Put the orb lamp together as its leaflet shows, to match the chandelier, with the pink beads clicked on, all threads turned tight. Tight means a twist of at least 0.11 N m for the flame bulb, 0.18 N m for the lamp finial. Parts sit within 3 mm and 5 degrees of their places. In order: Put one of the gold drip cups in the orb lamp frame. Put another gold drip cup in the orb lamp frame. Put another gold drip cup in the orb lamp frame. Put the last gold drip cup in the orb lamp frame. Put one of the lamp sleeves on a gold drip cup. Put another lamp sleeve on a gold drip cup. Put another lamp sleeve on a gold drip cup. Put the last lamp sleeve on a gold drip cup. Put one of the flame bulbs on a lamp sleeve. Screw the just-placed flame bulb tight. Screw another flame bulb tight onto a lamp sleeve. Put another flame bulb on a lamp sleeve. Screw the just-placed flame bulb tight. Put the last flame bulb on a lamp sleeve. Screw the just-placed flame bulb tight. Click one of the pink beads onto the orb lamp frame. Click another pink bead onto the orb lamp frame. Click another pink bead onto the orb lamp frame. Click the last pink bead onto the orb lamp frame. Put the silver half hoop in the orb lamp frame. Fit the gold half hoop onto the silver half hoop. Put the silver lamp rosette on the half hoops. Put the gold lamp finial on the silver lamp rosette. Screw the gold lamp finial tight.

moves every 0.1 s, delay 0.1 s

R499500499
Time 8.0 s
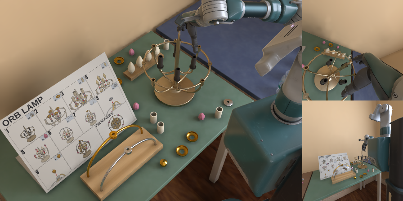C552 R534705479500600500462500592096t515488623i521606624m504606625r487607622l472604602e622676474

hold
Ri501500500r500489501l500498501
R500499498i502500500m501500500r500458494l502476507
Rm502500500r502437467l506446496
Rm502500500r503452448l507440467
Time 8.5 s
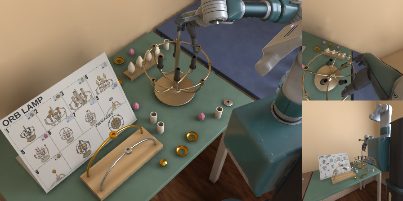C552 R534705479500600500462500592096t515488623i522605624m504606625r487588622l472596606e622676474

Ri501500500l505464455
Rl501491467
Rl500501486
Rr500500498l500501496
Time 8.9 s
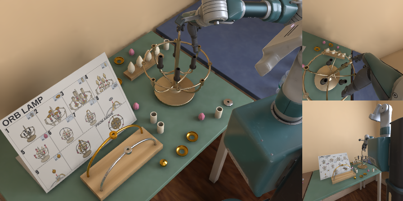C552 R534705479500600500462500592096t515488623i524605624m506606625r490540571l479538565e622676474

Rr500500496l500501497e502493499
Rr500500498e506484498
Rr500500498e506475496
Re507473495
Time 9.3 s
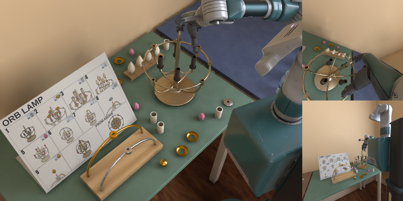C552 R534705479500600500462500592096t515488623i524605624m506606625r490540567l478539560e623673474

Re505474494
hold
hold
R499500499
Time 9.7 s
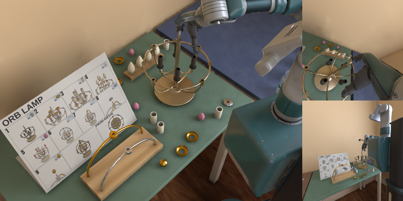C552 R534704479500600500462500592096t515488623i524605624m506606625r490540567l478539560e625663472

hold
hold
R497489499
R493477499500499500500t500503501i500494501m500497500
R485464498500497500500t500508501i500489501m500492500
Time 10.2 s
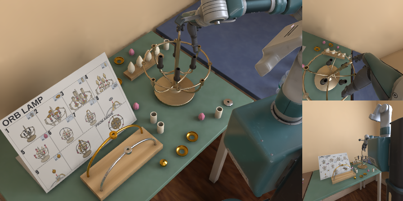C552 R534703480500600500462500592096t515488623i524605624m506606625r490540567l478539560e625663472

R477459495500495499500t500512501i500486500m500488500
R465465488501493500500t500512500i500488500m500488500
R457480481501491500500t500511500i500495500m500488500
R451499474500489500500t500505500i500495500m500495500
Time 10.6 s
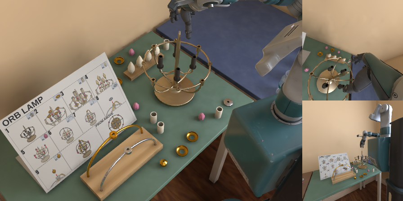C552 R525688478500600500456500590076t515500624i524589625m506594625r490540567l478539560e616655470

R448514469500488500500t500506500m500495500
R450526467500489500500t500505500i500498500m500498500r500500499
R455534466500491500500t500515499i500495500m500494499r500500497l501500498
R463540465500494501500t500502500i500498500m500498500r500500499l501500500
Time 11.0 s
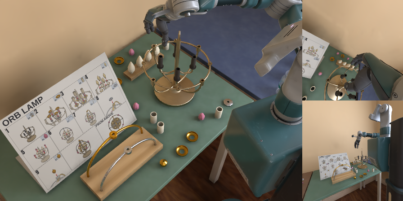C552 R504692466501600500442500582062t515508624i524585625m506586625r490540566l478539560e598656467

R471546464t500497500i500501500r500500501
R483551464501502501500i500502500l500500501
R494555465501506500500
R506556468500509500500e482529498
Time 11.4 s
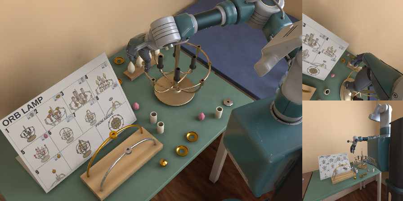C552 R492711452500600500439500579059t515511624i524584625m506584625r490540566l479539559e585663464

R515555471500512500500e486539500
R523555473500515501500e489552500
R528553474501517500500
R532552475500520500500e494552496
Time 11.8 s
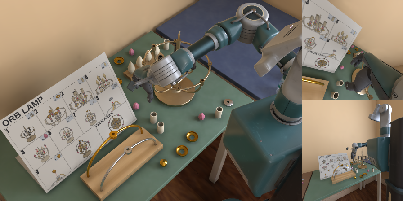C552 R497734440500600501453499588060t515510624i524584625m506584625r490540566l479539560e578678463

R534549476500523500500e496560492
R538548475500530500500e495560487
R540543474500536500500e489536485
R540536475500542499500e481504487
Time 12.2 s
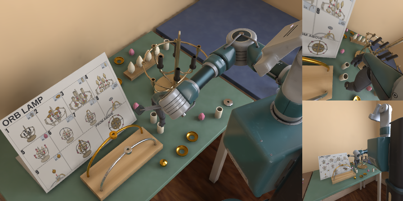C552 R511755430499600500485499599060t515510624i524584625m506584625r490540566l479539560e576701460

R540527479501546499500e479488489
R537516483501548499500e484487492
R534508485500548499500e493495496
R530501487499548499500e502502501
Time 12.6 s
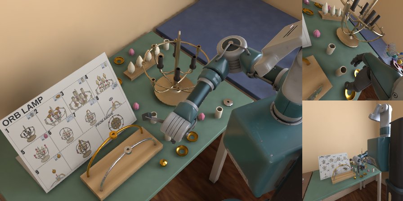C552 R528767421499600502545499589060t515510624i524584625m506584625r490540566l479539560e569701455

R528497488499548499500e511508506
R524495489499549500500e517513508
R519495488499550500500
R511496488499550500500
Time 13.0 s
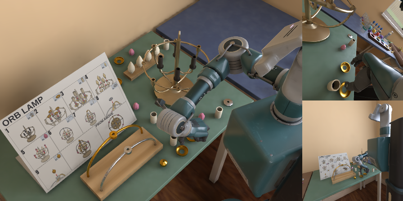C552 R539767416499600502591500542060t515510624i524584625m506584625r490540566l479539560e573704457

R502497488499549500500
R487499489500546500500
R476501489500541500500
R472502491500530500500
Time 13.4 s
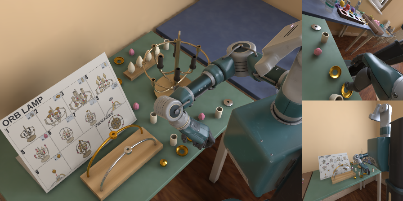C552 R540766412500600502597500475060t515510624i524584625m506584625r490540566l479539560e579711459

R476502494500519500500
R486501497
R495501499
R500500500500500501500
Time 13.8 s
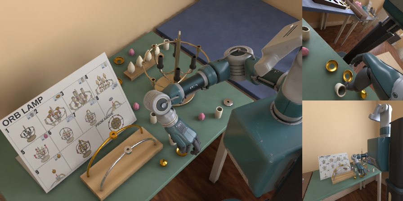C552 R531767409501600502584500446060t515510624i524584625m506584625r490540566l479539560e577713457

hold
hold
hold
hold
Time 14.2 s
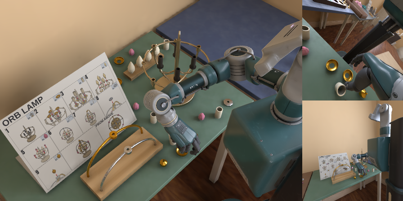C552 R531767409500600501584500446060t515510624i524584625m506584625r490540566l479539560e577713457

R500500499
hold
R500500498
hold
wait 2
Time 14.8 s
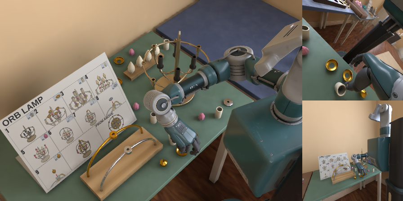C552 R531767409500600501584500446060t515510624i524584625m506584625r490540566l479539560e577713457

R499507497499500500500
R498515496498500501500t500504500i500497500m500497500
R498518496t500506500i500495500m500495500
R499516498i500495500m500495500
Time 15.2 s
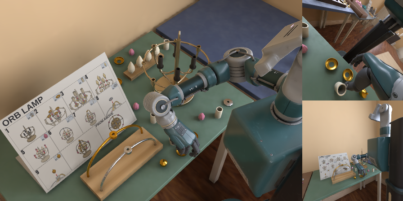C552 R531770408500600500584500446058t515510624i524583625m506584625r490540566l479539560e577715456

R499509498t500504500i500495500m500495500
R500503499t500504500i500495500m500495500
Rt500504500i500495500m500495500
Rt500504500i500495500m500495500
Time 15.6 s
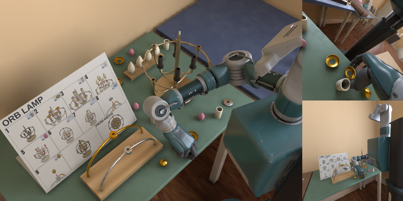C552 R530774408500600500584500446045t515517624i524577625m506577625r490540566l479539560e577716455

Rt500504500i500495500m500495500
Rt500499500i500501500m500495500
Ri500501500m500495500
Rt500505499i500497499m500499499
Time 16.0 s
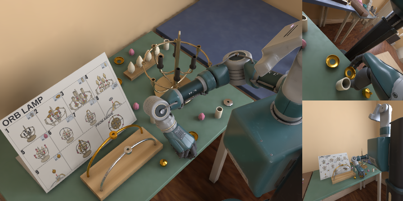C552 R530774408500600500584500446039t515518625i524573626m506571626r490540566l479539560e577716455

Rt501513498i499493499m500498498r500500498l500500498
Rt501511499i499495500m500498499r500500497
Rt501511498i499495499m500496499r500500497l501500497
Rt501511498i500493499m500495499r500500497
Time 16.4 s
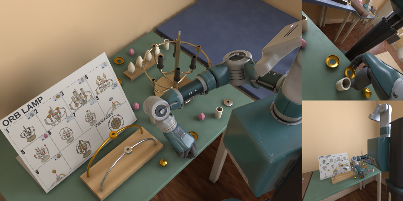C552 R530774408500600500584500446037t515520624i524573625m506571625r490540565l479539558e577716455

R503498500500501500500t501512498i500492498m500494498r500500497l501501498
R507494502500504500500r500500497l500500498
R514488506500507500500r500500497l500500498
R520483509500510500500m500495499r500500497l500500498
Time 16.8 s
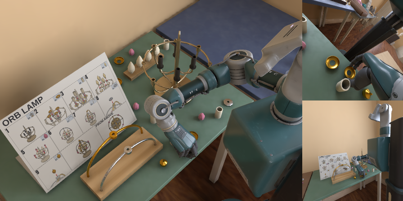C552 R531773408500600500583500444036t515520624i524572625m506570625r490540561l479540555e579716456

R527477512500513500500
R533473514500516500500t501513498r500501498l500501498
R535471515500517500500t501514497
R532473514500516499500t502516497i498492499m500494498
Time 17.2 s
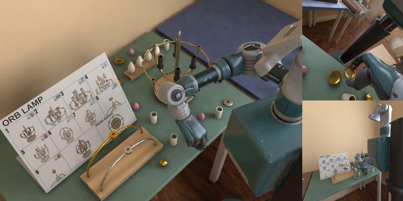C552 R542764413499600500572500431036t515520624i524572625m506570625r491540558l479540553e592713464

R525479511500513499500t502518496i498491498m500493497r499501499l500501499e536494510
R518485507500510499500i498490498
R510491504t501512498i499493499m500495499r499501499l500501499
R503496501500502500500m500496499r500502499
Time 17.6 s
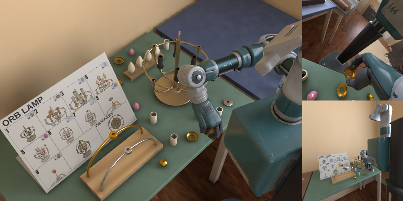C552 R553755418499600500557500418036t515520624i524572625m506570625r490541557l478541551e608710470

hold
hold
hold
R500498499
R500493499e500493500
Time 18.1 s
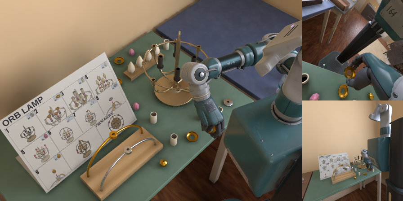C552 R554754419499600500556500417036t515520624i524573625m506570625r490543556l478542551e610709470

R500485499e500485500
R500478499e500479500
R500474498e500476501
R499475499e499477500
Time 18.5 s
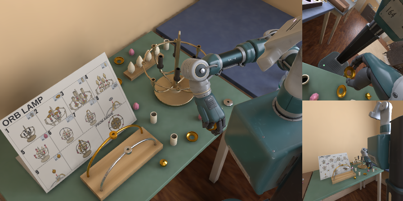C552 R554748419499600500556500417036t515520624i524573625m506570625r490543556l478542551e610704470

R499477499e499478500
R499480499e500480500
R500481498e500481500
R500481499e500481500
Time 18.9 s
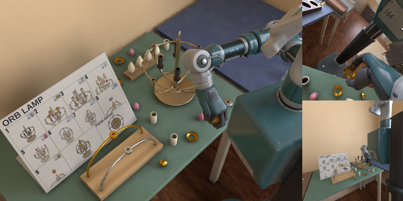C552 R554739419499600500556500417036t515520624i524573625m506570625r490543556l478542551e609695470

R500481499e500482500
R499482499e500483500
R499484498e500484499
R499482499e500481499
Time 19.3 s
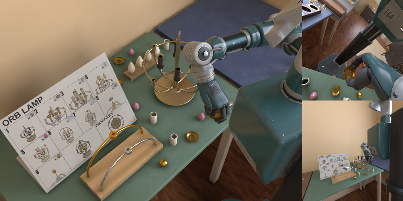C552 R554731419499600500556500417036t515520624i524573625m506570625r490543556l478542551e609687470

R500479499e500478500
R500480499e500479500
R500485498e501483499
Re501490499
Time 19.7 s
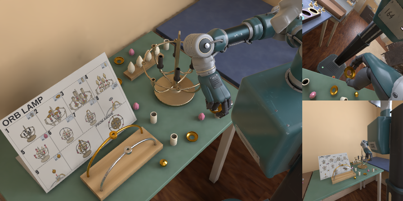C552 R554723419499600500556500417036t515520624i524573625m506570625r490543556l478542551e609679470

hold
hold
hold
hold
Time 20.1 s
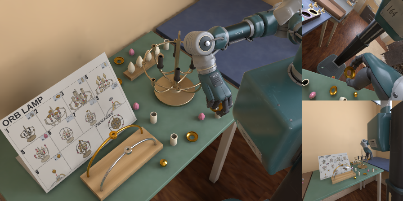C552 R554722419499600500556500417036t515520624i524573625m506570625r490543556l478542551e610677470

R499499499
B504500505
B513500514
B524500526
B534500537
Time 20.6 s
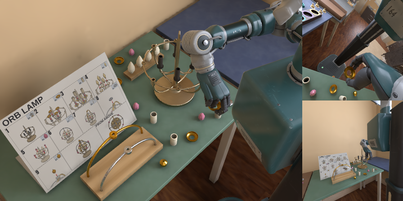C552 R551721420499600500558501418036t515520624i524573625m506570625r490543556l478542551e607677472

B541501546
B547501552
B550501556
B551501557
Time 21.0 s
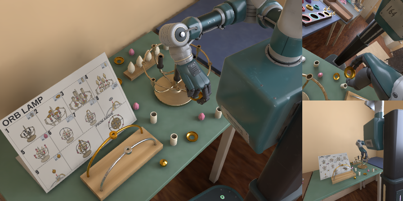C552 R536721431499600500568500427036t515520624i524573625m506570625r490543556l478542551e587677488

B550502556
B547502552
B541501546
B533500537
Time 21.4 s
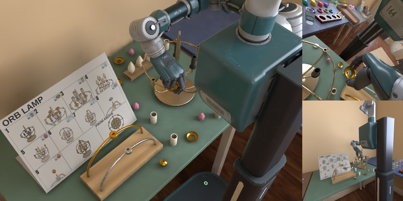C552 R516722441499600499579500438036t515520624i524573625m506570625r490543556l478542551e557677505

B524500527
B514500516
hold
hold
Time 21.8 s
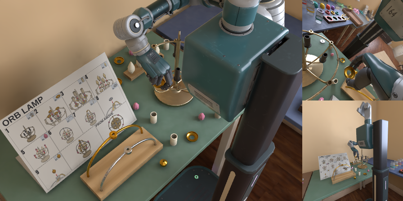C552 R507721443499600499583500444036t515520624i524573625m506570625r490543556l478542551e540677511

hold
hold
hold
hold
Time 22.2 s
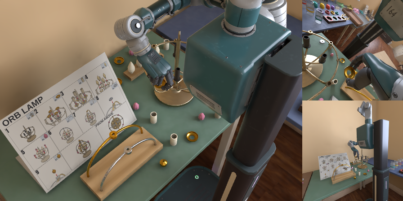C552 R508721443499600499583500444036t515520624i524573625m506570625r490543556l478542551e541677511

hold
hold
R507500506500505500500
R515500516500510500500
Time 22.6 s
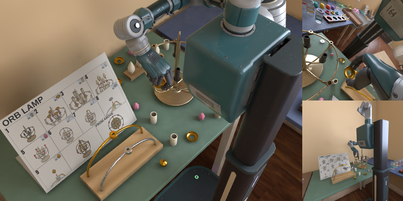C552 R508721443499600499583500444036t515520624i524573625m506570625r490543556l478542551e541677511

R525500527500516500500
R530500533500520500500
R530500533500520500500
R525500528500517500500
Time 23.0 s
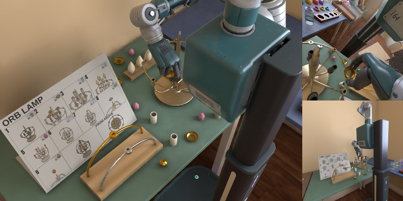C552 R518722456499600499567500425036t515520624i524573625m506570625r490543556l478542551e558676519

R518502519501513500500t502514498i499491498m500495499
R511503512501509499500t501512498i499492498m500496499
R505502505
hold
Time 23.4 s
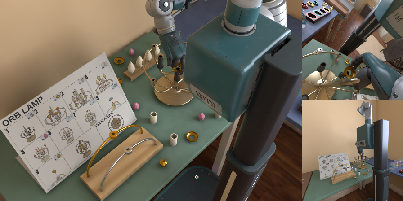C552 R525722464499600500553501415036t515520624i524573625m506570625r490543556l478542551e577674523

R500500499500500500500
hold
hold
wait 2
R501502499
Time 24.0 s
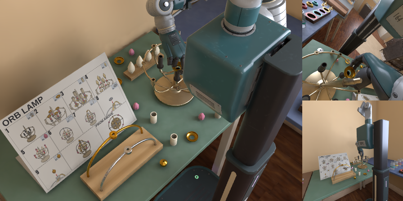C552 R525723464499600500553500415036t515520624i524573625m506570625r490543556l478542551e578674523

R501504499
R501505499
R500505499
R499505499
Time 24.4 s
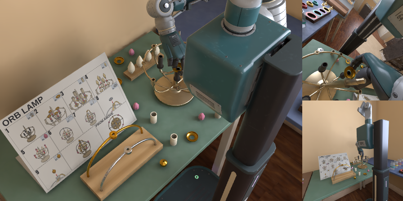C552 R525724464499600500553500415036t515520624i524573625m506570625r490543556l478542551e578674523

R499505499t502514497i499491498m500495498
R500504499t502516496i499490498m500494498
hold
Rt502516497
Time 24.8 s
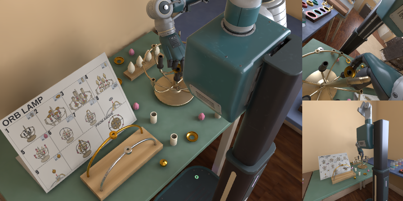C552 R525726464499600500553500415036t515520624i524572625m506570625r490543556l478542551e578675522

hold
hold
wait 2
R499510498501500498500t501512498i499492499m500496500
R498520498501500496500
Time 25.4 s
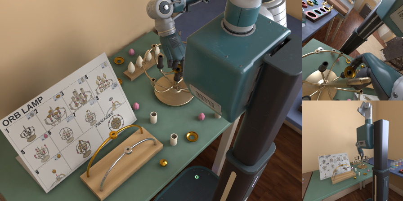C552 R525726464499600500553500415036t515520624i524572625m506570625r490543556l478542551e578675522

R498526498501500495500m500496499
R498524498501500496500t501509499i499494499m500497499
R499516498501500497500t500503500i500498500m500499500
Rt500499500i500501500m500501500
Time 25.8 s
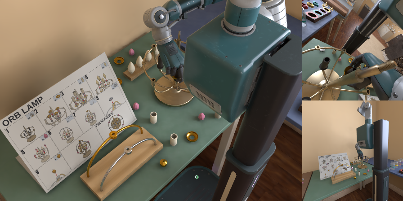C552 R525735464505600501553498415036t515520624i524572625m506570626r490543556l478542551e575679521

R500501499i500502500m500502500
Rt500499500i500502500m500502500
Rt500498500i500502500m500503500
Rt500495500i500505500m500507500r500499501l500499501
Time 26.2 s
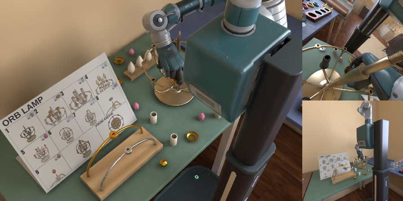C552 R525737464506600502553498415040t515518624i524575626m506572626r490543556l478542551e574680521

Ri500505500m500508500r500497503
Rr500498506l501498505
Rl500499503
Rr500500503l501499505
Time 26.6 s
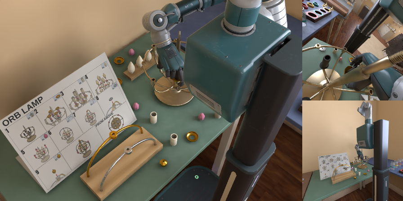C552 R525737464506600502553498415051t515514624i524580626m506580626r490540559l478540553e574680521

Rr500500502l500499504
Rr500500502l501499504
R499498498r500500502l500500502
R496492497500501500500r500500502
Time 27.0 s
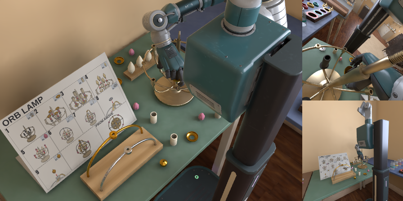C552 R525737464506600502553498415052t515513624i524580626m506581626r490540563l479539559e574680521

R490484495500503500500t500498500i500503500m500502500r500500502
R479477495500506501500t500496500i500505500m500504500
R468473497500509501500
R455478502500513501500
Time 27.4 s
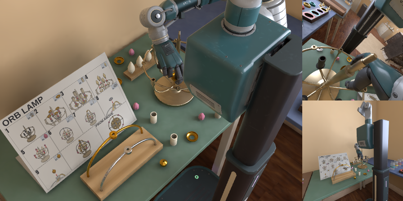C552 R521731463506600501549498413056t515512624i524583626m506583626r490540566l478539559e571679521

R447486509500516502500
R445499517500518503500
R448509523500518503500
R453521527501518502500
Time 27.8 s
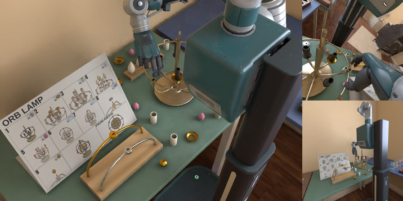C552 R500725466504600500530499405060t515510624i524585626m506585626r490540566l478539559e561677520

R457530527501518502500
R463539526501517503500
R468545524501516503500
R472550523502515502500
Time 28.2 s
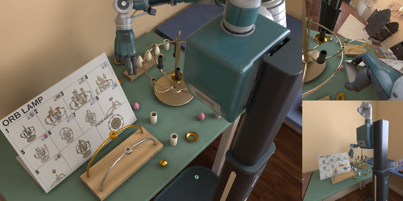C552 R482736477501600499505499400060t515510624i524585626m506585626r490540566l478539559e555681516

R475552521502514501500
R478549518501512501500
R481543515501510501500
R486533511501507501500
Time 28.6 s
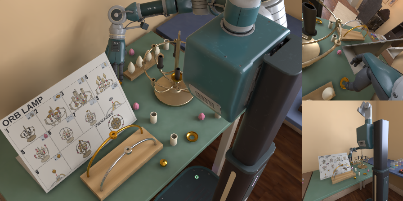C552 R471756486501600500486500401060t515510624i524585626m506585626r490540566l478539559e549689510

R492523507501505501500
R496512504
hold
hold
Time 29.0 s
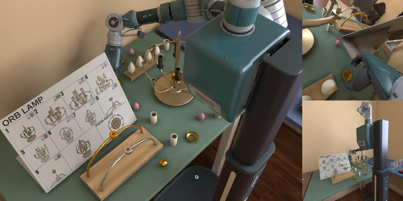C552 R467766490500600500478500402060t515510624i524585626m506585626r490540566l478539559e545692506

hold
hold
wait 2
R499508498
R499515499t500504500i500498500m500497500
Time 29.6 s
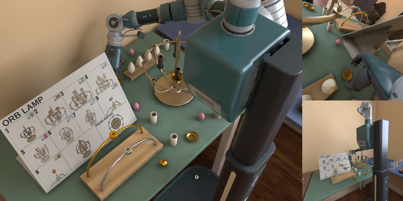C552 R467767490500600501478501402060t515510624i524585626m506585626r490540566l478539559e545693506

R499519498t500506500i500495500m500494500
R499515499
R500510499t500504500i500495500m500494500
Rt500504500i500495500m500494500
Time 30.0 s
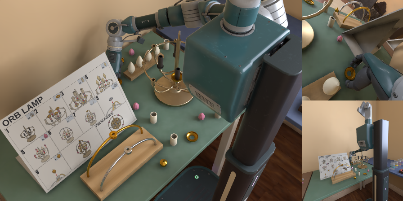C552 R466774490500600501478501402050t515515624i524580626m506579626r490540566l478539559e542695503

Ri500495500m500494500
R500500499501500499500t500504500i500494500m500494500
Rt500504500i500494500m500494500
Rt500499500i500494500m500499500
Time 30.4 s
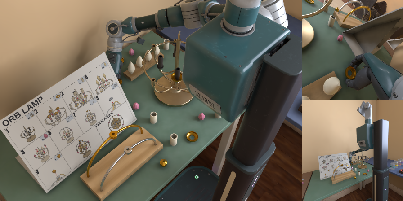C552 R466774490500600501478501402040t515518625i524573626m506573626r490540566l478539559e542695502

R501500499t500503500i499498500m500497499
Rt501512498i499496499m500494498r500500498l501500499
Rt502520496i499493498m500492497r500500497l501500497
Rt502521496i499491498m500491497r500500497
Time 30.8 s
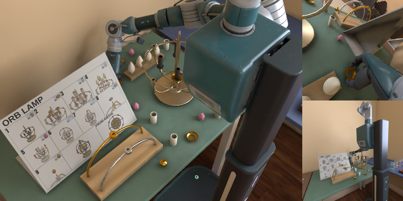C552 R466774490500600501478501402038t515519625i524571626m506571626r490540565l479539559e542695502

Rt501520496i499490498m500490497r500500497l501500497
Rr500500497
R500499498r500500497l500500498
Rr500500497l500500498
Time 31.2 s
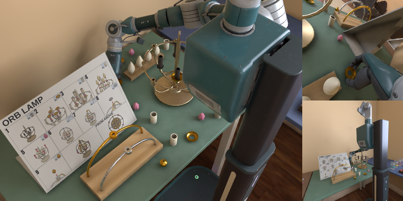C552 R466774490500600501478501402037t515519624i524571626m506571625r490540561l479539555e542695502

hold
Rr500501498l500501498
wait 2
R503489498500501500500r499501499l500501499
R505478498500502500500
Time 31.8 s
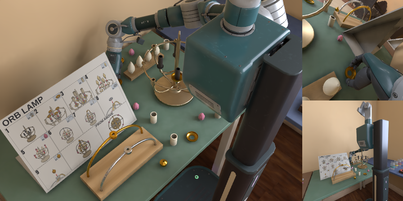C552 R466774490500600501478501402037t515519624i524571626m506571625r491541558l479540552e542695502

R509464498500504500500
R513455498500505500500r500501499l500501499
R517446499500506500500
R520444498500507500500
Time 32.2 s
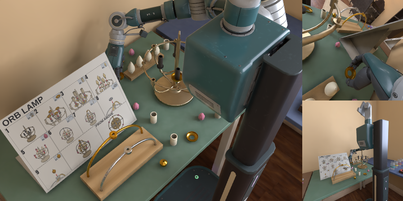C552 R470761490500600501473501404037t515519624i524571626m506571625r490542557l478541551e550690510

R524444499500509500500
R529447500499510499500
R537453502499512499500
R545460504499513500500
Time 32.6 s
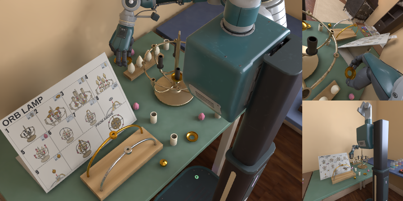C552 R479738490500600502462501408037t515519624i524571626m506571625r490542556l478542551e565680519

R551467505500514500500
R554472504500514500500
R556479503500515499500
R557485503499515499500
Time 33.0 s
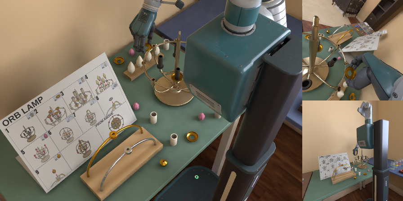C552 R499724493499600502445501417037t515519624i524571626m506571625r490542556l478542551e590672523

R553493503499514499500
R546500503500512499500
R532506502500509500500
R519508500500505500500
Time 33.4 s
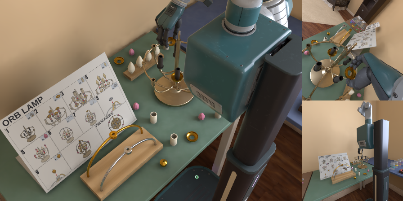C552 R521720495500600502429501430037t515519624i524571626m506571625r490542556l478542551e616664517

R508506499
R502502499500500499500
hold
hold
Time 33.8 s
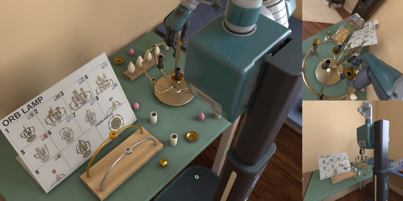C552 R526723495500600501426501433037t515519624i524571626m506571625r490542556l478542551e622662514

hold
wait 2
R499502500
R499504501
R500505500
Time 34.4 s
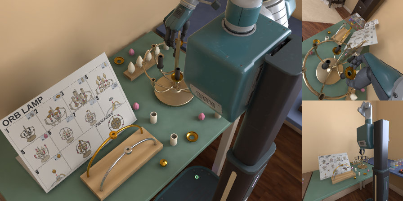C552 R526723496501600501426501433037t515519624i524571626m506571625r490542556l478542551e622663515

R500505499
R500504498
R500504498
hold
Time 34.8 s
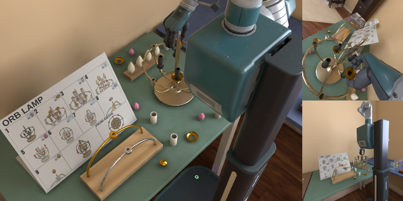C552 R526725496501600501426501433037t515519624i524571626m506571625r490542556l478542551e621663515

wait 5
Rt502520496r500501500
hold
hold
R500510499
R500520499
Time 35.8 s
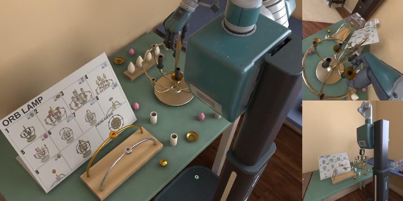C552 R526726496501600501426501433036t515519625i524571626m506571625r490543556l478542551e621663515

R500526498
R499523498t501515497i499492498m499493498
R499515498t500505499i500497499m500498499
R500507499t500499500i500501500m500501500
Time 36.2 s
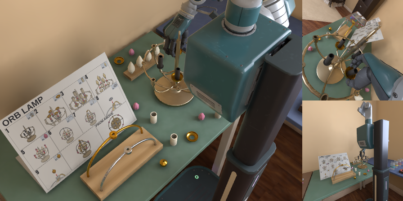C552 R526735496501600501426501433037t515519625i524571626m506571625r490543556l478542551e620666515

Rt500499500
Rt500499500i500502500m500502500
Rt500498500i500503500m500502500
Rt500495500i500506500m500506500r500499501l500499501
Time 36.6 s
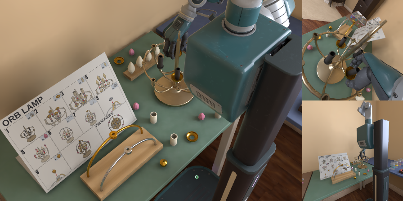C552 R526737496501600501426501433041t515517625i524573625m506573625r490543556l478542551e620667515

Rt500495500i500507500m500507500r500498504l500500503
Rt500498500l500499503
Ri499502500r500499507l501498505
Rl501499503
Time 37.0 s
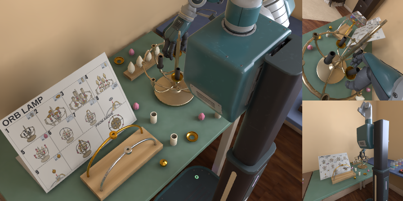C552 R526737496501600501426501433053t515513625i524580625m506580626r490541560l478541554e620667515

Rr500500504l500500503
Rr500500502l500500502
R500498499
R498491501500499500500
R496481504500496500500t500497500i500503500m500503500l500500501e497493503
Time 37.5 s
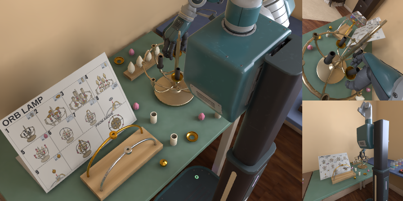C552 R526736496501600501426501433052t515513625i523581626m506581625r490540565l478540558e620667515

R489470509500491500500t500496500i500504500m500504500
R481464514500486500500
R468463517500477500500l501499501
R456467518500469500500
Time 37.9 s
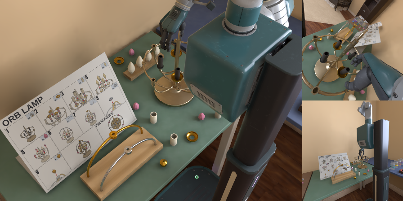C552 R522726500500600501434501425059t515510625i523584626m506584625r490540566l478540559e615665517

R445478514500462500500
R441491507501457500500
R444508495501454499500
R450522484501453499500
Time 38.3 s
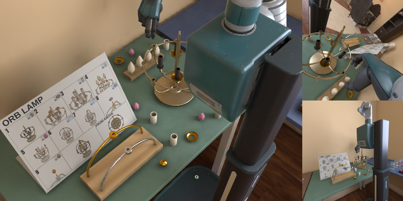C552 R501716506499600501479501402060t515509625i523584625m506584625r490540566l479539560e583669524

R458535475501453500500
R464541470501455500500
R469545467501457500500
R473545467501458500500e438507465
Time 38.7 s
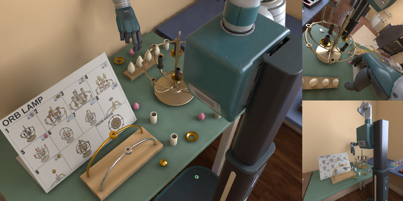C552 R483729498500600500544500410060t515509625i523584625m506584625r490540566l479539560e549674516

R478541473500457500500e447499465
R483533482500455501500
R488526494500453501500
R494519503501452501500
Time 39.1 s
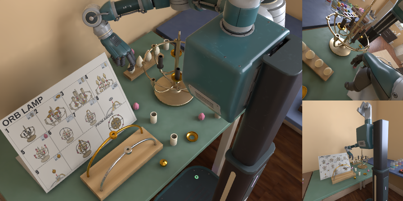C552 R474745487500600500588500452060t515509625i523584625m506584625r490540566l479539560e526676502

R499510513501452500500
R504503521500453500500
R508497529500454500500
R511493535500455500500
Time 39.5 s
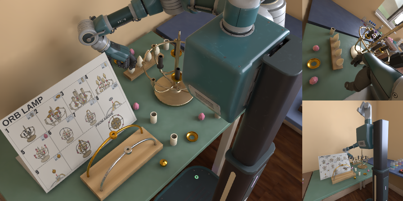C552 R472751492500600500598500518060t515509625i523584625m506584625r490540566l479539560e521673498

R512492539501454500500
R510496541501453500500
R502507541500453500500e526490521
R493519538500455499500e519499513
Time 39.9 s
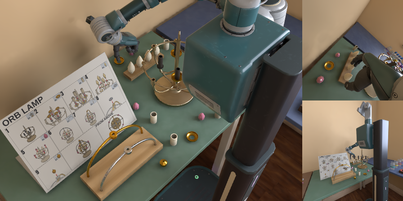C552 R476748508500600500566500575060t515509625i523584625m506584625r490540566l479539560e530664508

R484531529501463499500
R478537519501474500500
R479533508500485501500e494525490
R485523503500493501500
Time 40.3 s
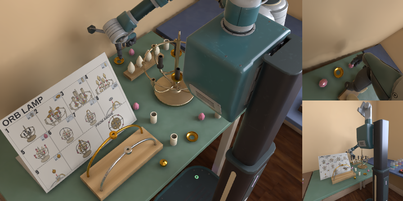C552 R471759521501600501519499598060t515509625i523584625m506584625r490540566l479539560e534666510

R492512500
hold
hold
hold
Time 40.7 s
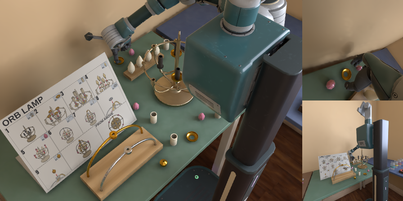C552 R467766522501600501513499599060t515509625i523584625m506584625r490540566l479539560e532672508

hold
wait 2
R500508499
R501516500t500502500i500498500m500497500
R501519500t500505500i500495500m500495500
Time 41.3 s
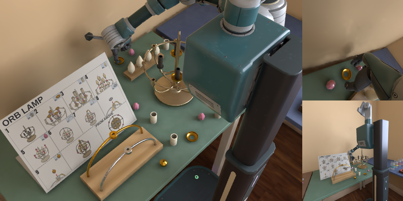C552 R467767522500600501513499599060t515509625i523584625m506584625r490540566l479539560e532673507

R500516499m500495500
R500509499t500504500i500495500m500495500
R500503499t500504500i500495500m500495500
Rt500504500i500495500m500495500
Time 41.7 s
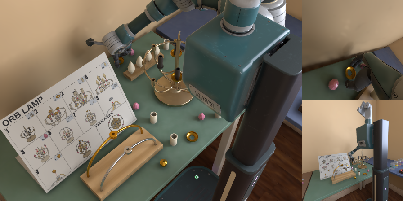C552 R467773522501600501513499599050t515514625i523579626m506579626r490540566l479539560e531677505

Rt500504500i500495500m500495500
Rt500504500i500495500m500495500
Rt500504500i500495500m500495500
Rt500501500i500499500m500499500
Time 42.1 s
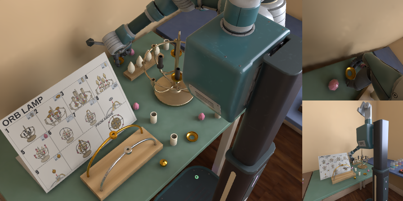C552 R467774522501600501513499599040t515518625i523573626m506573626r490540566l479539560e531677505

Rt501509498i500497499m500497498r500500499l500500499
Rt501516497i499494499m500494498r500500497l500500497
Rt501520496i499491498m500491497
R501498498t501518496r500500497l501500497
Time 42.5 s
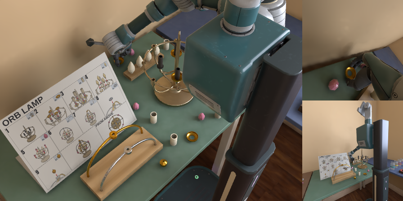C552 R467774522501600501513499599037t515520624i524572626m506572625r490540564l479539558e531677505

R502491497500502500500t501519496i499489498m500489497r500500497
R504481495500505500500r500500497l501501498
R507469491500511500500t502519496r500500497l500500498
R510460486500516500500
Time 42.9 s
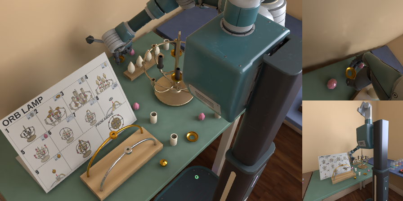C552 R468769521500600501518499598036t515520624i524571626m506571625r490540560l479540555e531675506

R515455479500525500500r500501497l500500498
R519455474500533500500
R518462469500540499500
R515472466500544499500r499501499l500501499
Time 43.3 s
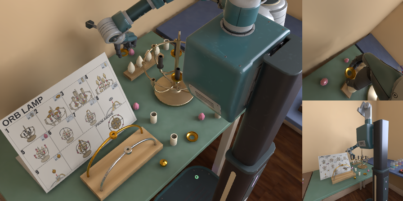C552 R474751513499600501553500585036t515520624i524571626m506571625r491541557l479540553e533667509

R509480464499546499500e488505490
R506482465499546499500e485494490
R507476468499545499500r500501499l500501499e488482495
R510467472500545500500e498476503
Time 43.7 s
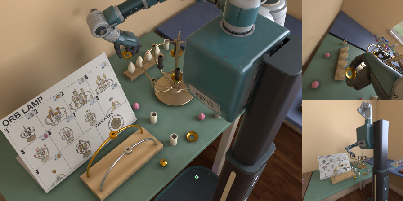C552 R478742499500600500593500536036t515520624i524571626m506571625r490542557l478541552e529667507

R515457477500545500500e509468511
R518449482499543500500e517458516
R521445487499541499500
R522445490499539499500e533466519
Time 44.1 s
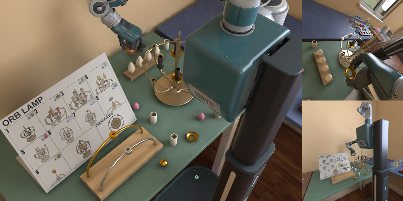C552 R484724491499600501597501476036t515520624i524571626m506571625r490542556l478541551e532653510

R523450493499535500500
R522456496499531500500
R519468499499525500500
R513479501499518499500
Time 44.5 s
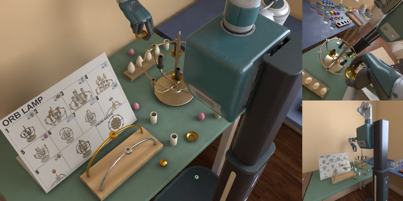C552 R494705489499600501576501435036t515520624i524571626m506571625r490542556l478541551e547641518

R507490500499509499500
R502496499
hold
hold
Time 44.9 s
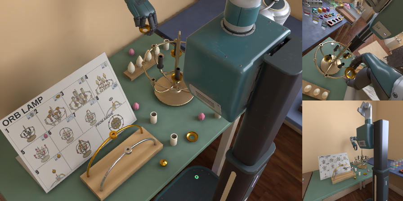C552 R496701490500600500567500426036t515520624i524571626m506571625r490542556l478541551e554638521

hold
B499500500
B491500500
B477500500
B460500499
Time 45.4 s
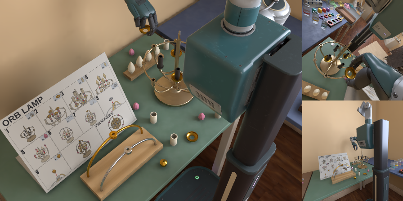C552 R497702489500600500568500426036t515520624i524571626m506571625r490542556l478541551e554638520

R503497495 B448500499
B441500499
B442500500
B449500500
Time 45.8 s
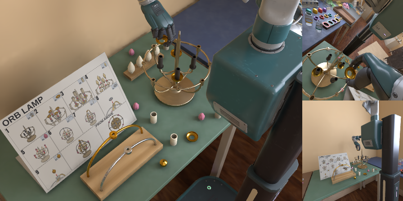C552 R513701473499600500567501426036t515520624i524571626m506571625r490542556l478541551e569638507

B461500500
R497501501500501500500 B476500500
hold
hold
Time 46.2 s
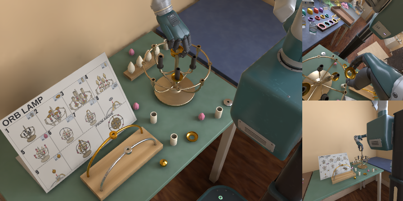C552 R524701463499600500567501426036t515520624i524571626m506571625r490542556l478541551e580639494

hold
hold
hold
hold
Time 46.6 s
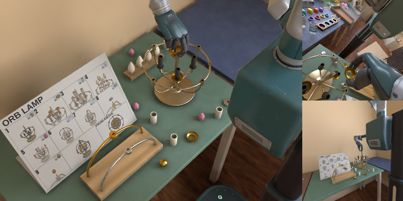C552 R522702464499600500567500426036t515520624i524571626m506571625r490542556l478541551e580639494

hold
hold
hold
hold
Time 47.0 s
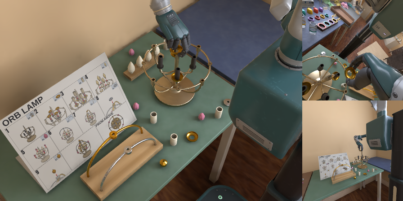C552 R523701464499600500567501426036t515520624i524571626m506571625r490542556l478541551e580638494

hold
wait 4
R496507504500502500500
R491515511500504500500
R485525520500506500500
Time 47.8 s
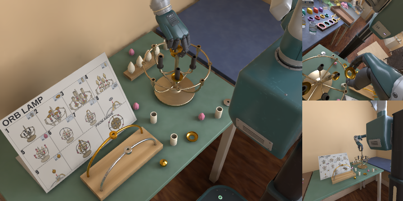C552 R522702464499600500566501425036t515520624i524571626m506571625r490542556l478541551e580639494

R481532525500507500500
R480535527501508500500
R481532524501508500500
R486525517501506500500
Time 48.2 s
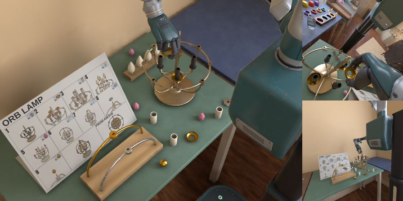C552 R515714474500600500559500419036t515520624i524571626m506571625r490542556l478541551e575647493

R492517510
R497508504501501501500
R499502500
hold
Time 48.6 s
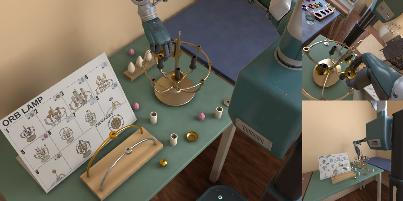C552 R511722480500600500554500416036t515520624i524571626m506571625r490542556l478541551e571652491

hold
hold
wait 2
R500502499
R500504500
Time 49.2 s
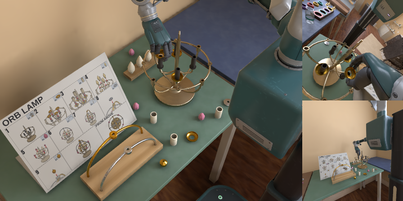C552 R511722480499600501554501416036t515520624i524571626m506571625r490542556l478541551e571651491

R500505500
R500505499
R500505499
R500504499
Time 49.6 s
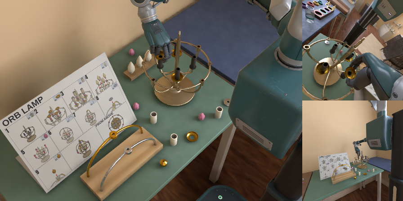C552 R511725480499600500554501416036t515520624i524571626m506571625r490542556l478541551e571653491

hold
R500500498
hold
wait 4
R500510498
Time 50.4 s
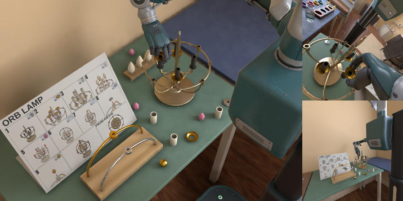C552 R511726480499600501554501416036t515520624i524571626m506571625r490542556l478541551e570653491

R501520498
R501526498
R500523499t502515497i498492498m500493498r500501500
R500515499500500500500t501505499i499497499m500498499r500501500
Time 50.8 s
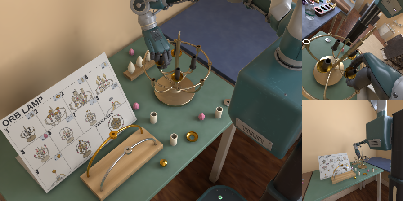C552 R511733480500600500554501416036t515520624i524571626m506571625r490542556l478541551e569657490

R500506499t500499500i500501500m500501500r500499500
Rm500501500r500499500
Rt500499500i500502500m500502500
Rt500498500i500502500m500502500
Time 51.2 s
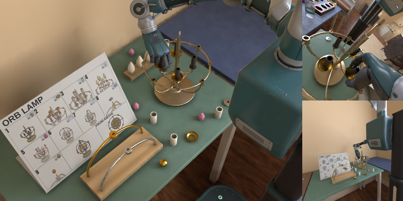C552 R511736480500600500554500416041t515517625i524573626m506573625r490542556l478541551e569659490

R500500498t500495500i500507500m500507500r500500501l500499501
Rt500494500i500507500m500507500r500498503l501498503
Rt500497500r500499506l501498505
Rr500499504
Rt500501500
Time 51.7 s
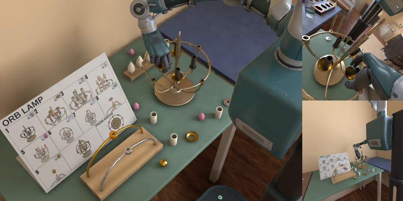C552 R511736480500600500554500416053t515512625i524580626m507580625r490540560l479539554e568659490

Rr500500502l500500502
hold
R500498498r500500502l500500502
R498490497500496500500r500500502l500500502
R496479494500490500500t500497500i500502500m500503500r500500502
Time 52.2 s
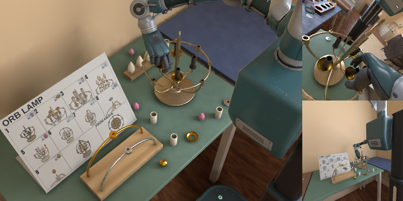C552 R511736480500600500554500416053t515513624i524581626m507581625r490540564l478539558e568659490

R496468486500482500500t500496500i500504500m500504500r500500502
R501463476500474500500
R513469462500467500500
R525480452500463500500e499477499
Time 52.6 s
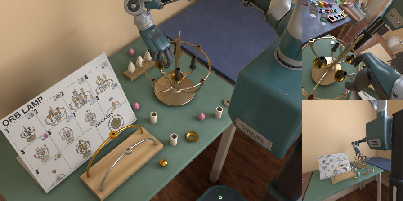C552 R510723473499600500576501435060t515510624i524584626m507584625r490540566l478539559e566653489

R533496447500461499500
R535510447500460499500
R533523448500461499500
R530531451500462499500
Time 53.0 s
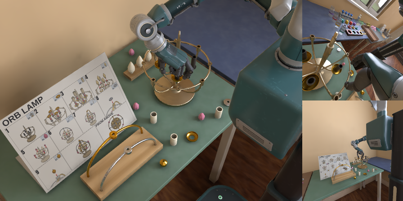C552 R523723452499600500599501486060t515509624i524585626m507584625r490540566l478539559e564647488

R526540456500465499500
R522546460499467500500
R519551465499470500500
R516553468500473500500
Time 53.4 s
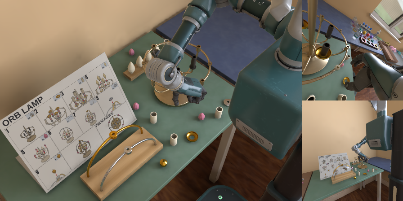C552 R534740435500600500594500535060t515509624i524585626m507584625r490540566l478539559e555655481

R514552473500477500500e484545476
R511548477500480500500e491545479
R509537483500485500500e498538485
R505525488500490500500e502529490
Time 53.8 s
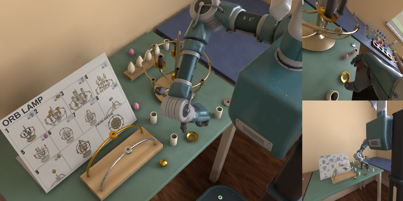C552 R539761425500600500578500563060t515509624i524585626m507584625r490540566l478539559e547672471

R503512494500495500500e504517496
hold
R500500499
hold
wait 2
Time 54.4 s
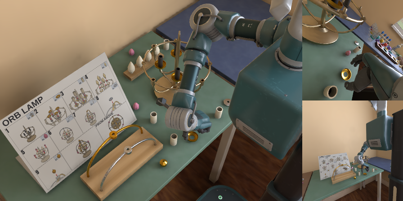C552 R540766423500600500574500568060t515509624i524585626m507584625r490540566l478539559e548680468

hold
hold
hold
R500500500
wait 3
R500509500
R501517500t500503500i500498500m500497500
R501520499t500506500i500496500m500495500e507518497
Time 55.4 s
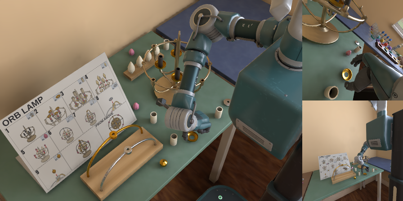C552 R540768424501600500574500568060t515509624i524585626m507584625r490540566l478539559e548680468

R500516499i500496500m500495500e511521499
R500510500t500504500i500495500m500495500e509515500
Rt500504500i500495500m500495500
Rt500504500i500495500m500495500
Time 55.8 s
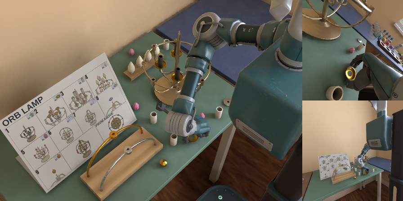C552 R540774424501600500574500568048t515515625i524579626m506578625r490540566l478539559e551687468

Rt500504500i500494500m500495500
Rt500504500i500494500m500495500
Rt499500500i500494500m500499500
Ri500497500
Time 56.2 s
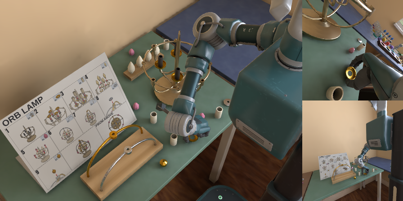C552 R540774424500600500574500568039t515518625i524572626m506573626r490540566l478539559e551687468

Rt500508499i499497499m500496499r500500499
Rt502516497i499495499m500492498r500500497l501501498
hold
R501499499t501515497i499493498r500500497l501501497
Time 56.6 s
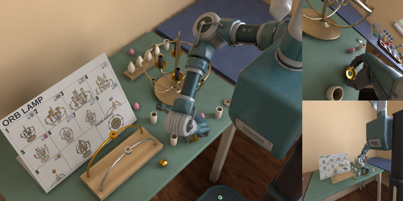C552 R540774424500600500574500568037t515520624i524571626m507572626r490540564l479540558e551687468

R501491502500495501500i499492498m499492497r500500497
R502481506500488500500l500500498
R503467510500480500500t501515497r500500497l500500498
R503455512500474500500t501517497m500492498l500500498
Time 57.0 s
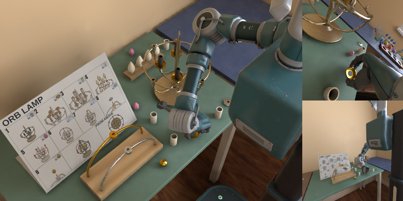C552 R541769426500600500566500575036t516520624i523571625m506572625r490540561l479540555e551684469

R502445514501469500500t501518496i499491498m500491497r500501497l500501498
R499441514501466500500t501520495i499490498m500490497l500501498
R496441516500467499500r499501498l500501498
R493444520500469499500t501519496
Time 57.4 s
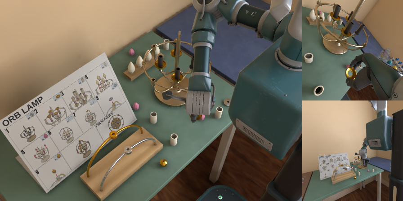C552 R541746431500600500526500596036t516520624i524571625m506572625r490541558l479541552e549665475

R493455530501475500500r499501499l500501499
R494466541501480500500
R497476551500485500500
R499480556500489500500
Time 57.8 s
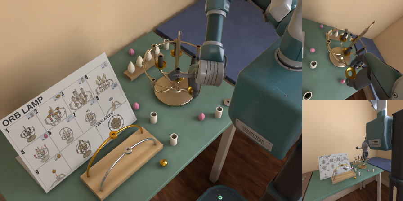C552 R538729446500600500493500600036t516520624i524571625m506572625r490542556l478542551e559641484

R502481553500496500500e566477523
R504480548501501500500e564492519
R507487545e562506516
R508495542e557516512
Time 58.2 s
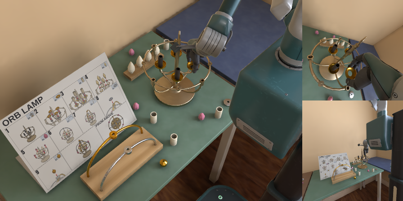C552 R539721468500600500488500599036t516520624i524571625m506572625r490542556l478542551e586631494

R506503532e543519509
R503506520e526516505
R501504508
hold
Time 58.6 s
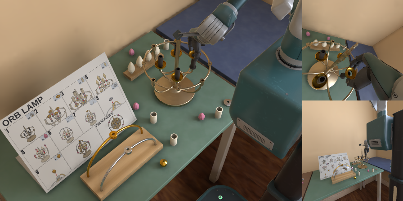C552 R541722480501600500488500599036t516520624i524571625m506572625r490542556l478542551e603637498

hold
hold
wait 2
R500500499500499500500
hold
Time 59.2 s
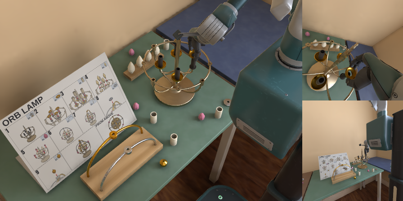C552 R541722481501600501488499599036t516520624i524571625m506572625r490542556l478542551e604638498

R500500498500500500500
R500499498
hold
R500501498
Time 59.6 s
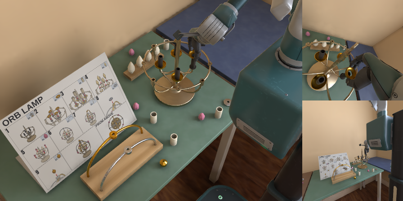C552 R541722481501600501487499599036t516520624i524571625m506572625r490542556l478542551e604638498

R500504497t500519496r500501499
R500505497
R499505498
R499504499
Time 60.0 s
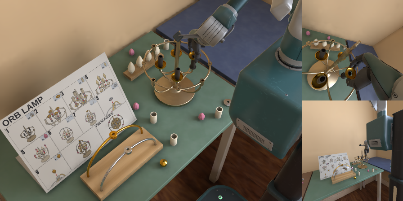C552 R541724480501600501487500599036t515520624i524570625m506572625r490543556l478542551e603639498

R500504499
hold
hold
hold
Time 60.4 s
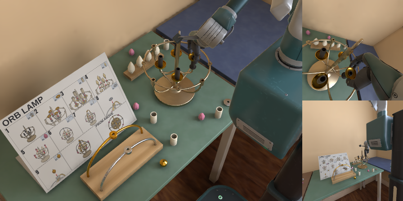C552 R541726480501600501487499599036t515520624i524570625m506572625r490543556l478542551e603640498

hold
hold
R500500498
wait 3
R500509499
R500520499
R500525499
R499523498t501515497i499493498m500493498
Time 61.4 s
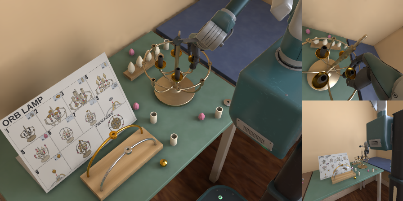C552 R541729480501600501487499599036t515520624i524570625m506572625r490543556l478542551e601642499

R500515498t500505499i500498499m500497499
R500507498t500499500i500501500m500501500
Rt500499500i500501500m500501500
Rt500499500i500502500m500502500
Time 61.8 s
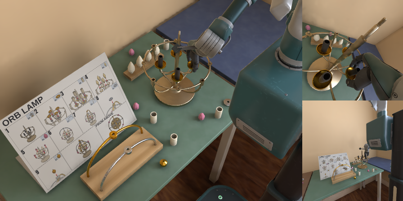C552 R541736480501600501487499599038t515519624i524571625m506573625r490543556l478542551e599646499

Rt500498500i500502500m500502500
Rt500495500i500506500m500505500r500499501l500499501
Rt500495500i500507500m500506500r500499502l500500503
Rt500497500r500498506l500499504
Rr500499504l501498506
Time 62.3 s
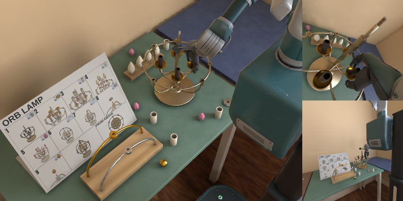C552 R541736480501600501487499599049t515514624i524578625m506578625r490542557l478542552e599646499

Rl501498504
Rr500500502l500500502
Rl500500501
R500498499r500500502
R500490499500502500500r500500502l501499502
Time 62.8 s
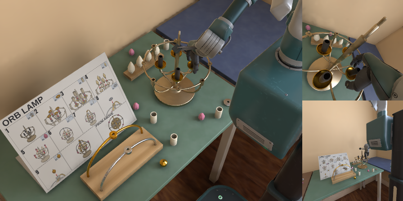C552 R541736480501600501487499599052t514513624i524580625m506580625r490541563l478540558e599646499

R501480498500505500500t501503500i500497500m500497500r500500503
R502468495500510500500i500499500m500499500
R505462490500516500500t501509499i500496500m500496499r501500500l500500499e498481498
R510469478500524500500t500501500i500500501m500499500r500500501l501500500e486488498
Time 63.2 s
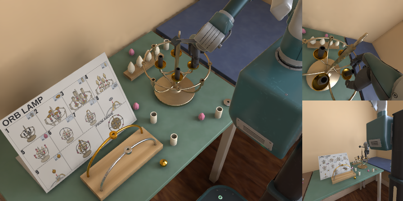C552 R542727479500600500497500600048t515515624i524578625m506579625r490540565l479539560e600643499

R516484467500531499500t500506500i500496500m500496500r500500499l500500499e474500498
R522504457500534499500t499499501i500499500m500499501r500500501l500500501e461508495
R526520453500535499500t500499500e460518495
R529533456500531499500m500501500r500500501e467533494
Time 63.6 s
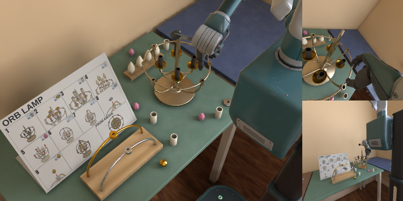C552 R549723466500600500539500592041t515519625i524576625m506576626r490540566l479539560e590641497

R529541462500526499500
R527549472500519500500l500500499
R523552480500513500500
R519551485500508500500
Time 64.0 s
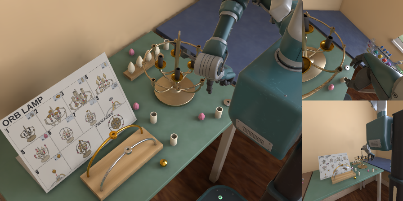C552 R560741452500600500567500574043t515518624i524576625m506576625r490540566l478539560e580657495

R516547488500506500500
R512536491500505500500
R508524494
R504512496500501500500e505511498
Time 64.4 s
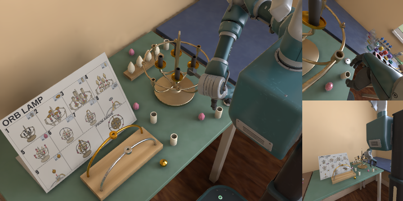C552 R566758449500600501574500568043t515518624i524576625m506576625r490540566l478539559e579672492

hold
hold
hold
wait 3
R499508499
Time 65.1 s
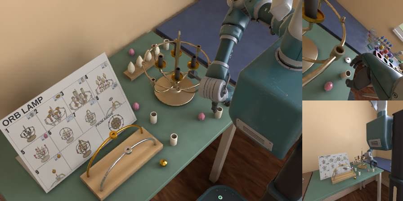C552 R567760448500600501574500568043t515518624i524576625m506576625r490540566l478539559e580675491

R499516499t500502500i500497500m500497500
R500519498499500499500t500505500i500495500m500495500
R500515499i500495500m500495500
R500509499t500504500i500495500m500495500
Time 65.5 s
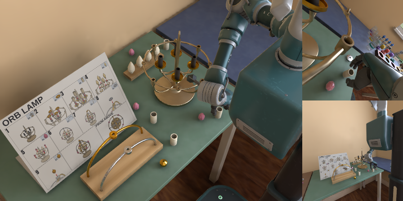C552 R567766448501600500574499568037t515521624i524572625m506573625r490540566l478539559e580678490

Rt500504500i500495500m500495500
Ri500495500m500495500
Rt500504500i500495500m500495500
Rt500504500i500495500m500495500
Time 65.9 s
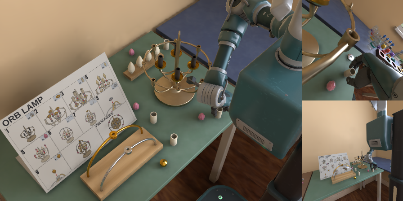C552 R567768448501600500574500568026t515525624i524566626m506566625r490540566l478539559e580679490

Rt500504500i500494500m500495500
Rt499504500i500494500m500495500
Rt499500500i500499500m500494500
Rt501507498i499497498m500497498r500500499
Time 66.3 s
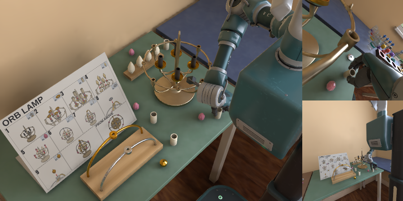C552 R567768448501600500574500568019t515527625i524561626m506561626r490540566l478539559e580679490

Rt502515496i499494498m500496497r500500497l501500498
R500499500t502516496i499494498
R500494503500499500500t501514496m500495498r500500497l501501497
R501487508500498500500i498492498m500493498r500500497
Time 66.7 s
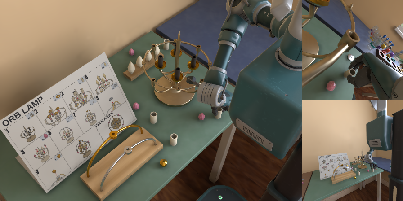C552 R567767448501600500574500568017t515529624i524561626m506561625r490540563l479539557e580679490

R502478517500495500500r500500497l500500498
R503471525500492500500t502513497m499493497r500500497l500500498
R504466535500489500500
R504464541500487500500r500501497l500501498
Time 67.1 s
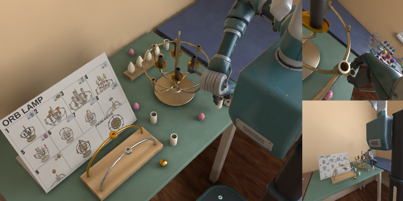C552 R568758457501600499568500574017t515529624i524561626m506561625r490540560l479540554e585670494

R504461544500486500500t502515496i499492497l500501498
R503459542501486500500t502516495i499491497m500493497l500501498e552461507
R501456539501487500500t502518495i498490497m500492497r499501498l500501498e555467501
R497454534501488500500t502519494
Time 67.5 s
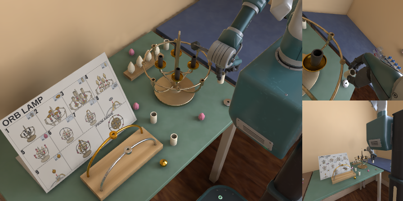C552 R569741475501600499552500585017t515529624i524561626m506561625r491541557l478541552e603652499

R487452525501488500500i498490496r499501499
R476452515501488499500m500492496r500502499
R463458505500488499500
R455466497500488500500
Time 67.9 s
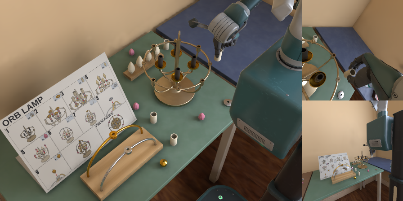C552 R562722485501600500537500593016t515529624i524561625m506561625r490543556l478542551e616639498

R453479490500489500500
R458491488501492500500e459489498
R470501489500495500500
R482505492500497501500
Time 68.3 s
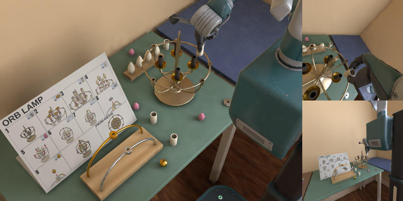C552 R544715481502600500524499597016t515529624i524561625m506561625r490543555l478542551e602633497

hold
R499501498
hold
hold
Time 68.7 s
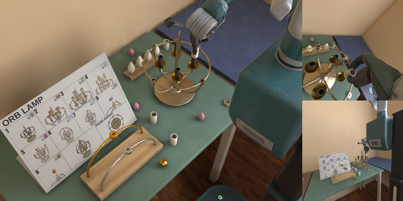C552 R542716480501600500522500598016t515529624i524561625m506561625r490543555l478542551e597633497

hold
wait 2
R500502498501500501500
R500504498501500502500
R500505497501500502500t503519494i498490497
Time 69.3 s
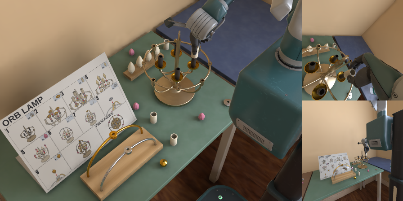C552 R541717480500600501522499598016t515529624i524561625m506561625r490543555l478542551e596633497

R500504498
R500504498
R500504499
hold
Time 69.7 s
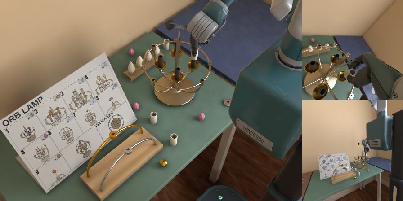C552 R541719480499600501522499598016t515529624i524561626m506561625r490543555l478542551e596634497

hold
hold
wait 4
R500509498
R500519499
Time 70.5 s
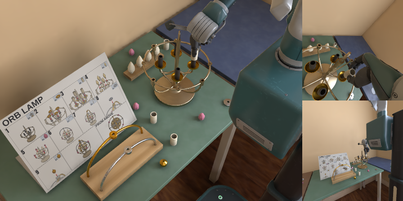C552 R541719480498600501522499598016t515529624i524561626m506561625r490543555l478542551e596635497

R500524499
R500523499t502514496i499492497m500494498
R500514498t501505499i500497499m500498499
R500506498t500499500i500501500m500501500
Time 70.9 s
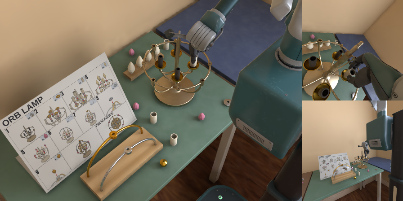C552 R541729480499600501522499598017t516529624i524561626m506561625r490543555l478542551e593640497

Rt500499500i499501500
Rt500498500i499502500m500502500
Rt500498500i500502500m500502500
Rt500495500i500507500m500507500r500499501l500499501
Rt500493500i500509500m500509500r500499502
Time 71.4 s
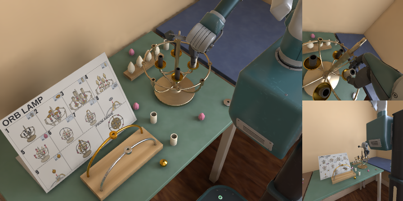C552 R541729480499600501522499598022t515526624i524564626m506564625r490543555l478542551e593641498

Rt500496500r500498506l501498505
Rr500499504l501499504
Rr500499506
Rr500499505l501499503
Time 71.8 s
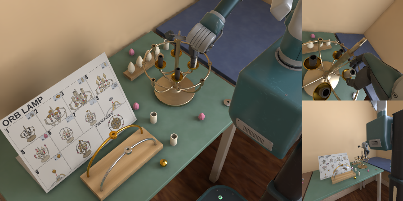C552 R541729480499600501522499598036t515521624i524572626m506572625r490541560l479540555e593641498

hold
R500498499l500499502
R499491499r500500501l500500502
R498482501500499500500t500498500i500502500m500503500
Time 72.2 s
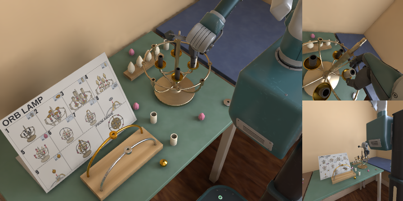C552 R541729480499600501522499598037t515521624i524573626m506572625r490540565l479539558e593641498

R496474508500495500500t500497500i500504500m500504500
R492471519500491500500t500497500
R487476536500485500500
R482486550500480500500
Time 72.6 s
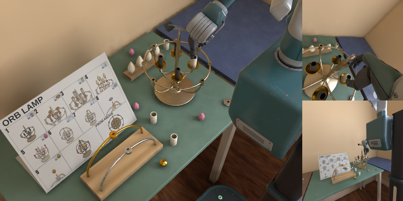C552 R539720484499600501516499599042t515518624i524576626m506576625r490540566l479539559e598635497

R481498558500479499500e530508502
R481509559500480499500
R483521557501483500500
R484529554501485501500
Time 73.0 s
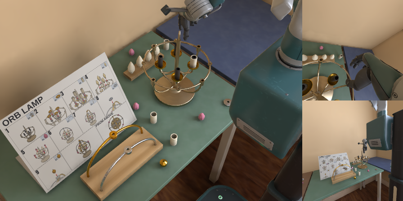C552 R532718506500600500488500599044t515518624i524576626m506576625r490540566l479539559e609636498

R485537550501488500500e495527503
R485542547501490500500e487531503
R486548541501492500500
R487551535501494501500
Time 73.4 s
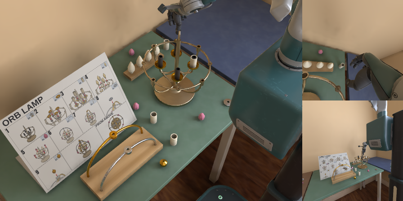C552 R526732528501600500470500595044t515518624i524576626m506576625r490540566l479539559e607646499

R489552528501495501500
R491548522501497501500
R494538515501498501500
R496527508
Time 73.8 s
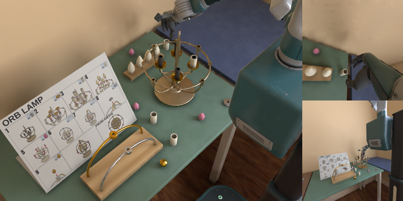C552 R521752541501600501463500593044t515518624i524576626m506576625r490540566l479539559e597658498

R498514503
R499505500
hold
hold
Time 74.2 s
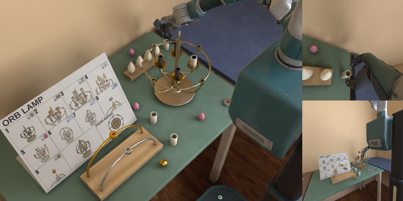C552 R520760544501600501462499593044t515518624i524576626m506576625r490540566l479539559e593663497

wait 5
R500499498
hold
hold
hold
R501507498
R501515498t500504500i500496500m500497500
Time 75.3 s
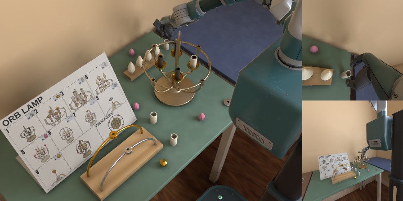C552 R520760544500600501462499593044t515518624i524576626m506576625r490540566l479539559e593663497

R501519498t500506500i500494500m500495500
R500515498i500494500m500495500
R500509498t500504500i500494500m500495500
Rt500504500i500493500m500495500
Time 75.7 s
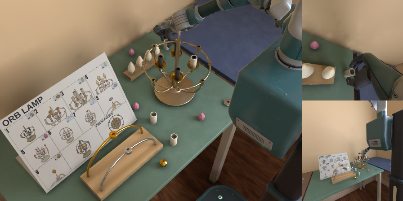C552 R520767544501600501462499593032t515523624i524570626m506571625r490540566l479539559e591667496

Rt500504500i500493500m500495500
Rt500504500i500493500m500495500
Rt500504500i500493500m500495500
Rt500505500i500493499m500495500
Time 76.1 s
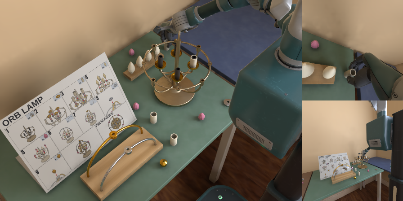C552 R520767544501600501462499593021t515527625i524562626m506565625r490540566l479539559e591668496

Rt500499500i500499499m500495500
Rt500504499i499496499m500499500
Rt501513497i498493498m500497498r500500498l500501499
Rt501517495i498491497m500496497r500500497l501500497
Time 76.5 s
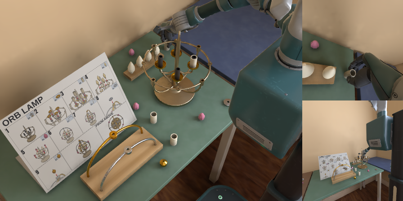C552 R520767544501600501462499593019t515527625i524560626m506562626r490540566l479539559e591668496

R500498498m499495497r500500497l501500497
R500492495500499500500t502515496i499491497m499494498r500500497l501500497
R500483492r500500497
R500471486500498500500r500500497l500500498
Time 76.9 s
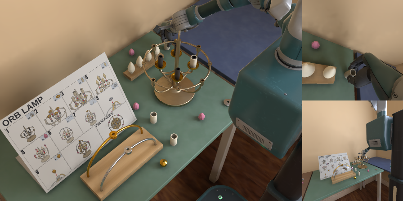C552 R520765543501600501462499592017t514529624i524559626m506562625r490540562l479539556e591667496

R499461481500498500500
R499452476500498500500t502515496i498490497m500493497r500500497l500500498e517467505
R499447473500497500500t503517495i497490497l500501498
R499445470500497499500t503519494i497489496m500492496r500501498
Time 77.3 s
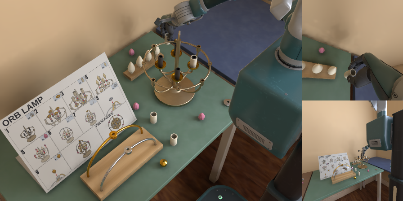C552 R520749535500600502459498591016t514529624i525559626m506562625r491540559l479539553e598657499

R500446468499497499500t503520494i497488496l500501499
R501448464499496500500m500492497r499501499l500501499
R503451460499496500500r499501499
R507458454500495499500
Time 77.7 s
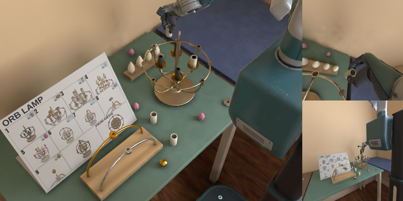C552 R520727522500600501455498589016t515529624i524559626m506561625r490541557l478541552e606645499

R509466450500495499500
R510477450499495500500r500501499l500501499e511486497
R511487454499496500500e508491498
R509498466499496499500
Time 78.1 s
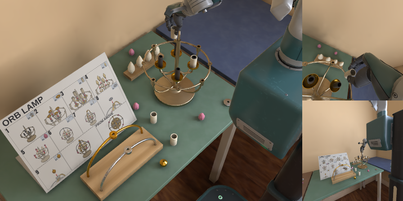C552 R524715503499600501449498586016t515529624i524559626m506561625r490542556l478542551e613638498

R505504478
R502505490
Rt502514496i498491497m500495498r500501500
hold
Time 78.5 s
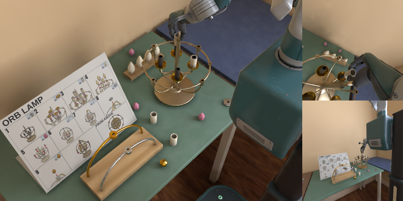C552 R526716496500600501447499585016t515529624i524559626m506561625r490542556l478542551e613638498

hold
Rt502515496
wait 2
R500500499500500502500
R501502499500500504500
R501504499500500504500
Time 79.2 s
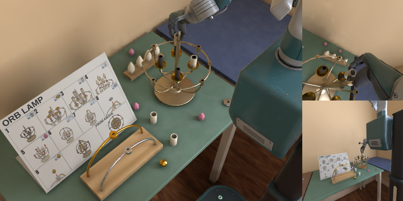C552 R526716496498600500447499585017t515529624i524559626m506562625r490543556l478542551e614638498

R500504498500500503500
R499505498
R500505498
R500503499
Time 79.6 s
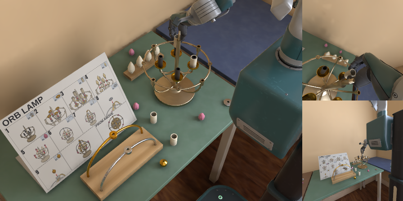C552 R526718496495600500447497585017t515529624i524559626m506562625r490543556l478542551e615640498

hold
hold
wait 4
R500509498
R500519498
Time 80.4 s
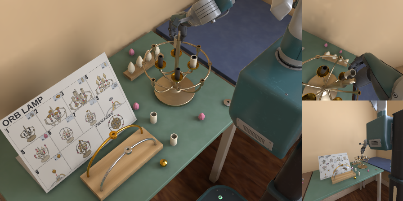C552 R526719496495600500447497585017t515529624i524559626m506562625r490543556l478542551e615640498

R501525498
R500522498t502511498i499493498m500496499
R500514498t501504499i500498499m500499499
R500506498t500499500i500501500m500501500
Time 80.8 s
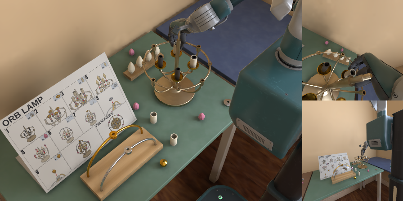C552 R526728496495600500447497585017t515528625i524559626m506562625r490543556l478542551e613645499

Ri499501500m500501500
Rt500498500i499502500m500502500
Rt500498500i500502500m500502500
Rt500495500i500507500m500506500r500499501l500499501
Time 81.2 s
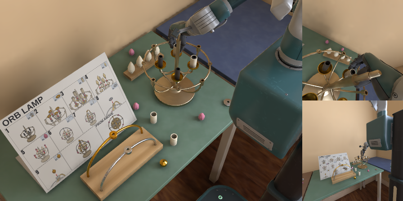C552 R526729496495600500447497585021t515527625i524561626m506564625r490543556l478542551e613646499

Rt500493500i500512499m500508500r500500503
Rt500496500i500509499r500499504l501498505
Rr500497504l501499503
Rr500498505l501499506
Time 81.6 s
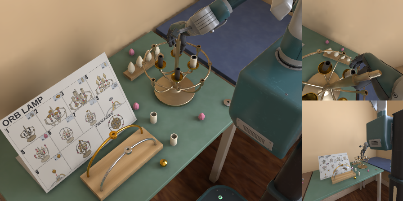C552 R526729496495600500447497585036t514521625i524572626m506572625r490542559l478540553e613646499

Rr500500504
Rr500501503l500499504
R501498499r500500502
R503491500500502500500
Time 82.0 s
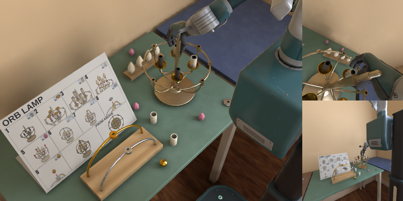C552 R526729496495600500447497585037t514520625i524573625m506572625r490541564l479539559e613646499

R506482500500505500500t501498500i499502500m500503500r500499501
R510470498500509500500t501497500i499503500m500504500r500500501
R514464494500514500500t500497500i500503500e508483497
R517467480500523499500e494483499
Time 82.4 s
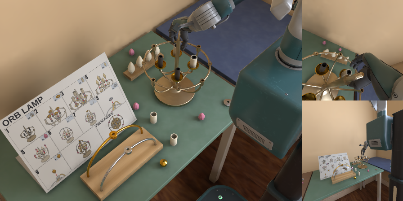C552 R528723496495600500453497588041t515519625i523574625m506575625r490540566l478539560e616643499

R519478465500530499500e477489501
R516497450500532499500e455500502
R512514443500532498500
R509525439499531498500e426519495
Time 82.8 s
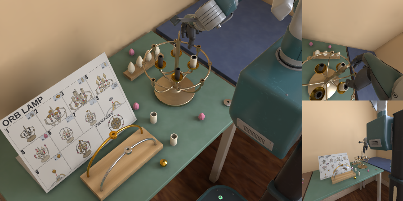C552 R536713484494600502488497599044t515517625i524576625m506576625r490540566l478539560e608639498

R507528438499532498500e419513486
R504526437499536498500e414504474
R500523437499541498500e418501466
R494520441499545498500e439519471
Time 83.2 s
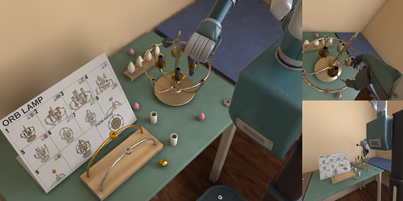C552 R539724460497600502534499594044t515517625i524576625m506576625r490540566l478539560e575643493

R489518447498548499500
R485523454498549499500
R482529458498549500500
R478538460498548500500
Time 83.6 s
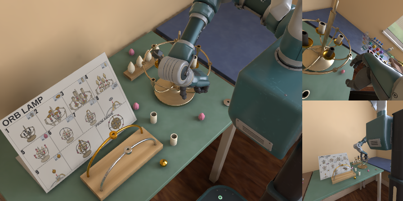C552 R535732438500600502584499554044t515517625i524576625m506576625r490540566l478539560e556654482

R477544462498546500500
R478547467499540500500
R481544472499533501500
R485535478500523501500
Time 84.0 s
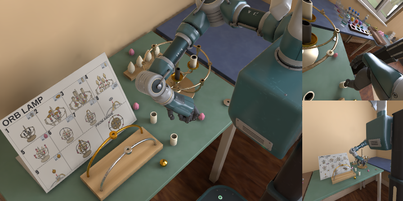C552 R527749424501600500600499494044t515517625i524576625m506576625r490540566l478539560e551671475

R490525485500515501500
R495513492500508501500
R499505496
hold
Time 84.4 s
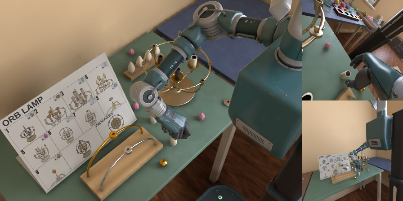C552 R522760418501600500595499470044t515517625i524576625m506576625r490540566l478539560e551680471

hold
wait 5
R500501500
hold
hold
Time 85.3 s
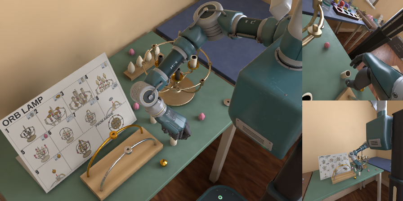C552 R522760418500600500595500469044t515517625i524576625m506576625r490540566l478539560e551680471

hold
R500508499
R500516500t500504500i500497500m500497500
R500520499t500506500i500495500m500495500
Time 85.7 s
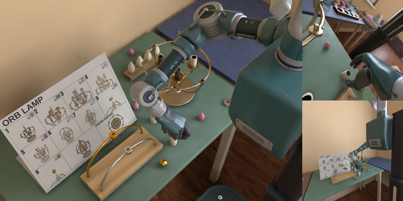C552 R522761418500600500595500469044t515517625i524576625m506576625r490540566l478539560e551681471

R500517499t500506500i500495500m500495500
R500510499500500501500t500505500i500495500m500495500
Rt500505500i500495500m500495500
Rt500505500i500495500m500495500
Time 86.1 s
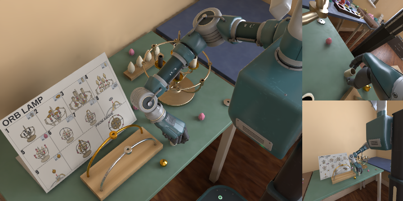C552 R522768418500600500595500469031t515524625i524570625m506571625r490540566l478539560e551684469

Rt500505500i500495500m500495500
Rt500505500i500495500m500495500
Rt500505500i500495500m500495500
Rt500502500i500499500m500499500
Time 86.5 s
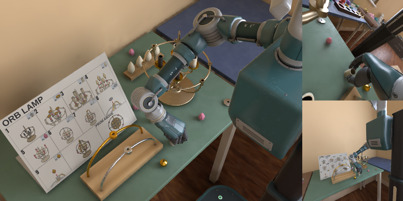C552 R522768418499600500595501469020t515529625i524564626m506565625r490540566l478539560e551684469

Rt501509497i499497498m500497498r500500499l501500499
Rt501516495i498494498m499494497r500500497l501500497
Rt502519493i498491497m499491496
R500499500t501518494i499490497r500500497l501500497
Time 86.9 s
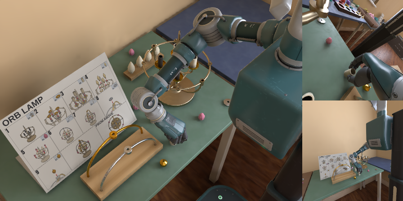C552 R522768418499600500595501469017t515531624i524564625m506564625r490540565l479539558e551684469

R500493502500501500500i499489497m500491496r500500497l501500497
R499484506500504500500r500500497
R497471511500507500500r500500497l500500498
R496461516500510500500
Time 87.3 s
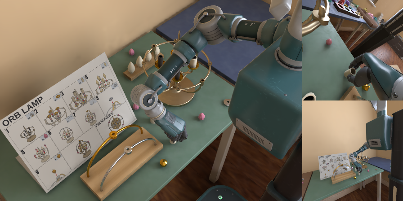C552 R522765419499600500594501467016t515532624i524563625m506563625r490540561l480539555e552682471

R495452521500513500500i498490497r500501497l500501498
R495447525500515500500
R494445528500516500500
R493446530500516499500m500491497r499501499l500501499
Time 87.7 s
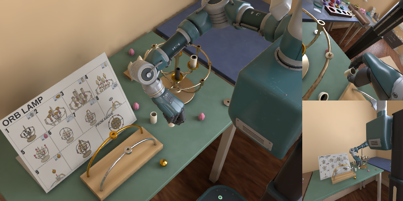C552 R520746428499600500587501451016t515532624i524563625m506563625r491541558l479540552e558672480

R492450535500518499500
R492455540500519499500
R492462546500519500500r500501499l500501499
R492468550500519500500
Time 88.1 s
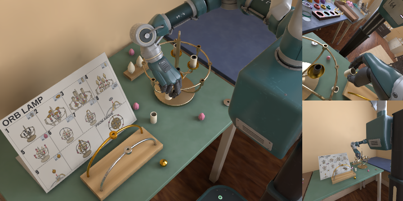C552 R516726443499600500572500431016t515532624i524563625m506563625r490542557l479541551e567661489

R492475555501519500500
R492483556501518500500
R493491553500516500500
R494498546500513500500
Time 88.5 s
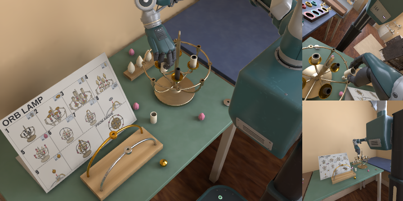C552 R513715465499600500551501414016t515532624i524563625m506563625r490542556l478542551e576655493

R495504533501509500500
R496508518501506500500
R498506506
hold
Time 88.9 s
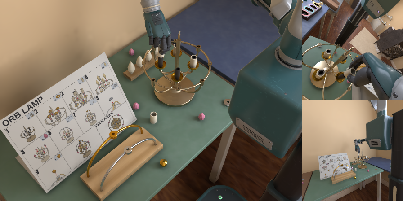C552 R511716480499600500538500408016t515532624i524563625m506563625r490542556l478542551e577656494

R500500499
hold
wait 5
R500499498
hold
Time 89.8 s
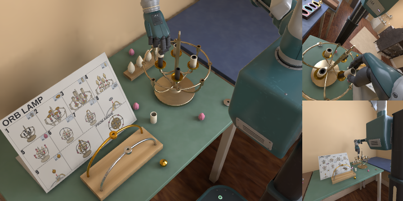C552 R511716481499600500538500407016t515532624i524563625m506563625r490542556l478542551e577656494

hold
R500501498499500499500
R500504499499500497500
R500506499499500498500
R500505499
R501504499500500500500
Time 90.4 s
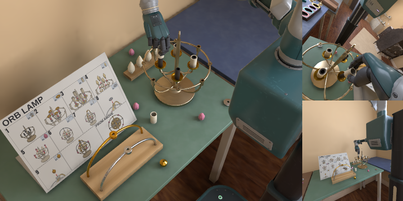C552 R511718481501600499538498407016t515532624i524563625m506563625r490542556l478542551e575657493

R501504499
hold
hold
hold
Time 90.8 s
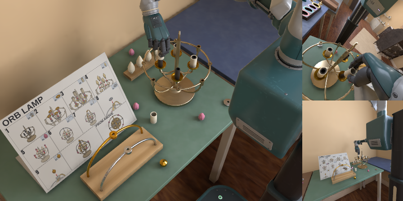C552 R511720481501600499538498407016t515532624i524563625m506563625r490542556l478542551e575658493

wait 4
R500509498
R500518499
R500524499
R499521499t500513496i499492497m500493497r500501500
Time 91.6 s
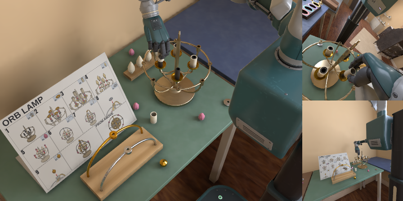C552 R511723481502600499538498407016t515532624i524563625m506563625r490542556l478542551e575660492

R500515498t500504499i499497499m500498499r500501500
R500506498t500499500i500501500m500501500r500499500
Ri500502500r500499500
Rt500499500i500502500m500502500
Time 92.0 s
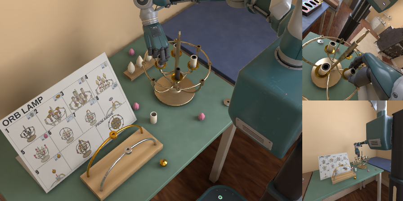C552 R511730481502600499538498408019t515530624i524564625m506564625r490543556l478542551e574663492

Rt500498500i500502500m500502500
Rt500494500i500505500m500506500r500500501l500499501
Rt500492500i500507500m500507500r500498503l500499503
Rm500505500r500499506l500499503
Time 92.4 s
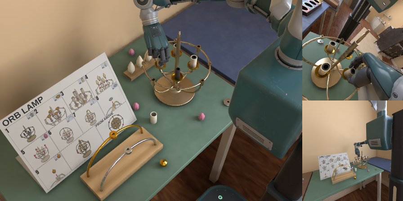C552 R511730481502600499538498408025t515527624i524567625m506568625r490542556l478541551e574663492

Rl501499506
Rr500500503l500500504
Rr500500502l500500503
Rr500500502l500500502
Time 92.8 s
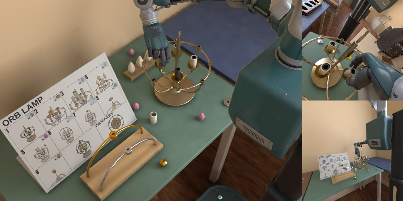C552 R511730481501600499538498407036t515521624i524573625m506573625r490541562l478540557e574663492

R500498498r500500502
R501492498500499500500r500500502
R501483496500498500500t500497500i500502500m500502500r500500502e500490501
R500474490500495500500t500496500i500503500m500503500l501499501e497485501
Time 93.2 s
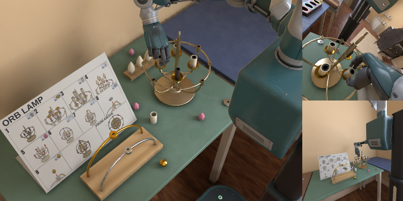C552 R511728481501600498539498408037t515521624i524573625m506573625r490540565l478540559e574662492

R498470482501490500500m500503500
R495478467501483500500
R491489454500477501500
R489507446500473501500
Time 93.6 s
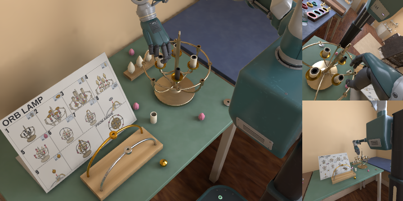C552 R510718472501600500554499416043t515517624i524576625m506576625r490540566l479539560e572656492

R489523445500472501500
R490536448500473500500
R491542453500474500500
R493549462500473500500
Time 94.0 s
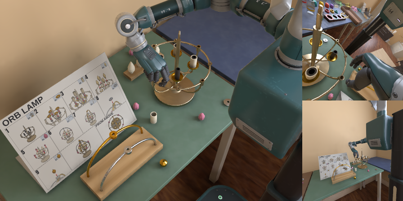C552 R505728450500600500582499443043t515517624i524576625m506576625r490540566l479539560e559660483

R495554472500471501500
R498555485500472501500
R501551495500475501500
R502540502500481500500
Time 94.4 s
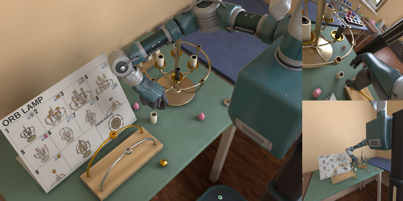C552 R503750441500600500598499479044t515517624i524576625m506576625r490540566l479539560e547671471

R502527504500487500500
R501513503501494501500
R501504500501498501500
hold
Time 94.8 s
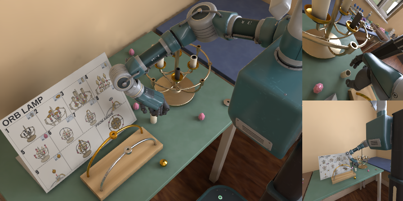C552 R504760442500600500600500495044t515517624i524576625m506576625r490540566l479539560e545677466

hold
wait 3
R501507500e503513498
R501515500t500504500i500497500m500497500e505522495
R501519500t500506500i500495500m500495500e505524492
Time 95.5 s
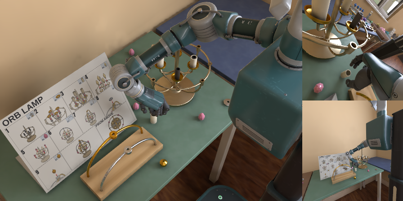C552 R504761442500600500600500495044t515517624i524576625m506576625r490540566l479539560e545678466

R500516499i500495500m500495500e504518492
R501510499t500505500i500495500m500495500e502512494
Rt500504500i500495500m500495500
Rt500504500i500495500m500495500
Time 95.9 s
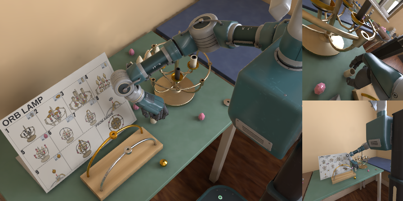C552 R504767442500600500600500495031t515524624i524570625m506570625r490540566l479539560e547686463

Rt500504500i500495500m500494500
R500499499t500504500i500494500m500494500
Rt500505500i500494500m500494500
Rt500500499i499494500m500499500
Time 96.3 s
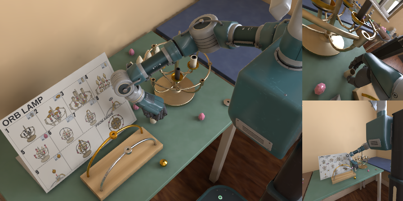C552 R504768443500600500600500495020t515528625i524563626m506563626r490540566l479539560e547686463

Rt501505498i499498499m500498498
Rt501513496i499496498m500495497r500500497l500500498
Rt502519495i499494497m500493497
Rt502517495i499493497r500500497l501500497
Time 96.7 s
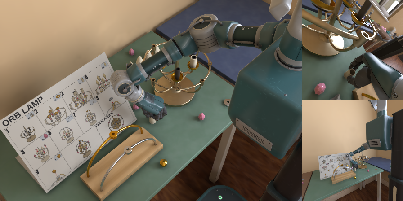C552 R504767442500600500600500495018t515529624i524561626m506562625r490540565l479539559e547686463

Rt501516496i498492497m499492497r500500497
Rl501501497
R501500500r500500497
Rt502516495l500500498
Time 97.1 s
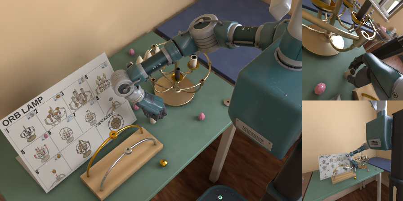C552 R504767442500600500600500495017t515530624i524562625m506562625r491540562l480539556e547686463

Rt502517495i499491498r499500497l500500498
Rl500500498
Ri498491497m500491497r500501498l500501498
R501496497500501500500
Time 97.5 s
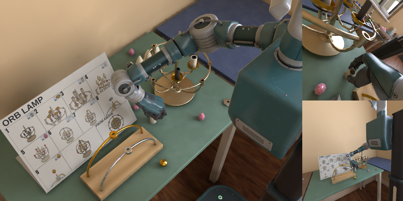C552 R504768443500600500600500495016t515530624i524561626m506562625r490540558l479540553e547686464

R503489494500502500500
R507479490500505500500i499491497r499501499l500501499
R510469486500508500500
R514459485500511500500
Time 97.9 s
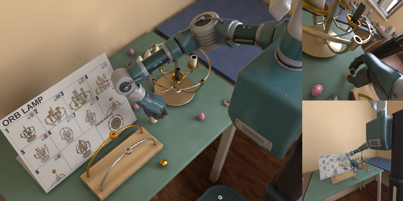C552 R505763441500600500600500492016t515530624i523561625m506561625r490541557l479541552e549685466

R516450488500513500500t501518494r500501499e513477525
R518445495500516500500e515469528
R518444503500519499500e521469529
R518446513499521499500e527466530
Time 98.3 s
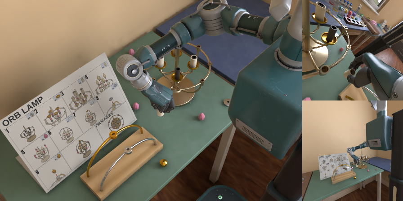C552 R511744436499600501597501474016t515530624i524561625m506561626r490542556l478541551e554676476

R517449522499523499500e532463530
R517454531500525500500e540468529
R518461538500528499500e546477526
R518471542499528499500
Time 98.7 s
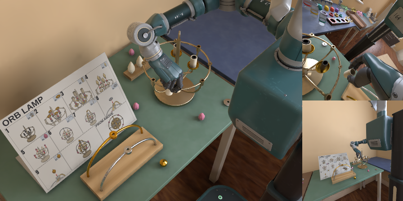C552 R518723445499600501583501445016t515530624i524561625m506562626r490542556l478541551e567662489

R516483541499526500500
R512494533500521500500
R508502521501513500500
R504504510501507499500
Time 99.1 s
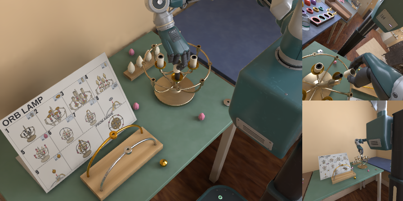C552 R525715462499600500558500419016t515530624i524561625m506562626r490542556l478541551e585657496

R502503503
hold
hold
hold
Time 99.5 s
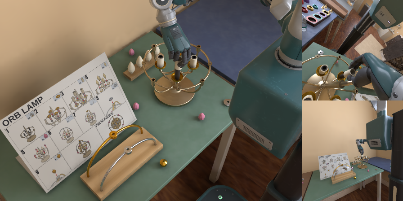C552 R526716465500600500553500415016t515530624i524561625m506562626r490542556l478541551e588658497

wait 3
R499502499498500500500
R498504499497500500500
R498505499
R499504498
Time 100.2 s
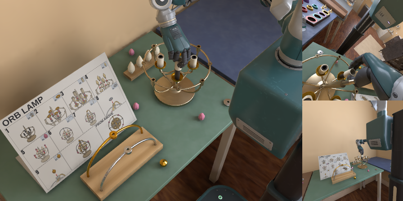C552 R526717465500600498553498415016t515530624i524561625m506562626r490542556l478541551e588659497

R500504498
R500504498
hold
hold
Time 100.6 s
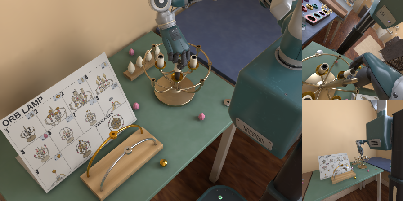C552 R526719465500600498553498415016t515530624i524561625m506562626r490542556l478541551e587660497

hold
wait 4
R501509499
R501519499
R501524498t501517495m500491496r500501500
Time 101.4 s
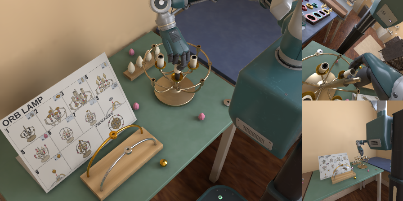C552 R526722465500600498553498415016t515530624i524561625m506562626r490542556l478541551e587660496

R500521498t501513497i499493498m500493497
R500514498t500504499i500498499m500498499r500500499
R501506499500500500500t500500499i500501500m500501500r500499500
Rt500499500i500502500m500501500
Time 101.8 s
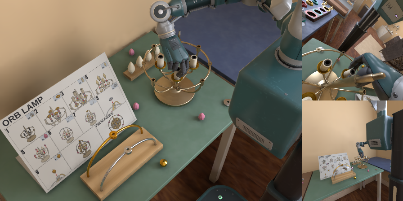C552 R526729465500600498553498415018t514529624i525562625m506562626r490543556l478541551e587664496

Rt500499500i500502500m500502500
Rt500498500i500502500m500502500
Rt500495500i500506500m500507500r500500501l500499501
Rt501493500i499508500m500509500r500498503l501498503
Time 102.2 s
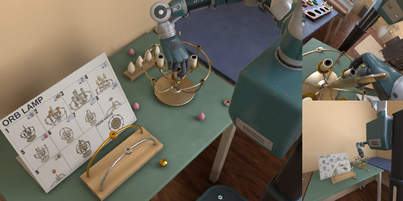C552 R526729465500600498553498415023t514527624i524565625m506565626r490542556l478541551e587665496

Rt501495500r500499506l500499505
Rl500499503
Rm500500499r500500503l500500502
Ri500501500r500500502l500500502
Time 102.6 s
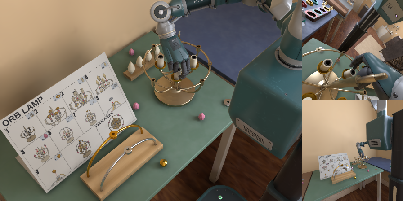C552 R526729465500600498553498415036t515521624i524572625m506573626r490541562l478539556e587665496

Rr500500502
R499498498r500500502
R498491498r500500502l501500502
R496482498m500501500r500500502
R489475499
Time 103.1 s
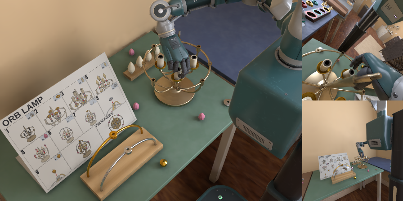C552 R526727465500600497553498415037t515521624i524573625m506572625r490541565l479539558e587664496

R479473502501501500500l500500501
R466483508501501500500
R455495515502500501500
R451508522502493502500
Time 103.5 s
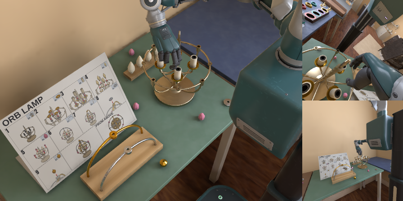C552 R516719467500600498552498415037t515521624i524573625m506573625r490541566l479539559e580660494

R453514529503484502500
R461517533503472502500
R470516536503462502500
R480513536503456502500
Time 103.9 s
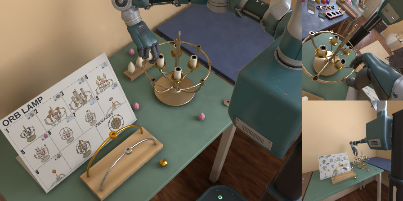C552 R497724480498600500574502432037t515521624i524573625m506573625r490541566l479539559e558661483

R488510535503454502500
R493508534502453502500
R497506533502452502500
R501504530501453502500
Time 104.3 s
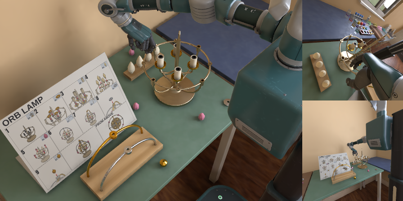C552 R492729494495600499599505490037t515521624i524573625m506573625r490541566l479539559e544661470

R504502528501456502500
R506501525501457501500
R508499524501456501500
R511497524500454501500e532478527
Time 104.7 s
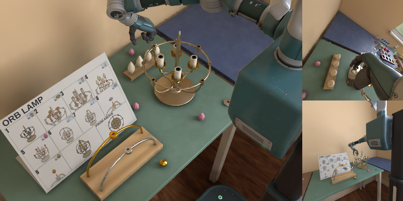C552 R493730506495600496586506551037t515521624i524573625m506573625r490541566l479539559e550656477

R513496524499453501500
R514495524499452501500
R515496523499451501500
R516498522500451500500
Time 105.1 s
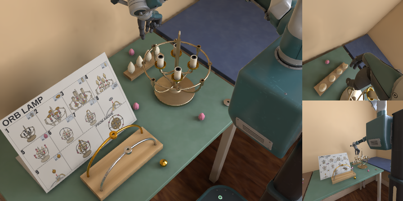C552 R498728516497600492534508594037t515521624i524573625m506573625r490541566l479539559e565647488

R516503521500451500500
R516515521499452500500
R515527520499454500500
R513540515499464501500
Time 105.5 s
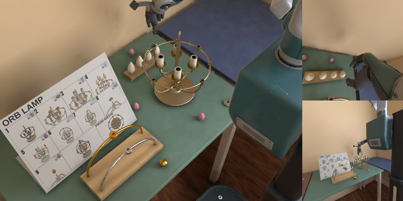C552 R505732526504600492467509594037t515521624i524573625m506573625r490541566l479539559e585645496

R509546508500476501500
R505541502500488500500
R501529499
R500514499
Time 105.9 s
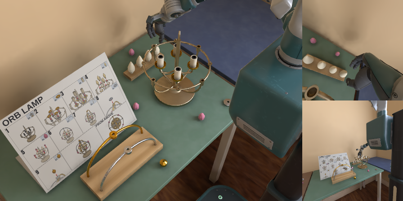C552 R508748529507599493439510579037t515521624i524573625m506573625r490541566l479539559e590654498

R501505499500500501500
hold
hold
hold
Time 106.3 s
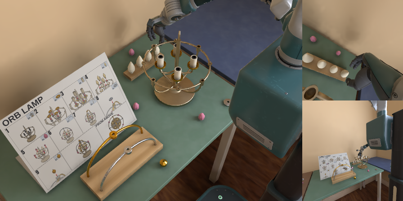C552 R508751529507600493439510579037t515521624i524573625m506573625r490541566l479539559e590657497

R499499498
hold
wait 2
R501508498
R501518498
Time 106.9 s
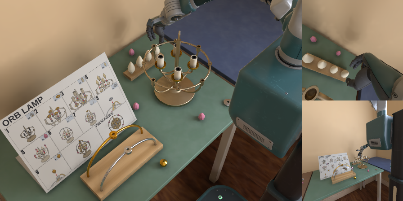C552 R508751529507600493439510579037t515521624i524573625m506573625r490541566l479539559e590657497

R500527498
R499528499501500500500
R500525498
R501518498
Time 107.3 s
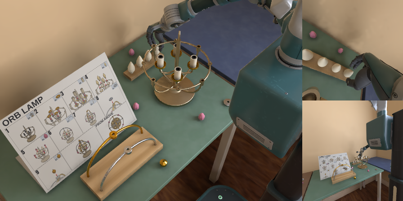C552 R508761529507600493439510579037t515521624i524573625m506573625r490541566l479539559e587663496

R501509498
hold
hold
R500499499t500502500i500497500m500498500
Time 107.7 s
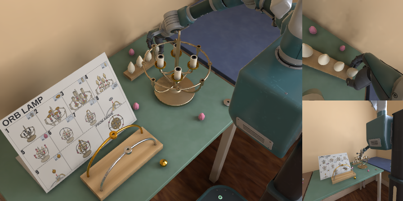C552 R508766529507600493439509579037t515521624i524573625m506573625r490541566l479539559e585666495

Rt500505500i500495500m500496500
Ri500495500m500496500
Rt500504500i500495500m500496500
Rt500504500i500495500m500496500
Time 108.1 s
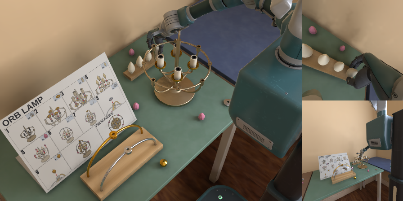C552 R508766529507600493439509579028t515525624i524568625m506569625r490541566l479539559e585666495

Ri500497500m500496500
Rt500499500i500500499m500496500
Rt500503499i500497499m500499500
Rt501511498i499493499m500497499r500500498l500500498
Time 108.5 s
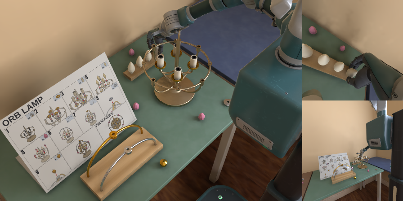C552 R508766529507600493439509579026t515525625i524566625m506566625r490541566l479539559e585666495

Rt501515496i499492498m500496498r500500497
Ri499493498m500495498l501500497
Rt501514497i499492498m500494498r500500497
Ri499491498r500500497l501501498
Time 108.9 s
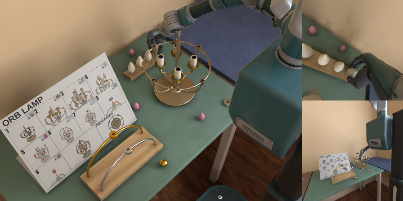C552 R508766529507600493439509579023t515528624i524565625m506566625r490541563l479539557e585666495

Rm500493498r500500497l501501498
Rt502514496r500500497l500500498
R500498498t502515496l500500498
R500491498i498491497m499493497r500501497l500500498e498494502
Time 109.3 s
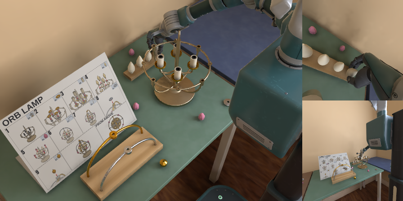C552 R508766529507600493439509579023t515527624i525565626m507566625r490541559l479540554e585666495

R501481498t502516496l500501498
R503469495i498490497
R505461490500499500500t502517495r499501499l500501499
R507451487500498500500m500493497r499501499l500501499
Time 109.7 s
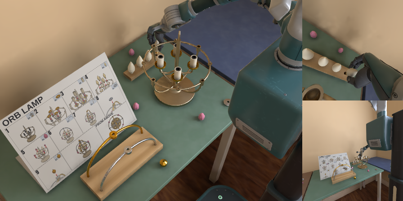C552 R509757528506600494439509579023t515527624i524565625m506565625r490541557l479541552e588661497

R508444484500497500500t502519494i498489497m500492497
R509440482500496500500r500501499
R510440480499494499500e525466501
R512441477499490499500t502518495e528468499
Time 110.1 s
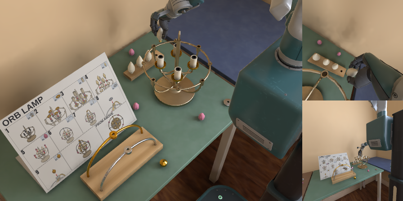C552 R512734522506600494436508576022t515528624i524565626m506565625r490543556l478542551e598648499

R514445473500486499500e532472497
R518456467500481500500e535481496
R520467462499477500500e535487495
R520485459499474499500
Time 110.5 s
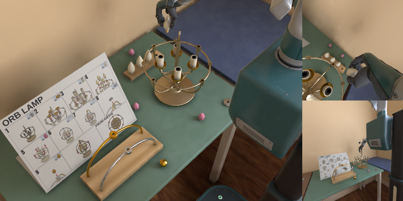C552 R519714511507600496421508561022t515528624i524565626m506565625r490543556l478542551e611637498

R519501459499474499500
R514511468499480499500
R509512480500488500500
R504508490500494500500
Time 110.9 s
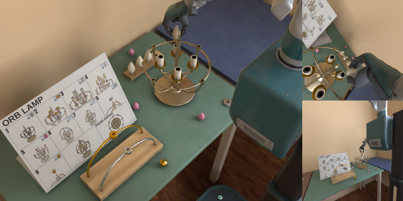C552 R526714497509600498406510533022t515528624i524565626m506565625r490543556l478542551e622636497

hold
hold
hold
hold
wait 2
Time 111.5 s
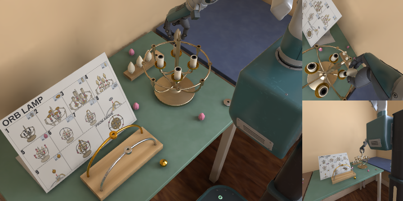C552 R526716496509600498405510530022t515528624i524565626m506565625r490543556l478542551e623637497

R500502499
R499505498
R499506498
R500505498
R501504498
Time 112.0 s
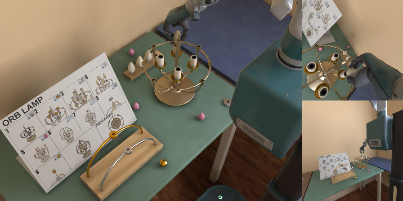C552 R526717496509600498405510530022t515528624i524565626m506565625r490543556l478542551e622638497

R500504498
R500502499
hold
hold
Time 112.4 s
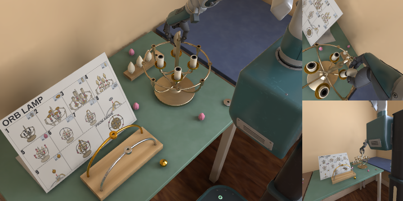C552 R526719496510600498405510530022t515528624i524565626m506565625r490543556l478542551e622639497

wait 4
R500501499
R500501499500502500500
R500501499500511500500
R500501499500522500500
R500501499500533500500e489500502
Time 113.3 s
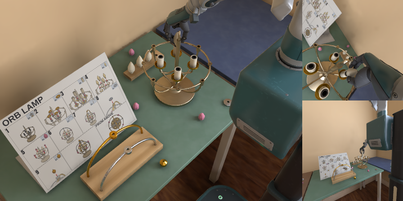C552 R526719496509600497407509536022t515527624i524565626m506565625r490543556l478542551e622639497

R501502499500540500500
R501501500500542499500
R501501499500543499500
R501501499500543499500
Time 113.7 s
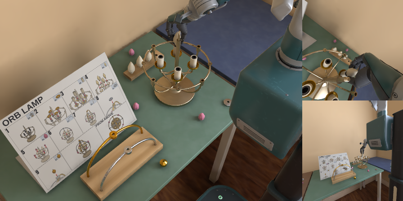C552 R526719496506600493436509577022t515527624i524565626m506565625r490543556l478542551e615640498

R501501499501542500500e468500501
R501501499501537499500
R501501499500531499500
R501501499500518499500
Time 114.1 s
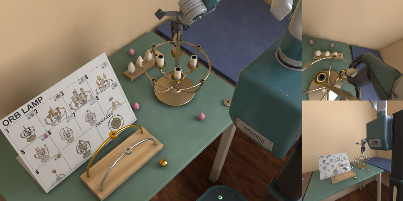C552 R526719496501600491488509599022t515527624i524564626m506565625r490543556l478542551e603640499

R501501499500507500500
hold
hold
R500501499500500499500
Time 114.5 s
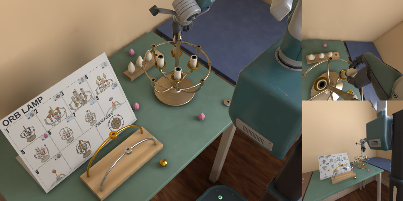C552 R526719496499600491504509599022t515527624i524564626m506565625r490543556l478542551e600640498

hold
hold
R501501499500498499500t501510498i499495499m500496499
R501501499500495499500t501500500i500500501m500499500
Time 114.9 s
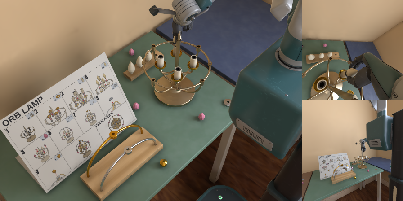C552 R526719496500600491505509599022t515527624i524564626m506565625r490543556l478542551e600640498

R500500498500485499500t500499500i500501500m500501500
R500500498500475500500t500499500i500502500m500502500
R500500498501466501500t499499500i500502499m500503500
R501499498503460502500t499498500i500503500m500503500e533498499
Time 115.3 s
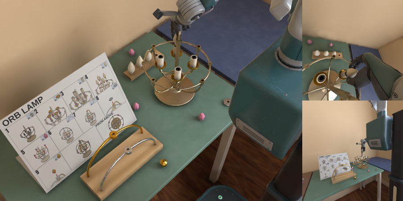C552 R526719496503600491480509598027t515524625i524566626m506567625r490543556l478542551e604640499

R501499497504457502500t499497500i500505500m500503500r500500503l501498502
R501499497504457503500m500503500r500499504l501497503
R500500497504457504500t500499499r500498507l500498506
R501500498503458504500t500506499i500495499m500497500r500498508l500499507
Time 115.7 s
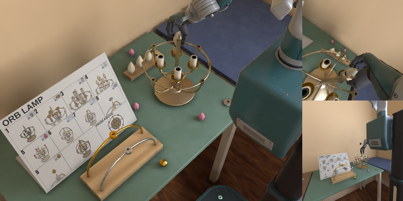C552 R527719496504600498428504570034t515522625i524571626m506570625r490542559l479539554e617640498

R501500498501462503500t500507500i500493500m500495500e524503495
R500499499500469502500t500504500e517506497
R499499499500481501500t500504500i499500500
R500499498500495501500i499496499
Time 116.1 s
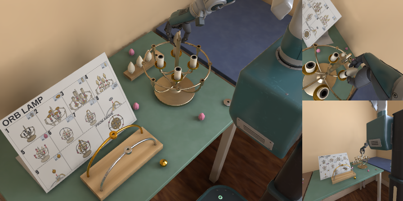C552 R527719496501600501404500527025t515527624i524567626m506567625r490540566l479539560e626641497

R500500497500510500500t501511498i499492498m500496499r500500498l500501498
R500500497500522500500t501517495i499489497m500493497r500500497l501500497
R500500498500531500500t502518495i498489497m500492497r500500497l501500497
R500499498500535500500t504519494i498488497m500491497r500500497l501501497
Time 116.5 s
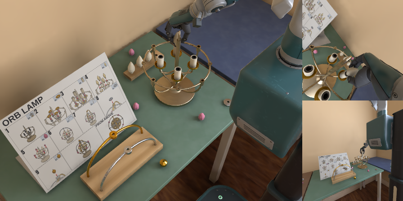C552 R527720496501600501410500544022t513529624i524566626m506566625r490540564l479539557e626643497

R500499498501537500500r500500497l501501498
R499500498501537500500r500500497l500500498e471501505
R499499498501534500500r500500497l500500498
R499499498500529500500t503514496i499491498m500493498
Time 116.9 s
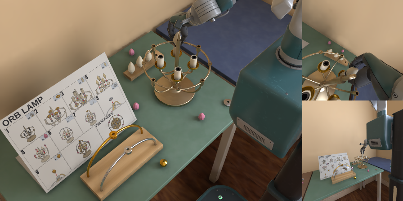C552 R527720496500600501443499582022t514529624i524566626m506565625r490540560l479540554e618645498

Rt501505499i500497499m500498499r500500501l501500500
R500499499500502499500t501500500i500501500m500501500l501500502
R500499498500487499500t501499500i500502500m500502500
R500500499500476500500t501499500i499502500m500502500l500500501
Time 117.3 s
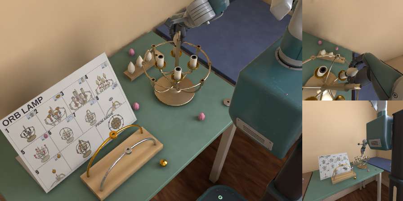C552 R527719496501600501458499591025t514527624i525567626m506567625r490540561l479540555e611645499

R501500499500469500500t500498500i500503500m500502500
R501499499500467500500t500496500i500505500m500504500r500500501l500500501
R500499499500466500500i500503500m500502500r500500502l500500502e524496495
R500500499500466501500t501504500i499494499m500496500r500500505l500499504
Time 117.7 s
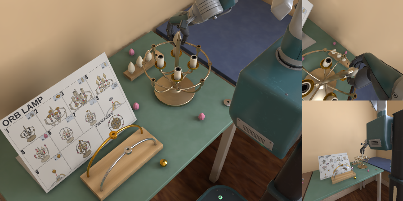C552 R527719496501600501424500564032t514524624i524572626m506571625r490540562l479540556e621645498

R500499499500468501500t501506500
R500499499500472500500t501506500i500493500m500495500
R500499499500482500500t500501500i500499500m500499500
R500499499500494500500t500508498i499496499m500496499r500500499l500500499
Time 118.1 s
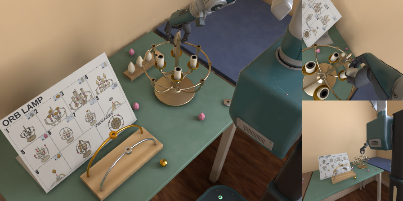C552 R527720496501600502404500527025t515527625i524567626m506567626r490540566l479539559e627643497

R501500498500510500500t501515495i499493497m500494497r500500497l501500497
R500500498500522500500t501519494i498490497m500491496e496501502
R500500498500531500500r500500497l501501497
R499499498500536500500t501517495r500500497
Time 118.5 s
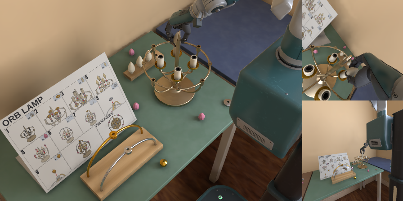C552 R527720496501600501410500543023t515529624i524567625m506566625r491540563l479539557e627643497

R499499498501538500500l500500498
R500499499501537500500r500500497l500500498
R500499499501534500500
R500499499500528500500t501513496i499493498m500493497l500500499e473498502
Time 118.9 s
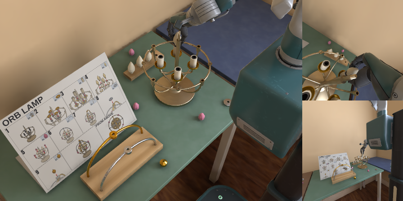C552 R527720496500600501443499582023t515529624i524567625m506566625r491540560l479540554e618645499

R500499499500516500500t500504499i500498499m500498499r500500501
R500499499500502500500t500499500i500501500m500501500l500500501
R500499499500487500500i500502500m500502500
R501499499500476500500t500499500i500502500m500502500
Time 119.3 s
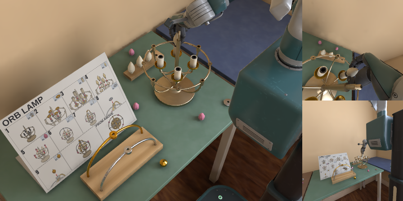C552 R526720496500600501458499591026t514527624i524568625m507567625r491540560l479540554e611645499

R501499499500469500500t500499500i500503500m500503500
R500500498500466500500t500497500
R500500498500466500500r500500501l500500501
R500499499500466500500t501503500i500497500m500497500r499500506l500499505
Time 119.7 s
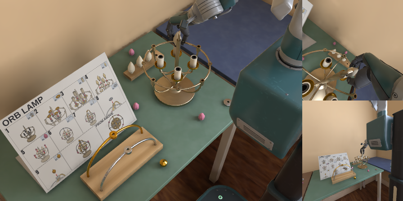C552 R527720496501600501423500564031t514525624i524571625m507570625r491540560l479540554e621644498

R500499499500467500500t501505500i500495500m500495500
R500499499500471501500t500505500m500495500e509492497
R500499499500482501500t500500499i500499500m500499500
R500500498500495501500t500507498i499497499m500498499r500501499
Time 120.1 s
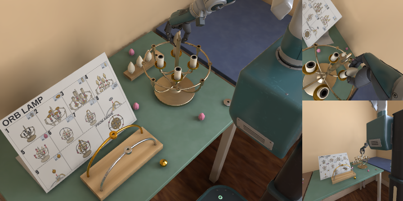C552 R527720496500600501404500526025t515527625i524568626m507567626r490540566l479539559e627642497

R500500497500510500500t501514496i499493498m499495497r500500497l501501498
R500500497500522500500t501519495i499491498m499492497
R500500498500531500500t502517495r500500497l501501497
R499499498500536500500t503517495r500500497
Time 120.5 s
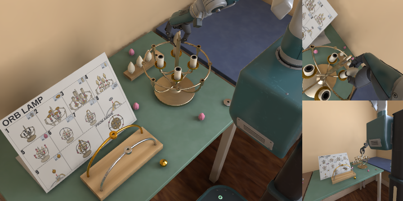C552 R527720496500600501410500543022t514529624i524567625m506566625r490540564l479540557e627643497

R499499498501538500500i498491497m500492497r500500497l500500498e475502505
R499500498501537500500r500500497l500500498
R499499499501534499500l500500498
R499499499500529499500t503513496i499493498m500494498
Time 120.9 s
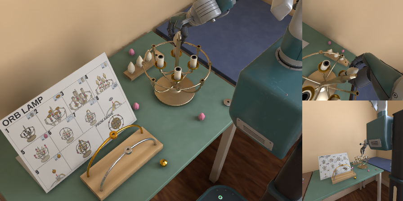C552 R527720496500600501443499582022t514529624i523567625m506566625r490540560l479540554e618645498

Rt501504499i500498500m500498500r500500501l500500501
R500499499501502500500t500499500i500501500m500501500
R500499499500487500500i500502500m500502500
R500500499500476500500t500499500i500502500m500502500
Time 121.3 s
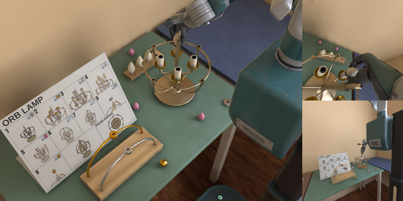C552 R527720496500600501458499591025t514527624i524568625m506567625r490540561l478540555e611645499

R501499499500469500500t500498500i500502500m500502500
R501499499500467500500i500501500m500502500e527497495
R500499499500466500500t500498500
R500499499500466500500t501502500i500498500m501498500r500500505l501499505
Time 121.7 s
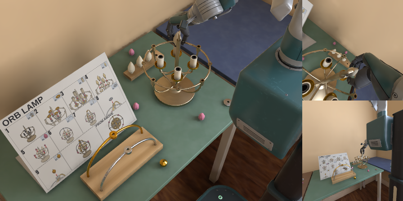C552 R527720496501600501424500565029t514525624i523570625m506570625r490540561l478540555e621645498

R500500499500467500500t501504500i500496500m501496500
R500500499500471501500i500496500m500496500e509492497
R500499499500482501500t500501500i500501500m500501500l500500501
Rt500505499i500498499m500498499l500500499
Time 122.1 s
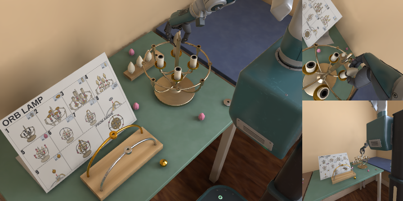C552 R527720496500600501404500526025t515527624i524568625m506567625r490540566l479539560e627642497

Rt501513497i499494499m500494498r500500497l500500497
Rt501518495i499491498m500491497l501500497
Rr500500497
Rt501518495i499491498m499491497r500500497l501501497
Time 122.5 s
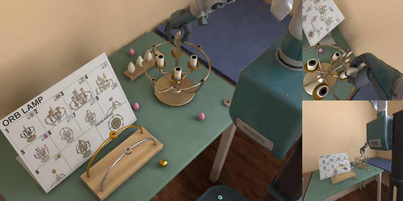C552 R527720496500600501403500524023t515529624i524567625m507566625r490540563l479539557e627641496

R500500499500502500500
R500500498500511500500r500500497l500500498
R500500498500522500500r500501497l500500498
R500500498500531500500
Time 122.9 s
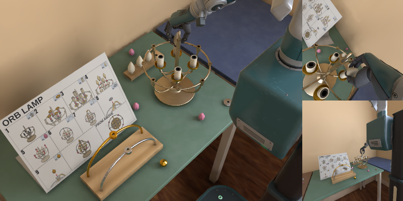C552 R527720496500600501406500534022t515529624i524566625m506566625r490540560l479540554e627642496

R500500499500535500500
R500500499501537500500r500501498l500501499
R499500498501537500500e470502505
R499500499500535500500
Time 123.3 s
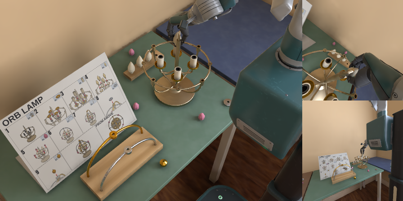C552 R527720496500600501433499574022t515529624i524566625m506566625r490541557l479540552e621645498

R500500499500529500500t500513496i499493498m500494498r500501499l500501499
R500500499500516499500t500505499i500498500m500498500r499500500l501500500
R500500499500502499500t501500500i500501500m500501500r500500501l500499501
R501500499500487500500t501499500i500502500m500501500l500499501
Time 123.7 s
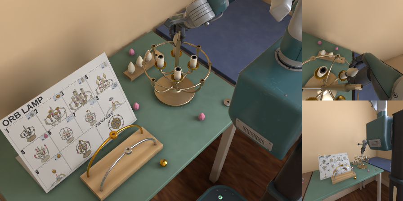C552 R526720496500600501460499592024t514528624i524566626m506566625r490542557l479541552e611645499

R501500499500476500500t501499500i500503500m500502500
R501499499500469500500t500498500i500503500m500503500
R500499499500467500500t500497500i500503500m500503500e528495496
R500499499500466500500
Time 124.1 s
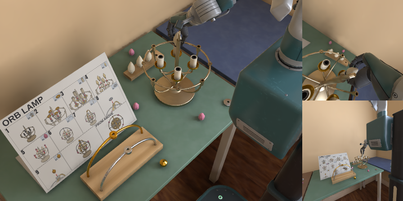C552 R527720496501600501432500573029t515525625i524570626m506569625r490542558l478540552e619645498

R499499498500466501500t500504500i500496500m501497500r500499509l501499507
R500500498500467501500t500506500i500494500m501495500
R500499499500471501500t500506500i500494500m500495500
R500499499500482500500t500501500i499498500m500499500
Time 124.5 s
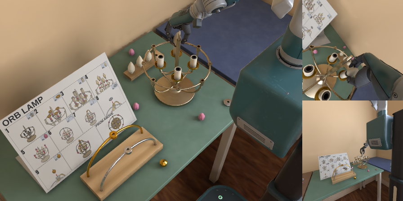C552 R527720496500600501406500534025t515527625i524568626m507567626r491540566l479539559e626643497

R500500498500495500500t500508498i499495499m500497499r499500499l500500499
R500500498500510500500t501515495i498492497m500494497r500500497l500500497
R500500498500522500500t501519494i499490497m500492497r500500497
R500500498500531500500r500500497l501500497e490503503
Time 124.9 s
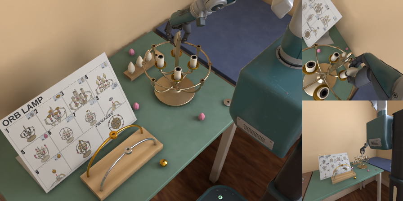C552 R527720496500600501406500534023t515529624i524567625m506566625r490540564l479539557e627642497

R499499498500536500500t502518494i499489497m499491497r500500497
R499499498501538500500r500500497l501501498
R499499498501537500500r500500497l500500498
R499499498500534500500
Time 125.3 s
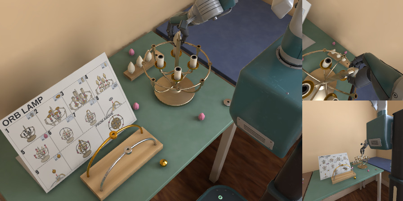C552 R527720496500600501434499575022t514529624i525566625m506566625r490540561l479540554e621644498

R499499499500528500500t502514496i498493498m500494498l500500499
R500499499500516499500t501505499i499498499m500498499r500500501
R500499499500502499500t501500500i500501500m500501500l500500501
R500499499500487500500t500499500i501501500m500501500
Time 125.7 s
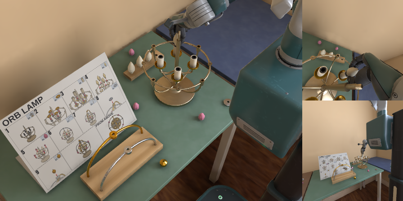C552 R527720496500600501460499592023t514528624i524567625m506566625r490540560l479540553e611646499

R500499499500476500500t500499500i500502500m500502500e521497497
R501499499500469500500t500499500i500503500m500503500
R501499499500467500500t500497500i500503500m500504500
R500499499500466500500m500502500
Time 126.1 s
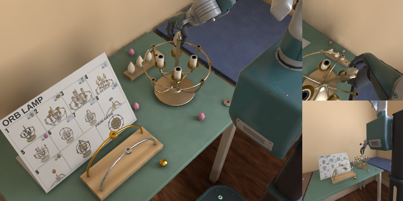C552 R527720496500600501431500573028t514526624i525569625m506569625r490540560l479539554e618645498

R500500499500466500500t501503500i499497500m501497500r500500506l500500505e519494495
R500500498500467501500t501505500i499495500m501496500
R500499499500471501500t501505500i499495500m500495500l500500504
R500498499500482501500t501500500i500499500m499500500
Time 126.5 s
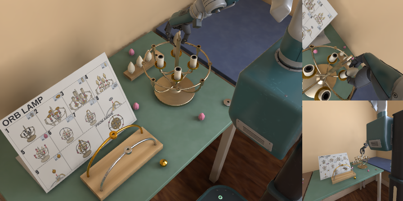C552 R527720496500600501406500534026t515527624i524568626m506568625r491540566l479539559e626643497

R500499499500495500500t500507498i499497499m500497499r500500499
R501500498500510500500t500514496i499493498m500495498r500500497l500500497
R500500498500522500500t500516496i499492498m500493498l501500497
R500500498500531500500t500512497i499494498m500495498r500500497
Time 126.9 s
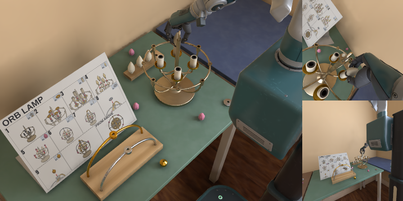C552 R527720496500600501406500533023t515529624i524567625m506567625r491540564l479539558e627642496

R499500499500536500500t501511497r500500497l501501498e483503505
R499500499501538500500t501512497m500494498l500500498
R499499499501538500500t501514496i499493499m500493498r499500497l500500498
R500499499500534500500t502515496l500500498
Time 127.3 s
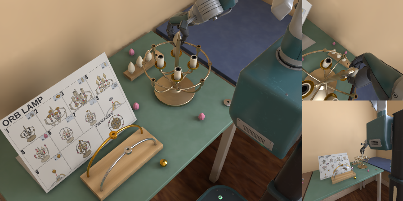C552 R527720496500600501433499574023t515528624i524567625m506566625r491540561l479540555e621644498

R500499499500529500500t501512497i499494499m500495498r500500498
Rt500504499i500498499m500498499r500500501l500500501
R500500499500502499500t500499500i500501500m500501500
R500499499500487499500t500499500i500502500m500502500
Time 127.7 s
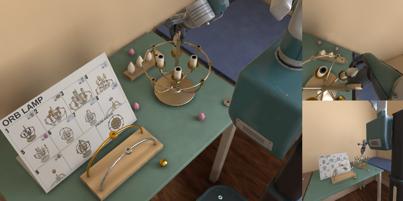C552 R526720496500600501460499592024t514527624i524567625m506566625r490540560l479540554e611645499

R501499499500476500500t500499500i500503500m500502500r500500501
R501500499500469500500t500498500i500503500m500503500e527497496
R501500499500466500500i500501500m500502500
R499499498500465500500t500498500r500500501l501500501
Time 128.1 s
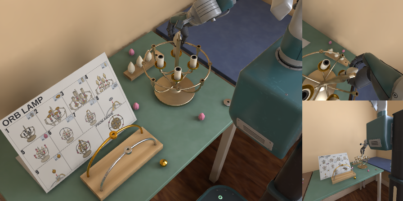C552 R527720496501600501432500573030t515525624i524570625m506570625r490540561l478540555e618645498

R499499498500466501500t500503500i500497500m500498500r500500505l500499505
R500499498500468501500t500505500i500495500m500496500e515492496
R501499499500471501500t500505500i500495500m500496500l500500503
R500499499500482500500t500502500i499500500m500498500
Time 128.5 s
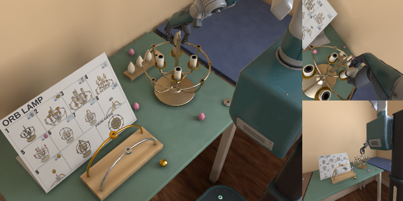C552 R527720496500600501406500534025t515527625i524568626m506568625r490540566l478539560e626643497

R500500499500495500500t501506498i499496499m500498499r500501499l501500499
R500500498500510500500t501513496i499493498m500495498r500500497l501500497
R500500498500522500500t501519494i499490497m500493497
R500500498500531500500r500500497l501500497
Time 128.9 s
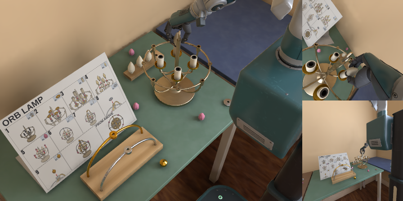C552 R527720496500600501406500533023t515529624i524567625m507567625r490540564l479539558e627641496

R500499498500536500500i498490497m499492497r500500497
R499499498501538500500t503517495r500500497l500500498
R499499498501537500500r500500497l500500498e471501505
R499499499500534500500
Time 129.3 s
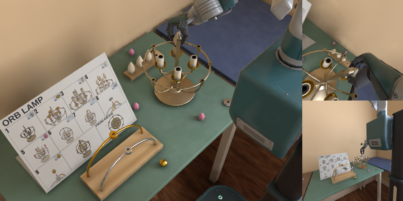C552 R527720496500600501433499575022t514529624i524566625m506566624r490540561l479539555e621645498

R500499499500529500500t502513496i499493498m500495498l500500499
Rt501505499i500498500m500498500r500500501
R500499499500502499500t500499500i500501500m500501500l500500501
R500499499500487500500t500499500i500501500m500502500
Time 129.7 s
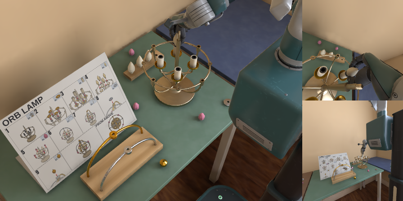C552 R527720496500600501460499592024t514528624i524567625m506566625r491540560l479539554e611645499

R500500499500476500500t500499500i500502500m500502500
R501499499500469500500t500499500i500503500m500503500
R501499499500466500500t500498500m500502500e527496495
R500499499500465500500i500501500m500501500
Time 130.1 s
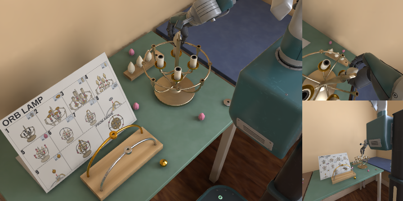C552 R527720496501600501432500573029t514526624i524570625m506569625r491540560l479539555e618645498

R500500499500465501500t501503500i500497500m501498500r499501506l500500505
R500500498500467501500t501505500i500495500m501496500
R500499499500471501500i500495500
R499499499500482500500t500499500i499499500m500501500r500500501
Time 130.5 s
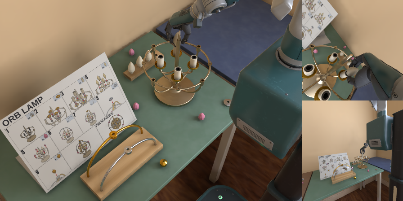C552 R527720496500600501406500533025t515528624i524568626m507568625r490540566l478539559e626643497

Rt500507498i499496499m499498499r500500499l501500499
R500499498t500515496i499493498m499495498r500500497l501500497
Rt501516496i499492498m500494498
Rt501515496r500500497l501500497
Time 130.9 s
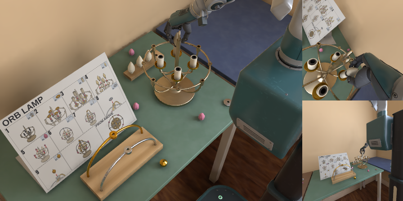C552 R527720496500600501403500523023t515529624i524567626m506567624r490540564l479539558e627641496

Rt501515496i499491498m500493498r500500497
Rt501516495l501500498
Rr500500497l500500498
hold
R499499498t501517495r500501497l500500498
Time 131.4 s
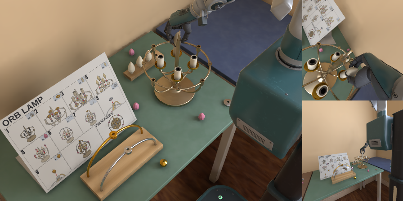C552 R527720496500600501403500523023t515529624i524567626m506566625r490540560l479539554e627641496

Ri498491497l500501498
Rr500501498
Rt501518494r500501498l500501499
hold
R500498498500506500500
R500498498500517501500m500493498r500501499l500501499
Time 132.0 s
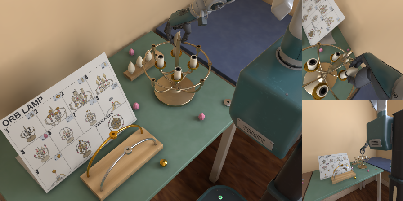C552 R527720496500600501403500524023t515529624i524567625m506566625r490542556l478541552e627641496

R499499497500527501500e494504502
R499499498500534500500
R499498498500537500500
R499499498501538500500
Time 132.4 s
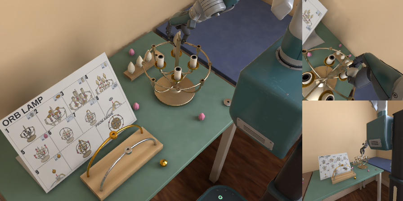C552 R527720496500600500420500559023t514529624i524567625m506566625r490542556l478542551e624643497

R499499498501536499500
R499499498500533499500
R500499499500523499500t502509498i499495499m500496499e479499502
R500499499500509499500t501500500i500501500m500499500
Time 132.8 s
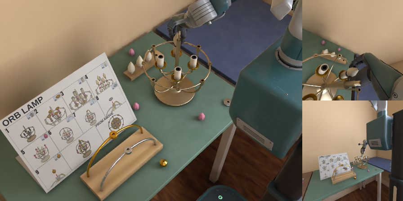C552 R526720495500600501457499590023t513529624i524566625m506566625r490542556l478542551e613645499

R500499499500494499500t500499500m500501500
R500499498500481500500t500499500i500502500m500502500
R501499498500472500500t500499500i500502500m500503500
R501500499500468500500t500498500i500503500m500503500
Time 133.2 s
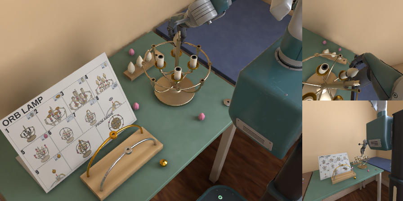C552 R526720495500600501445499584027t513526624i524568625m506568625r490542556l478542551e614644499

R501500499500466500500i500502500e526497495
R500500500500466500500t501498500r500500503l500499503
R500499499500467501500t502505500i500495500m500495500r500498510l501497509
R500499499500469501500i500495500l501498508
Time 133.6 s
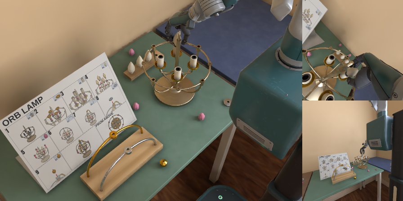C552 R527720496501600501413500549031t514524624i524570625m506571625r490542558l478541553e624643497

R501499499500476500500i500495500m500495500e506491498
R500499499500488500500i500499499m500499499
R500500498500502500500t500509498i499495499m500496498r500500499l500500499
R500501497500516500500t500517495i499492498m500493497r500500497l501500497
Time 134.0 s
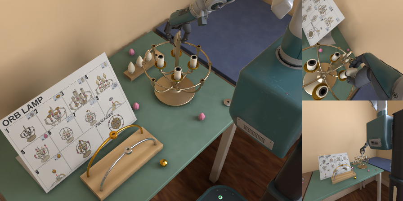C552 R527720496500600501403500524025t515527625i524567625m506567625r490540566l479539559e626640497

R500500498500527500500t501519494i499491498m500492497
R500500498500534500500i499490497m499491497r500500497l501501497
R499500498500537500500t503518495r500500497
R499500498501538500500l500500498e473502505
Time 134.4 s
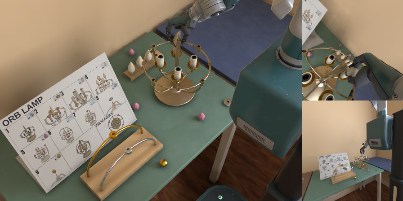C552 R527720496500600501420500559022t513529624i525566625m506566625r490540562l479540556e624643497

R499499498501536500500r500500497l500500498
R500499498500533499500
R500499499500523499500t502509498i499495499m500496499r500500499
R500499499500509500500t501500500i500499500m500499500r500500502l500500501
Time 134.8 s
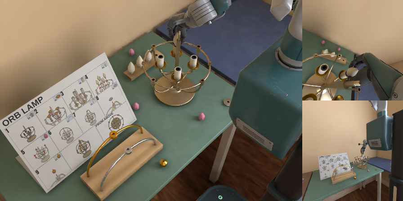C552 R527720495500600500457500590022t513529624i525566625m506566625r491540559l479540553e613644499

R500499499500494500500t500499500i500501500m500501500
R500500498500481500500t500499500i500502500m500502500r500500501
R500500498500472500500t500499500i500502500m500503500
R501500499500467500500t500498500i500503500m500503500e529496496
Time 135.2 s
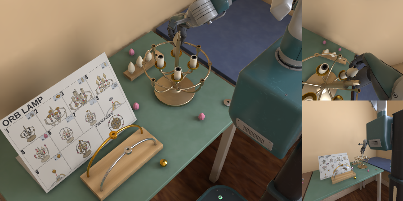C552 R526720495500600501445500584026t514526625i525568625m506568625r491540561l479540554e614644499

R501499500500466500500t500497500m500503500
R500499499500465500500t500497500m500501500r500500502l500500502
R500500498500466500500t502506500i499495500m501495500r499500506l500499505
R500499499500469501500t502506500i499495500m501495500
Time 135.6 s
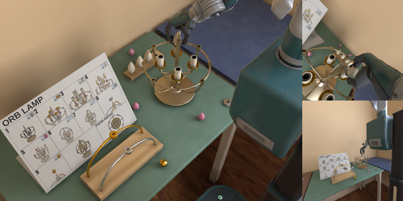C552 R527720496501600501412500548031t513524624i525570625m506570625r491540562l479540556e624643497

R500499499500477501500t501506500i499495500m500495500
R500499499500488501500t500503499i499498499m500498499
R500499499500502500500t500511497i499495499m500496498r500500498l501500499
R500500498500516500500t501518495i499492498m500493497r500500497l501500497
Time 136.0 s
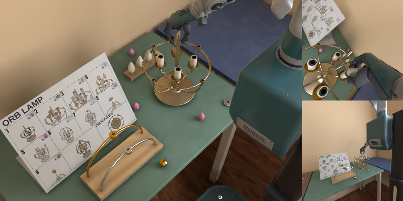C552 R527720496500600501403500524025t515527625i524567625m506567625r490540566l478539559e627641496

R500500498500527500500t501519494i499491498m500492497e494504502
R500499499500534500500t501519494i499490497m500491497r500500497l501500497
R499499499501538500500r500500497
R499499499501539500500i498490497l501501498
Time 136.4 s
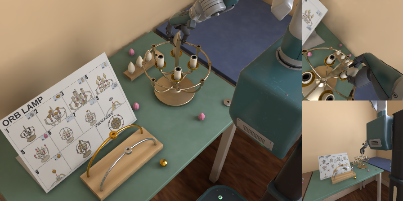C552 R527720496500600500419500559022t515529624i525566625m507567625r490540562l479539556e624643497

R499499498501536500500r500500497l500500498
R500499499500532500500e471498503
R500499499500523499500t501510498i499495499m499495499r500500499
R500499499500509499500t501500500i501500500m500499500r500500502l500500501
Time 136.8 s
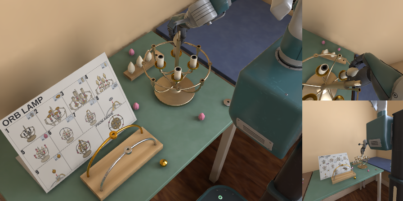C552 R526720495500600501456499590022t514529624i524566625m507567625r490540559l479539554e613644499

R500499499500494500500t500499500i500501500m500501500r500500502
R501499499500481500500t500499500i500502500m501502500
R501500498500472500500t500499500i500503500m500503500
R500500499500467500500t500498500i500503500m500503500
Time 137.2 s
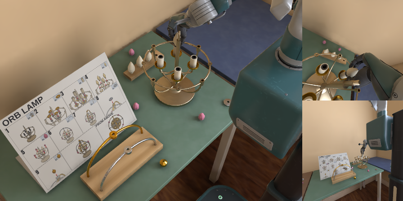C552 R527720496500600501446500584027t514526625i525568625m507568626r490540561l478539555e613643499

R500499499500465500500t500497500i500503500
R500499499500465501500r500500502l501500502
R500500498500466501500t501507500i499494500m500494500r500501505l500500505
R500499499500468500500t501507500i499494500l500500504e510490497
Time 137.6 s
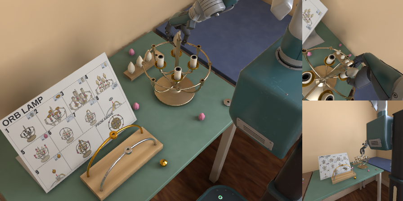C552 R527720496500600501413500548032t514524625i525571625m507571626r490540562l479539556e624643497

R500499499500476500500t501507500i499494500m500494500
R500499499500488501500t500504499i499497499m500498499
R500500498500503501500t500512496i499494498m499495497r500500498l501500499
R500500497500516500500t501519493i499491497m499492496r500500497l501500497
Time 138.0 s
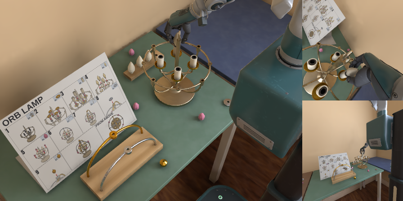C552 R527720496500600501403500523024t516527625i524567626m507566626r490541566l478539559e626640497

R500499497500527499500t501520493i499490497r500500497
R500499498500534500500t502519494m500491497r500500497l501500497
R499499498501538500500r500500497e481504505
R499499498501539500500r500500497l500500498
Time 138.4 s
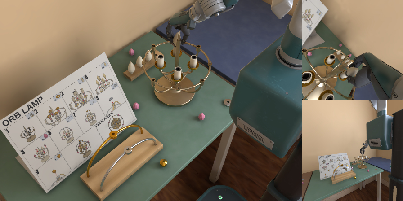C552 R527721496500600501419500559022t514529624i524566625m506566625r490540562l479539556e624643497

R499499498501537500500r500500497l500500498
R499499498500533500500
R499499499500523500500t501510498i499495499m500495499r500500499
R500498499500509499500t501500500i500500501m500499500r500500501l500500501
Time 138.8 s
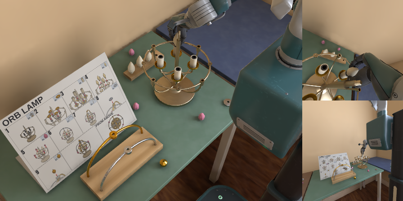C552 R527721495500600501457499590022t514529624i524566625m506566625r490540559l479539553e613645499

R500499499500494499500t501499500i500501500m500501500e504497499
R500499499500481500500t501499500i500502500m500502500r500500501
R501499499500472500500t500499499i500503499m500503499
R501499499500467500500t500498500i500503500m500503500
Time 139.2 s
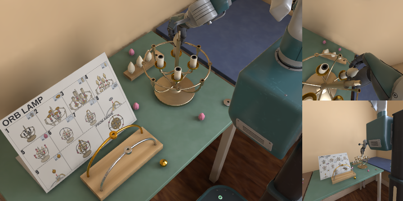C552 R526720496500600501446499584027t514526625i524568626m506568626r491540560l479539554e613644499

R500500499500465500500t500497500i500502500e528496496
R500500499500464500500t500497500r500500502l500500502
R500500499500465500500t501505500i499495500m500494500r499500506l500500505
R500500499500468501500t501505500
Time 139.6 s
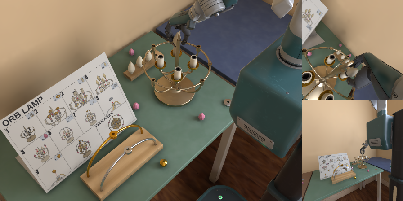C552 R527721496501600501412500548032t514524624i524570625m506570626r491540562l479539556e623642497

R500499499500476501500t501505500i500494500m500494500r500500503
Ri500498499m500498499
R500499498500497500500t500510497i499495498m500495497r500500498l501500499
Rt501517495i499492497m500492496r500500497l501500497
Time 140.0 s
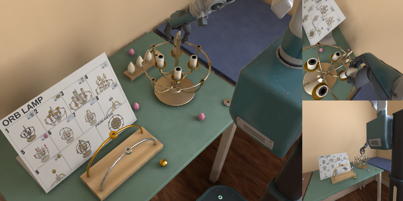C552 R527721496500600502402500522025t515527625i524567625m506566626r490540566l478539559e626641497

Rt501518494i499491497m500491496r500500497
Rt501518495i499491498r500500497l501500497
Rr500500497
R500499498500506500500r500500497l500500498
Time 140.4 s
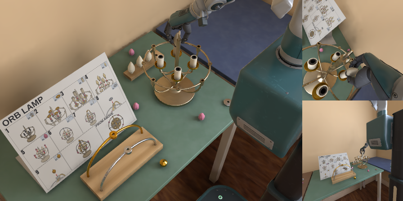C552 R527721496500600501402500522023t515528624i524566625m507566625r490540562l479539556e627641497

R500499498500516500500r500500497l500500498e498502500
R500499498500527500500
R500499498500534500500r500501498l500501498
R500499498500538500500
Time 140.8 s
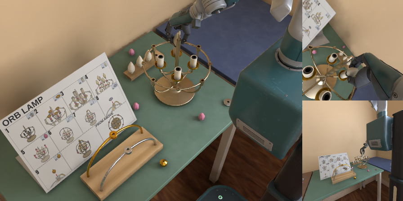C552 R527721496500600501412500547022t514529624i524566625m507566625r490540559l479539553e625642497

R500499498501539500500
R499499498501537500500m499490497r499501499l500501499e469502505
R499499498500533499500
R500499498500523499500t501509498i499495499m500495499
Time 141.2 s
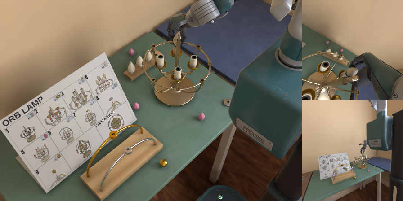C552 R527720496500600501448499585022t514529624i524566625m506566625r490541557l478541552e616644499

R500499498500509499500t501500500i500501500m501500500r501499501l500499501
R500499498500494500500t500499500m501501500
R501499499500481500500t500499500i500502500m500502499
R501500499500472500500t500499500i500502500m500502499
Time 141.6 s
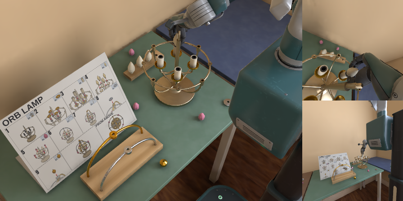C552 R526720496500600501454499589026t514527624i525568626m507568626r491540558l478540552e611644499

R501500499500468500500t500498500i500503500m500503500e529497496
R500500499500466500500t500497500i500503500m500503500
R499499499500465500500t500497500
R500499499500466500500t501506500i499494500m499495500r499500508l501499507
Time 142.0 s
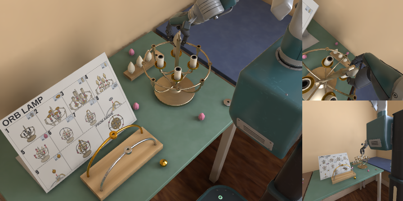C552 R527721496501600501419500559032t514524624i525571626m507571625r491540558l478540552e621643498

R500499499499468501500t501506500i499494500m499495500
R500499499500476501500t501505500i499494500m500495500e510502498
R500499499500488501500t501503499i500497499m500499499
R500500499500503500500t500511497i499495498m500496498r500500498l500500499
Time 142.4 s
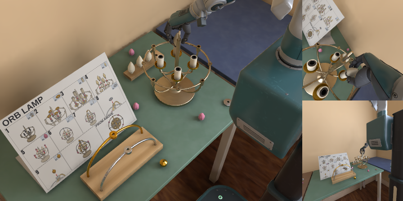C552 R527720496500600501403500524025t515527625i524567626m506567626r490540566l479539559e627642497

R500500498500516500500t501518494i499491497m500493497r500500497l500500497
R500500498500527500500t501519494i499490497m500492497r500500497l501500497
R500499498500534500500r500500497l501501497
R499499498501538500500r500500497e480503505
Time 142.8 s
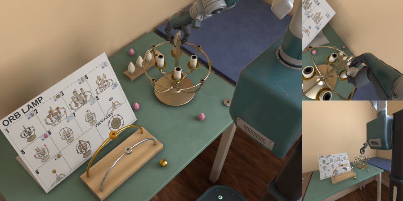C552 R527721496500600500412500548022t514529624i525566625m506567625r490540563l479539556e626644497

R499499498501539500500r500500497l500500498
R499499499501537500500r500501497l500500498
R499499499500533500500
R500499499500523499500t501509498i499495499m500496499r500500499
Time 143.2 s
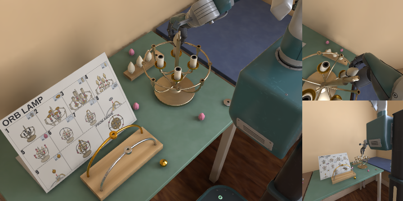C552 R527721495500600501448499585022t514529624i525566625m507567625r490541559l479540554e616646499

R500499499500509499500t501500500i500501500m500500501r500499501l500500501
R500499499500493499500t500499500m500501500
R501499499500481500500t500499500i500502500m500502500r500500501
R501500499500472500500t500499500i500502500m500502500
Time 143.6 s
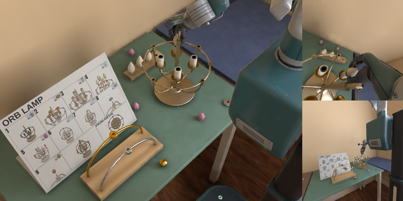C552 R526720496501600501454500589026t514527624i525567625m507568625r490540560l478540554e612646499

R501500499500467500500t500498500i500503500m500503500e529495496
R500499499500465500500m500501500
R500499499500464501500t500498500r500500502l501500501
R500500498500465501500t501505500i499495500m500495500r500500506l500499505
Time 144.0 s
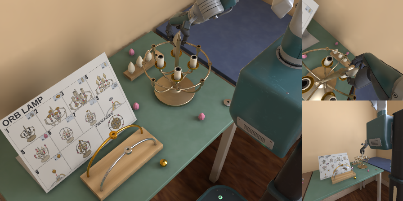C552 R527720496501600501419500559030t514525624i525570625m507570625r490540560l478540554e622645498

R500500499499468500500i499495500l500499505
R499499499500476500500t501505500i499495500m500495500
R499499499500488501500i499498499m500498499
R501500498500503501500t501511497i499496499m500496498r500500499l501501499
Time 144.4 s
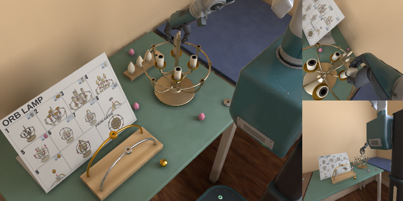C552 R527721496500600501403500523025t515527625i524567626m507566626r490540566l478539559e627643497

R501500498500517500500t501518494i499493498m499494497r500500497l501500497
R500500498500527500500t501519494i499491498m499492497l501500497
R499499498500534500500i499490498m500490497r500500497e485505503
R499499498500538500500i498490497m500491497r500500497l501500497
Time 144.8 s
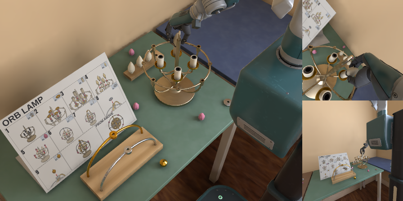C552 R527721496500600501412500547022t514530624i524567625m506566625r490540563l479539557e626644497

R499499498501540499500r500500497
R499499498501538499500r500500497l500500498
R499499498501533500500r500500497l500500498
R500499499500523500500t502509498i500495499m500496499r500500499l500500499
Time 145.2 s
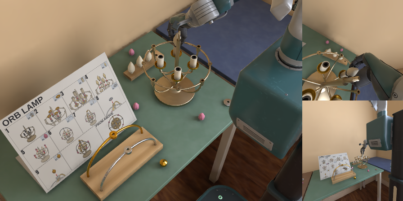C552 R527721496500600501448499586022t513529624i524566625m506566625r491540559l479539554e616646499

R500499499500509500500t501500500i501500500m501500500r500500502l500500501
R500499499500494499500t501499500i500501500m500501500r500500502e506496500
R500499499500481499500t500499500i499502500m500502500
R500500498500472500500t500499500i499503500m500502500
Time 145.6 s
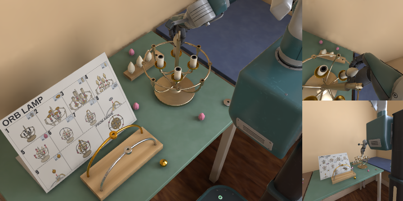C552 R527721496501600501454499589026t514527624i524568625m506567625r491540560l479539554e612646499

R501500498500467500500t500498500i500503500m500503500l501500500
R501499499500464500500t500497500
R500499499500464500500e524494495
R500499499500465501500t501506500i500495500m500495500r499501506l500500505
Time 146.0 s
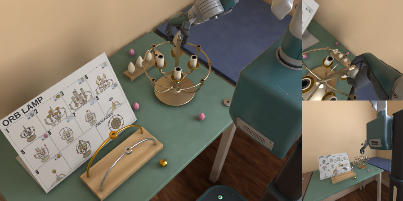C552 R527721496501600501419500558031t514524624i524571625m506570625r491540560l479539554e622645498

R500500499499468501500t501506500i500495500
R500499499499476501500t501506500i500495500m500495500
R500499499500488501500t500503499i500498500m500498499r500500501
R500500499501500500500t500511497i499496499m500495498r500500498l500500499
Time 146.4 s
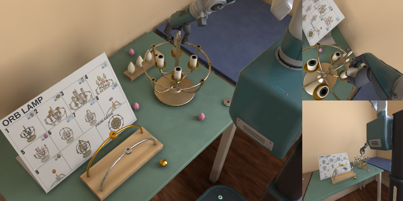C552 R527721496500600501403500523025t515527625i524567626m506567626r490540566l479539559e627643497

R500500498500510500500t501518495i499492498m500493497r500500497l500500497
R500500498500515500500t501519494i498491497m500492497r500500497e497500501
R500499498500517500500t502520494i498490497m500490496r500500497l501501497
R499499499500518500500t502519494r500500497
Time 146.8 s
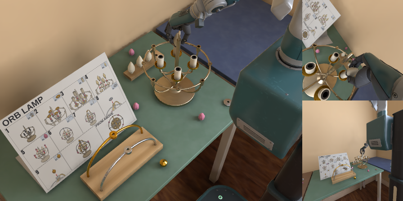C552 R527721496500600501407500536022t515529624i524566625m506567625r490540563l479539557e627643497

R499499499500518500500r500500497l501501498
R500499499501517500500r500500497l500500498
R500499499501517500500
R500499499500514500500i499491498r500501497l500500498
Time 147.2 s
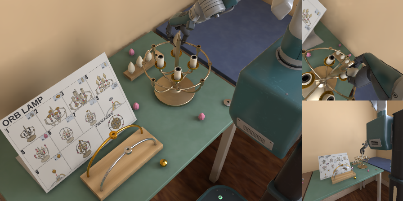C552 R527721496500600501418499558022t513529624i524566625m507566625r490540559l479540554e624644497

hold
hold
Rt506520494r500501499l500501499
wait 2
R500499498501508499500r499501499l500501499
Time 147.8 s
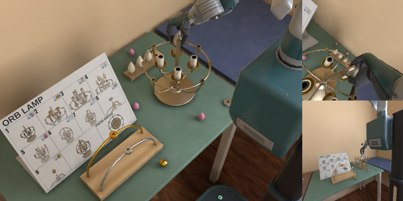C552 R527721496500600501424499565022t513529624i524566625m507566625r490542557l478541551e622645498

R500499498501516499500
R500499498500520500500
R500499499500519500500
R500499499500512500500
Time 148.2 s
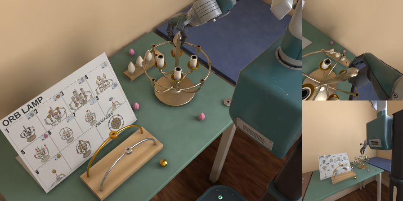C552 R527721496500600501436499577022t512529624i525566626m507566625r490543556l478542551e618646498

Rt508520494r500501500
hold
hold
R500499498500508500500
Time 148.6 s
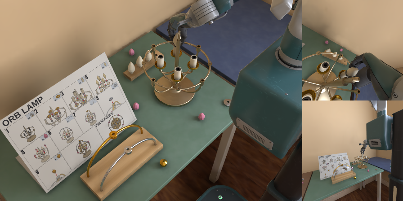C552 R527721496500600501445499583022t512529624i525565626m507566625r490543556l478542551e616646499

R500499498500516500500t509520494i498491497m499491497
R499499498501520499500e480499502
R499499498501519499500
R500499498500513500500
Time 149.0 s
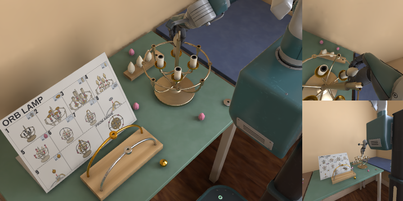C552 R527721496500600501460499592022t512529624i525565625m507566625r490543556l478542551e611646499

R500499499t512520494
hold
hold
hold
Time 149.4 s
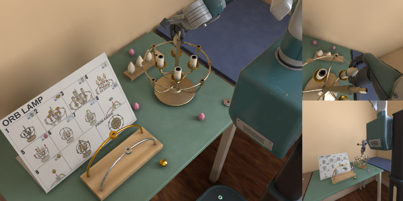C552 R527721496500600501470499595021t511529624i525565625m506566625r490543556l478542551e608646499

Rt507510498i498495499m500495499
Rt499500500i500499500m500501500
Rt500499500i500501500
Rt500499500i500501500m500502500
Rt501499500i500502500m500502500
Rt501498500i500503500m500503500
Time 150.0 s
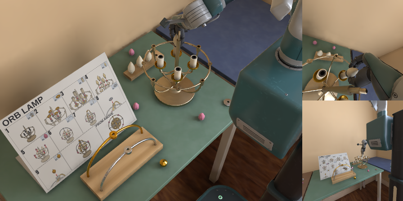C552 R526721496500600501470499595026t510527624i525567626m506568625r490543556l478542551e608646499

Rt503493500i500505500m500506500r500498503l500498503
Rt503494500i499504500m500504500r500499503l500499503
Rt503497500r500498506l501498506
Rr500500504l501500504
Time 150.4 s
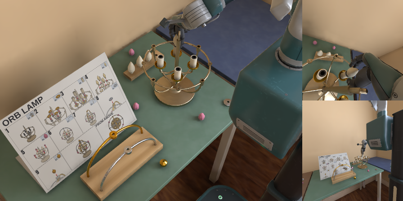C552 R526721496500600501470499595037t513521624i525572626m506573625r490542559l478541553e608646499

Rr500500502
Rt501500500r500500502l500500502
Rr500500502
Rr500500502
Rr500500502l501500501
hold
R500499498500498500500r500499501l500499501
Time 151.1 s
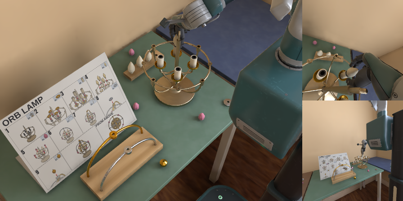C552 R526721496500600501470499595037t515521624i524573626m506573625r490541565l479540559e608646499

R500499498500490500500r500499501l500499501
R501499499501480500500
R501499499500470500500
R501500499500464500500e533495496
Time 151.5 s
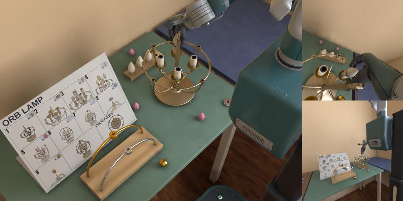C552 R527721496500600501453499588037t515521624i524573626m506573625r490540566l478539560e612646499

R500500499500461500500
R500499499500461500500
R500499499500466501500
R500499499500473501500t500503500i500496500m500497500
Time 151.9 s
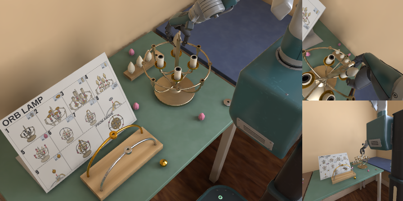C552 R527721496501600501414500551037t515521624i524573626m506573625r490540566l478539560e623644498

R500499499499484501500t500505500i500494500m500495500
R499499499t500505500i500494500m500495500
R500500498500499500500t500505500i499494500m500495500
R500500498t500504500i499499500m500495500
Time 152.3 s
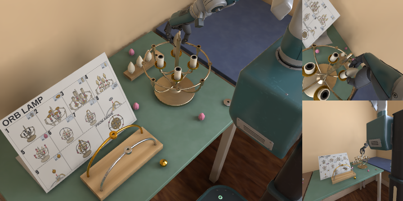C552 R527721496500600501406500534027t515526624i524567626m506568625r490540566l478539560e627643497

Rt500499500m500497500
Rt501507498i499494498m500496498r500500499l500500499
Rt501514496i499490497m500494497r500500497l501500497
Rt501515496m500493497
Ri499491498r500500497l501501497
Rr500500497l501501497
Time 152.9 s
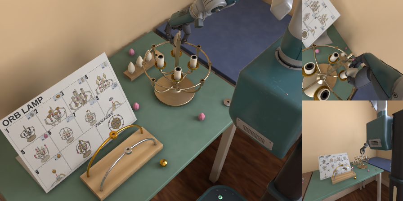C552 R527721496500600501406500534023t515528624i524566625m507566625r490540563l479539557e627643497

hold
Rr500500497l500500498
R500499498500501500500
R500499498500504500500r500501497l500500498
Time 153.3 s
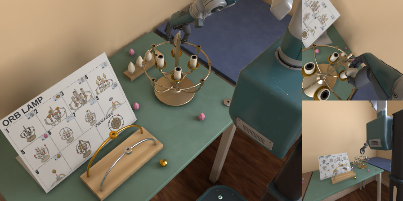C552 R527721496500600501406500534023t515528624i524566626m507566625r490540560l479540554e627643497

R500499497500508500500
R501499497500512500500
R500499497500515500500t503515496i499491497m499493497r500501499l500501499
R500499498501517500500t504517495i498490497m499491496
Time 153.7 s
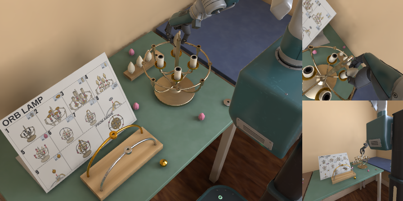C552 R527721496500600501410500543023t513528624i524565626m507566625r490541558l479540552e626644497

R500499498501518500500t506519494i498489497m499490496r500501499l500501499
R500499498500518500500t508520494i498489497m500489496r499501499l500501499e488500502
R501499499500518500500
R501499499500517499500t511520494r500501499
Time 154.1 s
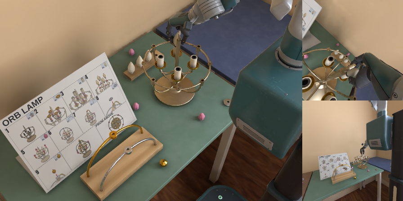C552 R526721495500600501423499563021t509529623i525564625m506566625r490542556l478541551e623645498

R501499499500517499500
R501499499500515500500
R501499499501512500500t512519494m498487495
R501499499501507499500
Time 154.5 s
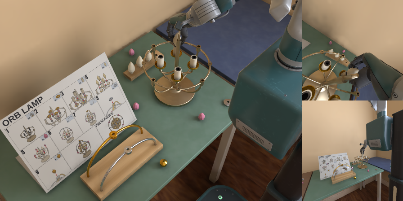C552 R526720495500600501438499579021t510529623i525564625m507567625r490543556l478542551e618645498

Rt513519494i497489496
hold
R501499498500501500500
Rt514520494i496488496m501490496
hold
R500499498t511515496i497490497m500492497
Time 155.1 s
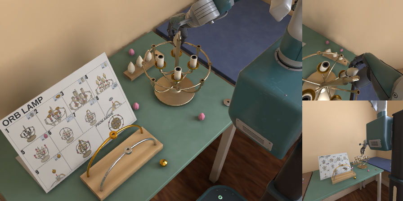C552 R527720496500600501443499582021t511529624i525565625m506565625r490543556l478542551e616646499

Rt503505499i499496499m499497499
Rt499500500i501500500m499500500
Rt500499500i500501500m500501500
Rt500498500i500502500m500502500
Rt501498500i500502500m500502500
Rt501494500i500506500m500505500r500499501l500499501
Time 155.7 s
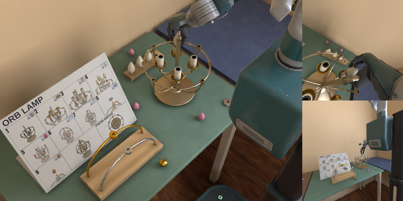C552 R527720495500600501444499583025t510527624i526567626m505568625r490543556l478542551e616645499

Rt503495500i499505500m501506500r500499502
Ri498503500m501503500r500498506l501498505
Rt503498501r500499504l501499504
hold
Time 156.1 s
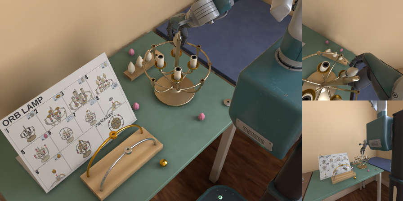C552 R527720495500600501444499583036t513522624i525573626m506573625r490541559l478540553e616646499

Rr500500502l500500502
hold
Rr500500502l500500502
Rr500500502l500500502
R501500499r500500502
R504502502r500500502l501500502
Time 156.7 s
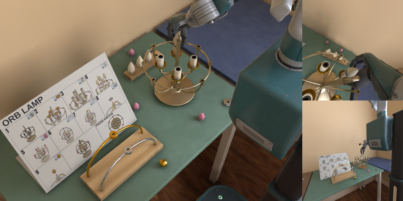C552 R527720495500600501444499583037t514521625i524573626m506573625r490541564l478539558e616646499

R508504504
R511504507500499500500r500499501
R514505508
R519508512
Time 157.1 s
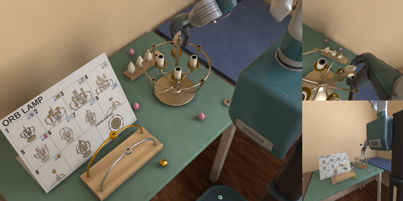C552 R530722498500600501443499582037t515521625i524573626m506573625r490540566l479539560e619646498

R525511517
R532515523e534504491
R537517526500501500500
R537516525500502500500
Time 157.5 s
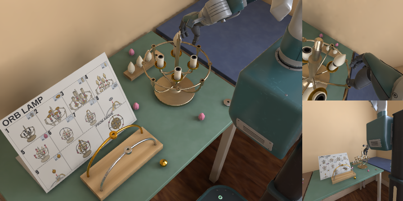C552 R541727506501600501443499582037t515521625i524573626m506573625r490540566l479539560e630648496

R535516522500504500500
R538517525500507500500
R544520528500511500500
R550522530500517500500
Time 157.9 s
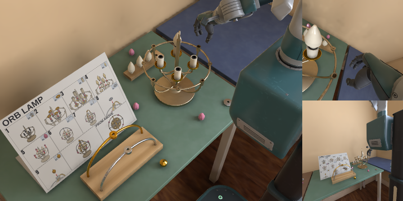C552 R557735517501600501449500586037t515521625i524573626m506573625r490540566l479539560e643651491

R551522529501525500500
R548520525501535500500
R542517519500543501500e495503503
R531512511500547501500e483500510
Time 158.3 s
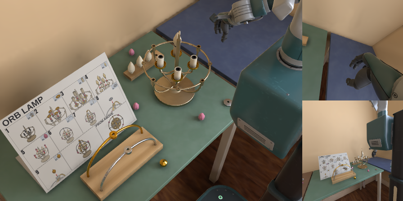C552 R577744529500600501487499599037t515521625i524573626m506573625r490540566l479539560e651654487

R520508503501549500500e475501514
R511503495501549499500
R505501491501548500500
R500498487501548500500
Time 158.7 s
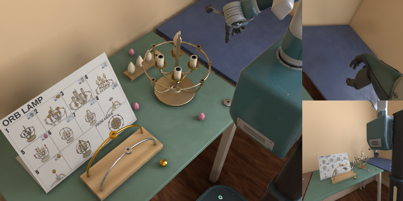C552 R586747531499600501553499585037t515521625i524573626m506573625r490540566l479539560e643655491

R496497484500549500500
R492495481500549500500
R490494480500549500500
R488492479500549499500e472505507
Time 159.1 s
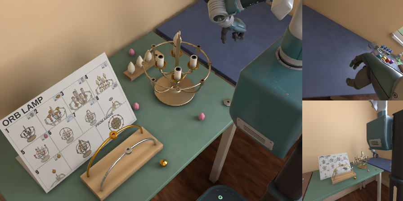C552 R584746525499600503595500532037t515521625i524573626m506573625r490540566l479539560e631658496

R486491479500549499500e477504505
R483488479500549500500e483504503
R482488479500549500500e487505502
R480486480500549500500
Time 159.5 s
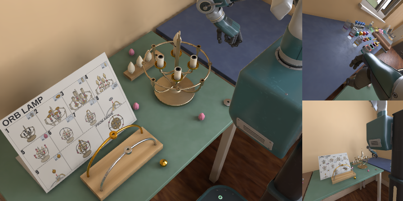C552 R579743517502600504593500464037t515521625i524573626m506573625r490540566l479539560e622660498

R478484480500549499500
R474480481501549499500
R470477481501549499500
R465472482500549500500
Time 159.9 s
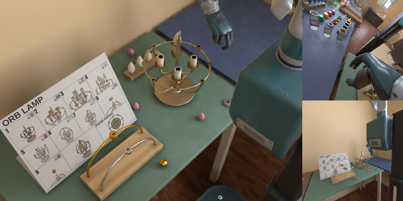C552 R571736510506600504549500413037t515521625i524573626m506573625r490540566l479539560e620661498

R460467483500548500500
R454461485500543499500e497488502
R449458488499537499500
R448456491499529499500
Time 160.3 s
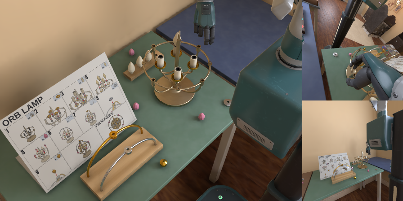C552 R554723504509600500487501401037t515521625i524573626m506573625r490540566l479539560e622658498

R449456495499522499500
R451456497500515499500
R452459499500511499500
R451460501499510499500
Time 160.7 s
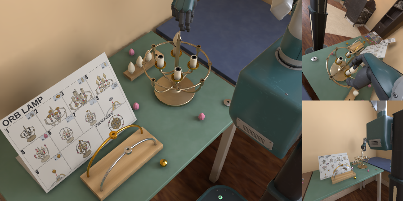C552 R534706503510599496459501409037t515521625i524573626m506573625r490540566l479539560e612653499

R449462503499512499500
R447468505499516499500
R447478508499521499500
R456500512499527498500
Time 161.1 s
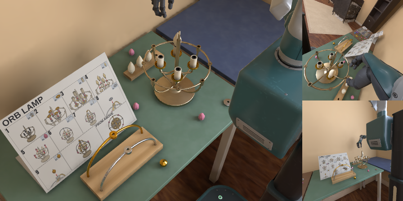C552 R513692505511599492441500419037t515521625i524573626m506573625r490540566l479539560e595647498

R468524516499532498500
R486546518498532499500
R499558518499530499500
R506565516499528499500
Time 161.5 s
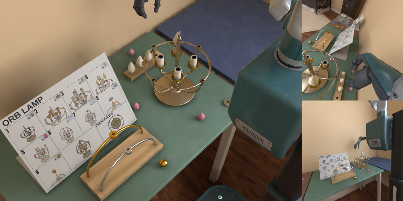C552 R501703511509598485413500451037t515521625i524573626m506573625r490540566l479539560e588650497

R505565513499526500500
R502566512499524500500
R500565511500522500500
R498561509501518500500
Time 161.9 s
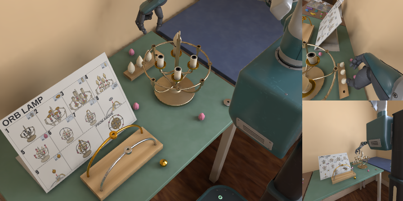C552 R502729517504598480401501484037t515521625i524573626m506573625r490540566l479539560e594661498

R497555507501515501500
R496542504501511501500
R497529502501507500500
R499514500
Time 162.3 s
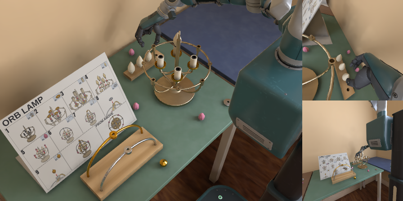C552 R500749521499598480400500504037t515521625i524573626m506573625r490540566l479539560e592671495

hold
hold
R501500499
hold
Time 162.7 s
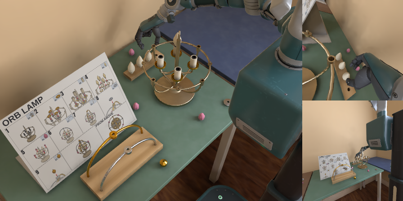C552 R500751521499598481400500505037t515521625i524573626m506573625r490540566l479539560e591673495

hold
R500499498
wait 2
R500506498
R500513498
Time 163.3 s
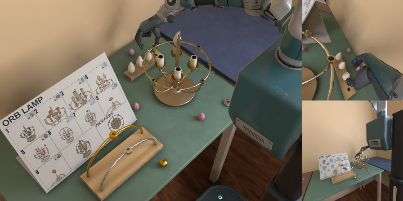C552 R500752521499598481400500505037t515521625i524573626m506573625r490540566l479539560e591673495

R501518497
R500518497500500501500
R500519497
R500519498
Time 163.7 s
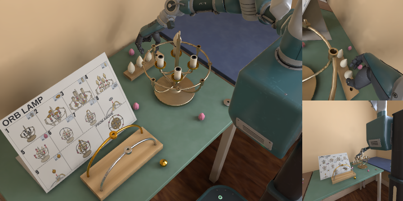C552 R500759520499598480400500505037t515521625i524573626m506573625r490540566l479539560e589678493

R500516498
R501513498
R501508498
hold
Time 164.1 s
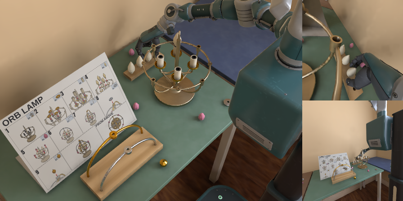C552 R500766520499598480400500505037t515521625i524573626m506573625r490540566l479539560e586682490

hold
Rt500504500i500496500m500497500
Rt500507500i500494500m500495500
Ri500494500m500495500
Rt500506500i500494500m500495500
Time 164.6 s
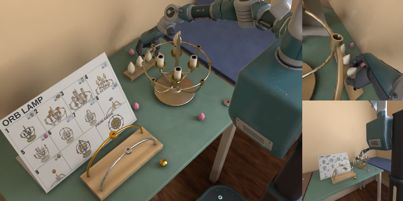C552 R500766520499598480400500505030t515524625i524569626m506570625r490540566l479539560e586683490

Rt500501500i500494500m500495500
Rt501505498i499497499m500498499
Rt501513496i499496498m500496498r500501498l500500498
Rt502520494i498493497m500494497r500500497
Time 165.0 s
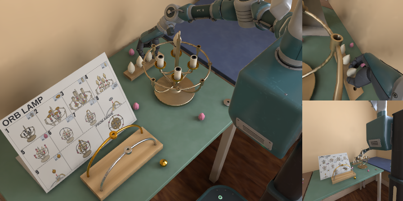C552 R500766520499598481400500505025t515526625i524565626m506566626r490540566l479539560e586683490

Rt502520494i499491497m500492497r500500497l500500497
Rr500500497
Rt502518495r500500497l501501498
Rr500500497l501501498
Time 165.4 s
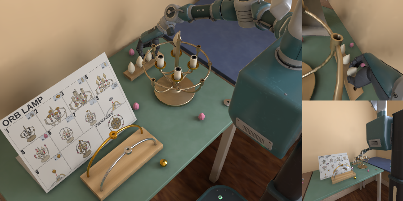C552 R500766520499598481400500505022t515529624i524565625m506567625r490540562l479539557e586683490

Rr500500497l500501498
R500497498
R500490499r499501498l500500498
R501480500500499500500
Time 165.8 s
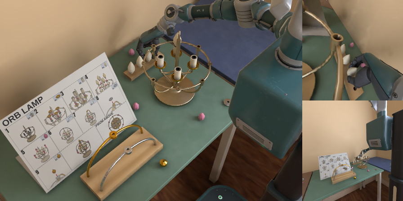C552 R500766520499598480400500505022t515529624i525565625m506567625r491540559l479541554e586683490

R501467501500496500500r500501498l500501498
R502458502500491500500
R502447503500488500500
R504439502500486500500t501518495m500491497r499502499l500500499
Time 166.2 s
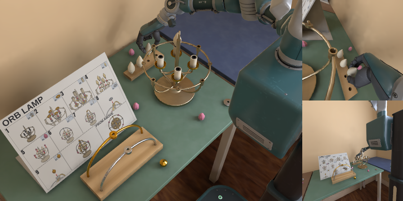C552 R500755521500598481400500499022t515529624i525565625m506567625r490541557l478542552e589676493

R505434499500485500500e500467509
R506434495500484500500
R506434490499484499500
R507436483499484499500
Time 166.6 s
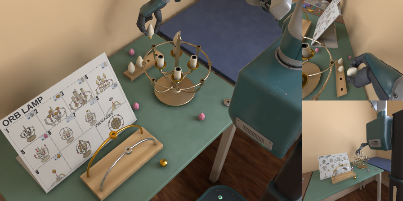C552 R502729522504598481402499478022t515529624i525565625m507567625r490543556l478542551e591663497

R509439475500485500500
R511445466500486500500
R513453456500488500500
R512463447499488500500
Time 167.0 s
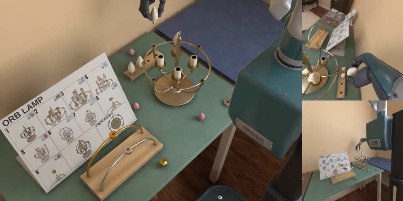C552 R506705513508598482409500458022t515529624i525565625m507567625r490543556l478542551e596652499

R512475442499483500500
R509487443500476500500
R503506456500467500500
R497523471499459499500
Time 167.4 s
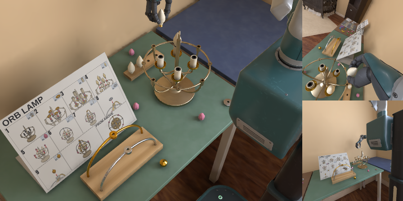C552 R511693492511598485422499438022t515529624i525565625m507567625r490543556l478542551e602647499

R492539489499454499500
R488545500500452500500
R489544506500451500500
R491538508500451500500
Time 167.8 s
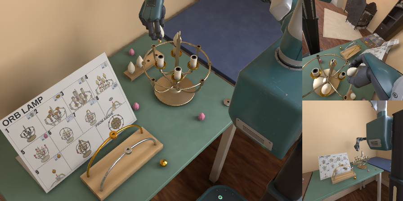C552 R509706486518598494473500404022t515529624i525565625m507567625r490543556l478542551e582654495

R493529507500451500500
R494523506501451500500
R495516505501452500500
R497512504501455500500
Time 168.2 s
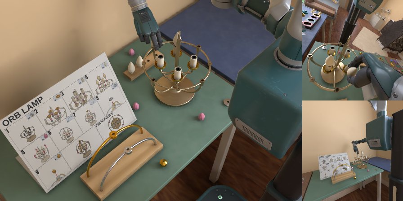C552 R506720490517598506541499409022t515529624i525565625m507567625r490543556l478542551e559659484

R499508503501457500500
R499506503501457500500e490489492
R499504503501455500500e495482497
R499502503500454500500e501479501
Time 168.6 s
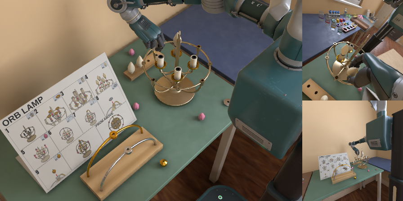C552 R504724492510598516587499450022t515529624i525565625m507567625r490543556l478542551e552658479

R501501502500453500500
R501498503500452500500
R502498502500452500500
R501496502500453500500
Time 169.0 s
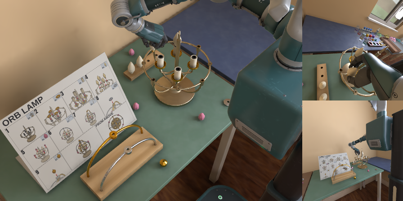C552 R504724494498598519599499515022t515529624i525565625m507567625r490543556l478542551e555649481

R501495502500453500500
R502494502500453500500
R502493502500455500500t503518494m499491496
R502492501500456500500
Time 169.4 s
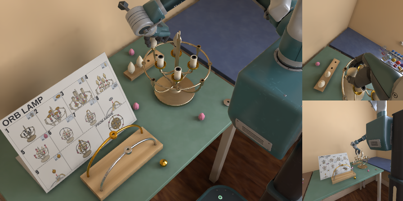C552 R503723495487598513567499574022t515529624i525565625m507567625r490543556l478542551e564640487

R503490501500455500500
R505488502500453500500
R507484502500452500500
R509481502500452500500e560492512
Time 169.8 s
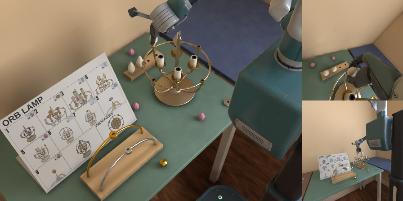C552 R504719496482598503508499600022t516529624i524565625m506566625r490543556l478542551e580633493

R512475501500452500500t500518495m500492497e570503511
R517470501500453500500e571503505
R523462501500458501500
R526455499500464501500
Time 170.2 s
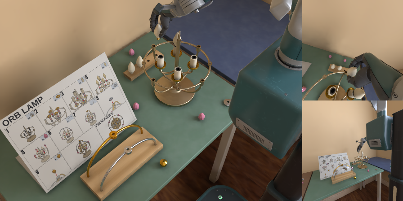C552 R510710497486599492444499583022t516528624i524565625m506566625r490543556l478542551e606631497

R528452497499475501500e554497490
R529453497499485500500e547505490
R525462497499493500500e536505491
R519472497
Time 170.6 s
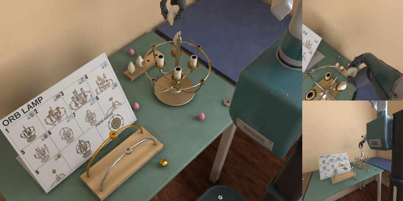C552 R521691497489599487417498555022t515528624i524565625m506566625r490543556l478542551e629630494

R510484498
hold
R500499499
hold
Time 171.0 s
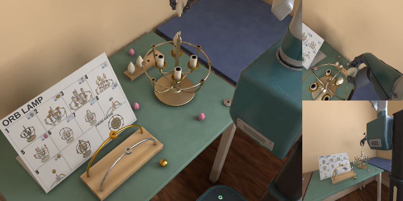C552 R527684496489598486416498554022t515528624i524565625m506566625r490543556l478542551e635630492

hold
hold
hold
R500499498 B494500500
B481500500
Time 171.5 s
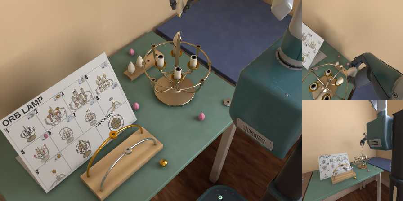C552 R527684496489598486416498554022t515528624i524565625m506566625r490543556l478542551e635630492

B465501500
B455501500
B454501500
B463501500
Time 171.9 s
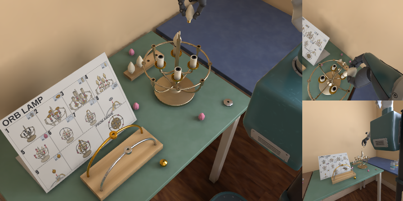C552 R537683485489598486416498554022t515528624i524565625m506566625r490543556l478542551e644630483

B479501500
hold
hold
hold
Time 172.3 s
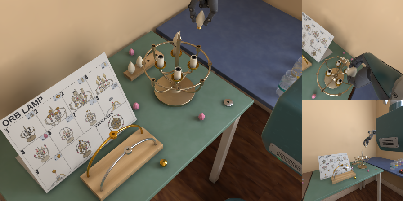C552 R542683480489598486416498554022t515528624i524565625m506566625r490543556l478542551e650630475

hold
hold
hold
Rt500518494
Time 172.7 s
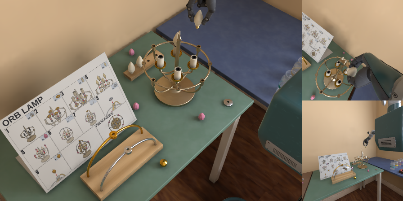C552 R541684480489598486416498554022t515528624i524565625m506566625r490543556l478542551e650630476

hold
hold
hold
hold
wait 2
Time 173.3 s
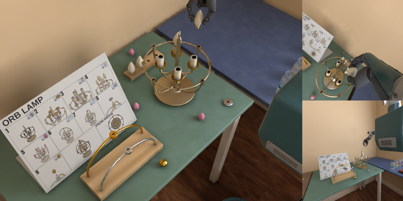C552 R541684480489598486416498554022t514529624i524565625m506567625r490543556l478542551e650630476

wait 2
R500508498
R500518498
R501531498
R501538498
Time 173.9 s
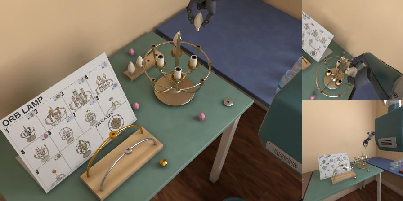C552 R541687480489598486416498554022t514529624i524565625m506567625r490543556l478542551e650631476

R501544498
R500544498
R500540498
R500534498
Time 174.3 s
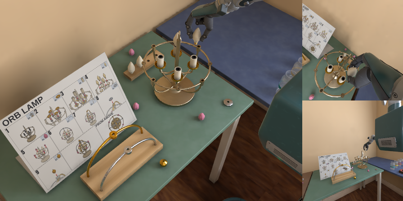C552 R542704480489598486416499554022t514529624i524565625m506567625r490543556l478542551e648637478

R501525498
R501516498
R500507498
hold
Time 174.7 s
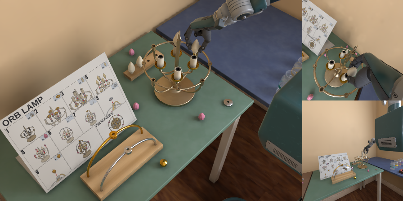C552 R542716480489598486416499554022t514529624i524565625m506567625r490543556l478542551e646641479

hold
R500499499
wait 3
R500502498
R500504498
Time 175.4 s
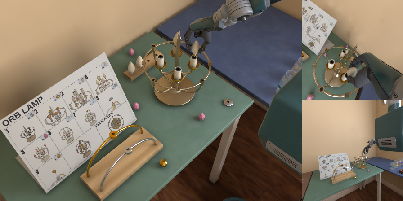C552 R542716480489598486416498554022t514529624i524565625m506567625r490543556l478542551e646642479

R500505498
R500505499
R500505499
R500504498
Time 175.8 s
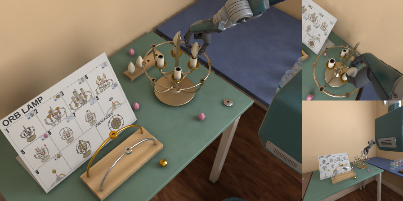C552 R542719480489598486416498554022t514529624i524565625m506567625r490543556l478542551e646642480

R500502498
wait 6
R500501499
R500502499500502500500
R500502499500511500500t502518495i498491498
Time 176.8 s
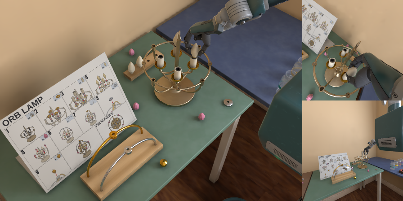C552 R542720480489598486416498554022t514529624i525565625m506567625r490543556l478542551e645643480

R500502498500523499500
R500502498500538499500e484516505
R500502497500549500500
R500502497501554500500
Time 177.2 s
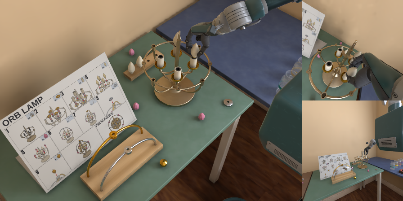C552 R542720480486598489435499576022t515528624i524565625m506566624r490543556l478542551e642646481

R500502497501556500500e444506508
R499502497500556500500
R499502497500554499500
R500502497500545499500
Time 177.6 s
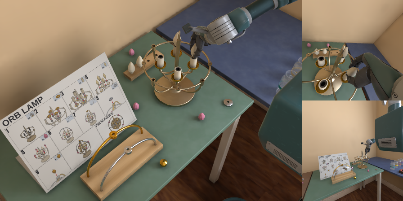C552 R541720480481598502506499600022t514528624i524564625m506566624r490543556l478542551e622650484

R500502497501534499500e466504497
R500502498501519499500
R500502498500508499500
hold
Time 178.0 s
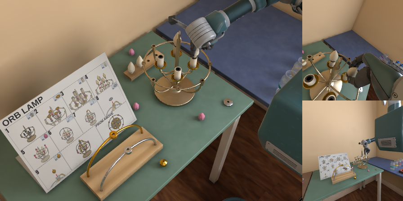C552 R541720480485598512553498585022t514529624i524565625m506567624r490543556l478542551e608652482

hold
hold
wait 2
R500502498500498500500t501509498i499495499m500496499
R501501499500494500500t500501500i500499500m500499500
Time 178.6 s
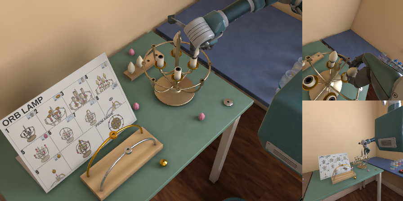C552 R541720480485598511554499584022t514528624i524565625m506567624r490543556l478542551e607652482

R501501499500485499500t500499500i500501500m500501500
R501501499500475499500t500499500i500502500m500502500
R500500499499465497500t500499500i500502500m500503500
R501498500498458494500t500498500i500503500m500503500
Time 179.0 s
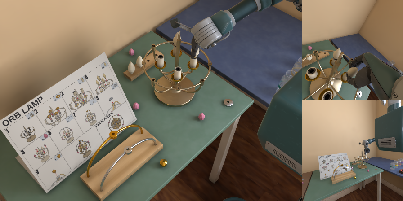C552 R541720480484598507531498595027t515526624i524567626m506569625r490543556l478542551e612651483

R500497500499455492500t499497500i500503500e532486499
R500498499501454491500m500499500
R499498498502454492500i500502500m500499500r500499501l500499501
R499498498503455493500t501504500i499496500m500499501r500497510l501497509
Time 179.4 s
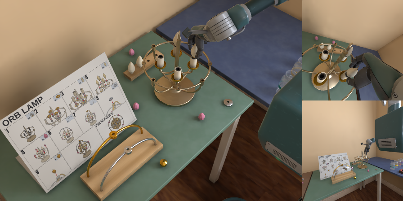C552 R542720480495600499468499595032t514523625i524570626m506570625r490543556l478542551e625646483

R500499499503460496500t501506500i499494500m500496501
R500499499501468499500t501506500i500493500r500499507e525496496
R500499499500482500500t500501500i500498500m500494500
R500499499500495500500m500494499
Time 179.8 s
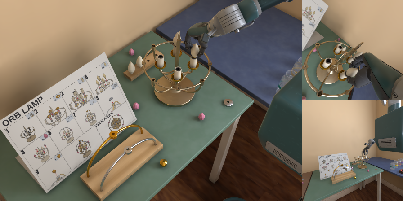C552 R542719480500600501425499567025t515526625i524566626m506567626r490540566l479538560e636644482

R500500498500510500500t500508498i499493498m500497498l500501499
R500500498500523500500t501516496i499490498m500496498r500500497l501500498
R500500498500539500500t501516496i499491498m500495498l501500497
R500500498500550500500t502515496r500500497l501501497e453502504
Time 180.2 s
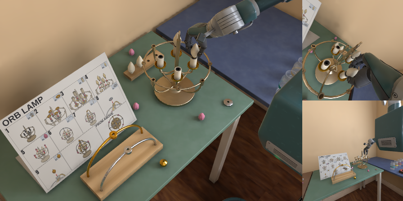C552 R542719480500600501440499580023t514527624i524565626m506565625r490540564l479539558e634644482

R499500498500556500500t503516496i498490497m500493498r500500497l501500497
R499500498501556500500t504518495i498489497m500493497r500500497l501500498
R499500498501546499500t504520494i498489496m500492497r500500497l500500498
R499500498500533499500t503515496i498491498m500494498
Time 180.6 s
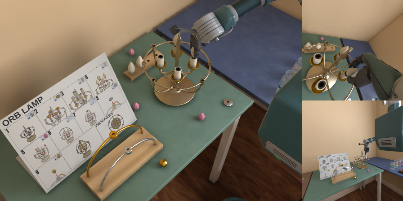C552 R542720480500600501512499599022t514528624i524565626m506565625r490540561l479539555e614646483

R500500498500517500500t501505499i499497499m500498499r500500501l500500501
R500500498500502500500t500499500i500501500m500501500
R500500498500487499500t500498500i500501500m500501500
R500500499500475499500t500498500i500502500m500502500
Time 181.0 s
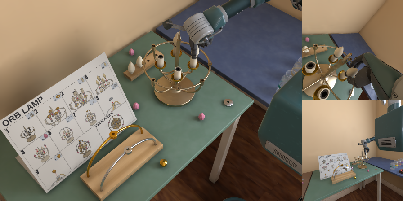C552 R542720480500600501529499596025t513527625i524567626m506566625r490540561l479539555e608648482

R500499499500462500500t500498500i500502500m500502500
R501499499499452500500t501495500i500506500m500505500r500500501
R501499499499448500500t501497500i500504500m500504500r500500502l500500502e553493500
R501499499500448501500t501505500i499493499m500496500r500501505l500500504
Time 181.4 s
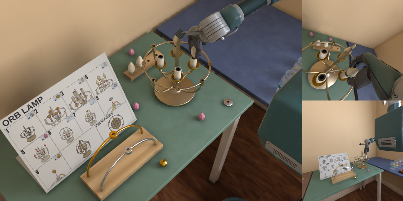C552 R542720480501600500473500596033t514523625i524571626m506571626r490540562l479539556e619645483

R500499499501456501500t501507500
R500499499501466501500t501506500i500492499m500494500
R499499499500481501500t500501500i500498500m500494500
R500499498499495501500t501507498i499495499m500497499r500500499
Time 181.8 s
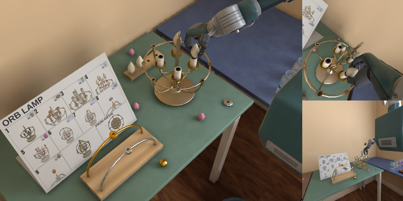C552 R542720480501600502425499567025t515526625i524566626m506566626r490541566l479539559e636644482

R500500498500510500500t501515496i498492498m500495497r500500497l500500497
R500500498500523500500t501515496l501500497e483500503
R499500498500538500500i499492497m500494497r500500497
R499500498500550500500i499491497r500500497l501501498
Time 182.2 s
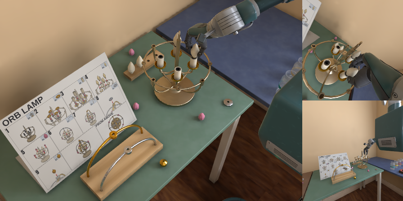C552 R542720480500600501440499580023t514528624i524566626m506566625r490540563l479539557e634644482

R499500498500557500500t503516495m500493497l500500498e445503502
R499499498500556499500t504518495i498490497m499492497r500500497l500500498
R499499498501546499500t504519494l500500498
R499499498501534499500t503514496i499492498m500494498
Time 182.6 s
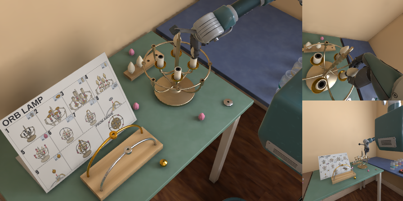C552 R542720480500600500511500599022t513528624i524565625m506565625r490540560l479540554e614646483

Rt501505499i500497499m501498499r500500501l500500501
R500499499500502500500t500499500i500501500m501500500
R500499498500487500500t500499500m500501500
R500499499500475500500t500498500i500502500m500502500
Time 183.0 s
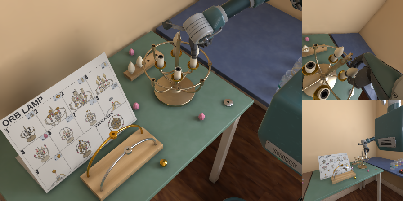C552 R542720480500600501529499596025t513527624i524567626m507567625r490540561l479540555e607647482

R500499499500462500500t500498500i500502500m500502500
R501499499500452500500t500496500i500503500m500503500
R502500499500447500500
R501499499500448500500t502504500i500496500m500497500r500500505l500499505
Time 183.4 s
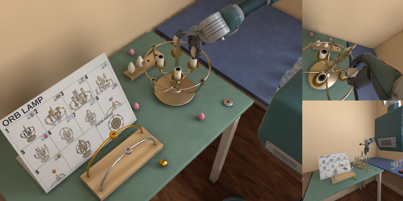C552 R542720480501600501473499596031t513524624i524570626m507570625r490540561l479540555e619645483

R500499499500456501500i500494500m500495500e542497495
R500499499500466501500t502505500i499494500m500495500
R500500499500481501500t501500500i499499500
R500500498500495501500t500507499i499495499m500497499l501500499
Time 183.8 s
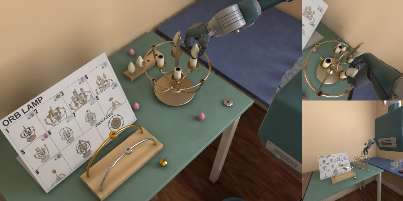C552 R542720480500600502425499566025t515526624i524567626m506566626r490540566l478539560e636644482

R500500498500510500500t500514496i499492497m500494497r500500497l501500497
R500500498500523500500t500519494i499489496m499492496
R499500498500539500500r500500497l501500497e467501505
R499500498500551500500t502518495i498489497m500491497r500500497l501501497
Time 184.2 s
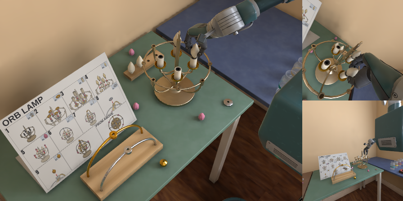C552 R542720480500600501440499580022t514528624i524565625m506565625r490540563l479539557e634645482

R499500498500556500500
R499499498500556499500t504518495r500500497l500500498
R500499498500546499500r500500497l500500498
R500499498500534499500t503514497i499492498m499493498r500500498
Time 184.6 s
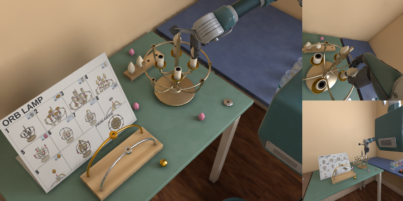C552 R542720480500600500512500599022t513528624i524565625m507565625r491540560l479539554e615647483

R500499498t501505499i500497499m500498499r500500501l500500501
R500500498500502500500t499500500i500501500m500501500
R500500498500487500500t500499500m500501500
R500499499500475500500t500498500i499501500m500502500r500500501e519491502
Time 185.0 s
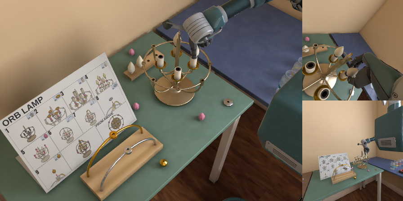C552 R542720480500600500529500596025t513527624i525567626m506567625r491540560l479539554e608649482

R500500499500462500500t500497500i500502500m500502500
R501499499500452500500t500496500i500503500m500503500
R501500499500447500500t500497500
R501499499500447501500t502504500i499496500m500497500r499500506l500500505
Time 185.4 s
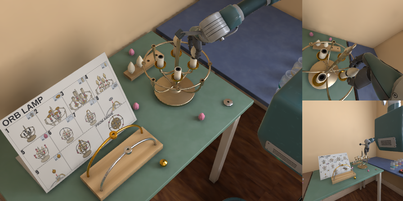C552 R542720480501600500473500596031t513523624i524570626m506570625r491540561l479539554e619645483

R501499499501455501500t502506500i499494500m500495500
R500498499501466501500i500494500m500495500l500500504e530496495
R499499498500481501500t501500500i500499499m500495500
Rt501506498i499494498m500497498r500500499
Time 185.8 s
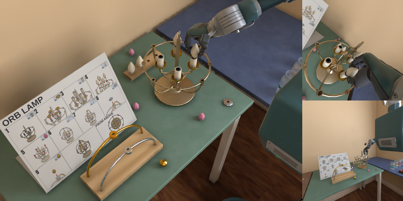C552 R542720480501600502425499566025t515527625i524567626m506566626r490540566l479539559e636644482

Rt501514497i499492498m500495498r500500497l501500497
R500499498500500500500t502519495i499490498m500493497
Rt502519495m500492497r500500497
Ri498490497r500500497l501500497
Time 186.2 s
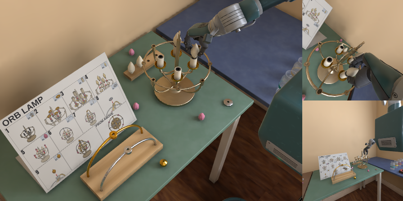C552 R542720480500600501424499564022t515528624i524566626m506566625r490540564l479539557e637644482

R500499499500502500500t501512497i498492498m500494498r500500497
R500499498500511500500r500500497l500500498
R499499498500523500500r500501497l500500498
R499500498500539500500t502512497i499492498l500501498
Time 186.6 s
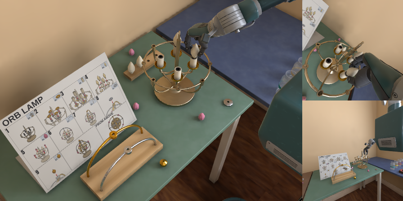C552 R542720480500600501430499572023t514528624i524566626m506566626r490540560l479539554e636644482

R499500498500551499500t503514496m500493497r500501498l500501498e453502505
R499500498500557499500t503516495i499491497r500501498
R499500498501556499500t504518494i498490497m499492496l500501499
R500499498501546499500r500501499l500501499
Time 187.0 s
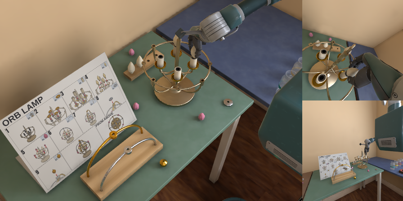C552 R542720480500600500493500600022t513528624i524565625m506566625r490541557l478540552e619646483

R500499498501534499500t503514496i499493498m500494497
R500499498500517500500t501504499i500497499m501498499
R500499498500502500500t500499500i501500500m501501500r500499500l500499501
R500499498500487500500t500498500i500501500m500501500
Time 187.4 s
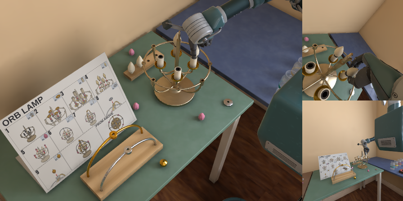C552 R542720480500600501532499595024t513528624i525566626m506567625r490542557l478541551e607649482

R500499499500475500500t500498500i500502500m500502500
R500499499500462500500t500498500i499502500m500502500
R501500499500452500500t500496500i500503500m500503500e545490502
R501500499500447500500t500497500i500503500r500500501
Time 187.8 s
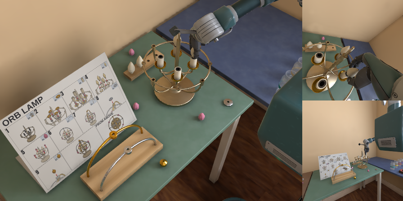C552 R541720480501600501492499600029t513525624i524569626m506569625r490541557l478540552e615647483

R501499499500448500500t502503500i499495499m500497500r500500509l501499508
R501499499500456501500m500495500
R500499499500466501500t501504500i500495500m500495500
R500499499500481501500t500504500i500501500m500495500l500500501
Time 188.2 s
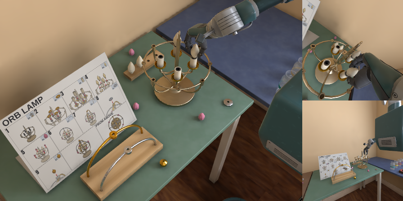C552 R542720480501600501432500573026t515526624i524567625m506567625r490540565l479539559e633644483

R500499498500495501500t500505499i499497499m500498499
R500500498500510500500t501512497i499494498m500496498r500500497l500500497
R500500498500523500500l501500497
R500500498500538500500m500495498r500500497e466500504
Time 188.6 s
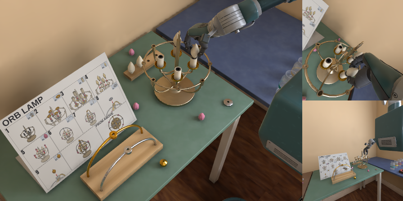C552 R542720480500600501431499572024t515528624i524567625m507566625r490541564l479539558e636645482

R499500498500550500500t502512497i499492499m499493498r500500497l501501497
R499500498500557499500t502514496i499491498m499492497
R499500498500556499500t502516496m499491497r500500497l500500498
R500500498501547499500t503517495i498491497r499500497l500500498
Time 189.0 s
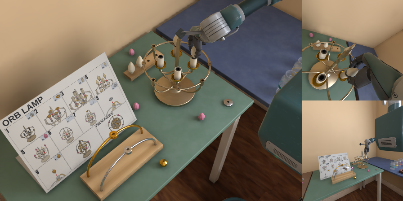C552 R542720480500600500493500600022t514528624i524566625m506566625r491541561l479540555e620646483

R500500498501534499500t502513497i499493498m500494498r500500498
Rt501504499i500498499m500498499r500500501l500501500
R500499498500502500500t500499500i500501500m500501500l500500501
R500499498500487500500t500498500i500501500m500501500
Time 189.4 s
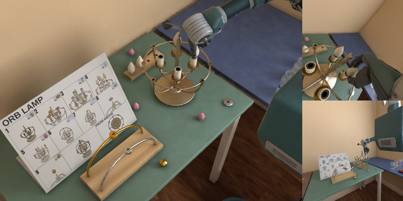C552 R542720480501600501532499595024t513528624i525566625m506566625r490540559l479540553e607649482

R500500499500475500500t500498500i500502500m500502500r500500501
R501500499500462500500t500498500i500502500m500502500
R501499499500452500500t500498500i500502500m500503500
R501499499500447500500i500502500r500500501l501500501e550492499
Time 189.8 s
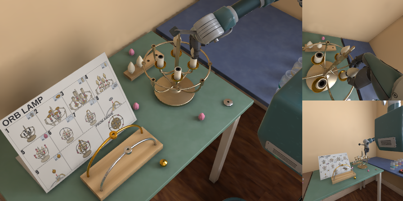C552 R542720480501600501492499600029t514525624i524569625m506569625r490540560l479540554e615647483

R501499499500448500500t501502500i499497500m501497500r500500506l500499505
R500499499500456501500t502504500i499495500m501495500l500499505
R500499499500466501500m500495500
R500499499500481501500t501501501i500501500m500499500
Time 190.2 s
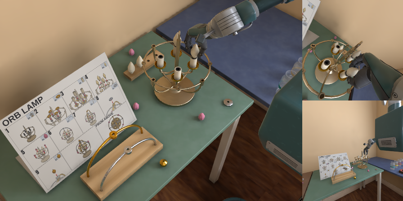C552 R542720480501600501431499573026t515527624i524568626m506567626r491540566l479539559e633645483

R500499498500495501500t500505499i500497499m500497499r500500499
R500499498500510500500t500513496i499493498m500494497r500500497l500500498
R499500498500523500500t500515496i499491498m500493497l501500497
R499500498500538500500t500510497i499493498m500494498r500500497e465500504
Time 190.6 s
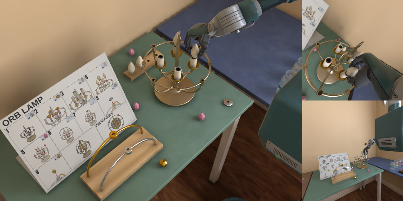C552 R542720480500600501430499572023t515528624i524567625m506566625r491540564l479539558e636645482

R499499498500551500500t501511497r500500497l501501497
R499499498500557500500t502513496i499493498m500493497
R499500498500556499500t503516495i499492498m500492497r499500497l500500498
R500499498501547499500r499500497l500500498
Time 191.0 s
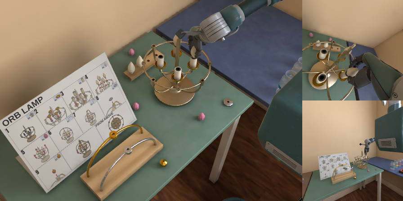C552 R542720480500600500493500600023t513528624i524566625m507566625r491540561l479540555e620646483

R500499498501534499500t502512497i499494499m499494498r500500498
R500499498500517500500t501504499i499498499m500498499r500500501l501500500
R500499498500502500500t500499500i500501500m500501500l501500501
R500499498500487500500t500498500i500501500m500501500r500500502
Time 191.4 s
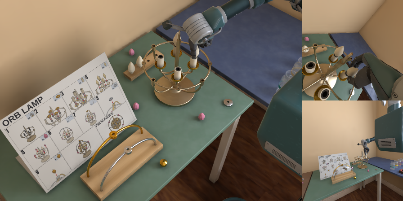C552 R542720480500600500532500595024t514528624i524567625m506567625r490540560l479540554e608649482

R500499499500475500500t500498500i500502500m500502500l500500501
R500499499500462500500t500498500i500502500m500502500
R501499499500452500500t500498500e542491501
R501500499500447500500t500498500m500501500r500500501l500500501
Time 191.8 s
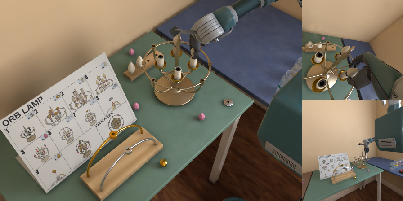C552 R541720480501600501492499600029t514526624i524569625m506569625r490540561l479540555e615647483

R501499499500447500500t501501501i499498500m500497500r500500505l500499505
R501500499500455501500t501504501i499495500m500495500
R500499499500466501500m500495500l500500503
R500499499500481501500t501505500i500501500m500500499
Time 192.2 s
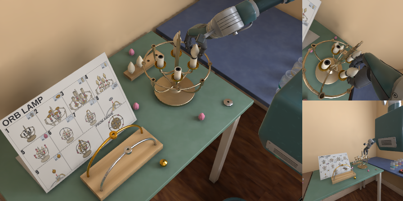C552 R542720480501600501431500572025t514527625i524568626m506567626r490540566l479539559e634645483

R500499498500495501500t501504499i500498499m500498499
R500500498500510500500t501511496i499494498m500495498r500500498l500500498
R499500498500524500500t501517494i499490497m500491497r500500497l501500497e480501503
R499500498500539500500t502518495i499490498m499490497
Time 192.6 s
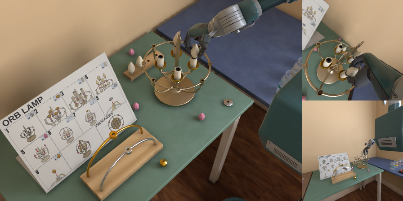C552 R542720480500600501430500571023t515529624i524567625m506566625r490540565l478539558e637645482

R499499498500551500500r500500497l501501497
R499499498500557500500r500500497e445503502
R499500498501557499500m500492497r500500497l500500498
R499500498501547499500r500500497l500500498
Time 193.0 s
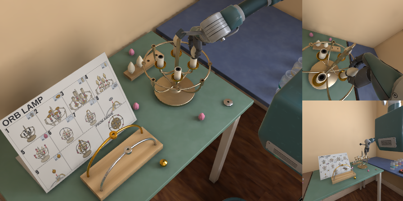C552 R542720480500600500493500600022t514529624i524566625m506565625r491540561l479540555e620646483

R499499498500534499500t502513496i499494498m500494498
R500499498500517500500t501504499i500498499m500498499r500500501l500501500
R500499498500502500500t501499500i500501500m499500500l500500501
R500499498500487500500t501499500i500501500m500501500
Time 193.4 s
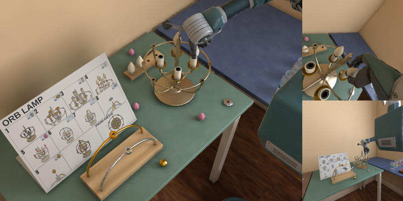C552 R542720480500600501532499595024t513528624i525567625m506567625r491540560l479540554e607649482

R500499499500475500500t500498500i500502500m500501500
R501500499500462500500t500498500i500502500m500502500
R501500499500452500500t500496500i500503500m500503500
R501499499500447500500t500497500i500502500m500503500
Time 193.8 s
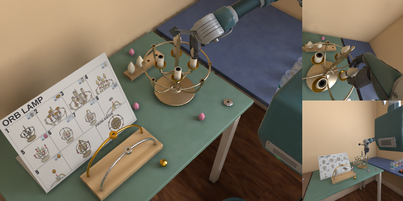C552 R542720480501600501492500600028t514526624i525570625m505569625r491540561l479540554e615647483

R501499499500447500500t501503500i499497500m501497500r499500506l500499505
R501499499500455501500t501505500i499495500m501495500
R500499499500466501500t501505500m501495500e531496495
R499499499500481501500t501504500i499500500m500499500
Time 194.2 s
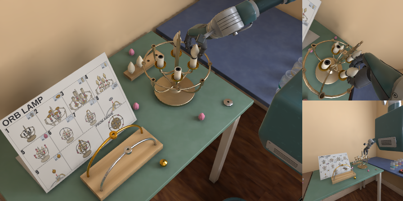C552 R542720480501600501431500572025t515527624i524568626m506567626r490540566l478539559e634646483

Rt500504499i500497499m500497499
Rt501511497i500494499m500494498r500500497l501501498
Rt502517495i499491498m500491496
Rt502518494r500500497l501500497
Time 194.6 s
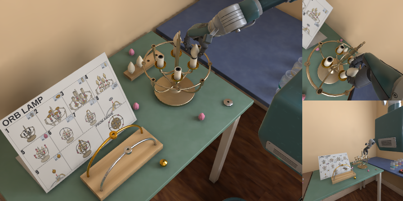C552 R542720480500600501423499564023t515528624i524566625m506566626r490540565l479539558e637645482

Rt502519494i499491497m499490496r500500497l501500498
R500499498500501500500i499491498r500500497l500500498
R500499498500511500500r500500497l500500498
R500499498500523500500t501513497i499494499m500493498r500500497l500500498
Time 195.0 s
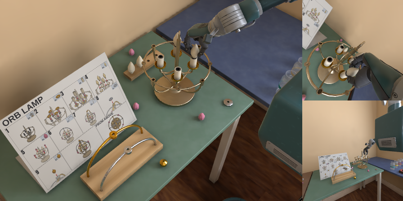C552 R542720480500600501425499566022t515529624i524566625m506566625r490540561l479540555e638645482

R500500498500539499500r500501497l500501498
R499500498500551499500t502515496i499493498l500501498e453504505
R499500498501558499500t502516495i499492498m500491497r500501498l500501498
R499500498501557499500t503518494i498491497m500490496r500501498
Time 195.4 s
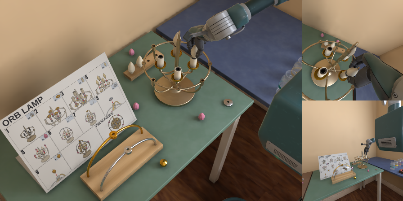C552 R542720480500600500473500596022t514529624i524566625m506566625r490541558l478541553e625646483

R500500498501547499500l500501499
R500500498500534499500t502514496i499494498m500493497
R500499498500517500500t501505499i500498500m500498499r500500501
R500499498500502500500t500499500i501500500m500501500l500499501
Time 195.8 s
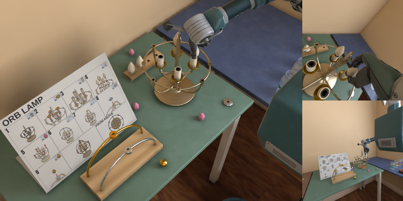C552 R542720480500600501532499595022t514529624i524566625m506566625r490541557l478542551e608650482

R501499498500487500500i500501500m500501500e509494501
R501500499500475500500t500498500i500502500m500501500
R501500499500462500500t500498500i500502500m500502500
R501500499500452500500t500496500i500503500m500504500
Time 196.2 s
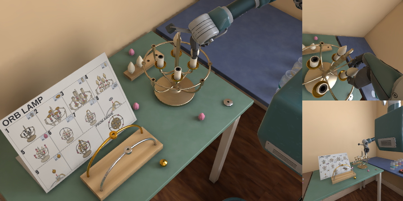C552 R542720480500600501509499600027t514526624i524569625m506568626r490541558l478541552e611648483

R501499499500446500500m500503500
R501499499500447500500t501503500i499496500m500496500r500499508l501498507e550496496
R500499499500455501500t501505500i499494500
R499499499500466501500i499494500m500494500r500500506
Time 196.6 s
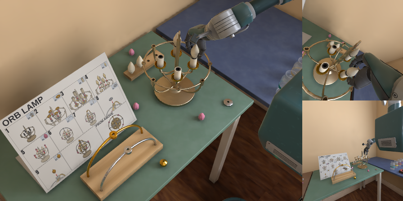C552 R542720480501600501441500581028t514526624i524569626m506569626r490540562l478539556e630646483

R500499499500481501500t501501500i500500499m500499499
R500499498500494501500t501506499i499496499m500497499
R500499498500510500500t501513496i499493498m500494497r500500497l501501498
R500500498500524500500t501518495i499489498m500491497e480501503
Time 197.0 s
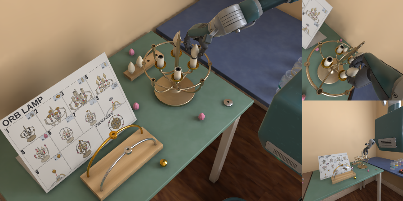C552 R542720480500600501425499566024t515528624i524567625m506567625r490540566l479539559e638645482

R499500498500539500500r500500497l501501497
R499500498500550500500t501517495m500491497r500500497
R499500498500557499500l500500498e447505503
R500500498500557499500i498491497r500500497l500500498
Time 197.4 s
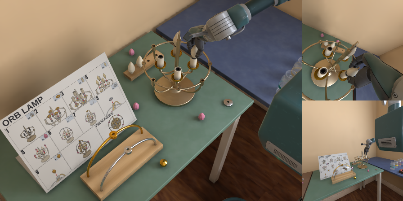C552 R542720480500600500473499596022t514529624i524566626m506566625r490540561l479540556e625646483

R500500498501547499500l500500498
R500500498501534499500t502513496i499493498m500493497
Rt501504499i500498500m500498499r500500501l500500501
R500499498500502500500t500499500i500501500m500501500
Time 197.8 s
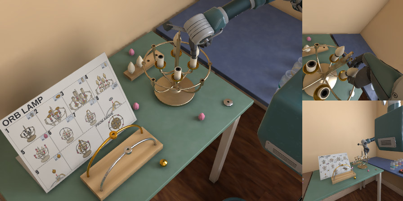C552 R541721480500600501532499595023t514529624i524566625m506566625r490540559l479540554e608649482

R501499498500487500500t500499500i500501500m500501500
R501500498500475500500t500498500i500502500m500502500
R501500499500461500500t500498500i500502500m500502500
R500499499500451500500t500497500i500503500m500503500
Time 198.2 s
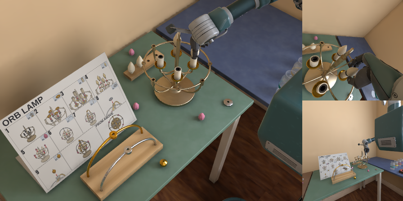C552 R542721480500600501509499600027t514526624i525569626m506569625r490540560l479540555e611649483

R501499499500446500500i500503500r500500501l500500501e552491499
R501499499500447500500t501502501i499495500m500497500r500500506l500499505
R500499499500455501500t501504501i499493500m500495500
R500499499500466501500t501505500i499493500m500495500
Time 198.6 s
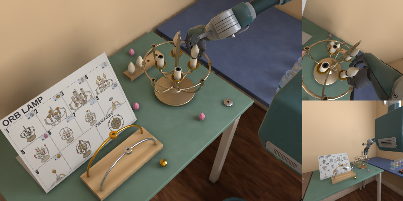C552 R542721480501600501440500580028t514525625i524569626m506569625r490540564l478539558e630646483

R500499499500481501500t501506500i500499499m500499500
R500499498500495501500t501505498i499495498m500498499
R499499498500510500500t501512497i499491498m500495498r500500497l501501498
R499500498500523500500t501518494i498487497m500491496
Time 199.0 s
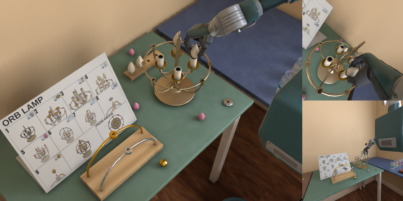C552 R542721480500600501424499566024t515528625i524567626m506567626r490540566l478539560e638645482

R499500498500539500500t502519494m500491496r500500497l501500497e467502505
R500500498500552500500r500500497l500500497
R499499498500558499500
R499499498500558499500r500500497l500500498
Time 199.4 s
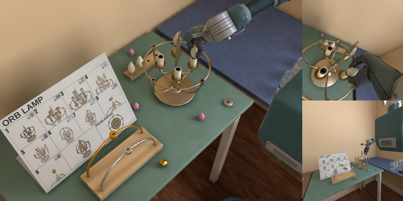C552 R542721480500600501473499596022t514529624i524566626m506566625r490540562l479540556e625647483

R500499498501548499500r500500497l501501498e457507497
R500499498501534499500t503514496i499491498m500494498r500500498l500500498
R500499498500517500500t501505499i500497499m500498499r500500501l500500501
R500499498500502500500t500499500i500501500m500501500
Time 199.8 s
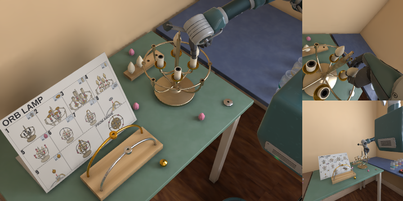C552 R542721480500600501532499595023t514529624i524566626m506567625r491540559l479540554e608649482

R501499498500487500500t500499500m500501500
R500499499500475499500t500498500i499502500m500501500r500500501
R501499499500461500500t500498500i499502500m500502500
R500500499500450500500t500496500i500503500m500504500
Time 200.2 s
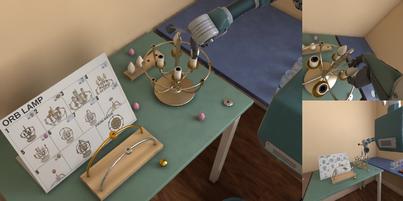C552 R542721480501600501510499600027t514526624i524569626m506569625r491540561l479540555e611649483

R501500499500444500500e553493499
R501499499500444500500t501504500i500494499m500497500r499500505l500499504
R500498498500453501500i500492499
R500499499500465501500t501506500m500495500
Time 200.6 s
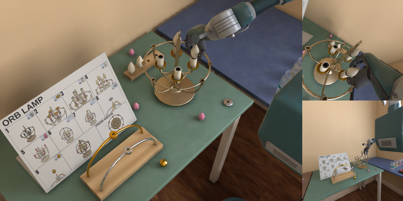C552 R542721480501600501438500579027t514526624i524568626m506570625r490540564l479539558e630646483

R500499499500481501500t501500500i500499500m500498500
R500500499500494501500t501507498i499496499m500498499r500500499
R500500498500506501500t501515496i498492498m500495498r500500497l501501498
R500500498500514500500t501520494i498489497m500493497e490499502
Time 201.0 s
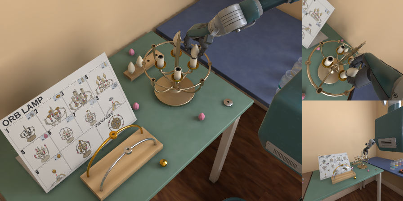C552 R542721480500600502422499563024t515528624i524567626m506567625r490540565l478539559e638646482

R500500498500518500500t501518494r500500497l501501497
R500499499500519500500t502515496i499490498r500500497
R500499499500519500500t503512497i499492498m499494498l500500498
R500500499500519500500r500500497l500500498
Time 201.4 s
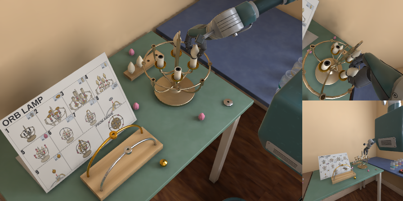C552 R542721480500600501440499580023t514529624i524566626m507567625r490540561l479540556e633646483

R500500498500519500500l500500498
R500500498500518499500r500501497l500501498
R500500498500518499500l500501498
R500499498500517499500
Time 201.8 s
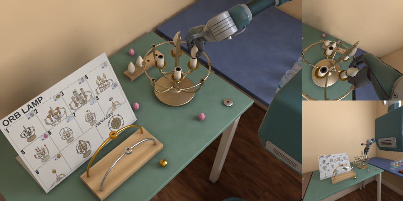C552 R542721480500600501463499593023t514529624i524566626m506567625r490541558l478541553e626647483

R500499498500511500500m500495499r500501498l500501498
hold
hold
Rt502513497r500502499
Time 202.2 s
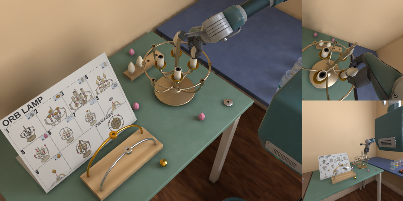C552 R542721480500600501476499597023t514529624i524566626m506567625r490542556l478542551e622647483

Rt502515496i498491497m500494498
R500500498501505500500t502514496
R500500499501512500500t501512496m500495498
R500500499500518499500e483499500
R500499498500519499500i499492498
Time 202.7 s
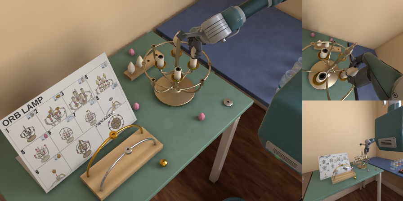C552 R542721480500600501483499599023t514529624i524566625m506567625r490543555l478542551e620648483

R500499498500515500500
R501499498500508500500t503514497i499492498
Rt504515496i498491498m500493498
Rt505517495i498490497m500492497
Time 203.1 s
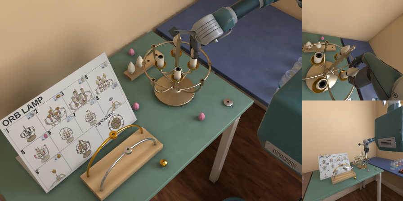C552 R541721480500600501503499600022t512529624i524566625m506567625r490543555l478542551e614648483

Rt505518495i498489497
hold
hold
R500499499500508500500
R500499499500516500500
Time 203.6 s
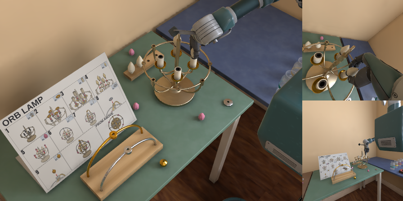C552 R542721479501600501503499600022t513530624i525566625m506567625r490543555l478542551e614648483

R500499499500520500500
R500499498500518500500
R501499498500512500500
R501499498t507518495
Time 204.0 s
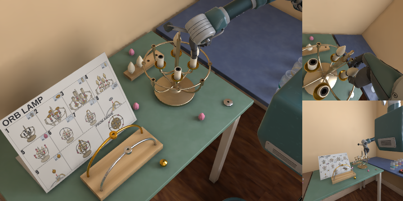C552 R541721480500600500527499596022t512530624i525565625m506567625r490543555l478542551e609649482

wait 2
Rt504509498i498494499m500496499
Rt499500500i500499500m500499500
Rt500499500i500501500m500501500
Rt500499500i500501500m500502500
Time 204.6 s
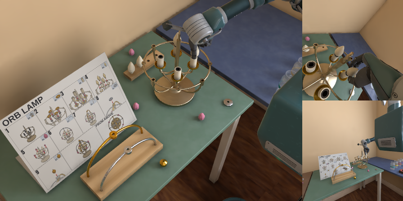C552 R542721480500600500531499595024t511528624i526567626m506568625r490543555l478542551e608650482

Rt500498500i500502500m500502500
Rt500498500i500502500m500503500
Rt501494500i499506499m500504500r500498504l501499503
Rt502495500i498504499m500502500l500499503
Rt503496500r500498507l501498506
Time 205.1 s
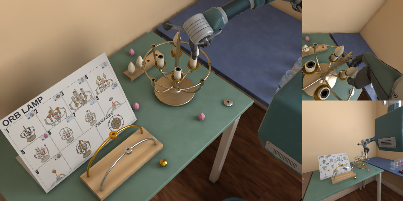C552 R542721479501600500531500595033t512524624i525572625m506572625r490542558l478541552e608650482

Rl500499503
Rr500500504l500500503
Rr500500502l500500502
Rr500500502
hold
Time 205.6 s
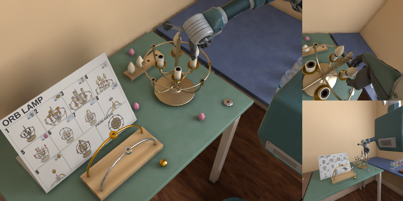C552 R542721479500600500531500595036t515521624i524573625m506572625r490541564l478540558e608650482

Rr500500501l501500501
R500500499500495500500
R500500500501486500500
R500499500501478500500l500499501
R500499499500473500500
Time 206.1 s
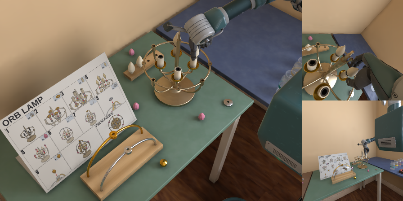C552 R541721480501600501523499597036t515521624i524573625m506572625r490541566l479540559e610649483

R501499498500472500500
R501500498500471500500
R500499498500472500500
R500499499500474500500
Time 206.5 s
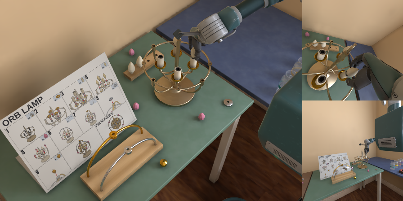C552 R542721480501600501484499599036t515521624i524573625m506572625r490541566l479539560e619647483

R500499499500481501500t500505500i500496500m500495500
R500499499500490501500
R500499498i500496500m500495500
R500500498t500504500i500496500m500495500
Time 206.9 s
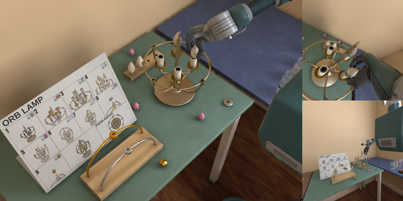C552 R542720480500600501457499590029t515525624i524570625m506569625r490541566l479539560e627647483

Rt500504500i500496500m500498500
Rt500499500i500496500m500501500
Rt501504499i500499500m500497499
Rt501512497i499496499m500493498r500500498l500501498
Rt502516496i499494498m500491497r500500497l501500497
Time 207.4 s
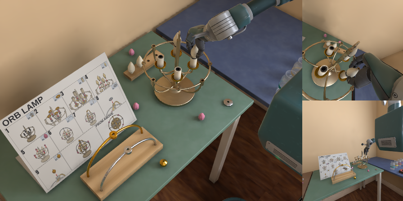C552 R542721480500600501457499590025t515527624i524567625m506567625r490541566l479539560e627647483

Rl501500497
Ri499493498m499491497r500500497l501501497
Rt501514496r500500497l501500497
Rr500500497l500500498
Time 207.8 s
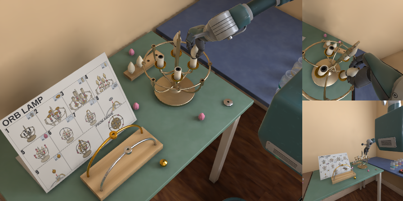C552 R542721480500600501457499590023t515528624i524566625m506566625r490541562l479540556e627647483

Rm500492497r500500497l500500498
hold
Rr499501498l500501498
hold
hold
R500500499r500501498l500501499
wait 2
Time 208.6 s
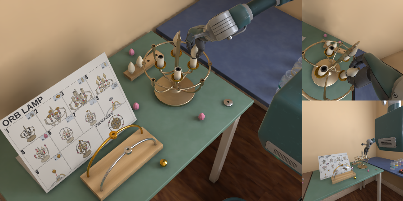C552 R542721480500600501457499590023t515528624i524566625m506566625r490542557l478541552e627647483

R500500498500504500500
R500500498500509500500
R500500498500513499500e487498501
R500500498500515499500t503516495i499493498m500491497r500501500
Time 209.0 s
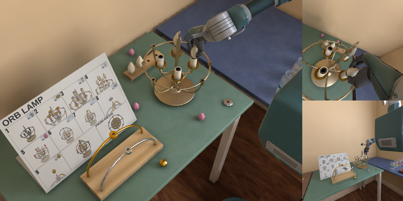C552 R542721480500600501464499593023t513528624i524566625m506566625r490542556l478541551e626647483

R500500499500517500500t504518495i498492498m500489496
R501500499500518500500t505520494i498491498m499488496
R501500499500518500500t507520494
R501500498500517499500
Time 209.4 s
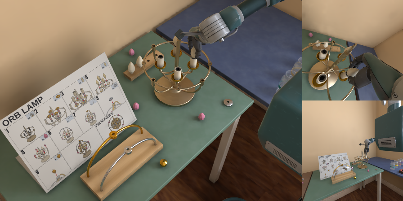C552 R541721480500600501487499599022t511529624i524565625m506566626r490543556l478541551e619647483

R501500498500517499500
R501500498500517500500
R500500498500515500500t509520494i498491497
R500500498500512500500
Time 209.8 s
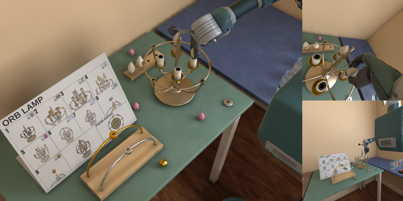C552 R542721480500600501511499599021t511529624i524565625m506565625r490543556l478541551e613648483

hold
hold
Rt511520494i497489497
hold
hold
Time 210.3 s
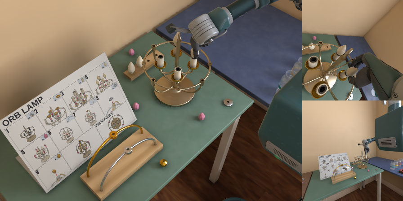C552 R542721480500600500518499598021t511529624i524566625m506564625r490543556l478541551e611649483

Rt506510497i499494498m500495498
Rt499500500i501500500m500499500
Rt500499500i500501500m500501500
Rt500499500i500501500m500502500
Rt501498500i500502500m500502500
Rt501497500i500502500m500502500
Rt502494500i500505500m500506500r500499502l500499501
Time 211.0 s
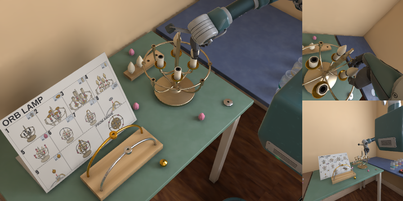C552 R542721480500600500518500598027t511527624i524569625m505567626r490543556l478541551e611649483

Rt503495500i500503500m501507499r500498506l500498505
R500499499m501504500
Rt502499501
Rm500499500r500500502l501500502
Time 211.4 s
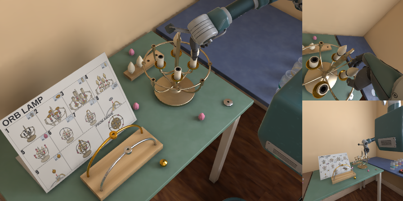C552 R542721480500600500518500598037t514521624i524573625m506574625r490541562l478539556e611649483

Rr500500502
Rt501500500r500500502l500500502
Rr500500502l500500502
Rr500500502
R503500498
R508501497
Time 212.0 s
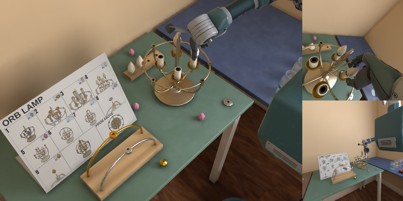C552 R542721480500600500518500598037t515521625i524573625m506573625r490541565l478539559e611649483

R514502497
R518503496l500500501
R525505495500501500500
R534508494500503500500
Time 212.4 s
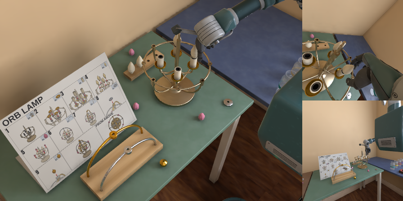C552 R548722479500600500518499598037t515521625i524573625m506573625r490541566l478539560e615650483

R545514493500505500500
R554521491500508500500
R555530490500513500500
R550538490500520499500e522518496
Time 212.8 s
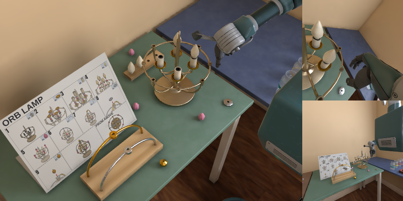C552 R567729477500600500527500596037t515521625i524573625m506573625r490541566l478539560e629653483

R540547489500527499500e505524497
R530553488500534499500e494530498
R521549484500539500500e486533497
R512533479501543500500e483528497
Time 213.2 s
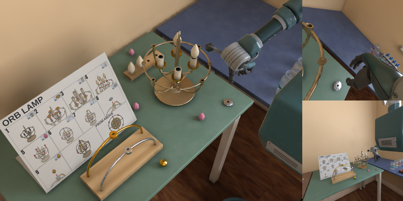C552 R583749473500600500563500578037t515521625i524573625m506573625r490541566l478539560e633662482

R501510471500546500500e482519498
R489486464500547500500e476503501
R480467461500545500500e470485504
R474456462500541500500e471471506
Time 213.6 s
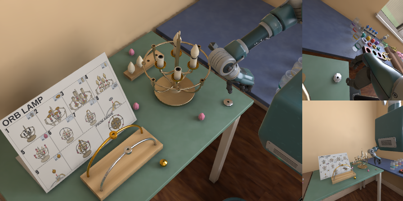C552 R582751460500600501597500524037t515521625i524573625m506573625r490541566l478539560e625670481

R471450465499536500500e475471504
R469448469499532500500
R467447472499528500500
R466448473499525500500
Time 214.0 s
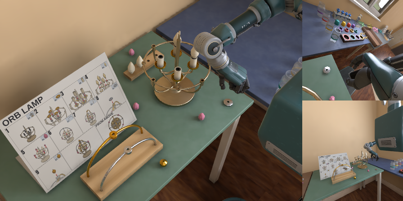C552 R571731447500600501597500474037t515521625i524573625m506573625r490541566l478539560e614660483

R465451474500524501500
R464458474500524501500
R468470476500521501500
R474484480499516500500
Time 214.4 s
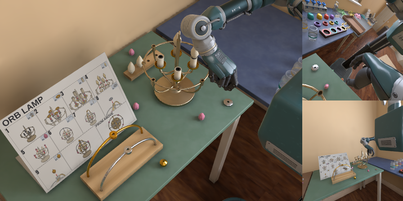C552 R556713436500600500582500443037t515521625i524573625m506573625r490541566l478539560e605654482

R484494486500511500500
R493499493
R499500497500501501500
R500500499
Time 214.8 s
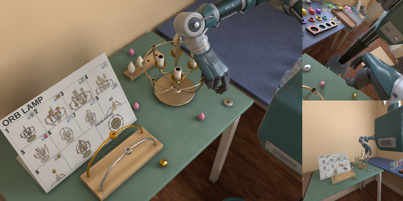C552 R551711432500600500574500433037t515521625i524573625m506573625r490541566l478539560e600653481

hold
hold
hold
B502500500
B508500500
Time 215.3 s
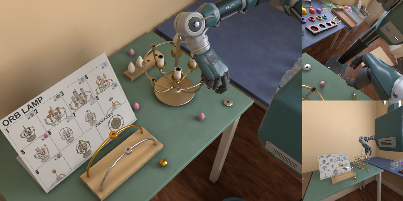C552 R551711432500600500574500433037t515521625i524573625m506573625r490541566l478539560e601653481

B517500500
B526500500
B534500500
B541500500
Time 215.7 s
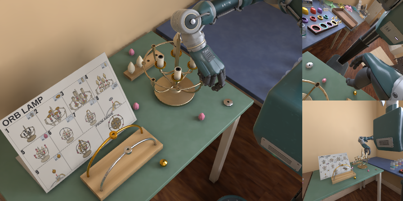C552 R547710436499600500574500433037t515521625i524573625m506573625r490541566l478539560e596653485

B546500500
B550500500
B552500500
B552500500
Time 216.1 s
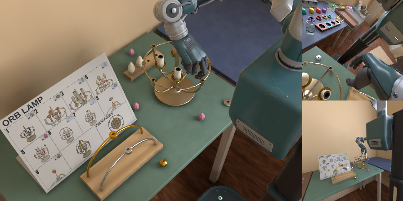C552 R534711449500600500574500433037t515521625i524573625m506573625r490541566l478539560e584653498

B551500500
B548500500
B544500500
B537500500
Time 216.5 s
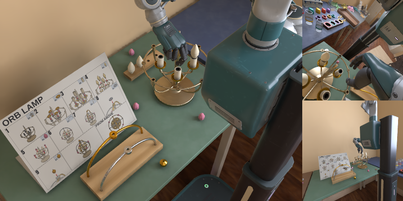C552 R519711464500600500574500433037t515521625i524573625m506573625r490541566l478539560e569653513

B530500500
B522500500
B514500500
hold
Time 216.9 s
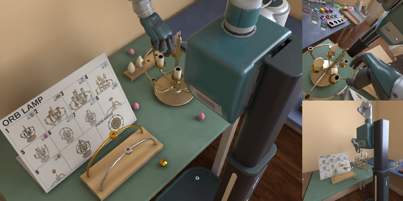C552 R510711474500600500574500433037t515521625i524573625m506573625r490541566l478539560e560653522

hold
hold
hold
hold
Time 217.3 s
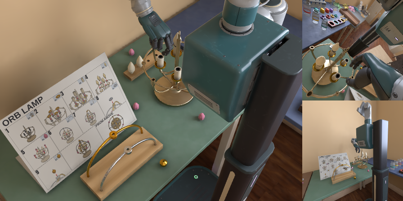C552 R509710474500600500574500433037t515521625i524573625m506573625r490541566l478539560e559653523

hold
hold
hold
hold
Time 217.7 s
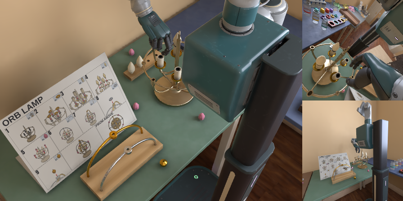C552 R509711475500600500574500433037t515521625i524573625m506573625r490541566l478539560e559653523

hold
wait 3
R499500500500501500500
R492502506500508500500
R484505514500516500500t500497500i499503500m500502500
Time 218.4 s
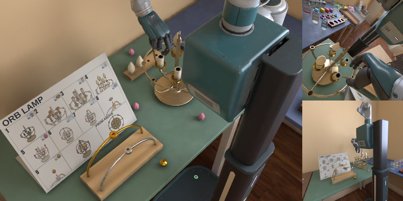C552 R508711475500600500573500432037t515521625i524573625m506573625r490541566l478539560e559653523

R474514523500524500500t500494500i499506500m500506500
R467523529500528500500t500495500i500505500m500505500
R463532533500528500500
R463537533501525500500
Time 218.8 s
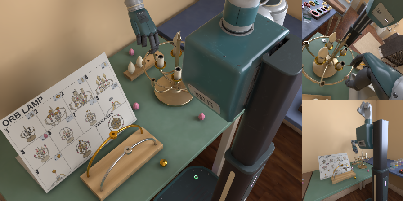C552 R497718485500600499546499411047t515516625i524578625m506578625r490541566l478539560e559656523

R468545530501520501500
R474551526501516501500
R482553521501512501500
R486549517501509501500
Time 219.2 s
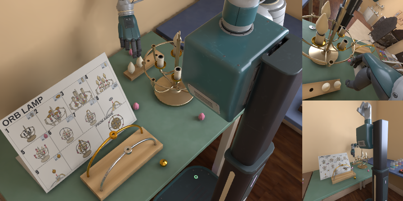C552 R485737498500600500520499402047t515516625i524578625m506578625r490541566l478539560e554666521

R491538511501505501500
R495526507501503501500
R498513502
hold
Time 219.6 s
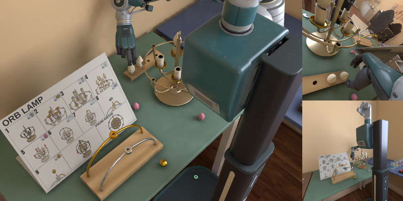C552 R482751503500600500513500401047t515516625i524578625m506578625r490541566l478539560e549674517

hold
R500499499
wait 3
R500508498
R499518499
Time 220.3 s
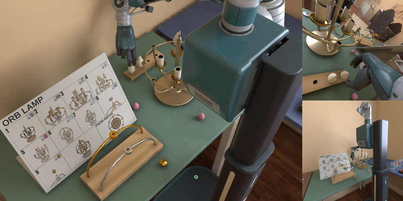C552 R482752503500600500513500401047t515516625i524578625m506578625r490541566l478539560e549675517

R499527499
R500528499
R500525498
R500519499
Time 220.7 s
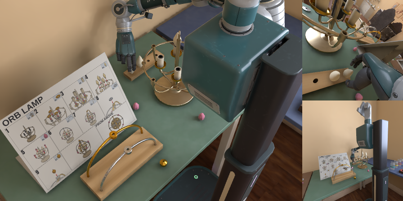C552 R481761503500600500513500401047t515516625i524578625m506578625r490541566l478539560e547680514

R500510498
hold
R501499499
Rt500505500i500497500m500497500
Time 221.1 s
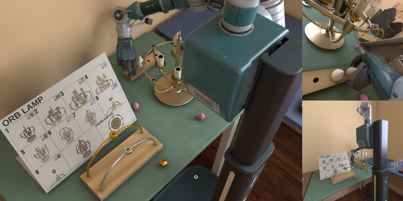C552 R481766503500600500513500401047t515516625i524578625m506578625r490541566l478539560e545683512

Rt500507500i500495500m500495500
Ri500495500m500495500
Rt500505500i500495500m500495500
Rt500504500i500495500m500495500
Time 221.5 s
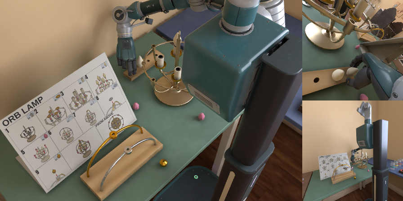C552 R481766503500600500513501401037t515522625i524574625m506574625r490541566l478539560e545683512

Rt500504500i500495500m500495500
Rt500505500i500495500m500495500
Rt500505500i500495500m500495500
Rt500500499i500494500m500495500
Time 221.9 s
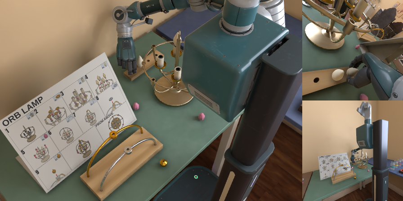C552 R481766503500600500513501401026t515526625i524568626m506567625r490541566l478539560e545683512

Rt500507498i499497499m500498499l501500499
Rt501515496i499495498m500496498r500500497l501500497
Rt502522494i499493498m500494497
Rt502519495i499492498m500492497r500500497l501500497
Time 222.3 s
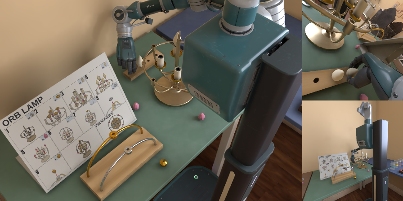C552 R481766503500600500513501401024t515527624i524566625m506566625r490541565l479539559e545683512

Ri498490497m499490496r500500497l501500498
Rl500500498
Rr500500497l500500498
hold
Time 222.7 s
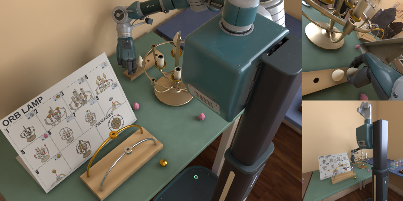C552 R481766503500600500513501401022t515529624i524566625m506566625r490540561l479539555e545683512

Rm500491497r500501497l500501498
R500495499e497494499
R500486499e497486499
R500477499r499501498l500501498e498478499
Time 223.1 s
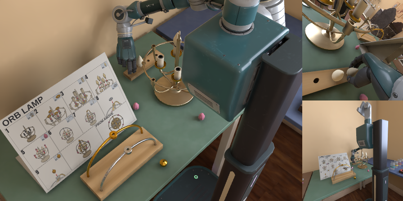C552 R481765503500600500513500401022t515529624i524566625m506566625r490541558l479540553e545682512

R500473498e499475500
R500471498e499474501
R500473499e499476500
R501477499e498479499
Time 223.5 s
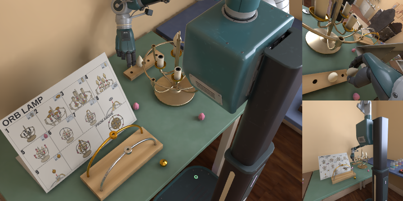C552 R481754503499600501513501401022t515529624i524566625m506566625r490542556l478541551e545672513

R500484498e496483496
R500492498e496491496
R500498498
hold
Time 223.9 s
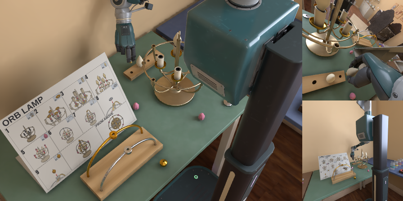C552 R481749503500600500513500401022t515529624i524566625m506566625r490542556l478541551e545664512

hold
hold
R502490495500496500500
R505479491500492500500
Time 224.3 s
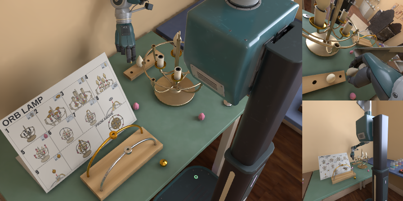C552 R481748503500600500513500401022t515529624i524566625m506566625r490542556l478541551e545664512

R509467486500485500500
R512459481500479500500
R517454475500472499500
R522454470500466499500
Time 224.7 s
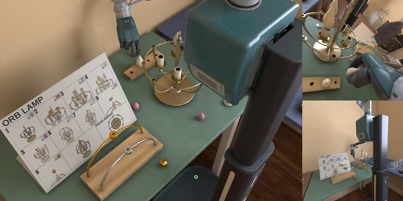C552 R485734497499600500536501407022t515529624i524566625m506566625r490542556l478541551e547658516

R526458465500460499500
R529463461500457499500
R532471458500455499500
R534477459500455499500
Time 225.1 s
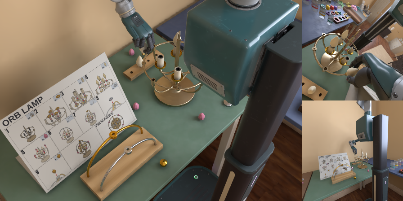C552 R496718483499600501581501441022t515529624i524566625m506566625r490542556l478541551e547648518

R536482463500455499500e486484496
R537486467500454499500e483476495
R538491472500454498500e480471493
R537495477500455498500
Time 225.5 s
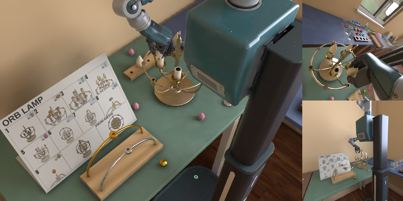C552 R511711469499600501600501501022t515529624i524566625m506566625r490542556l478541551e542640517

R533503484500460498500e482483491
R527510490499466499500e486491493
R518513496499475499500
R511512499500485499500
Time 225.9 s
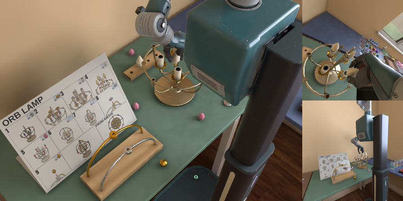C552 R523713464500600500585500553022t515529624i524566625m506566625r490542556l478541551e535633513

R505507500501493500500
Rt501518494r500501500
R500500498500500500500
R500500498
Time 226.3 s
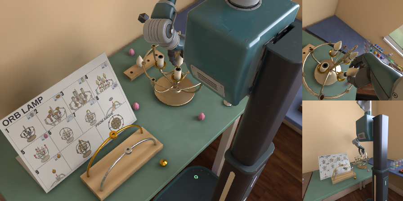C552 R525716464500600500579500561022t515529624i524566625m506566625r490542556l478541551e534634512

hold
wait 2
R500502498
R499505498
R499506499
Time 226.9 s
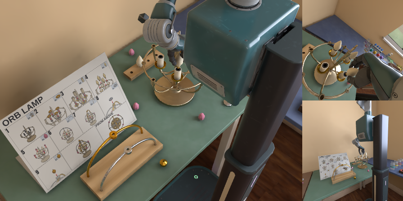C552 R525716464500600500580500560022t515529624i524566625m506566625r490543556l478541551e534635512

R500505499
R500504498
R500504498
hold
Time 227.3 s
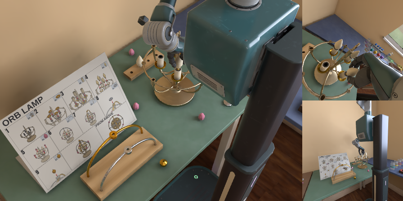C552 R525719464500600500580500560022t515529624i524566625m506566625r490543556l478541551e533636512

R500501499
hold
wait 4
R500501498
R500501498500502500500
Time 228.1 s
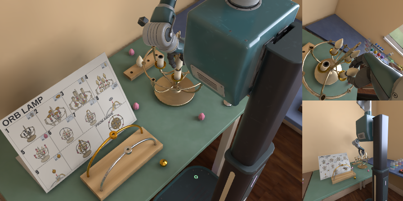C552 R525719464500600500580500560022t515529624i524566625m506566625r490543556l478541551e533637512

R500501499500511500500
R500501499500523500500
R500500499500536500500
R500500499500545500500
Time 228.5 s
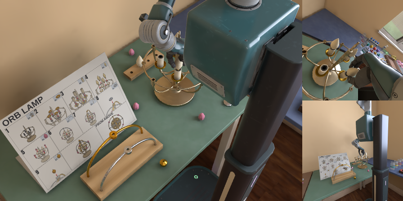C552 R525720464500600500591500542022t514529624i524566625m506566625r490543556l478541551e536638513

R500501499500549500500
R500501499500550500500
R501500499500550500500e542503515
R501500500500550500500
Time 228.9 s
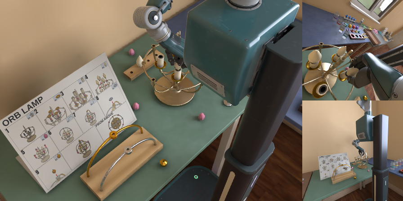C552 R525720465500600500597500474022t514529624i524566625m506566625r490543556l478541551e549641520

R501501500500550500500
R501500499500549500500
R500500499500542501500
R500500499500532501500t503517495m500490496
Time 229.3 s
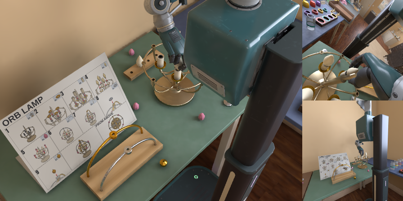C552 R526720465500600500557500418022t514529624i524566625m506566625r490543556l478541551e567642525

R500500499500517500500
R500500499500506500500
hold
hold
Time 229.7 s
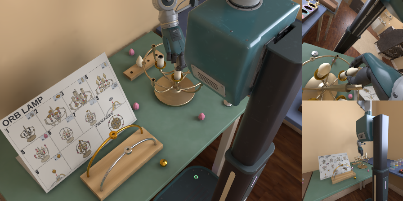C552 R526720465500600500537500407022t514529624i524566625m506566625r490543556l478541551e577643525

hold
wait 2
R500500499501498500500t501509498i499495499m500495498
R500499499501494500500t499500500i500499500m500499500
R499499499501485500500t500499500i500501500m500501500
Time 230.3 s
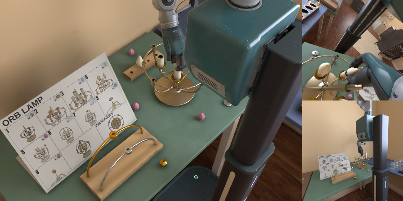C552 R526720465500600500539500408023t514528624i523566626m506566625r490543556l478541551e577643525

R499499499500475500500t500499500i500501500m500501500e475497499
R499499499500464500500t500498500i500502500m500502500
R500500498500457500500t500497500i500502500m500502500
R500500497500453500500t500497500i500503500m500503500
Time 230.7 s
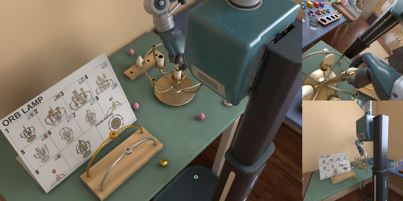C552 R525720465499600500572501431028t514526624i524569626m506569626r490543556l478541551e567642525

R500500497501453500500i500502500e456494489
R500499497501453500500m500501500r500498503l501498502
R500500497501452499500t501499500r500498506l500498505
R500500498501452499500r500500505l500498505
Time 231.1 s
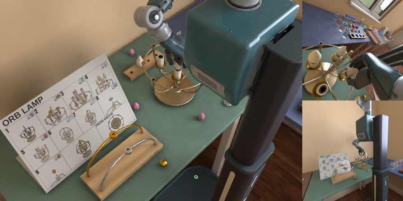C552 R525720464499600500600501491032t514524624i524571626m506572626r490541558l479540552e549640520

R501500498500454500500t501503500i500496499m501496499r500500507l500500506
R501499498500460500500t501504500i500494499m501494499
R500499498501469500500t500504500i500495500r500499503
R500500498501482500500t500499500i500496500m500495500
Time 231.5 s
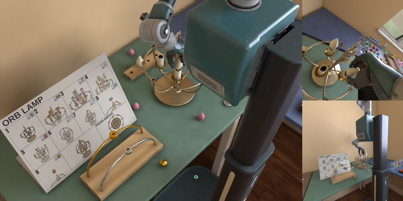C552 R525720464500600500586500550026t515526624i524567625m507567625r490541566l478539559e537639514

R500500498500495500500t500502500i500499500m500499500
R499500499500511500500t501509498i499496499m500497499r500500498l501500499
R499500499500523500500t501517496i499493498m499494498r500500497l501500497e510501505
R499500499500536500500t502518495i499492498m499492497r500500497
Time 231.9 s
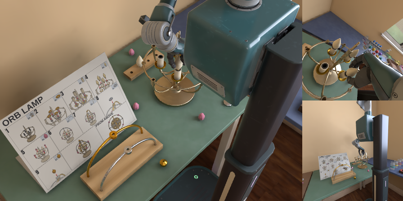C552 R525720464500600500586500550024t514527624i524566625m507566625r490540565l479539559e535638513

R500500499500544500500t503518495i499490497m500490496r500500497l501500497
R500500499500548500500r500500497
R500500499500549500500i498490497r500500497l500500498
R500500499500549500500m499491497r500500497l500500498
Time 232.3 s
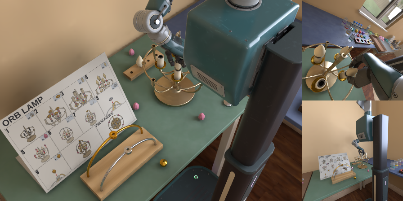C552 R525720464500600500600500491022t514528624i524566625m507565625r490540561l479539555e545640518

R500500500500549500500
R500500499500549501500r500501498l500501498
R500500499500547501500e548500509
R500500499500540500500
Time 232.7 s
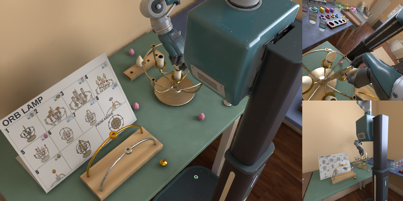C552 R525720465500600500571501429022t515528624i524566625m506565625r490540558l479540553e562643524

R500500499500531500500t502513496i499493498m500493497r500501499
Rt501505499i500497499m500498499r500500499
R500500499500501501500t500499500i500501500m500501500r500499500
R500500499500486500500t500499500i500501500m500501500
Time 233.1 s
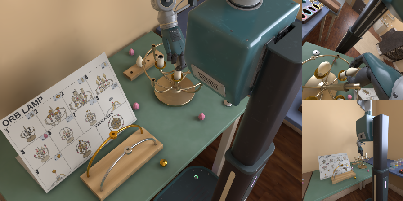C552 R525720465499600500542501409023t515528624i524566625m506566625r490541557l479541552e575642525

R500500499500475500500t500498500i500502500m500502500r500500501
R500500498500465500500t500498500i500502500m500502500
R500500498500457500500t500497500i500503500m500503500
R500500498501453500500i500502500e455495491
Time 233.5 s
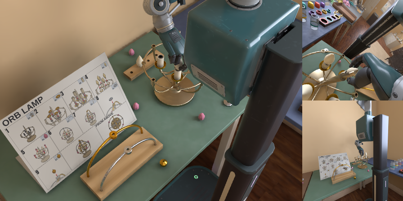C552 R525720465499600500573500431028t515525624i524569625m506569625r491540558l479541552e566643524

R500500498501453500500r500500503l500499502
R500499498501453500500t500499500r500500504l500499505
R501499497500453499500r500499503
R500499498500453499500r500500502l500500504
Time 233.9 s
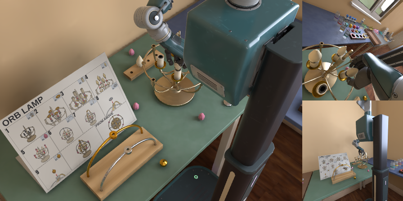C552 R525720464499600500600501492032t515523624i524571625m506570625r491540561l478539556e549641520

R500500498501455500500t500502500i500497500m500497500r499500504l501500503e469491486
R500500498501461500500t500504500i500495500m500495500
R501500498501469500500t500504500m500495500
R500500499500482500500t500504500i500495500m500495500
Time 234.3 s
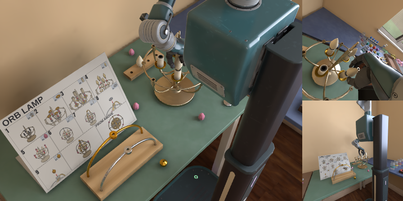C552 R525720464500600500587500550026t515526624i524568625m506567625r490540565l479539559e536638514

R500500499500495500500t501500500i499499500m500499500
R500500499500510500500t501507499i499496499m500497499r500500499l500500499
R499500498500523500500t501514496i499493498m500494497r500500497l500500497
R499500499500536500500t502519494i499491497m500492496
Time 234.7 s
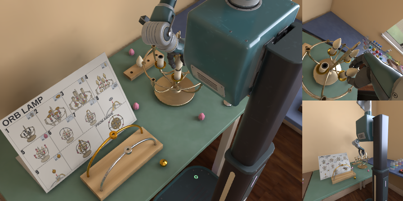C552 R525720464500600500586500551024t515527624i524566626m506566626r490540565l479539559e535638513

R500500499500544500500t502517495r500500497l501500497
R500500499500548500500t503518495i498490497m500490496r500500497
R500500499500549500500t503517495m500490497l501501498
R500499499500550500500r500501497l500500498e540502514
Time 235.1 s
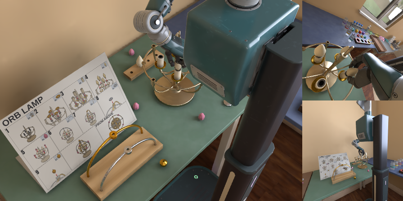C552 R525720464500600500600500492022t514528624i524566625m506565625r490540561l479540555e545641518

R500500499500549500500l500500498
R500500499500549500500
R500500499500548500500r500501498l500501498
R500500499500541501500
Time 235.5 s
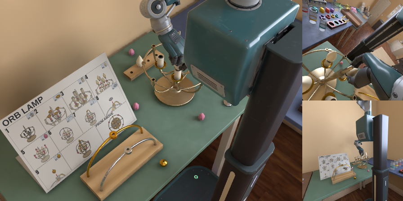C552 R525720465500600500571500429022t514528624i524566625m506565625r490541558l479540553e562642524

R500499499500531501500t502513496i499493498m500493497
Rt501505499i500498499m500497499r500500501l500499501
R500500499500501500500t500499500i500501500m500501500r500499501
R500500499500486500500t500499500i500501500m500501500
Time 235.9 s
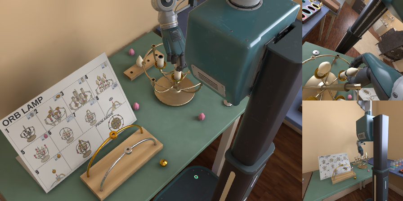C552 R525720465499600500541500409023t514528624i524566625m506566625r490541558l478540553e575643525

R500500499500475500500t500498500i500502500m500502500
R500500498501464500500t500498500i500502500m500502500e463497496
R499500498501457500500t500497500i500503500m500503500
R499499498500453500500i500502500
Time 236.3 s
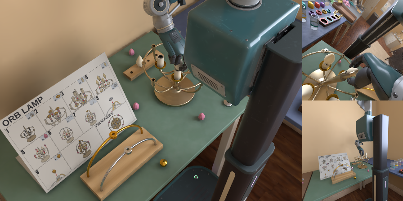C552 R525720465499600500573501432029t514525624i524569625m506569626r490540558l478540553e566643524

R500499498500453500500t501498500m500502500r500500503l501500502
R501499498501453500500r500500504l501499503
R501500498501453500500i499500500r500499503l501499505e461494485
R501500497501453499500r500500502
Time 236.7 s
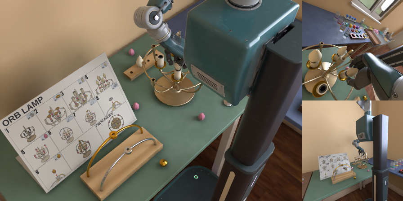C552 R525720464499600500600501492033t515523624i524570625m506571626r490540561l479539556e549642520

R500500498501454499500t500502500i500498500m500496499r500500504l500500503
R500499498500460500500t500504500i500496500m500494499
R500500499500469500500i500496500m500495500
R501499499500482500500t500503500i500495500m500501500
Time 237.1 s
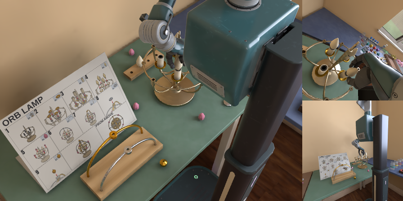C552 R525720464500600500586500551027t515526624i524568625m506567625r490540565l479539559e537639514

Rt500499500i499500500m501500500
Rt501506499i499498499m500497499
Rt501513497i499495498m500493498r500500497l501500498
R500500498
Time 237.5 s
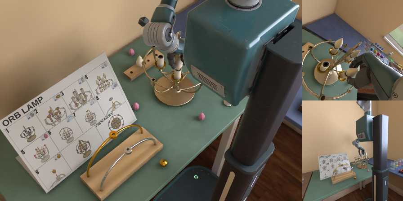C552 R525720464500600500580500560025t515527624i523567625m506566625r490540566l479539559e535638513

Ri500494499m500494498r500500497l501501497
R500500498501502500500r500500497
R500500498501512500500r500500497l501500497
R499501499500523500500r500500497l500500498
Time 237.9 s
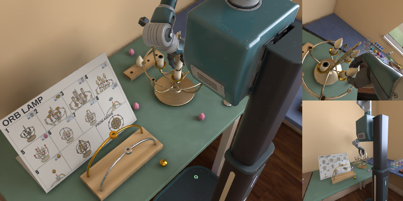C552 R525720464500600500582500558023t515528624i524566625m507566625r490540561l479540556e534639513

R499501499500536500500e520504511
R499500499500544500500t502512497m499493498r500501497l500500498
R500500499500548500500t502514496i499493498l500501498
R500500499500549500500t502516496i498492498m499491497l500501498
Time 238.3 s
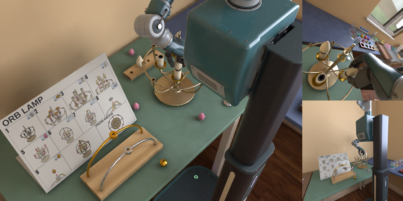C552 R525720464500600500600500509023t514528624i524566625m506566625r491540558l479540553e541640516

R500500499500549501500r499501499
R500500499500549501500t502517495l500501499
R500500499500549500500t502516495r499502499e547503511
R500500500500548500500
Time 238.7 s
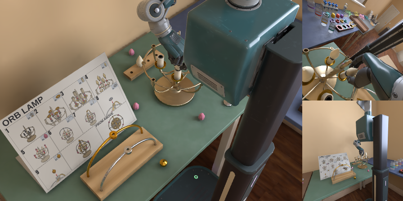C552 R525720465500600500582500442022t515528624i523566625m506565625r490541557l478541552e558643523

R500500499500541501500
R500500499500531501500t501512497i499493498m500494498
Rt500504499i500498499m500498499
R500500499500501500500t500499500i500501500m500501500
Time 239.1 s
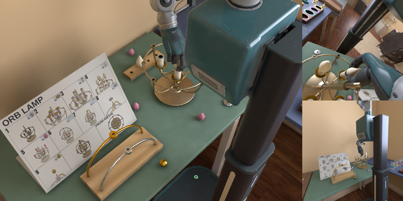C552 R526720465500600500541500409023t514528624i523566625m506566625r490542556l478541551e574644525

R500500499500486500500i500501500m500501500
R500500499500475500500t500498500i500502500m500502500e474497498
R499500498500464500500t500498500i500502500m500502500
R499500498500457500500t500497500i500503500m500503500
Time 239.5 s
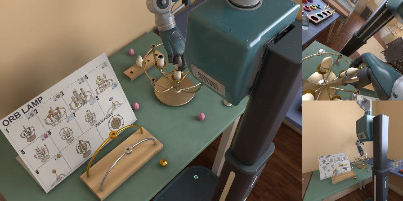C552 R525720465500600500561500421027t514526624i524569625m506568625r490542556l478541551e570644525

R500500497500453500500
R501500498501453500500i500501500r500499502l500499503
R501500498501453500500r500498506e460494488
R500499498500453500500r500498506l501497504
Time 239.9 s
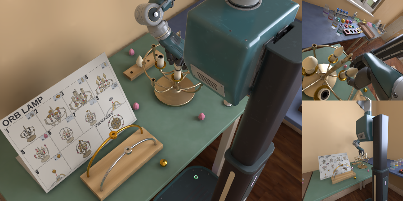C552 R525720465500600500597500475032t514524624i524571625m506571625r490542558l478541553e553643521

R500499498500453499500t501499500m501500500r500500502l501499505
R500499498501454500500t501502501i500497500m501497500r500500505l501499505
R500500498501460500500t500504501i500495500m500495500
R501500498500469500500t500504500i500495500m500495500
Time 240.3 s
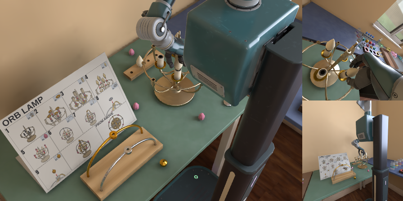C552 R525720464500600500592500540030t515524624i524569625m506569625r490540564l479539559e539640515

R501500499500482500500t500506500i500495500m500495500
R500500499501495500500t500502500i500499500m500499500
R499500499501510500500t500509498i500497499m500497499r500500499l500501499
R499500499500523500500t501516495i499494498m500494497r500500497l501500497e511501506
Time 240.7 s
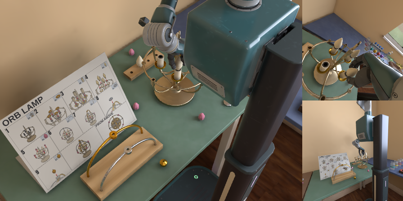C552 R525720464500600500582500558025t515526625i524567626m506566626r490540566l479539560e535639513

R500500499500536500500t502520494i499491497m500491496l501500497
R500500499500545500500r500500497l501500497
R500500499500549500500t504519494i499490497m499490496r500500497l501500497
R500500499500549500500r500500497
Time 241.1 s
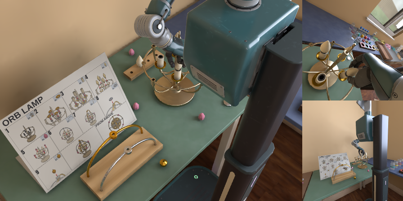C552 R525720464500600500600500509022t514528624i524566625m507566625r490540562l479539556e542641517

R500500499500549500500r500500497l500500498
R500500499500550500500
R500499500500550500500r500501497l500501498e547501511
R501499500500548500500
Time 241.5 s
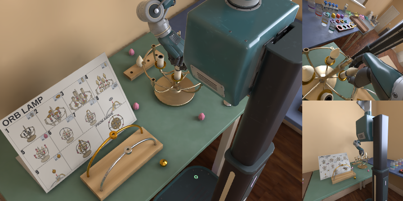C552 R525721465500600500582500443022t514529624i525566625m506565625r490540559l479539554e558644522

R501500499500541501500
R500499499500532501500t503514496i498493498m500493497r500501499
R500499499t501505499i499498499m500498499r500500501
R500499499500502500500t500499500i500501500m500501500
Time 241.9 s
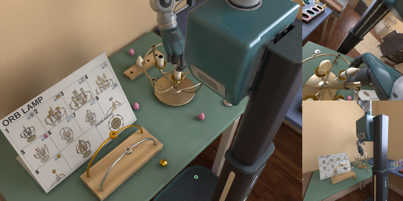C552 R525721465500600500542500409022t514529624i524566625m506566625r490541557l479540552e574644525

R500499498500487500500m500501500
R500500498500475500500t500498500i500501500m500501500
R500500498500464500500t500498500i500502500m500502500
R499500498500457500500t500497500i500504500m500504500e457495494
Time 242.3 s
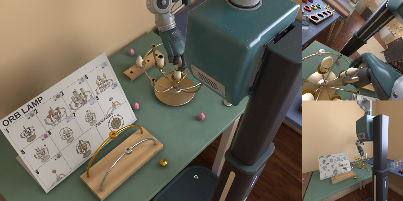C552 R525721465499600500561500421027t514526624i524568625m505568625r490541558l479540552e571644525

R499499498501453500500i500502500m500503500
R500499498501453500500t501498500r500500502l500499502
R501500498500453500500r500500504l499500504
R501500498500453499500t501499500m501500500l500499505
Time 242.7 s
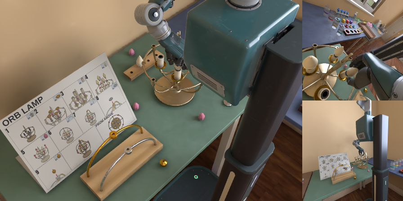C552 R525720465499600500597500475032t514524624i524571625m506571625r490541559l479539554e553642521

R501500498501453499500r500500502l501499503
R500500498501454500500t500503500i499498500m501497500r500500504l501500503
R500500498500460500500t500505500i499495500m500495500e475490488
R500499498500469500500m500495500
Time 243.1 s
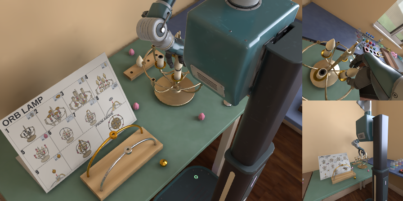C552 R525721464500600500592500540030t515525624i524569625m507569625r490540564l479539558e539641515

R500499498501482500500t500504500i500495500m500495500l500500501
Rt500503499i500499499m500499499
Rt500510498i499496499m500496498r500500499l500500499
Rt501517495i499493498m499493497r500500497l501500497
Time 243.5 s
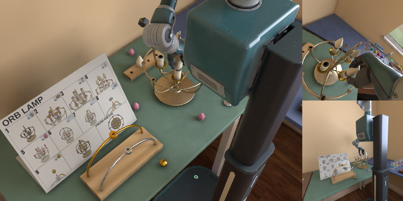C552 R525720464500600500580500560025t515527624i524567625m507566625r490541566l479539560e534639512

Rt501518495i499491498m499492497
Rt501518495i499490498m500491497r500500497l501500497
R501500499500502500500r500500497
R500500499500511500500l500500498
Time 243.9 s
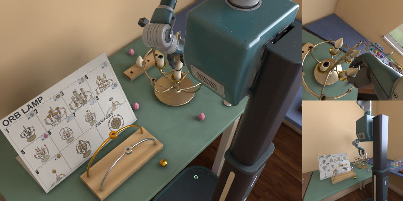C552 R525720464500600500581500559022t515528624i524566625m506566625r491540562l479539556e534639512

R500500499500523500500r499500497l500500498
R500500499500536500500
R500500499500544500500r500501497l500501498
R500500499500548500500
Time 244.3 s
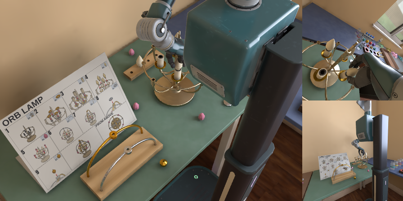C552 R525720464500600500597500525022t514528624i524565626m507566625r490540559l479539554e539640515

R500500499500549501500
R500500499500549501500t503518494r499501499l500501499
R500500499500549500500
R499500499500549500500
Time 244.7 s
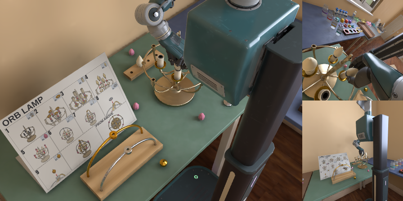C552 R525721465500600500590500457022t514528624i524565626m507566625r490542557l478541552e554643521

R500500499500548500500r500501499l500501499e547501508
R500500499500541501500
R500500499500531501500t502514497i499493498m499493498
Rt501505499i500498499m500498499
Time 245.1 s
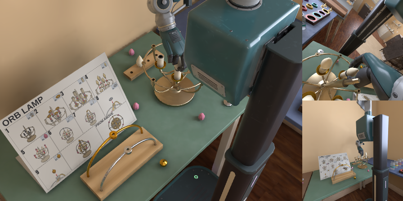C552 R526721465500600500548500412022t515528624i524565626m507566625r490542556l478542551e571644525

R499500499500501501500t500499500i500501500m500501500r500499501l500499501
R499500499500486500500t500499500i500501500
R500500498500475500500t500498500i500502500m500501500
R500500498500464500500t500498500i500502500m500502500
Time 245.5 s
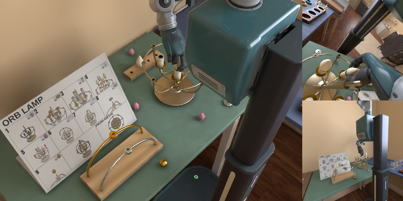C552 R525721465500600500551500414026t515526624i524568626m506568626r490541557l478541552e574644525

R500500498500457500500t500496500i500503500m500504500e457495494
R500499498501453500500t500497500
R499499498501453500500r500499502l501499503
R500499498501453500500i499501500r500499506
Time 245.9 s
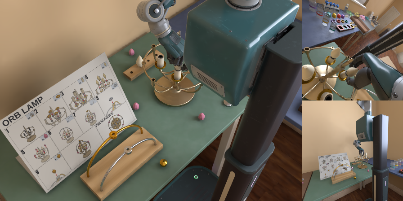C552 R525721465499600500591500459033t515523624i524571626m506571626r490541557l478541552e557643522

R501500498500453500500
R501500498500453499500m500499500l501498503
R500500498501454499500t500503500i500496500m500497500r500500504l501499505
R500499498501460500500t500505500i500494500m500494500e473491486
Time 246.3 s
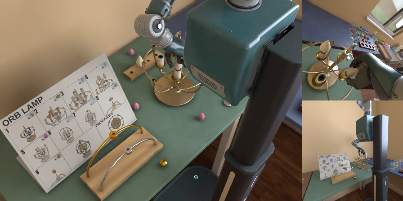C552 R525721464500600499597500525033t515523624i523571626m506571626r490540563l479539556e543642517

R500499498500469500500i500494500m500494500
R500500499500482500500t500504500i500494500m500494500
R500500499500495500500t500502499i500497499m500498499
R499500499501510500500t501509498i499494498m500496498r500500498l500501498
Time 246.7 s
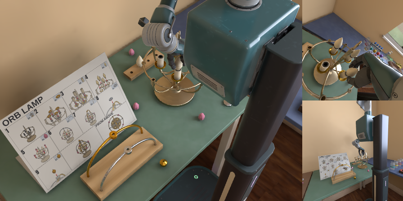C552 R525720464500600500581500559024t515526625i524566626m506566626r490540566l479539560e535639513

R499500499501523500500t502517495i499492497m500493497r500500497l500500497
R499500499500536500500t502519494i499490497m500491496r500500497l501500497
R500500499500545501500t503518495m499490496r500500497l501500497
R500500499500549500500i498490497r500500497
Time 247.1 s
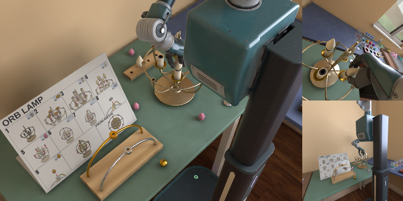C552 R525721464500600500597500526022t514528624i525565625m507566625r490540563l479539556e539641515

R500500499500549500500r500500497l500500498
R500500499500549500500i498490497r500500497l500500498
R500500499500549501500
R500500499500549500500m500491497r500501498l500501498e546501511
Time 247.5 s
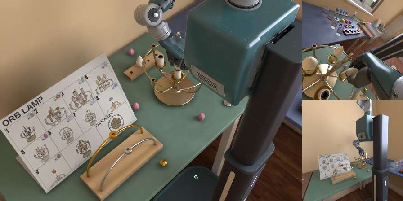C552 R525721465500600500591500458022t514528624i524565625m506565625r490540559l479539554e553644521

R500500499500548500500
R500500499500541500500
R500499499500532501500t503513497i499492498m500493498r500501499
Rt501505499i500497499m500498499r500500499
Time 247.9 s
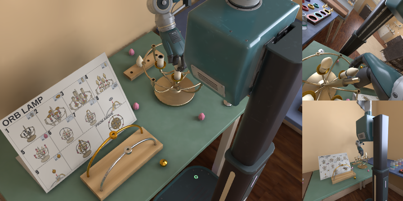C552 R526721465500600500549500413022t514528624i524565625m506565625r490541558l479540552e571645525

R499500499500502500500t500499500i500501500m500501500r500499500
R499500499500486500500t500499500i500501500
R500500499500475500500t500498500i499501500m500501500r500500501
R500500498500464500500t500498500i500502500m500502500
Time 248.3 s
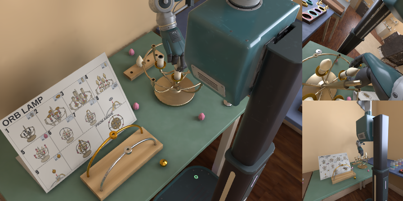C552 R525721465499600500552500415026t514527624i524568626m506567626r490540558l479540552e573645525

R500500498500456500500t500496500i500503500m500503500e457495494
R500499498500453500500t500498500
R499499498501452500500t500498500m500502500r500500502l500499502
R500500498501452500500r500498503l500499505
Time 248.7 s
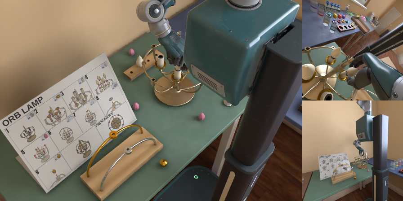C552 R525721465499600499592500460032t514524624i524571626m506570626r491541558l479540552e557643522

R500500498501452500500t501499500r500500505
R501500498501453499500
R501500498500454499500t501502500i499496499m500496499r499501505l500500503
R501499498500460500500t500504500i499493499m500494499e476491488
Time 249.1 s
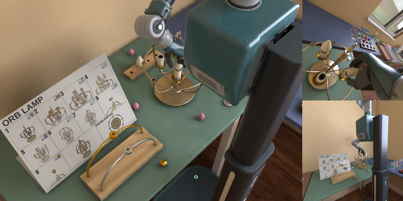C552 R525721464500600500596500527033t515523624i524571626m506571626r491540563l478539557e542642517

R500499498500468500500i500495500
R500499498501482500500t500504500i500496500m500496500
R500500499501495500500t500499500i500499500m501500500
R499500499500511500500t500506499i499497499m500498499r500500499
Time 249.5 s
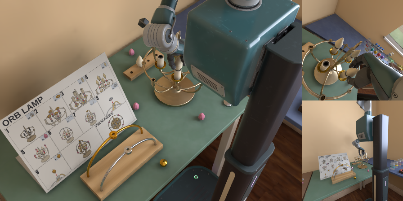C552 R525721464500600500579500561025t515526624i524566626m506566625r490540566l478539559e534640513

R499500499500523500500t501513497i499493498m500495498r500500497l501500497
R499500499500531500500t502518495i499491497m500491497
R500500498500536500500r500500497
R500500499500538500500t503517495i498490497m499490496r500500497l501501498
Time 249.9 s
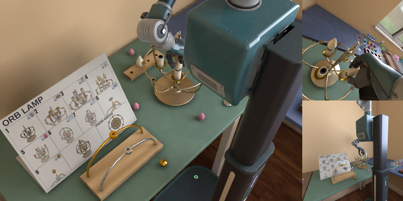C552 R525721464500600500595500532022t514528624i524565625m507566625r490540564l479539557e538641515

R500500499500538500500l501501498
R500500498500535500500i498491498r500500497l500501498
R500500498500531500500t506516496l500500498
R500500498500526500500r500501497l500500498
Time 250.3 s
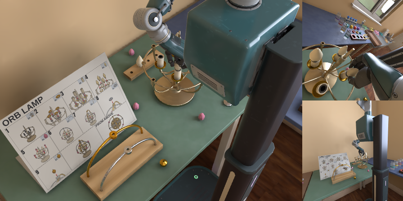C552 R525721465500600500598500481022t511528624i524565625m506566625r490540560l479540554e549644519

R500500498500523500500t508517496r500501497l500501498
R500500498500520501500
R499500499500516501500t510517495r500501498l500501499
R500500500500509500500
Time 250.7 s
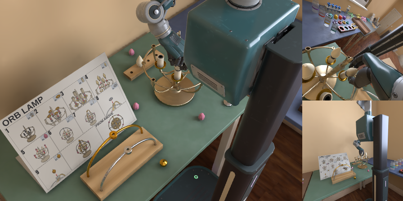C552 R525721464500600500587500452021t511528624i524565625m505565624r490541557l478541552e557645522

R500500500500504500500
Rt510517495i498490497m500492498r500501499
hold
hold
R500500499501508500500e507498502
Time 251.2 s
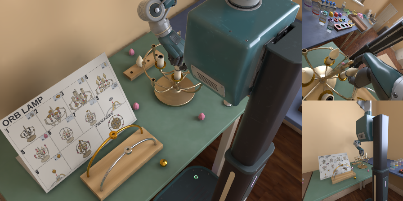C552 R525721465500600500585500447021t512529624i524565625m505565625r490542556l478542551e559645523

R500501499501516500500
R500500499500520500500t511517495m500491497
R500500499500519500500
R500500499500513500500
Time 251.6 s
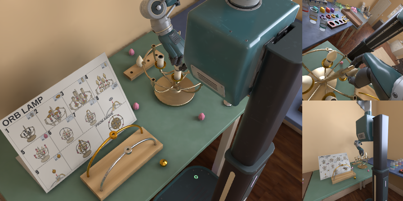C552 R525721465500600500575500433022t512528624i525565625m506565625r490543556l478542551e564645524

hold
Rt502516495m500489496
hold
hold
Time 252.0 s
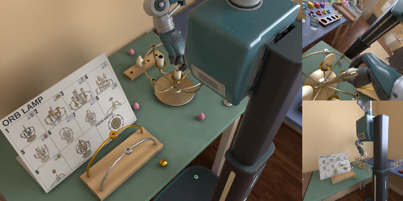C552 R526721465500600500567500426022t519529624i525564625m506566626r490543556l478542551e567645524

Rt501508498i499496499m500495498
Rt501500500i500500501m500499500
Rt500499500i500501500m500501500
Rt500498500i500501500m500501500
Rt500498500i500501499m500502500
Rt500497500i499502500m500502500
Rt498495500i499506499m500505499r500500503l500499501
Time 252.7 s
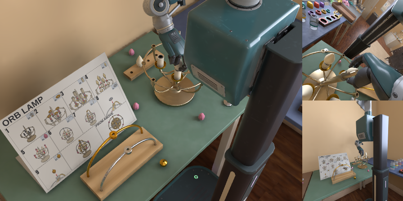C552 R525721465500600500567500425027t519526624i525567626m506569626r490543556l478542551e567645524

Rt497496500i499507499r500499504l501497503
Rt497497500i499504500m501502500r500498507l501498505
hold
Rt499499500i500499500r500500503l500500502
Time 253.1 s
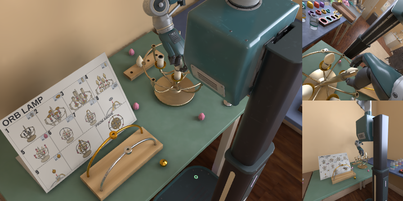C552 R525721465500600500567500425037t516522624i523574625m506573625r490541562l479539555e567645524

Rr500500502l500500502
Rt499500500r500500502
Rl500500502
Rr500500502
R500500498500495500500l500500501
R500500498500485500500
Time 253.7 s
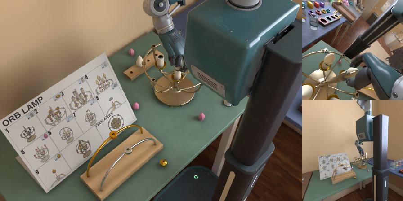C552 R525721465500600500567500426036t515521624i524572625m507573626r490541566l478539559e567645524

R499500498500475500500
R499500498500467500500e467496493
R499500498500466500500
R499500499501470500500
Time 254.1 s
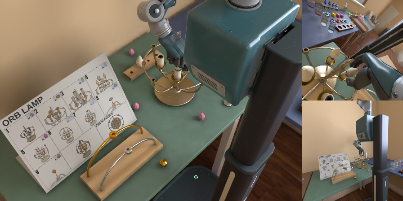C552 R525721465500600499590500456036t515521624i524573625m507573626r490541566l478539559e558645522

R500500499501479500500t500504500i500496500m500494499
R501499499500490500500m500494499
R501499498500497500500t500504500i500496500m500495500
Rt500504500i500496500m500501500
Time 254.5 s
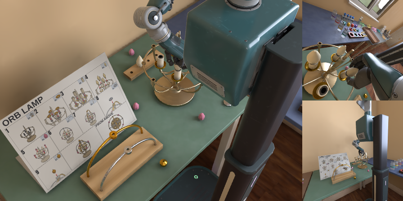C552 R525721465500600500598500479029t515525624i524569625m507568625r490541566l478539559e551644520

hold
R499500499t500499500i500496500m500501500
Rt500503499i500499500m500497500r500500499
Rt501510498i499496499m499494499r500500497l501500498
Rt501509498
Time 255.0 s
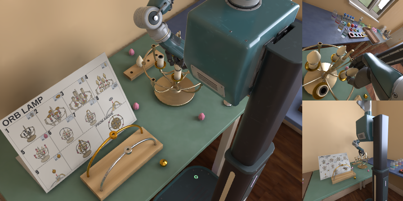C552 R525721465500600500598500479025t515527624i524567625m507568625r490541566l478539559e550644520

Rt501510497i499495498m500495498r500500497l501501497
Rt501512497i499494498m500494498r500500497
Rt501512497r500500497l501500498
Rt501513497i499493499m500493498r500500497l500500498
Rr500500497l500500498
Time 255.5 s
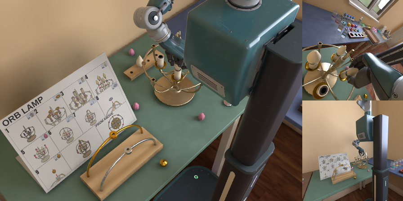C552 R525721465500600500598500479023t515528624i523566625m506567625r490541561l479540555e550644520

Rl500500498
R500500498500502500500r500501497l500501498
R500500498500506500500
R501500498500511500500
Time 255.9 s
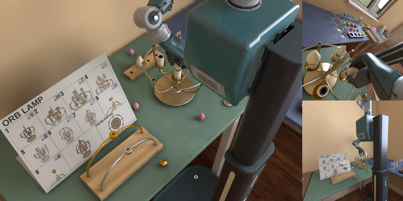C552 R525721465500600500597500478023t515528624i524566625m506567625r491541557l479540552e550644520

R501500498500515500500t501514496i499493498r499501499l500501499
R500500498500517500500t502516496i499492498m499492497
R500500498500517500500t504518494i499492497m499491496r499501499
R500500497500517500500t505519494i498492497m500490496r500501499
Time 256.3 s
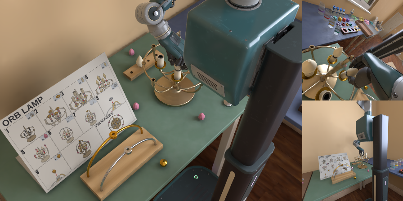C552 R525721465500600500591500458022t512529624i524565625m506567625r490542556l478542551e555644522

R500500497500518501500t507519494m500490496
R500499498500518501500
R500499499500518500500
R500500499500516500500
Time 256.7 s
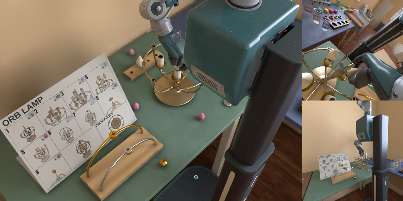C552 R525721465499600500578501437021t510529623i524565625m507566625r490543556l478542551e562645523

R500500499500513500500t511519494i498491498
R501499499500509500500
hold
R501500500t512519494i498490497m499493497
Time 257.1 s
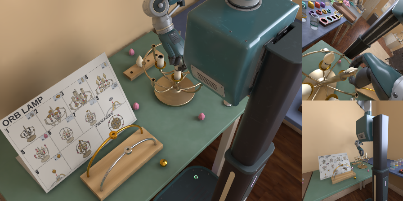C552 R525721464500600500567500426021t510529623i524566625m506564624r490543556l478542551e567645524

hold
Rt513519494
hold
Rt514519494i498489497m500494498
Rt507510498i499494499m500497499
Rt499500500i500499500m500499500
Rt500499500i500501500m500501500
Rt501499500i500502500m500502500
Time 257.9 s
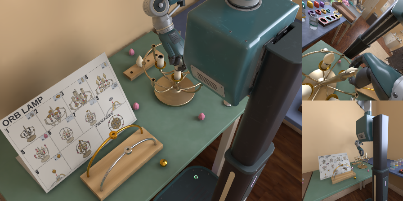C552 R525721464500600500567500426022t509528624i524566625m505565624r490543556l478542551e567645524

Rt501498500i500502500m500502500
Rt501498500i500503500m500502500
Rt503494500i500504500m500506500r500499504l500499503
Rt504495501m501507501
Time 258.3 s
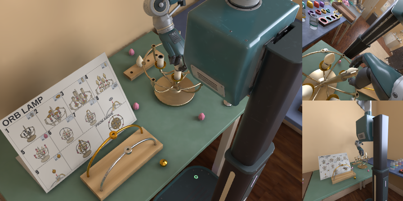C552 R525721465499600500567500425028t510526624i524570625m505568624r490543556l478542551e567645524

Rt504497501m501504501r500497504l501498506
Rm501500501r500499505
Rt502500500m500499500l500500503
Rr500501503l500500502
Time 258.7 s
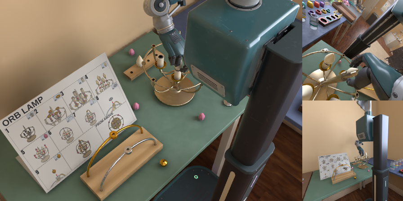C552 R525721465499600500567500425036t514521624i524572625m506573626r490540563l479539557e567645524

Rr500500502
Rr500500502
Rl500500501
R500497498r500500501
R500491498500501500500
R500486498500502500500
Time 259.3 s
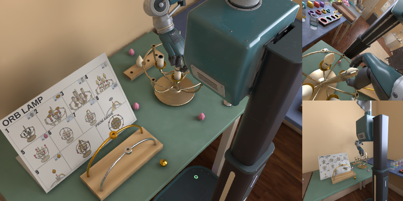C552 R525721465499600500567500426036t515522624i524572625m506572625r490541566l478539559e567645524

R500484498501503500500
R500479499501504500500t500494500i499506500m500505500
R499471499500506500500m500506500e508482502
R496463502500509500500
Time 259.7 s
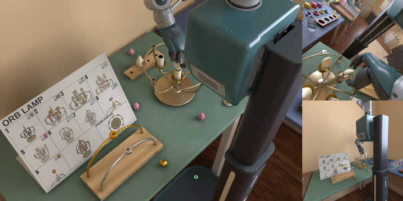C552 R526714465499600500564501423038t515520624i524574625m506574625r490541566l478539560e569642525

R493458507500514500500
R487466515500519500500
R480485524500524500500
R474508531500526499500
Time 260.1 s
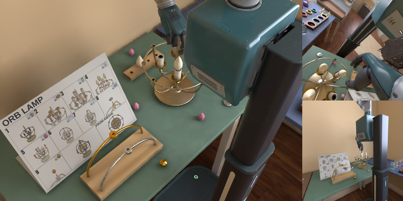C552 R522699468499600500548501412047t515516624i523578625m506578625r490541566l478539560e576633526

R471525536500526500500
R472532535500524500500
R475530531500521500500
R475527528501518500500
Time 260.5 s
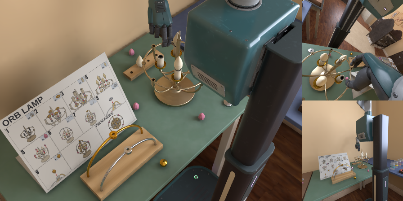C552 R511706482500600500514500401047t515516624i523578625m506578625r490541566l478539560e579637526

R472526530501516501500
R470531532501516501500
R470537532501518501500e482517497
R476545530501518500500
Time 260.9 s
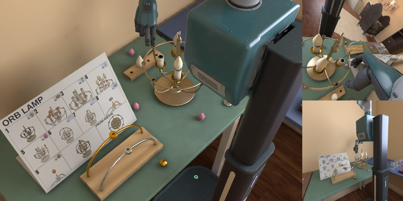C552 R500717495500600500489500401047t515516624i523578625m506578625r490541566l478539560e575643525

R482551526501517500500
R488553522501516501500
R492549518501514501500
R495541513501511501500
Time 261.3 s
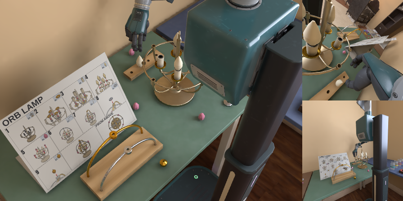C552 R492737507500600500465500406047t515516624i523578625m506578625r490541566l478539560e569653523

R497531508501508501500
R498518504501505500500
R499507501
hold
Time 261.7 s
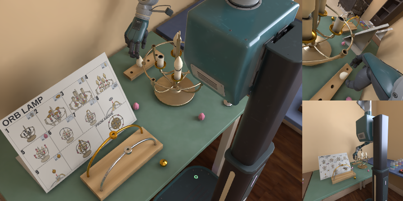C552 R490751512500600501454501411047t515516624i523578625m506578625r490541566l478539560e566661520

hold
hold
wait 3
R500509499500500501500
R501518499
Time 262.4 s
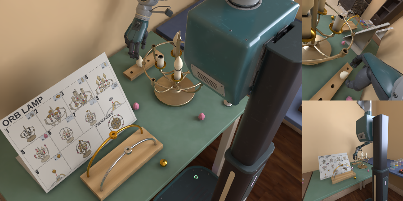C552 R490751512500600501454501411047t515516624i523578625m506578625r490541566l478539560e566661520

R501527499
R500528499
R500526498
R500519499
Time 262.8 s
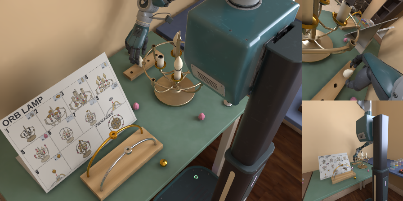C552 R490761512500600501454500411047t515516624i523578625m506578625r490541566l478539560e563667517

R500510499
hold
hold
Rt500504500i500497500m500497500
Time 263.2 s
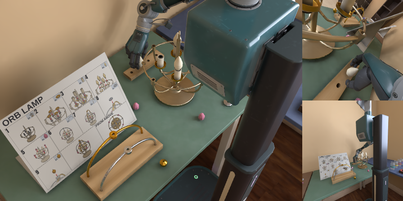C552 R490766512499600501454500411047t515516624i523578625m506578625r490541566l478539560e561671515

Rt500506500i500495500m500495500
Rt500506500i500495500m500495500
Rt500504500i500495500m500495500
Rt500504500i500495500m500495500
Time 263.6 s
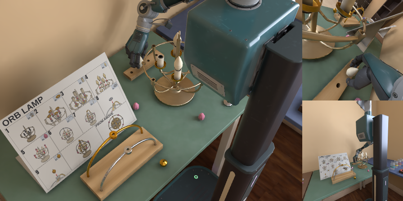C552 R490766512499600501454501411036t515522624i523573625m506573625r490541566l478539560e562671515

Rt500504500i500495500m500495500
Rt500504500i500495500m500495500
Rt500504500i500495500m500495500
Rt500501500i500497500m500495500
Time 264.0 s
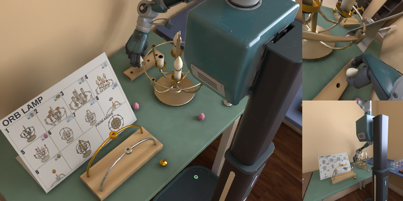C552 R490766512499600501454501411026t515526624i523567626m506567625r490541566l478539560e562671515

Rt500499500i500500499m500495500
Rt501507499i500496499m500498499r500500499
Rt501516496i499493498m500496497r500500497l501500498
hold
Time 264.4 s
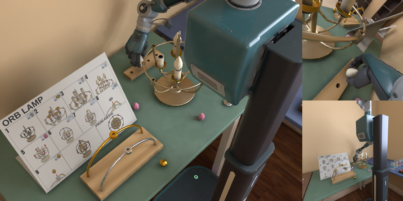C552 R490766512499600501454500411024t515526625i524565625m506564626r490541565l478539559e562671515

Ri499493498m500495498r500500497l501500497
Ri499492498m500494498r500500497
Rr500500497l501500498
Ri499491498m500493498r500500497l500500498
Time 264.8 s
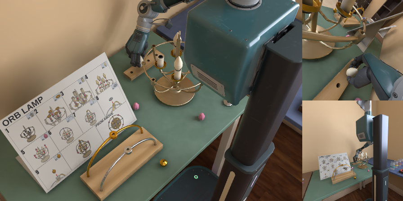C552 R490766512499600501454501411023t515527624i524566625m506565625r490540561l479539556e562671515

R500498498t501514496l500500498
R500491498t501515496r500501497l500500498
R500481498500499500500l500501498
R500470496500495500500t502516496l500501498
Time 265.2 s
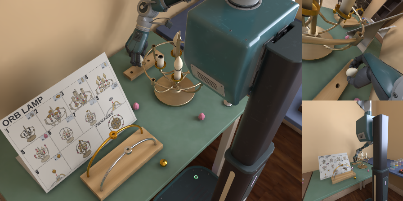C552 R490764512499600501454501411023t515527624i524565626m507565625r490541558l479540553e562670515

R501462492500491500500i498491497m499493497r499501498
R501451488500486500500l500501499
R502443484500482500500t502518495i499490497m500492497r500501499l500501499
R505439481500478499500t502519494m500492497r500502499
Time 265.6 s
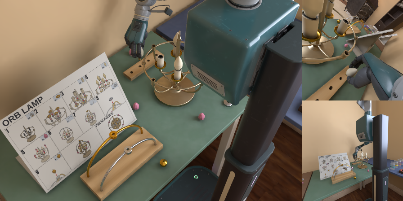C552 R491747509499600501467500406022t515527624i523565625m506564625r490542556l478541552e565661520

R509440477500474499500e499467508
R517445472500468499500i498490497e497469506
R525451467501461498500e494472504
R529460463501456498500e492476502
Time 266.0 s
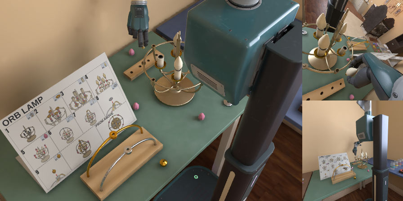C552 R496724499499600501507501400022t515528624i524565625m506564625r490543556l478542551e566647524

R529469461502454499500
R526483463501456499500
R522496468501461499500
R515506478500472498500
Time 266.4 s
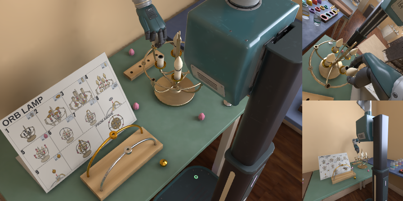C552 R507713485498600503563504423022t515528624i524565625m506564625r490543556l478542551e562639524

R509510486500483499500
R504508493500492499500
hold
hold
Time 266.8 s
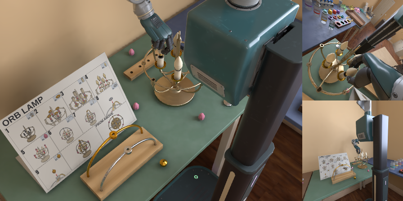C552 R510716480499600503579503439022t515528624i524565625m506564625r490543556l478542551e557640523

hold
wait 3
R500502498
R500505498
R500506498
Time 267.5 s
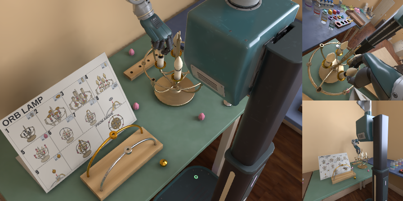C552 R510717480499600503579503439022t515528624i524565625m506564625r490543556l478542551e557641522

R500505498
R501504498
R501504499
R500503499
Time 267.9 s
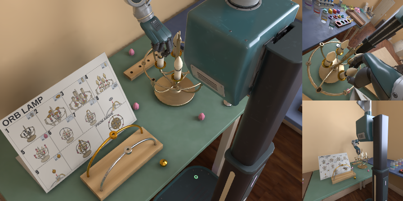C552 R510719480499600503579503439022t515528624i524565625m506564625r490543556l478542551e556642522

hold
hold
Rt502518495i498489497
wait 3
R500500498
R500501499500502500500
R500501499500511500500
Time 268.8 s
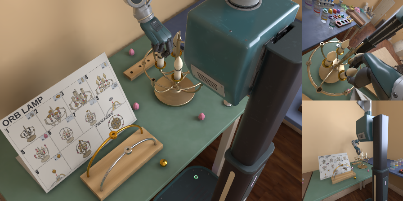C552 R510720480499600503579503439022t515527624i524565625m506564625r490543556l478542551e556642522

R500501499500523500500
R500501499500538501500
R500501499500549501500
R500501500500554500500e545501505
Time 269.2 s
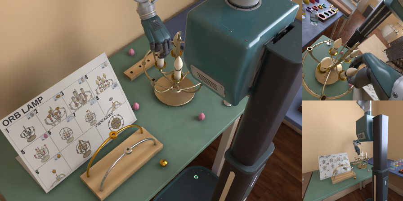C552 R510720480500600504550503413022t515527624i524565625m506564625r490543556l478542551e563643524

R499501500500555500500
R499502500500556500500
R500502500500554501500
R500501500500545501500
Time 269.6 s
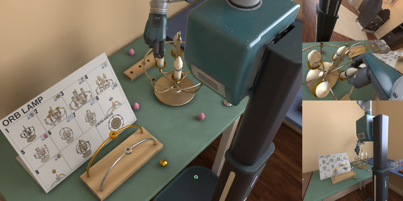C552 R510720481502600503475503403022t515527624i524565625m506564625r490543556l478542551e582643525

R500501499500533501500e526492498
R500501499500519500500
Ri498488496m500493498
hold
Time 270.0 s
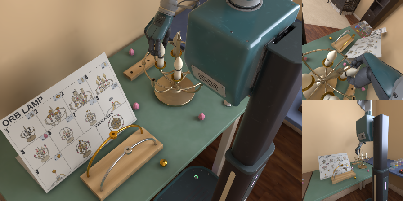C552 R510720481503600502439503421022t515527624i524565625m506564625r490543556l478542551e592640525

hold
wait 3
R500501499500498500500t501509498i499494499m500497499
R500501499500495500500t499500500i500499500m500499500
R500500499500486500500t500499500i500501500m500501500
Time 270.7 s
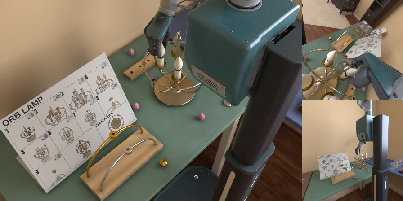C552 R510720481502600501440502420023t515527624i523565626m506564625r490543556l478542551e592640525

R500500499501475500500t500499500i500501500m500502500
R500501499500463500500t500498500i500502500m500502500
R500500498500455501500t500497500i500502500m500503500
R500499498499451501500t500497500i500503500m500504500
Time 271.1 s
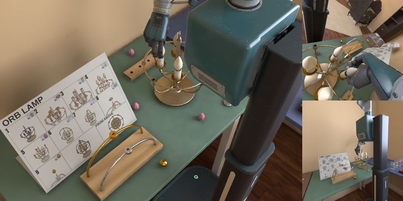C552 R510720481502600502476503403028t515525624i524569626m506567626r490543556l478542551e586642525

R500499498499450501500m500503500
R500500498499450500500m500502500r500499502l500499503
R500500499499452500500t500504500i500495500m500496500r500497511l501497509e457498495
R499499499500459500500t500506500i500493500m500495500r500497510l501498508
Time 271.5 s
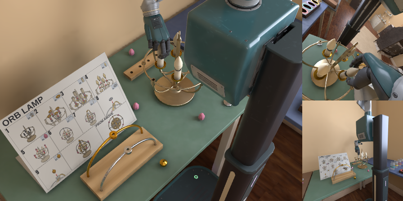C552 R510720480499600500545501410033t515523624i524571626m506570626r490542557l478541553e570644525

R500499499500468500500i500493500m500495500
R500500499501481499500t500505500i500498499m500494500
R500500500501494499500t500504499i499495498m500498499
R500500500501510500500t501511497i499492498m500496498r500500498l500500498
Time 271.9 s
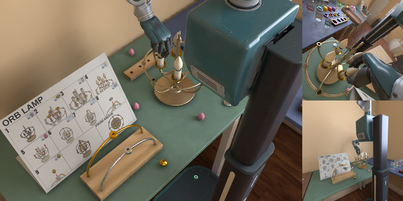C552 R510720480500600500575500434024t515527625i524567626m506565626r490540566l479539560e558643523

R500500500500523500500t501517495i499488497m500492496r500500497
R500500500500536500500t502518494m500491496r500500497l501500497
R500500499500545500500t503517495i498489497r500500497
R501500499501550501500t504517495r500500497l501501497
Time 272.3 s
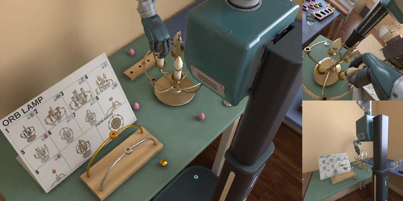C552 R510720481500600500547500412022t514529624i525566626m506566625r490540563l479539557e564644524

R501500499500550501500r500500497
R501500499500550500500i498489497r500500497l500500498e546496500
R501500499500549500500r500501497l500500498
R500500499500542501500
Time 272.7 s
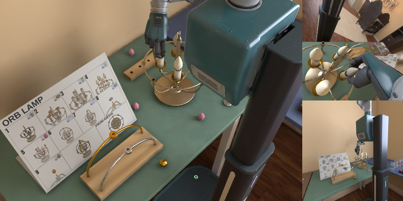C552 R510720481500600501479501402022t514529624i524566626m506565625r490540559l479540554e583643525

R500499499500532501500t503513497i498491498m500494498l500500499
R500499499500517500500t501504499i499497499m500498499r500500501l500500501
R500500499500503500500t500499500i500501500m500501500r500499501
R500500499500488500500t500499500i500501500m500501500
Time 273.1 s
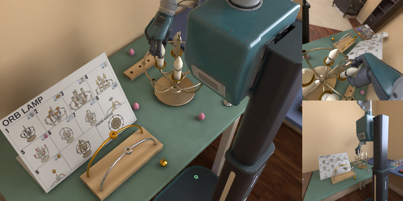C552 R511720481500600501446501416024t514528624i524567626m506566625r490541558l479540553e593642525

R500500499500476500500t500498500i500501500m500502500
R500500498500464500500t500498500i500502500m500502500
R500500498500457500500t500496500i500503500m500504500e463504502
R499499498500454500500t500497500
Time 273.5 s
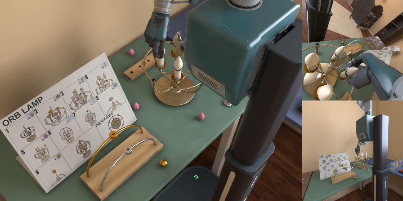C552 R511720481499600501481501402029t514526624i525570626m506569625r490540559l478540554e587643525

R499499498500453500500i500502500m500501500r500500501l500500501
R499499498500453500500r500500502l501499502
R499499498500455500500t501503500i499494499m500497500r500500507l501499506e456498495
R500500498501460500500t501505500i499492499m500495500
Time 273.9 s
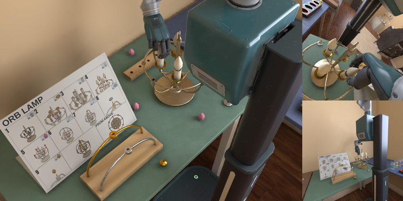C552 R510720481499600499546500411033t514523624i524572626m506571625r491540561l479539555e570644525

R500500498501468499500i499493499m500495499l500500503
R500500499501482499500t500504500i500499500m500494500
R500500499501495500500t500502500i500498500m500499500
R500500499501510500500t500509498i499494499m500496499r500501498l500501498
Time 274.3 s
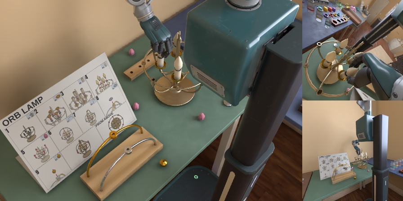C552 R510720480500600500575500434025t515527624i524567626m506566626r490540566l479539560e558643523

R500500499500523500500t501515495i499490497m500493496r500500497l501500497
R500500500500536500500t501512497i499493498m500494498l501500497
R500500499500544500500t502512497i499492498m500494498r500500497l501500497
R501500499500549500500t503513496m499493497r500500497
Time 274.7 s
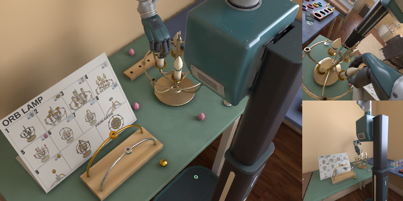C552 R510720481500600500546500411023t514528624i524566626m506566625r491540563l479539557e565644524

R501500499500550501500t503515496i498491498m499492497r500500497l500500498
R501500499500550501500t503516495i498490497r499500497l500500498e547495500
R500500499500549501500l500500498
R500499499500542500500r500501497l500501498
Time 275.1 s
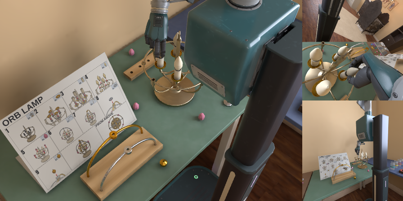C552 R511720481499600501479501402022t514529624i524566626m506566625r490540559l479539554e583643525

R500499499500532500500t502512497i499492498m500494498r500501499
Rt501504499i500497499m500498499r500500501l500500501
R500499499500502501500t500499500i500501500m500501500
R500499499500487501500t500499500m500501500
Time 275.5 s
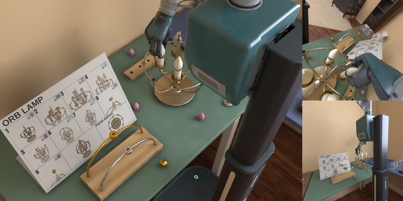C552 R511720481500600501445500416024t515528624i524567626m506566625r490540559l479540553e593641525

R500500499500475500500t500498500i499502500m500502500
R499500498501464500500t500497500i499502500m500502500
R499500498501457500500i500502500m500503500
R499499498500454500500
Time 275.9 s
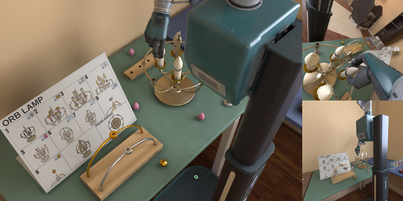C552 R510720481499600501481501402029t515525624i523570626m506569625r490540559l478540554e587643525

R500500498500453499500t500499500i500501500m500501500r500500501e454500499
R500500497500453499500t500499500r500500503l501499502
R500499497501454499500t500502501i500495500m501497500r500500507l500499506
R500499498501460500500t500504501i500493500m501495500
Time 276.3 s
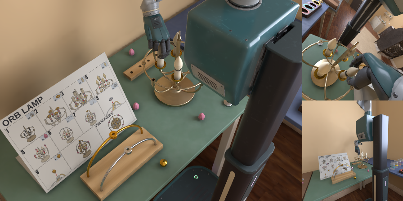C552 R510720481499600500546500411032t514524624i524571626m506571625r490540561l479539555e569644525

R500500499501468500500i500493499m500495500l500500503
R500500499500482500500t500506500i500498499m500495500
Rt501505499i499496499m500499500
Rt501512496i499492498m500496498r500500498l501501498
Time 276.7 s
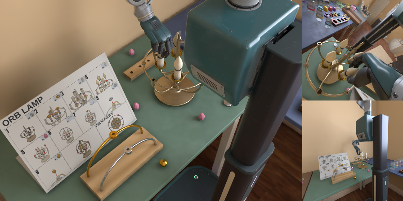C552 R510720480499600500575500434024t515527625i524567626m506566626r490540566l478539560e558643523

R500500499501500499500t502518494i499488497m500492496r500500497
Rt502518494m500491496r500500497l501500497
Rr500500497l500500497
R500500499500502500500i498489497r500500497
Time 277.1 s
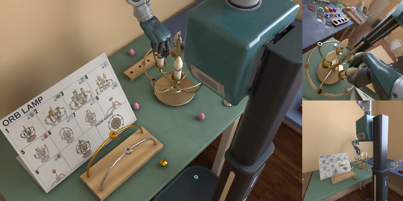C552 R510720480500600500575500434022t515529624i525566626m506566625r490540563l479539557e557643522

R500500499500511501500r500500497l500500498
R501499499500523501500r500500497l501501498
R501499499500535500500
R500500499500544500500r500501497l500501498
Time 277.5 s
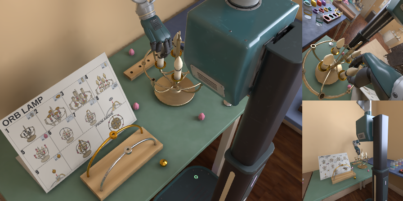C552 R510720481499600500559501420022t514529624i525566626m507566625r491540559l479540554e562644523

R500500499500549500500e545497505
R501500499500550501500
R501500499500550500500t504518495r499501499l500501499
R500500499500549500500
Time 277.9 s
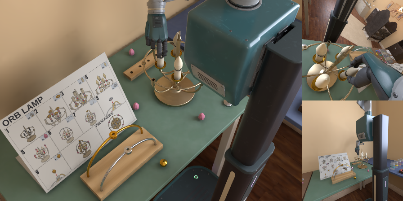C552 R510720481499600501496501400022t514529624i525566626m507566625r491541557l479541552e578643525

R500499499500542500500
R500499499500532501500t503514496i498492498m499494498r500501499
Rt501505499i499497499m500498499r500501500
R500499499500501501500t499500500i500501500m500501500r500499500
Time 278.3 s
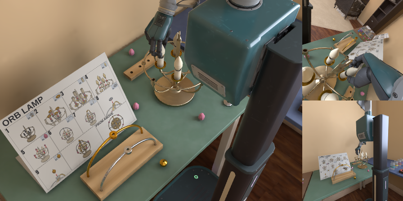C552 R511720481499600500445500416022t514529624i525566626m506566625r490542556l478542551e592642525

R500500499500487500500t499499500i500501500m500501500
R500500499501476500500t500498500i500501500m500502500
R500500498501464500500t500497500i500501500m500502500
R500500498500457500500t500496500i500503500m501504500
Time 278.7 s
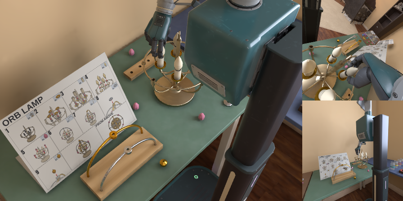C552 R511720481499600501466501406027t514527624i525569626m506569625r490541557l478542551e590642525

R499499498500454499500e456503501
R499499498500453499500m500501500r500500502l500499501
R499499498500453500500r500501504l500498503
R500500498500454500500t501504500i499495499m499497500r500500509l501498508
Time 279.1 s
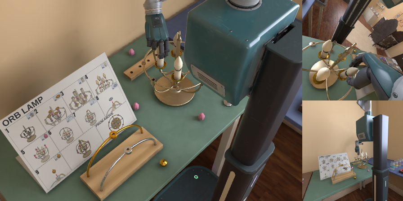C552 R510720481499600500530500405033t514523624i525572626m507572625r490541558l478541552e574644525

R500500498501460500500t501505500i499493499m500495500e462496494
R500500498501468499500t501505500i499494500m500495500
R500499499501481499500t500504500i499500500m500495500l500500501
R500500499501495500500t500503499i499498499m500499499
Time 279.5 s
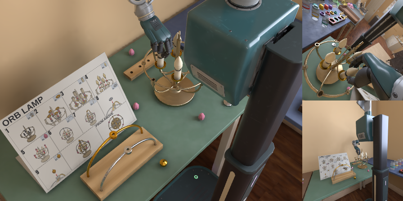C552 R510720480500600500574500432025t515527625i524567626m506567625r490541566l479539559e559643523

R500500499500510500500t500510497i499494498m500497498r500500498l500500499
R500500499500523500500t500513496i499492498m500495498r500500497l501500497
R500500499500536500500r500500497
R500500499500545500500t502511497m500494498r500500497l501500497
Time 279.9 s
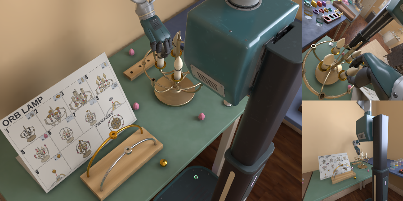C552 R510720481500600500560500420023t514529624i524567625m506567625r490540564l479539557e561643523

R501500499500549500500r500500497
R500500499500549500500r500500497l500500498
R500500499501549501500t502513497i499492498m499493498r500500497l500500498
R500500499501548501500t502515496i499491498m499492498l500500498e543494498
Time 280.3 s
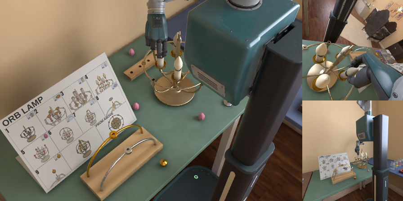C552 R510720481500600500495500400023t515529624i524567625m507567625r490540560l479539555e578644525

R500499499500541501500t501513496i499492498m500494498r500501497l500501498
R500499499499531500500t501510497i499494498m500495498r500501498
R500499499500516500500t500504499i500498499m500498499r500500501l500500501
R500499499501501500500t500499500i500501500m500501500
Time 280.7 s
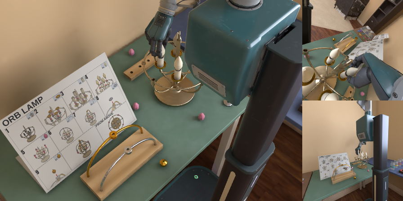C552 R511720481500600500446500416023t515529624i524567625m506567625r490541557l479540552e592642525

R499499499501486500500t500499500i500501500m500501500
R499500499500475500500t500498500i500502500m500502500
R500500498500465500500t500498500i500502500m500502500
R500500498500457500500t500498500e463504502
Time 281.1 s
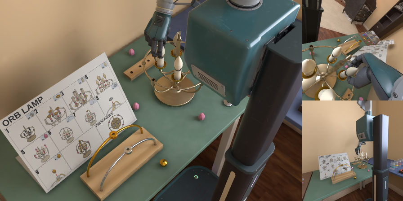C552 R510720481499600501466500406028t515527624i524570625m506569625r490540559l479540554e589642525

R500500498500453500500
R499500498500453500500t500497500r500500502l500500502
R500500497500453499500
R500499497500454499500t500502500i500497500m500497500r500500506l500499505
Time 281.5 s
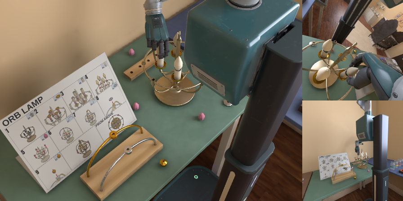C552 R510720481499600500530500405031t515524624i524571625m506570625r490540560l478540555e574644525

R500499498501460499500t500504500i500495500m500495500e464495495
R500500499501468500500m500495500
R500500499501482500500t500503500m500498500
R500500499500495500500t500499500i499499500
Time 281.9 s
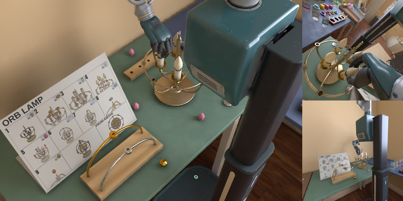C552 R510720480499600499574500433025t515527624i524567626m506566625r490540566l478539559e559643523

R500500500500510500500t501506499i499496499m500497499r500500499
R500500500500523500500t501513497i499492498m500493498r500500497l501501498
R501500500501536500500t502517495i499490497m500491496l501501497
R501500499501545500500m500490496r500500497
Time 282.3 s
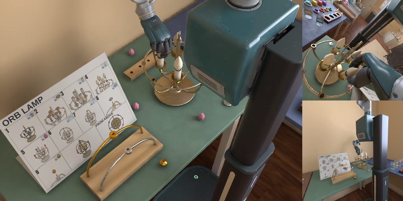C552 R510720481499600500560500420023t514529624i524567625m506566625r490540564l479539558e561643523

R501500499500549500500t503516495i498490497m499489496r500500497l501500498
R501500499500550500500l500500498
R501500499500551500500r500500497l500500498e546496500
R500500499500550500500m500490497l500500498
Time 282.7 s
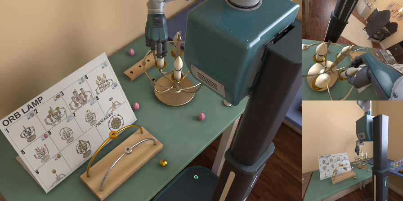C552 R510721481500600501496501400022t514529624i524566625m505565625r491540560l479540555e578644525

R500499499499542501500r499501497l500501498
R500499499499532501500t502513497i499492499m500493498
R500499499500517500500t500504499i500497499m500498499r500500501l500500501
R500500499500502500500t500499500i500501500m500501500
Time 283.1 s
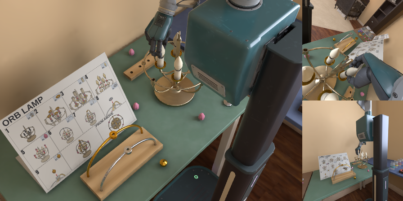C552 R511720481499600500446500416022t515528624i524567626m506565626r490541558l478541553e592642525

R500500499500487500500t500499500
R500500499500476500500t500498500i500502500m500502500
R500500498501465500500t500498500i500502500
R500500498500457500500t500498500m500502500e464501503
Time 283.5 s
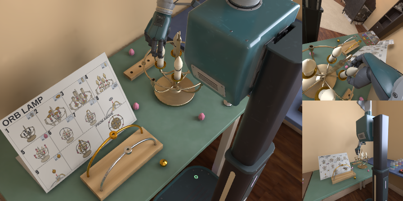C552 R510721481499600500466500406027t515527624i524570626m506568626r490541559l478540554e590643525

R499499498500453500500m500502499
R499499498500453500500
R499499498500453500500t500499500
R500500498501454500500t500501501i500496500m501498501r500500507l501499505
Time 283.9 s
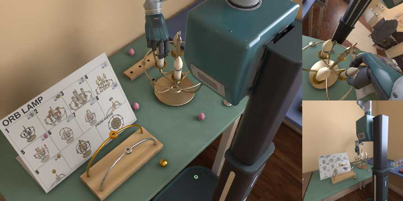C552 R510720481499600500530500405030t515525624i524570626m506570625r490541559l478540554e573643525

R500500498501460500500t500503501i500494500m501496501
R500499498501468499500t500504500i500494500m500495500
R499499499501481499500t500506500i499499500m500494500
R499500499t500505499i499497499m500498499
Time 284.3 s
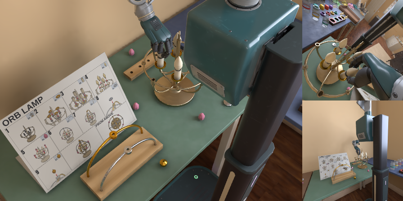C552 R510720481500600500574500433025t515527625i524567626m506567626r490540566l479539559e559644523

Rt501511497i499492498m500495498r500500498l500500498
Rt501517495i499488497m500491496r500500497
Rt501518494l501500497
Rr500500497
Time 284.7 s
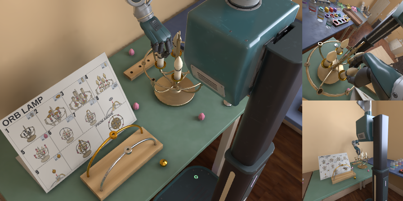C552 R510720481500600500576500435022t515529624i525566626m506567625r491540564l479539557e557643522

R500500499500502500500l501500498
R500500499500511501500i498489497r499500497l500500498
R501500499500523501500r499500497l500500498
R501500499500536500500e531500506
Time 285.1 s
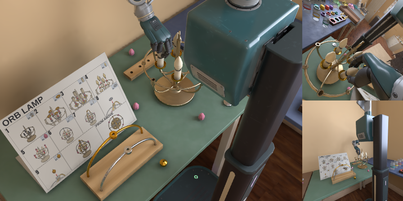C552 R510720481499600500569500427022t515529624i525566626m507567625r490540561l479539555e559644523

R500500499500545500500r500501497l500501498
R500500499500549500500
R500500499500550501500
R500500499500550500500t503517495r500501498l500501499
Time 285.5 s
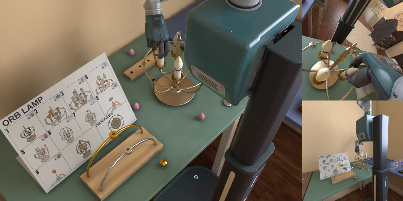C552 R511721481500600500513500401022t514529624i525566626m507567625r490541558l479540552e573644525

R500500499500548500500
R500500499500541500500
R500499499500532501500t502513497i498492498m499493498r500501500e526493497
Rt500505499i499497499m500498499r500501500
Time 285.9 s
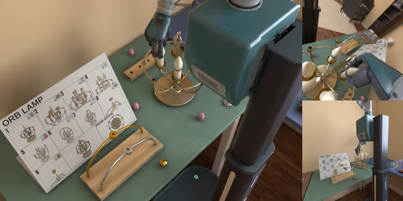C552 R511721481500600500452500412022t515529624i525566626m507566625r490542556l478541551e590643525

R499500499501501501500t500499500i500501500m500501500r500499500
R499500500501487500500t500499500i500501500m500501500r500499500
R499500499500475500500t500498500i500501500m500502500
R500500499500464500500t499498500i500501500m500502500
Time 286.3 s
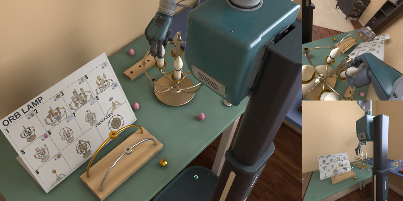C552 R510721481499600501454500411026t515527624i525568626m506568626r490541557l478541551e592642525

R500500498500457500500t499496500i500503500m500504500
R500499498500453500500m500502500
R499499497500452499500t500498500e453500499
R499499498501453499500r500500503l500499504
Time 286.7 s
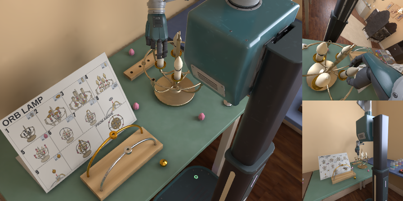C552 R510721481499600500514500401033t514523624i525571626m506571626r490541557l478541551e578644525

R500500498501454500500t501504500i499494499m500497500r500499510l501498508
R501500498500460500500t501505500i499492499m500494500
R501500498500468499500t500505500
R500499499501481499500t500504500i499500500m500494500l500500501
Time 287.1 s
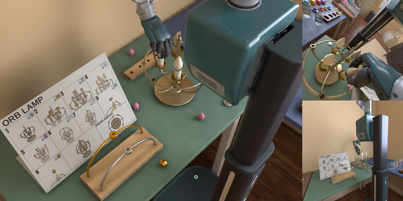C552 R510721481499600499568500426025t515527624i524567626m506568626r490540566l479539559e562644523

R499500499501495500500t500504499i499498499m500498499
R500500499501510500500t501511497i499493498m500495497r500500497l500500498
R500500499500523500500t500512496i499491498m500494497
R500500499500536500500i499492498r500500497l501500497
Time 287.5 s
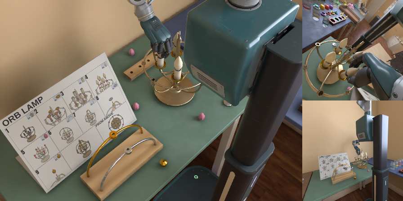C552 R510721481500600500569500427023t515528624i524566625m506567625r490540565l479539558e559643523

R500500499500545500500t501512497m500493498r500500497e539499506
R500500499500549500500t502514496i499492498m499492497r500500497l501501498
R500499499500549500500t502516496i498491498m499491497r500500497l500500498
R500500499500550501500t502517495i498490497m499490496r500500497l500500498
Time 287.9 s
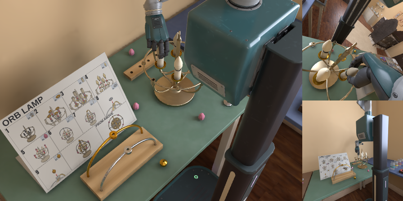C552 R511721481500600500513500401022t515529624i524566625m506567625r490540561l479540555e573643525

R500500499500548501500l500500498
R500499499500541501500r500501497l500501498
R499499500500531500500t501513496i499492498m500493497r500501498
R499499500500516500500t500504499i500497499m500498499r500500501l500500501
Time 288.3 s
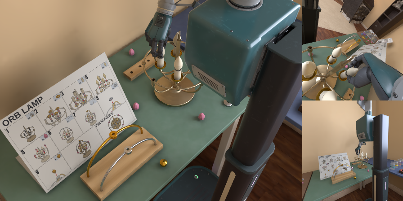C552 R511721481499600500452500412022t515529624i524566625m506566625r491541558l479540553e590642525

R499499500501502500500t500499500i500501500m500501500
R499499499501487501500t500499500m500501500
R499500499501475501500t500498500i499501500m500502500
R499500499500463500500t500498500i499502500m500502500
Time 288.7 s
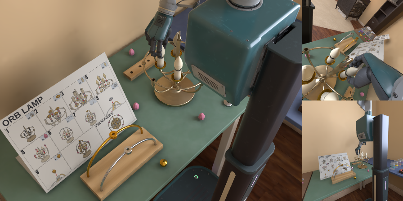C552 R511721481499600501454500411026t515527624i524568626m506568625r491540559l479540554e592642525

R500500499500456499500t500497500i500503500m500503500e461501503
R500499498500453500500m500501500
R500499497500452500500
R500499497500452500500t500499500r500500502l500500502
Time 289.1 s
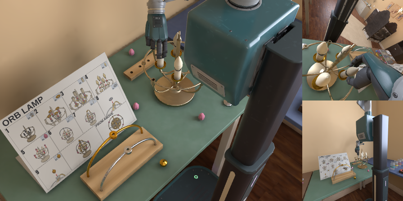C552 R510721481499600500514500401031t515524624i524571626m506571625r491540559l479540554e578643525

R500500498501453499500t500502500i500496500m501497500r499500507l500499506
R500500498501460499500t500504500i499494500m501495500
R500500498501468499500i499494500m500495500
R500500499501481500500t500503500i500499500m500500499r500500501
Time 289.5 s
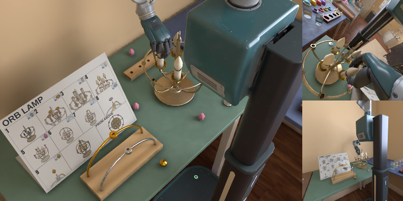C552 R510721481499600499568500427026t515527624i524568626m506567625r490540566l478539559e562644523

R500500500501495500500i500497499m500498499
R500500500500510500500t500509498i499493498m500495498r500500498l501501498
R500500499500523500500t501515495i499490497m500491497r500500497
R500500499500536500500t502516495i499490497m500490497r500500497l501500497
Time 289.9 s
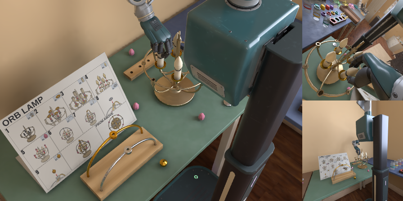C552 R510721481499600500569500428023t514528624i524567625m506567625r490540565l479539559e559644523

R500500499500545500500t503516495i498489497r500500497l501500497e539499506
R500499499500550500500r500500497
R500499499500551500500r500500497l500500498
R500500500500551500500r500500497l500500498
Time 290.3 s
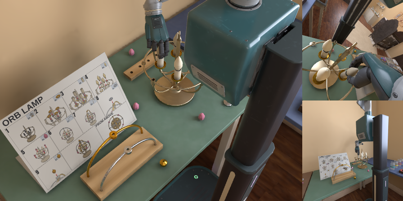C552 R510721481500600500514500401022t515529624i524566625m507566625r490540561l479540555e573644525

R500500500500550500500
R500499499500543501500r500501497l500501498
R500499499500532501500t501512497i499492498m499493498r500501498
R500499499500517500500t500504499i500497499m500498499r500500501l501500500
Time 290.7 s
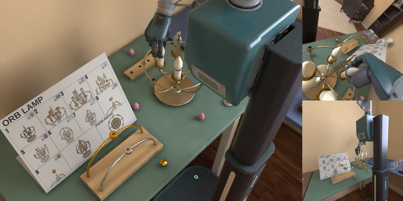C552 R511721481499600501452500412022t515529624i524566625m507566625r490540558l478540553e590642525

R499499499500502500500t500499500i500501500m500501500l500499501
R499500500500487500500
R499500499500475500500t500498500i499502500m500501500
R500500499501464500500t500498500i499502500m500502500e471502503
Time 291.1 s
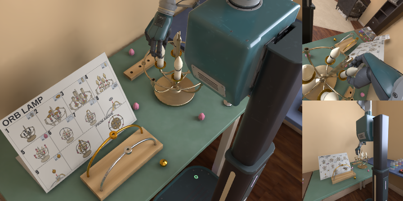C552 R511721481499600500455500411026t515527624i524569626m506568625r490540559l478540553e592642525

R500500498500456500500t500497500m500503500
R500499498500452500500t500498500i500501500
R499499497500451500500
R499499498500451500500r500500501l501500501
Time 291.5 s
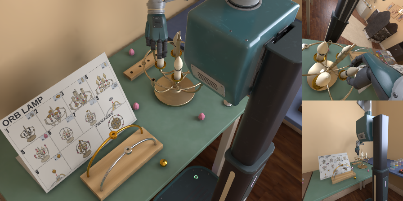C552 R510721481499600500515500401031t515525624i524571626m506571625r490540559l478539554e578644525

R500500498500452500500t500501501i500496500m500497500r500500507l501500506
R500500498501459500500t500503501i500494500m500495500e463496494
R500500498501468500500t500504500i500494500m500495500l500500504
R500499499501482499500t500505500i500499500m500498500
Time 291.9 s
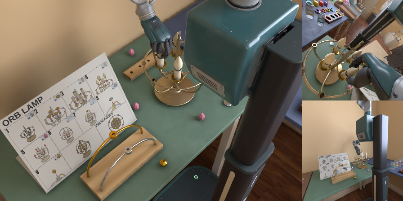C552 R510721481499600499570500429026t515526625i524568626m506568626r490540566l479539559e561644523

R500500500501493499500t500501499i500497499
Rt500507498i499494498m500496498r500500499l500500499
Rt501514496i499490497m500492497r500500497l500500497
Rt502518495i498488497m500490496l501500497
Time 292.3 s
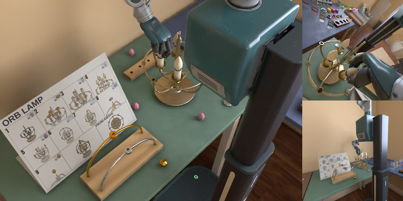C552 R510721481500600500578500437024t515528624i524567626m506567625r490540566l479539559e557643522

Rr500500497
R500499499500501500500r500500497l501501498
R500499499500507501500r500500497l500500498
R500499498500514501500r500500497l500500498
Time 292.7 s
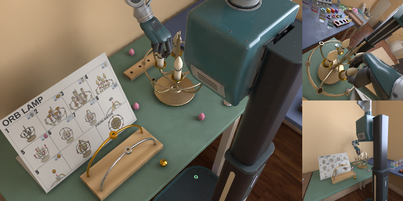C552 R510721481500600500577500436022t515529624i524566626m506567625r490540561l479540556e557643522

R500499498500517500500r500500497l500500498
R499500498500517500500
R499500499500517500500t504518495i499490497r500501498l500501498
R499499499500517500500
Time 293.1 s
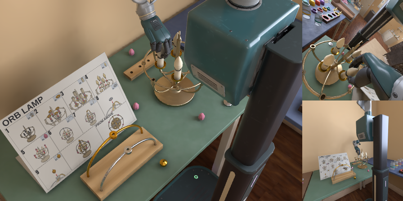C552 R510721481500600500560500420022t513529624i524565626m507567625r491540558l479540553e561644523

R499499499500517500500
R500500499500517500500t506517494r499501499l500501499
R500500499500517501500
R500499499500518500500t507517495m499490496
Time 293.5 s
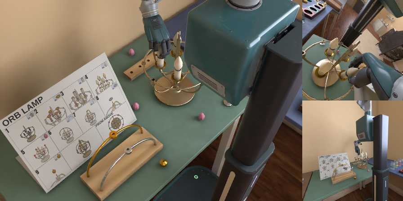C552 R511721481500600500540500408022t512529624i525565625m507567625r490541557l478541552e567644524

R499499499500518500500t508517495r500501499
R499499499500517500500
R500499499501517501500
R500499499501516501500
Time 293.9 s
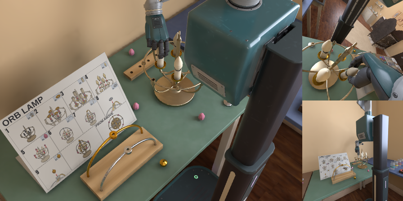C552 R511721481500600500517500401022t512529624i525565625m506567625r490542556l478542551e574644525

R500499499500511500500t510518495i497490497r500501499
hold
hold
R498500499501509501500
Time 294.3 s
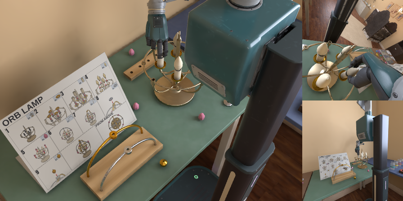C552 R511721481500600500505500400021t513529624i525565625m506567625r490543556l478542551e578644525

R498500499501517501500
R499500499500520500500e518496500
R500500499500519500500
R500500499500512500500t510517495i497488497
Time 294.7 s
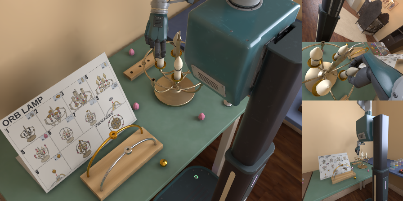C552 R510721481500600500484500401021t513530624i525566626m506566625r490543556l478542551e582643525

hold
hold
hold
R500500499500509500500
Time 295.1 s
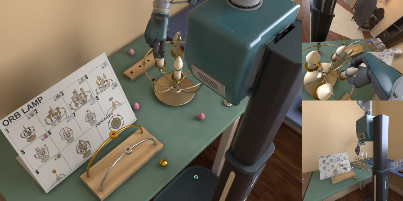C552 R511721481499600500477500403022t516529624i525565626m506566625r490543556l478542551e585643525

R500500499500517500500
R500500499500520501500
R501500499500518500500
R500500499500512500500
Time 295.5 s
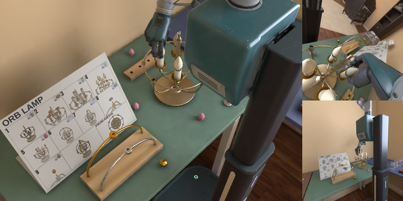C552 R511721481499600500458500409022t515529624i525566626m506566624r490543556l478542551e589642525

hold
hold
R499500500501501500500t505514496i497492497m500493498
Rt502505499i499497499m500498499
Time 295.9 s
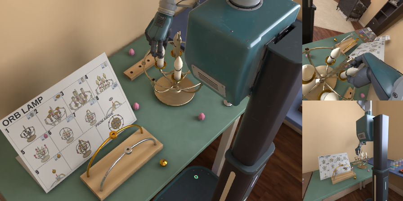C552 R511721481499600500452500413022t517529624i525565626m506566624r490543556l478542551e591642525

Rt500499500i500501500m500501500
Rt500499500i500501500m500501500
Rt500498500i500501500m500501500
Rt500498500i500501500m500502500
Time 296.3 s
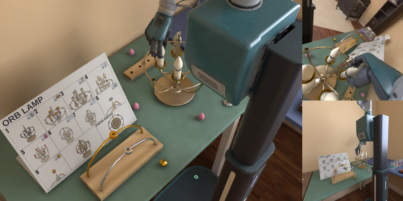C552 R511721481499600501451500413026t517527624i526568626m506568625r490543556l478542551e592642525

Rt500494500i499506500m500505500r500499501l500499501
R501499498t499495500i499506499m500505500r500499502l500499504
Ri498504499m500502500r500499505l500499503
Ri499500499r500499504l501499505
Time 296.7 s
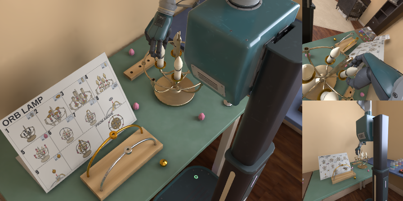C552 R511721481499600501451500413036t516522624i525574625m506573625r490542557l478540553e592642525

Rr500499506l501499504
Ri500499500r500499505l501499504
Rr500499504l500500502
Rr500500502l500500501
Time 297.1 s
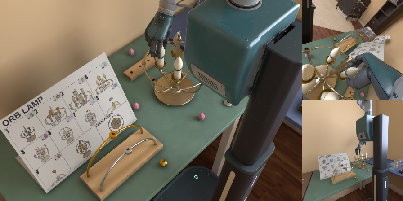C552 R511721481499600501451500413036t516522624i524573625m506573625r490540564l479539559e592642525

Rl500500501
R500500498500498500500
R499500498500490500500
R499500498500480500500
R499500498500468500500
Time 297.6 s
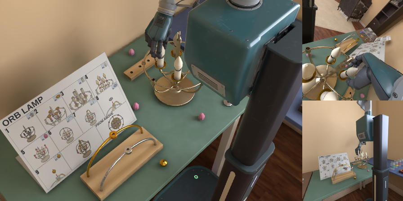C552 R511721481499600501456500410036t516522624i524573625m506573625r490540566l479539560e591642525

R500500498500459500500
R499500498500462500500
R499500499500471500500t499502500i500498500m500498500e471499500
R500499499500484500500t499504500i500496500m500496500
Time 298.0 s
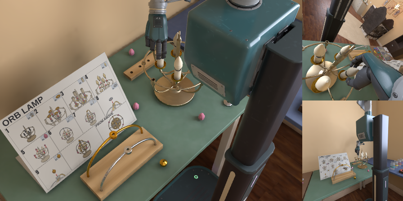C552 R510721481499600500504500400036t516522624i524573625m506573625r490540566l479539560e579644525

R501499499t500504500
Rt500504500i500496500m500496500
Rt500504500i500496500m500496500
Ri500496500m500496500
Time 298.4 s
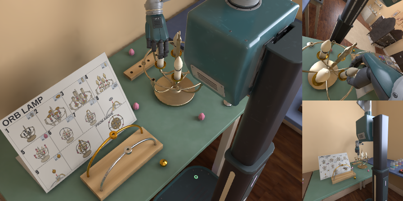C552 R510721481499600500518500402028t515526624i524569625m506568625r490540566l479539560e575643525

Rt500499500i500501500m500501500
Rt501508498i499497499m500497499r500500499l500500499
Rt501516495i499493498m500493497r500500497l501500497
Rt502520493i499490497m500490496
Rt502518494r500500497l501501497
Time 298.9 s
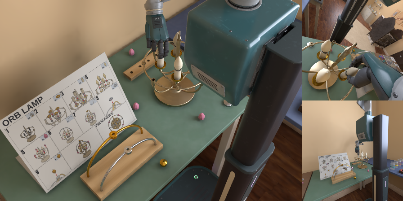C552 R510721481499600500518500402023t515529624i524567625m506567625r490540564l479539558e574643525

Rt501518495i498490498m499490497r500500497
Rl500500498
Rr500500497l500500498
Rt502519494i499490497l500500498
R500500498501501500500r500501497l500501498
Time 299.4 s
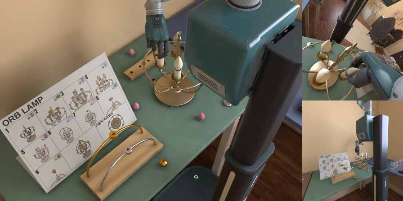C552 R511721481499600500518500402022t515529624i523567625m506566625r491540560l479540555e574643525

R500500498501504499500
R500500498501508499500
R500500498501512500500r499501499l500501498
R500500498501516501500
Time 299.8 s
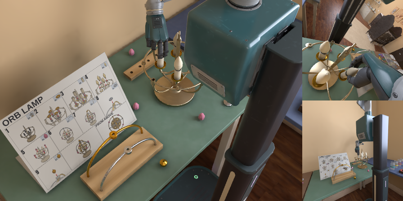C552 R511721481500600501512501401022t514529624i524566625m506566625r491541557l479541553e575643525

R500500498500517500500
R500500498500517500500t505519494r500501499
R499499498500517500500
R499499498500518501500
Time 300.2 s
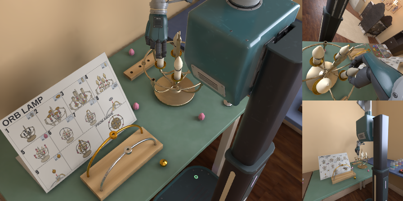C552 R511721481500600501490501401021t511530624i525565625m506567625r490542556l478542551e581643525

R500500498500518500500t509519494m500490496
R500499498500517500500
R501499498500515500500t511519494
R501499498500511501500
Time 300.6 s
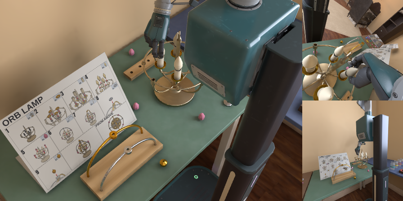C552 R510721481500600501466501406020t510530623i525566625m506565624r490543556l478542551e587642525

R501499498500506500500t513519494m500492497
R501499498500503500500
hold
Rt514519494i497489497m499494498
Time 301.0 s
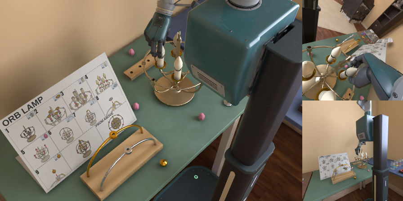C552 R510721481499600501457500410020t510530623i525566625m506564624r490543556l478542551e590642525

R503500497
hold
Rt511515496i498491498m500496499
Rt503505499i499497499m500499499
Rt499500500i501500500m500501500
Rt499499500i500501500m500501500
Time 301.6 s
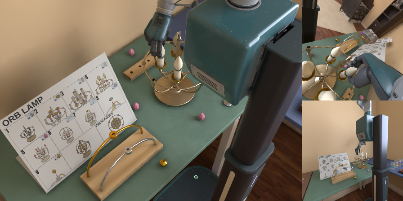C552 R510721481499600501456500410021t512529624i524567625m505564624r490543556l478542551e590642525

Rt500499500i500502500m500502500
Rt501498500i500503500m500502500
Rt502494500i500505500m501505500r500499501l500499501
Rt504493500i500503500m501507500r500497503
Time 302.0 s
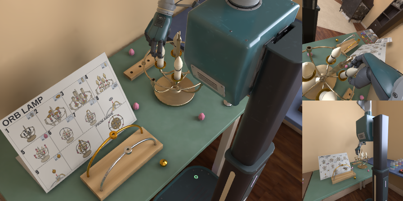C552 R511721481499600501456500410026t510526624i524569625m505567624r490543556l478542551e590642525

Rt503496500m501505501r500498506l501498505
Rt502499500l501499504
Rt501500500r500500503
Ri499500500r500500502l500500502
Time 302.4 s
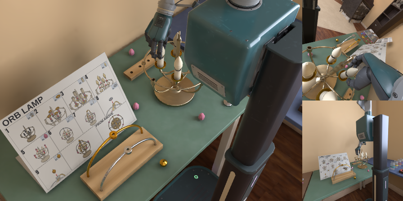C552 R511721481499600501456500410037t514521624i524572625m506573625r490540561l479540555e590642525

Rt501500500r500500502
Rr500500502l500500502
Rr500500502l500500502
R499499499r500500502
R495499500l500500501
R489500502l501500501
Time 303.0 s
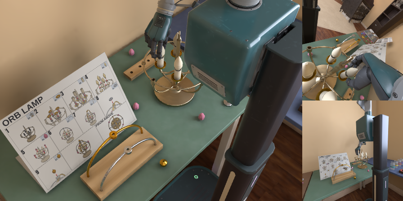C552 R510721481499600501456500410037t515521624i523572625m506573625r490540566l478539558e590642525

R482503504
R476506506t500498500i500502500m500502500
R466510508
R456515511500502500500
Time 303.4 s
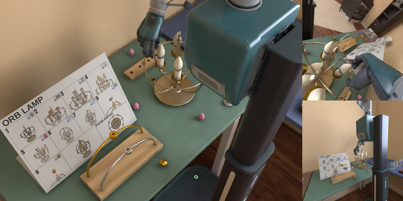C552 R502723483500600501456500410039t515520624i523573625m506574625r490540566l479539559e584643525

R449517517500506500500
R448516525500511500500
R455512537501520501500
R466508547501529501500
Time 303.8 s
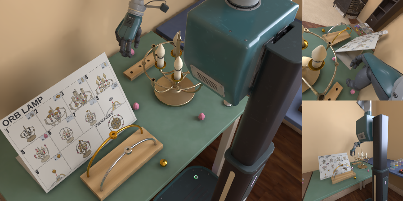C552 R481729492500600500447500415040t515519624i523574625m506575625r490540566l479539559e567649524

R486506556501536501500e508495502
R503507560501540501500
R517512558501540501500
R523520550501536500500
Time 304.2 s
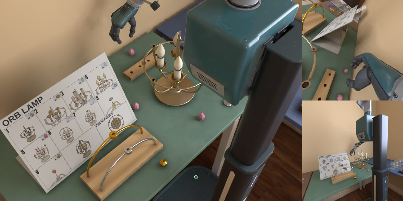C552 R477733515500600501412500452041t515519624i523574625m506575625r490540566l479539559e568648524

R518534540501529500500
R509547531501523500500
R500553521501515500500
R496550514501510500500
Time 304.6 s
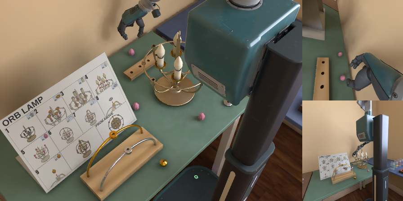C552 R483748531500600501401500488041t515519624i523574625m506575625r490540566l479539559e572651524

R496539508501506500500
R498527504
R499513501501501501500
hold
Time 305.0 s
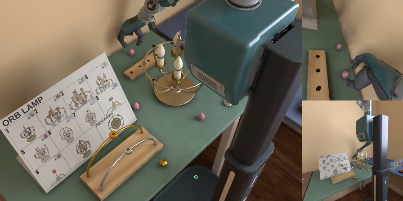C552 R481763535501600501400501495041t515519624i523574625m506575625r490540566l479539559e567663520

hold
hold
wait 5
R500498498
hold
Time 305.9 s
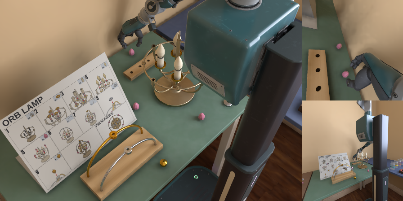C552 R481763535500600502400500496041t515519624i523574625m506575625r490540566l479539559e567664519

hold
R500499498
hold
R500500498
R500508497
R500517497t500503500i500498500m500497500
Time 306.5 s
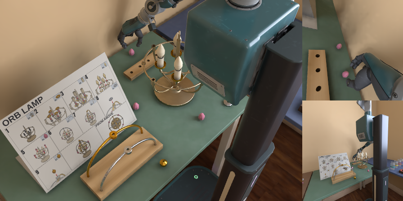C552 R481763535500600502400500496041t515519624i523574625m506575625r490540566l479539559e567664519

R501522497t500505500i500495500m500495500
R500519498m500495500
R500512498t500504500i500495500m500495500
Rt500503500i500495500m500495500
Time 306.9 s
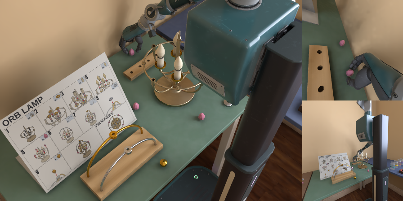C552 R481772534500600501400500496031t515524624i523570625m506570625r490540566l479539559e565671515

Rt500503500i500495500m500495500
Rt500503500i500495500m500495500
Rt500503500i500495500m500495500
Rt500503500i500495500m500495500
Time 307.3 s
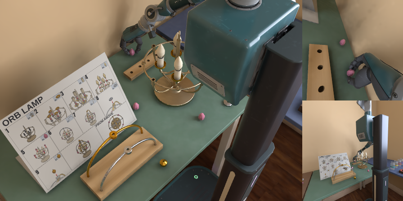C552 R481772534500600501400500496021t515527624i523563625m506563625r490540566l479539559e565673515

Rt500499500i500497500m500497500
Rt501506499i500498499m500498499r500500499
Rt501513497i499496498m500496497r500500497l500500498
Rt502519495i499494498m499493497
R501498498t501516495i499493498m499493497r500500497l500500497
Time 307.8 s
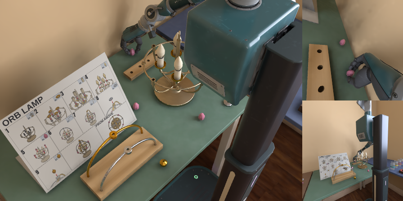C552 R481772534500600502400500496018t515528624i524561625m507561625r490540565l479540559e565672515

R504493497500499499500t501516495i499491497m499491497r500500497
R508486495500498500500i498490497r500500497l501501498
R514477493500497500500r500500497l501501498
R520469490500495500500r500500497l500501498
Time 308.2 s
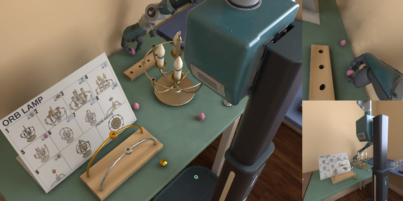C552 R482770534500600501400500494016t515530624i524561625m506561625r490540561l479540555e567670517

R526460488500493500500
R530455485500493500500r500501498l500500498
R532453483500493500500
R533454481499493500500
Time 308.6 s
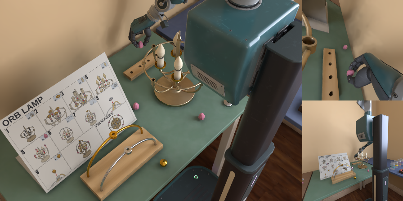C552 R492755530499600502401500486016t515529624i523561625m506560625r490540558l479541553e579655523

R535457479499494499500r499501499l500501499
R537459477499496499500
R538461475500496499500
R540465475500495500500r500502499
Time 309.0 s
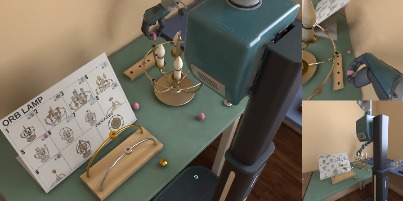C552 R507737523499600502402499479016t515529624i523561625m506560625r490541557l478542552e596642524

R539474476499495500500
R535483479499496499500
R525493484500497499500
R515501489500497499500
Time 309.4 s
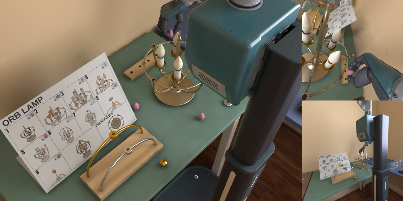C552 R522726514499600501404499473016t515529624i523561625m506560625r490543556l478542551e615637518

R507503494
Rt500516496m500493497
hold
hold
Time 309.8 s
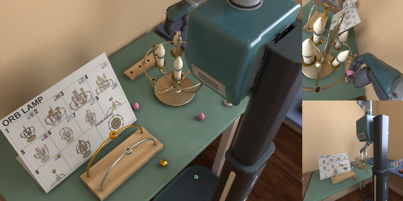C552 R527727511500600501405500470017t515529624i523561625m506560625r490543556l478542551e619637516

hold
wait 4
R499500498
hold
hold
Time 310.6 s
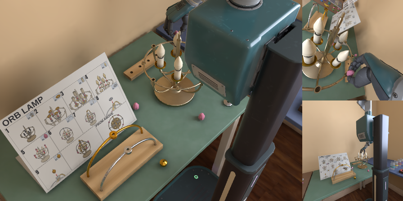C552 R527726511500600501405500470017t514529624i523561625m506560625r490543556l478542551e619637517

R500500498
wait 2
R501502498
R501505498
R501506498
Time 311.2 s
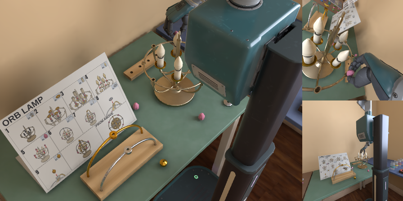C552 R527727511500600501405500470017t514529624i523561625m506560625r490543556l478542551e619637517

R500505498
R500503498
hold
hold
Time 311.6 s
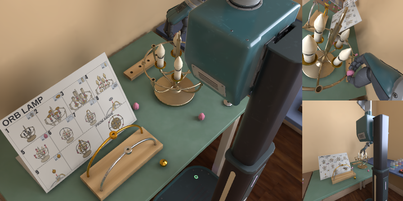C552 R527729511500600501405500470017t514529624i523561625m506560625r490543556l478542551e618637517

hold
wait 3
R499500498t501525491i498487495m500489495
R499501498t503532487i498483494m500486493
Rt503532486i498483493
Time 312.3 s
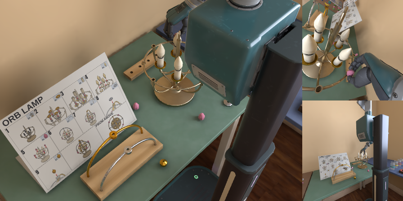C552 R527730511500600501405500470016t514529624i523561625m506560625r490543556l478542551e618638517

R500501498t503533486i497482493m499484492
R500503498
R500505498t504532486
R500506499
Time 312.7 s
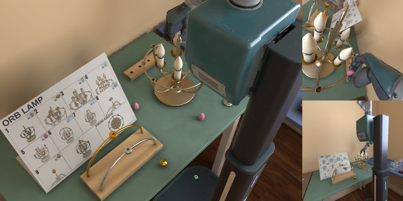C552 R527730511500600501405500470015t513530624i523560625m506560625r490543556l478542551e617638517

R500508499
R500509499
R500509499
hold
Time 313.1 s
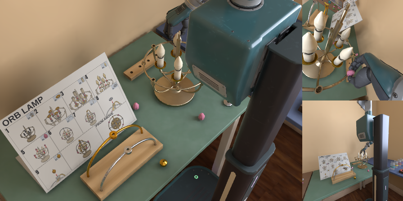C552 R527731511499600501405500470015t513529624i523560625m506559625r490543556l478542551e617638517

hold
R501505499
R501501499
R500498499
R500495499
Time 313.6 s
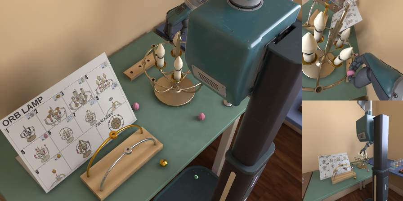C552 R527731511500600501405500470015t513530624i523560625m506560625r490543556l478542551e617638517

hold
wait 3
Rt505532487m499483492
hold
hold
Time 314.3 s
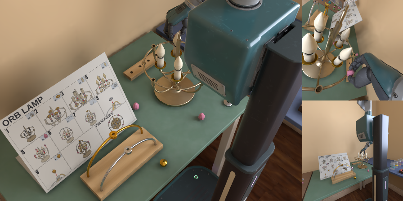C552 R527730511500600501405500470015t513530624i523560625m505560625r490543556l478542551e618638517

R500495499t502517495i499491497m501491496
Rt499500500i500499500m501501500
Rt500499500i500501500m501501500
Rt500498500i500501500m500502500
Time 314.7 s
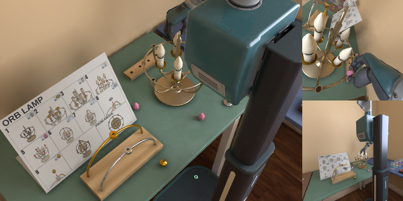C552 R527730512500600501405500470016t513529624i523561626m504560626r490543556l478542551e618638517

Rt500497500i500502500m500503500
R500500498t500497500i500503500m500503500
Rt501493500i500508500m500509500r500498503l500499501
Rt501495501i500508500m501509500r500497504l501497503
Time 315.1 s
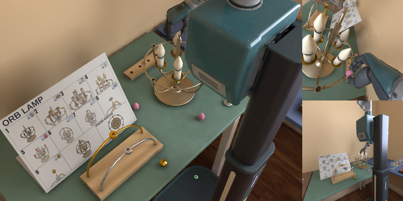C552 R527729512500600501405500470022t513527624i523564626m505563626r490543556l478542551e618638517

Rt501497500r500498506l501498505
Rl500499503
Rt501500500m501500500l500500502
Ri501500499r500500502l500500502
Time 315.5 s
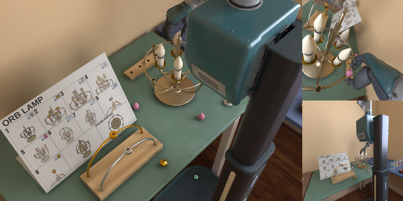C552 R527729512500600501405500470035t514522624i523571626m506572626r490540562l479539556e618638517

R499498498r500500502l501499502
R499493498r500500502l500500502
R498485498t500498500i500503500m500503500r500500502l500500502
R493478498t500497500
R485475498r500500501
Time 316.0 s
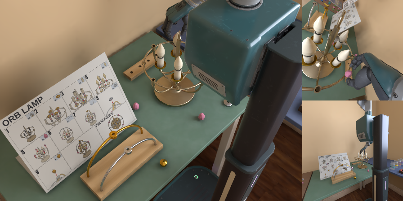C552 R526726512500600501405500470036t515521624i524572625m506572626r490540565l478539559e619637516

R470479497500498500500
R457487496500497500500
R447498496500497500500e450499520
R444509495500498500500e441503518
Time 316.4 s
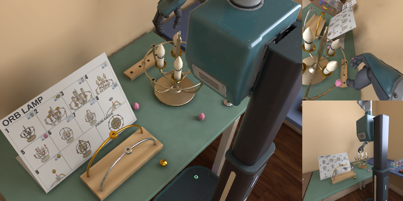C552 R516718511499600501405500468040t515519624i524574625m506574626r490540566l478539560e611635520

R446519495500498500500e440507514
R449527496e442515508
R451531498
R452534499501502501500
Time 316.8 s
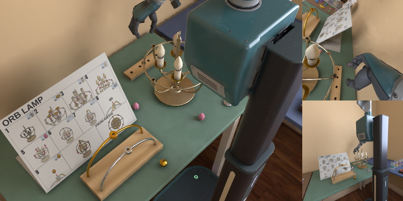C552 R493725510500600501406500465040t515519624i524574625m506574626r490540566l478539560e586638526

R454538501501503501500
R457540502501504501500
R461543502501505501500
R464545501501506500500
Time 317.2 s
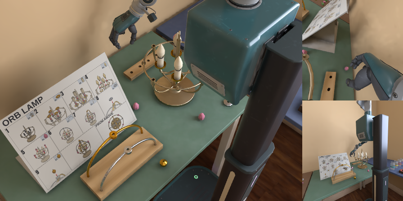C552 R474740510500600501405500468040t515519624i524574625m506574626r490540566l478539560e565649523

R468544500501506500500
R473539500501506501500
R481530500501504501500
R488520500501503501500
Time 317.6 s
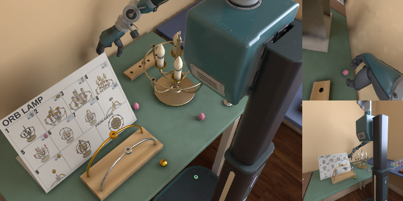C552 R460757510500600501403500476040t515519624i524574625m506574626r490540566l478539560e550663515

R495510500
hold
hold
hold
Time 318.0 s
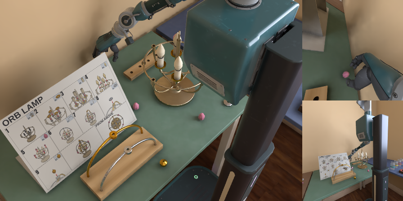C552 R456763510500600501402500479040t515519624i524574625m506574626r490540566l478539560e547668511

hold
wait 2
R500505499
R499511499
R499516498500500499500
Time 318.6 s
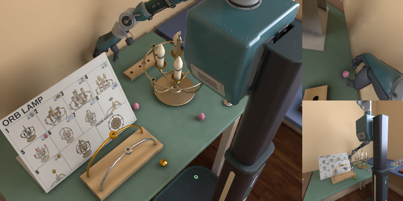C552 R457765511499600501402500479040t515519624i524574625m506574626r490540566l478539560e547669510

R500516498t500504500i500498500m500497500
R500514498t500506500i500496500m500494500
R500512499i500496500
R500506499t500505500i500496500m500494500
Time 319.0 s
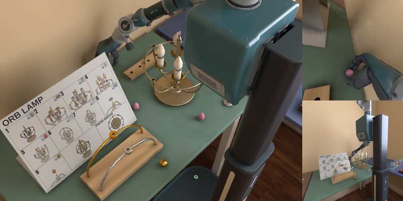C552 R456771511500600501402501479032t515523624i524571625m506570626r490540566l478539560e545675506

Rt500504500i500496500m500494500
Rt500504500i500496500m500494500
Rt500504500i500496501m500494500
Rt500505500i500496501m500494500
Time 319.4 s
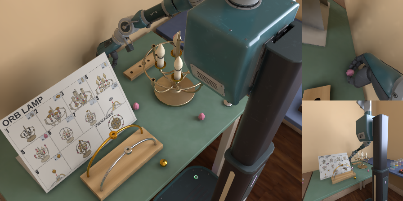C552 R456772511500600501402501478022t515528625i524566625m506563626r490540566l478539560e545676505

Rt500499500i500495500m500499499
Ri500493500
Rt500504499i500498499m500497499
Rt501513497i499497498m500494498r500500499l501500499
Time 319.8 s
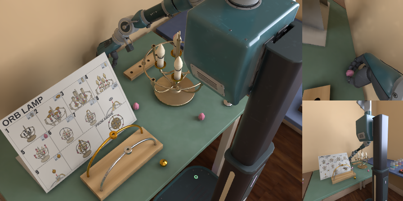C552 R456772511500600501402501478020t515526625i524561626m506562625r490540566l478539560e545676505

Rt502518496i499496498m499492498r500500497l501500497
R500498498501499500500t502516496i499494498
R502493495501494500500t501514496i499493498m500492497r500500497l501500497
R505486492500487500500i498492498r500500497l501501497
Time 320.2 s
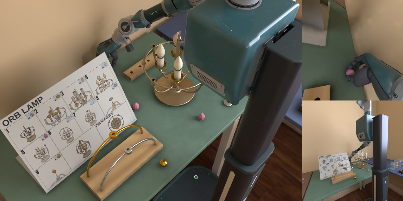C552 R456772511500600502403501477016t515530625i524562626m506560626r490540563l479539557e545676505

R510480487500476500500t501514496
R514478482500466500500t501515495m499492496r500500497l500500498
R517477477499458500500t501517495i498491497m499491496l500500498
R519478474499454499500t501518494r500501497
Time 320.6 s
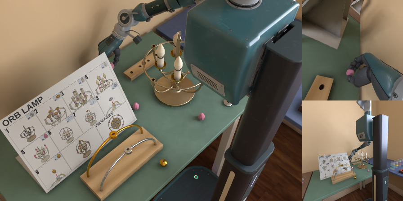C552 R461764505500600502418501443016t515530624i524562626m506560625r490540560l479539554e548675508

R519479473500452499500i499490497m500491496l500501498
R519480473500451499500
R517481476499451499500r499501499l500501499
R517482479499451499500
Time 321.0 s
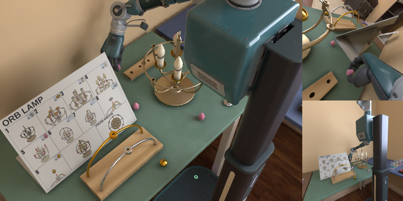C552 R469756495499600502472501404015t515530624i525562626m506560625r490541557l479540552e545672508

R515483483500451499500
R513485486500451499500r500501499l500501500
R510487492500452499500
R507487496500452499500
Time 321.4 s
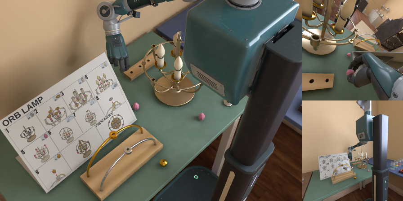C552 R474750489499600500539501408015t515530624i525562626m506560625r490542556l478541551e535667505

R505488500501451499500
R504488502501451499500
R503487502501451499500
R503486501501451499500
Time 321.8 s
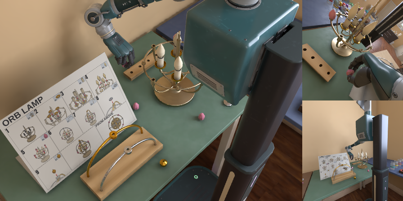C552 R476745490499600500588501453015t515530624i525562626m506560625r490542556l478542551e526663499

R503485499501452499500
R503484497501452499500
R503483497501452500500
R503483497500452500500
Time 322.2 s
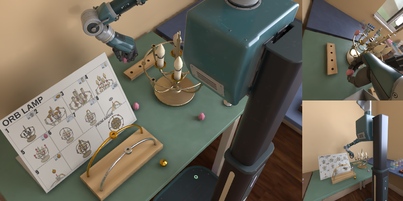C552 R477738490500600500598500521015t515530624i525562626m506560625r490542556l478542551e522655499

R503483497500452499500
R502483496500452499500e500470507
R503482496501453500500
R503482495500453500500e513475514
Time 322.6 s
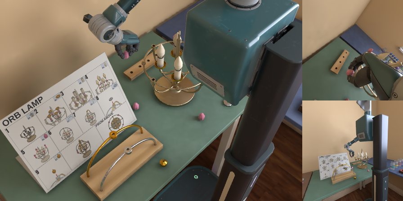C552 R478731489500600500562500578015t515530624i525562626m506560625r490542556l478542551e523644503

R503482494500453500500e521487518
R502482495500452500500e526491520
R502482495500452500500e526485519
R502483495500452500500t502518495i497491497m500490495r500501499e527475517
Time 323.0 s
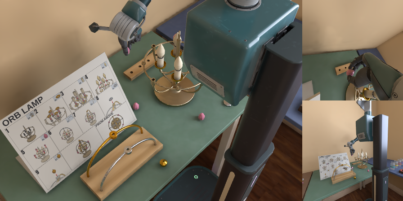C552 R479724488500600500499500600015t515530624i525562626m506560625r490542556l478542551e530636510

R503485494500453500500e529471516
R503486494500453500500e532473515
R503487494500452500500e536474515
R504489494500452500500e544489517
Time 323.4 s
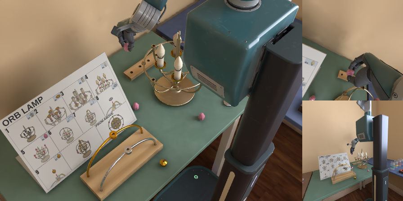C552 R480718486500600501436500577016t515530625i524562626m507559625r490543556l478542551e541625516

R504492493500452500500e552507519
R504495494499453500500e553516517
R504500494499456500500e544517512
R504505494499460501500e532515507
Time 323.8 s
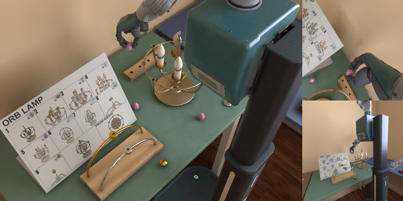C552 R482715484501600501402500519016t515530625i524562626m507559625r490543556l478542551e560625523

R503509495499469501500e517511503
R503510496499479500500e507507501
R502507498500490500500
R501504498
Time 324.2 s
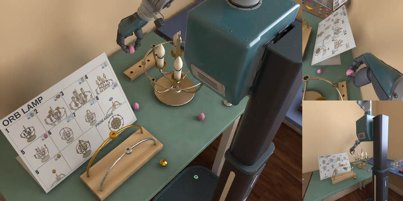C552 R483718482500600501402500480016t515530625i524562626m507559625r490543556l478542551e568629525

hold
R500500498499500500500
hold
hold
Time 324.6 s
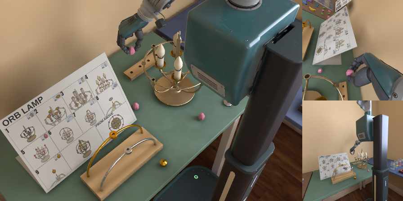C552 R484719482500600501402500479016t515530625i524562626m507559625r490543556l478542551e568630525

B499500500
B493502500
B482505500
B468509500
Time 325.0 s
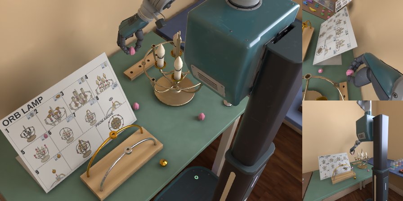C552 R484719481500600500402500479016t515530625i524562626m507559625r490543556l478542551e568630524

B456512500
B446514499
R501499498501500500500 B440516499
B436517499
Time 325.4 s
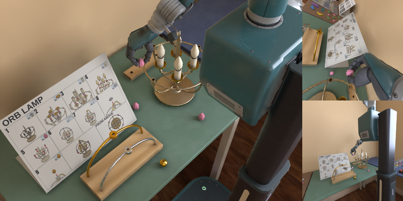C552 R494719464500600501402500479016t515530625i524562626m507559625r490543556l478542551e577630510

B436518500
B438517500
B443515499
B451513499
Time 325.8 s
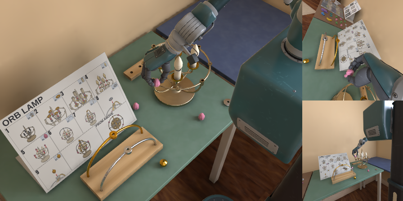C552 R507719440500600501402500479016t515530625i524562626m507559625r490543556l478542551e590630486

B461510499
B474507500
B487504500
R498501500
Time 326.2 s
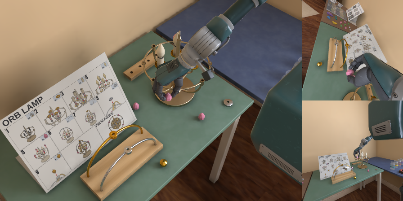C552 R516719427500600501402500479016t515530625i524562626m507559625r490543556l478542551e599630471

hold
hold
Rt500518494i499491497
hold
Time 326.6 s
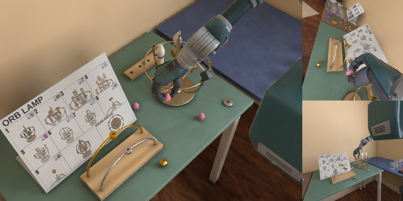C552 R514719428500600501402500479016t515530625i524562626m507559625r490543556l478542551e599630470

hold
hold
hold
hold
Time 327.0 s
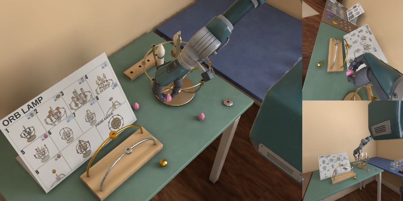C552 R515719427500600501402500479016t515530624i524561625m507559625r490543556l478542551e599630470

hold
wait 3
R506494504500506500500
R512488511500513500500
R523485521500524500500
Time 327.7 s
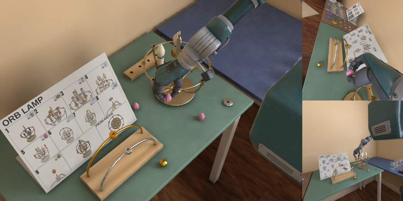C552 R515718428500600501402500482016t515530624i524561625m507559625r490543556l478542551e601630470

R531486529500532500500
R537489535500539500500
R540491538500543500500t502518494
R543494539500545499500e539505493
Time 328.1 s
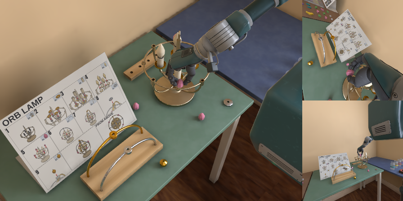C552 R527713440500600500403500524016t515530624i524561625m507559625r490543556l478542551e619634470

R544495539500545499500e534502492
R543499540501545499500e527502493
R540504541501545499500e520503495
R534512543500544499500
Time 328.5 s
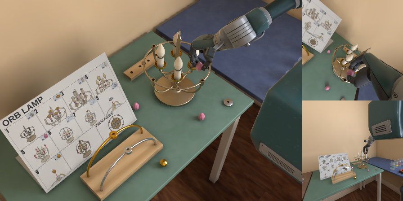C552 R545711456500600500436500577016t515530624i524561625m507559625r490543556l478542551e634635468

R528520544500542499500
R519527538500535499500
R511530529501526499500
R504526518501516499500
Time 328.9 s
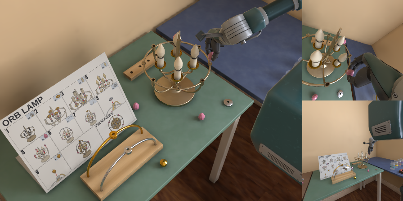C552 R557718474500600499488500599016t515530624i524561625m507559625r490543556l478542551e635639467

R502519509501509499500
R501510503
hold
R500500499500500500500
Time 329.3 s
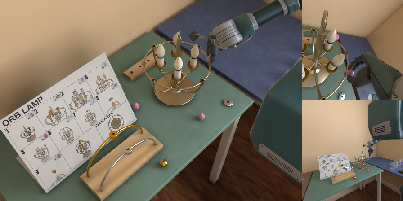C552 R558727480500600500505500600016t515530624i524561625m507559625r490543556l478542551e631642468

hold
hold
R499499498
hold
hold
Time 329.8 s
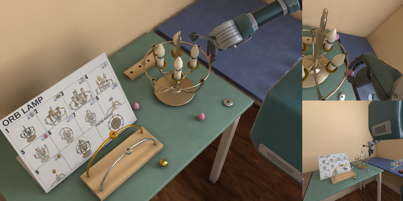C552 R558727480500600500505500600016t515530624i524561625m507559625r490543556l478542551e630643468

hold
hold
hold
R500499499
R500499500
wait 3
R500502498
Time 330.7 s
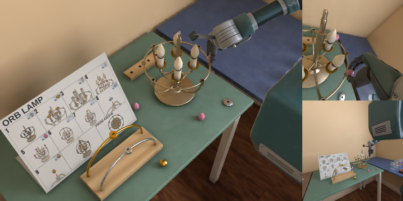C552 R558727480500600500505500600016t515530624i524561625m507559625r490543556l478542551e630642468

R501505499
R501506499
R500505499
hold
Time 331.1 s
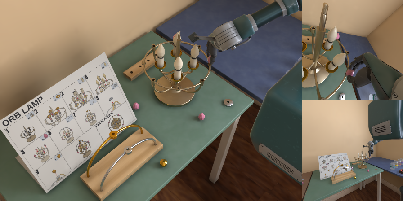C552 R558728480500600500505500600016t515530624i524561625m507559625r490543556l478542551e630643468

hold
hold
hold
Rt503518495m499490495
hold
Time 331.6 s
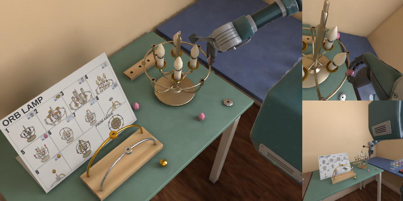C552 R558729480501600500505500600016t515529624i524561625m507559625r490543556l478542551e630644468

hold
R500500499t503527490i497488496m499486493r500500501
R500501499t503534486i497484494m499483491
R500502499i497484494
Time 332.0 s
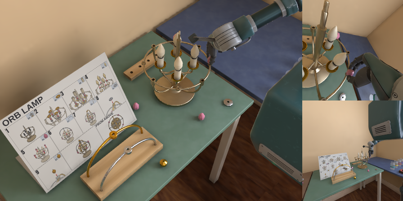C552 R558729480500600500505500600015t516530624i524561625m507558624r490543556l478542551e630644468

R500502498t503535485r500500499
R499503498t503532487i496487495m496486492
R499505498t503526491i497490497m495488494l500500499
R500506498t504528490i497489496
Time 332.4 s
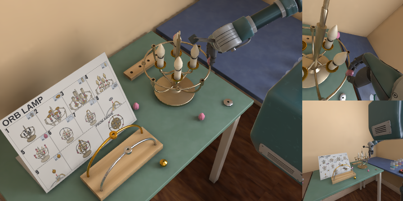C552 R558730480500600500505500600015t515529625i524560625m509558624r490543556l478542551e630644468

R501508498t506531488i497487495m498486493
R501509498t507533486i497485494m499484492
R501510499t507535485m499484492
R501509499
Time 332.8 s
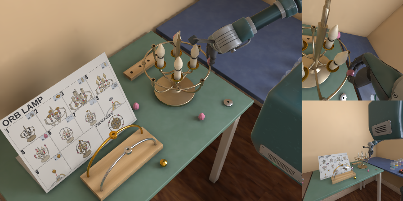C552 R558731480500600501505499600014t514530624i523561625m504557624r490543556l478542550e629644468

Rt505534486i498484494m502486494
R502505499
R501502499
R500498499
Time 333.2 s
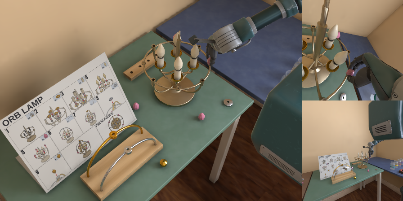C552 R558731480500600500505500600014t515530624i525561625m507558625r490543556l478542550e629644468

R500496499
R499495499500500500500
hold
hold
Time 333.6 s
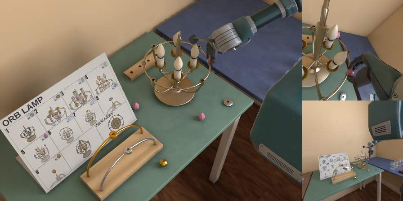C552 R558730480501600499505501600014t515530624i526561625m508558625r490543556l478542550e630644468

R499496499t504534485m498484491
hold
hold
hold
hold
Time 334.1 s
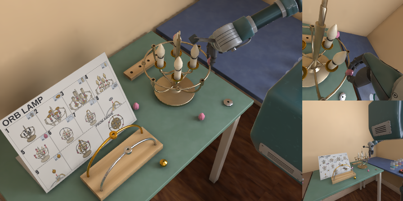C552 R559730480501600500505500600015t516530625i526561625m510558625r490543556l478542550e630644468

R498495499t501518494i497492497m497491496
Rt501500500i501500500m500499500
Rt500499500i500501500m500501500
R498495498t500499500i500502500m501502500
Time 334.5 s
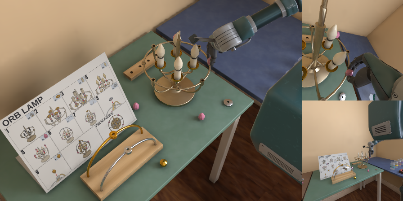C552 R559730480501600500505500600018t516527625i526562626m510559626r490543556l478542550e630644468

Rt500499499i500502500m501502499e499495501
Rt500498500i500503500m501502499
Rt500494500i500507500m499510499r500499504l501499503
Ri500507500m497513499r500499503l500499503
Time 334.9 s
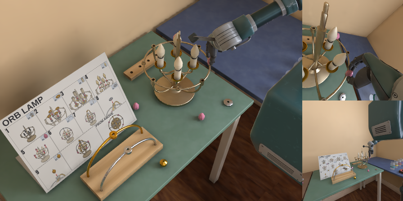C552 R558729480500600500505500600023t516526625i526565626m511563625r490543556l478542551e629643468

Rt499497500i499505500m497509500r500498506l501498506
Ri498502500m497502501r500499504l500499503
hold
Rm499498500r500500502l500500502
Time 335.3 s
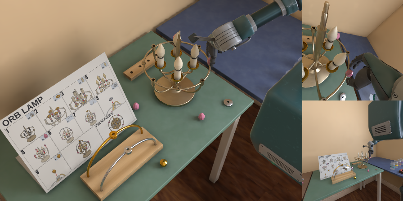C552 R558729480500600500505500600035t515522625i524571626m507573625r490541562l478540556e629643468

R500499499r500500502
R498493499500499500500r500500502
R495486500500498500500i500501500m500501500r500500502l501500502
R492478500500497500500
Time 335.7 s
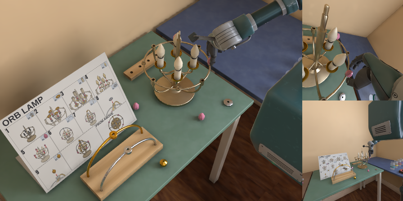C552 R558727480500600500504500600035t515522625i524571626m507572625r490541564l478539558e630642468

R489470501500496500500
R483459501500494500500r500499501
R478450501500491499500
R471448500500489498500
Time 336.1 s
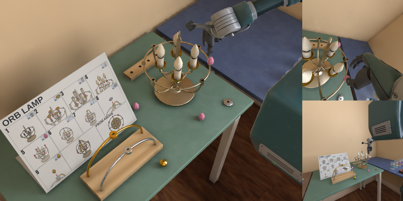C552 R552714481500600499497501600036t515522625i524572626m507573625r490540566l479539559e630638468

R467451499501489498500
R465461498501490497500
R466470499501492496500
R461477500501492496500
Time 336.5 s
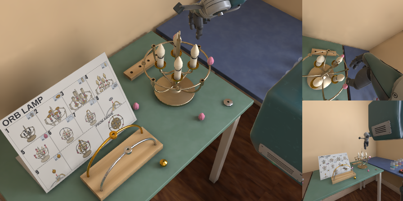C552 R539696481504600500482500598036t515522625i524572626m507573625r490540566l479539559e623631470

R454479503501491497500e461488502
R446479504501490498500e457488500
R442477505501489499500e454488497
R440477504501489499500
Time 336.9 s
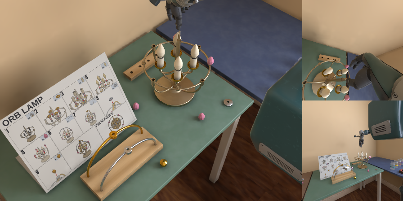C552 R519687483508600502469500595036t515522625i524572626m507573625r490540566l479539559e607626470

R441478504501489500500
R444489501501489500500
R449504496501489500500
R459525490501488500500
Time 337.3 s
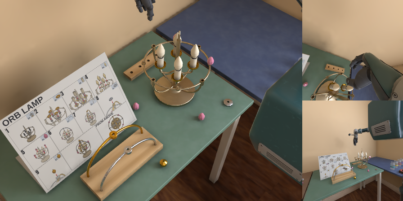C552 R495681484510599504455501589036t515522625i524572626m507573625r490540566l479539559e588622467

R469542485501488501500
R480555482501490501500
R488560480501491501500
R495563478501492500500
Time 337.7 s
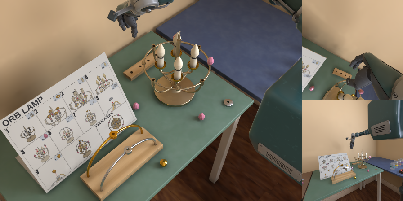C552 R483698479509599506442500581036t515522625i524572626m507573625r490540566l479539559e576630463

R499563478500493500500
R502562479500494500500
R503561479500495501500
R505561479501495501500
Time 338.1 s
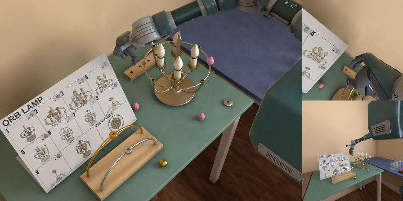C552 R483724471509599508434500575036t515522625i524572626m507573625r490540566l479539559e573643461

R506559479501495501500
R507553481500496500500
R507544484500497500500
R505533488500498500500
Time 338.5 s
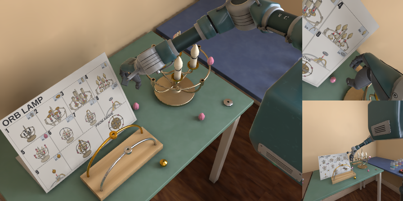C552 R485747463508599508429500571036t515522625i524572626m507573625r490540566l479539559e571657457

R504526491500498500500
R503521492
R503519492500499500500
R503516493501499501500
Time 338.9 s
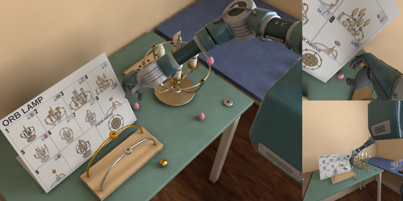C552 R487758459508599508427500569036t515522625i524572626m507573625r490540566l479539559e570664453

R503513495
R502508496500499500500
hold
hold
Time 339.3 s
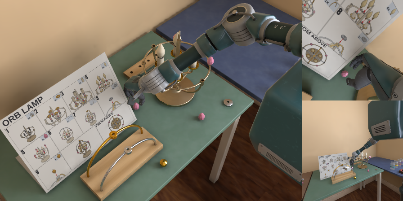C552 R488763458507599509427500568036t515522625i524572626m507573625r490540566l479539559e570667452

hold
hold
R500499499
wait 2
R500505499
R500511499501500500500
R500515498
R499515499t500504500i500496500m500497500
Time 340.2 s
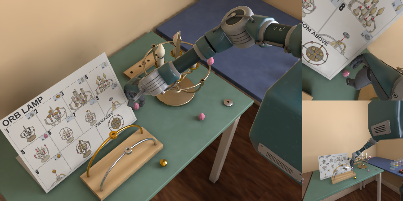C552 R488766458508599509426500568036t515522625i524572626m507573625r490540566l479539559e569669451

R500514499t500506500i500494500m500495500
R501512499i500494500m500495500
R500507499t500505500i500494500m500495500
Rt500505500i500494500m500495500
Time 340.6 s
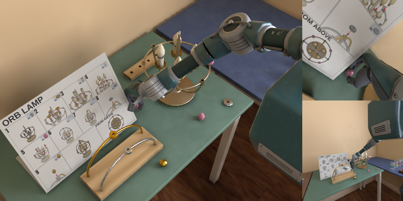C552 R488771458508599509426499568025t515527625i524566626m507567625r490540566l479539559e568672447

Rt500505500i500494500m500495500
Rt500500499i500499500m500495500
Rt500504499i499496499m500499500
Rt501512497i499494498m499497498r500501498l500500499
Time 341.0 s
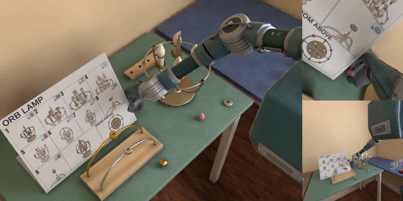C552 R488772458508599509426499568019t515528625i524563626m507563626r490540566l479539559e568673447

Rt501516496i499493498m499496498r500500497l500500497
Rt502514496r500500497
Ri499492498m500495498r500500497l501500497
Rr500500497
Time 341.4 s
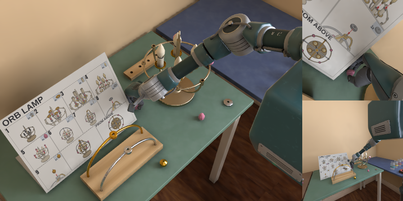C552 R488772458508599509426499568016t515531624i524562626m506563625r490540563l479540557e568673447

R500498499i498491497m500494498r500500497l501501498
R498494502r500500497l500500498
R495489506
R493485509500499500500m500495498r500501497l500500498
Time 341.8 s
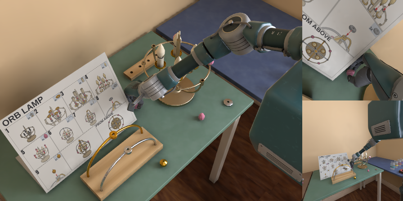C552 R487770459508599509426499568016t515531624i524562626m506562625r491540559l479540554e568673447

R492483510
R491480511500499500500
R491478512500499500500r499501499l500501499
R488472516
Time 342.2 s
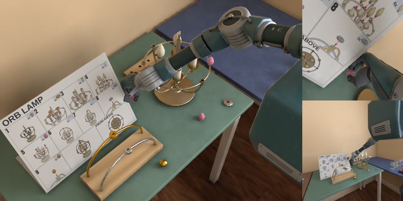C552 R483763464508599509426499567016t515531624i524562626m506562625r491541557l479540552e567668449

R486466519500498500500
R483458524r500502499l500501499
R482453527500498500500
R482450528500498500500
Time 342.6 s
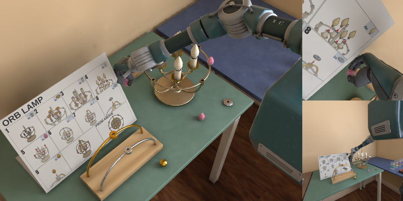C552 R477749473507599509424499565016t515531624i524562626m506562625r490543556l478542551e566660452

R484448528
R488448526500499500500
R493450523500499500500
R502459515
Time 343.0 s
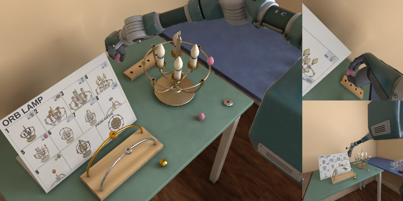C552 R471728484507599509423500564016t515531624i524562626m506562625r490543556l478542551e564650454

R511468506
R524478496501502500500
R535484490501503500500
R538495487500503500500t501513496
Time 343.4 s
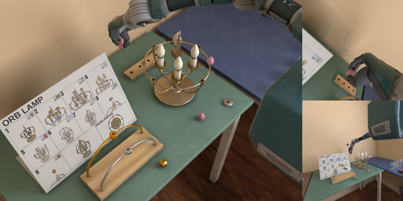C552 R477716487507599510424499565016t515531624i524562626m506562625r490543556l478542551e570641460

R535504488t501515496i498490497m500494498
R530518487499502499500t502517495m500493497
R526526488500502499500t502515496m500494497
R518526491500502499500t502512497i499492497m500495498
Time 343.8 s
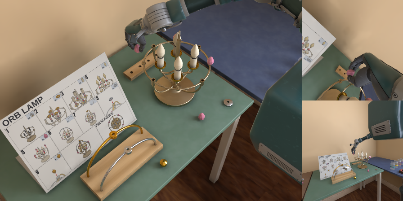C552 R491719482507599509426499567016t514531624i524562626m506562625r490543556l478542551e583639466

R510519495
R504510498
Rm500496498
R500500499
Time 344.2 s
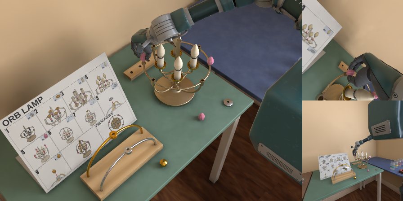C552 R495726481508599509427499568016t514530624i524561625m506562625r490543556l478542551e585643466

hold
hold
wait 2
R500502498
R500504498
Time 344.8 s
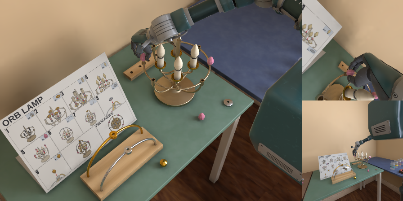C552 R495726481508599509427500568016t514530624i524561625m506562625r490543556l478542551e585643466

R501506498
R501505498
R500503498
R500501498
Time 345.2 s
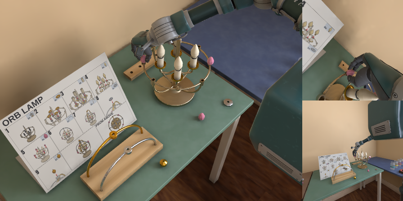C552 R495729481508599509427500568016t514530624i524561625m506562625r490543556l478542551e585644466

hold
hold
R500499499
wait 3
Rt503519494i497489497m500493498
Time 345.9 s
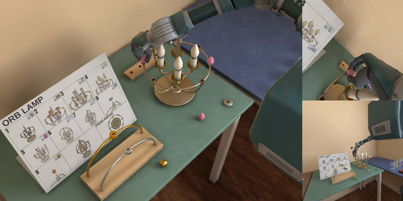C552 R495729481508599509427500568016t514530624i524561625m506562625r490543556l478542551e585645466

R500500499t504524491i497486495m500490496
R500501499t504524491
R500502499
R500503499i497485495
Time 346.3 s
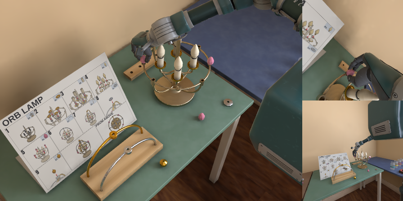C552 R495729481508599509427500568015t515531624i524562626m506562625r490543556l478542551e585645466

R500504499
R500506499t503526490i497485494m499490495
R500508499t504529489i497483494m499488495
R500509499t505532486i497482493m499487494
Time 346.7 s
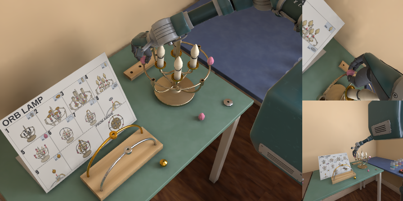C552 R495730481508599509427499568015t515531624i524561626m506561624r490543556l478542551e584645465

R501509499t505534485i497482493m500487494
R501509499
hold
R501505499
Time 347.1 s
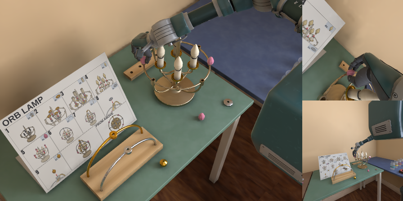C552 R495730481507599509427499568015t514531624i524560625m506561624r490543556l478542551e584646465

R501501499
R501498500
R500495499
R500495499
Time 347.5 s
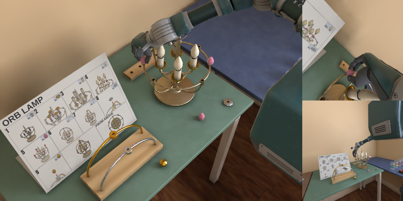C552 R495730481508599509427500568015t514531624i524560625m506561624r490543556l478542551e584645465

R500495499
hold
hold
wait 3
R500495499t504526490i497486495m499490496
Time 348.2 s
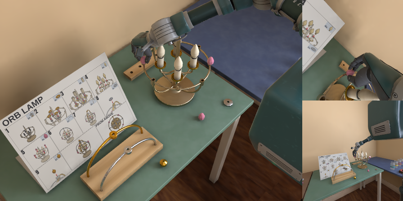C552 R495730481508599509427500568015t515531624i524561626m506561625r490543556l478542551e585645466

Rt501509498i499495499m500497499
Rt500499500i500501500m500501500
R500495499t500499500
Rt500498500i500502500m500503500
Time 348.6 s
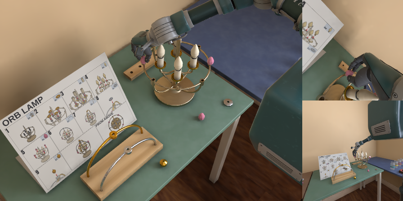C552 R495728481507599509427499568016t515530625i524561626m506561625r490543556l478542551e585644466

Rt500497500i500503500m500503500
R500502498t500494500i500507500m500507501r500498504l500499503
Rt500493500i500509500m500508501r500499503
Rt500495500r500498507l501498506
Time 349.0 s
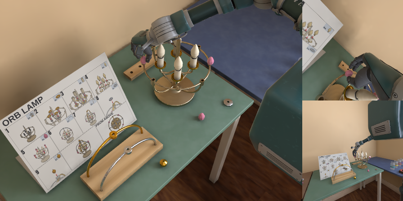C552 R495728481508599509427499568027t515525625i524567626m506567625r490542558l478541552e585644466

Rr500499505l500499503
Rr500500504l500500503
Rr500500502l500500502
R500498498i500499500r500500502
R500493498500501500500
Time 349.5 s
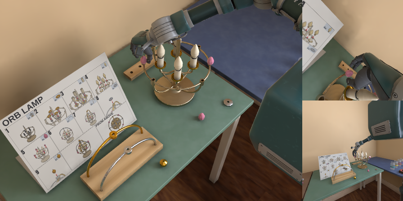C552 R495729481508599509427499568035t515522625i524572626m506571626r490541564l478540557e585644466

R499485498500503500500t500498500i500502500m500502500r500499501l501500501
R500476495500506500500t500497500i500503500m500503500
R502468490500509500500
R510465479500516501500l500499501
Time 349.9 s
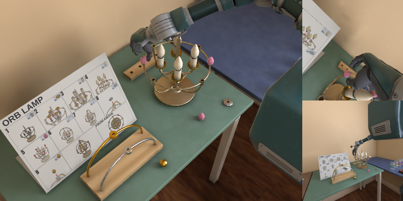C552 R495723480508599509430500571038t514520625i524573626m506573626r490540566l479540559e585642466

R519468467499522501500
R528481455499525501500
R533495449499526500500
R537508446499527500500
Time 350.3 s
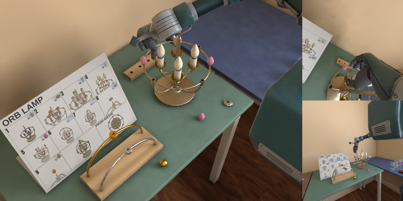C552 R502711469508600505452499588040t514519625i524574626m506574626r490540566l479539560e586637467

R539513448500527501500
R542518451500527501500
R545523455499527502500e492518495
R546531463499528502500e490511495
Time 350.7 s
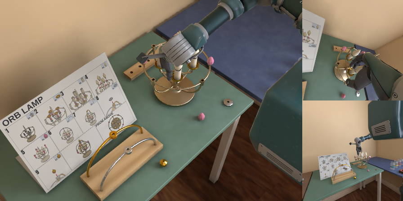C552 R518716448506600502487499599040t514519625i524574626m506574626r490540566l479539560e584643466

R546539472500528502500e493515495
R543546481501528501500
R541551488500528501500
R537554496500527501500
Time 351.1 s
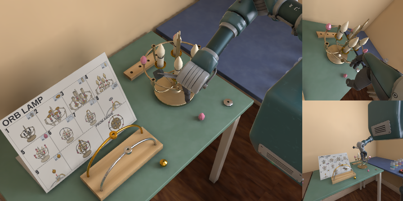C552 R536731437502600500526499597040t514519625i524574626m506574626r490540566l479539560e582651464

R533554503501524501500
R524551512501518501500
R516545519501512500500
R507533520500506500500
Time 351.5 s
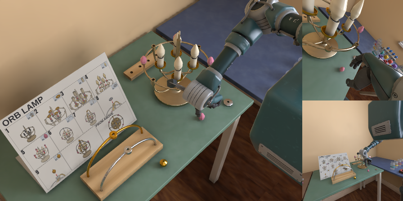C552 R549753438501600501557499582040t514519625i524574626m506574626r490540566l479539560e589665461

R502521516
R500510509
R500503502
hold
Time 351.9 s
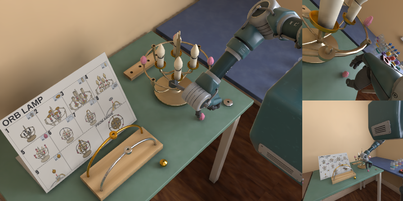C552 R551763446501600501561499579040t514519625i524574626m506574626r490540566l479539560e591669460

hold
hold
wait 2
R500509499
R500518499t501504500i500495500m500497500
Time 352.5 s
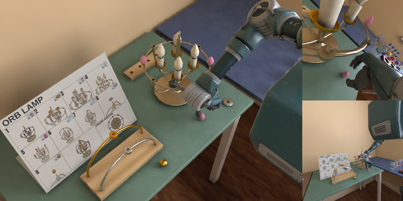C552 R551763445501600501561499579040t514519625i524574626m506574626r490540566l479539560e591669460

R500522499t501506500i500493500m500494500
R499519499i500493500
R500511499t500505500i500493500m500494500
R500504498t500504500i500493500m500494500
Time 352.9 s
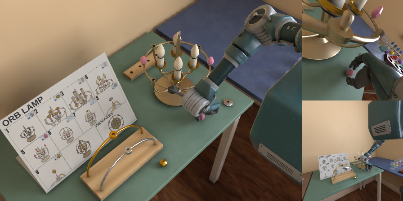C552 R551772446501600500561499579028t515524625i524567626m506569626r490540566l479539560e589673458

Rt500505500i500493500m500494500
Rt500505500i500493500m500494500
Rt500500499i500498499m500494500
Rt500502499i499495498m500499499
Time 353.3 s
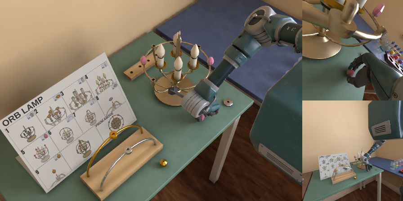C552 R551772445501600501561499579019t515527625i525561627m506562626r490540566l479539560e589674457

Rt501510498i499494498m500497498l500500499
Rt502518496i498492498m500495497r500500497l501500497
Rt502521494i498490497m499493497
Ri498489496r500500497l501501497
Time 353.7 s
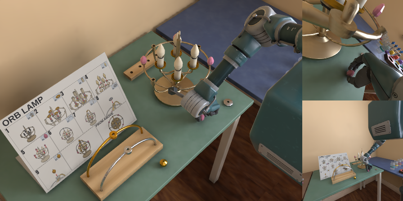C552 R551772445501600501561499579017t515528625i524560626m507561625r490540564l479539558e589674457

R500498499500501500500r500500497l501500497
R500493497500505500500m500492496r500500497l500500498
R499485494500510500500t503518495r500500497l500500498
R497473491500517500500
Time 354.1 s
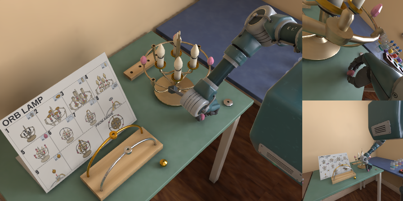C552 R551770445501600500564499577016t514529624i525559626m506561625r490540560l479539555e589673457

R496462488500524500500m500492497r500501497l500501498
R494453486500532500500e499486507
R492447487500538500500e490473510
R484444494500541499500r499501499l500501499e483459512
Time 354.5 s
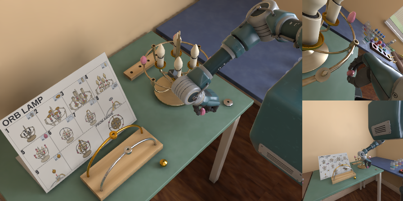C552 R549754440500600500588500547016t515529624i525559626m507561625r491540557l479540552e589670459

R477445502500543499500e484459510
R470449509500544500500e487463507
R467455514499543500500r500502499l500501499e490473504
R465466517499539500500
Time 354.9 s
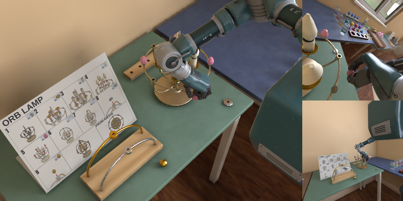C552 R539733442500600501599500489016t515529624i525559626m507561625r490541557l478541552e584654463

R468480516499534500500
R476493512500524500500
R485502508501514500500
R493504503501506500500
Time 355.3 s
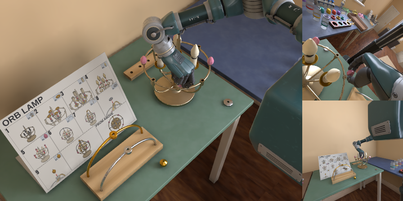C552 R527726448500600499586500449016t515529624i525559626m507561625r490543556l478542551e579651463

hold
hold
R501500499500500501500t504519495
hold
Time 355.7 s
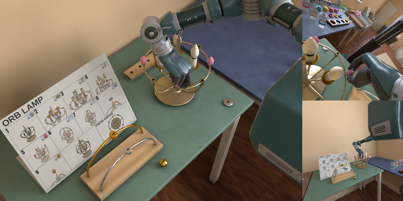C552 R526727449500600500584500446016t515529624i525559626m507561625r490543556l478542551e578652462

hold
R500499498
hold
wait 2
R499502499
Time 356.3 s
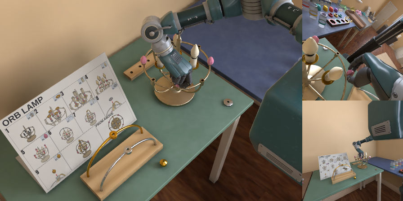C552 R526727449499600500584500446016t515529625i525559626m507561625r490543556l478542551e579652462

R499504499
R499506499
R500505499
R500503498
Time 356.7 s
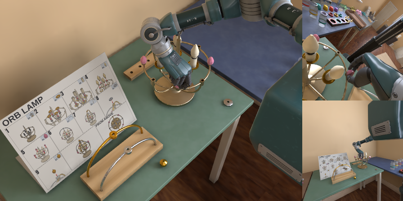C552 R526728449499600500584500446016t515529625i525559626m507561625r490543556l478542551e578652462

hold
hold
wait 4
R500500499t504528490i497485495m499489495
R500501499t505534485i496482493m499486493
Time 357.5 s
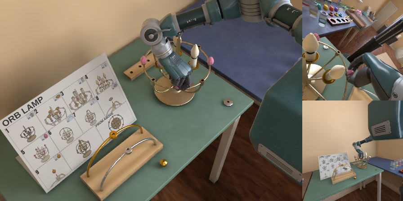C552 R526729449499600500584500446016t515529625i525559626m507561625r490543556l478542551e578653461

Rt505534485m499485493
R500502499t505535485i495480492m499483493
R500503499m499483492
R501505499
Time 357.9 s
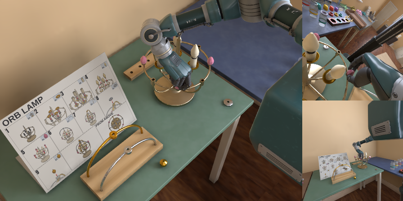C552 R526730449499600500584500446015t516530624i525559626m507561626r490543556l478542551e578653461

R500505498
R500507499
R500508499
R500509499
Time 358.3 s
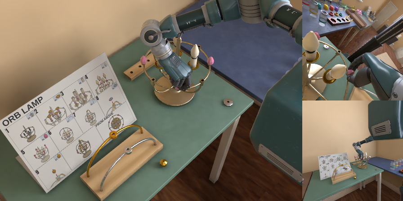C552 R526730449499600500584500446015t516530625i524559626m508561625r490543556l478542551e577654461

hold
Rt503534485
R500505499
R500501499
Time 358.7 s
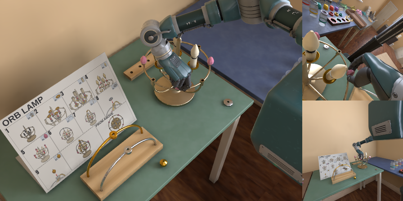C552 R526731449500600500584500446015t515530624i524559626m508561625r490543556l478542551e577654461

R500498499
R500495499
R500494499
hold
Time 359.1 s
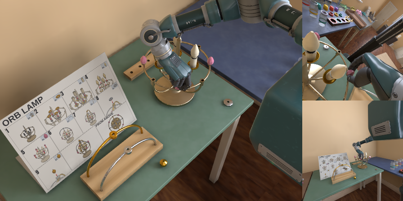C552 R526730449500600500584500446015t515530624i524559626m508561626r490543556l478542551e577654461

R500495498
hold
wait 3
R500495499t502518494i498490496m498491496
R500494499t499500500i500499500m500499500
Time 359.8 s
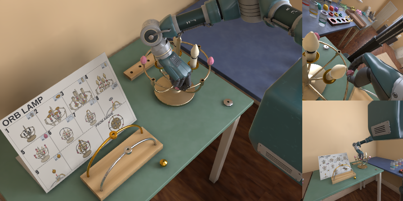C552 R526730449500600500584500446015t515530625i524559626m508561626r490543556l478542551e578653461

Rt500499500i500501500m500501500
Rt500498500i500501500m501501499
Rt500497500i500502500m500502500
Rt500496500i499507500m500505500r500499502l500499501
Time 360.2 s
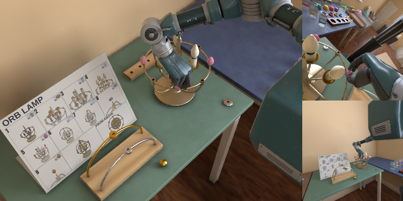C552 R526728449499600500584501446018t515528624i525560626m508562626r490543556l478542551e578653462

Rt500492500i499511499m499509500r500497503l501497503
Rt500495500r500498506l500499504
Rr500499504l500499503
Rl500501504
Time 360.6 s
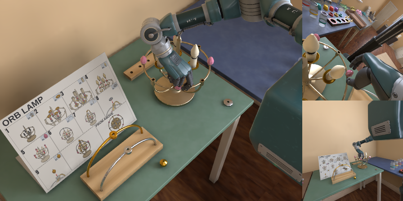C552 R526729449499600500584500446034t515522624i524571626m507571626r490540561l478540554e578653462

Rr500500502
Rt500501500r500500502l501500502
R500500497r500500502l500500501
R497500492500498500500r500500502
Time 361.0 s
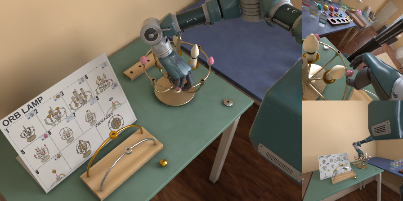C552 R526729449499600500584500446035t515522624i524572625m507572626r490540563l478540558e578653462

R494501485500496500500t500498500i500502500m499502500r500500502l500499501
R490502476500494500500t500496500i500503500m499504500r500500502
R486504469500491500500
R480508460500485500500l501500501
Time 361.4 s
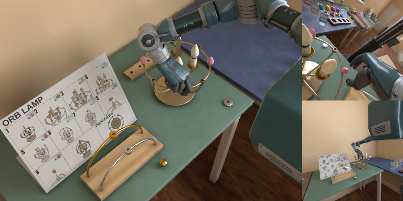C552 R523730442499600500587500451040t515520624i524574625m506575626r490540566l478539559e575654460

R476514455500478500500
R474524460500468500500
R475531472501460500500
R481534489501456500500
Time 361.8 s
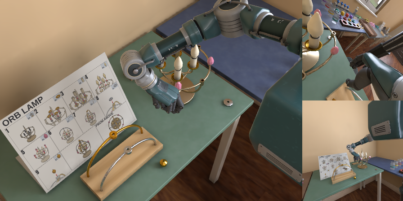C552 R513737427500600499599500486042t515518624i524575625m506576626r490540566l479539560e561657450

R486532502500455501500
R487524504500454501500e487507483
R486513498500454500500e496513488
R483500488500454500500e502516493
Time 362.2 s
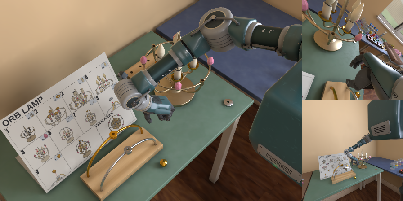C552 R507749426501600499587500549042t515518624i524575625m506576626r490540566l479539560e551661439

R482490481501454501500e503512497
R480481474501454502500e501504499
R479476469500454501500e499500499
R478474465500454501500e499499499
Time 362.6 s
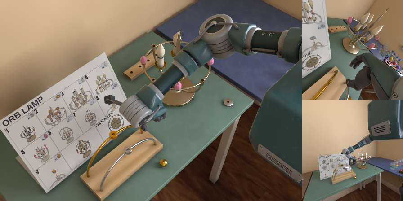C552 R499744418501600500539500592042t515518624i524575625m506576626r490540566l479539560e551666437

R479474464500454501500e499500499
R479476462500455501500e500502499
R480480460500455500500e502507498
R482488461500458500500e502509497
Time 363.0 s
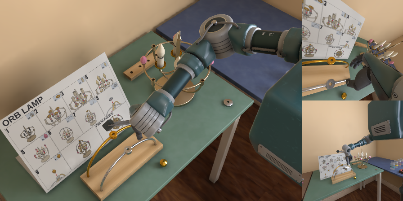C552 R490734403500600500476500597042t515518624i524575625m506576626r490540566l479539560e551665436

R484496465500463501500e504512496
R488504474500472501500e504510497
R492509484500481501500e505510498
R496508493500490501500e504507500
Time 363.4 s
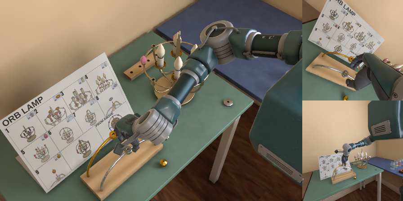C552 R484733390500600501434499575042t515518624i524575625m506576626r490540566l479539560e552669435

Re503504501
hold
hold
hold
R500500499
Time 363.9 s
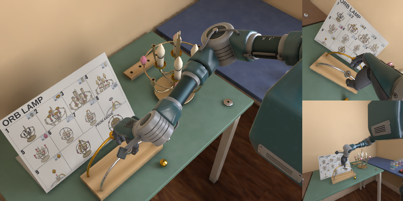C552 R483734389499600501430499571042t515518624i524575625m506576626r490540566l479539560e553671435

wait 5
R501500499
hold
R501500500
hold
hold
R501505500500500499500
R502511501
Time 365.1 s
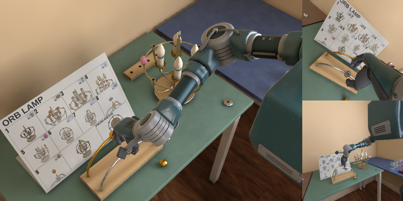C552 R483735389499600501430499571042t515518624i524575625m506576626r490540566l479539560e553671435

R502514501
R501514500
R501513499
R501512499
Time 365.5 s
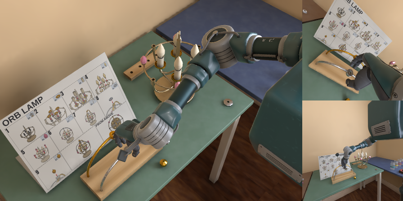C552 R484740390500600501430500571042t515518624i524575625m506576626r490540566l479539560e554673434

hold
R500502499
hold
Rt500506500i500495500m500494500
hold
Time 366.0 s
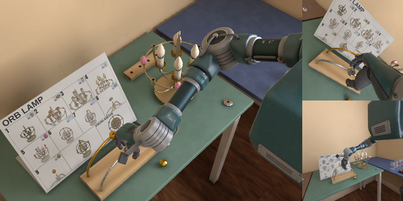C552 R484743390500600501430500571041t515519624i524575625m506575626r490540566l479539560e554674433

Rt500506500i500495500m500494500
Rt500505500i500495500m500494500
Rt500504500i500495500m500494500
Rt500504500i500494500m500494500
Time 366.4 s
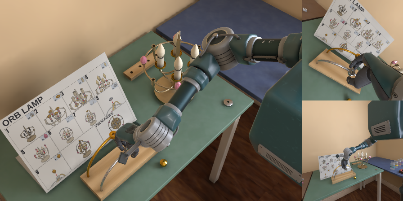C552 R484743390500600501430499571026t515526625i524567626m506567626r490540566l479539560e554674433

Rt500505500i500494500m500494500
Rt500500499i500494500m500496499
Rt500504499i500498499
Rt501513496i499496498m500495497r500500498l500500498
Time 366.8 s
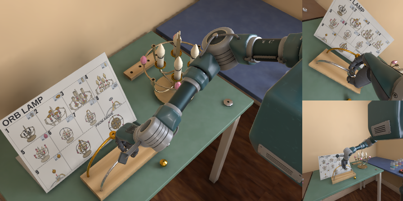C552 R484743390500600501430499571020t515526625i524562626m506562626r490540566l479539560e554674433

Rt502521494i498493497m500492496r500500497
Rt502522493i498491497m500491496r500500497l501500497
Rt502520494r500500497
Rr500500497l501500498
Rr500500497l500500498
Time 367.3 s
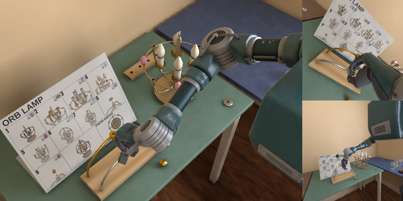C552 R484743390500600501430499571018t515529624i524562625m506562625r490540563l479540556e554674433

Rr500500497l500500498
hold
R501496499r500501497l500501498
R501490499
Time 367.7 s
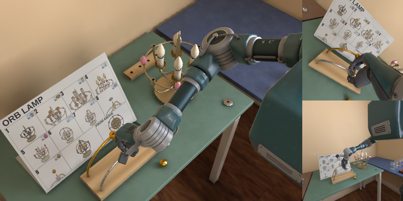C552 R484743390500600501430499571018t515529624i524562625m506562625r490540559l479540554e554674433

R500485499
R500484499r499501499l500501498
R502481503
R505477509e506491513
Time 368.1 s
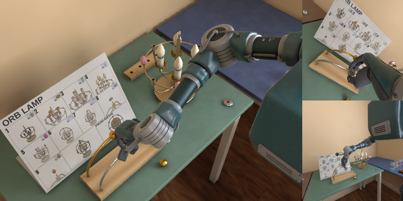C552 R484738390500600501430499571017t515529624i524562625m506562625r490541557l479541552e553672435

R508469517i499490497r500502499
R513461523
R514453529500499500500
R516450531
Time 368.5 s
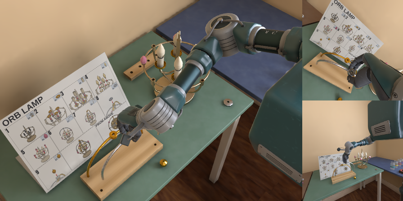C552 R487726396500600501430499571017t515530624i524562625m506562625r490543556l478541551e557666442

R517449532e523471529
R517450532e526473527
R518451533500501499500e528474525
R520452535
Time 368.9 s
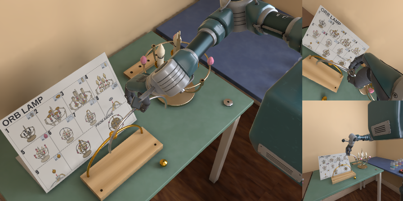C552 R493705410500600501429499571017t515530624i524562625m506562625r490543556l478541551e566654455

R521455537500502499500
R521457539
R521460541
R521463544
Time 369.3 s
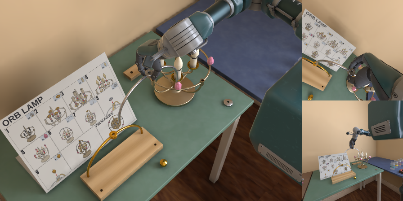C552 R502686426501600500431500572017t515530624i524562625m506562625r490543556l478541551e580643464

R522471548
R523481552499499499500
R524492555
R524502556500499500500t503520494
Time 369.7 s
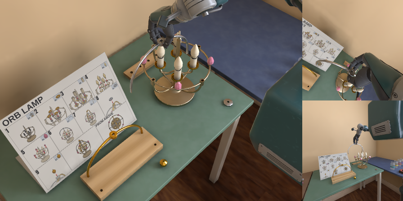C552 R511674446501600500430501572017t515530624i524562625m506562625r490543556l478541551e599636470

R523513553501498500500
R523523550
R521530542500500500500
R519534533500501500500
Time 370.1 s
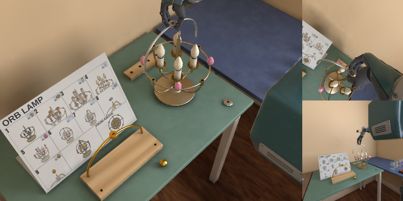C552 R520679469502600500429502570017t516530624i524562625m506562625r490543556l478541551e618638470

R514532522500502500500
R509525512
R504515504
R501506500
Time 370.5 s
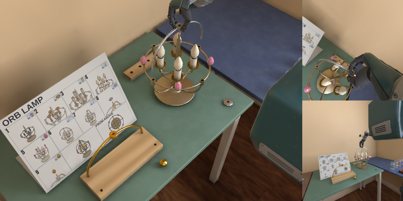C552 R526692480502600499430502571017t516530624i524562625m506562625r490543556l478541551e626643469

hold
hold
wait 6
R499499498
hold
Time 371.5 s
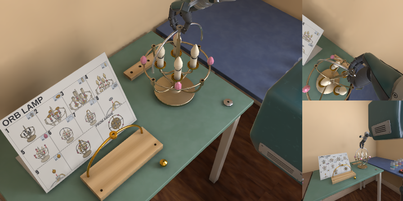C552 R527693481502600499430502572017t516530624i524562625m506562625r490543556l478541551e626643469

hold
R500499498
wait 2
R501501498500498501500
R501503499500496502500
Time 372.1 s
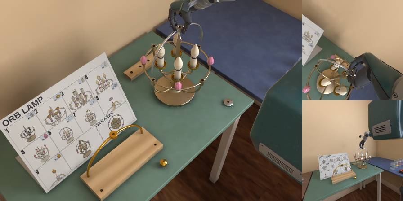C552 R526693480502600499430502571017t516530624i524562625m506562625r490543556l478541551e626643469

R501505499
R501506499
R500508498
R500509498
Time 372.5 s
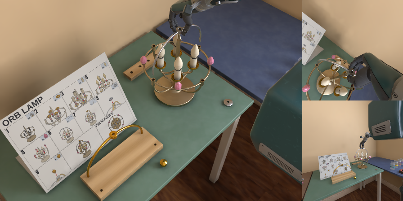C552 R527696481500600499428501569017t516530624i524562625m506562625r490543556l478541551e628644468

R500509498
R500507499
R500504499
R500501498
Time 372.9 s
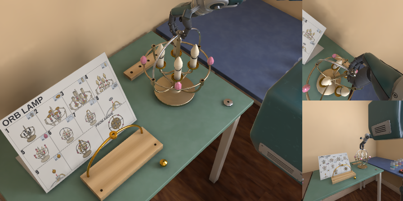C552 R527699481500600499428501569017t516530624i524562625m506562625r490543556l478541551e628645468

hold
R500499498500499500500
hold
hold
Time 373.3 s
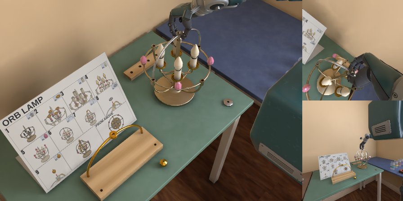C552 R527700481500600499427501568017t516530624i524562625m506562625r490543556l478541551e628646468

hold
R500502498
R500505499
R500507499
R500506498
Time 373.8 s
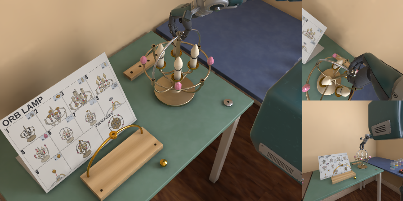C552 R527701481500600499427501568017t516530624i524562625m506562625r490543556l478541551e628646468

R500504498
hold
hold
Ri498489496m499492497
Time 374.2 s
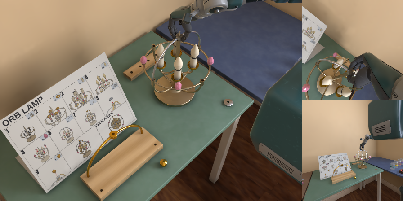C552 R527703481500600499427501568017t516530624i524562625m506562625r490543556l478541551e628647468

hold
hold
hold
R500502498
R500504498t501515496i498492498m500494498
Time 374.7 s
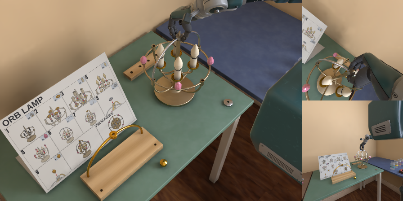C552 R527703481500600499427501568017t516530624i524562625m505562625r490543556l478541551e628647468

R500505498t500505499i499497499m500498499
R500503499500500501500t500499500i500501500m500501500
Rt500499500m500501500
Rt500499500i500502500m500502500
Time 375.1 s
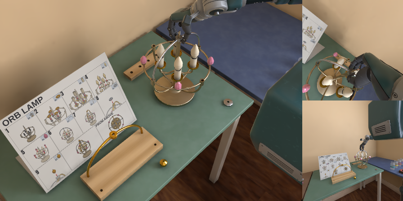C552 R527705481499600499427500568020t516528625i524564626m506563626r490543556l478541551e628647468

Rt500498500i500502500m500502500
Rt500495500i500506500m500507500r500499501l500499501
Rt500492500i500508500m500509500r500500503l501497503
Rt500495500r500499504l500498505
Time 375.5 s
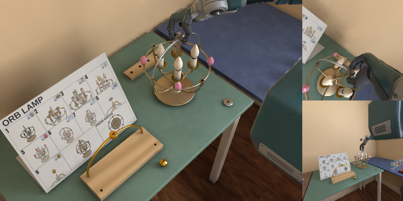C552 R527705481499600499427500568029t515524625i524568626m506568626r490542557l478541551e628647468

Rm501503500r500498507
Rl500500502
Rr500499505l501501503
Rr500500502
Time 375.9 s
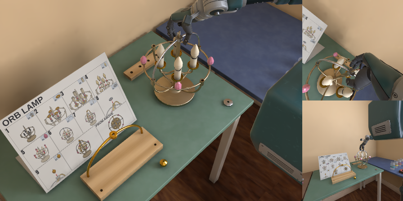C552 R527705481499600499427500568037t515520625i524573626m506573626r490540564l478539556e628648468

R499498498r500500501l500500502
R495494495l500500502
R490489491t500498500i499502500m500502500
R483483486l500500501
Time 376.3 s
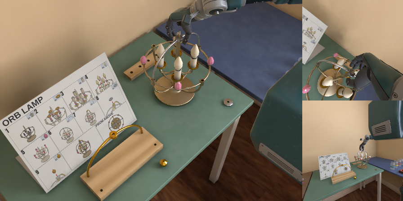C552 R526703480499600499427500568038t515520625i524573626m507573626r490540566l478539559e627647468

R476478481
R468475473500501500500
R463477465
R463487460501501500500
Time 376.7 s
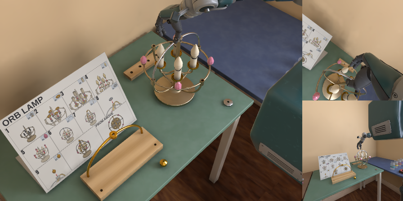C552 R515695471499600499428500569041t515519625i523575626m507575626r490540566l478539560e618646469

R467501458501501500500
R471517455500502500500
R474526454
R476528454501501499500
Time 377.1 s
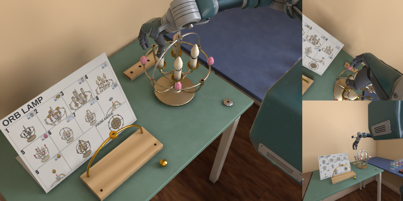C552 R502697454499600499429500570041t515519625i523575626m507575626r490540566l478539560e599649468

R477526455
R475524453
R473524451501500500500
R472524449
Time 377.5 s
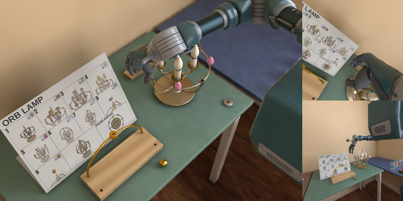C552 R492708435500600500429500571041t515519625i523575626m507575626r490540566l478539560e583656462

R472525450501501500500
R473527452
R473530455
R475531460
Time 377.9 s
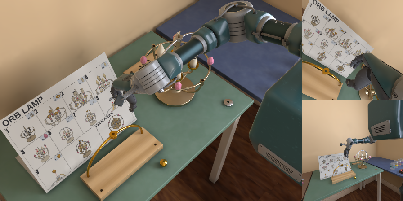C552 R480719415500600501430499571041t515519625i523575626m507575626r490540566l478539560e565663450

R479530466
R485524475e481508477
R490517483e485499485
R495508492e491496493
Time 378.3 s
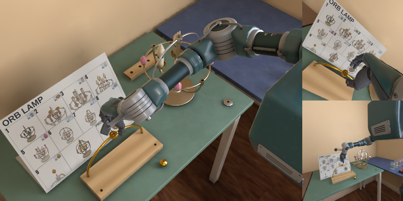C552 R472730403500600501430499571041t515519625i523575626m507575626r490540566l478539560e554669438

hold
hold
hold
hold
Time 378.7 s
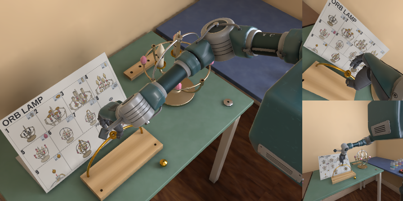C552 R472731402500600501430499571041t515519625i523575626m507575626r490540566l478539560e552668436

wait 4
R501500500
hold
hold
R501500499
hold
R501501499
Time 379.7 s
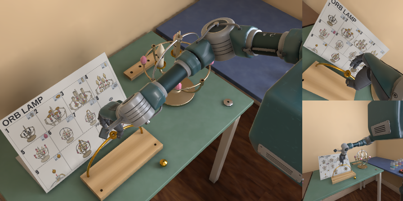C552 R472732402500600501430499571041t515519625i523575626m507575626r490540566l478539560e552668436

R501508500
R500516500
R500520500
R500517499
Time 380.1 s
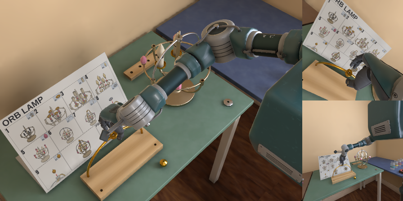C552 R472736402500600501430499571041t515519625i523575626m507575626r490540566l478539560e553669436

R501510499
hold
hold
Rt500504500i500497500m500496500
Rt500506500i500495500m500494500
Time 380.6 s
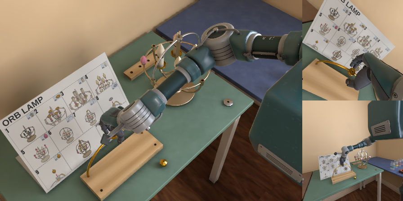C552 R472740402500600501430499571041t515519625i523575626m507575626r490540566l478539560e553671435

Rt500506500i500494500m500494500
Rt500505500i500494500m500494500
Rt500504500i500494500m500494500
Rt500504500i500494500m500494500
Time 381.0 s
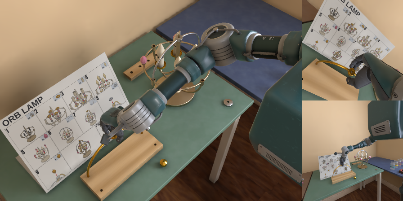C552 R472740402500600501430499571028t515525625i523568626m507568626r490540566l478539560e553671435

Rt500505500i500494500m500494500
Rt499500500i500494500m500498500
Rt500504499i500498499m500497499
Rt501513496i499496498m499494497r500500499l501500498
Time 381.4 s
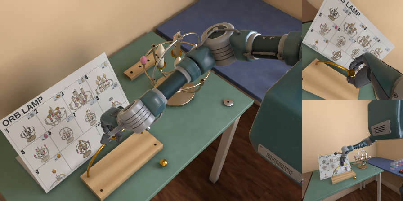C552 R472739403500600501430499571020t515527625i524562626m507562626r490540566l478539560e553671435

Rt502521494i499493497m499491496r500500497
Rt502522493i499490497m499490495l501500497
Rr500500497
Rm500489496r500500497l501500498
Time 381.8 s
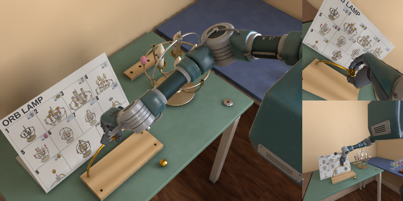C552 R472740403500600501430499571018t516529624i524562625m506562626r490540563l479539557e553671435

Rm500490496r500500497l500500498
Rr500500497l500500498
hold
Rr500501497l500501498
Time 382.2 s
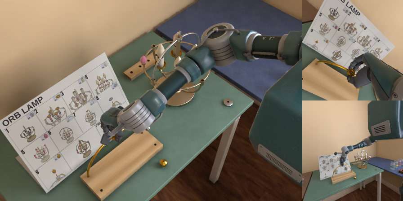C552 R472740403500600501430499571017t516529624i524562625m506562626r490540559l479540554e553671435

R501493499
R501487499
R500483500r499501499l500501498
R501483499500501499500
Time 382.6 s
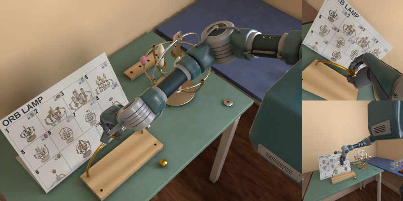C552 R472736402500600501430499571017t516529624i524562625m506562626r490541557l479541552e553670435

R502482495500506500500
R504482490500514500500r500502499
R507485487500527500500e487507479
R511491486500538500500e484514469
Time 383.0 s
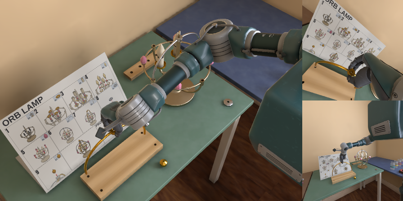C552 R473729400500600501440499580017t516529624i524562625m506562626r490542556l478541551e551668435

R515497486500544499500e481508466
R516500488501547499500e478497467
R516502489501548499500e480492470
R516504490501548500500e482492473
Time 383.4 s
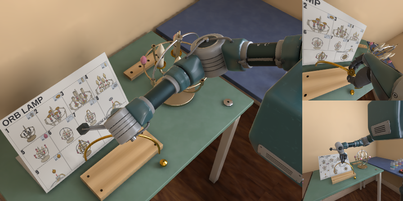C552 R479728396500600501498499600017t516529624i524562625m506562626r490543556l478541551e544670423

R517504491500547500500e483486479
R517505492500547500500e485483484
R517504493500548499500e489486487
R518503494500549499500e496494494
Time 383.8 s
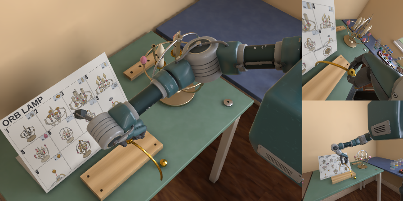C552 R485730392500600501561500580017t516529624i524562625m506562626r490543556l478541551e538665414

R518501497500546500500i498489496e501499503
R517499500500543500500e506504511
R516498502499541500500e509505517
R516496503499541500500e512503524
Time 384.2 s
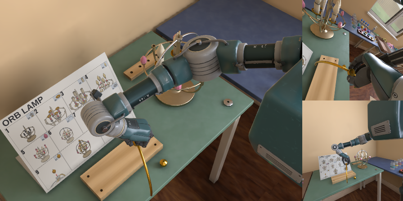C552 R492730391500600501596500528017t516529624i524561625m506562626r490543556l478541551e537664414

R518493507500544500500e517498534
R520489510500547500500e524497543
R521485515500548500500e532494551
R522482518500549500500e542495554
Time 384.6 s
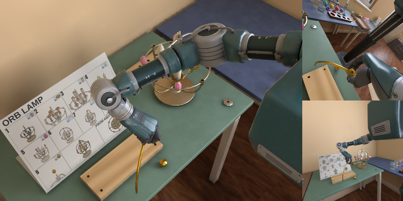C552 R499727394500600501594500466017t516529624i524561625m506562626r490543556l478541551e544665427

R523477523500550501500
R524473528499550501500
R525468534499549500500
R525463538500548500500e570496540
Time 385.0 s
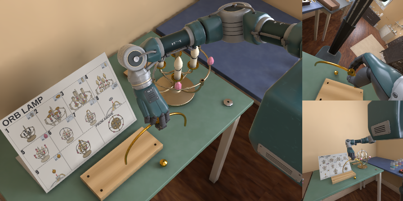C552 R508718405500600501550501413017t516529624i524561625m506562626r490543556l478541551e563663449

R524460542500547500500
R524461544500545500500
R522461547500543500500
R520463549500540500500
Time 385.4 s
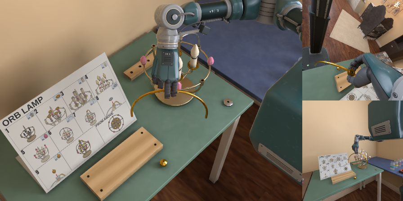C552 R517702423500600502486502401017t516529624i524561625m506562626r490543556l478541551e592659464

R517465551500535499500
R514468553500530499500
R509473557501522500500
R505478560501515500500
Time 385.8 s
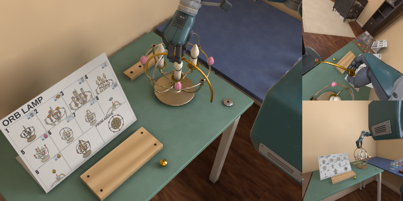C552 R524688445501600501442501419017t516529624i524561625m506562626r490543556l478541551e613651469

R503487561500510499500
R501496560501506499500
R502510551501505500500
R503521539501504500500
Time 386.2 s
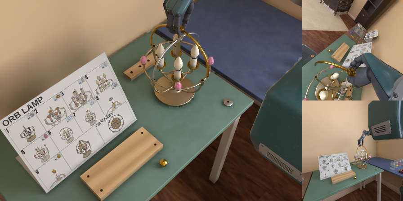C552 R525684471502600501431502427017t516529624i524561625m506562626r490543556l478541551e616647470

R505525524501503500500
R504521511501502500500
R502512503
hold
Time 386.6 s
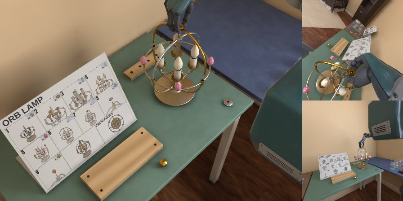C552 R527693480502600501428502430017t516529624i524561625m506562626r490543556l478541551e616649469

hold
hold
hold
hold
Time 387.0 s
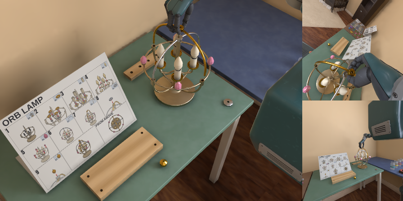C552 R527694480502600502428502430017t516529624i524561625m506562626r490543556l478541551e616650469

hold
hold
hold
R499498497
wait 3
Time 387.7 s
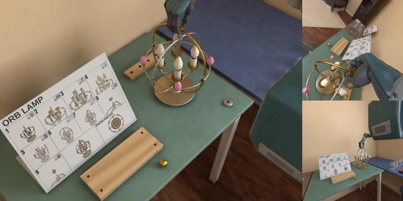C552 R526693480502600502428502430017t516529624i524561625m506562626r490543556l478541551e616650469

R500501498501502501500
R501503498501503502500
R501506498
R500507498500501501500
R499506498
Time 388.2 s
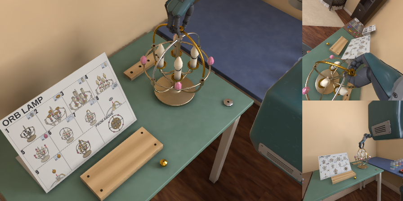C552 R527695480500600503426502432017t516529624i524561625m506562626r490543556l478541551e618650469

hold
hold
hold
hold
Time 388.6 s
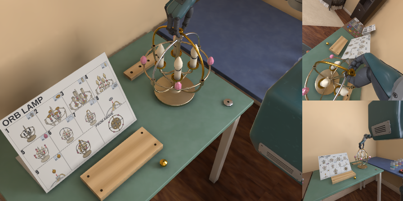C552 R526696480500600502426501433017t516529624i524561625m506562626r490543556l478541551e618651469

R500499498
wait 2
R501502498
R501505499
R501507499
R500506499
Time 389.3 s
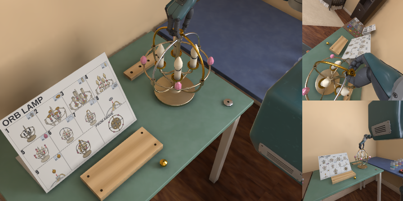C552 R527698480500600502426501433017t516529624i524561625m506562626r490543556l478541551e618652468

R500504498
hold
hold
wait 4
R500502499
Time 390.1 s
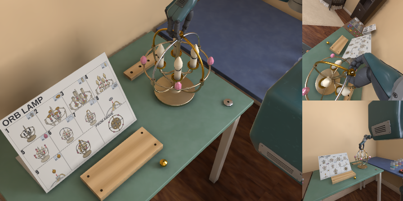C552 R527700480500600502426501433017t516529624i524561625m506562626r490543556l478541551e618652468

R499505499t502515496i498492498m500492497
R499505498t500505499i499497499m500497499
R500503498t500499500i500501500m500501500
Rt500499500m500501500
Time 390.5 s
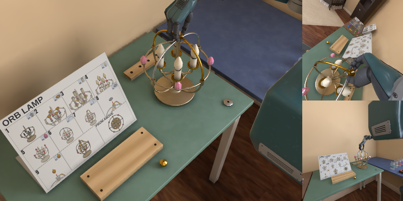C552 R526701480500600502426501433019t515528625i524562625m506562626r490543556l478541551e617653468

Rt500499500i500502500m500502500
Rt500498500i500502500m500502500
Rt500495500i500506500m500507500r500499501l500499501
Rt500490500i500509500m500509500r500499502
Rt500490499m500507499r500498506l500499504
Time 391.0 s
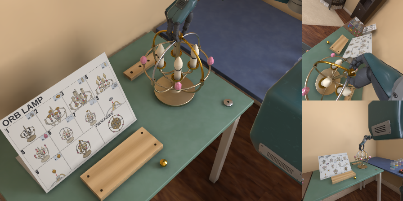C552 R527702480500600502426501433026t515525625i524566625m506567626r490543556l478541551e618653468

Rt500496500m500503499r500499504
Rt500502500l501499506
Rr500498503
Rr500498503l501499504
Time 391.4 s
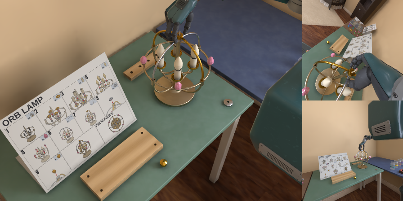C552 R527702480500600502426501433040t515518624i524573625m506573625r490541561l478540556e618653468

R500499497r500499503
R504496491
R510494484t500497500i500503500m500503500r500501501
R520493475t500492500i500508500m500509500r500501501
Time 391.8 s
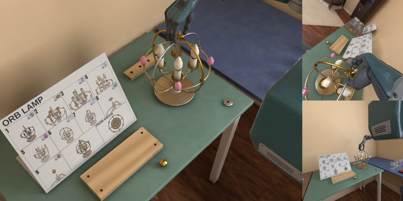C552 R527701479500600502426501433038t515520624i524573625m506573625r490539565l479539560e619653468

R529495469500499500500t500492500i500508500r500501501
R540502468
R546510471499499500500
R547519478
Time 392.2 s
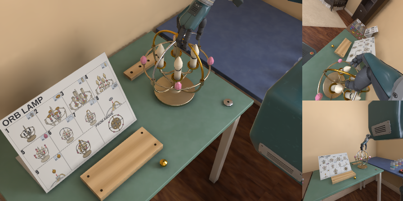C552 R538700469499600503427502432054t515513624i524581626m506582625r490540566l479539560e633651466

R543526485498500500500
R541535490
R541542493
R538547495
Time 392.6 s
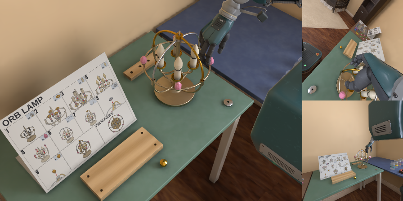C552 R557710462499600501427500432055t515512624i524582625m506582625r490540566l479539560e650649460

R533551497500501499500
R526555499
R522557501
R518558502
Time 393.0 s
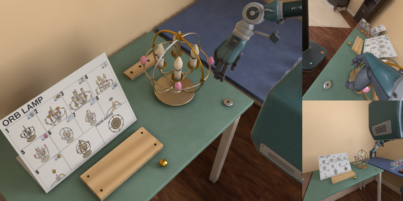C552 R571731461500600501426501432055t515512624i524582625m506582625r490540566l479539560e656650456

R516558503e490520500
R513554504
R510548504
R507537502
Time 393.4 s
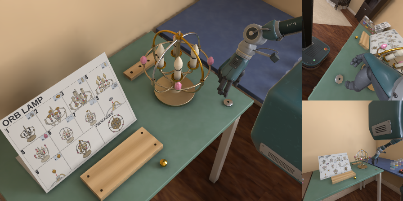C552 R578755464500600501427501432055t515512624i524582625m506582625r490540566l479539560e652658456

R505524501
R502511500
hold
R499500499500501500500
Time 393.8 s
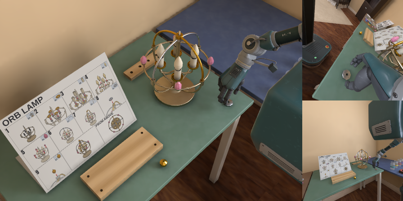C552 R580767464500600501427501432055t515512624i524582625m506582625r490540566l479539560e649665455

R500499499
R500499499
hold
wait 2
R499507499501500500500
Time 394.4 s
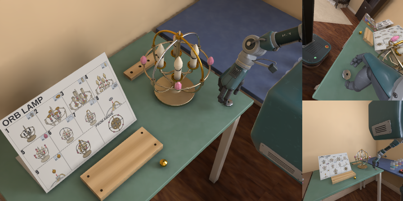C552 R580767464500600501426501433055t515512624i524582625m506582625r490540566l479539560e649665455

R499515500t500504500i500497500m500497500
R499518499t500507500i500495500m500495500
R500515499i500495500m500495500
R500509498t500504500i500495500m500495500
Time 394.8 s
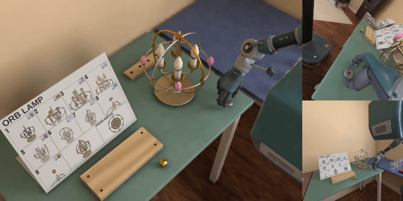C552 R580772465500600501426501433046t515517624i524578626m506578625r490540566l479539560e647668454

Rt500504500i500495500m500495500
R500499499i500494500m500495500
Rt500504500i500494500m500495500
Rt500504500i500494500m500495500
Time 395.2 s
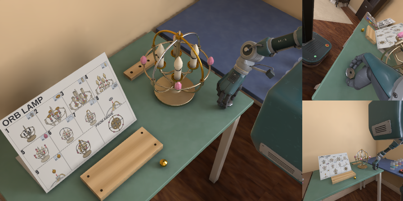C552 R580774465500600501426501433036t515521624i524571626m506572625r490540566l479539560e646669454

Rt500499500i499499500m500495500
Rt500501500i499498500m500499500
Rt500507499i499496499m500499499l500500499
Rt501514497i500494498m500497498r500500497l500500498
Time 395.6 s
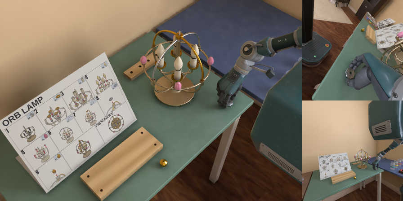C552 R580774465500600501426501433034t515520625i524569626m506569625r490540566l479539560e646669454

Rt501517496i499492498m500494498l501500497
R500498499r500500497
R499489499t501514497i499491498r500500497l501501497
R497477499m499493498r500500497
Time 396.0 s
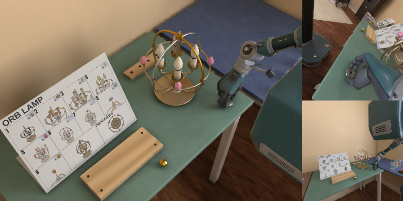C552 R580774465500600501426501433031t515523624i524569626m507569625r490540562l479539557e646669454

R495462500r500500497l500500498
R494451501r500500497l500500498
R493443502
R492440501m500494498r500501498l500501498
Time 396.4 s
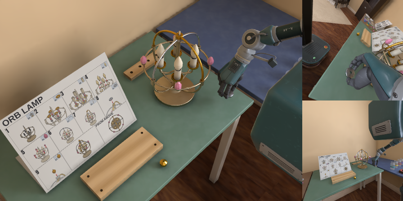C552 R578757466500600502426501433031t515523624i524569625m506568625r490540559l479539553e651661455

R491438501500501500500
R489437502
R488438503r499501499l500501499
R486439503
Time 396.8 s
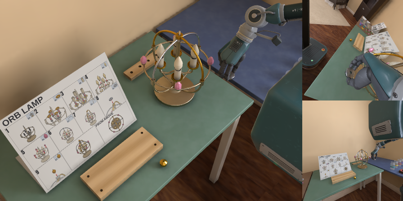C552 R574732467500600502425501434031t515523624i524569625m506568625r490541557l479540552e657650456

R484440503
R481441504499501500500r500502499l500501499
R476449506
R470459507
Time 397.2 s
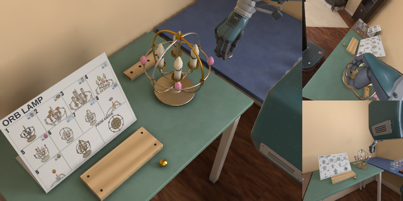C552 R567707469500600501425501434031t515523624i524569625m506568625r490543556l478542551e657644456

R460469510
R452474512e458507520
R446477514
R445479514
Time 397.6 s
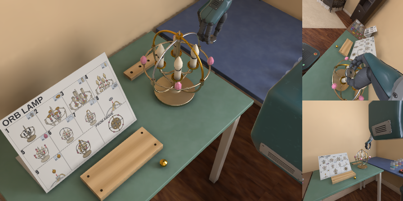C552 R550695473500600501424500434031t515523624i524569625m506568625r490543556l478542550e644647463

R448485513501499500500
R455492512501498500500
R468501508
R481506504
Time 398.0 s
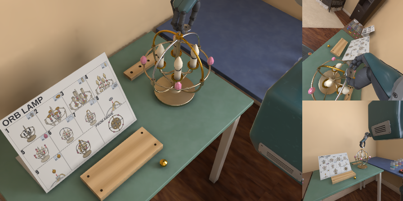C552 R529690479500600501426501433031t515523624i524569625m506568625r490543556l478542550e622649469

R492505501
hold
hold
hold
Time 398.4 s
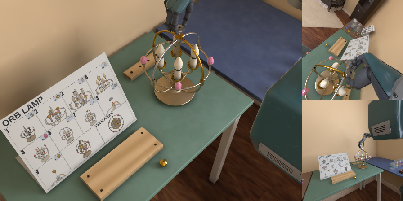C552 R526692480500600501426501433031t515523624i524569625m506568625r490543556l478542550e617650469

hold
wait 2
R501502499
R501505500
R501506500
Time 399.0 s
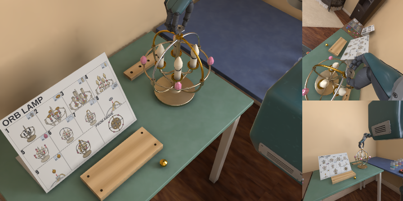C552 R526693480500600501426501433031t515523624i524569625m506568625r490543556l478542550e617650469

R500506499
R500505498
R500504498
R500502498
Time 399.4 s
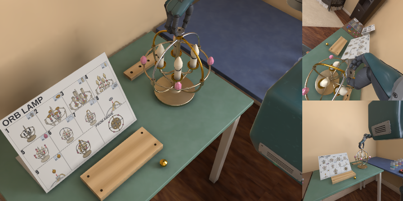C552 R526695481500600501426501433031t515523624i524569625m506568625r490543556l478542550e617651469

hold
hold
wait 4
R500502498
R500505498t500511498i499493499m500496499
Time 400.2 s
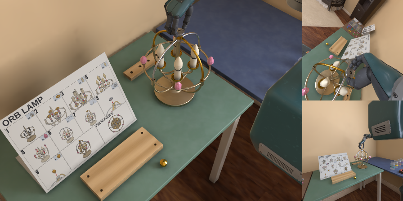C552 R526696481500600501426501433031t515523624i524569625m506568625r490543556l478542550e617651469

R501505498t500504500i500498500m500498500
R500503498t500499500i500501500m500501500
Ri500502500m500501500
Rt500499500i500502500m500502500
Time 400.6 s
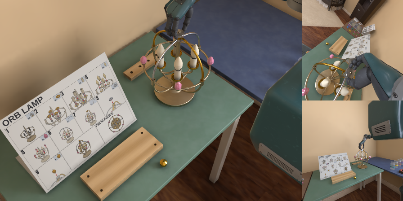C552 R526697480500600501426501433033t515521625i524570626m506569625r490543556l478542550e617652468

Rt500498500i500502500m500503500
Rt500494500i500506500m500506500r500499501l500499501
Rt500494500i500507500m500507500r500499502l501497503
Rr500498506l500499504
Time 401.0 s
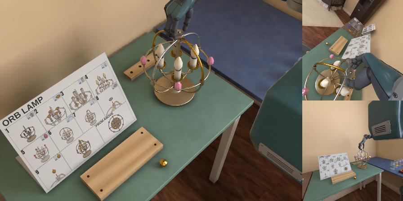C552 R526698480500600501426501433042t515517625i524575626m506575625r490543556l478541551e617652468

Rm500503500r500499504l500500505
Rr500497504l501499505
Rr500498504
Rl501499503
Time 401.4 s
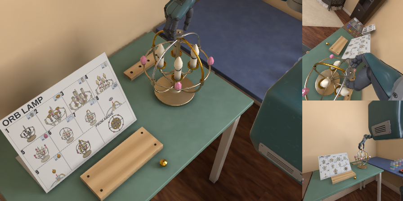C552 R526698480500600501426501433049t514515625i524579626m506579625r490540562l479539557e617652468

R501498498
R503494493500498500500r500501501
R506489485500496500500t501503500i499498500m500497500r500501501
R507490473500494500500t501505499i499497499m500498499
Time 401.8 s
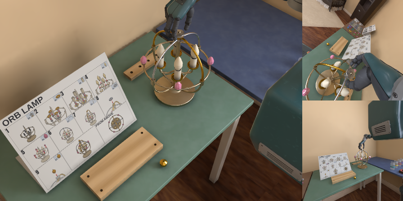C552 R527696479500600501427501432049t515515625i524579626m506579625r490540565l479539559e617652468

R506495462500491500500t500502500i500498500m500498500r500500501
R502508452500489500500
R497520447500488500500
R493529445500488500500
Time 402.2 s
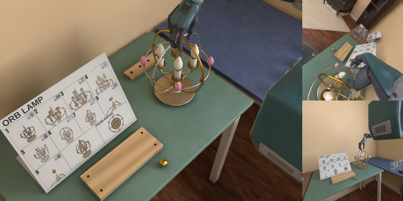C552 R529697463500600501436501423044t515517624i524576626m506576625r490540566l479539560e621652468

R491532447500488500500
R491536449499489500500
R491538451499489500500
R489540453500489500500
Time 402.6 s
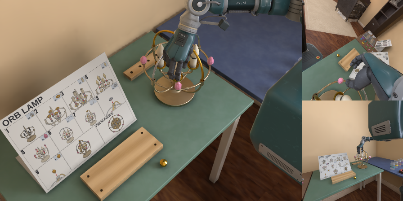C552 R525711442500600501450501413044t515517624i524576626m506576625r490540566l479539560e616659467

R488540455500490500500
R487542456500490500500
R488543457500490500500
R489545458500490501500
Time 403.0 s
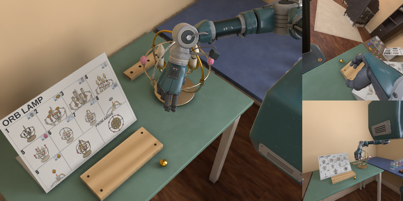C552 R521728424500600501464501407044t515517624i524576626m506576625r490540566l479539560e606668463

R489545460500491501500
R489546461500491500500
R489546462500491500500
R490544464500492501500
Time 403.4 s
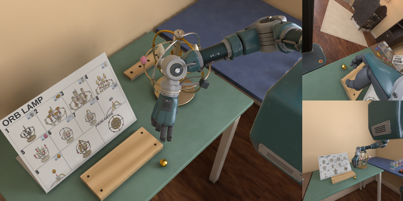C552 R516747408500600501477501403044t515517624i524576626m506576625r490540566l479539560e595679455

R492538469500493501500
R494529476500495501500
R496520484501496500500
R498509492
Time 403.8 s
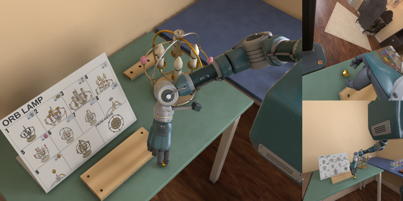C552 R513762397500600500486500401044t515517624i524576626m506576625r490540566l479539560e587688446

R499503496
hold
hold
hold
hold
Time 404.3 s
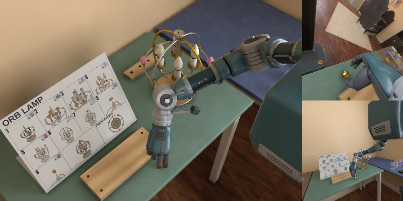C552 R513763395500600501487501401044t515517624i524576626m506576625r490540566l479539560e585689444

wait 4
R500500500
hold
hold
hold
R500511498
R500522498499500500500
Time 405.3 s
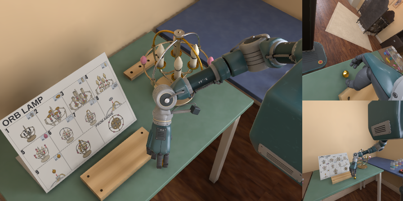C552 R513764396500600501487501401044t515517624i524576626m506576625r490540566l479539560e585689444

R500527498
R500522499500500501500
R501514498
R500505498
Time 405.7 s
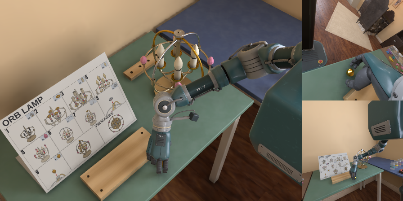C552 R513774396500600500487500401044t515517624i524576626m506576625r490540566l479539560e584692440

hold
Rt500502500i500496500m500497500
Rt500505500i500494500m500495500
Ri500493500m500495500
Rt500505500i500493500m500495500
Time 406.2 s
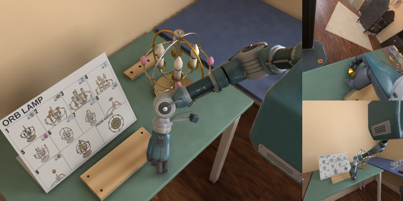C552 R513774395499600500487500401039t515519625i524573626m506573625r490540566l479539560e584693440

Rt500504500i500493500m500495500
Rt500505500i500493500m500495500
Rt500505500i500493500m500495500
Rt500505500i500493500m500495500
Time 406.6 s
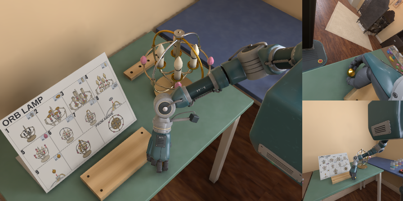C552 R513774395499600500487500401026t515525625i524564626m506567625r490540566l479539560e584693440

Rt500500499i499498499m500495500
Rm500495500
Rm500495500
Rt501503500i500497500m500500499
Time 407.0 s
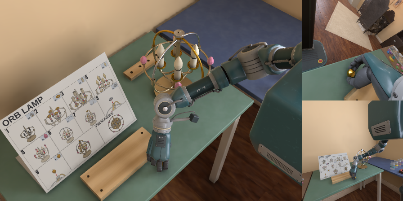C552 R513774395499600500487500401022t514524624i524562626m506561626r490540566l479539560e584693440

Rt501511498i499494498m500498498r500501499l500500499
Rt501519496i499491497m500494497r500500497l500500497
Rt502522494i498489496m500491496l501500497
Rt502517495i498490497m500493497r500500497
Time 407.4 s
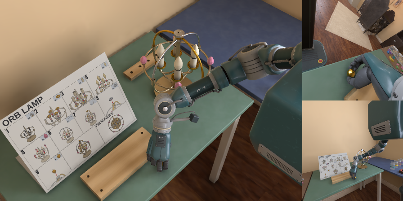C552 R513774395499600500487500401019t514526624i524561626m506560625r490540565l479539558e584693440

Rr500500497l501501497
Rt502517496r500500497
Rt502518495i498489496r500500497l500500498
R500498500m499492497r500500497l500500498
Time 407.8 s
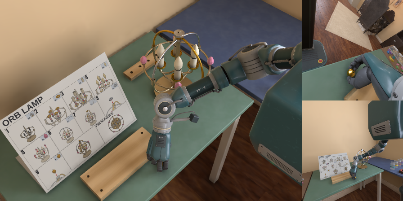C552 R513774395499600500487500401019t514526624i524561626m506560625r490540561l479540555e584693440

R503491501500497500500t503519495l500500498
R505482503500493500500r500501498l500501498
R509470504500488500500t503520494i498489496
R512460507500485500500l500501499
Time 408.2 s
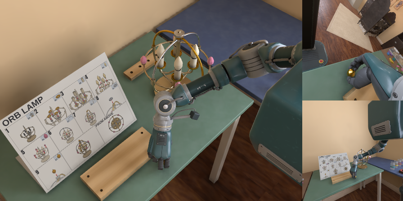C552 R514771396499600500491500400019t514526624i524561626m506559625r491540558l479540552e584691442

R515452508500481500500r499501499l500501499
R516448509500480499500
R515450508500480499500
R513457507500483499500r500502499
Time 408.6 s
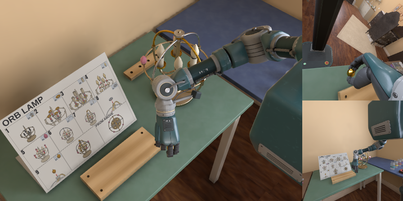C552 R519752400499600500516500401018t514527624i524561626m506559625r490541557l478541551e585683450

R510467504500487499500
R506477503500491499500
R503488501
hold
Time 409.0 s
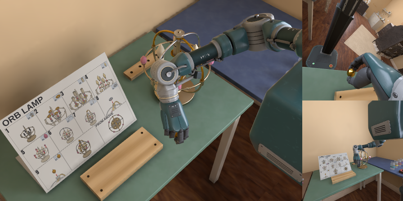C552 R524738402499600500535500406018t514527624i524561626m506559625r490543556l478541551e585676454

R500500498500500500500
R500500498
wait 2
R500499499
R500495499e498492501
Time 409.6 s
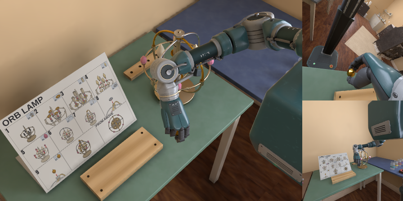C552 R524737402499600500536500407018t514527624i524561626m506559625r490543556l478541551e585675455

R500487499e498484501
R500478499e499478501
R500473498e500476501
R500472499e499476501
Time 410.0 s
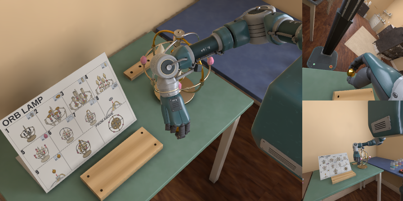C552 R524730403499600500536500407018t514527624i524561626m506559625r490543556l478541551e584670455

R500477499e499478500
R500480499t501519494e500479500
R500483498e499481499
R500490498e500487498
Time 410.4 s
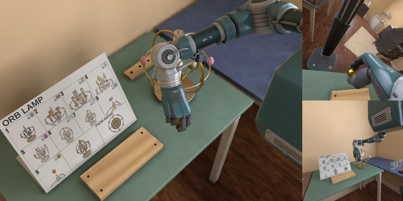C552 R524721403499600500535500407018t514527624i524561626m506559625r490543556l478541551e584660455

hold
hold
hold
hold
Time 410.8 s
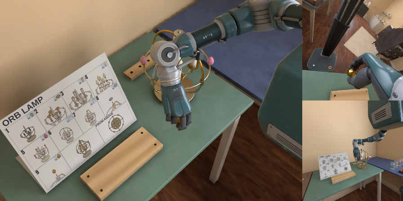C552 R524720402499600500535500406018t513527624i524561626m506559625r490543556l478541551e584657455

R500499499
B504499500
B510497500
B519495500
B527492500
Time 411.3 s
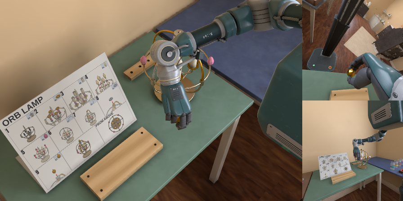C552 R523719403499600500535500407018t513527624i524561626m506559625r490543556l478541551e584657456

B535490500
Rt503519494 B542488500
B546488501
B549487501
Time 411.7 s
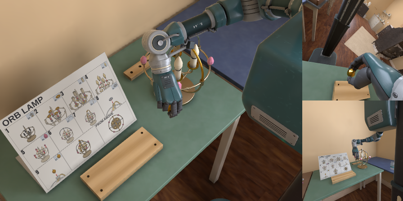C552 R517719416499600500535500406018t514527624i524561626m506559625r490543556l478541551e577657468

B551486500
B552485500
B550486500
B547487500
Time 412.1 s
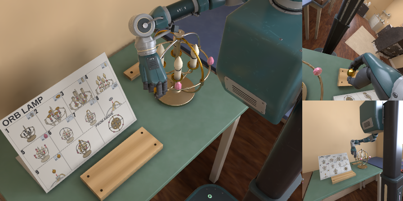C552 R506719435499600500536500407018t514527624i524561626m506559625r490543556l478541551e566657487

B543488500
B538490500
B531492500
B523494500
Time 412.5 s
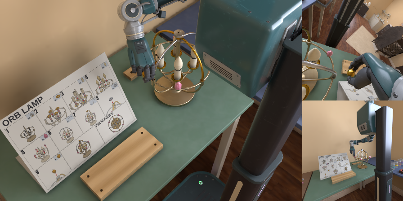C552 R497720451499600499536500407018t514527624i524561626m506559625r490543556l478541551e557657504

B514495500
B506498500
hold
hold
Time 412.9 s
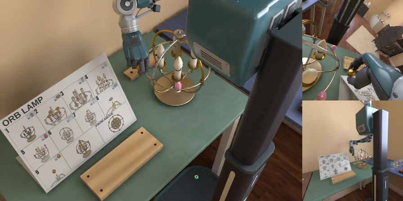C552 R493720458499600499536500407018t514527624i524561626m506559625r490543556l478541551e554657510

hold
hold
hold
hold
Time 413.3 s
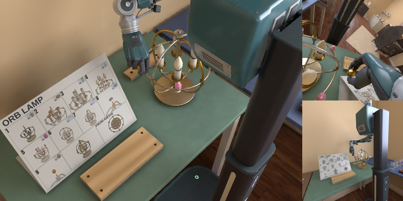C552 R493719457499600500536500407018t514527624i524561626m506559625r490543556l478541551e554657510

hold
hold
hold
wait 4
R504492501500495500500
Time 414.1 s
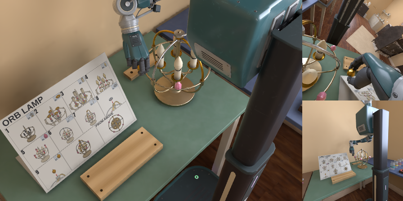C552 R493719457499600500536500407018t514527624i524561626m506559625r490543556l478541551e554657510

R509482504500490500500
R515471508500482500500
R521465511500474500500
R528463515500466500500
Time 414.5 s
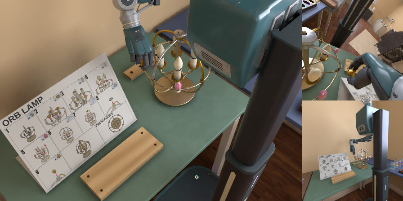C552 R497713460499600499548500412018t514527624i524561626m506559625r490543556l478541551e554654512

R532464517500460499500
R534466519501457499500e496458514
R534468519501456499500e494441516
R534473520501456499500e495433514
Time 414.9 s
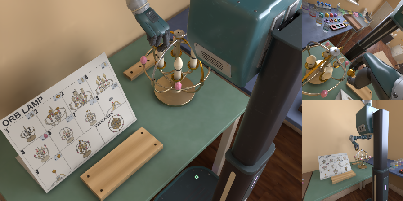C552 R509698467499600499586500449018t514527624i524561626m506559625r490543556l478541551e553642517

R533480520500458499500e497436508
R529488520500462499500
R524496518500467499500
R517504512500477499500
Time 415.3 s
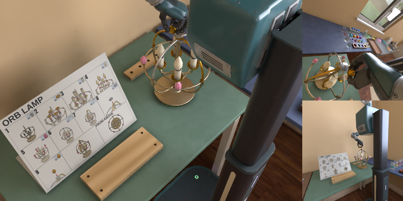C552 R521690476499600499600501505018t514527624i524561626m506559625r490543556l478541551e553618521

R510507507501486499500
R504505502501493499500
R500502499
hold
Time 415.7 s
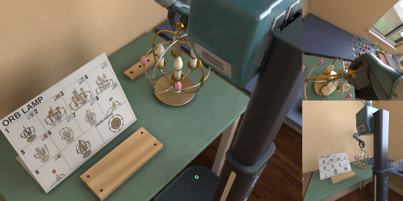C552 R527692480501600499596500529018t514527624i524561626m506559625r490543556l478541551e556618522

hold
Re495480499
Re495480499
Re496483499
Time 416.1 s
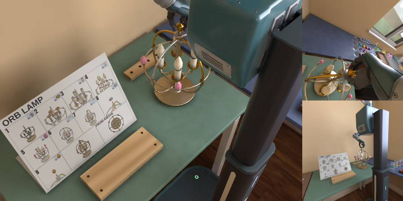C552 R526692480501600500596499529018t514527624i524561626m506559625r490543556l478541551e555617522

Re497485499
Re497485499
hold
hold
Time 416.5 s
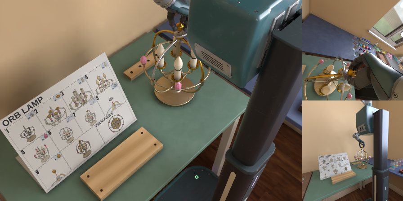C552 R526692480501600499596499529018t514527624i524561626m506559625r490543556l478541551e554615522

hold
hold
hold
R501500498
hold
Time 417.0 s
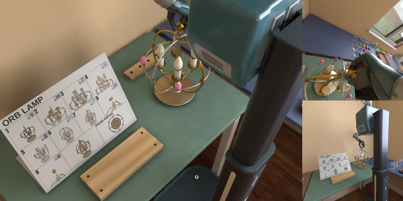C552 R526692480501600500596500529018t514527624i524561626m506559625r490543556l478541551e554613521

hold
hold
R500501498
R500503498
R500504498
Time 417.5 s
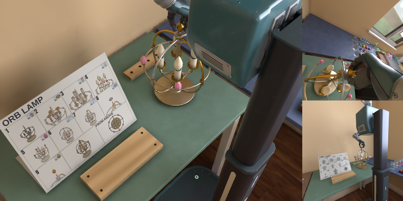C552 R527692480501600500596499529018t514527624i524561626m506559625r490543556l478541551e554613521

R500504498t504519495i498488496m500492496
hold
hold
hold
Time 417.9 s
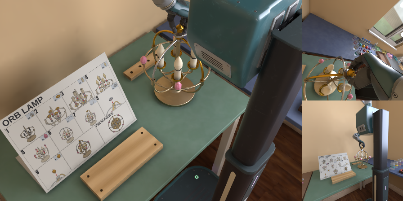C552 R526694480501600500596499529018t515526624i524561626m506559624r490543556l478541551e553614521

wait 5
R500500498500502500500t502520494m500494497
R500500498500509500500
R500500498500517500500
R500500498500526500500
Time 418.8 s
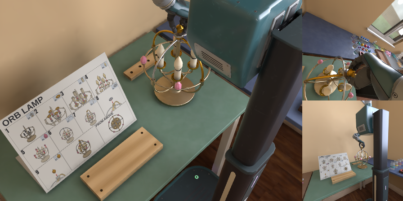C552 R526694480501600500598499522018t514526624i524561626m506559624r490543556l478541551e554615522

R500500497500533500500
R500500497500537500500
R499500497500538500500
R499500497500538500500
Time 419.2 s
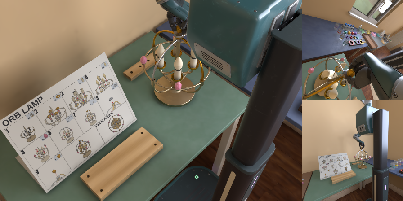C552 R526694479500600499597499475018t514526624i524561626m506559624r490543556l478541551e561617523

R499500497500537501500
R499500498500537501500e530501503
R499500498500537500500
R499500498500538500500
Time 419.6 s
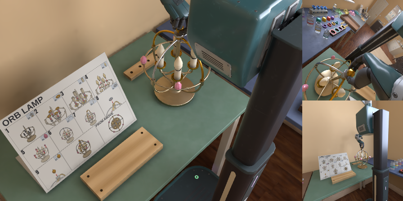C552 R526694479500600500571500429018t514526624i524561626m506559624r490543556l478541551e572618525

R499500498500538501500
R499500498500537501500
R499500498500537500500
R499500498499537500500
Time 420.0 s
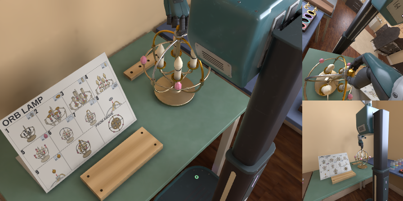C552 R526694479499600500524500403018t514526624i524561626m506559624r490543556l478541551e586619526

R499500499500537501500e539498493
R500500499500537501500
R499500499500537500500
R499500499500537500500
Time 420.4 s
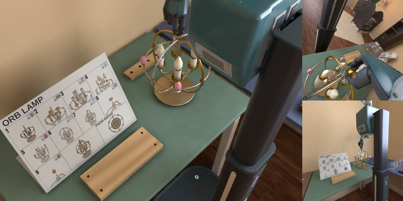C552 R525694480498600500472500404018t514526624i524561626m506559624r490543556l478541551e601618523

R500500499500536500500
R500500499500531501500
R500500498500524500500
R499500498500514500500
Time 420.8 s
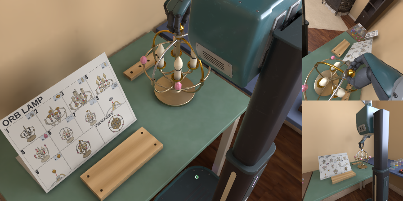C552 R525694480498600501431499427018t513527624i524561626m506559624r490543556l478541551e613618519

hold
hold
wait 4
R500500498500498500500t502510498i499494498m500497499
R500500499500494500500t499500500i500499500m500499500
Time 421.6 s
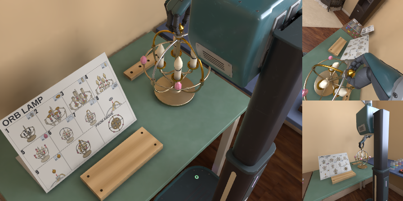C552 R525694480498600501426499433018t513526624i524560625m506559624r490543556l478541551e615618518

R500500498501485500500t500499500i500501500m500501500e491498504
R500500498501475500500t500499500i500502500m500502500
R500500498500463499500t500498500i500502500m500503500
R500499498500454499500t500498500i500502500m500503500
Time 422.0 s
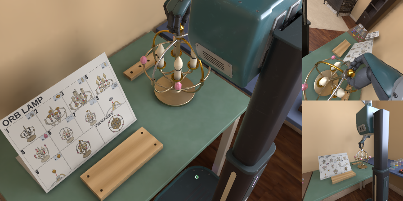C552 R525694480498600501440500420022t513524624i524563626m506561625r490543556l478541551e611618520

R500498497500450500500t501496500i499508499m500508500r500498504l500500502e455498513
R500498497500449500500t501499500i500507499r500499504l500499503
R500498497501449500500t501501500r500498507l501498506
R500499497501448499500i500501500l500499504
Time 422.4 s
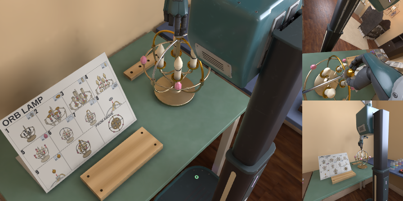C552 R525693480498600500504500400032t514522624i524569625m506568625r490542559l478541553e594618525

R501500498501448499500t501501500m500501500r500500503l500500503
R501500499501449499500r500500502l500500502
R501500499501449500500r500500502e457495497
R502500499501449500500l500500501
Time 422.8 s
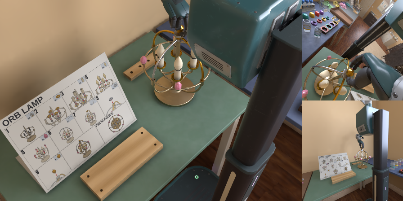C552 R525693479499600500570500428032t515523624i524571625m506570625r490541564l478540558e574618526

R501500499501449500500r500500501l500500501
R501500499501450500500t500502500i500498500m500498500l501499501
R501499499501457500500t500504500i500496500m500496500
R500499499501468500500e482493495
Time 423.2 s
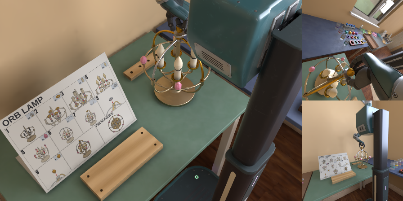C552 R526693479499600499600501492031t515523624i524570625m506570625r490541566l478539559e559616523

R500500499501482499500t500504500i500496500m500496500
R500500499500495499500t500503500i500496500m500496500
R500500499500507500500t500499500i500496500m501496500
R500500499500517501500t500498500i500501500m501496500
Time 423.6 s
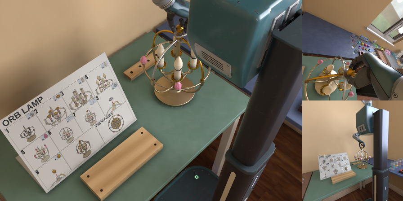C552 R526693479500600500597500523023t515527624i524565625m506565625r490540566l479539559e554614521

R500500498500528500500m500496500
R499500498500536500500t501507499i499497499m499498499
R499500498500540500500t501514497i499493499m499496498r500500497l500500498
R499500499500540500500l501500497
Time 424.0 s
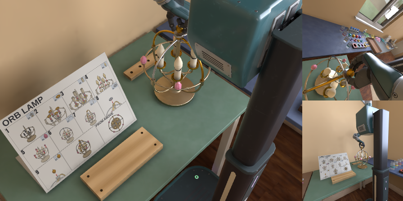C552 R526693479500600500599500487022t515526624i523565625m506562625r490540566l479539559e560616523

R500500499500540500500t502513497i499493498m500495498r500500497
R500500499500540500500t503514496i499492497m500494497r500500497l501501497e532500504
R500500499500540501500t504516495i499491497m500493497r500500497
R500499499500540501500t504518494i499491497m500493497r500500497l500500498
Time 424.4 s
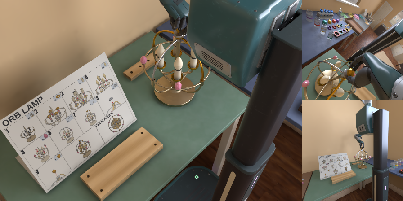C552 R526693480500600500577500436019t513529624i524563625m506561625r490540562l480539556e571617525

R501499499500540500500r500500497l500500498
R501499499500539500500i498490497l500500498
R501499499500539500500r500501498l500501498
R501499498500540501500
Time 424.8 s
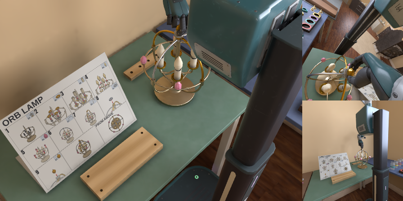C552 R525693480500600500530500405018t513529624i524564625m506561624r491540558l479540553e586618526

R501500498500540501500
R501500498500540500500t505517495r499501499l500501499
R501499498500540500500e536496489
R501499498500539500500
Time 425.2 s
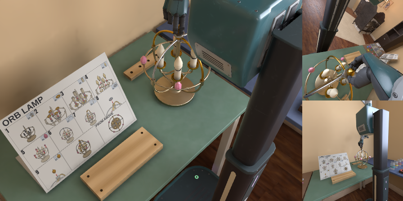C552 R525693480499600501474500403018t514529624i524564625m506561624r490541557l479541552e602619523

R501499498500532501500r500501499l500501500
R501499497500523501500t503513497i499492498m500495498
Rt501505499i500497499m500498499
R501500497501500500500t500499500i500501500m500501500r500499500l500499500
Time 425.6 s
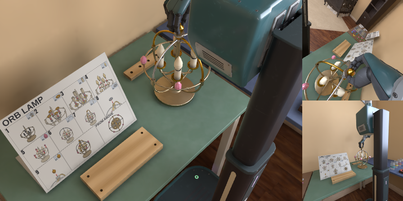C552 R526693481499600500434500425018t514529624i524564625m506561624r490542556l478542551e613617519

R501500497501486500500m500501500
R500500497501475500500t500498500i500502500m500502500
R500500497500463500500t500498500i500502500m500502500
R500500498500455500500t500496500i500504500m500506500r500500502l501500501
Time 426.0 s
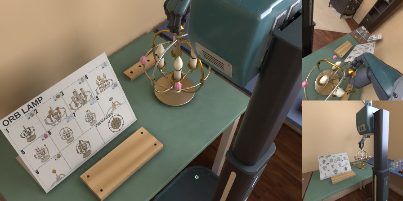C552 R526693480499600501446500416023t514527624i524566625m506564625r490541556l478541551e610618520

R499499498500451500500t501497500m500507500r500499504l501498503e454500512
R499499497500450500500m500505500r500499503l501498505
R500500497501450500500i500501500r500499506
R501500498501450499500e452498505
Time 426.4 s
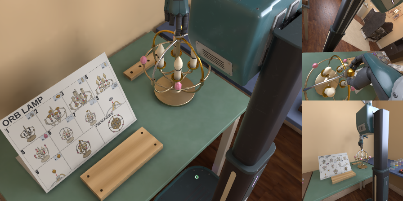C552 R526693480498600500509500400031t515523624i524570625m506570625r490540560l479539554e593618525

R500499499501450499500r500500504l500500502
R500499499501450499500
R500499498501450500500r500500502l500500502
R501500498501451500500e461494495
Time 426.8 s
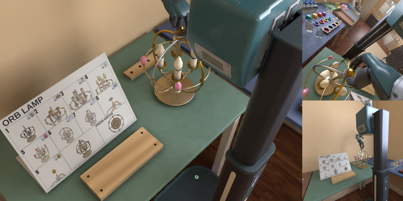C552 R526693480499600500572500430032t515523624i524570625m506571625r490540565l479539557e573618525

R501500498501451500500l500500502
R501500499501452500500t500502500i500498500m500498500
R500500499500458500500t500504500i500495500m500496500
R500499499500468500500m500496500
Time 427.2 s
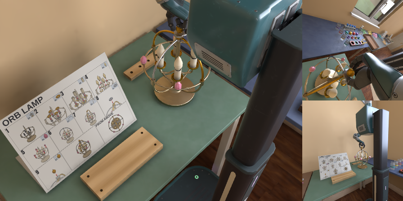C552 R526693480499600500600501493031t515524624i524570625m506570625r490540566l478539559e559616523

R500500498501482500500t500503500i500495500m500496500
Rt500503500i500495500m500496500
R500500498t500498500i500497500m500496500
R500500498500500499500i500500499m500496500
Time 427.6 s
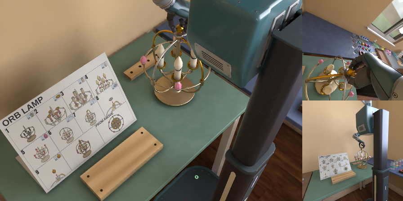C552 R526693480499600500597501524023t515527624i524564626m506565625r490540566l478539560e554615522

R500500498m500496500
R500500498500500500500i499501500m500495500
Rt501507499i499496500m500498499r500500499l501500499
Rt501515497i499492498m500495497r500500497l501500497
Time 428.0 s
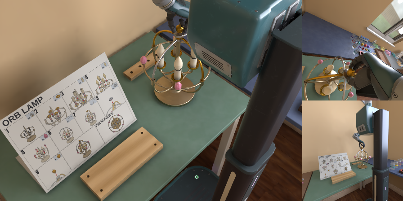C552 R526693479500600500597500524023t515525624i524565625m506561626r490540566l478539560e554615522

Rt502517496i499491498m500494497
Rt501512497i499493498m500495498r500500497l501500497
R500499499500502500500t501513497i499492498m500494498r500500497
R499499499500508500500r500500497l501501498
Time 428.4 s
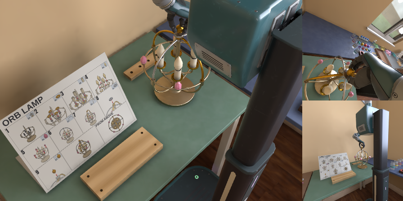C552 R526693479500600500597500524019t515528624i524563625m506561625r490540563l479539557e554615522

R499499499500517500500r500500497l500500498
R499499499500528500500e514501504
R499499499500536500500t503514496i498491497m499492496r500501497l500500498
R499499499500539500500t503512497i498492498m499493497l500501498
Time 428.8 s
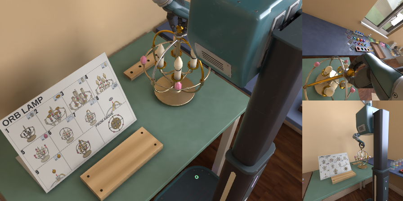C552 R526693480500600500600500501019t514528624i524563625m506561625r491540560l479539554e557616523

R499500498500540501500t504514496i498491497m500492496
R499500498500540501500t504517495i498490497m500492496r499501499l500501499
R499500499500540500500t504518494i498489496m500491496l500501499
R499499499500540500500r499501499e535501503
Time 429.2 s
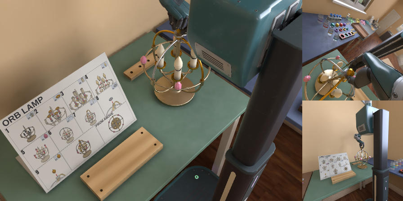C552 R526693480499600500585501447019t515528624i524563625m506561625r490541557l479540552e568617525

R500499499500540500500t503515496i499491497m500493497r500501499l500501499
R500499499500540501500t503517495i498490497m500492497r500502499
R500499499500540501500t503518495i498489497
R500499499500540500500m499491496
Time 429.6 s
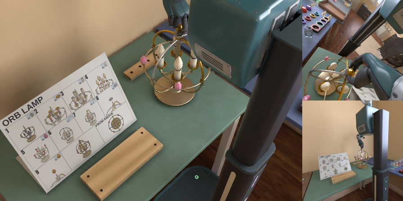C552 R525693480499600500543500410019t515528624i524563625m506561625r490542556l478542551e582618526

R500500499500540500500e539499494
R500500499500540500500
R501500499500540501500
R501500499500540501500
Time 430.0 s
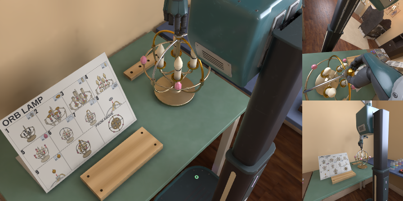C552 R525693480500600501487500401018t515528624i524563626m506561625r490543556l478542551e598618524

R501500499500539501500
R500499498500532500500
R500499498500524500500t502514496i499491497m500494497
Rt501505499i500497499m500498499
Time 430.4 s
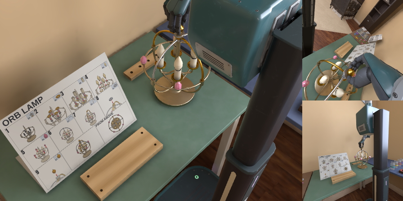C552 R526693481499600500439500421018t515528624i524563626m506561625r490543556l478542551e612618520

R500500498501499500500t500499500i500501500m500501500
R500500497501486500500i499502500m500501500
R500500497500475500500t500498500i499502500m500502500e483497508
R500500498500463500500t500498500i500502500m500502500
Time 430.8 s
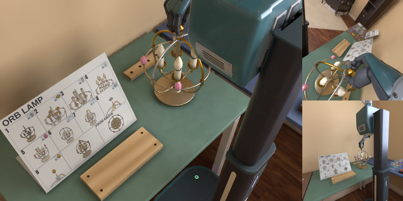C552 R526693480499600501437500423022t514526624i524565626m506562625r490543556l478542551e613618519

R500499498500455500500t500495500i500506500m500507500r500499501l500499501
R500499497500451500500t500497500m500508500r500499502
R500500497500450500500t501499500i500503500m500505500r500498506l501498505
R500500498501450500500r500499504l501499504e450500507
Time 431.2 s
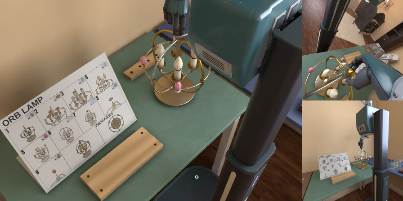C552 R526693480499600500490500400032t514522624i524570626m506569625r490542557l478541551e598618524

R500500498501450500500
R500499498501450500500r500500502l500500502
R500500498501450499500e453497499
R500500499501450499500r500500502l500500502
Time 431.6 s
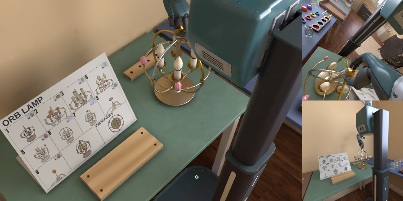C552 R526693480498600499558500418033t515523624i524571626m506571625r490541562l478540556e578618526

R501500499501450500500r500500502l500500502
R501500498501450500500r500500502e464494494
R501500498501452500500t500502500i500496500m501497500r500499503l501499502
R500499498501458500500t500504500i500494500m501495500r500499502
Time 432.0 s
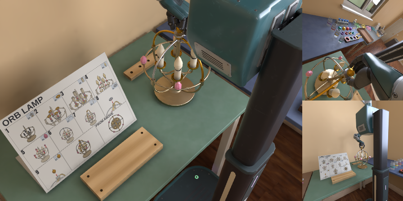C552 R526693480499600499597501476033t515523624i524571626m506571625r490541564l478540558e562616524

R500499499500468500500t500504500i500493500m500495500
R501500499500482500500t500504500i500493500m500495500
Rt500504500i500499499m500495500
R500500498501499500500t500499500m500495500
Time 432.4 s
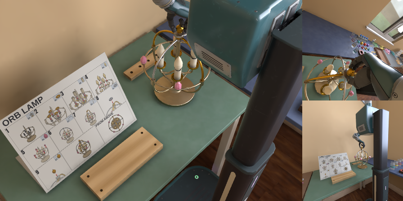C552 R526693480499600499597501523023t515527624i524565626m506565625r490540566l479539560e555615522

Rm500495500
Rt500507498i499494499m500497498r500500499l500501499
Rt501514497i499491499m499495497r500500497l500500498
Rt501515496i499491498m499494496l501500497
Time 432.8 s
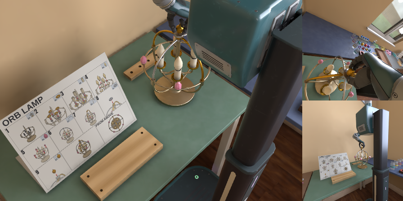C552 R526693480500600500597500524021t515527624i524564625m507562626r490540566l479539559e554615522

Rr500500497l501500497
Rm500494498r500500497
Ri498491498r500500497l500500498
R499499498500502500500t501514496r500500497l500500498
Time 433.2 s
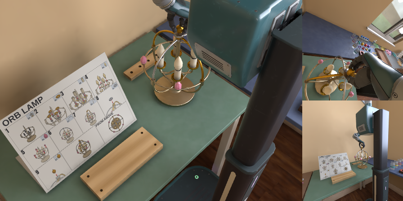C552 R526693480500600500597500524019t515528624i524563626m506561625r490540562l479539556e554615522

R499499499500508500500
R499500499500517500500t501515496i498490497r500501497l500501498
R499500499500528500500t502516496m500493497
R499500498500536500500t502517495i498489496m500492496l500501498e521502506
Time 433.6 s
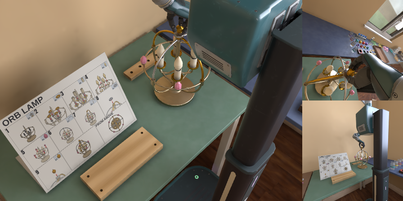C552 R526693480500600500599500512019t514529624i524563626m506562625r490540559l479539553e556615522

R499500498500539500500t502518495i498488496r500501499
R499500498500540500500t503519494m500491496l500501499
R500500498500540501500r499501499l500501499
R500500499500540501500m499492497r499501499l500501499
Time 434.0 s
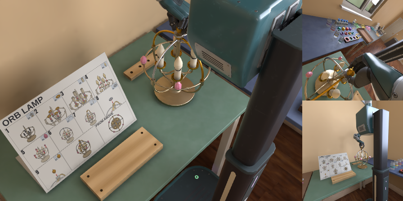C552 R526693480500600500592500460018t515529624i524563626m507561625r490541557l478541552e564617524

R500499499500540500500
R500499499500540500500
R500500499500540501500e540499500
R500500499500540501500
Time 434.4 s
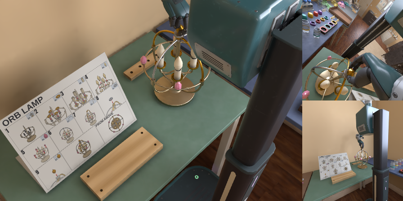C552 R526693480500600500555500416018t515529624i524563626m506561625r490542556l478542551e579618526

R500499499500539501500
R500500499500539500500
R500500499500540500500
R500500499500540501500
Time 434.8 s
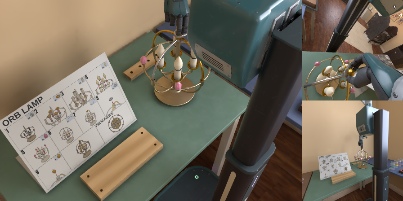C552 R526693480499600501502501400018t514529624i524563626m506561625r490542556l478542551e595618525

R500500499500540501500
R500500499500539500500e535495489
R500500499500532500500
R500500498500523500500t502514496i498490497m500494498r500501500
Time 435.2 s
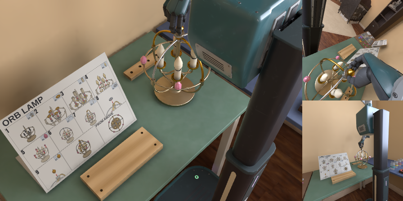C552 R526693480499600501447500415018t514529624i524563626m506561625r490542556l478542551e610618521

Rt501505499i499497499m500498499
R500500498501500500500t500499500i500501500m500501500r500499500
R500500498501486500500i500501500m500501500r500499500
R500500498500475500500t500499500i500502500m500502500
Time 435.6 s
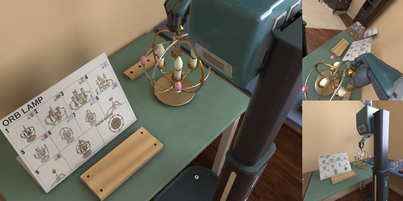C552 R526693480499600501432500427021t514527624i524564626m506562625r490542556l478542551e614617519

R500500498500463500500t500498500i500502500m500502500
R500500498500455500500t500495500i500507500m500507500r500500501l500499501
R499499497500451500500i500505500m500508500r500498503
R499499497500450500500t501498500m500505500r500499506l500499504e452500510
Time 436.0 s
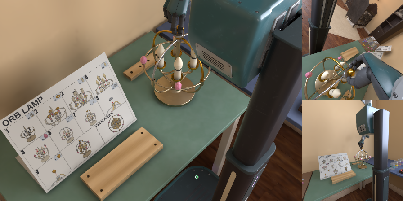C552 R526694480499600501473500404027t514525624i524568626m506566625r490542556l478541551e603618523

R500499498500450500500m500501500
R500500498501450500500t500501500r500500503l501499506
R501500498501450500500r500500502l501499504e453496502
R501500498501450499500r500500502l501499504
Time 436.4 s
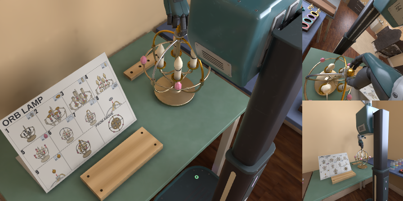C552 R526693480498600499542500409033t515523624i524571626m506571625r490540562l478540556e583618526

R501499498501450499500r500500502
R500499498501450500500r500500502
R501500499501450500500
R501500499501452500500t500502500i500495499m501497500r500500501e468493493
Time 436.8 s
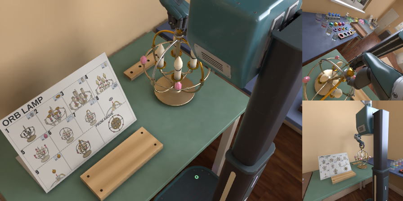C552 R526693479499600499591501459033t515523624i524571626m506571625r490540565l479539560e565617524

R501500498501459500500t500505500i500493499m501495500
R500500498501468500500i500494500m500495500
R500500499500482499500t500504500i500496500m500495500
Rt500499500i499500500m500495500
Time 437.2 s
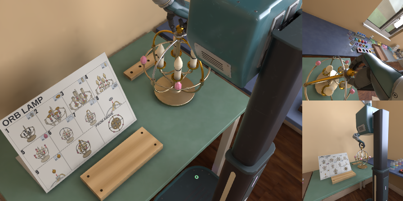C552 R526693479499600500598501518024t515527624i524565625m507566625r490540566l479539560e555614522

Rm500495500
R500500498501500501500m500494500
Rt501508498i500496499m500497498l500500499
Rt501513497i500493498m500496497r500500497l501500497
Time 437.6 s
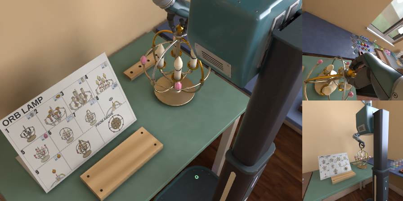C552 R526693480500600500597500523023t515525624i523565625m506562626r490540566l479539560e554614522

Rt501514497i500493498m499495497
Rt501513497i499493498m499493497r500500497l501500497
Rr500500497l501500497
hold
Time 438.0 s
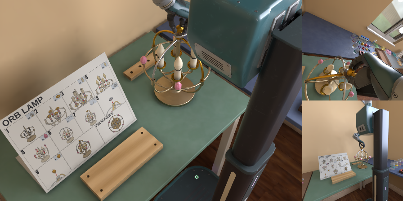C552 R526693480499600500597501523019t515528624i524564625m506562625r490540563l479539557e554614521

R500499498500501500500r500500497l500500498
R500499499500508499500
R499499499500517499500r500501497l500501498
R499499499500528500500
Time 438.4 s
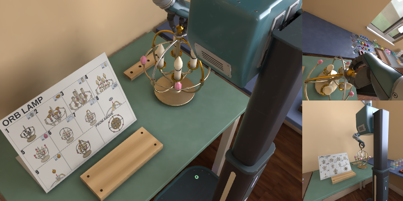C552 R526693480500600500598500519019t514528624i524564625m506562625r490540559l479539554e554614522

R499499499500536500500
R499500499500540500500t503514496i499491498m500493497r500501499l500501499
R499500498500540500500t504517495i498491497m500492496
R500499498500540501500t504518495i498490497r499501499e532502505
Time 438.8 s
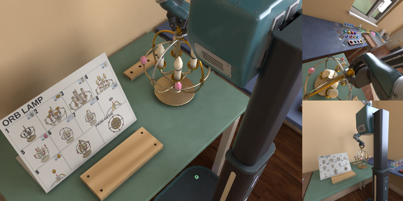C552 R526693480500600500596500473019t513529624i524563625m506562625r490541557l479540552e562617524

R500499499500540501500m500492497r499501499l500501499
R500499499500540500500t504516495m500493497
R500499499500540500500t504518495m500492497r500501499
R500499499500540500500i498489497r500501499
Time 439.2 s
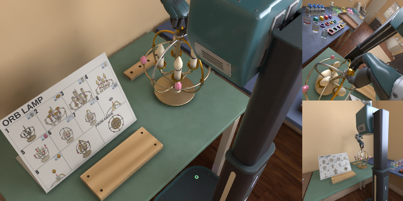C552 R526693480500600500567500426018t514529624i524563625m506561625r490542556l478542551e575618526

R501499499500540501500e541499498
R501500499500540501500
R501500499500541500500
R500500499500541500500
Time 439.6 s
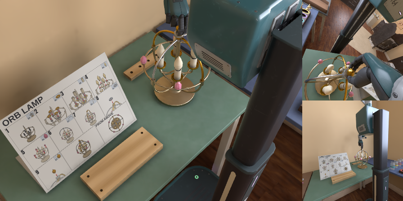C552 R525694480499600500516501401018t513529624i524563625m506561625r490543556l478542551e590618525

R501500499500540500500t505518494i498489496
R501500498500540501500
R501500498500539501500
R501499498500532500500e527496490
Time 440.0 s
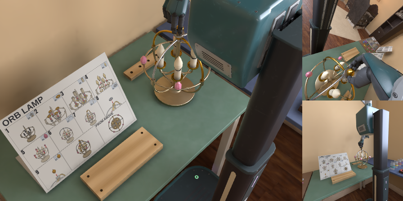C552 R525694480499600500460500408018t514529624i524563625m506561625r490543556l478542551e606618522

R501499498500523500500t504514496i499492497m500494498
Rt501505499i500497499m500498499
R501499497501500500500t500499500i500501500m500501500
R500500497501486500500t500498500
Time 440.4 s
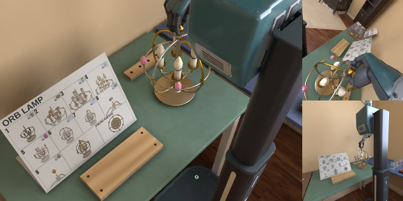C552 R526694481499600500431500427019t514529624i524564625m506562625r490543556l478542551e614617519

R500500497500475500500t500498500i499501500m500501500
R500500497500463500500t500498500i500502500m500502500
R500500498500455500500t500495500i500505500m500507500r500499501l500499501
R500500498500450500500t501496500m500508499r500497503e453501512
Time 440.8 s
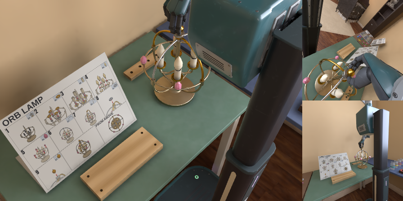C552 R526694480499600501457500410024t514526624i524566625m506564625r490543556l478542551e607618522

R499499498500450500500t501498500m500505500r500498506l501498505
R500499497501450500500m500501500l501499504
R500500497501450500500r500500503
R501500498501450500500r500500502l500500502e453495502
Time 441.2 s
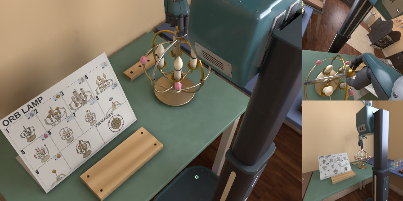C552 R526693480499600500526500403033t514522624i524570625m506571625r490540561l479540555e588618525

R501500498501450500500r500500502
R500499499501450499500r500500502l500500502
R500500498501450499500r500500502l500500502
R500500498501450500500r500500502
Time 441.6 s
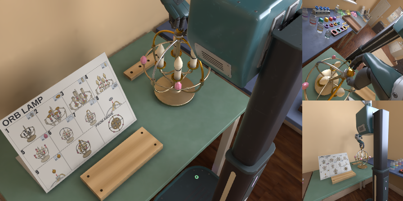C552 R526693480499600499583500444033t514523624i524570625m506571625r490540564l478540557e569617525

R501500498501452500500t501502500i500497500m500498500r500500502l501499502
R501499499500459500500t501504500i500495500m500495500e475493493
R501499499500468500500i500495500
R500500499501482500500t500503500i500495500m500495500
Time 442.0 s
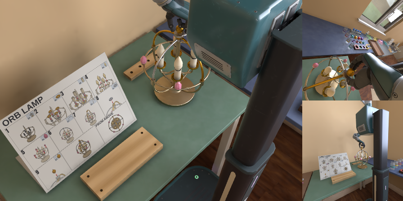C552 R526693479500600499600500507028t515524624i524568625m506568625r490540566l479539560e556615522

R500500498501493500500t500503500i500495500m500495500
Rt500503500i500499500m500495500
Rt500498500m500495500
Rt500503499i499496499m500499499
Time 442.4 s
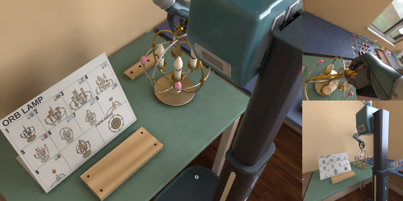C552 R526693479500600500597500524022t515526624i524564626m506562626r490540566l479539560e554614521

Rt501511498i499492498m500496498r500500498l500501498
Rt501515497i499491498m500494497r500500497l501500497
Rt501513497r500500497l501500497
Rt501514496i498490497m500493497r500500497l501500497
R500500499r500500497
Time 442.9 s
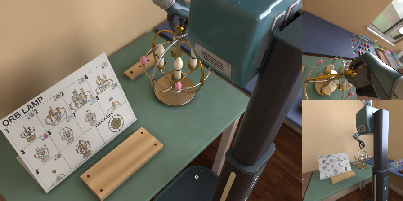C552 R526693479500600500597500523019t515528624i524563626m506561625r490540563l479539556e554614521

R500500499500502500500t501514496r500500497l500500498
R499500499500508500500i499489497m499493497r500500497l500500498
R499500499500517500500t502515496l500500498
R499500499500527500500r500501497l500501498
R499500499500535500500t504517495m500492497
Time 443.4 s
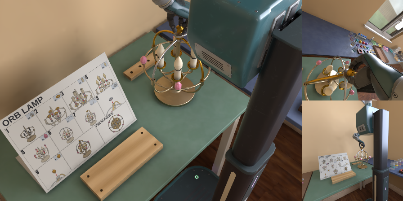C552 R526693480500600500599500512018t514528624i525563626m506561625r490540559l479539553e555615522

R499500499500540500500t505519494i497488496m500491496l500501499
R500500499500541500500r499501499l500501499
R500500499500541500500e531502505
R500500499500541500500m500492497r500501499l500501499
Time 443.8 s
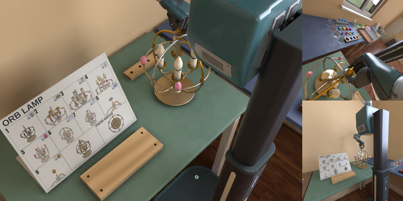C552 R526693480500600500592500461018t514529624i524563626m506561625r490541557l479541552e565617524

R500500499500541500500
R500500499500540501500
R500500499500540501500i498487496r500502499
R501500499500541500500
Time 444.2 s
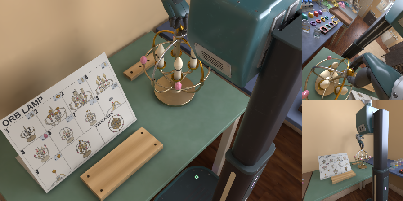C552 R525693480500600500556500417018t514529624i524563626m506561625r490542556l478542551e578618526

R501500499500541500500
R501500499500540500500e540499494
R501500499500540501500
R501500499500541501500
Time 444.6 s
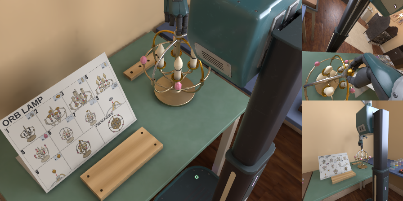C552 R525694480500600501502501400018t514529624i525563626m506561625r490543555l478542551e594618525

R501500499500541500500
R501500498500539500500t506519494
R501500498500533500500
R501500498500524500500t504514496i498490497m499494498
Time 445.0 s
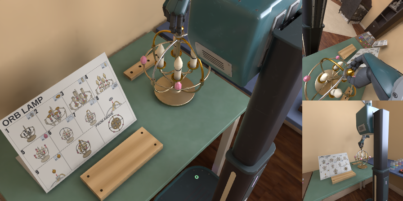C552 R525694481499600501448501414018t514529624i525563626m506561625r490543555l478542551e609618521

R501500497500512500500t501505499i499497499m500498499
R501500497500500500500t499500500i500501500m500501500
R501500497500487500500t500499500m501502500e492497504
R501500497500475500500t500499500i500502500m500502500
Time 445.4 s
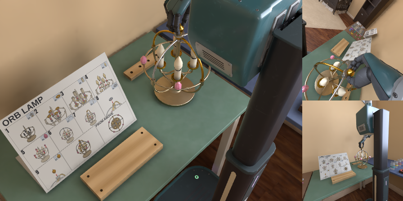C552 R526693481499600501432500427020t514527624i525564626m506561625r490543555l478542551e614618519

R500500497500463500500t500498500i500502500m500502500
R500500498500455500500t500495500i500506500m500506500r500499501l500499501
R499499498500451500500t501495500i499506499m500508499r500499502
R499499498500450500500t501497500i499503499m500505500r500498506l500499504
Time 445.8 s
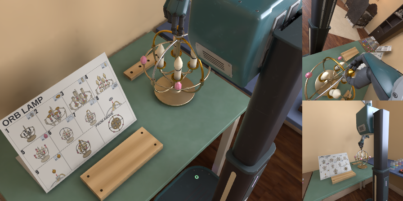C552 R526694480499600500473500404027t514525624i525567626m506566625r490543556l478541551e603618523

R500500497501450500500t501500500r500499504e449499507
R500500497501450500500t500501500r500499507l501499506
R500499498501450500500
R500499499500450500500r500499503l501499504
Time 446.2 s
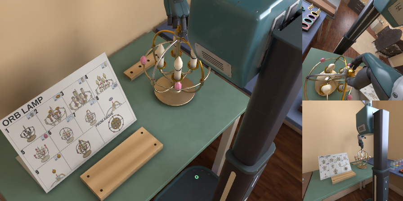C552 R526694480499600500543500409033t515522624i524571625m506571625r490541562l478540556e583618526

R501500499501450500500r500500502e458495497
R501500498501450500500l500500501
R500500498501450500500
R500500498501452499500t500502500i500498500m500497500
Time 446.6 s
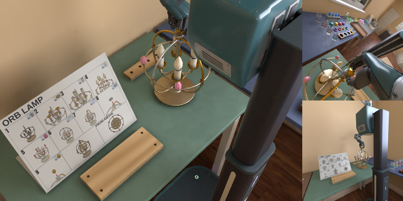C552 R526693480499600499591501459033t515523624i524571625m506571625r490541566l479539560e565616524

R501499499501459500500t500504500i500496500m500495500e474492493
R501500499501468500500t500504500i500496500m500495500
R500500499501482500500t500504500i500495500m500495500
R500500498500493500500t500504500i500495500m500495500
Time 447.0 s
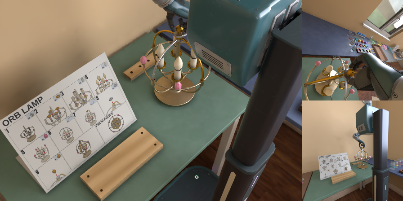C552 R526693480499600500598501518026t515526624i524567625m506566625r490541566l479539560e555614522

Rt500499500i500495500m500495500
Ri500501500m500497500
Rt501508498i499497499m500497498r500500499l500500499
Rt501517496i499494498m500495497r500500497l500500497
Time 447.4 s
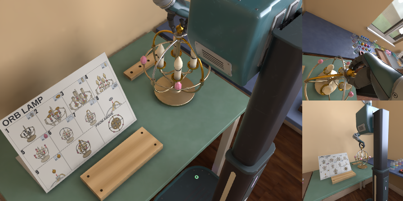C552 R526693480500600499597501524023t515525624i524564626m506562626r490541566l479539560e554614521

Ri499493498l501500497
Ri499493498m499494498r499500497
Ri499492498m499493497r499500497l501501498
Rr500500497l500500498
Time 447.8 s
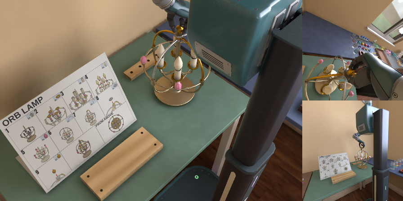C552 R526693479500600500597501524019t515529624i524564625m506562625r490541563l479539557e554614521

R501500498500502500500t501515496r500500497l500500498
R500500498501508499500r500501497l500500498
R500500499501517499500t501516495i498492497l500501498
R500500499500527500500r500501497l500501498
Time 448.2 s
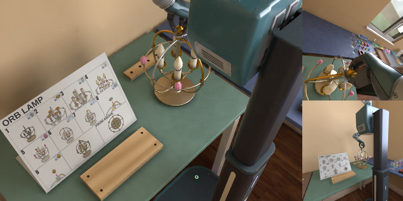C552 R526693479500600500598500519019t515529624i524563625m506561625r490541559l479540554e554614522

R500500499500536501500i498491497m500493497l500501498
R500500498500540500500t503518495m500492497r500501498
R500500498500540500500t503519494i498490497l500501499
R500500498500540500500r500501499
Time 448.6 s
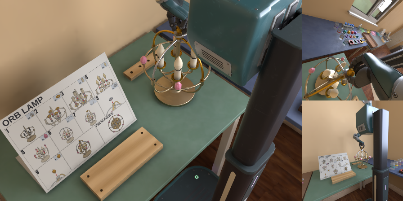C552 R526693480500600500596500473018t514529624i524563625m506561625r490542556l478541551e562616524

R500500498500540501500e533501504
R500500498500540501500t504520494
R500500498500540500500
R500500498499540500500
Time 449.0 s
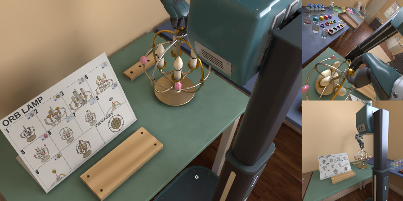C552 R526694480499600500567501426018t514529624i524563625m506561625r490543556l478542551e575617526

R500500498499540500500
R501500498500540501500
R501500498500540500500
R500500498500540500500e540496493
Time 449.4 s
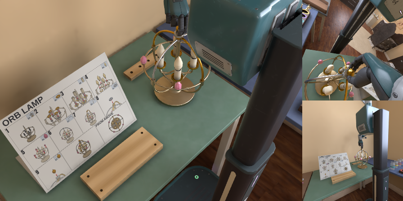C552 R526694480499600500516500401018t514529624i524563625m506561625r490543556l478542551e591618525

R500500498500540500500
R501500498501540501500
R501500498500539501500
R501500498500532500500
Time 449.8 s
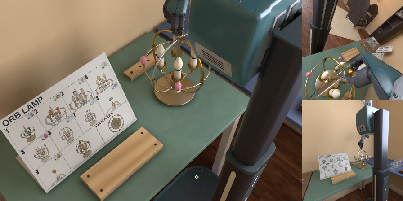C552 R526694480499600501460500408018t514529624i524563625m506561625r490543556l478542551e606617522

R500500498500523500500t503515496i499492498m500494498
Rt501505499i500497499m500498499
R500500498500500500500t500499500i500501500m500501500
R500500498500487500500t500499500m500501500
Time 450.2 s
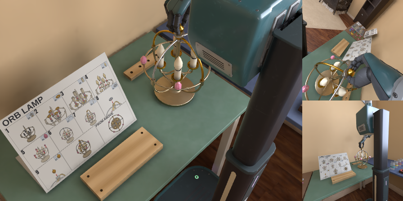C552 R526694481499600500431500427019t514529624i524564625m506562625r490543556l478542551e614617519

R500500497501475500500t500498500i499502500m500502500
R500500497501463500500t500498500i500502500m500502500
R500500498500455500500t500495500i500505500m500506500r500499502l500499501e462498513
R499500498500451500500t501496500m500506500r500497503
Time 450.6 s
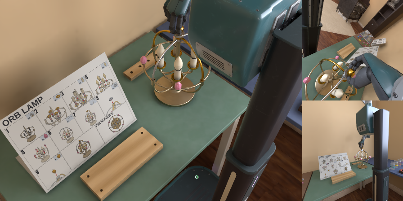C552 R526694480499600501457501410024t514526624i523566625m506565625r490543556l478542551e607618522

R499499498500450500500t501498500r500498506l501498505
R500499497500450500500r500499504l501499504
R500499498500450500500m501500500r500500503
R501500498501450500500r500500502l500500502
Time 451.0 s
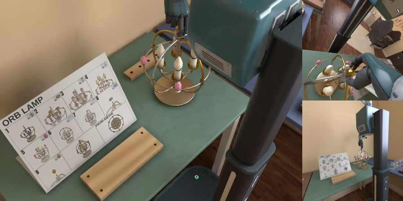C552 R526694480499600500526500403033t515522624i524570625m506571625r490540561l479540555e588617525

R500500498501450500500r500500502e454496499
R500500498501450500500r500500502l500500502
R500500498501450500500r500500502
R501500499501450499500r500500502l500500502
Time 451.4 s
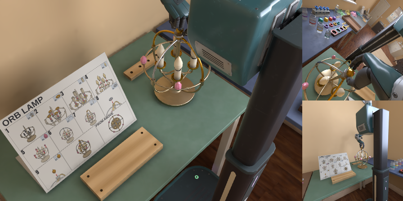C552 R526693480499600499583500444033t515523624i524570625m507570625r490540564l478539557e569616525

R501499499501452500500t500503500i500497500m500497500e468493493
R501500499501458500500t500505500i500495500m500495500
R501500498501468500500i500495500m500495500l501500501
R500499499501482500500t500504500i500495500m500495500
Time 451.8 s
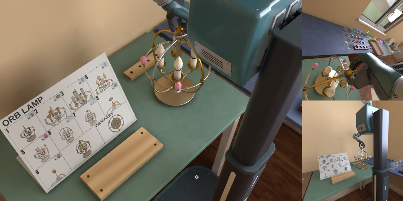C552 R526694479500600499600501507027t515525624i524567625m507568625r490540566l478539559e556614522

Rt500499500i500495500m500495500
R500500499500499500500i500499500m500495500
R500500498t500501500i500498500m500499500
Rt501509498i499495498m499497498l500500499
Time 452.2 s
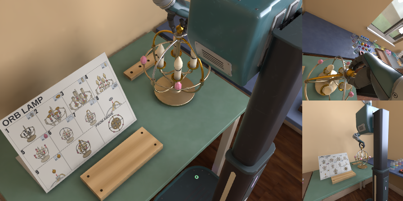C552 R526693480500600500597500524023t514525624i524564626m507562626r490540566l479539560e554614522

Rt502515497i499492498m499494497r500500497l500500497
Rt501515496
Ri499492497m500493497r500500497l501500497
Ri498491497r500500497
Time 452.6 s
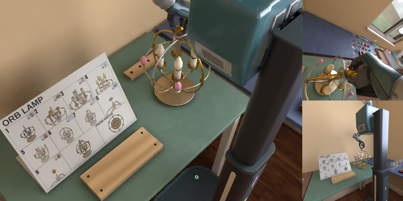C552 R526693480500600500597500524019t515528624i524563626m506561625r490540563l479540557e554614521

Rl500500498
R500500498500502500500r500500497l500500498
R500500498500508499500
R499500498500517499500r500501497l500501498
R499500498500528500500
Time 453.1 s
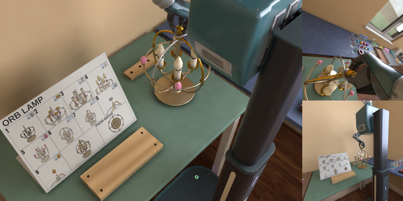C552 R526694480500600500599500516019t514528624i524563625m506561625r491540559l479540554e554614522

R500500498501536501500
R500500498500539500500r499501499l500501498
R499500498500540500500m500494498e528501506
R499500498500540500500t502515496r499501499
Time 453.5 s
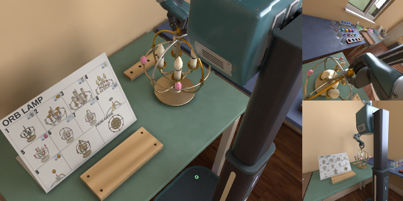C552 R526694480500600500594500467019t514528624i524563625m506561625r490541557l478541552e562616524

R500499498500540501500t502514497r500501499
R500500499500540501500t502515496r500502499
R500500499500540500500
R500500499500540500500t502516495m499493497
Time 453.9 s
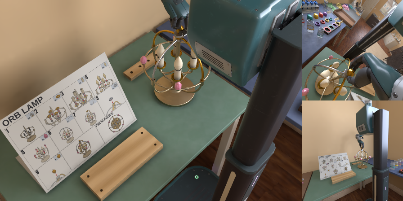C552 R526694480499600500561501421019t514528624i524563625m507561625r490543556l478541551e575617526

R500500499499539500500t503518495i499490497m499492497
R500500499500539500500t503520494i498489497m500491496
R500500499500540500500m500491496e539499494
R500500499500540501500
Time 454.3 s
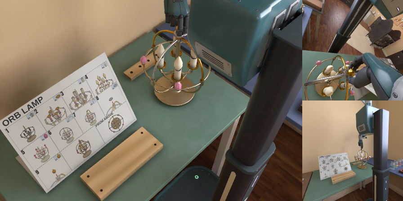C552 R526694480500600500509500400018t513528624i524562626m506561625r490543556l478541551e590618525

R501500499500540501500t504520494
R501500499500540500500
R501500499500538500500t504518495i499490497m500492497
R501500498500532500500t504519494i498489496m500491496
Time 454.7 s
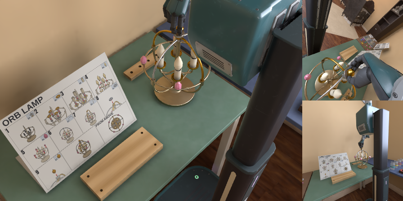C552 R526694480499600500453500412018t513528624i524563626m506561625r490543556l478541551e606618522

R501500498501524500500t503515496i498491497m500493497
R501500498501511500500t501505499i499497499m500497499
R501500498501499500500t500499500i500501500m499500500e500497500
R500500498500486500500t500499500i500501500m500501500e489498504
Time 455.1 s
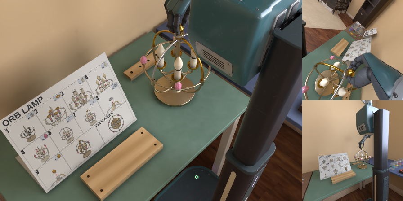C552 R526694480499600500431500428020t513528624i524563626m507562625r490543556l478541551e614617519

R500500498500474500500t500498500i500502500m500502500
R500500498500463500500t500498500i500502500m500502500
R500500498501455500500t500495500i500506500m500507500r500499501l500499501
R500500497501451500500t501496500m500507499r500499502l501497503e454501512
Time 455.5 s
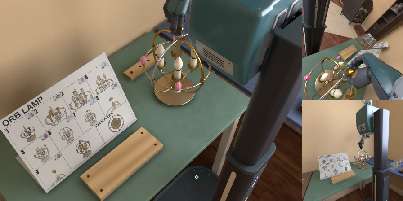C552 R526694480499600500465500407025t513525624i524566626m506565626r490543556l478541551e607617522

R500500497500449500500t501499500r500498506l501498505
R500499498500449500500m500501500r500499504
R500499498501450500500t501501500r500499506
R500499498501450500500r500499505l500500502e452495502
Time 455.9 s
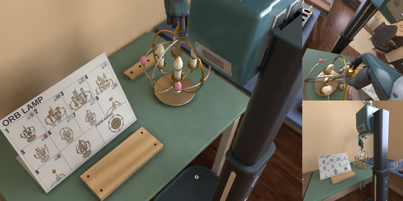C552 R526694480498600499534500406033t514523624i524571626m506571625r490541561l479539556e588618525

R500500498501450499500r500499503
R500500498501450499500r500500502l500500502
R501500498501450500500
R501500499501450500500l500500502
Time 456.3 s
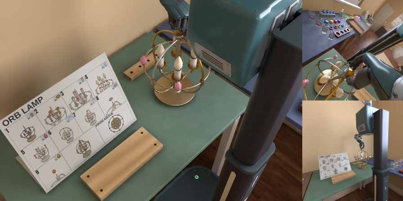C552 R526694479499600499587500451032t515523624i524571626m506571625r490540566l478539558e569617525

R501500499501452500500t500502500i500496499m500497500e467493493
R500499498501459500500t500504500i500493499m500495500
R500499498501468500500t500504500i500494500m500495500
R501500499501482500500t500504500i500496500m500495500
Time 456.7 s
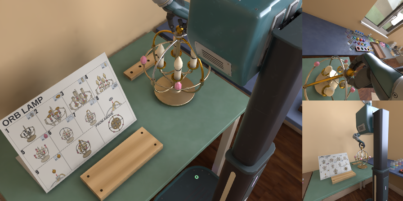C552 R526693479500600499599501513025t515526624i524566625m506567625r490540566l478539559e556614522

R501500499500493500500t500504500i500501500m500495500
Rt500499500m500495500
Rm500495500
Rt501506499i499497500m500498499
Rt501514497i499493499m500496498r500500497l501501498
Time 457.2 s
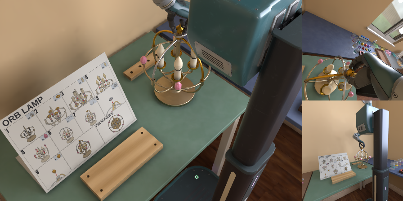C552 R526694479500600499597501524023t515526624i524566625m506561626r490540566l478539559e554614521

hold
Rt501513497m500495498r500500497l501501497
Rt502514496i499494498m500494497r500500497
Rr500500497l500500498
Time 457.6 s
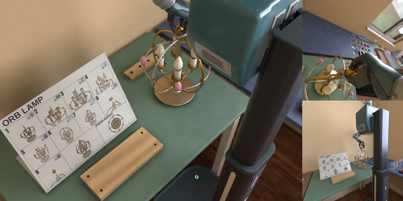C552 R526694479500600499597501523019t515528624i524564625m507561625r490540562l479540556e554614521

R500500499500501500500r500500497l500500498
R500500499501508500500r500500497l500500498
R499500500501517499500
R499500500500528499500r500501497l500501498
R500500499500536500500t503516496i499493498m499493497l500501498
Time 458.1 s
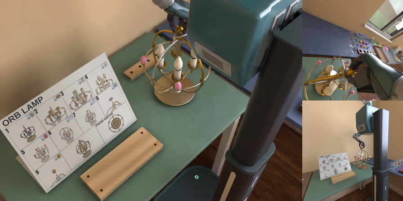C552 R526694479500600500599500512019t514529624i523564625m507562625r490540559l479540554e555614522

R500500499500540501500t504517495i499492498m499492496l500501498
R500500499500540501500t504519494i499491497m499491496r499501499
R500499498500541500500e530500505
R501499498500541500500t505519494r500502499
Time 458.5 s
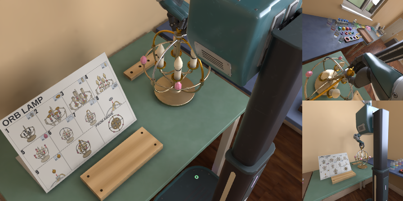C552 R526694480499600500592500461018t513529624i524564625m506561625r490541557l478541551e565617524

R501499499500541500500
R501499499500540500500
R501499499500540500500
R501499498500541500500
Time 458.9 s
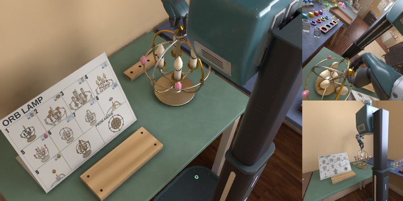C552 R526694480500600500556500417018t513529624i524563625m505560624r490543556l478542551e578617526

R501499498500541500500
R502500498500541500500
R502500498500540501500
R502499498500540501500
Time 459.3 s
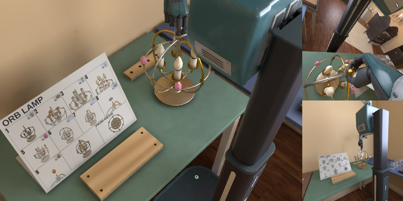C552 R525694480500600501502501400018t513529624i524563625m505560624r490543556l478542551e594618525

R502499498500541500500t507519494i498491497m500493497e538496489
R502499498499540500500
R501499497499533500500
R501499497500524500500t505514496i499492498m500494498
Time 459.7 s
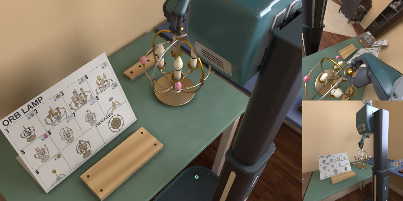C552 R526694481499600501448500415018t514530624i524564625m505561625r490543556l478542551e609617521

Rt501505499i500497499m500498499
R501499496500500500500t500499500i500501500m500501500
R501500496500486500500t500499500m500501500
R501500497500475500500t500498500i500502500m500502500
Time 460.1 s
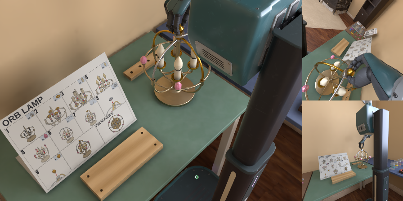C552 R526694481499600501432500427020t513528624i524565625m505562625r490543556l478542551e614617519

R500500497500463500500t500498500i500502500m500502500
R500500497500455500500t501496500i500504500m500506500r500499501l500499501e461499513
R499499497500450500500m501507500r500499502l500499504
R499499498500450500500t501497500m501505500r500498506l500499503
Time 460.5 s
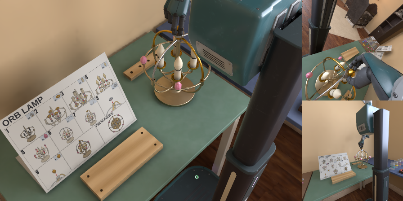C552 R526694480499600500473500404027t513525624i524568625m505566625r490543556l478541551e603617523

R499499498500450500500t501499500r500499504l501499505
R500500498500450500500l501499504
R500500498501450500500r500498503l501499504e453496502
R501500498501450500500r500498503l500500502
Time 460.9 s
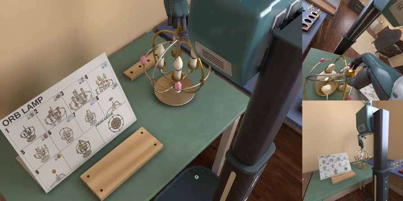C552 R526694480499600499543500410032t514523624i524570625m506571625r490541561l479540557e583618526

R501499498501450500500r500499503
R500500498501450500500l500500501
R500500498501450500500
R501500498501452500500t501502500i500498500m500497500r500501501e467493493
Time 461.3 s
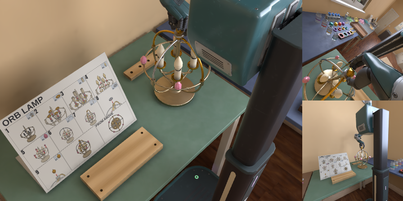C552 R526694479499600499591501459032t514523624i524570625m506571625r490539565l479539559e565616524

R501499499501459500500t501504500i500496500m500495500
R500499499501468500500t500504500i500496500m500495500
R500499499500482499500t500503500i500496500m500495500
R500500498500493499500t500499500i500496500m500495500
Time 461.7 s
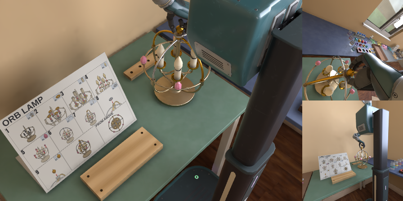C552 R526694479499600500598501518026t515526624i524566625m506566625r491540566l479539560e555614522

Rt500498500i500495500m500495500
Ri499500500m500495500
Ri500501500m500495500
Rt501507499i499496499m500498499l500500499
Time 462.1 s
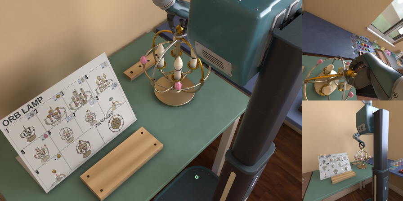C552 R526694479500600499597500524023t515524624i524564626m506560626r491540566l479539560e554614521

Rt501513497i499492498m500496497r500500497l501500497
hold
Rt501512497i499492498m500494497r500500497l501500497
Rr499500497l500500497
R500499499500501500500
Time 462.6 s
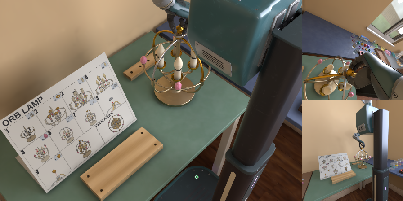C552 R526694479500600499597500524019t515528624i524563625m506560625r491540563l479539557e553614521

R500500499501508501500r500500497l500501498
R499500500501517501500
R499500500500528500500r500501497l500501498
R499500499500536500500t503513497l500501498
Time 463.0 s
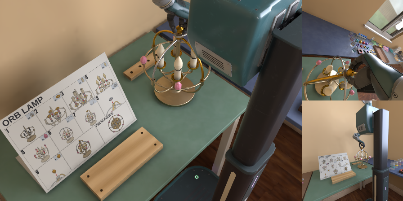C552 R526694479500600500599500513019t514527624i524563626m506560625r490540559l479540554e555614522

R499500499500540500500t504515496i499491497m499493497
R499500499500541500500t504517496i498490497m499492497r500501499l500501499e529502506
R500500499499541500500t504518495l500501499
R500500499500541500500r500501499
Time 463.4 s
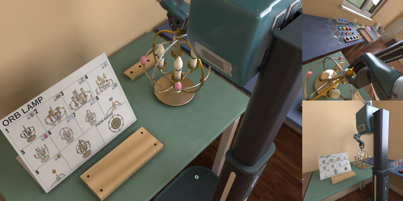C552 R526694479500600500592500460018t514528624i524562625m506560625r490541557l478541552e564616524

R500500499500540500500r499501499
R500500499500540500500
R501500499500541501500
R501500499500541501500
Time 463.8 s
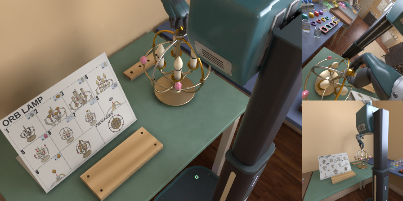C552 R526694480500600500556500417018t514528624i523563626m506560625r490542556l478542551e578618526

R501500499500541500500e540499496
R501500499500541500500
R501500499500540500500
R502500499500540500500
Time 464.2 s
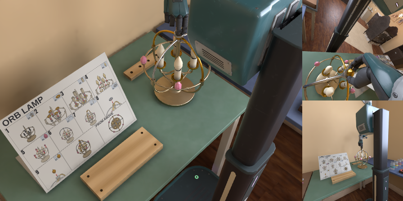C552 R525694480499600501502501400018t514528624i523563626m506560625r489542556l478542551e594618525

R502500499500541500500
R502500499500540500500
R502500498500533500500t505517495i499489496r500501500
R502500498500524500500t504513496i499491497m500494497
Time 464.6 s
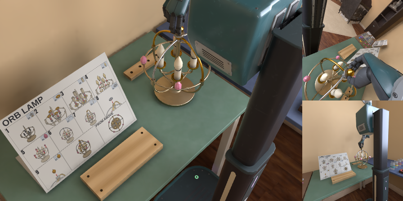C552 R525694480499600501448500415018t514528624i523563626m506560625r489542556l478542551e609617521

Rt501504499i499497499m500498499
R502500497500500500500t500499500i499500500m500501500r500499500
R501500497500486500500t500499500i500501500e490499504
R501500497500475500500t500498500i500502500m500501500
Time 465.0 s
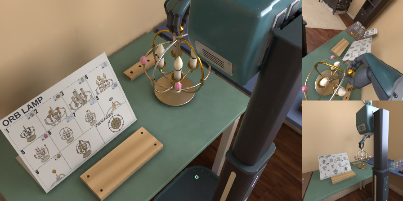C552 R526694481499600501432500427020t513527624i523564626m506561625r490543556l478542551e614617519

R501500497500463500500t500497500i500502500m500502500
R501500497500454500500t500495500i500506500m500507500r500500501l500499501e461500513
R499500498500449500500t501497500m501508499r500498503l500500503
R499499498500448500500t501499501i500503500r500499506l500499504
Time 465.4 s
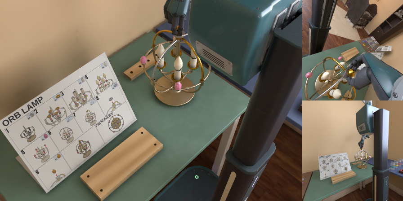C552 R526694480499600500474500404028t513524624i524568626m505565626r490542556l478542551e603617523

R499499498500448500500m501502500l501497504
R500500498501449500500t501501500r500500503l501498504
R500500498501449500500r500500502l501499504
R501499498501449500500r500500502l501500502e453496498
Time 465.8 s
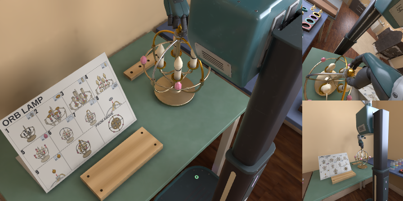C552 R526694480499600499545500411033t514523624i524571626m507571625r490540562l478539556e582618526

R501499498501448500500r500500502l500500502
R500500498501448500500r500500502l500500501
R500501498501449500500r500500502e462494493
R500500499501451500500t500502500i500496499m500497500
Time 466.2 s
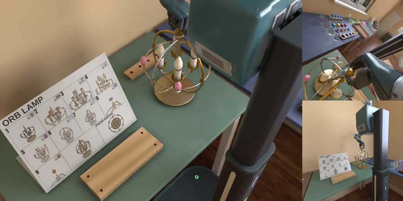C552 R526694480499600499593500464032t515524624i524571626m507571625r490540565l478539559e564616524

R501499499501458500500t500504500i500494499m500495500
R501499499501467500500m500495500
R501500499501481500500t500503500i500496500m500495500
R500500499500495500500t500498500i500497500m500495500
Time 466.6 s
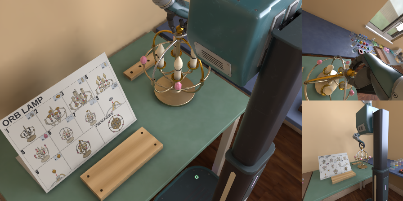C552 R526694480499600499597501524025t515526624i524566625m507566625r490540566l478539560e554614522

R500500498500508500500i500497500m500495500
R500500498500517500500t500499500i500501500m500497500
R500500498500527500500t501508499i500498500m499497499r500500499
R499500498500534500500t501516497i499494499m499494497r500500497l501500497
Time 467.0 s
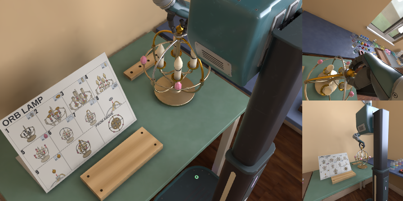C552 R526694480500600499598501518023t515525624i524564625m507562626r490540566l478539560e555614522

R499500498500537500500
R500500499500537500500t503514496i499493498m500493497r500500497e524502505
R501500499500537500500t503515496i498492497m500493497r500500497l501500497
R501500499500537500500t504518494i498491496m500492496
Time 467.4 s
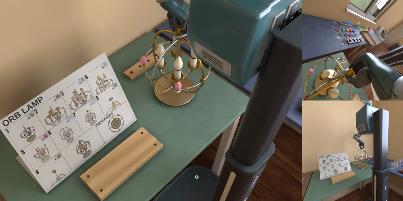C552 R526694480499600500595500469019t513528624i524563626m506561625r490540563l479539557e563616524

R500499499500537500500i498492497r500500497l500500498
R501499499500537500500r500501497l500500498
R501499499500538500500t505517495l500501498
R501499499500537500500
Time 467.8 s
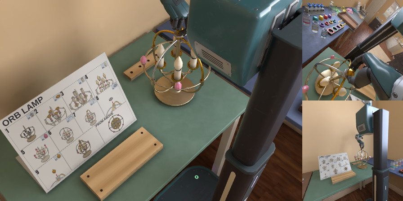C552 R526694480499600500567500426018t513529624i523563625m506561625r490540559l479539554e575617526

R501499499500531500500r500501498l500501499e530498499
R501499498500523500500
R501499498500513500500
Rt507517495r499501499l500501499
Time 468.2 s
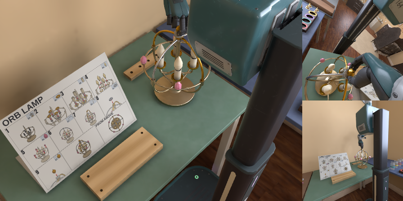C552 R526694480499600500529500404018t512529624i523563625m506561625r490541557l479540552e586617526

R501499498500501500500
hold
hold
R502499498500510500500
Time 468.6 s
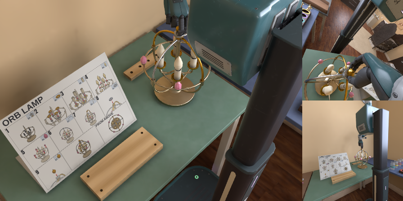C552 R526694480499600500524500403018t513529624i523563625m506561625r490542556l478541551e588617525

R502499499500521500500
R502499499500526500500
R502499498500525500500
R502499498500517500500t508517495i499491497r500501499
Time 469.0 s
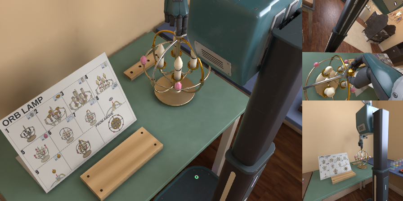C552 R526694480499600500501500400018t512529624i523563625m506561625r490542556l478541551e595618525

hold
hold
R501499498501510500500t510517495
R501499498501521500500
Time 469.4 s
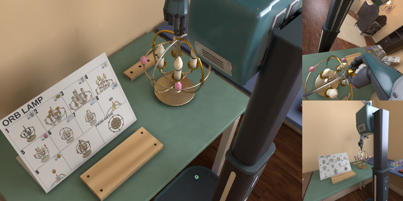C552 R526694480499600500486500401018t512529623i524563625m506562625r490543556l478541551e599618524

R502499498501527500500
R502499498500525500500
R502499498500516500500
R502499498500507500500t511517495i498491497m499492497
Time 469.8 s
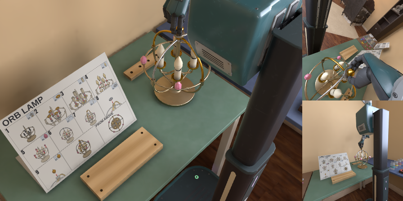C552 R526694480499600501456500410018t512529623i524563625m506561625r490543556l478541551e607618521

hold
hold
R502499497500511500500t513517495i498490497
R502499497500522500500
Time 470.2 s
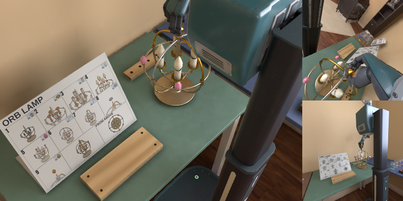C552 R526694480499600500450500413018t511529623i524563625m506561625r490543556l478541551e609618521

R502499497500527500500
R502499497501525500500e517495493
R500499498501517500500
Rt500514496m500489496
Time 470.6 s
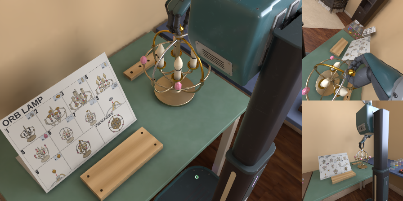C552 R526694480499600500425500434017t522531623i524562625m505563625r490543556l478541551e616617518

Rt497513496i498492497m500488495
Rt494511496
hold
Rt492511496
Rt494509497i499495498m500491496
Rt498503499i500498499m500497499
Rt501500500i500501500m500501500
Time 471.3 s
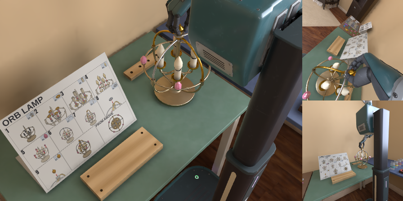C552 R526694480500600500421500439016t524532623i523561624m505564625r490543556l478541551e616616518

Rt500499500i500501500m500501500
Rt499498500i500502500m500501500
Rt499497500i500502500m500502500
Rt498494501i499506500m500507500r500499501l500499501
Rt494491501i499508500r500499502l501498503
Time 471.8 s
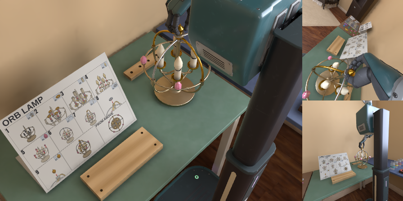C552 R526694480499600501421500439022t524529623i524565625m505566626r490543556l478541551e617616518

Rt493494501m501504500r500498506l501498505
Rt494497501i501503501r500499504
hold
Rt498500500r500498503l500500502
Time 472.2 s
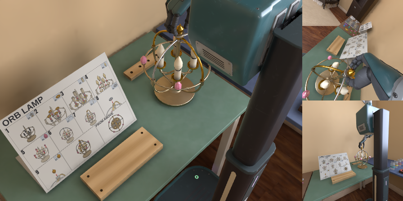C552 R526694480499600501421500438035t517522625i524572625m506572626r490541561l479539556e616616518

Rr500498503
Rr500499503l500500502
hold
R500500498r500501501l501500502
Rr500501501
Rr500501501
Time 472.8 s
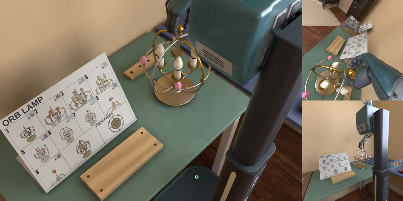C552 R526694480499600501421500438035t515522624i524572626m506572626r490540565l479539559e616616518

hold
hold
R499500497500490500500
R499500497500479500500
R499500498500469500500
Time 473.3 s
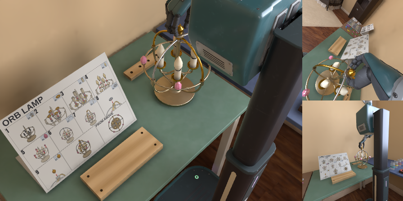C552 R526694480499600501427500432035t515522624i524572626m506572626r490540566l479539560e616616518

R500499499500463500500
R500499498500459500500
R500499497500459500500
R500499497500465500500
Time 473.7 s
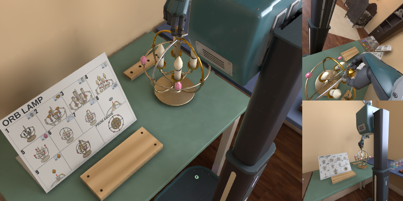C552 R526694480499600500471500404035t515522624i524572626m506572626r490540566l479539560e605617522

R500499498500473500500t500503500i500496500m500496500
R500500499500485500500t500505500i500494500m500494500
R500500499500494500500i500494500m500494500
Rt499504500i500494500m500494500
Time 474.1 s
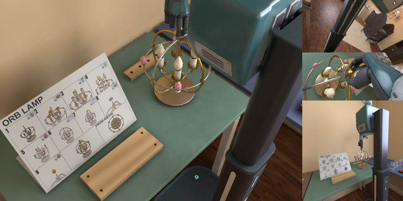C552 R526694480499600500503500400027t516525624i524568626m506567626r490540566l479539560e595618525

Rt499499500i500494500m500494500
R500500498i500494500m500494500
Ri500493500m500499500
Rt501512497i499495498m500496497r500500499l500500499
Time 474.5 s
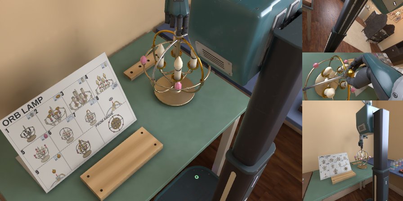C552 R526694480499600500504500400022t515524625i524561626m506562626r490540566l479539560e594618525

Rt502523493i498492496m500491495r500500497l500500497
Rt502526492i498490495m500489495
Rt502519495i498491497m500491497r500500497l501501497
Rt501518495r500500497
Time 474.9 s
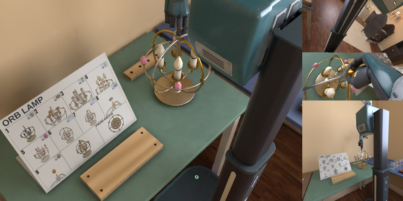C552 R526694480499600500504500400019t515528624i524561625m506561625r490540563l479539557e594618525

Rt502521494i498489497m499490496l501501498
Rt501519495i498490497m499491496r500500497l500500498
Rl500500498
Rr500501497l500500498
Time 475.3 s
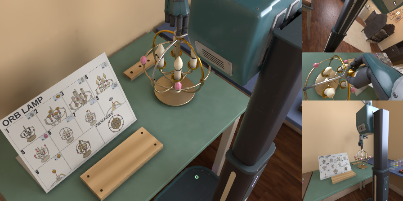C552 R526694480499600500504500400019t515527624i524561626m506561625r490540560l479540554e594618525

R500500498501504499500
R499501499501508499500l500501498
R499502499501513500500r500501499e511497498
R499503499500517500500
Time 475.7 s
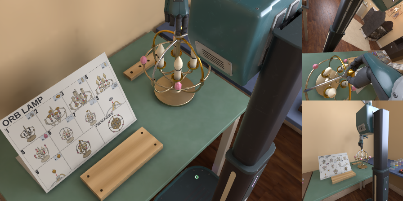C552 R526694480500600500496500400018t514528624i524561626m506561625r490541557l478541552e595618524

R499503499500519500500t504521494i498489496m500490496r499501499l500501499
R499503499500519500500t506524492i498489495m500489495r499501499
R499502499501519501500t507526491i497488495m500487494
R499502499501519501500t509526491
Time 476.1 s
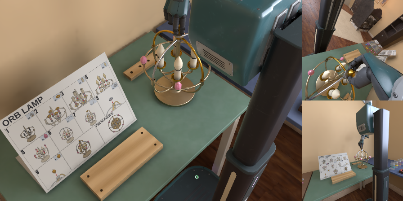C552 R526694480500600501471501404017t510528624i524559625m506562625r490542556l478542551e601617523

R498502499500520500500t511526491m499486494r500501500
R498502500500520500500
R498502500500520500500
R498502500500520501500t514526491
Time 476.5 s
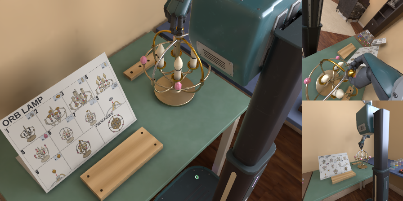C552 R526694480500600501447501415017t508529623i524559625m506562625r490543556l478542551e608617521

R498502500501520501500
R499502500501519500500t516526491
R499502500500516500500
R499502500500513500500
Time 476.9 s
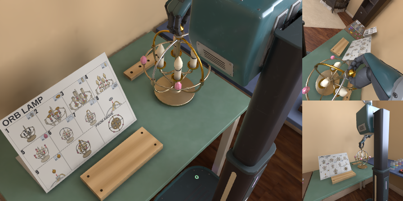C552 R526694480500600501427501431017t508529623i524559625m506562625r490543556l478542551e614617519

Rt518527490m499485493
hold
hold
R499501501t510514497i499494498m499492497
R499499500t499500500i500499500m500499500
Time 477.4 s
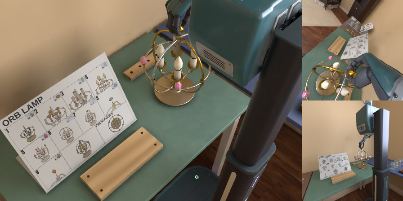C552 R526694480500600501423500437017t508529623i524559625m506563625r490543556l478542551e616617518

Rt500499500i500501500m500501500
Rt500498500i499502500m500501500
Rt501498500i499502500m500502500
Rt501498500i499502500m500502500
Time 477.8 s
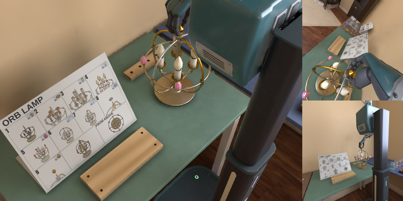C552 R526694480500600501422500437022t507526624i524562625m506565626r490543556l478542551e616617518

Rt503494500i500509499m500507499r500498503l500498503
Rt505496500i500510499r500497504
Rt505497501i500508500r500498507l501498506
R500497498t504500501i500502501l501500504
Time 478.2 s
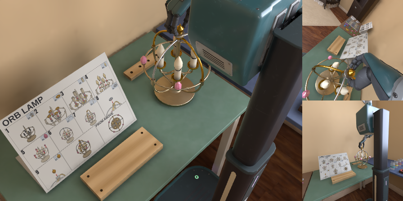C552 R526694480500600501422501438035t511522624i524571624m506571625r490541560l478540553e616617518

R500488498r500500504l501500502
R500478498l500500502e508492497
R500469498t501500500r500500502e509490496
R500464497l500500502e511490494
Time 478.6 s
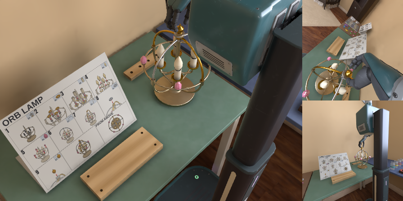C552 R526688480499600501422500438035t514522625i524572625m506572625r490540565l478540558e618616517

R500461497e510491494
R500463497e509492495
R500470498e506493496
R500480498
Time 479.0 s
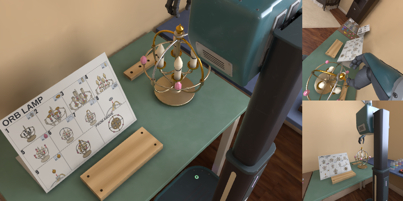C552 R526673480499600501422500438035t515522625i524572625m506572625r490540566l478540559e621612516

R499490498l501499501
hold
hold
hold
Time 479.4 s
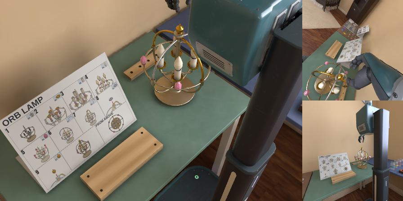C552 R526669480499600501422500438035t515522625i524572625m506572625r490540566l479539560e621610515

hold
hold
hold
hold
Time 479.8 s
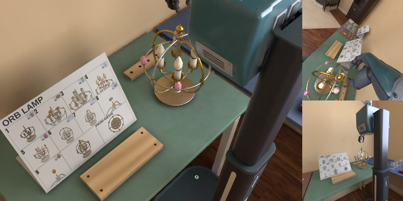C552 R526669480500600501422500438035t515522625i524572625m506572625r490540566l479539560e621610515

hold
hold
hold
hold
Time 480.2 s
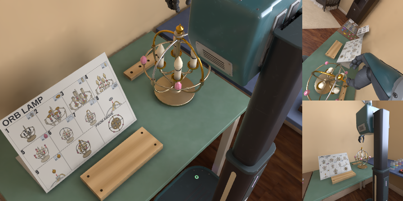C552 R526669480500600501422500438035t515522625i524572625m506572625r490540566l479539560e621610515

done
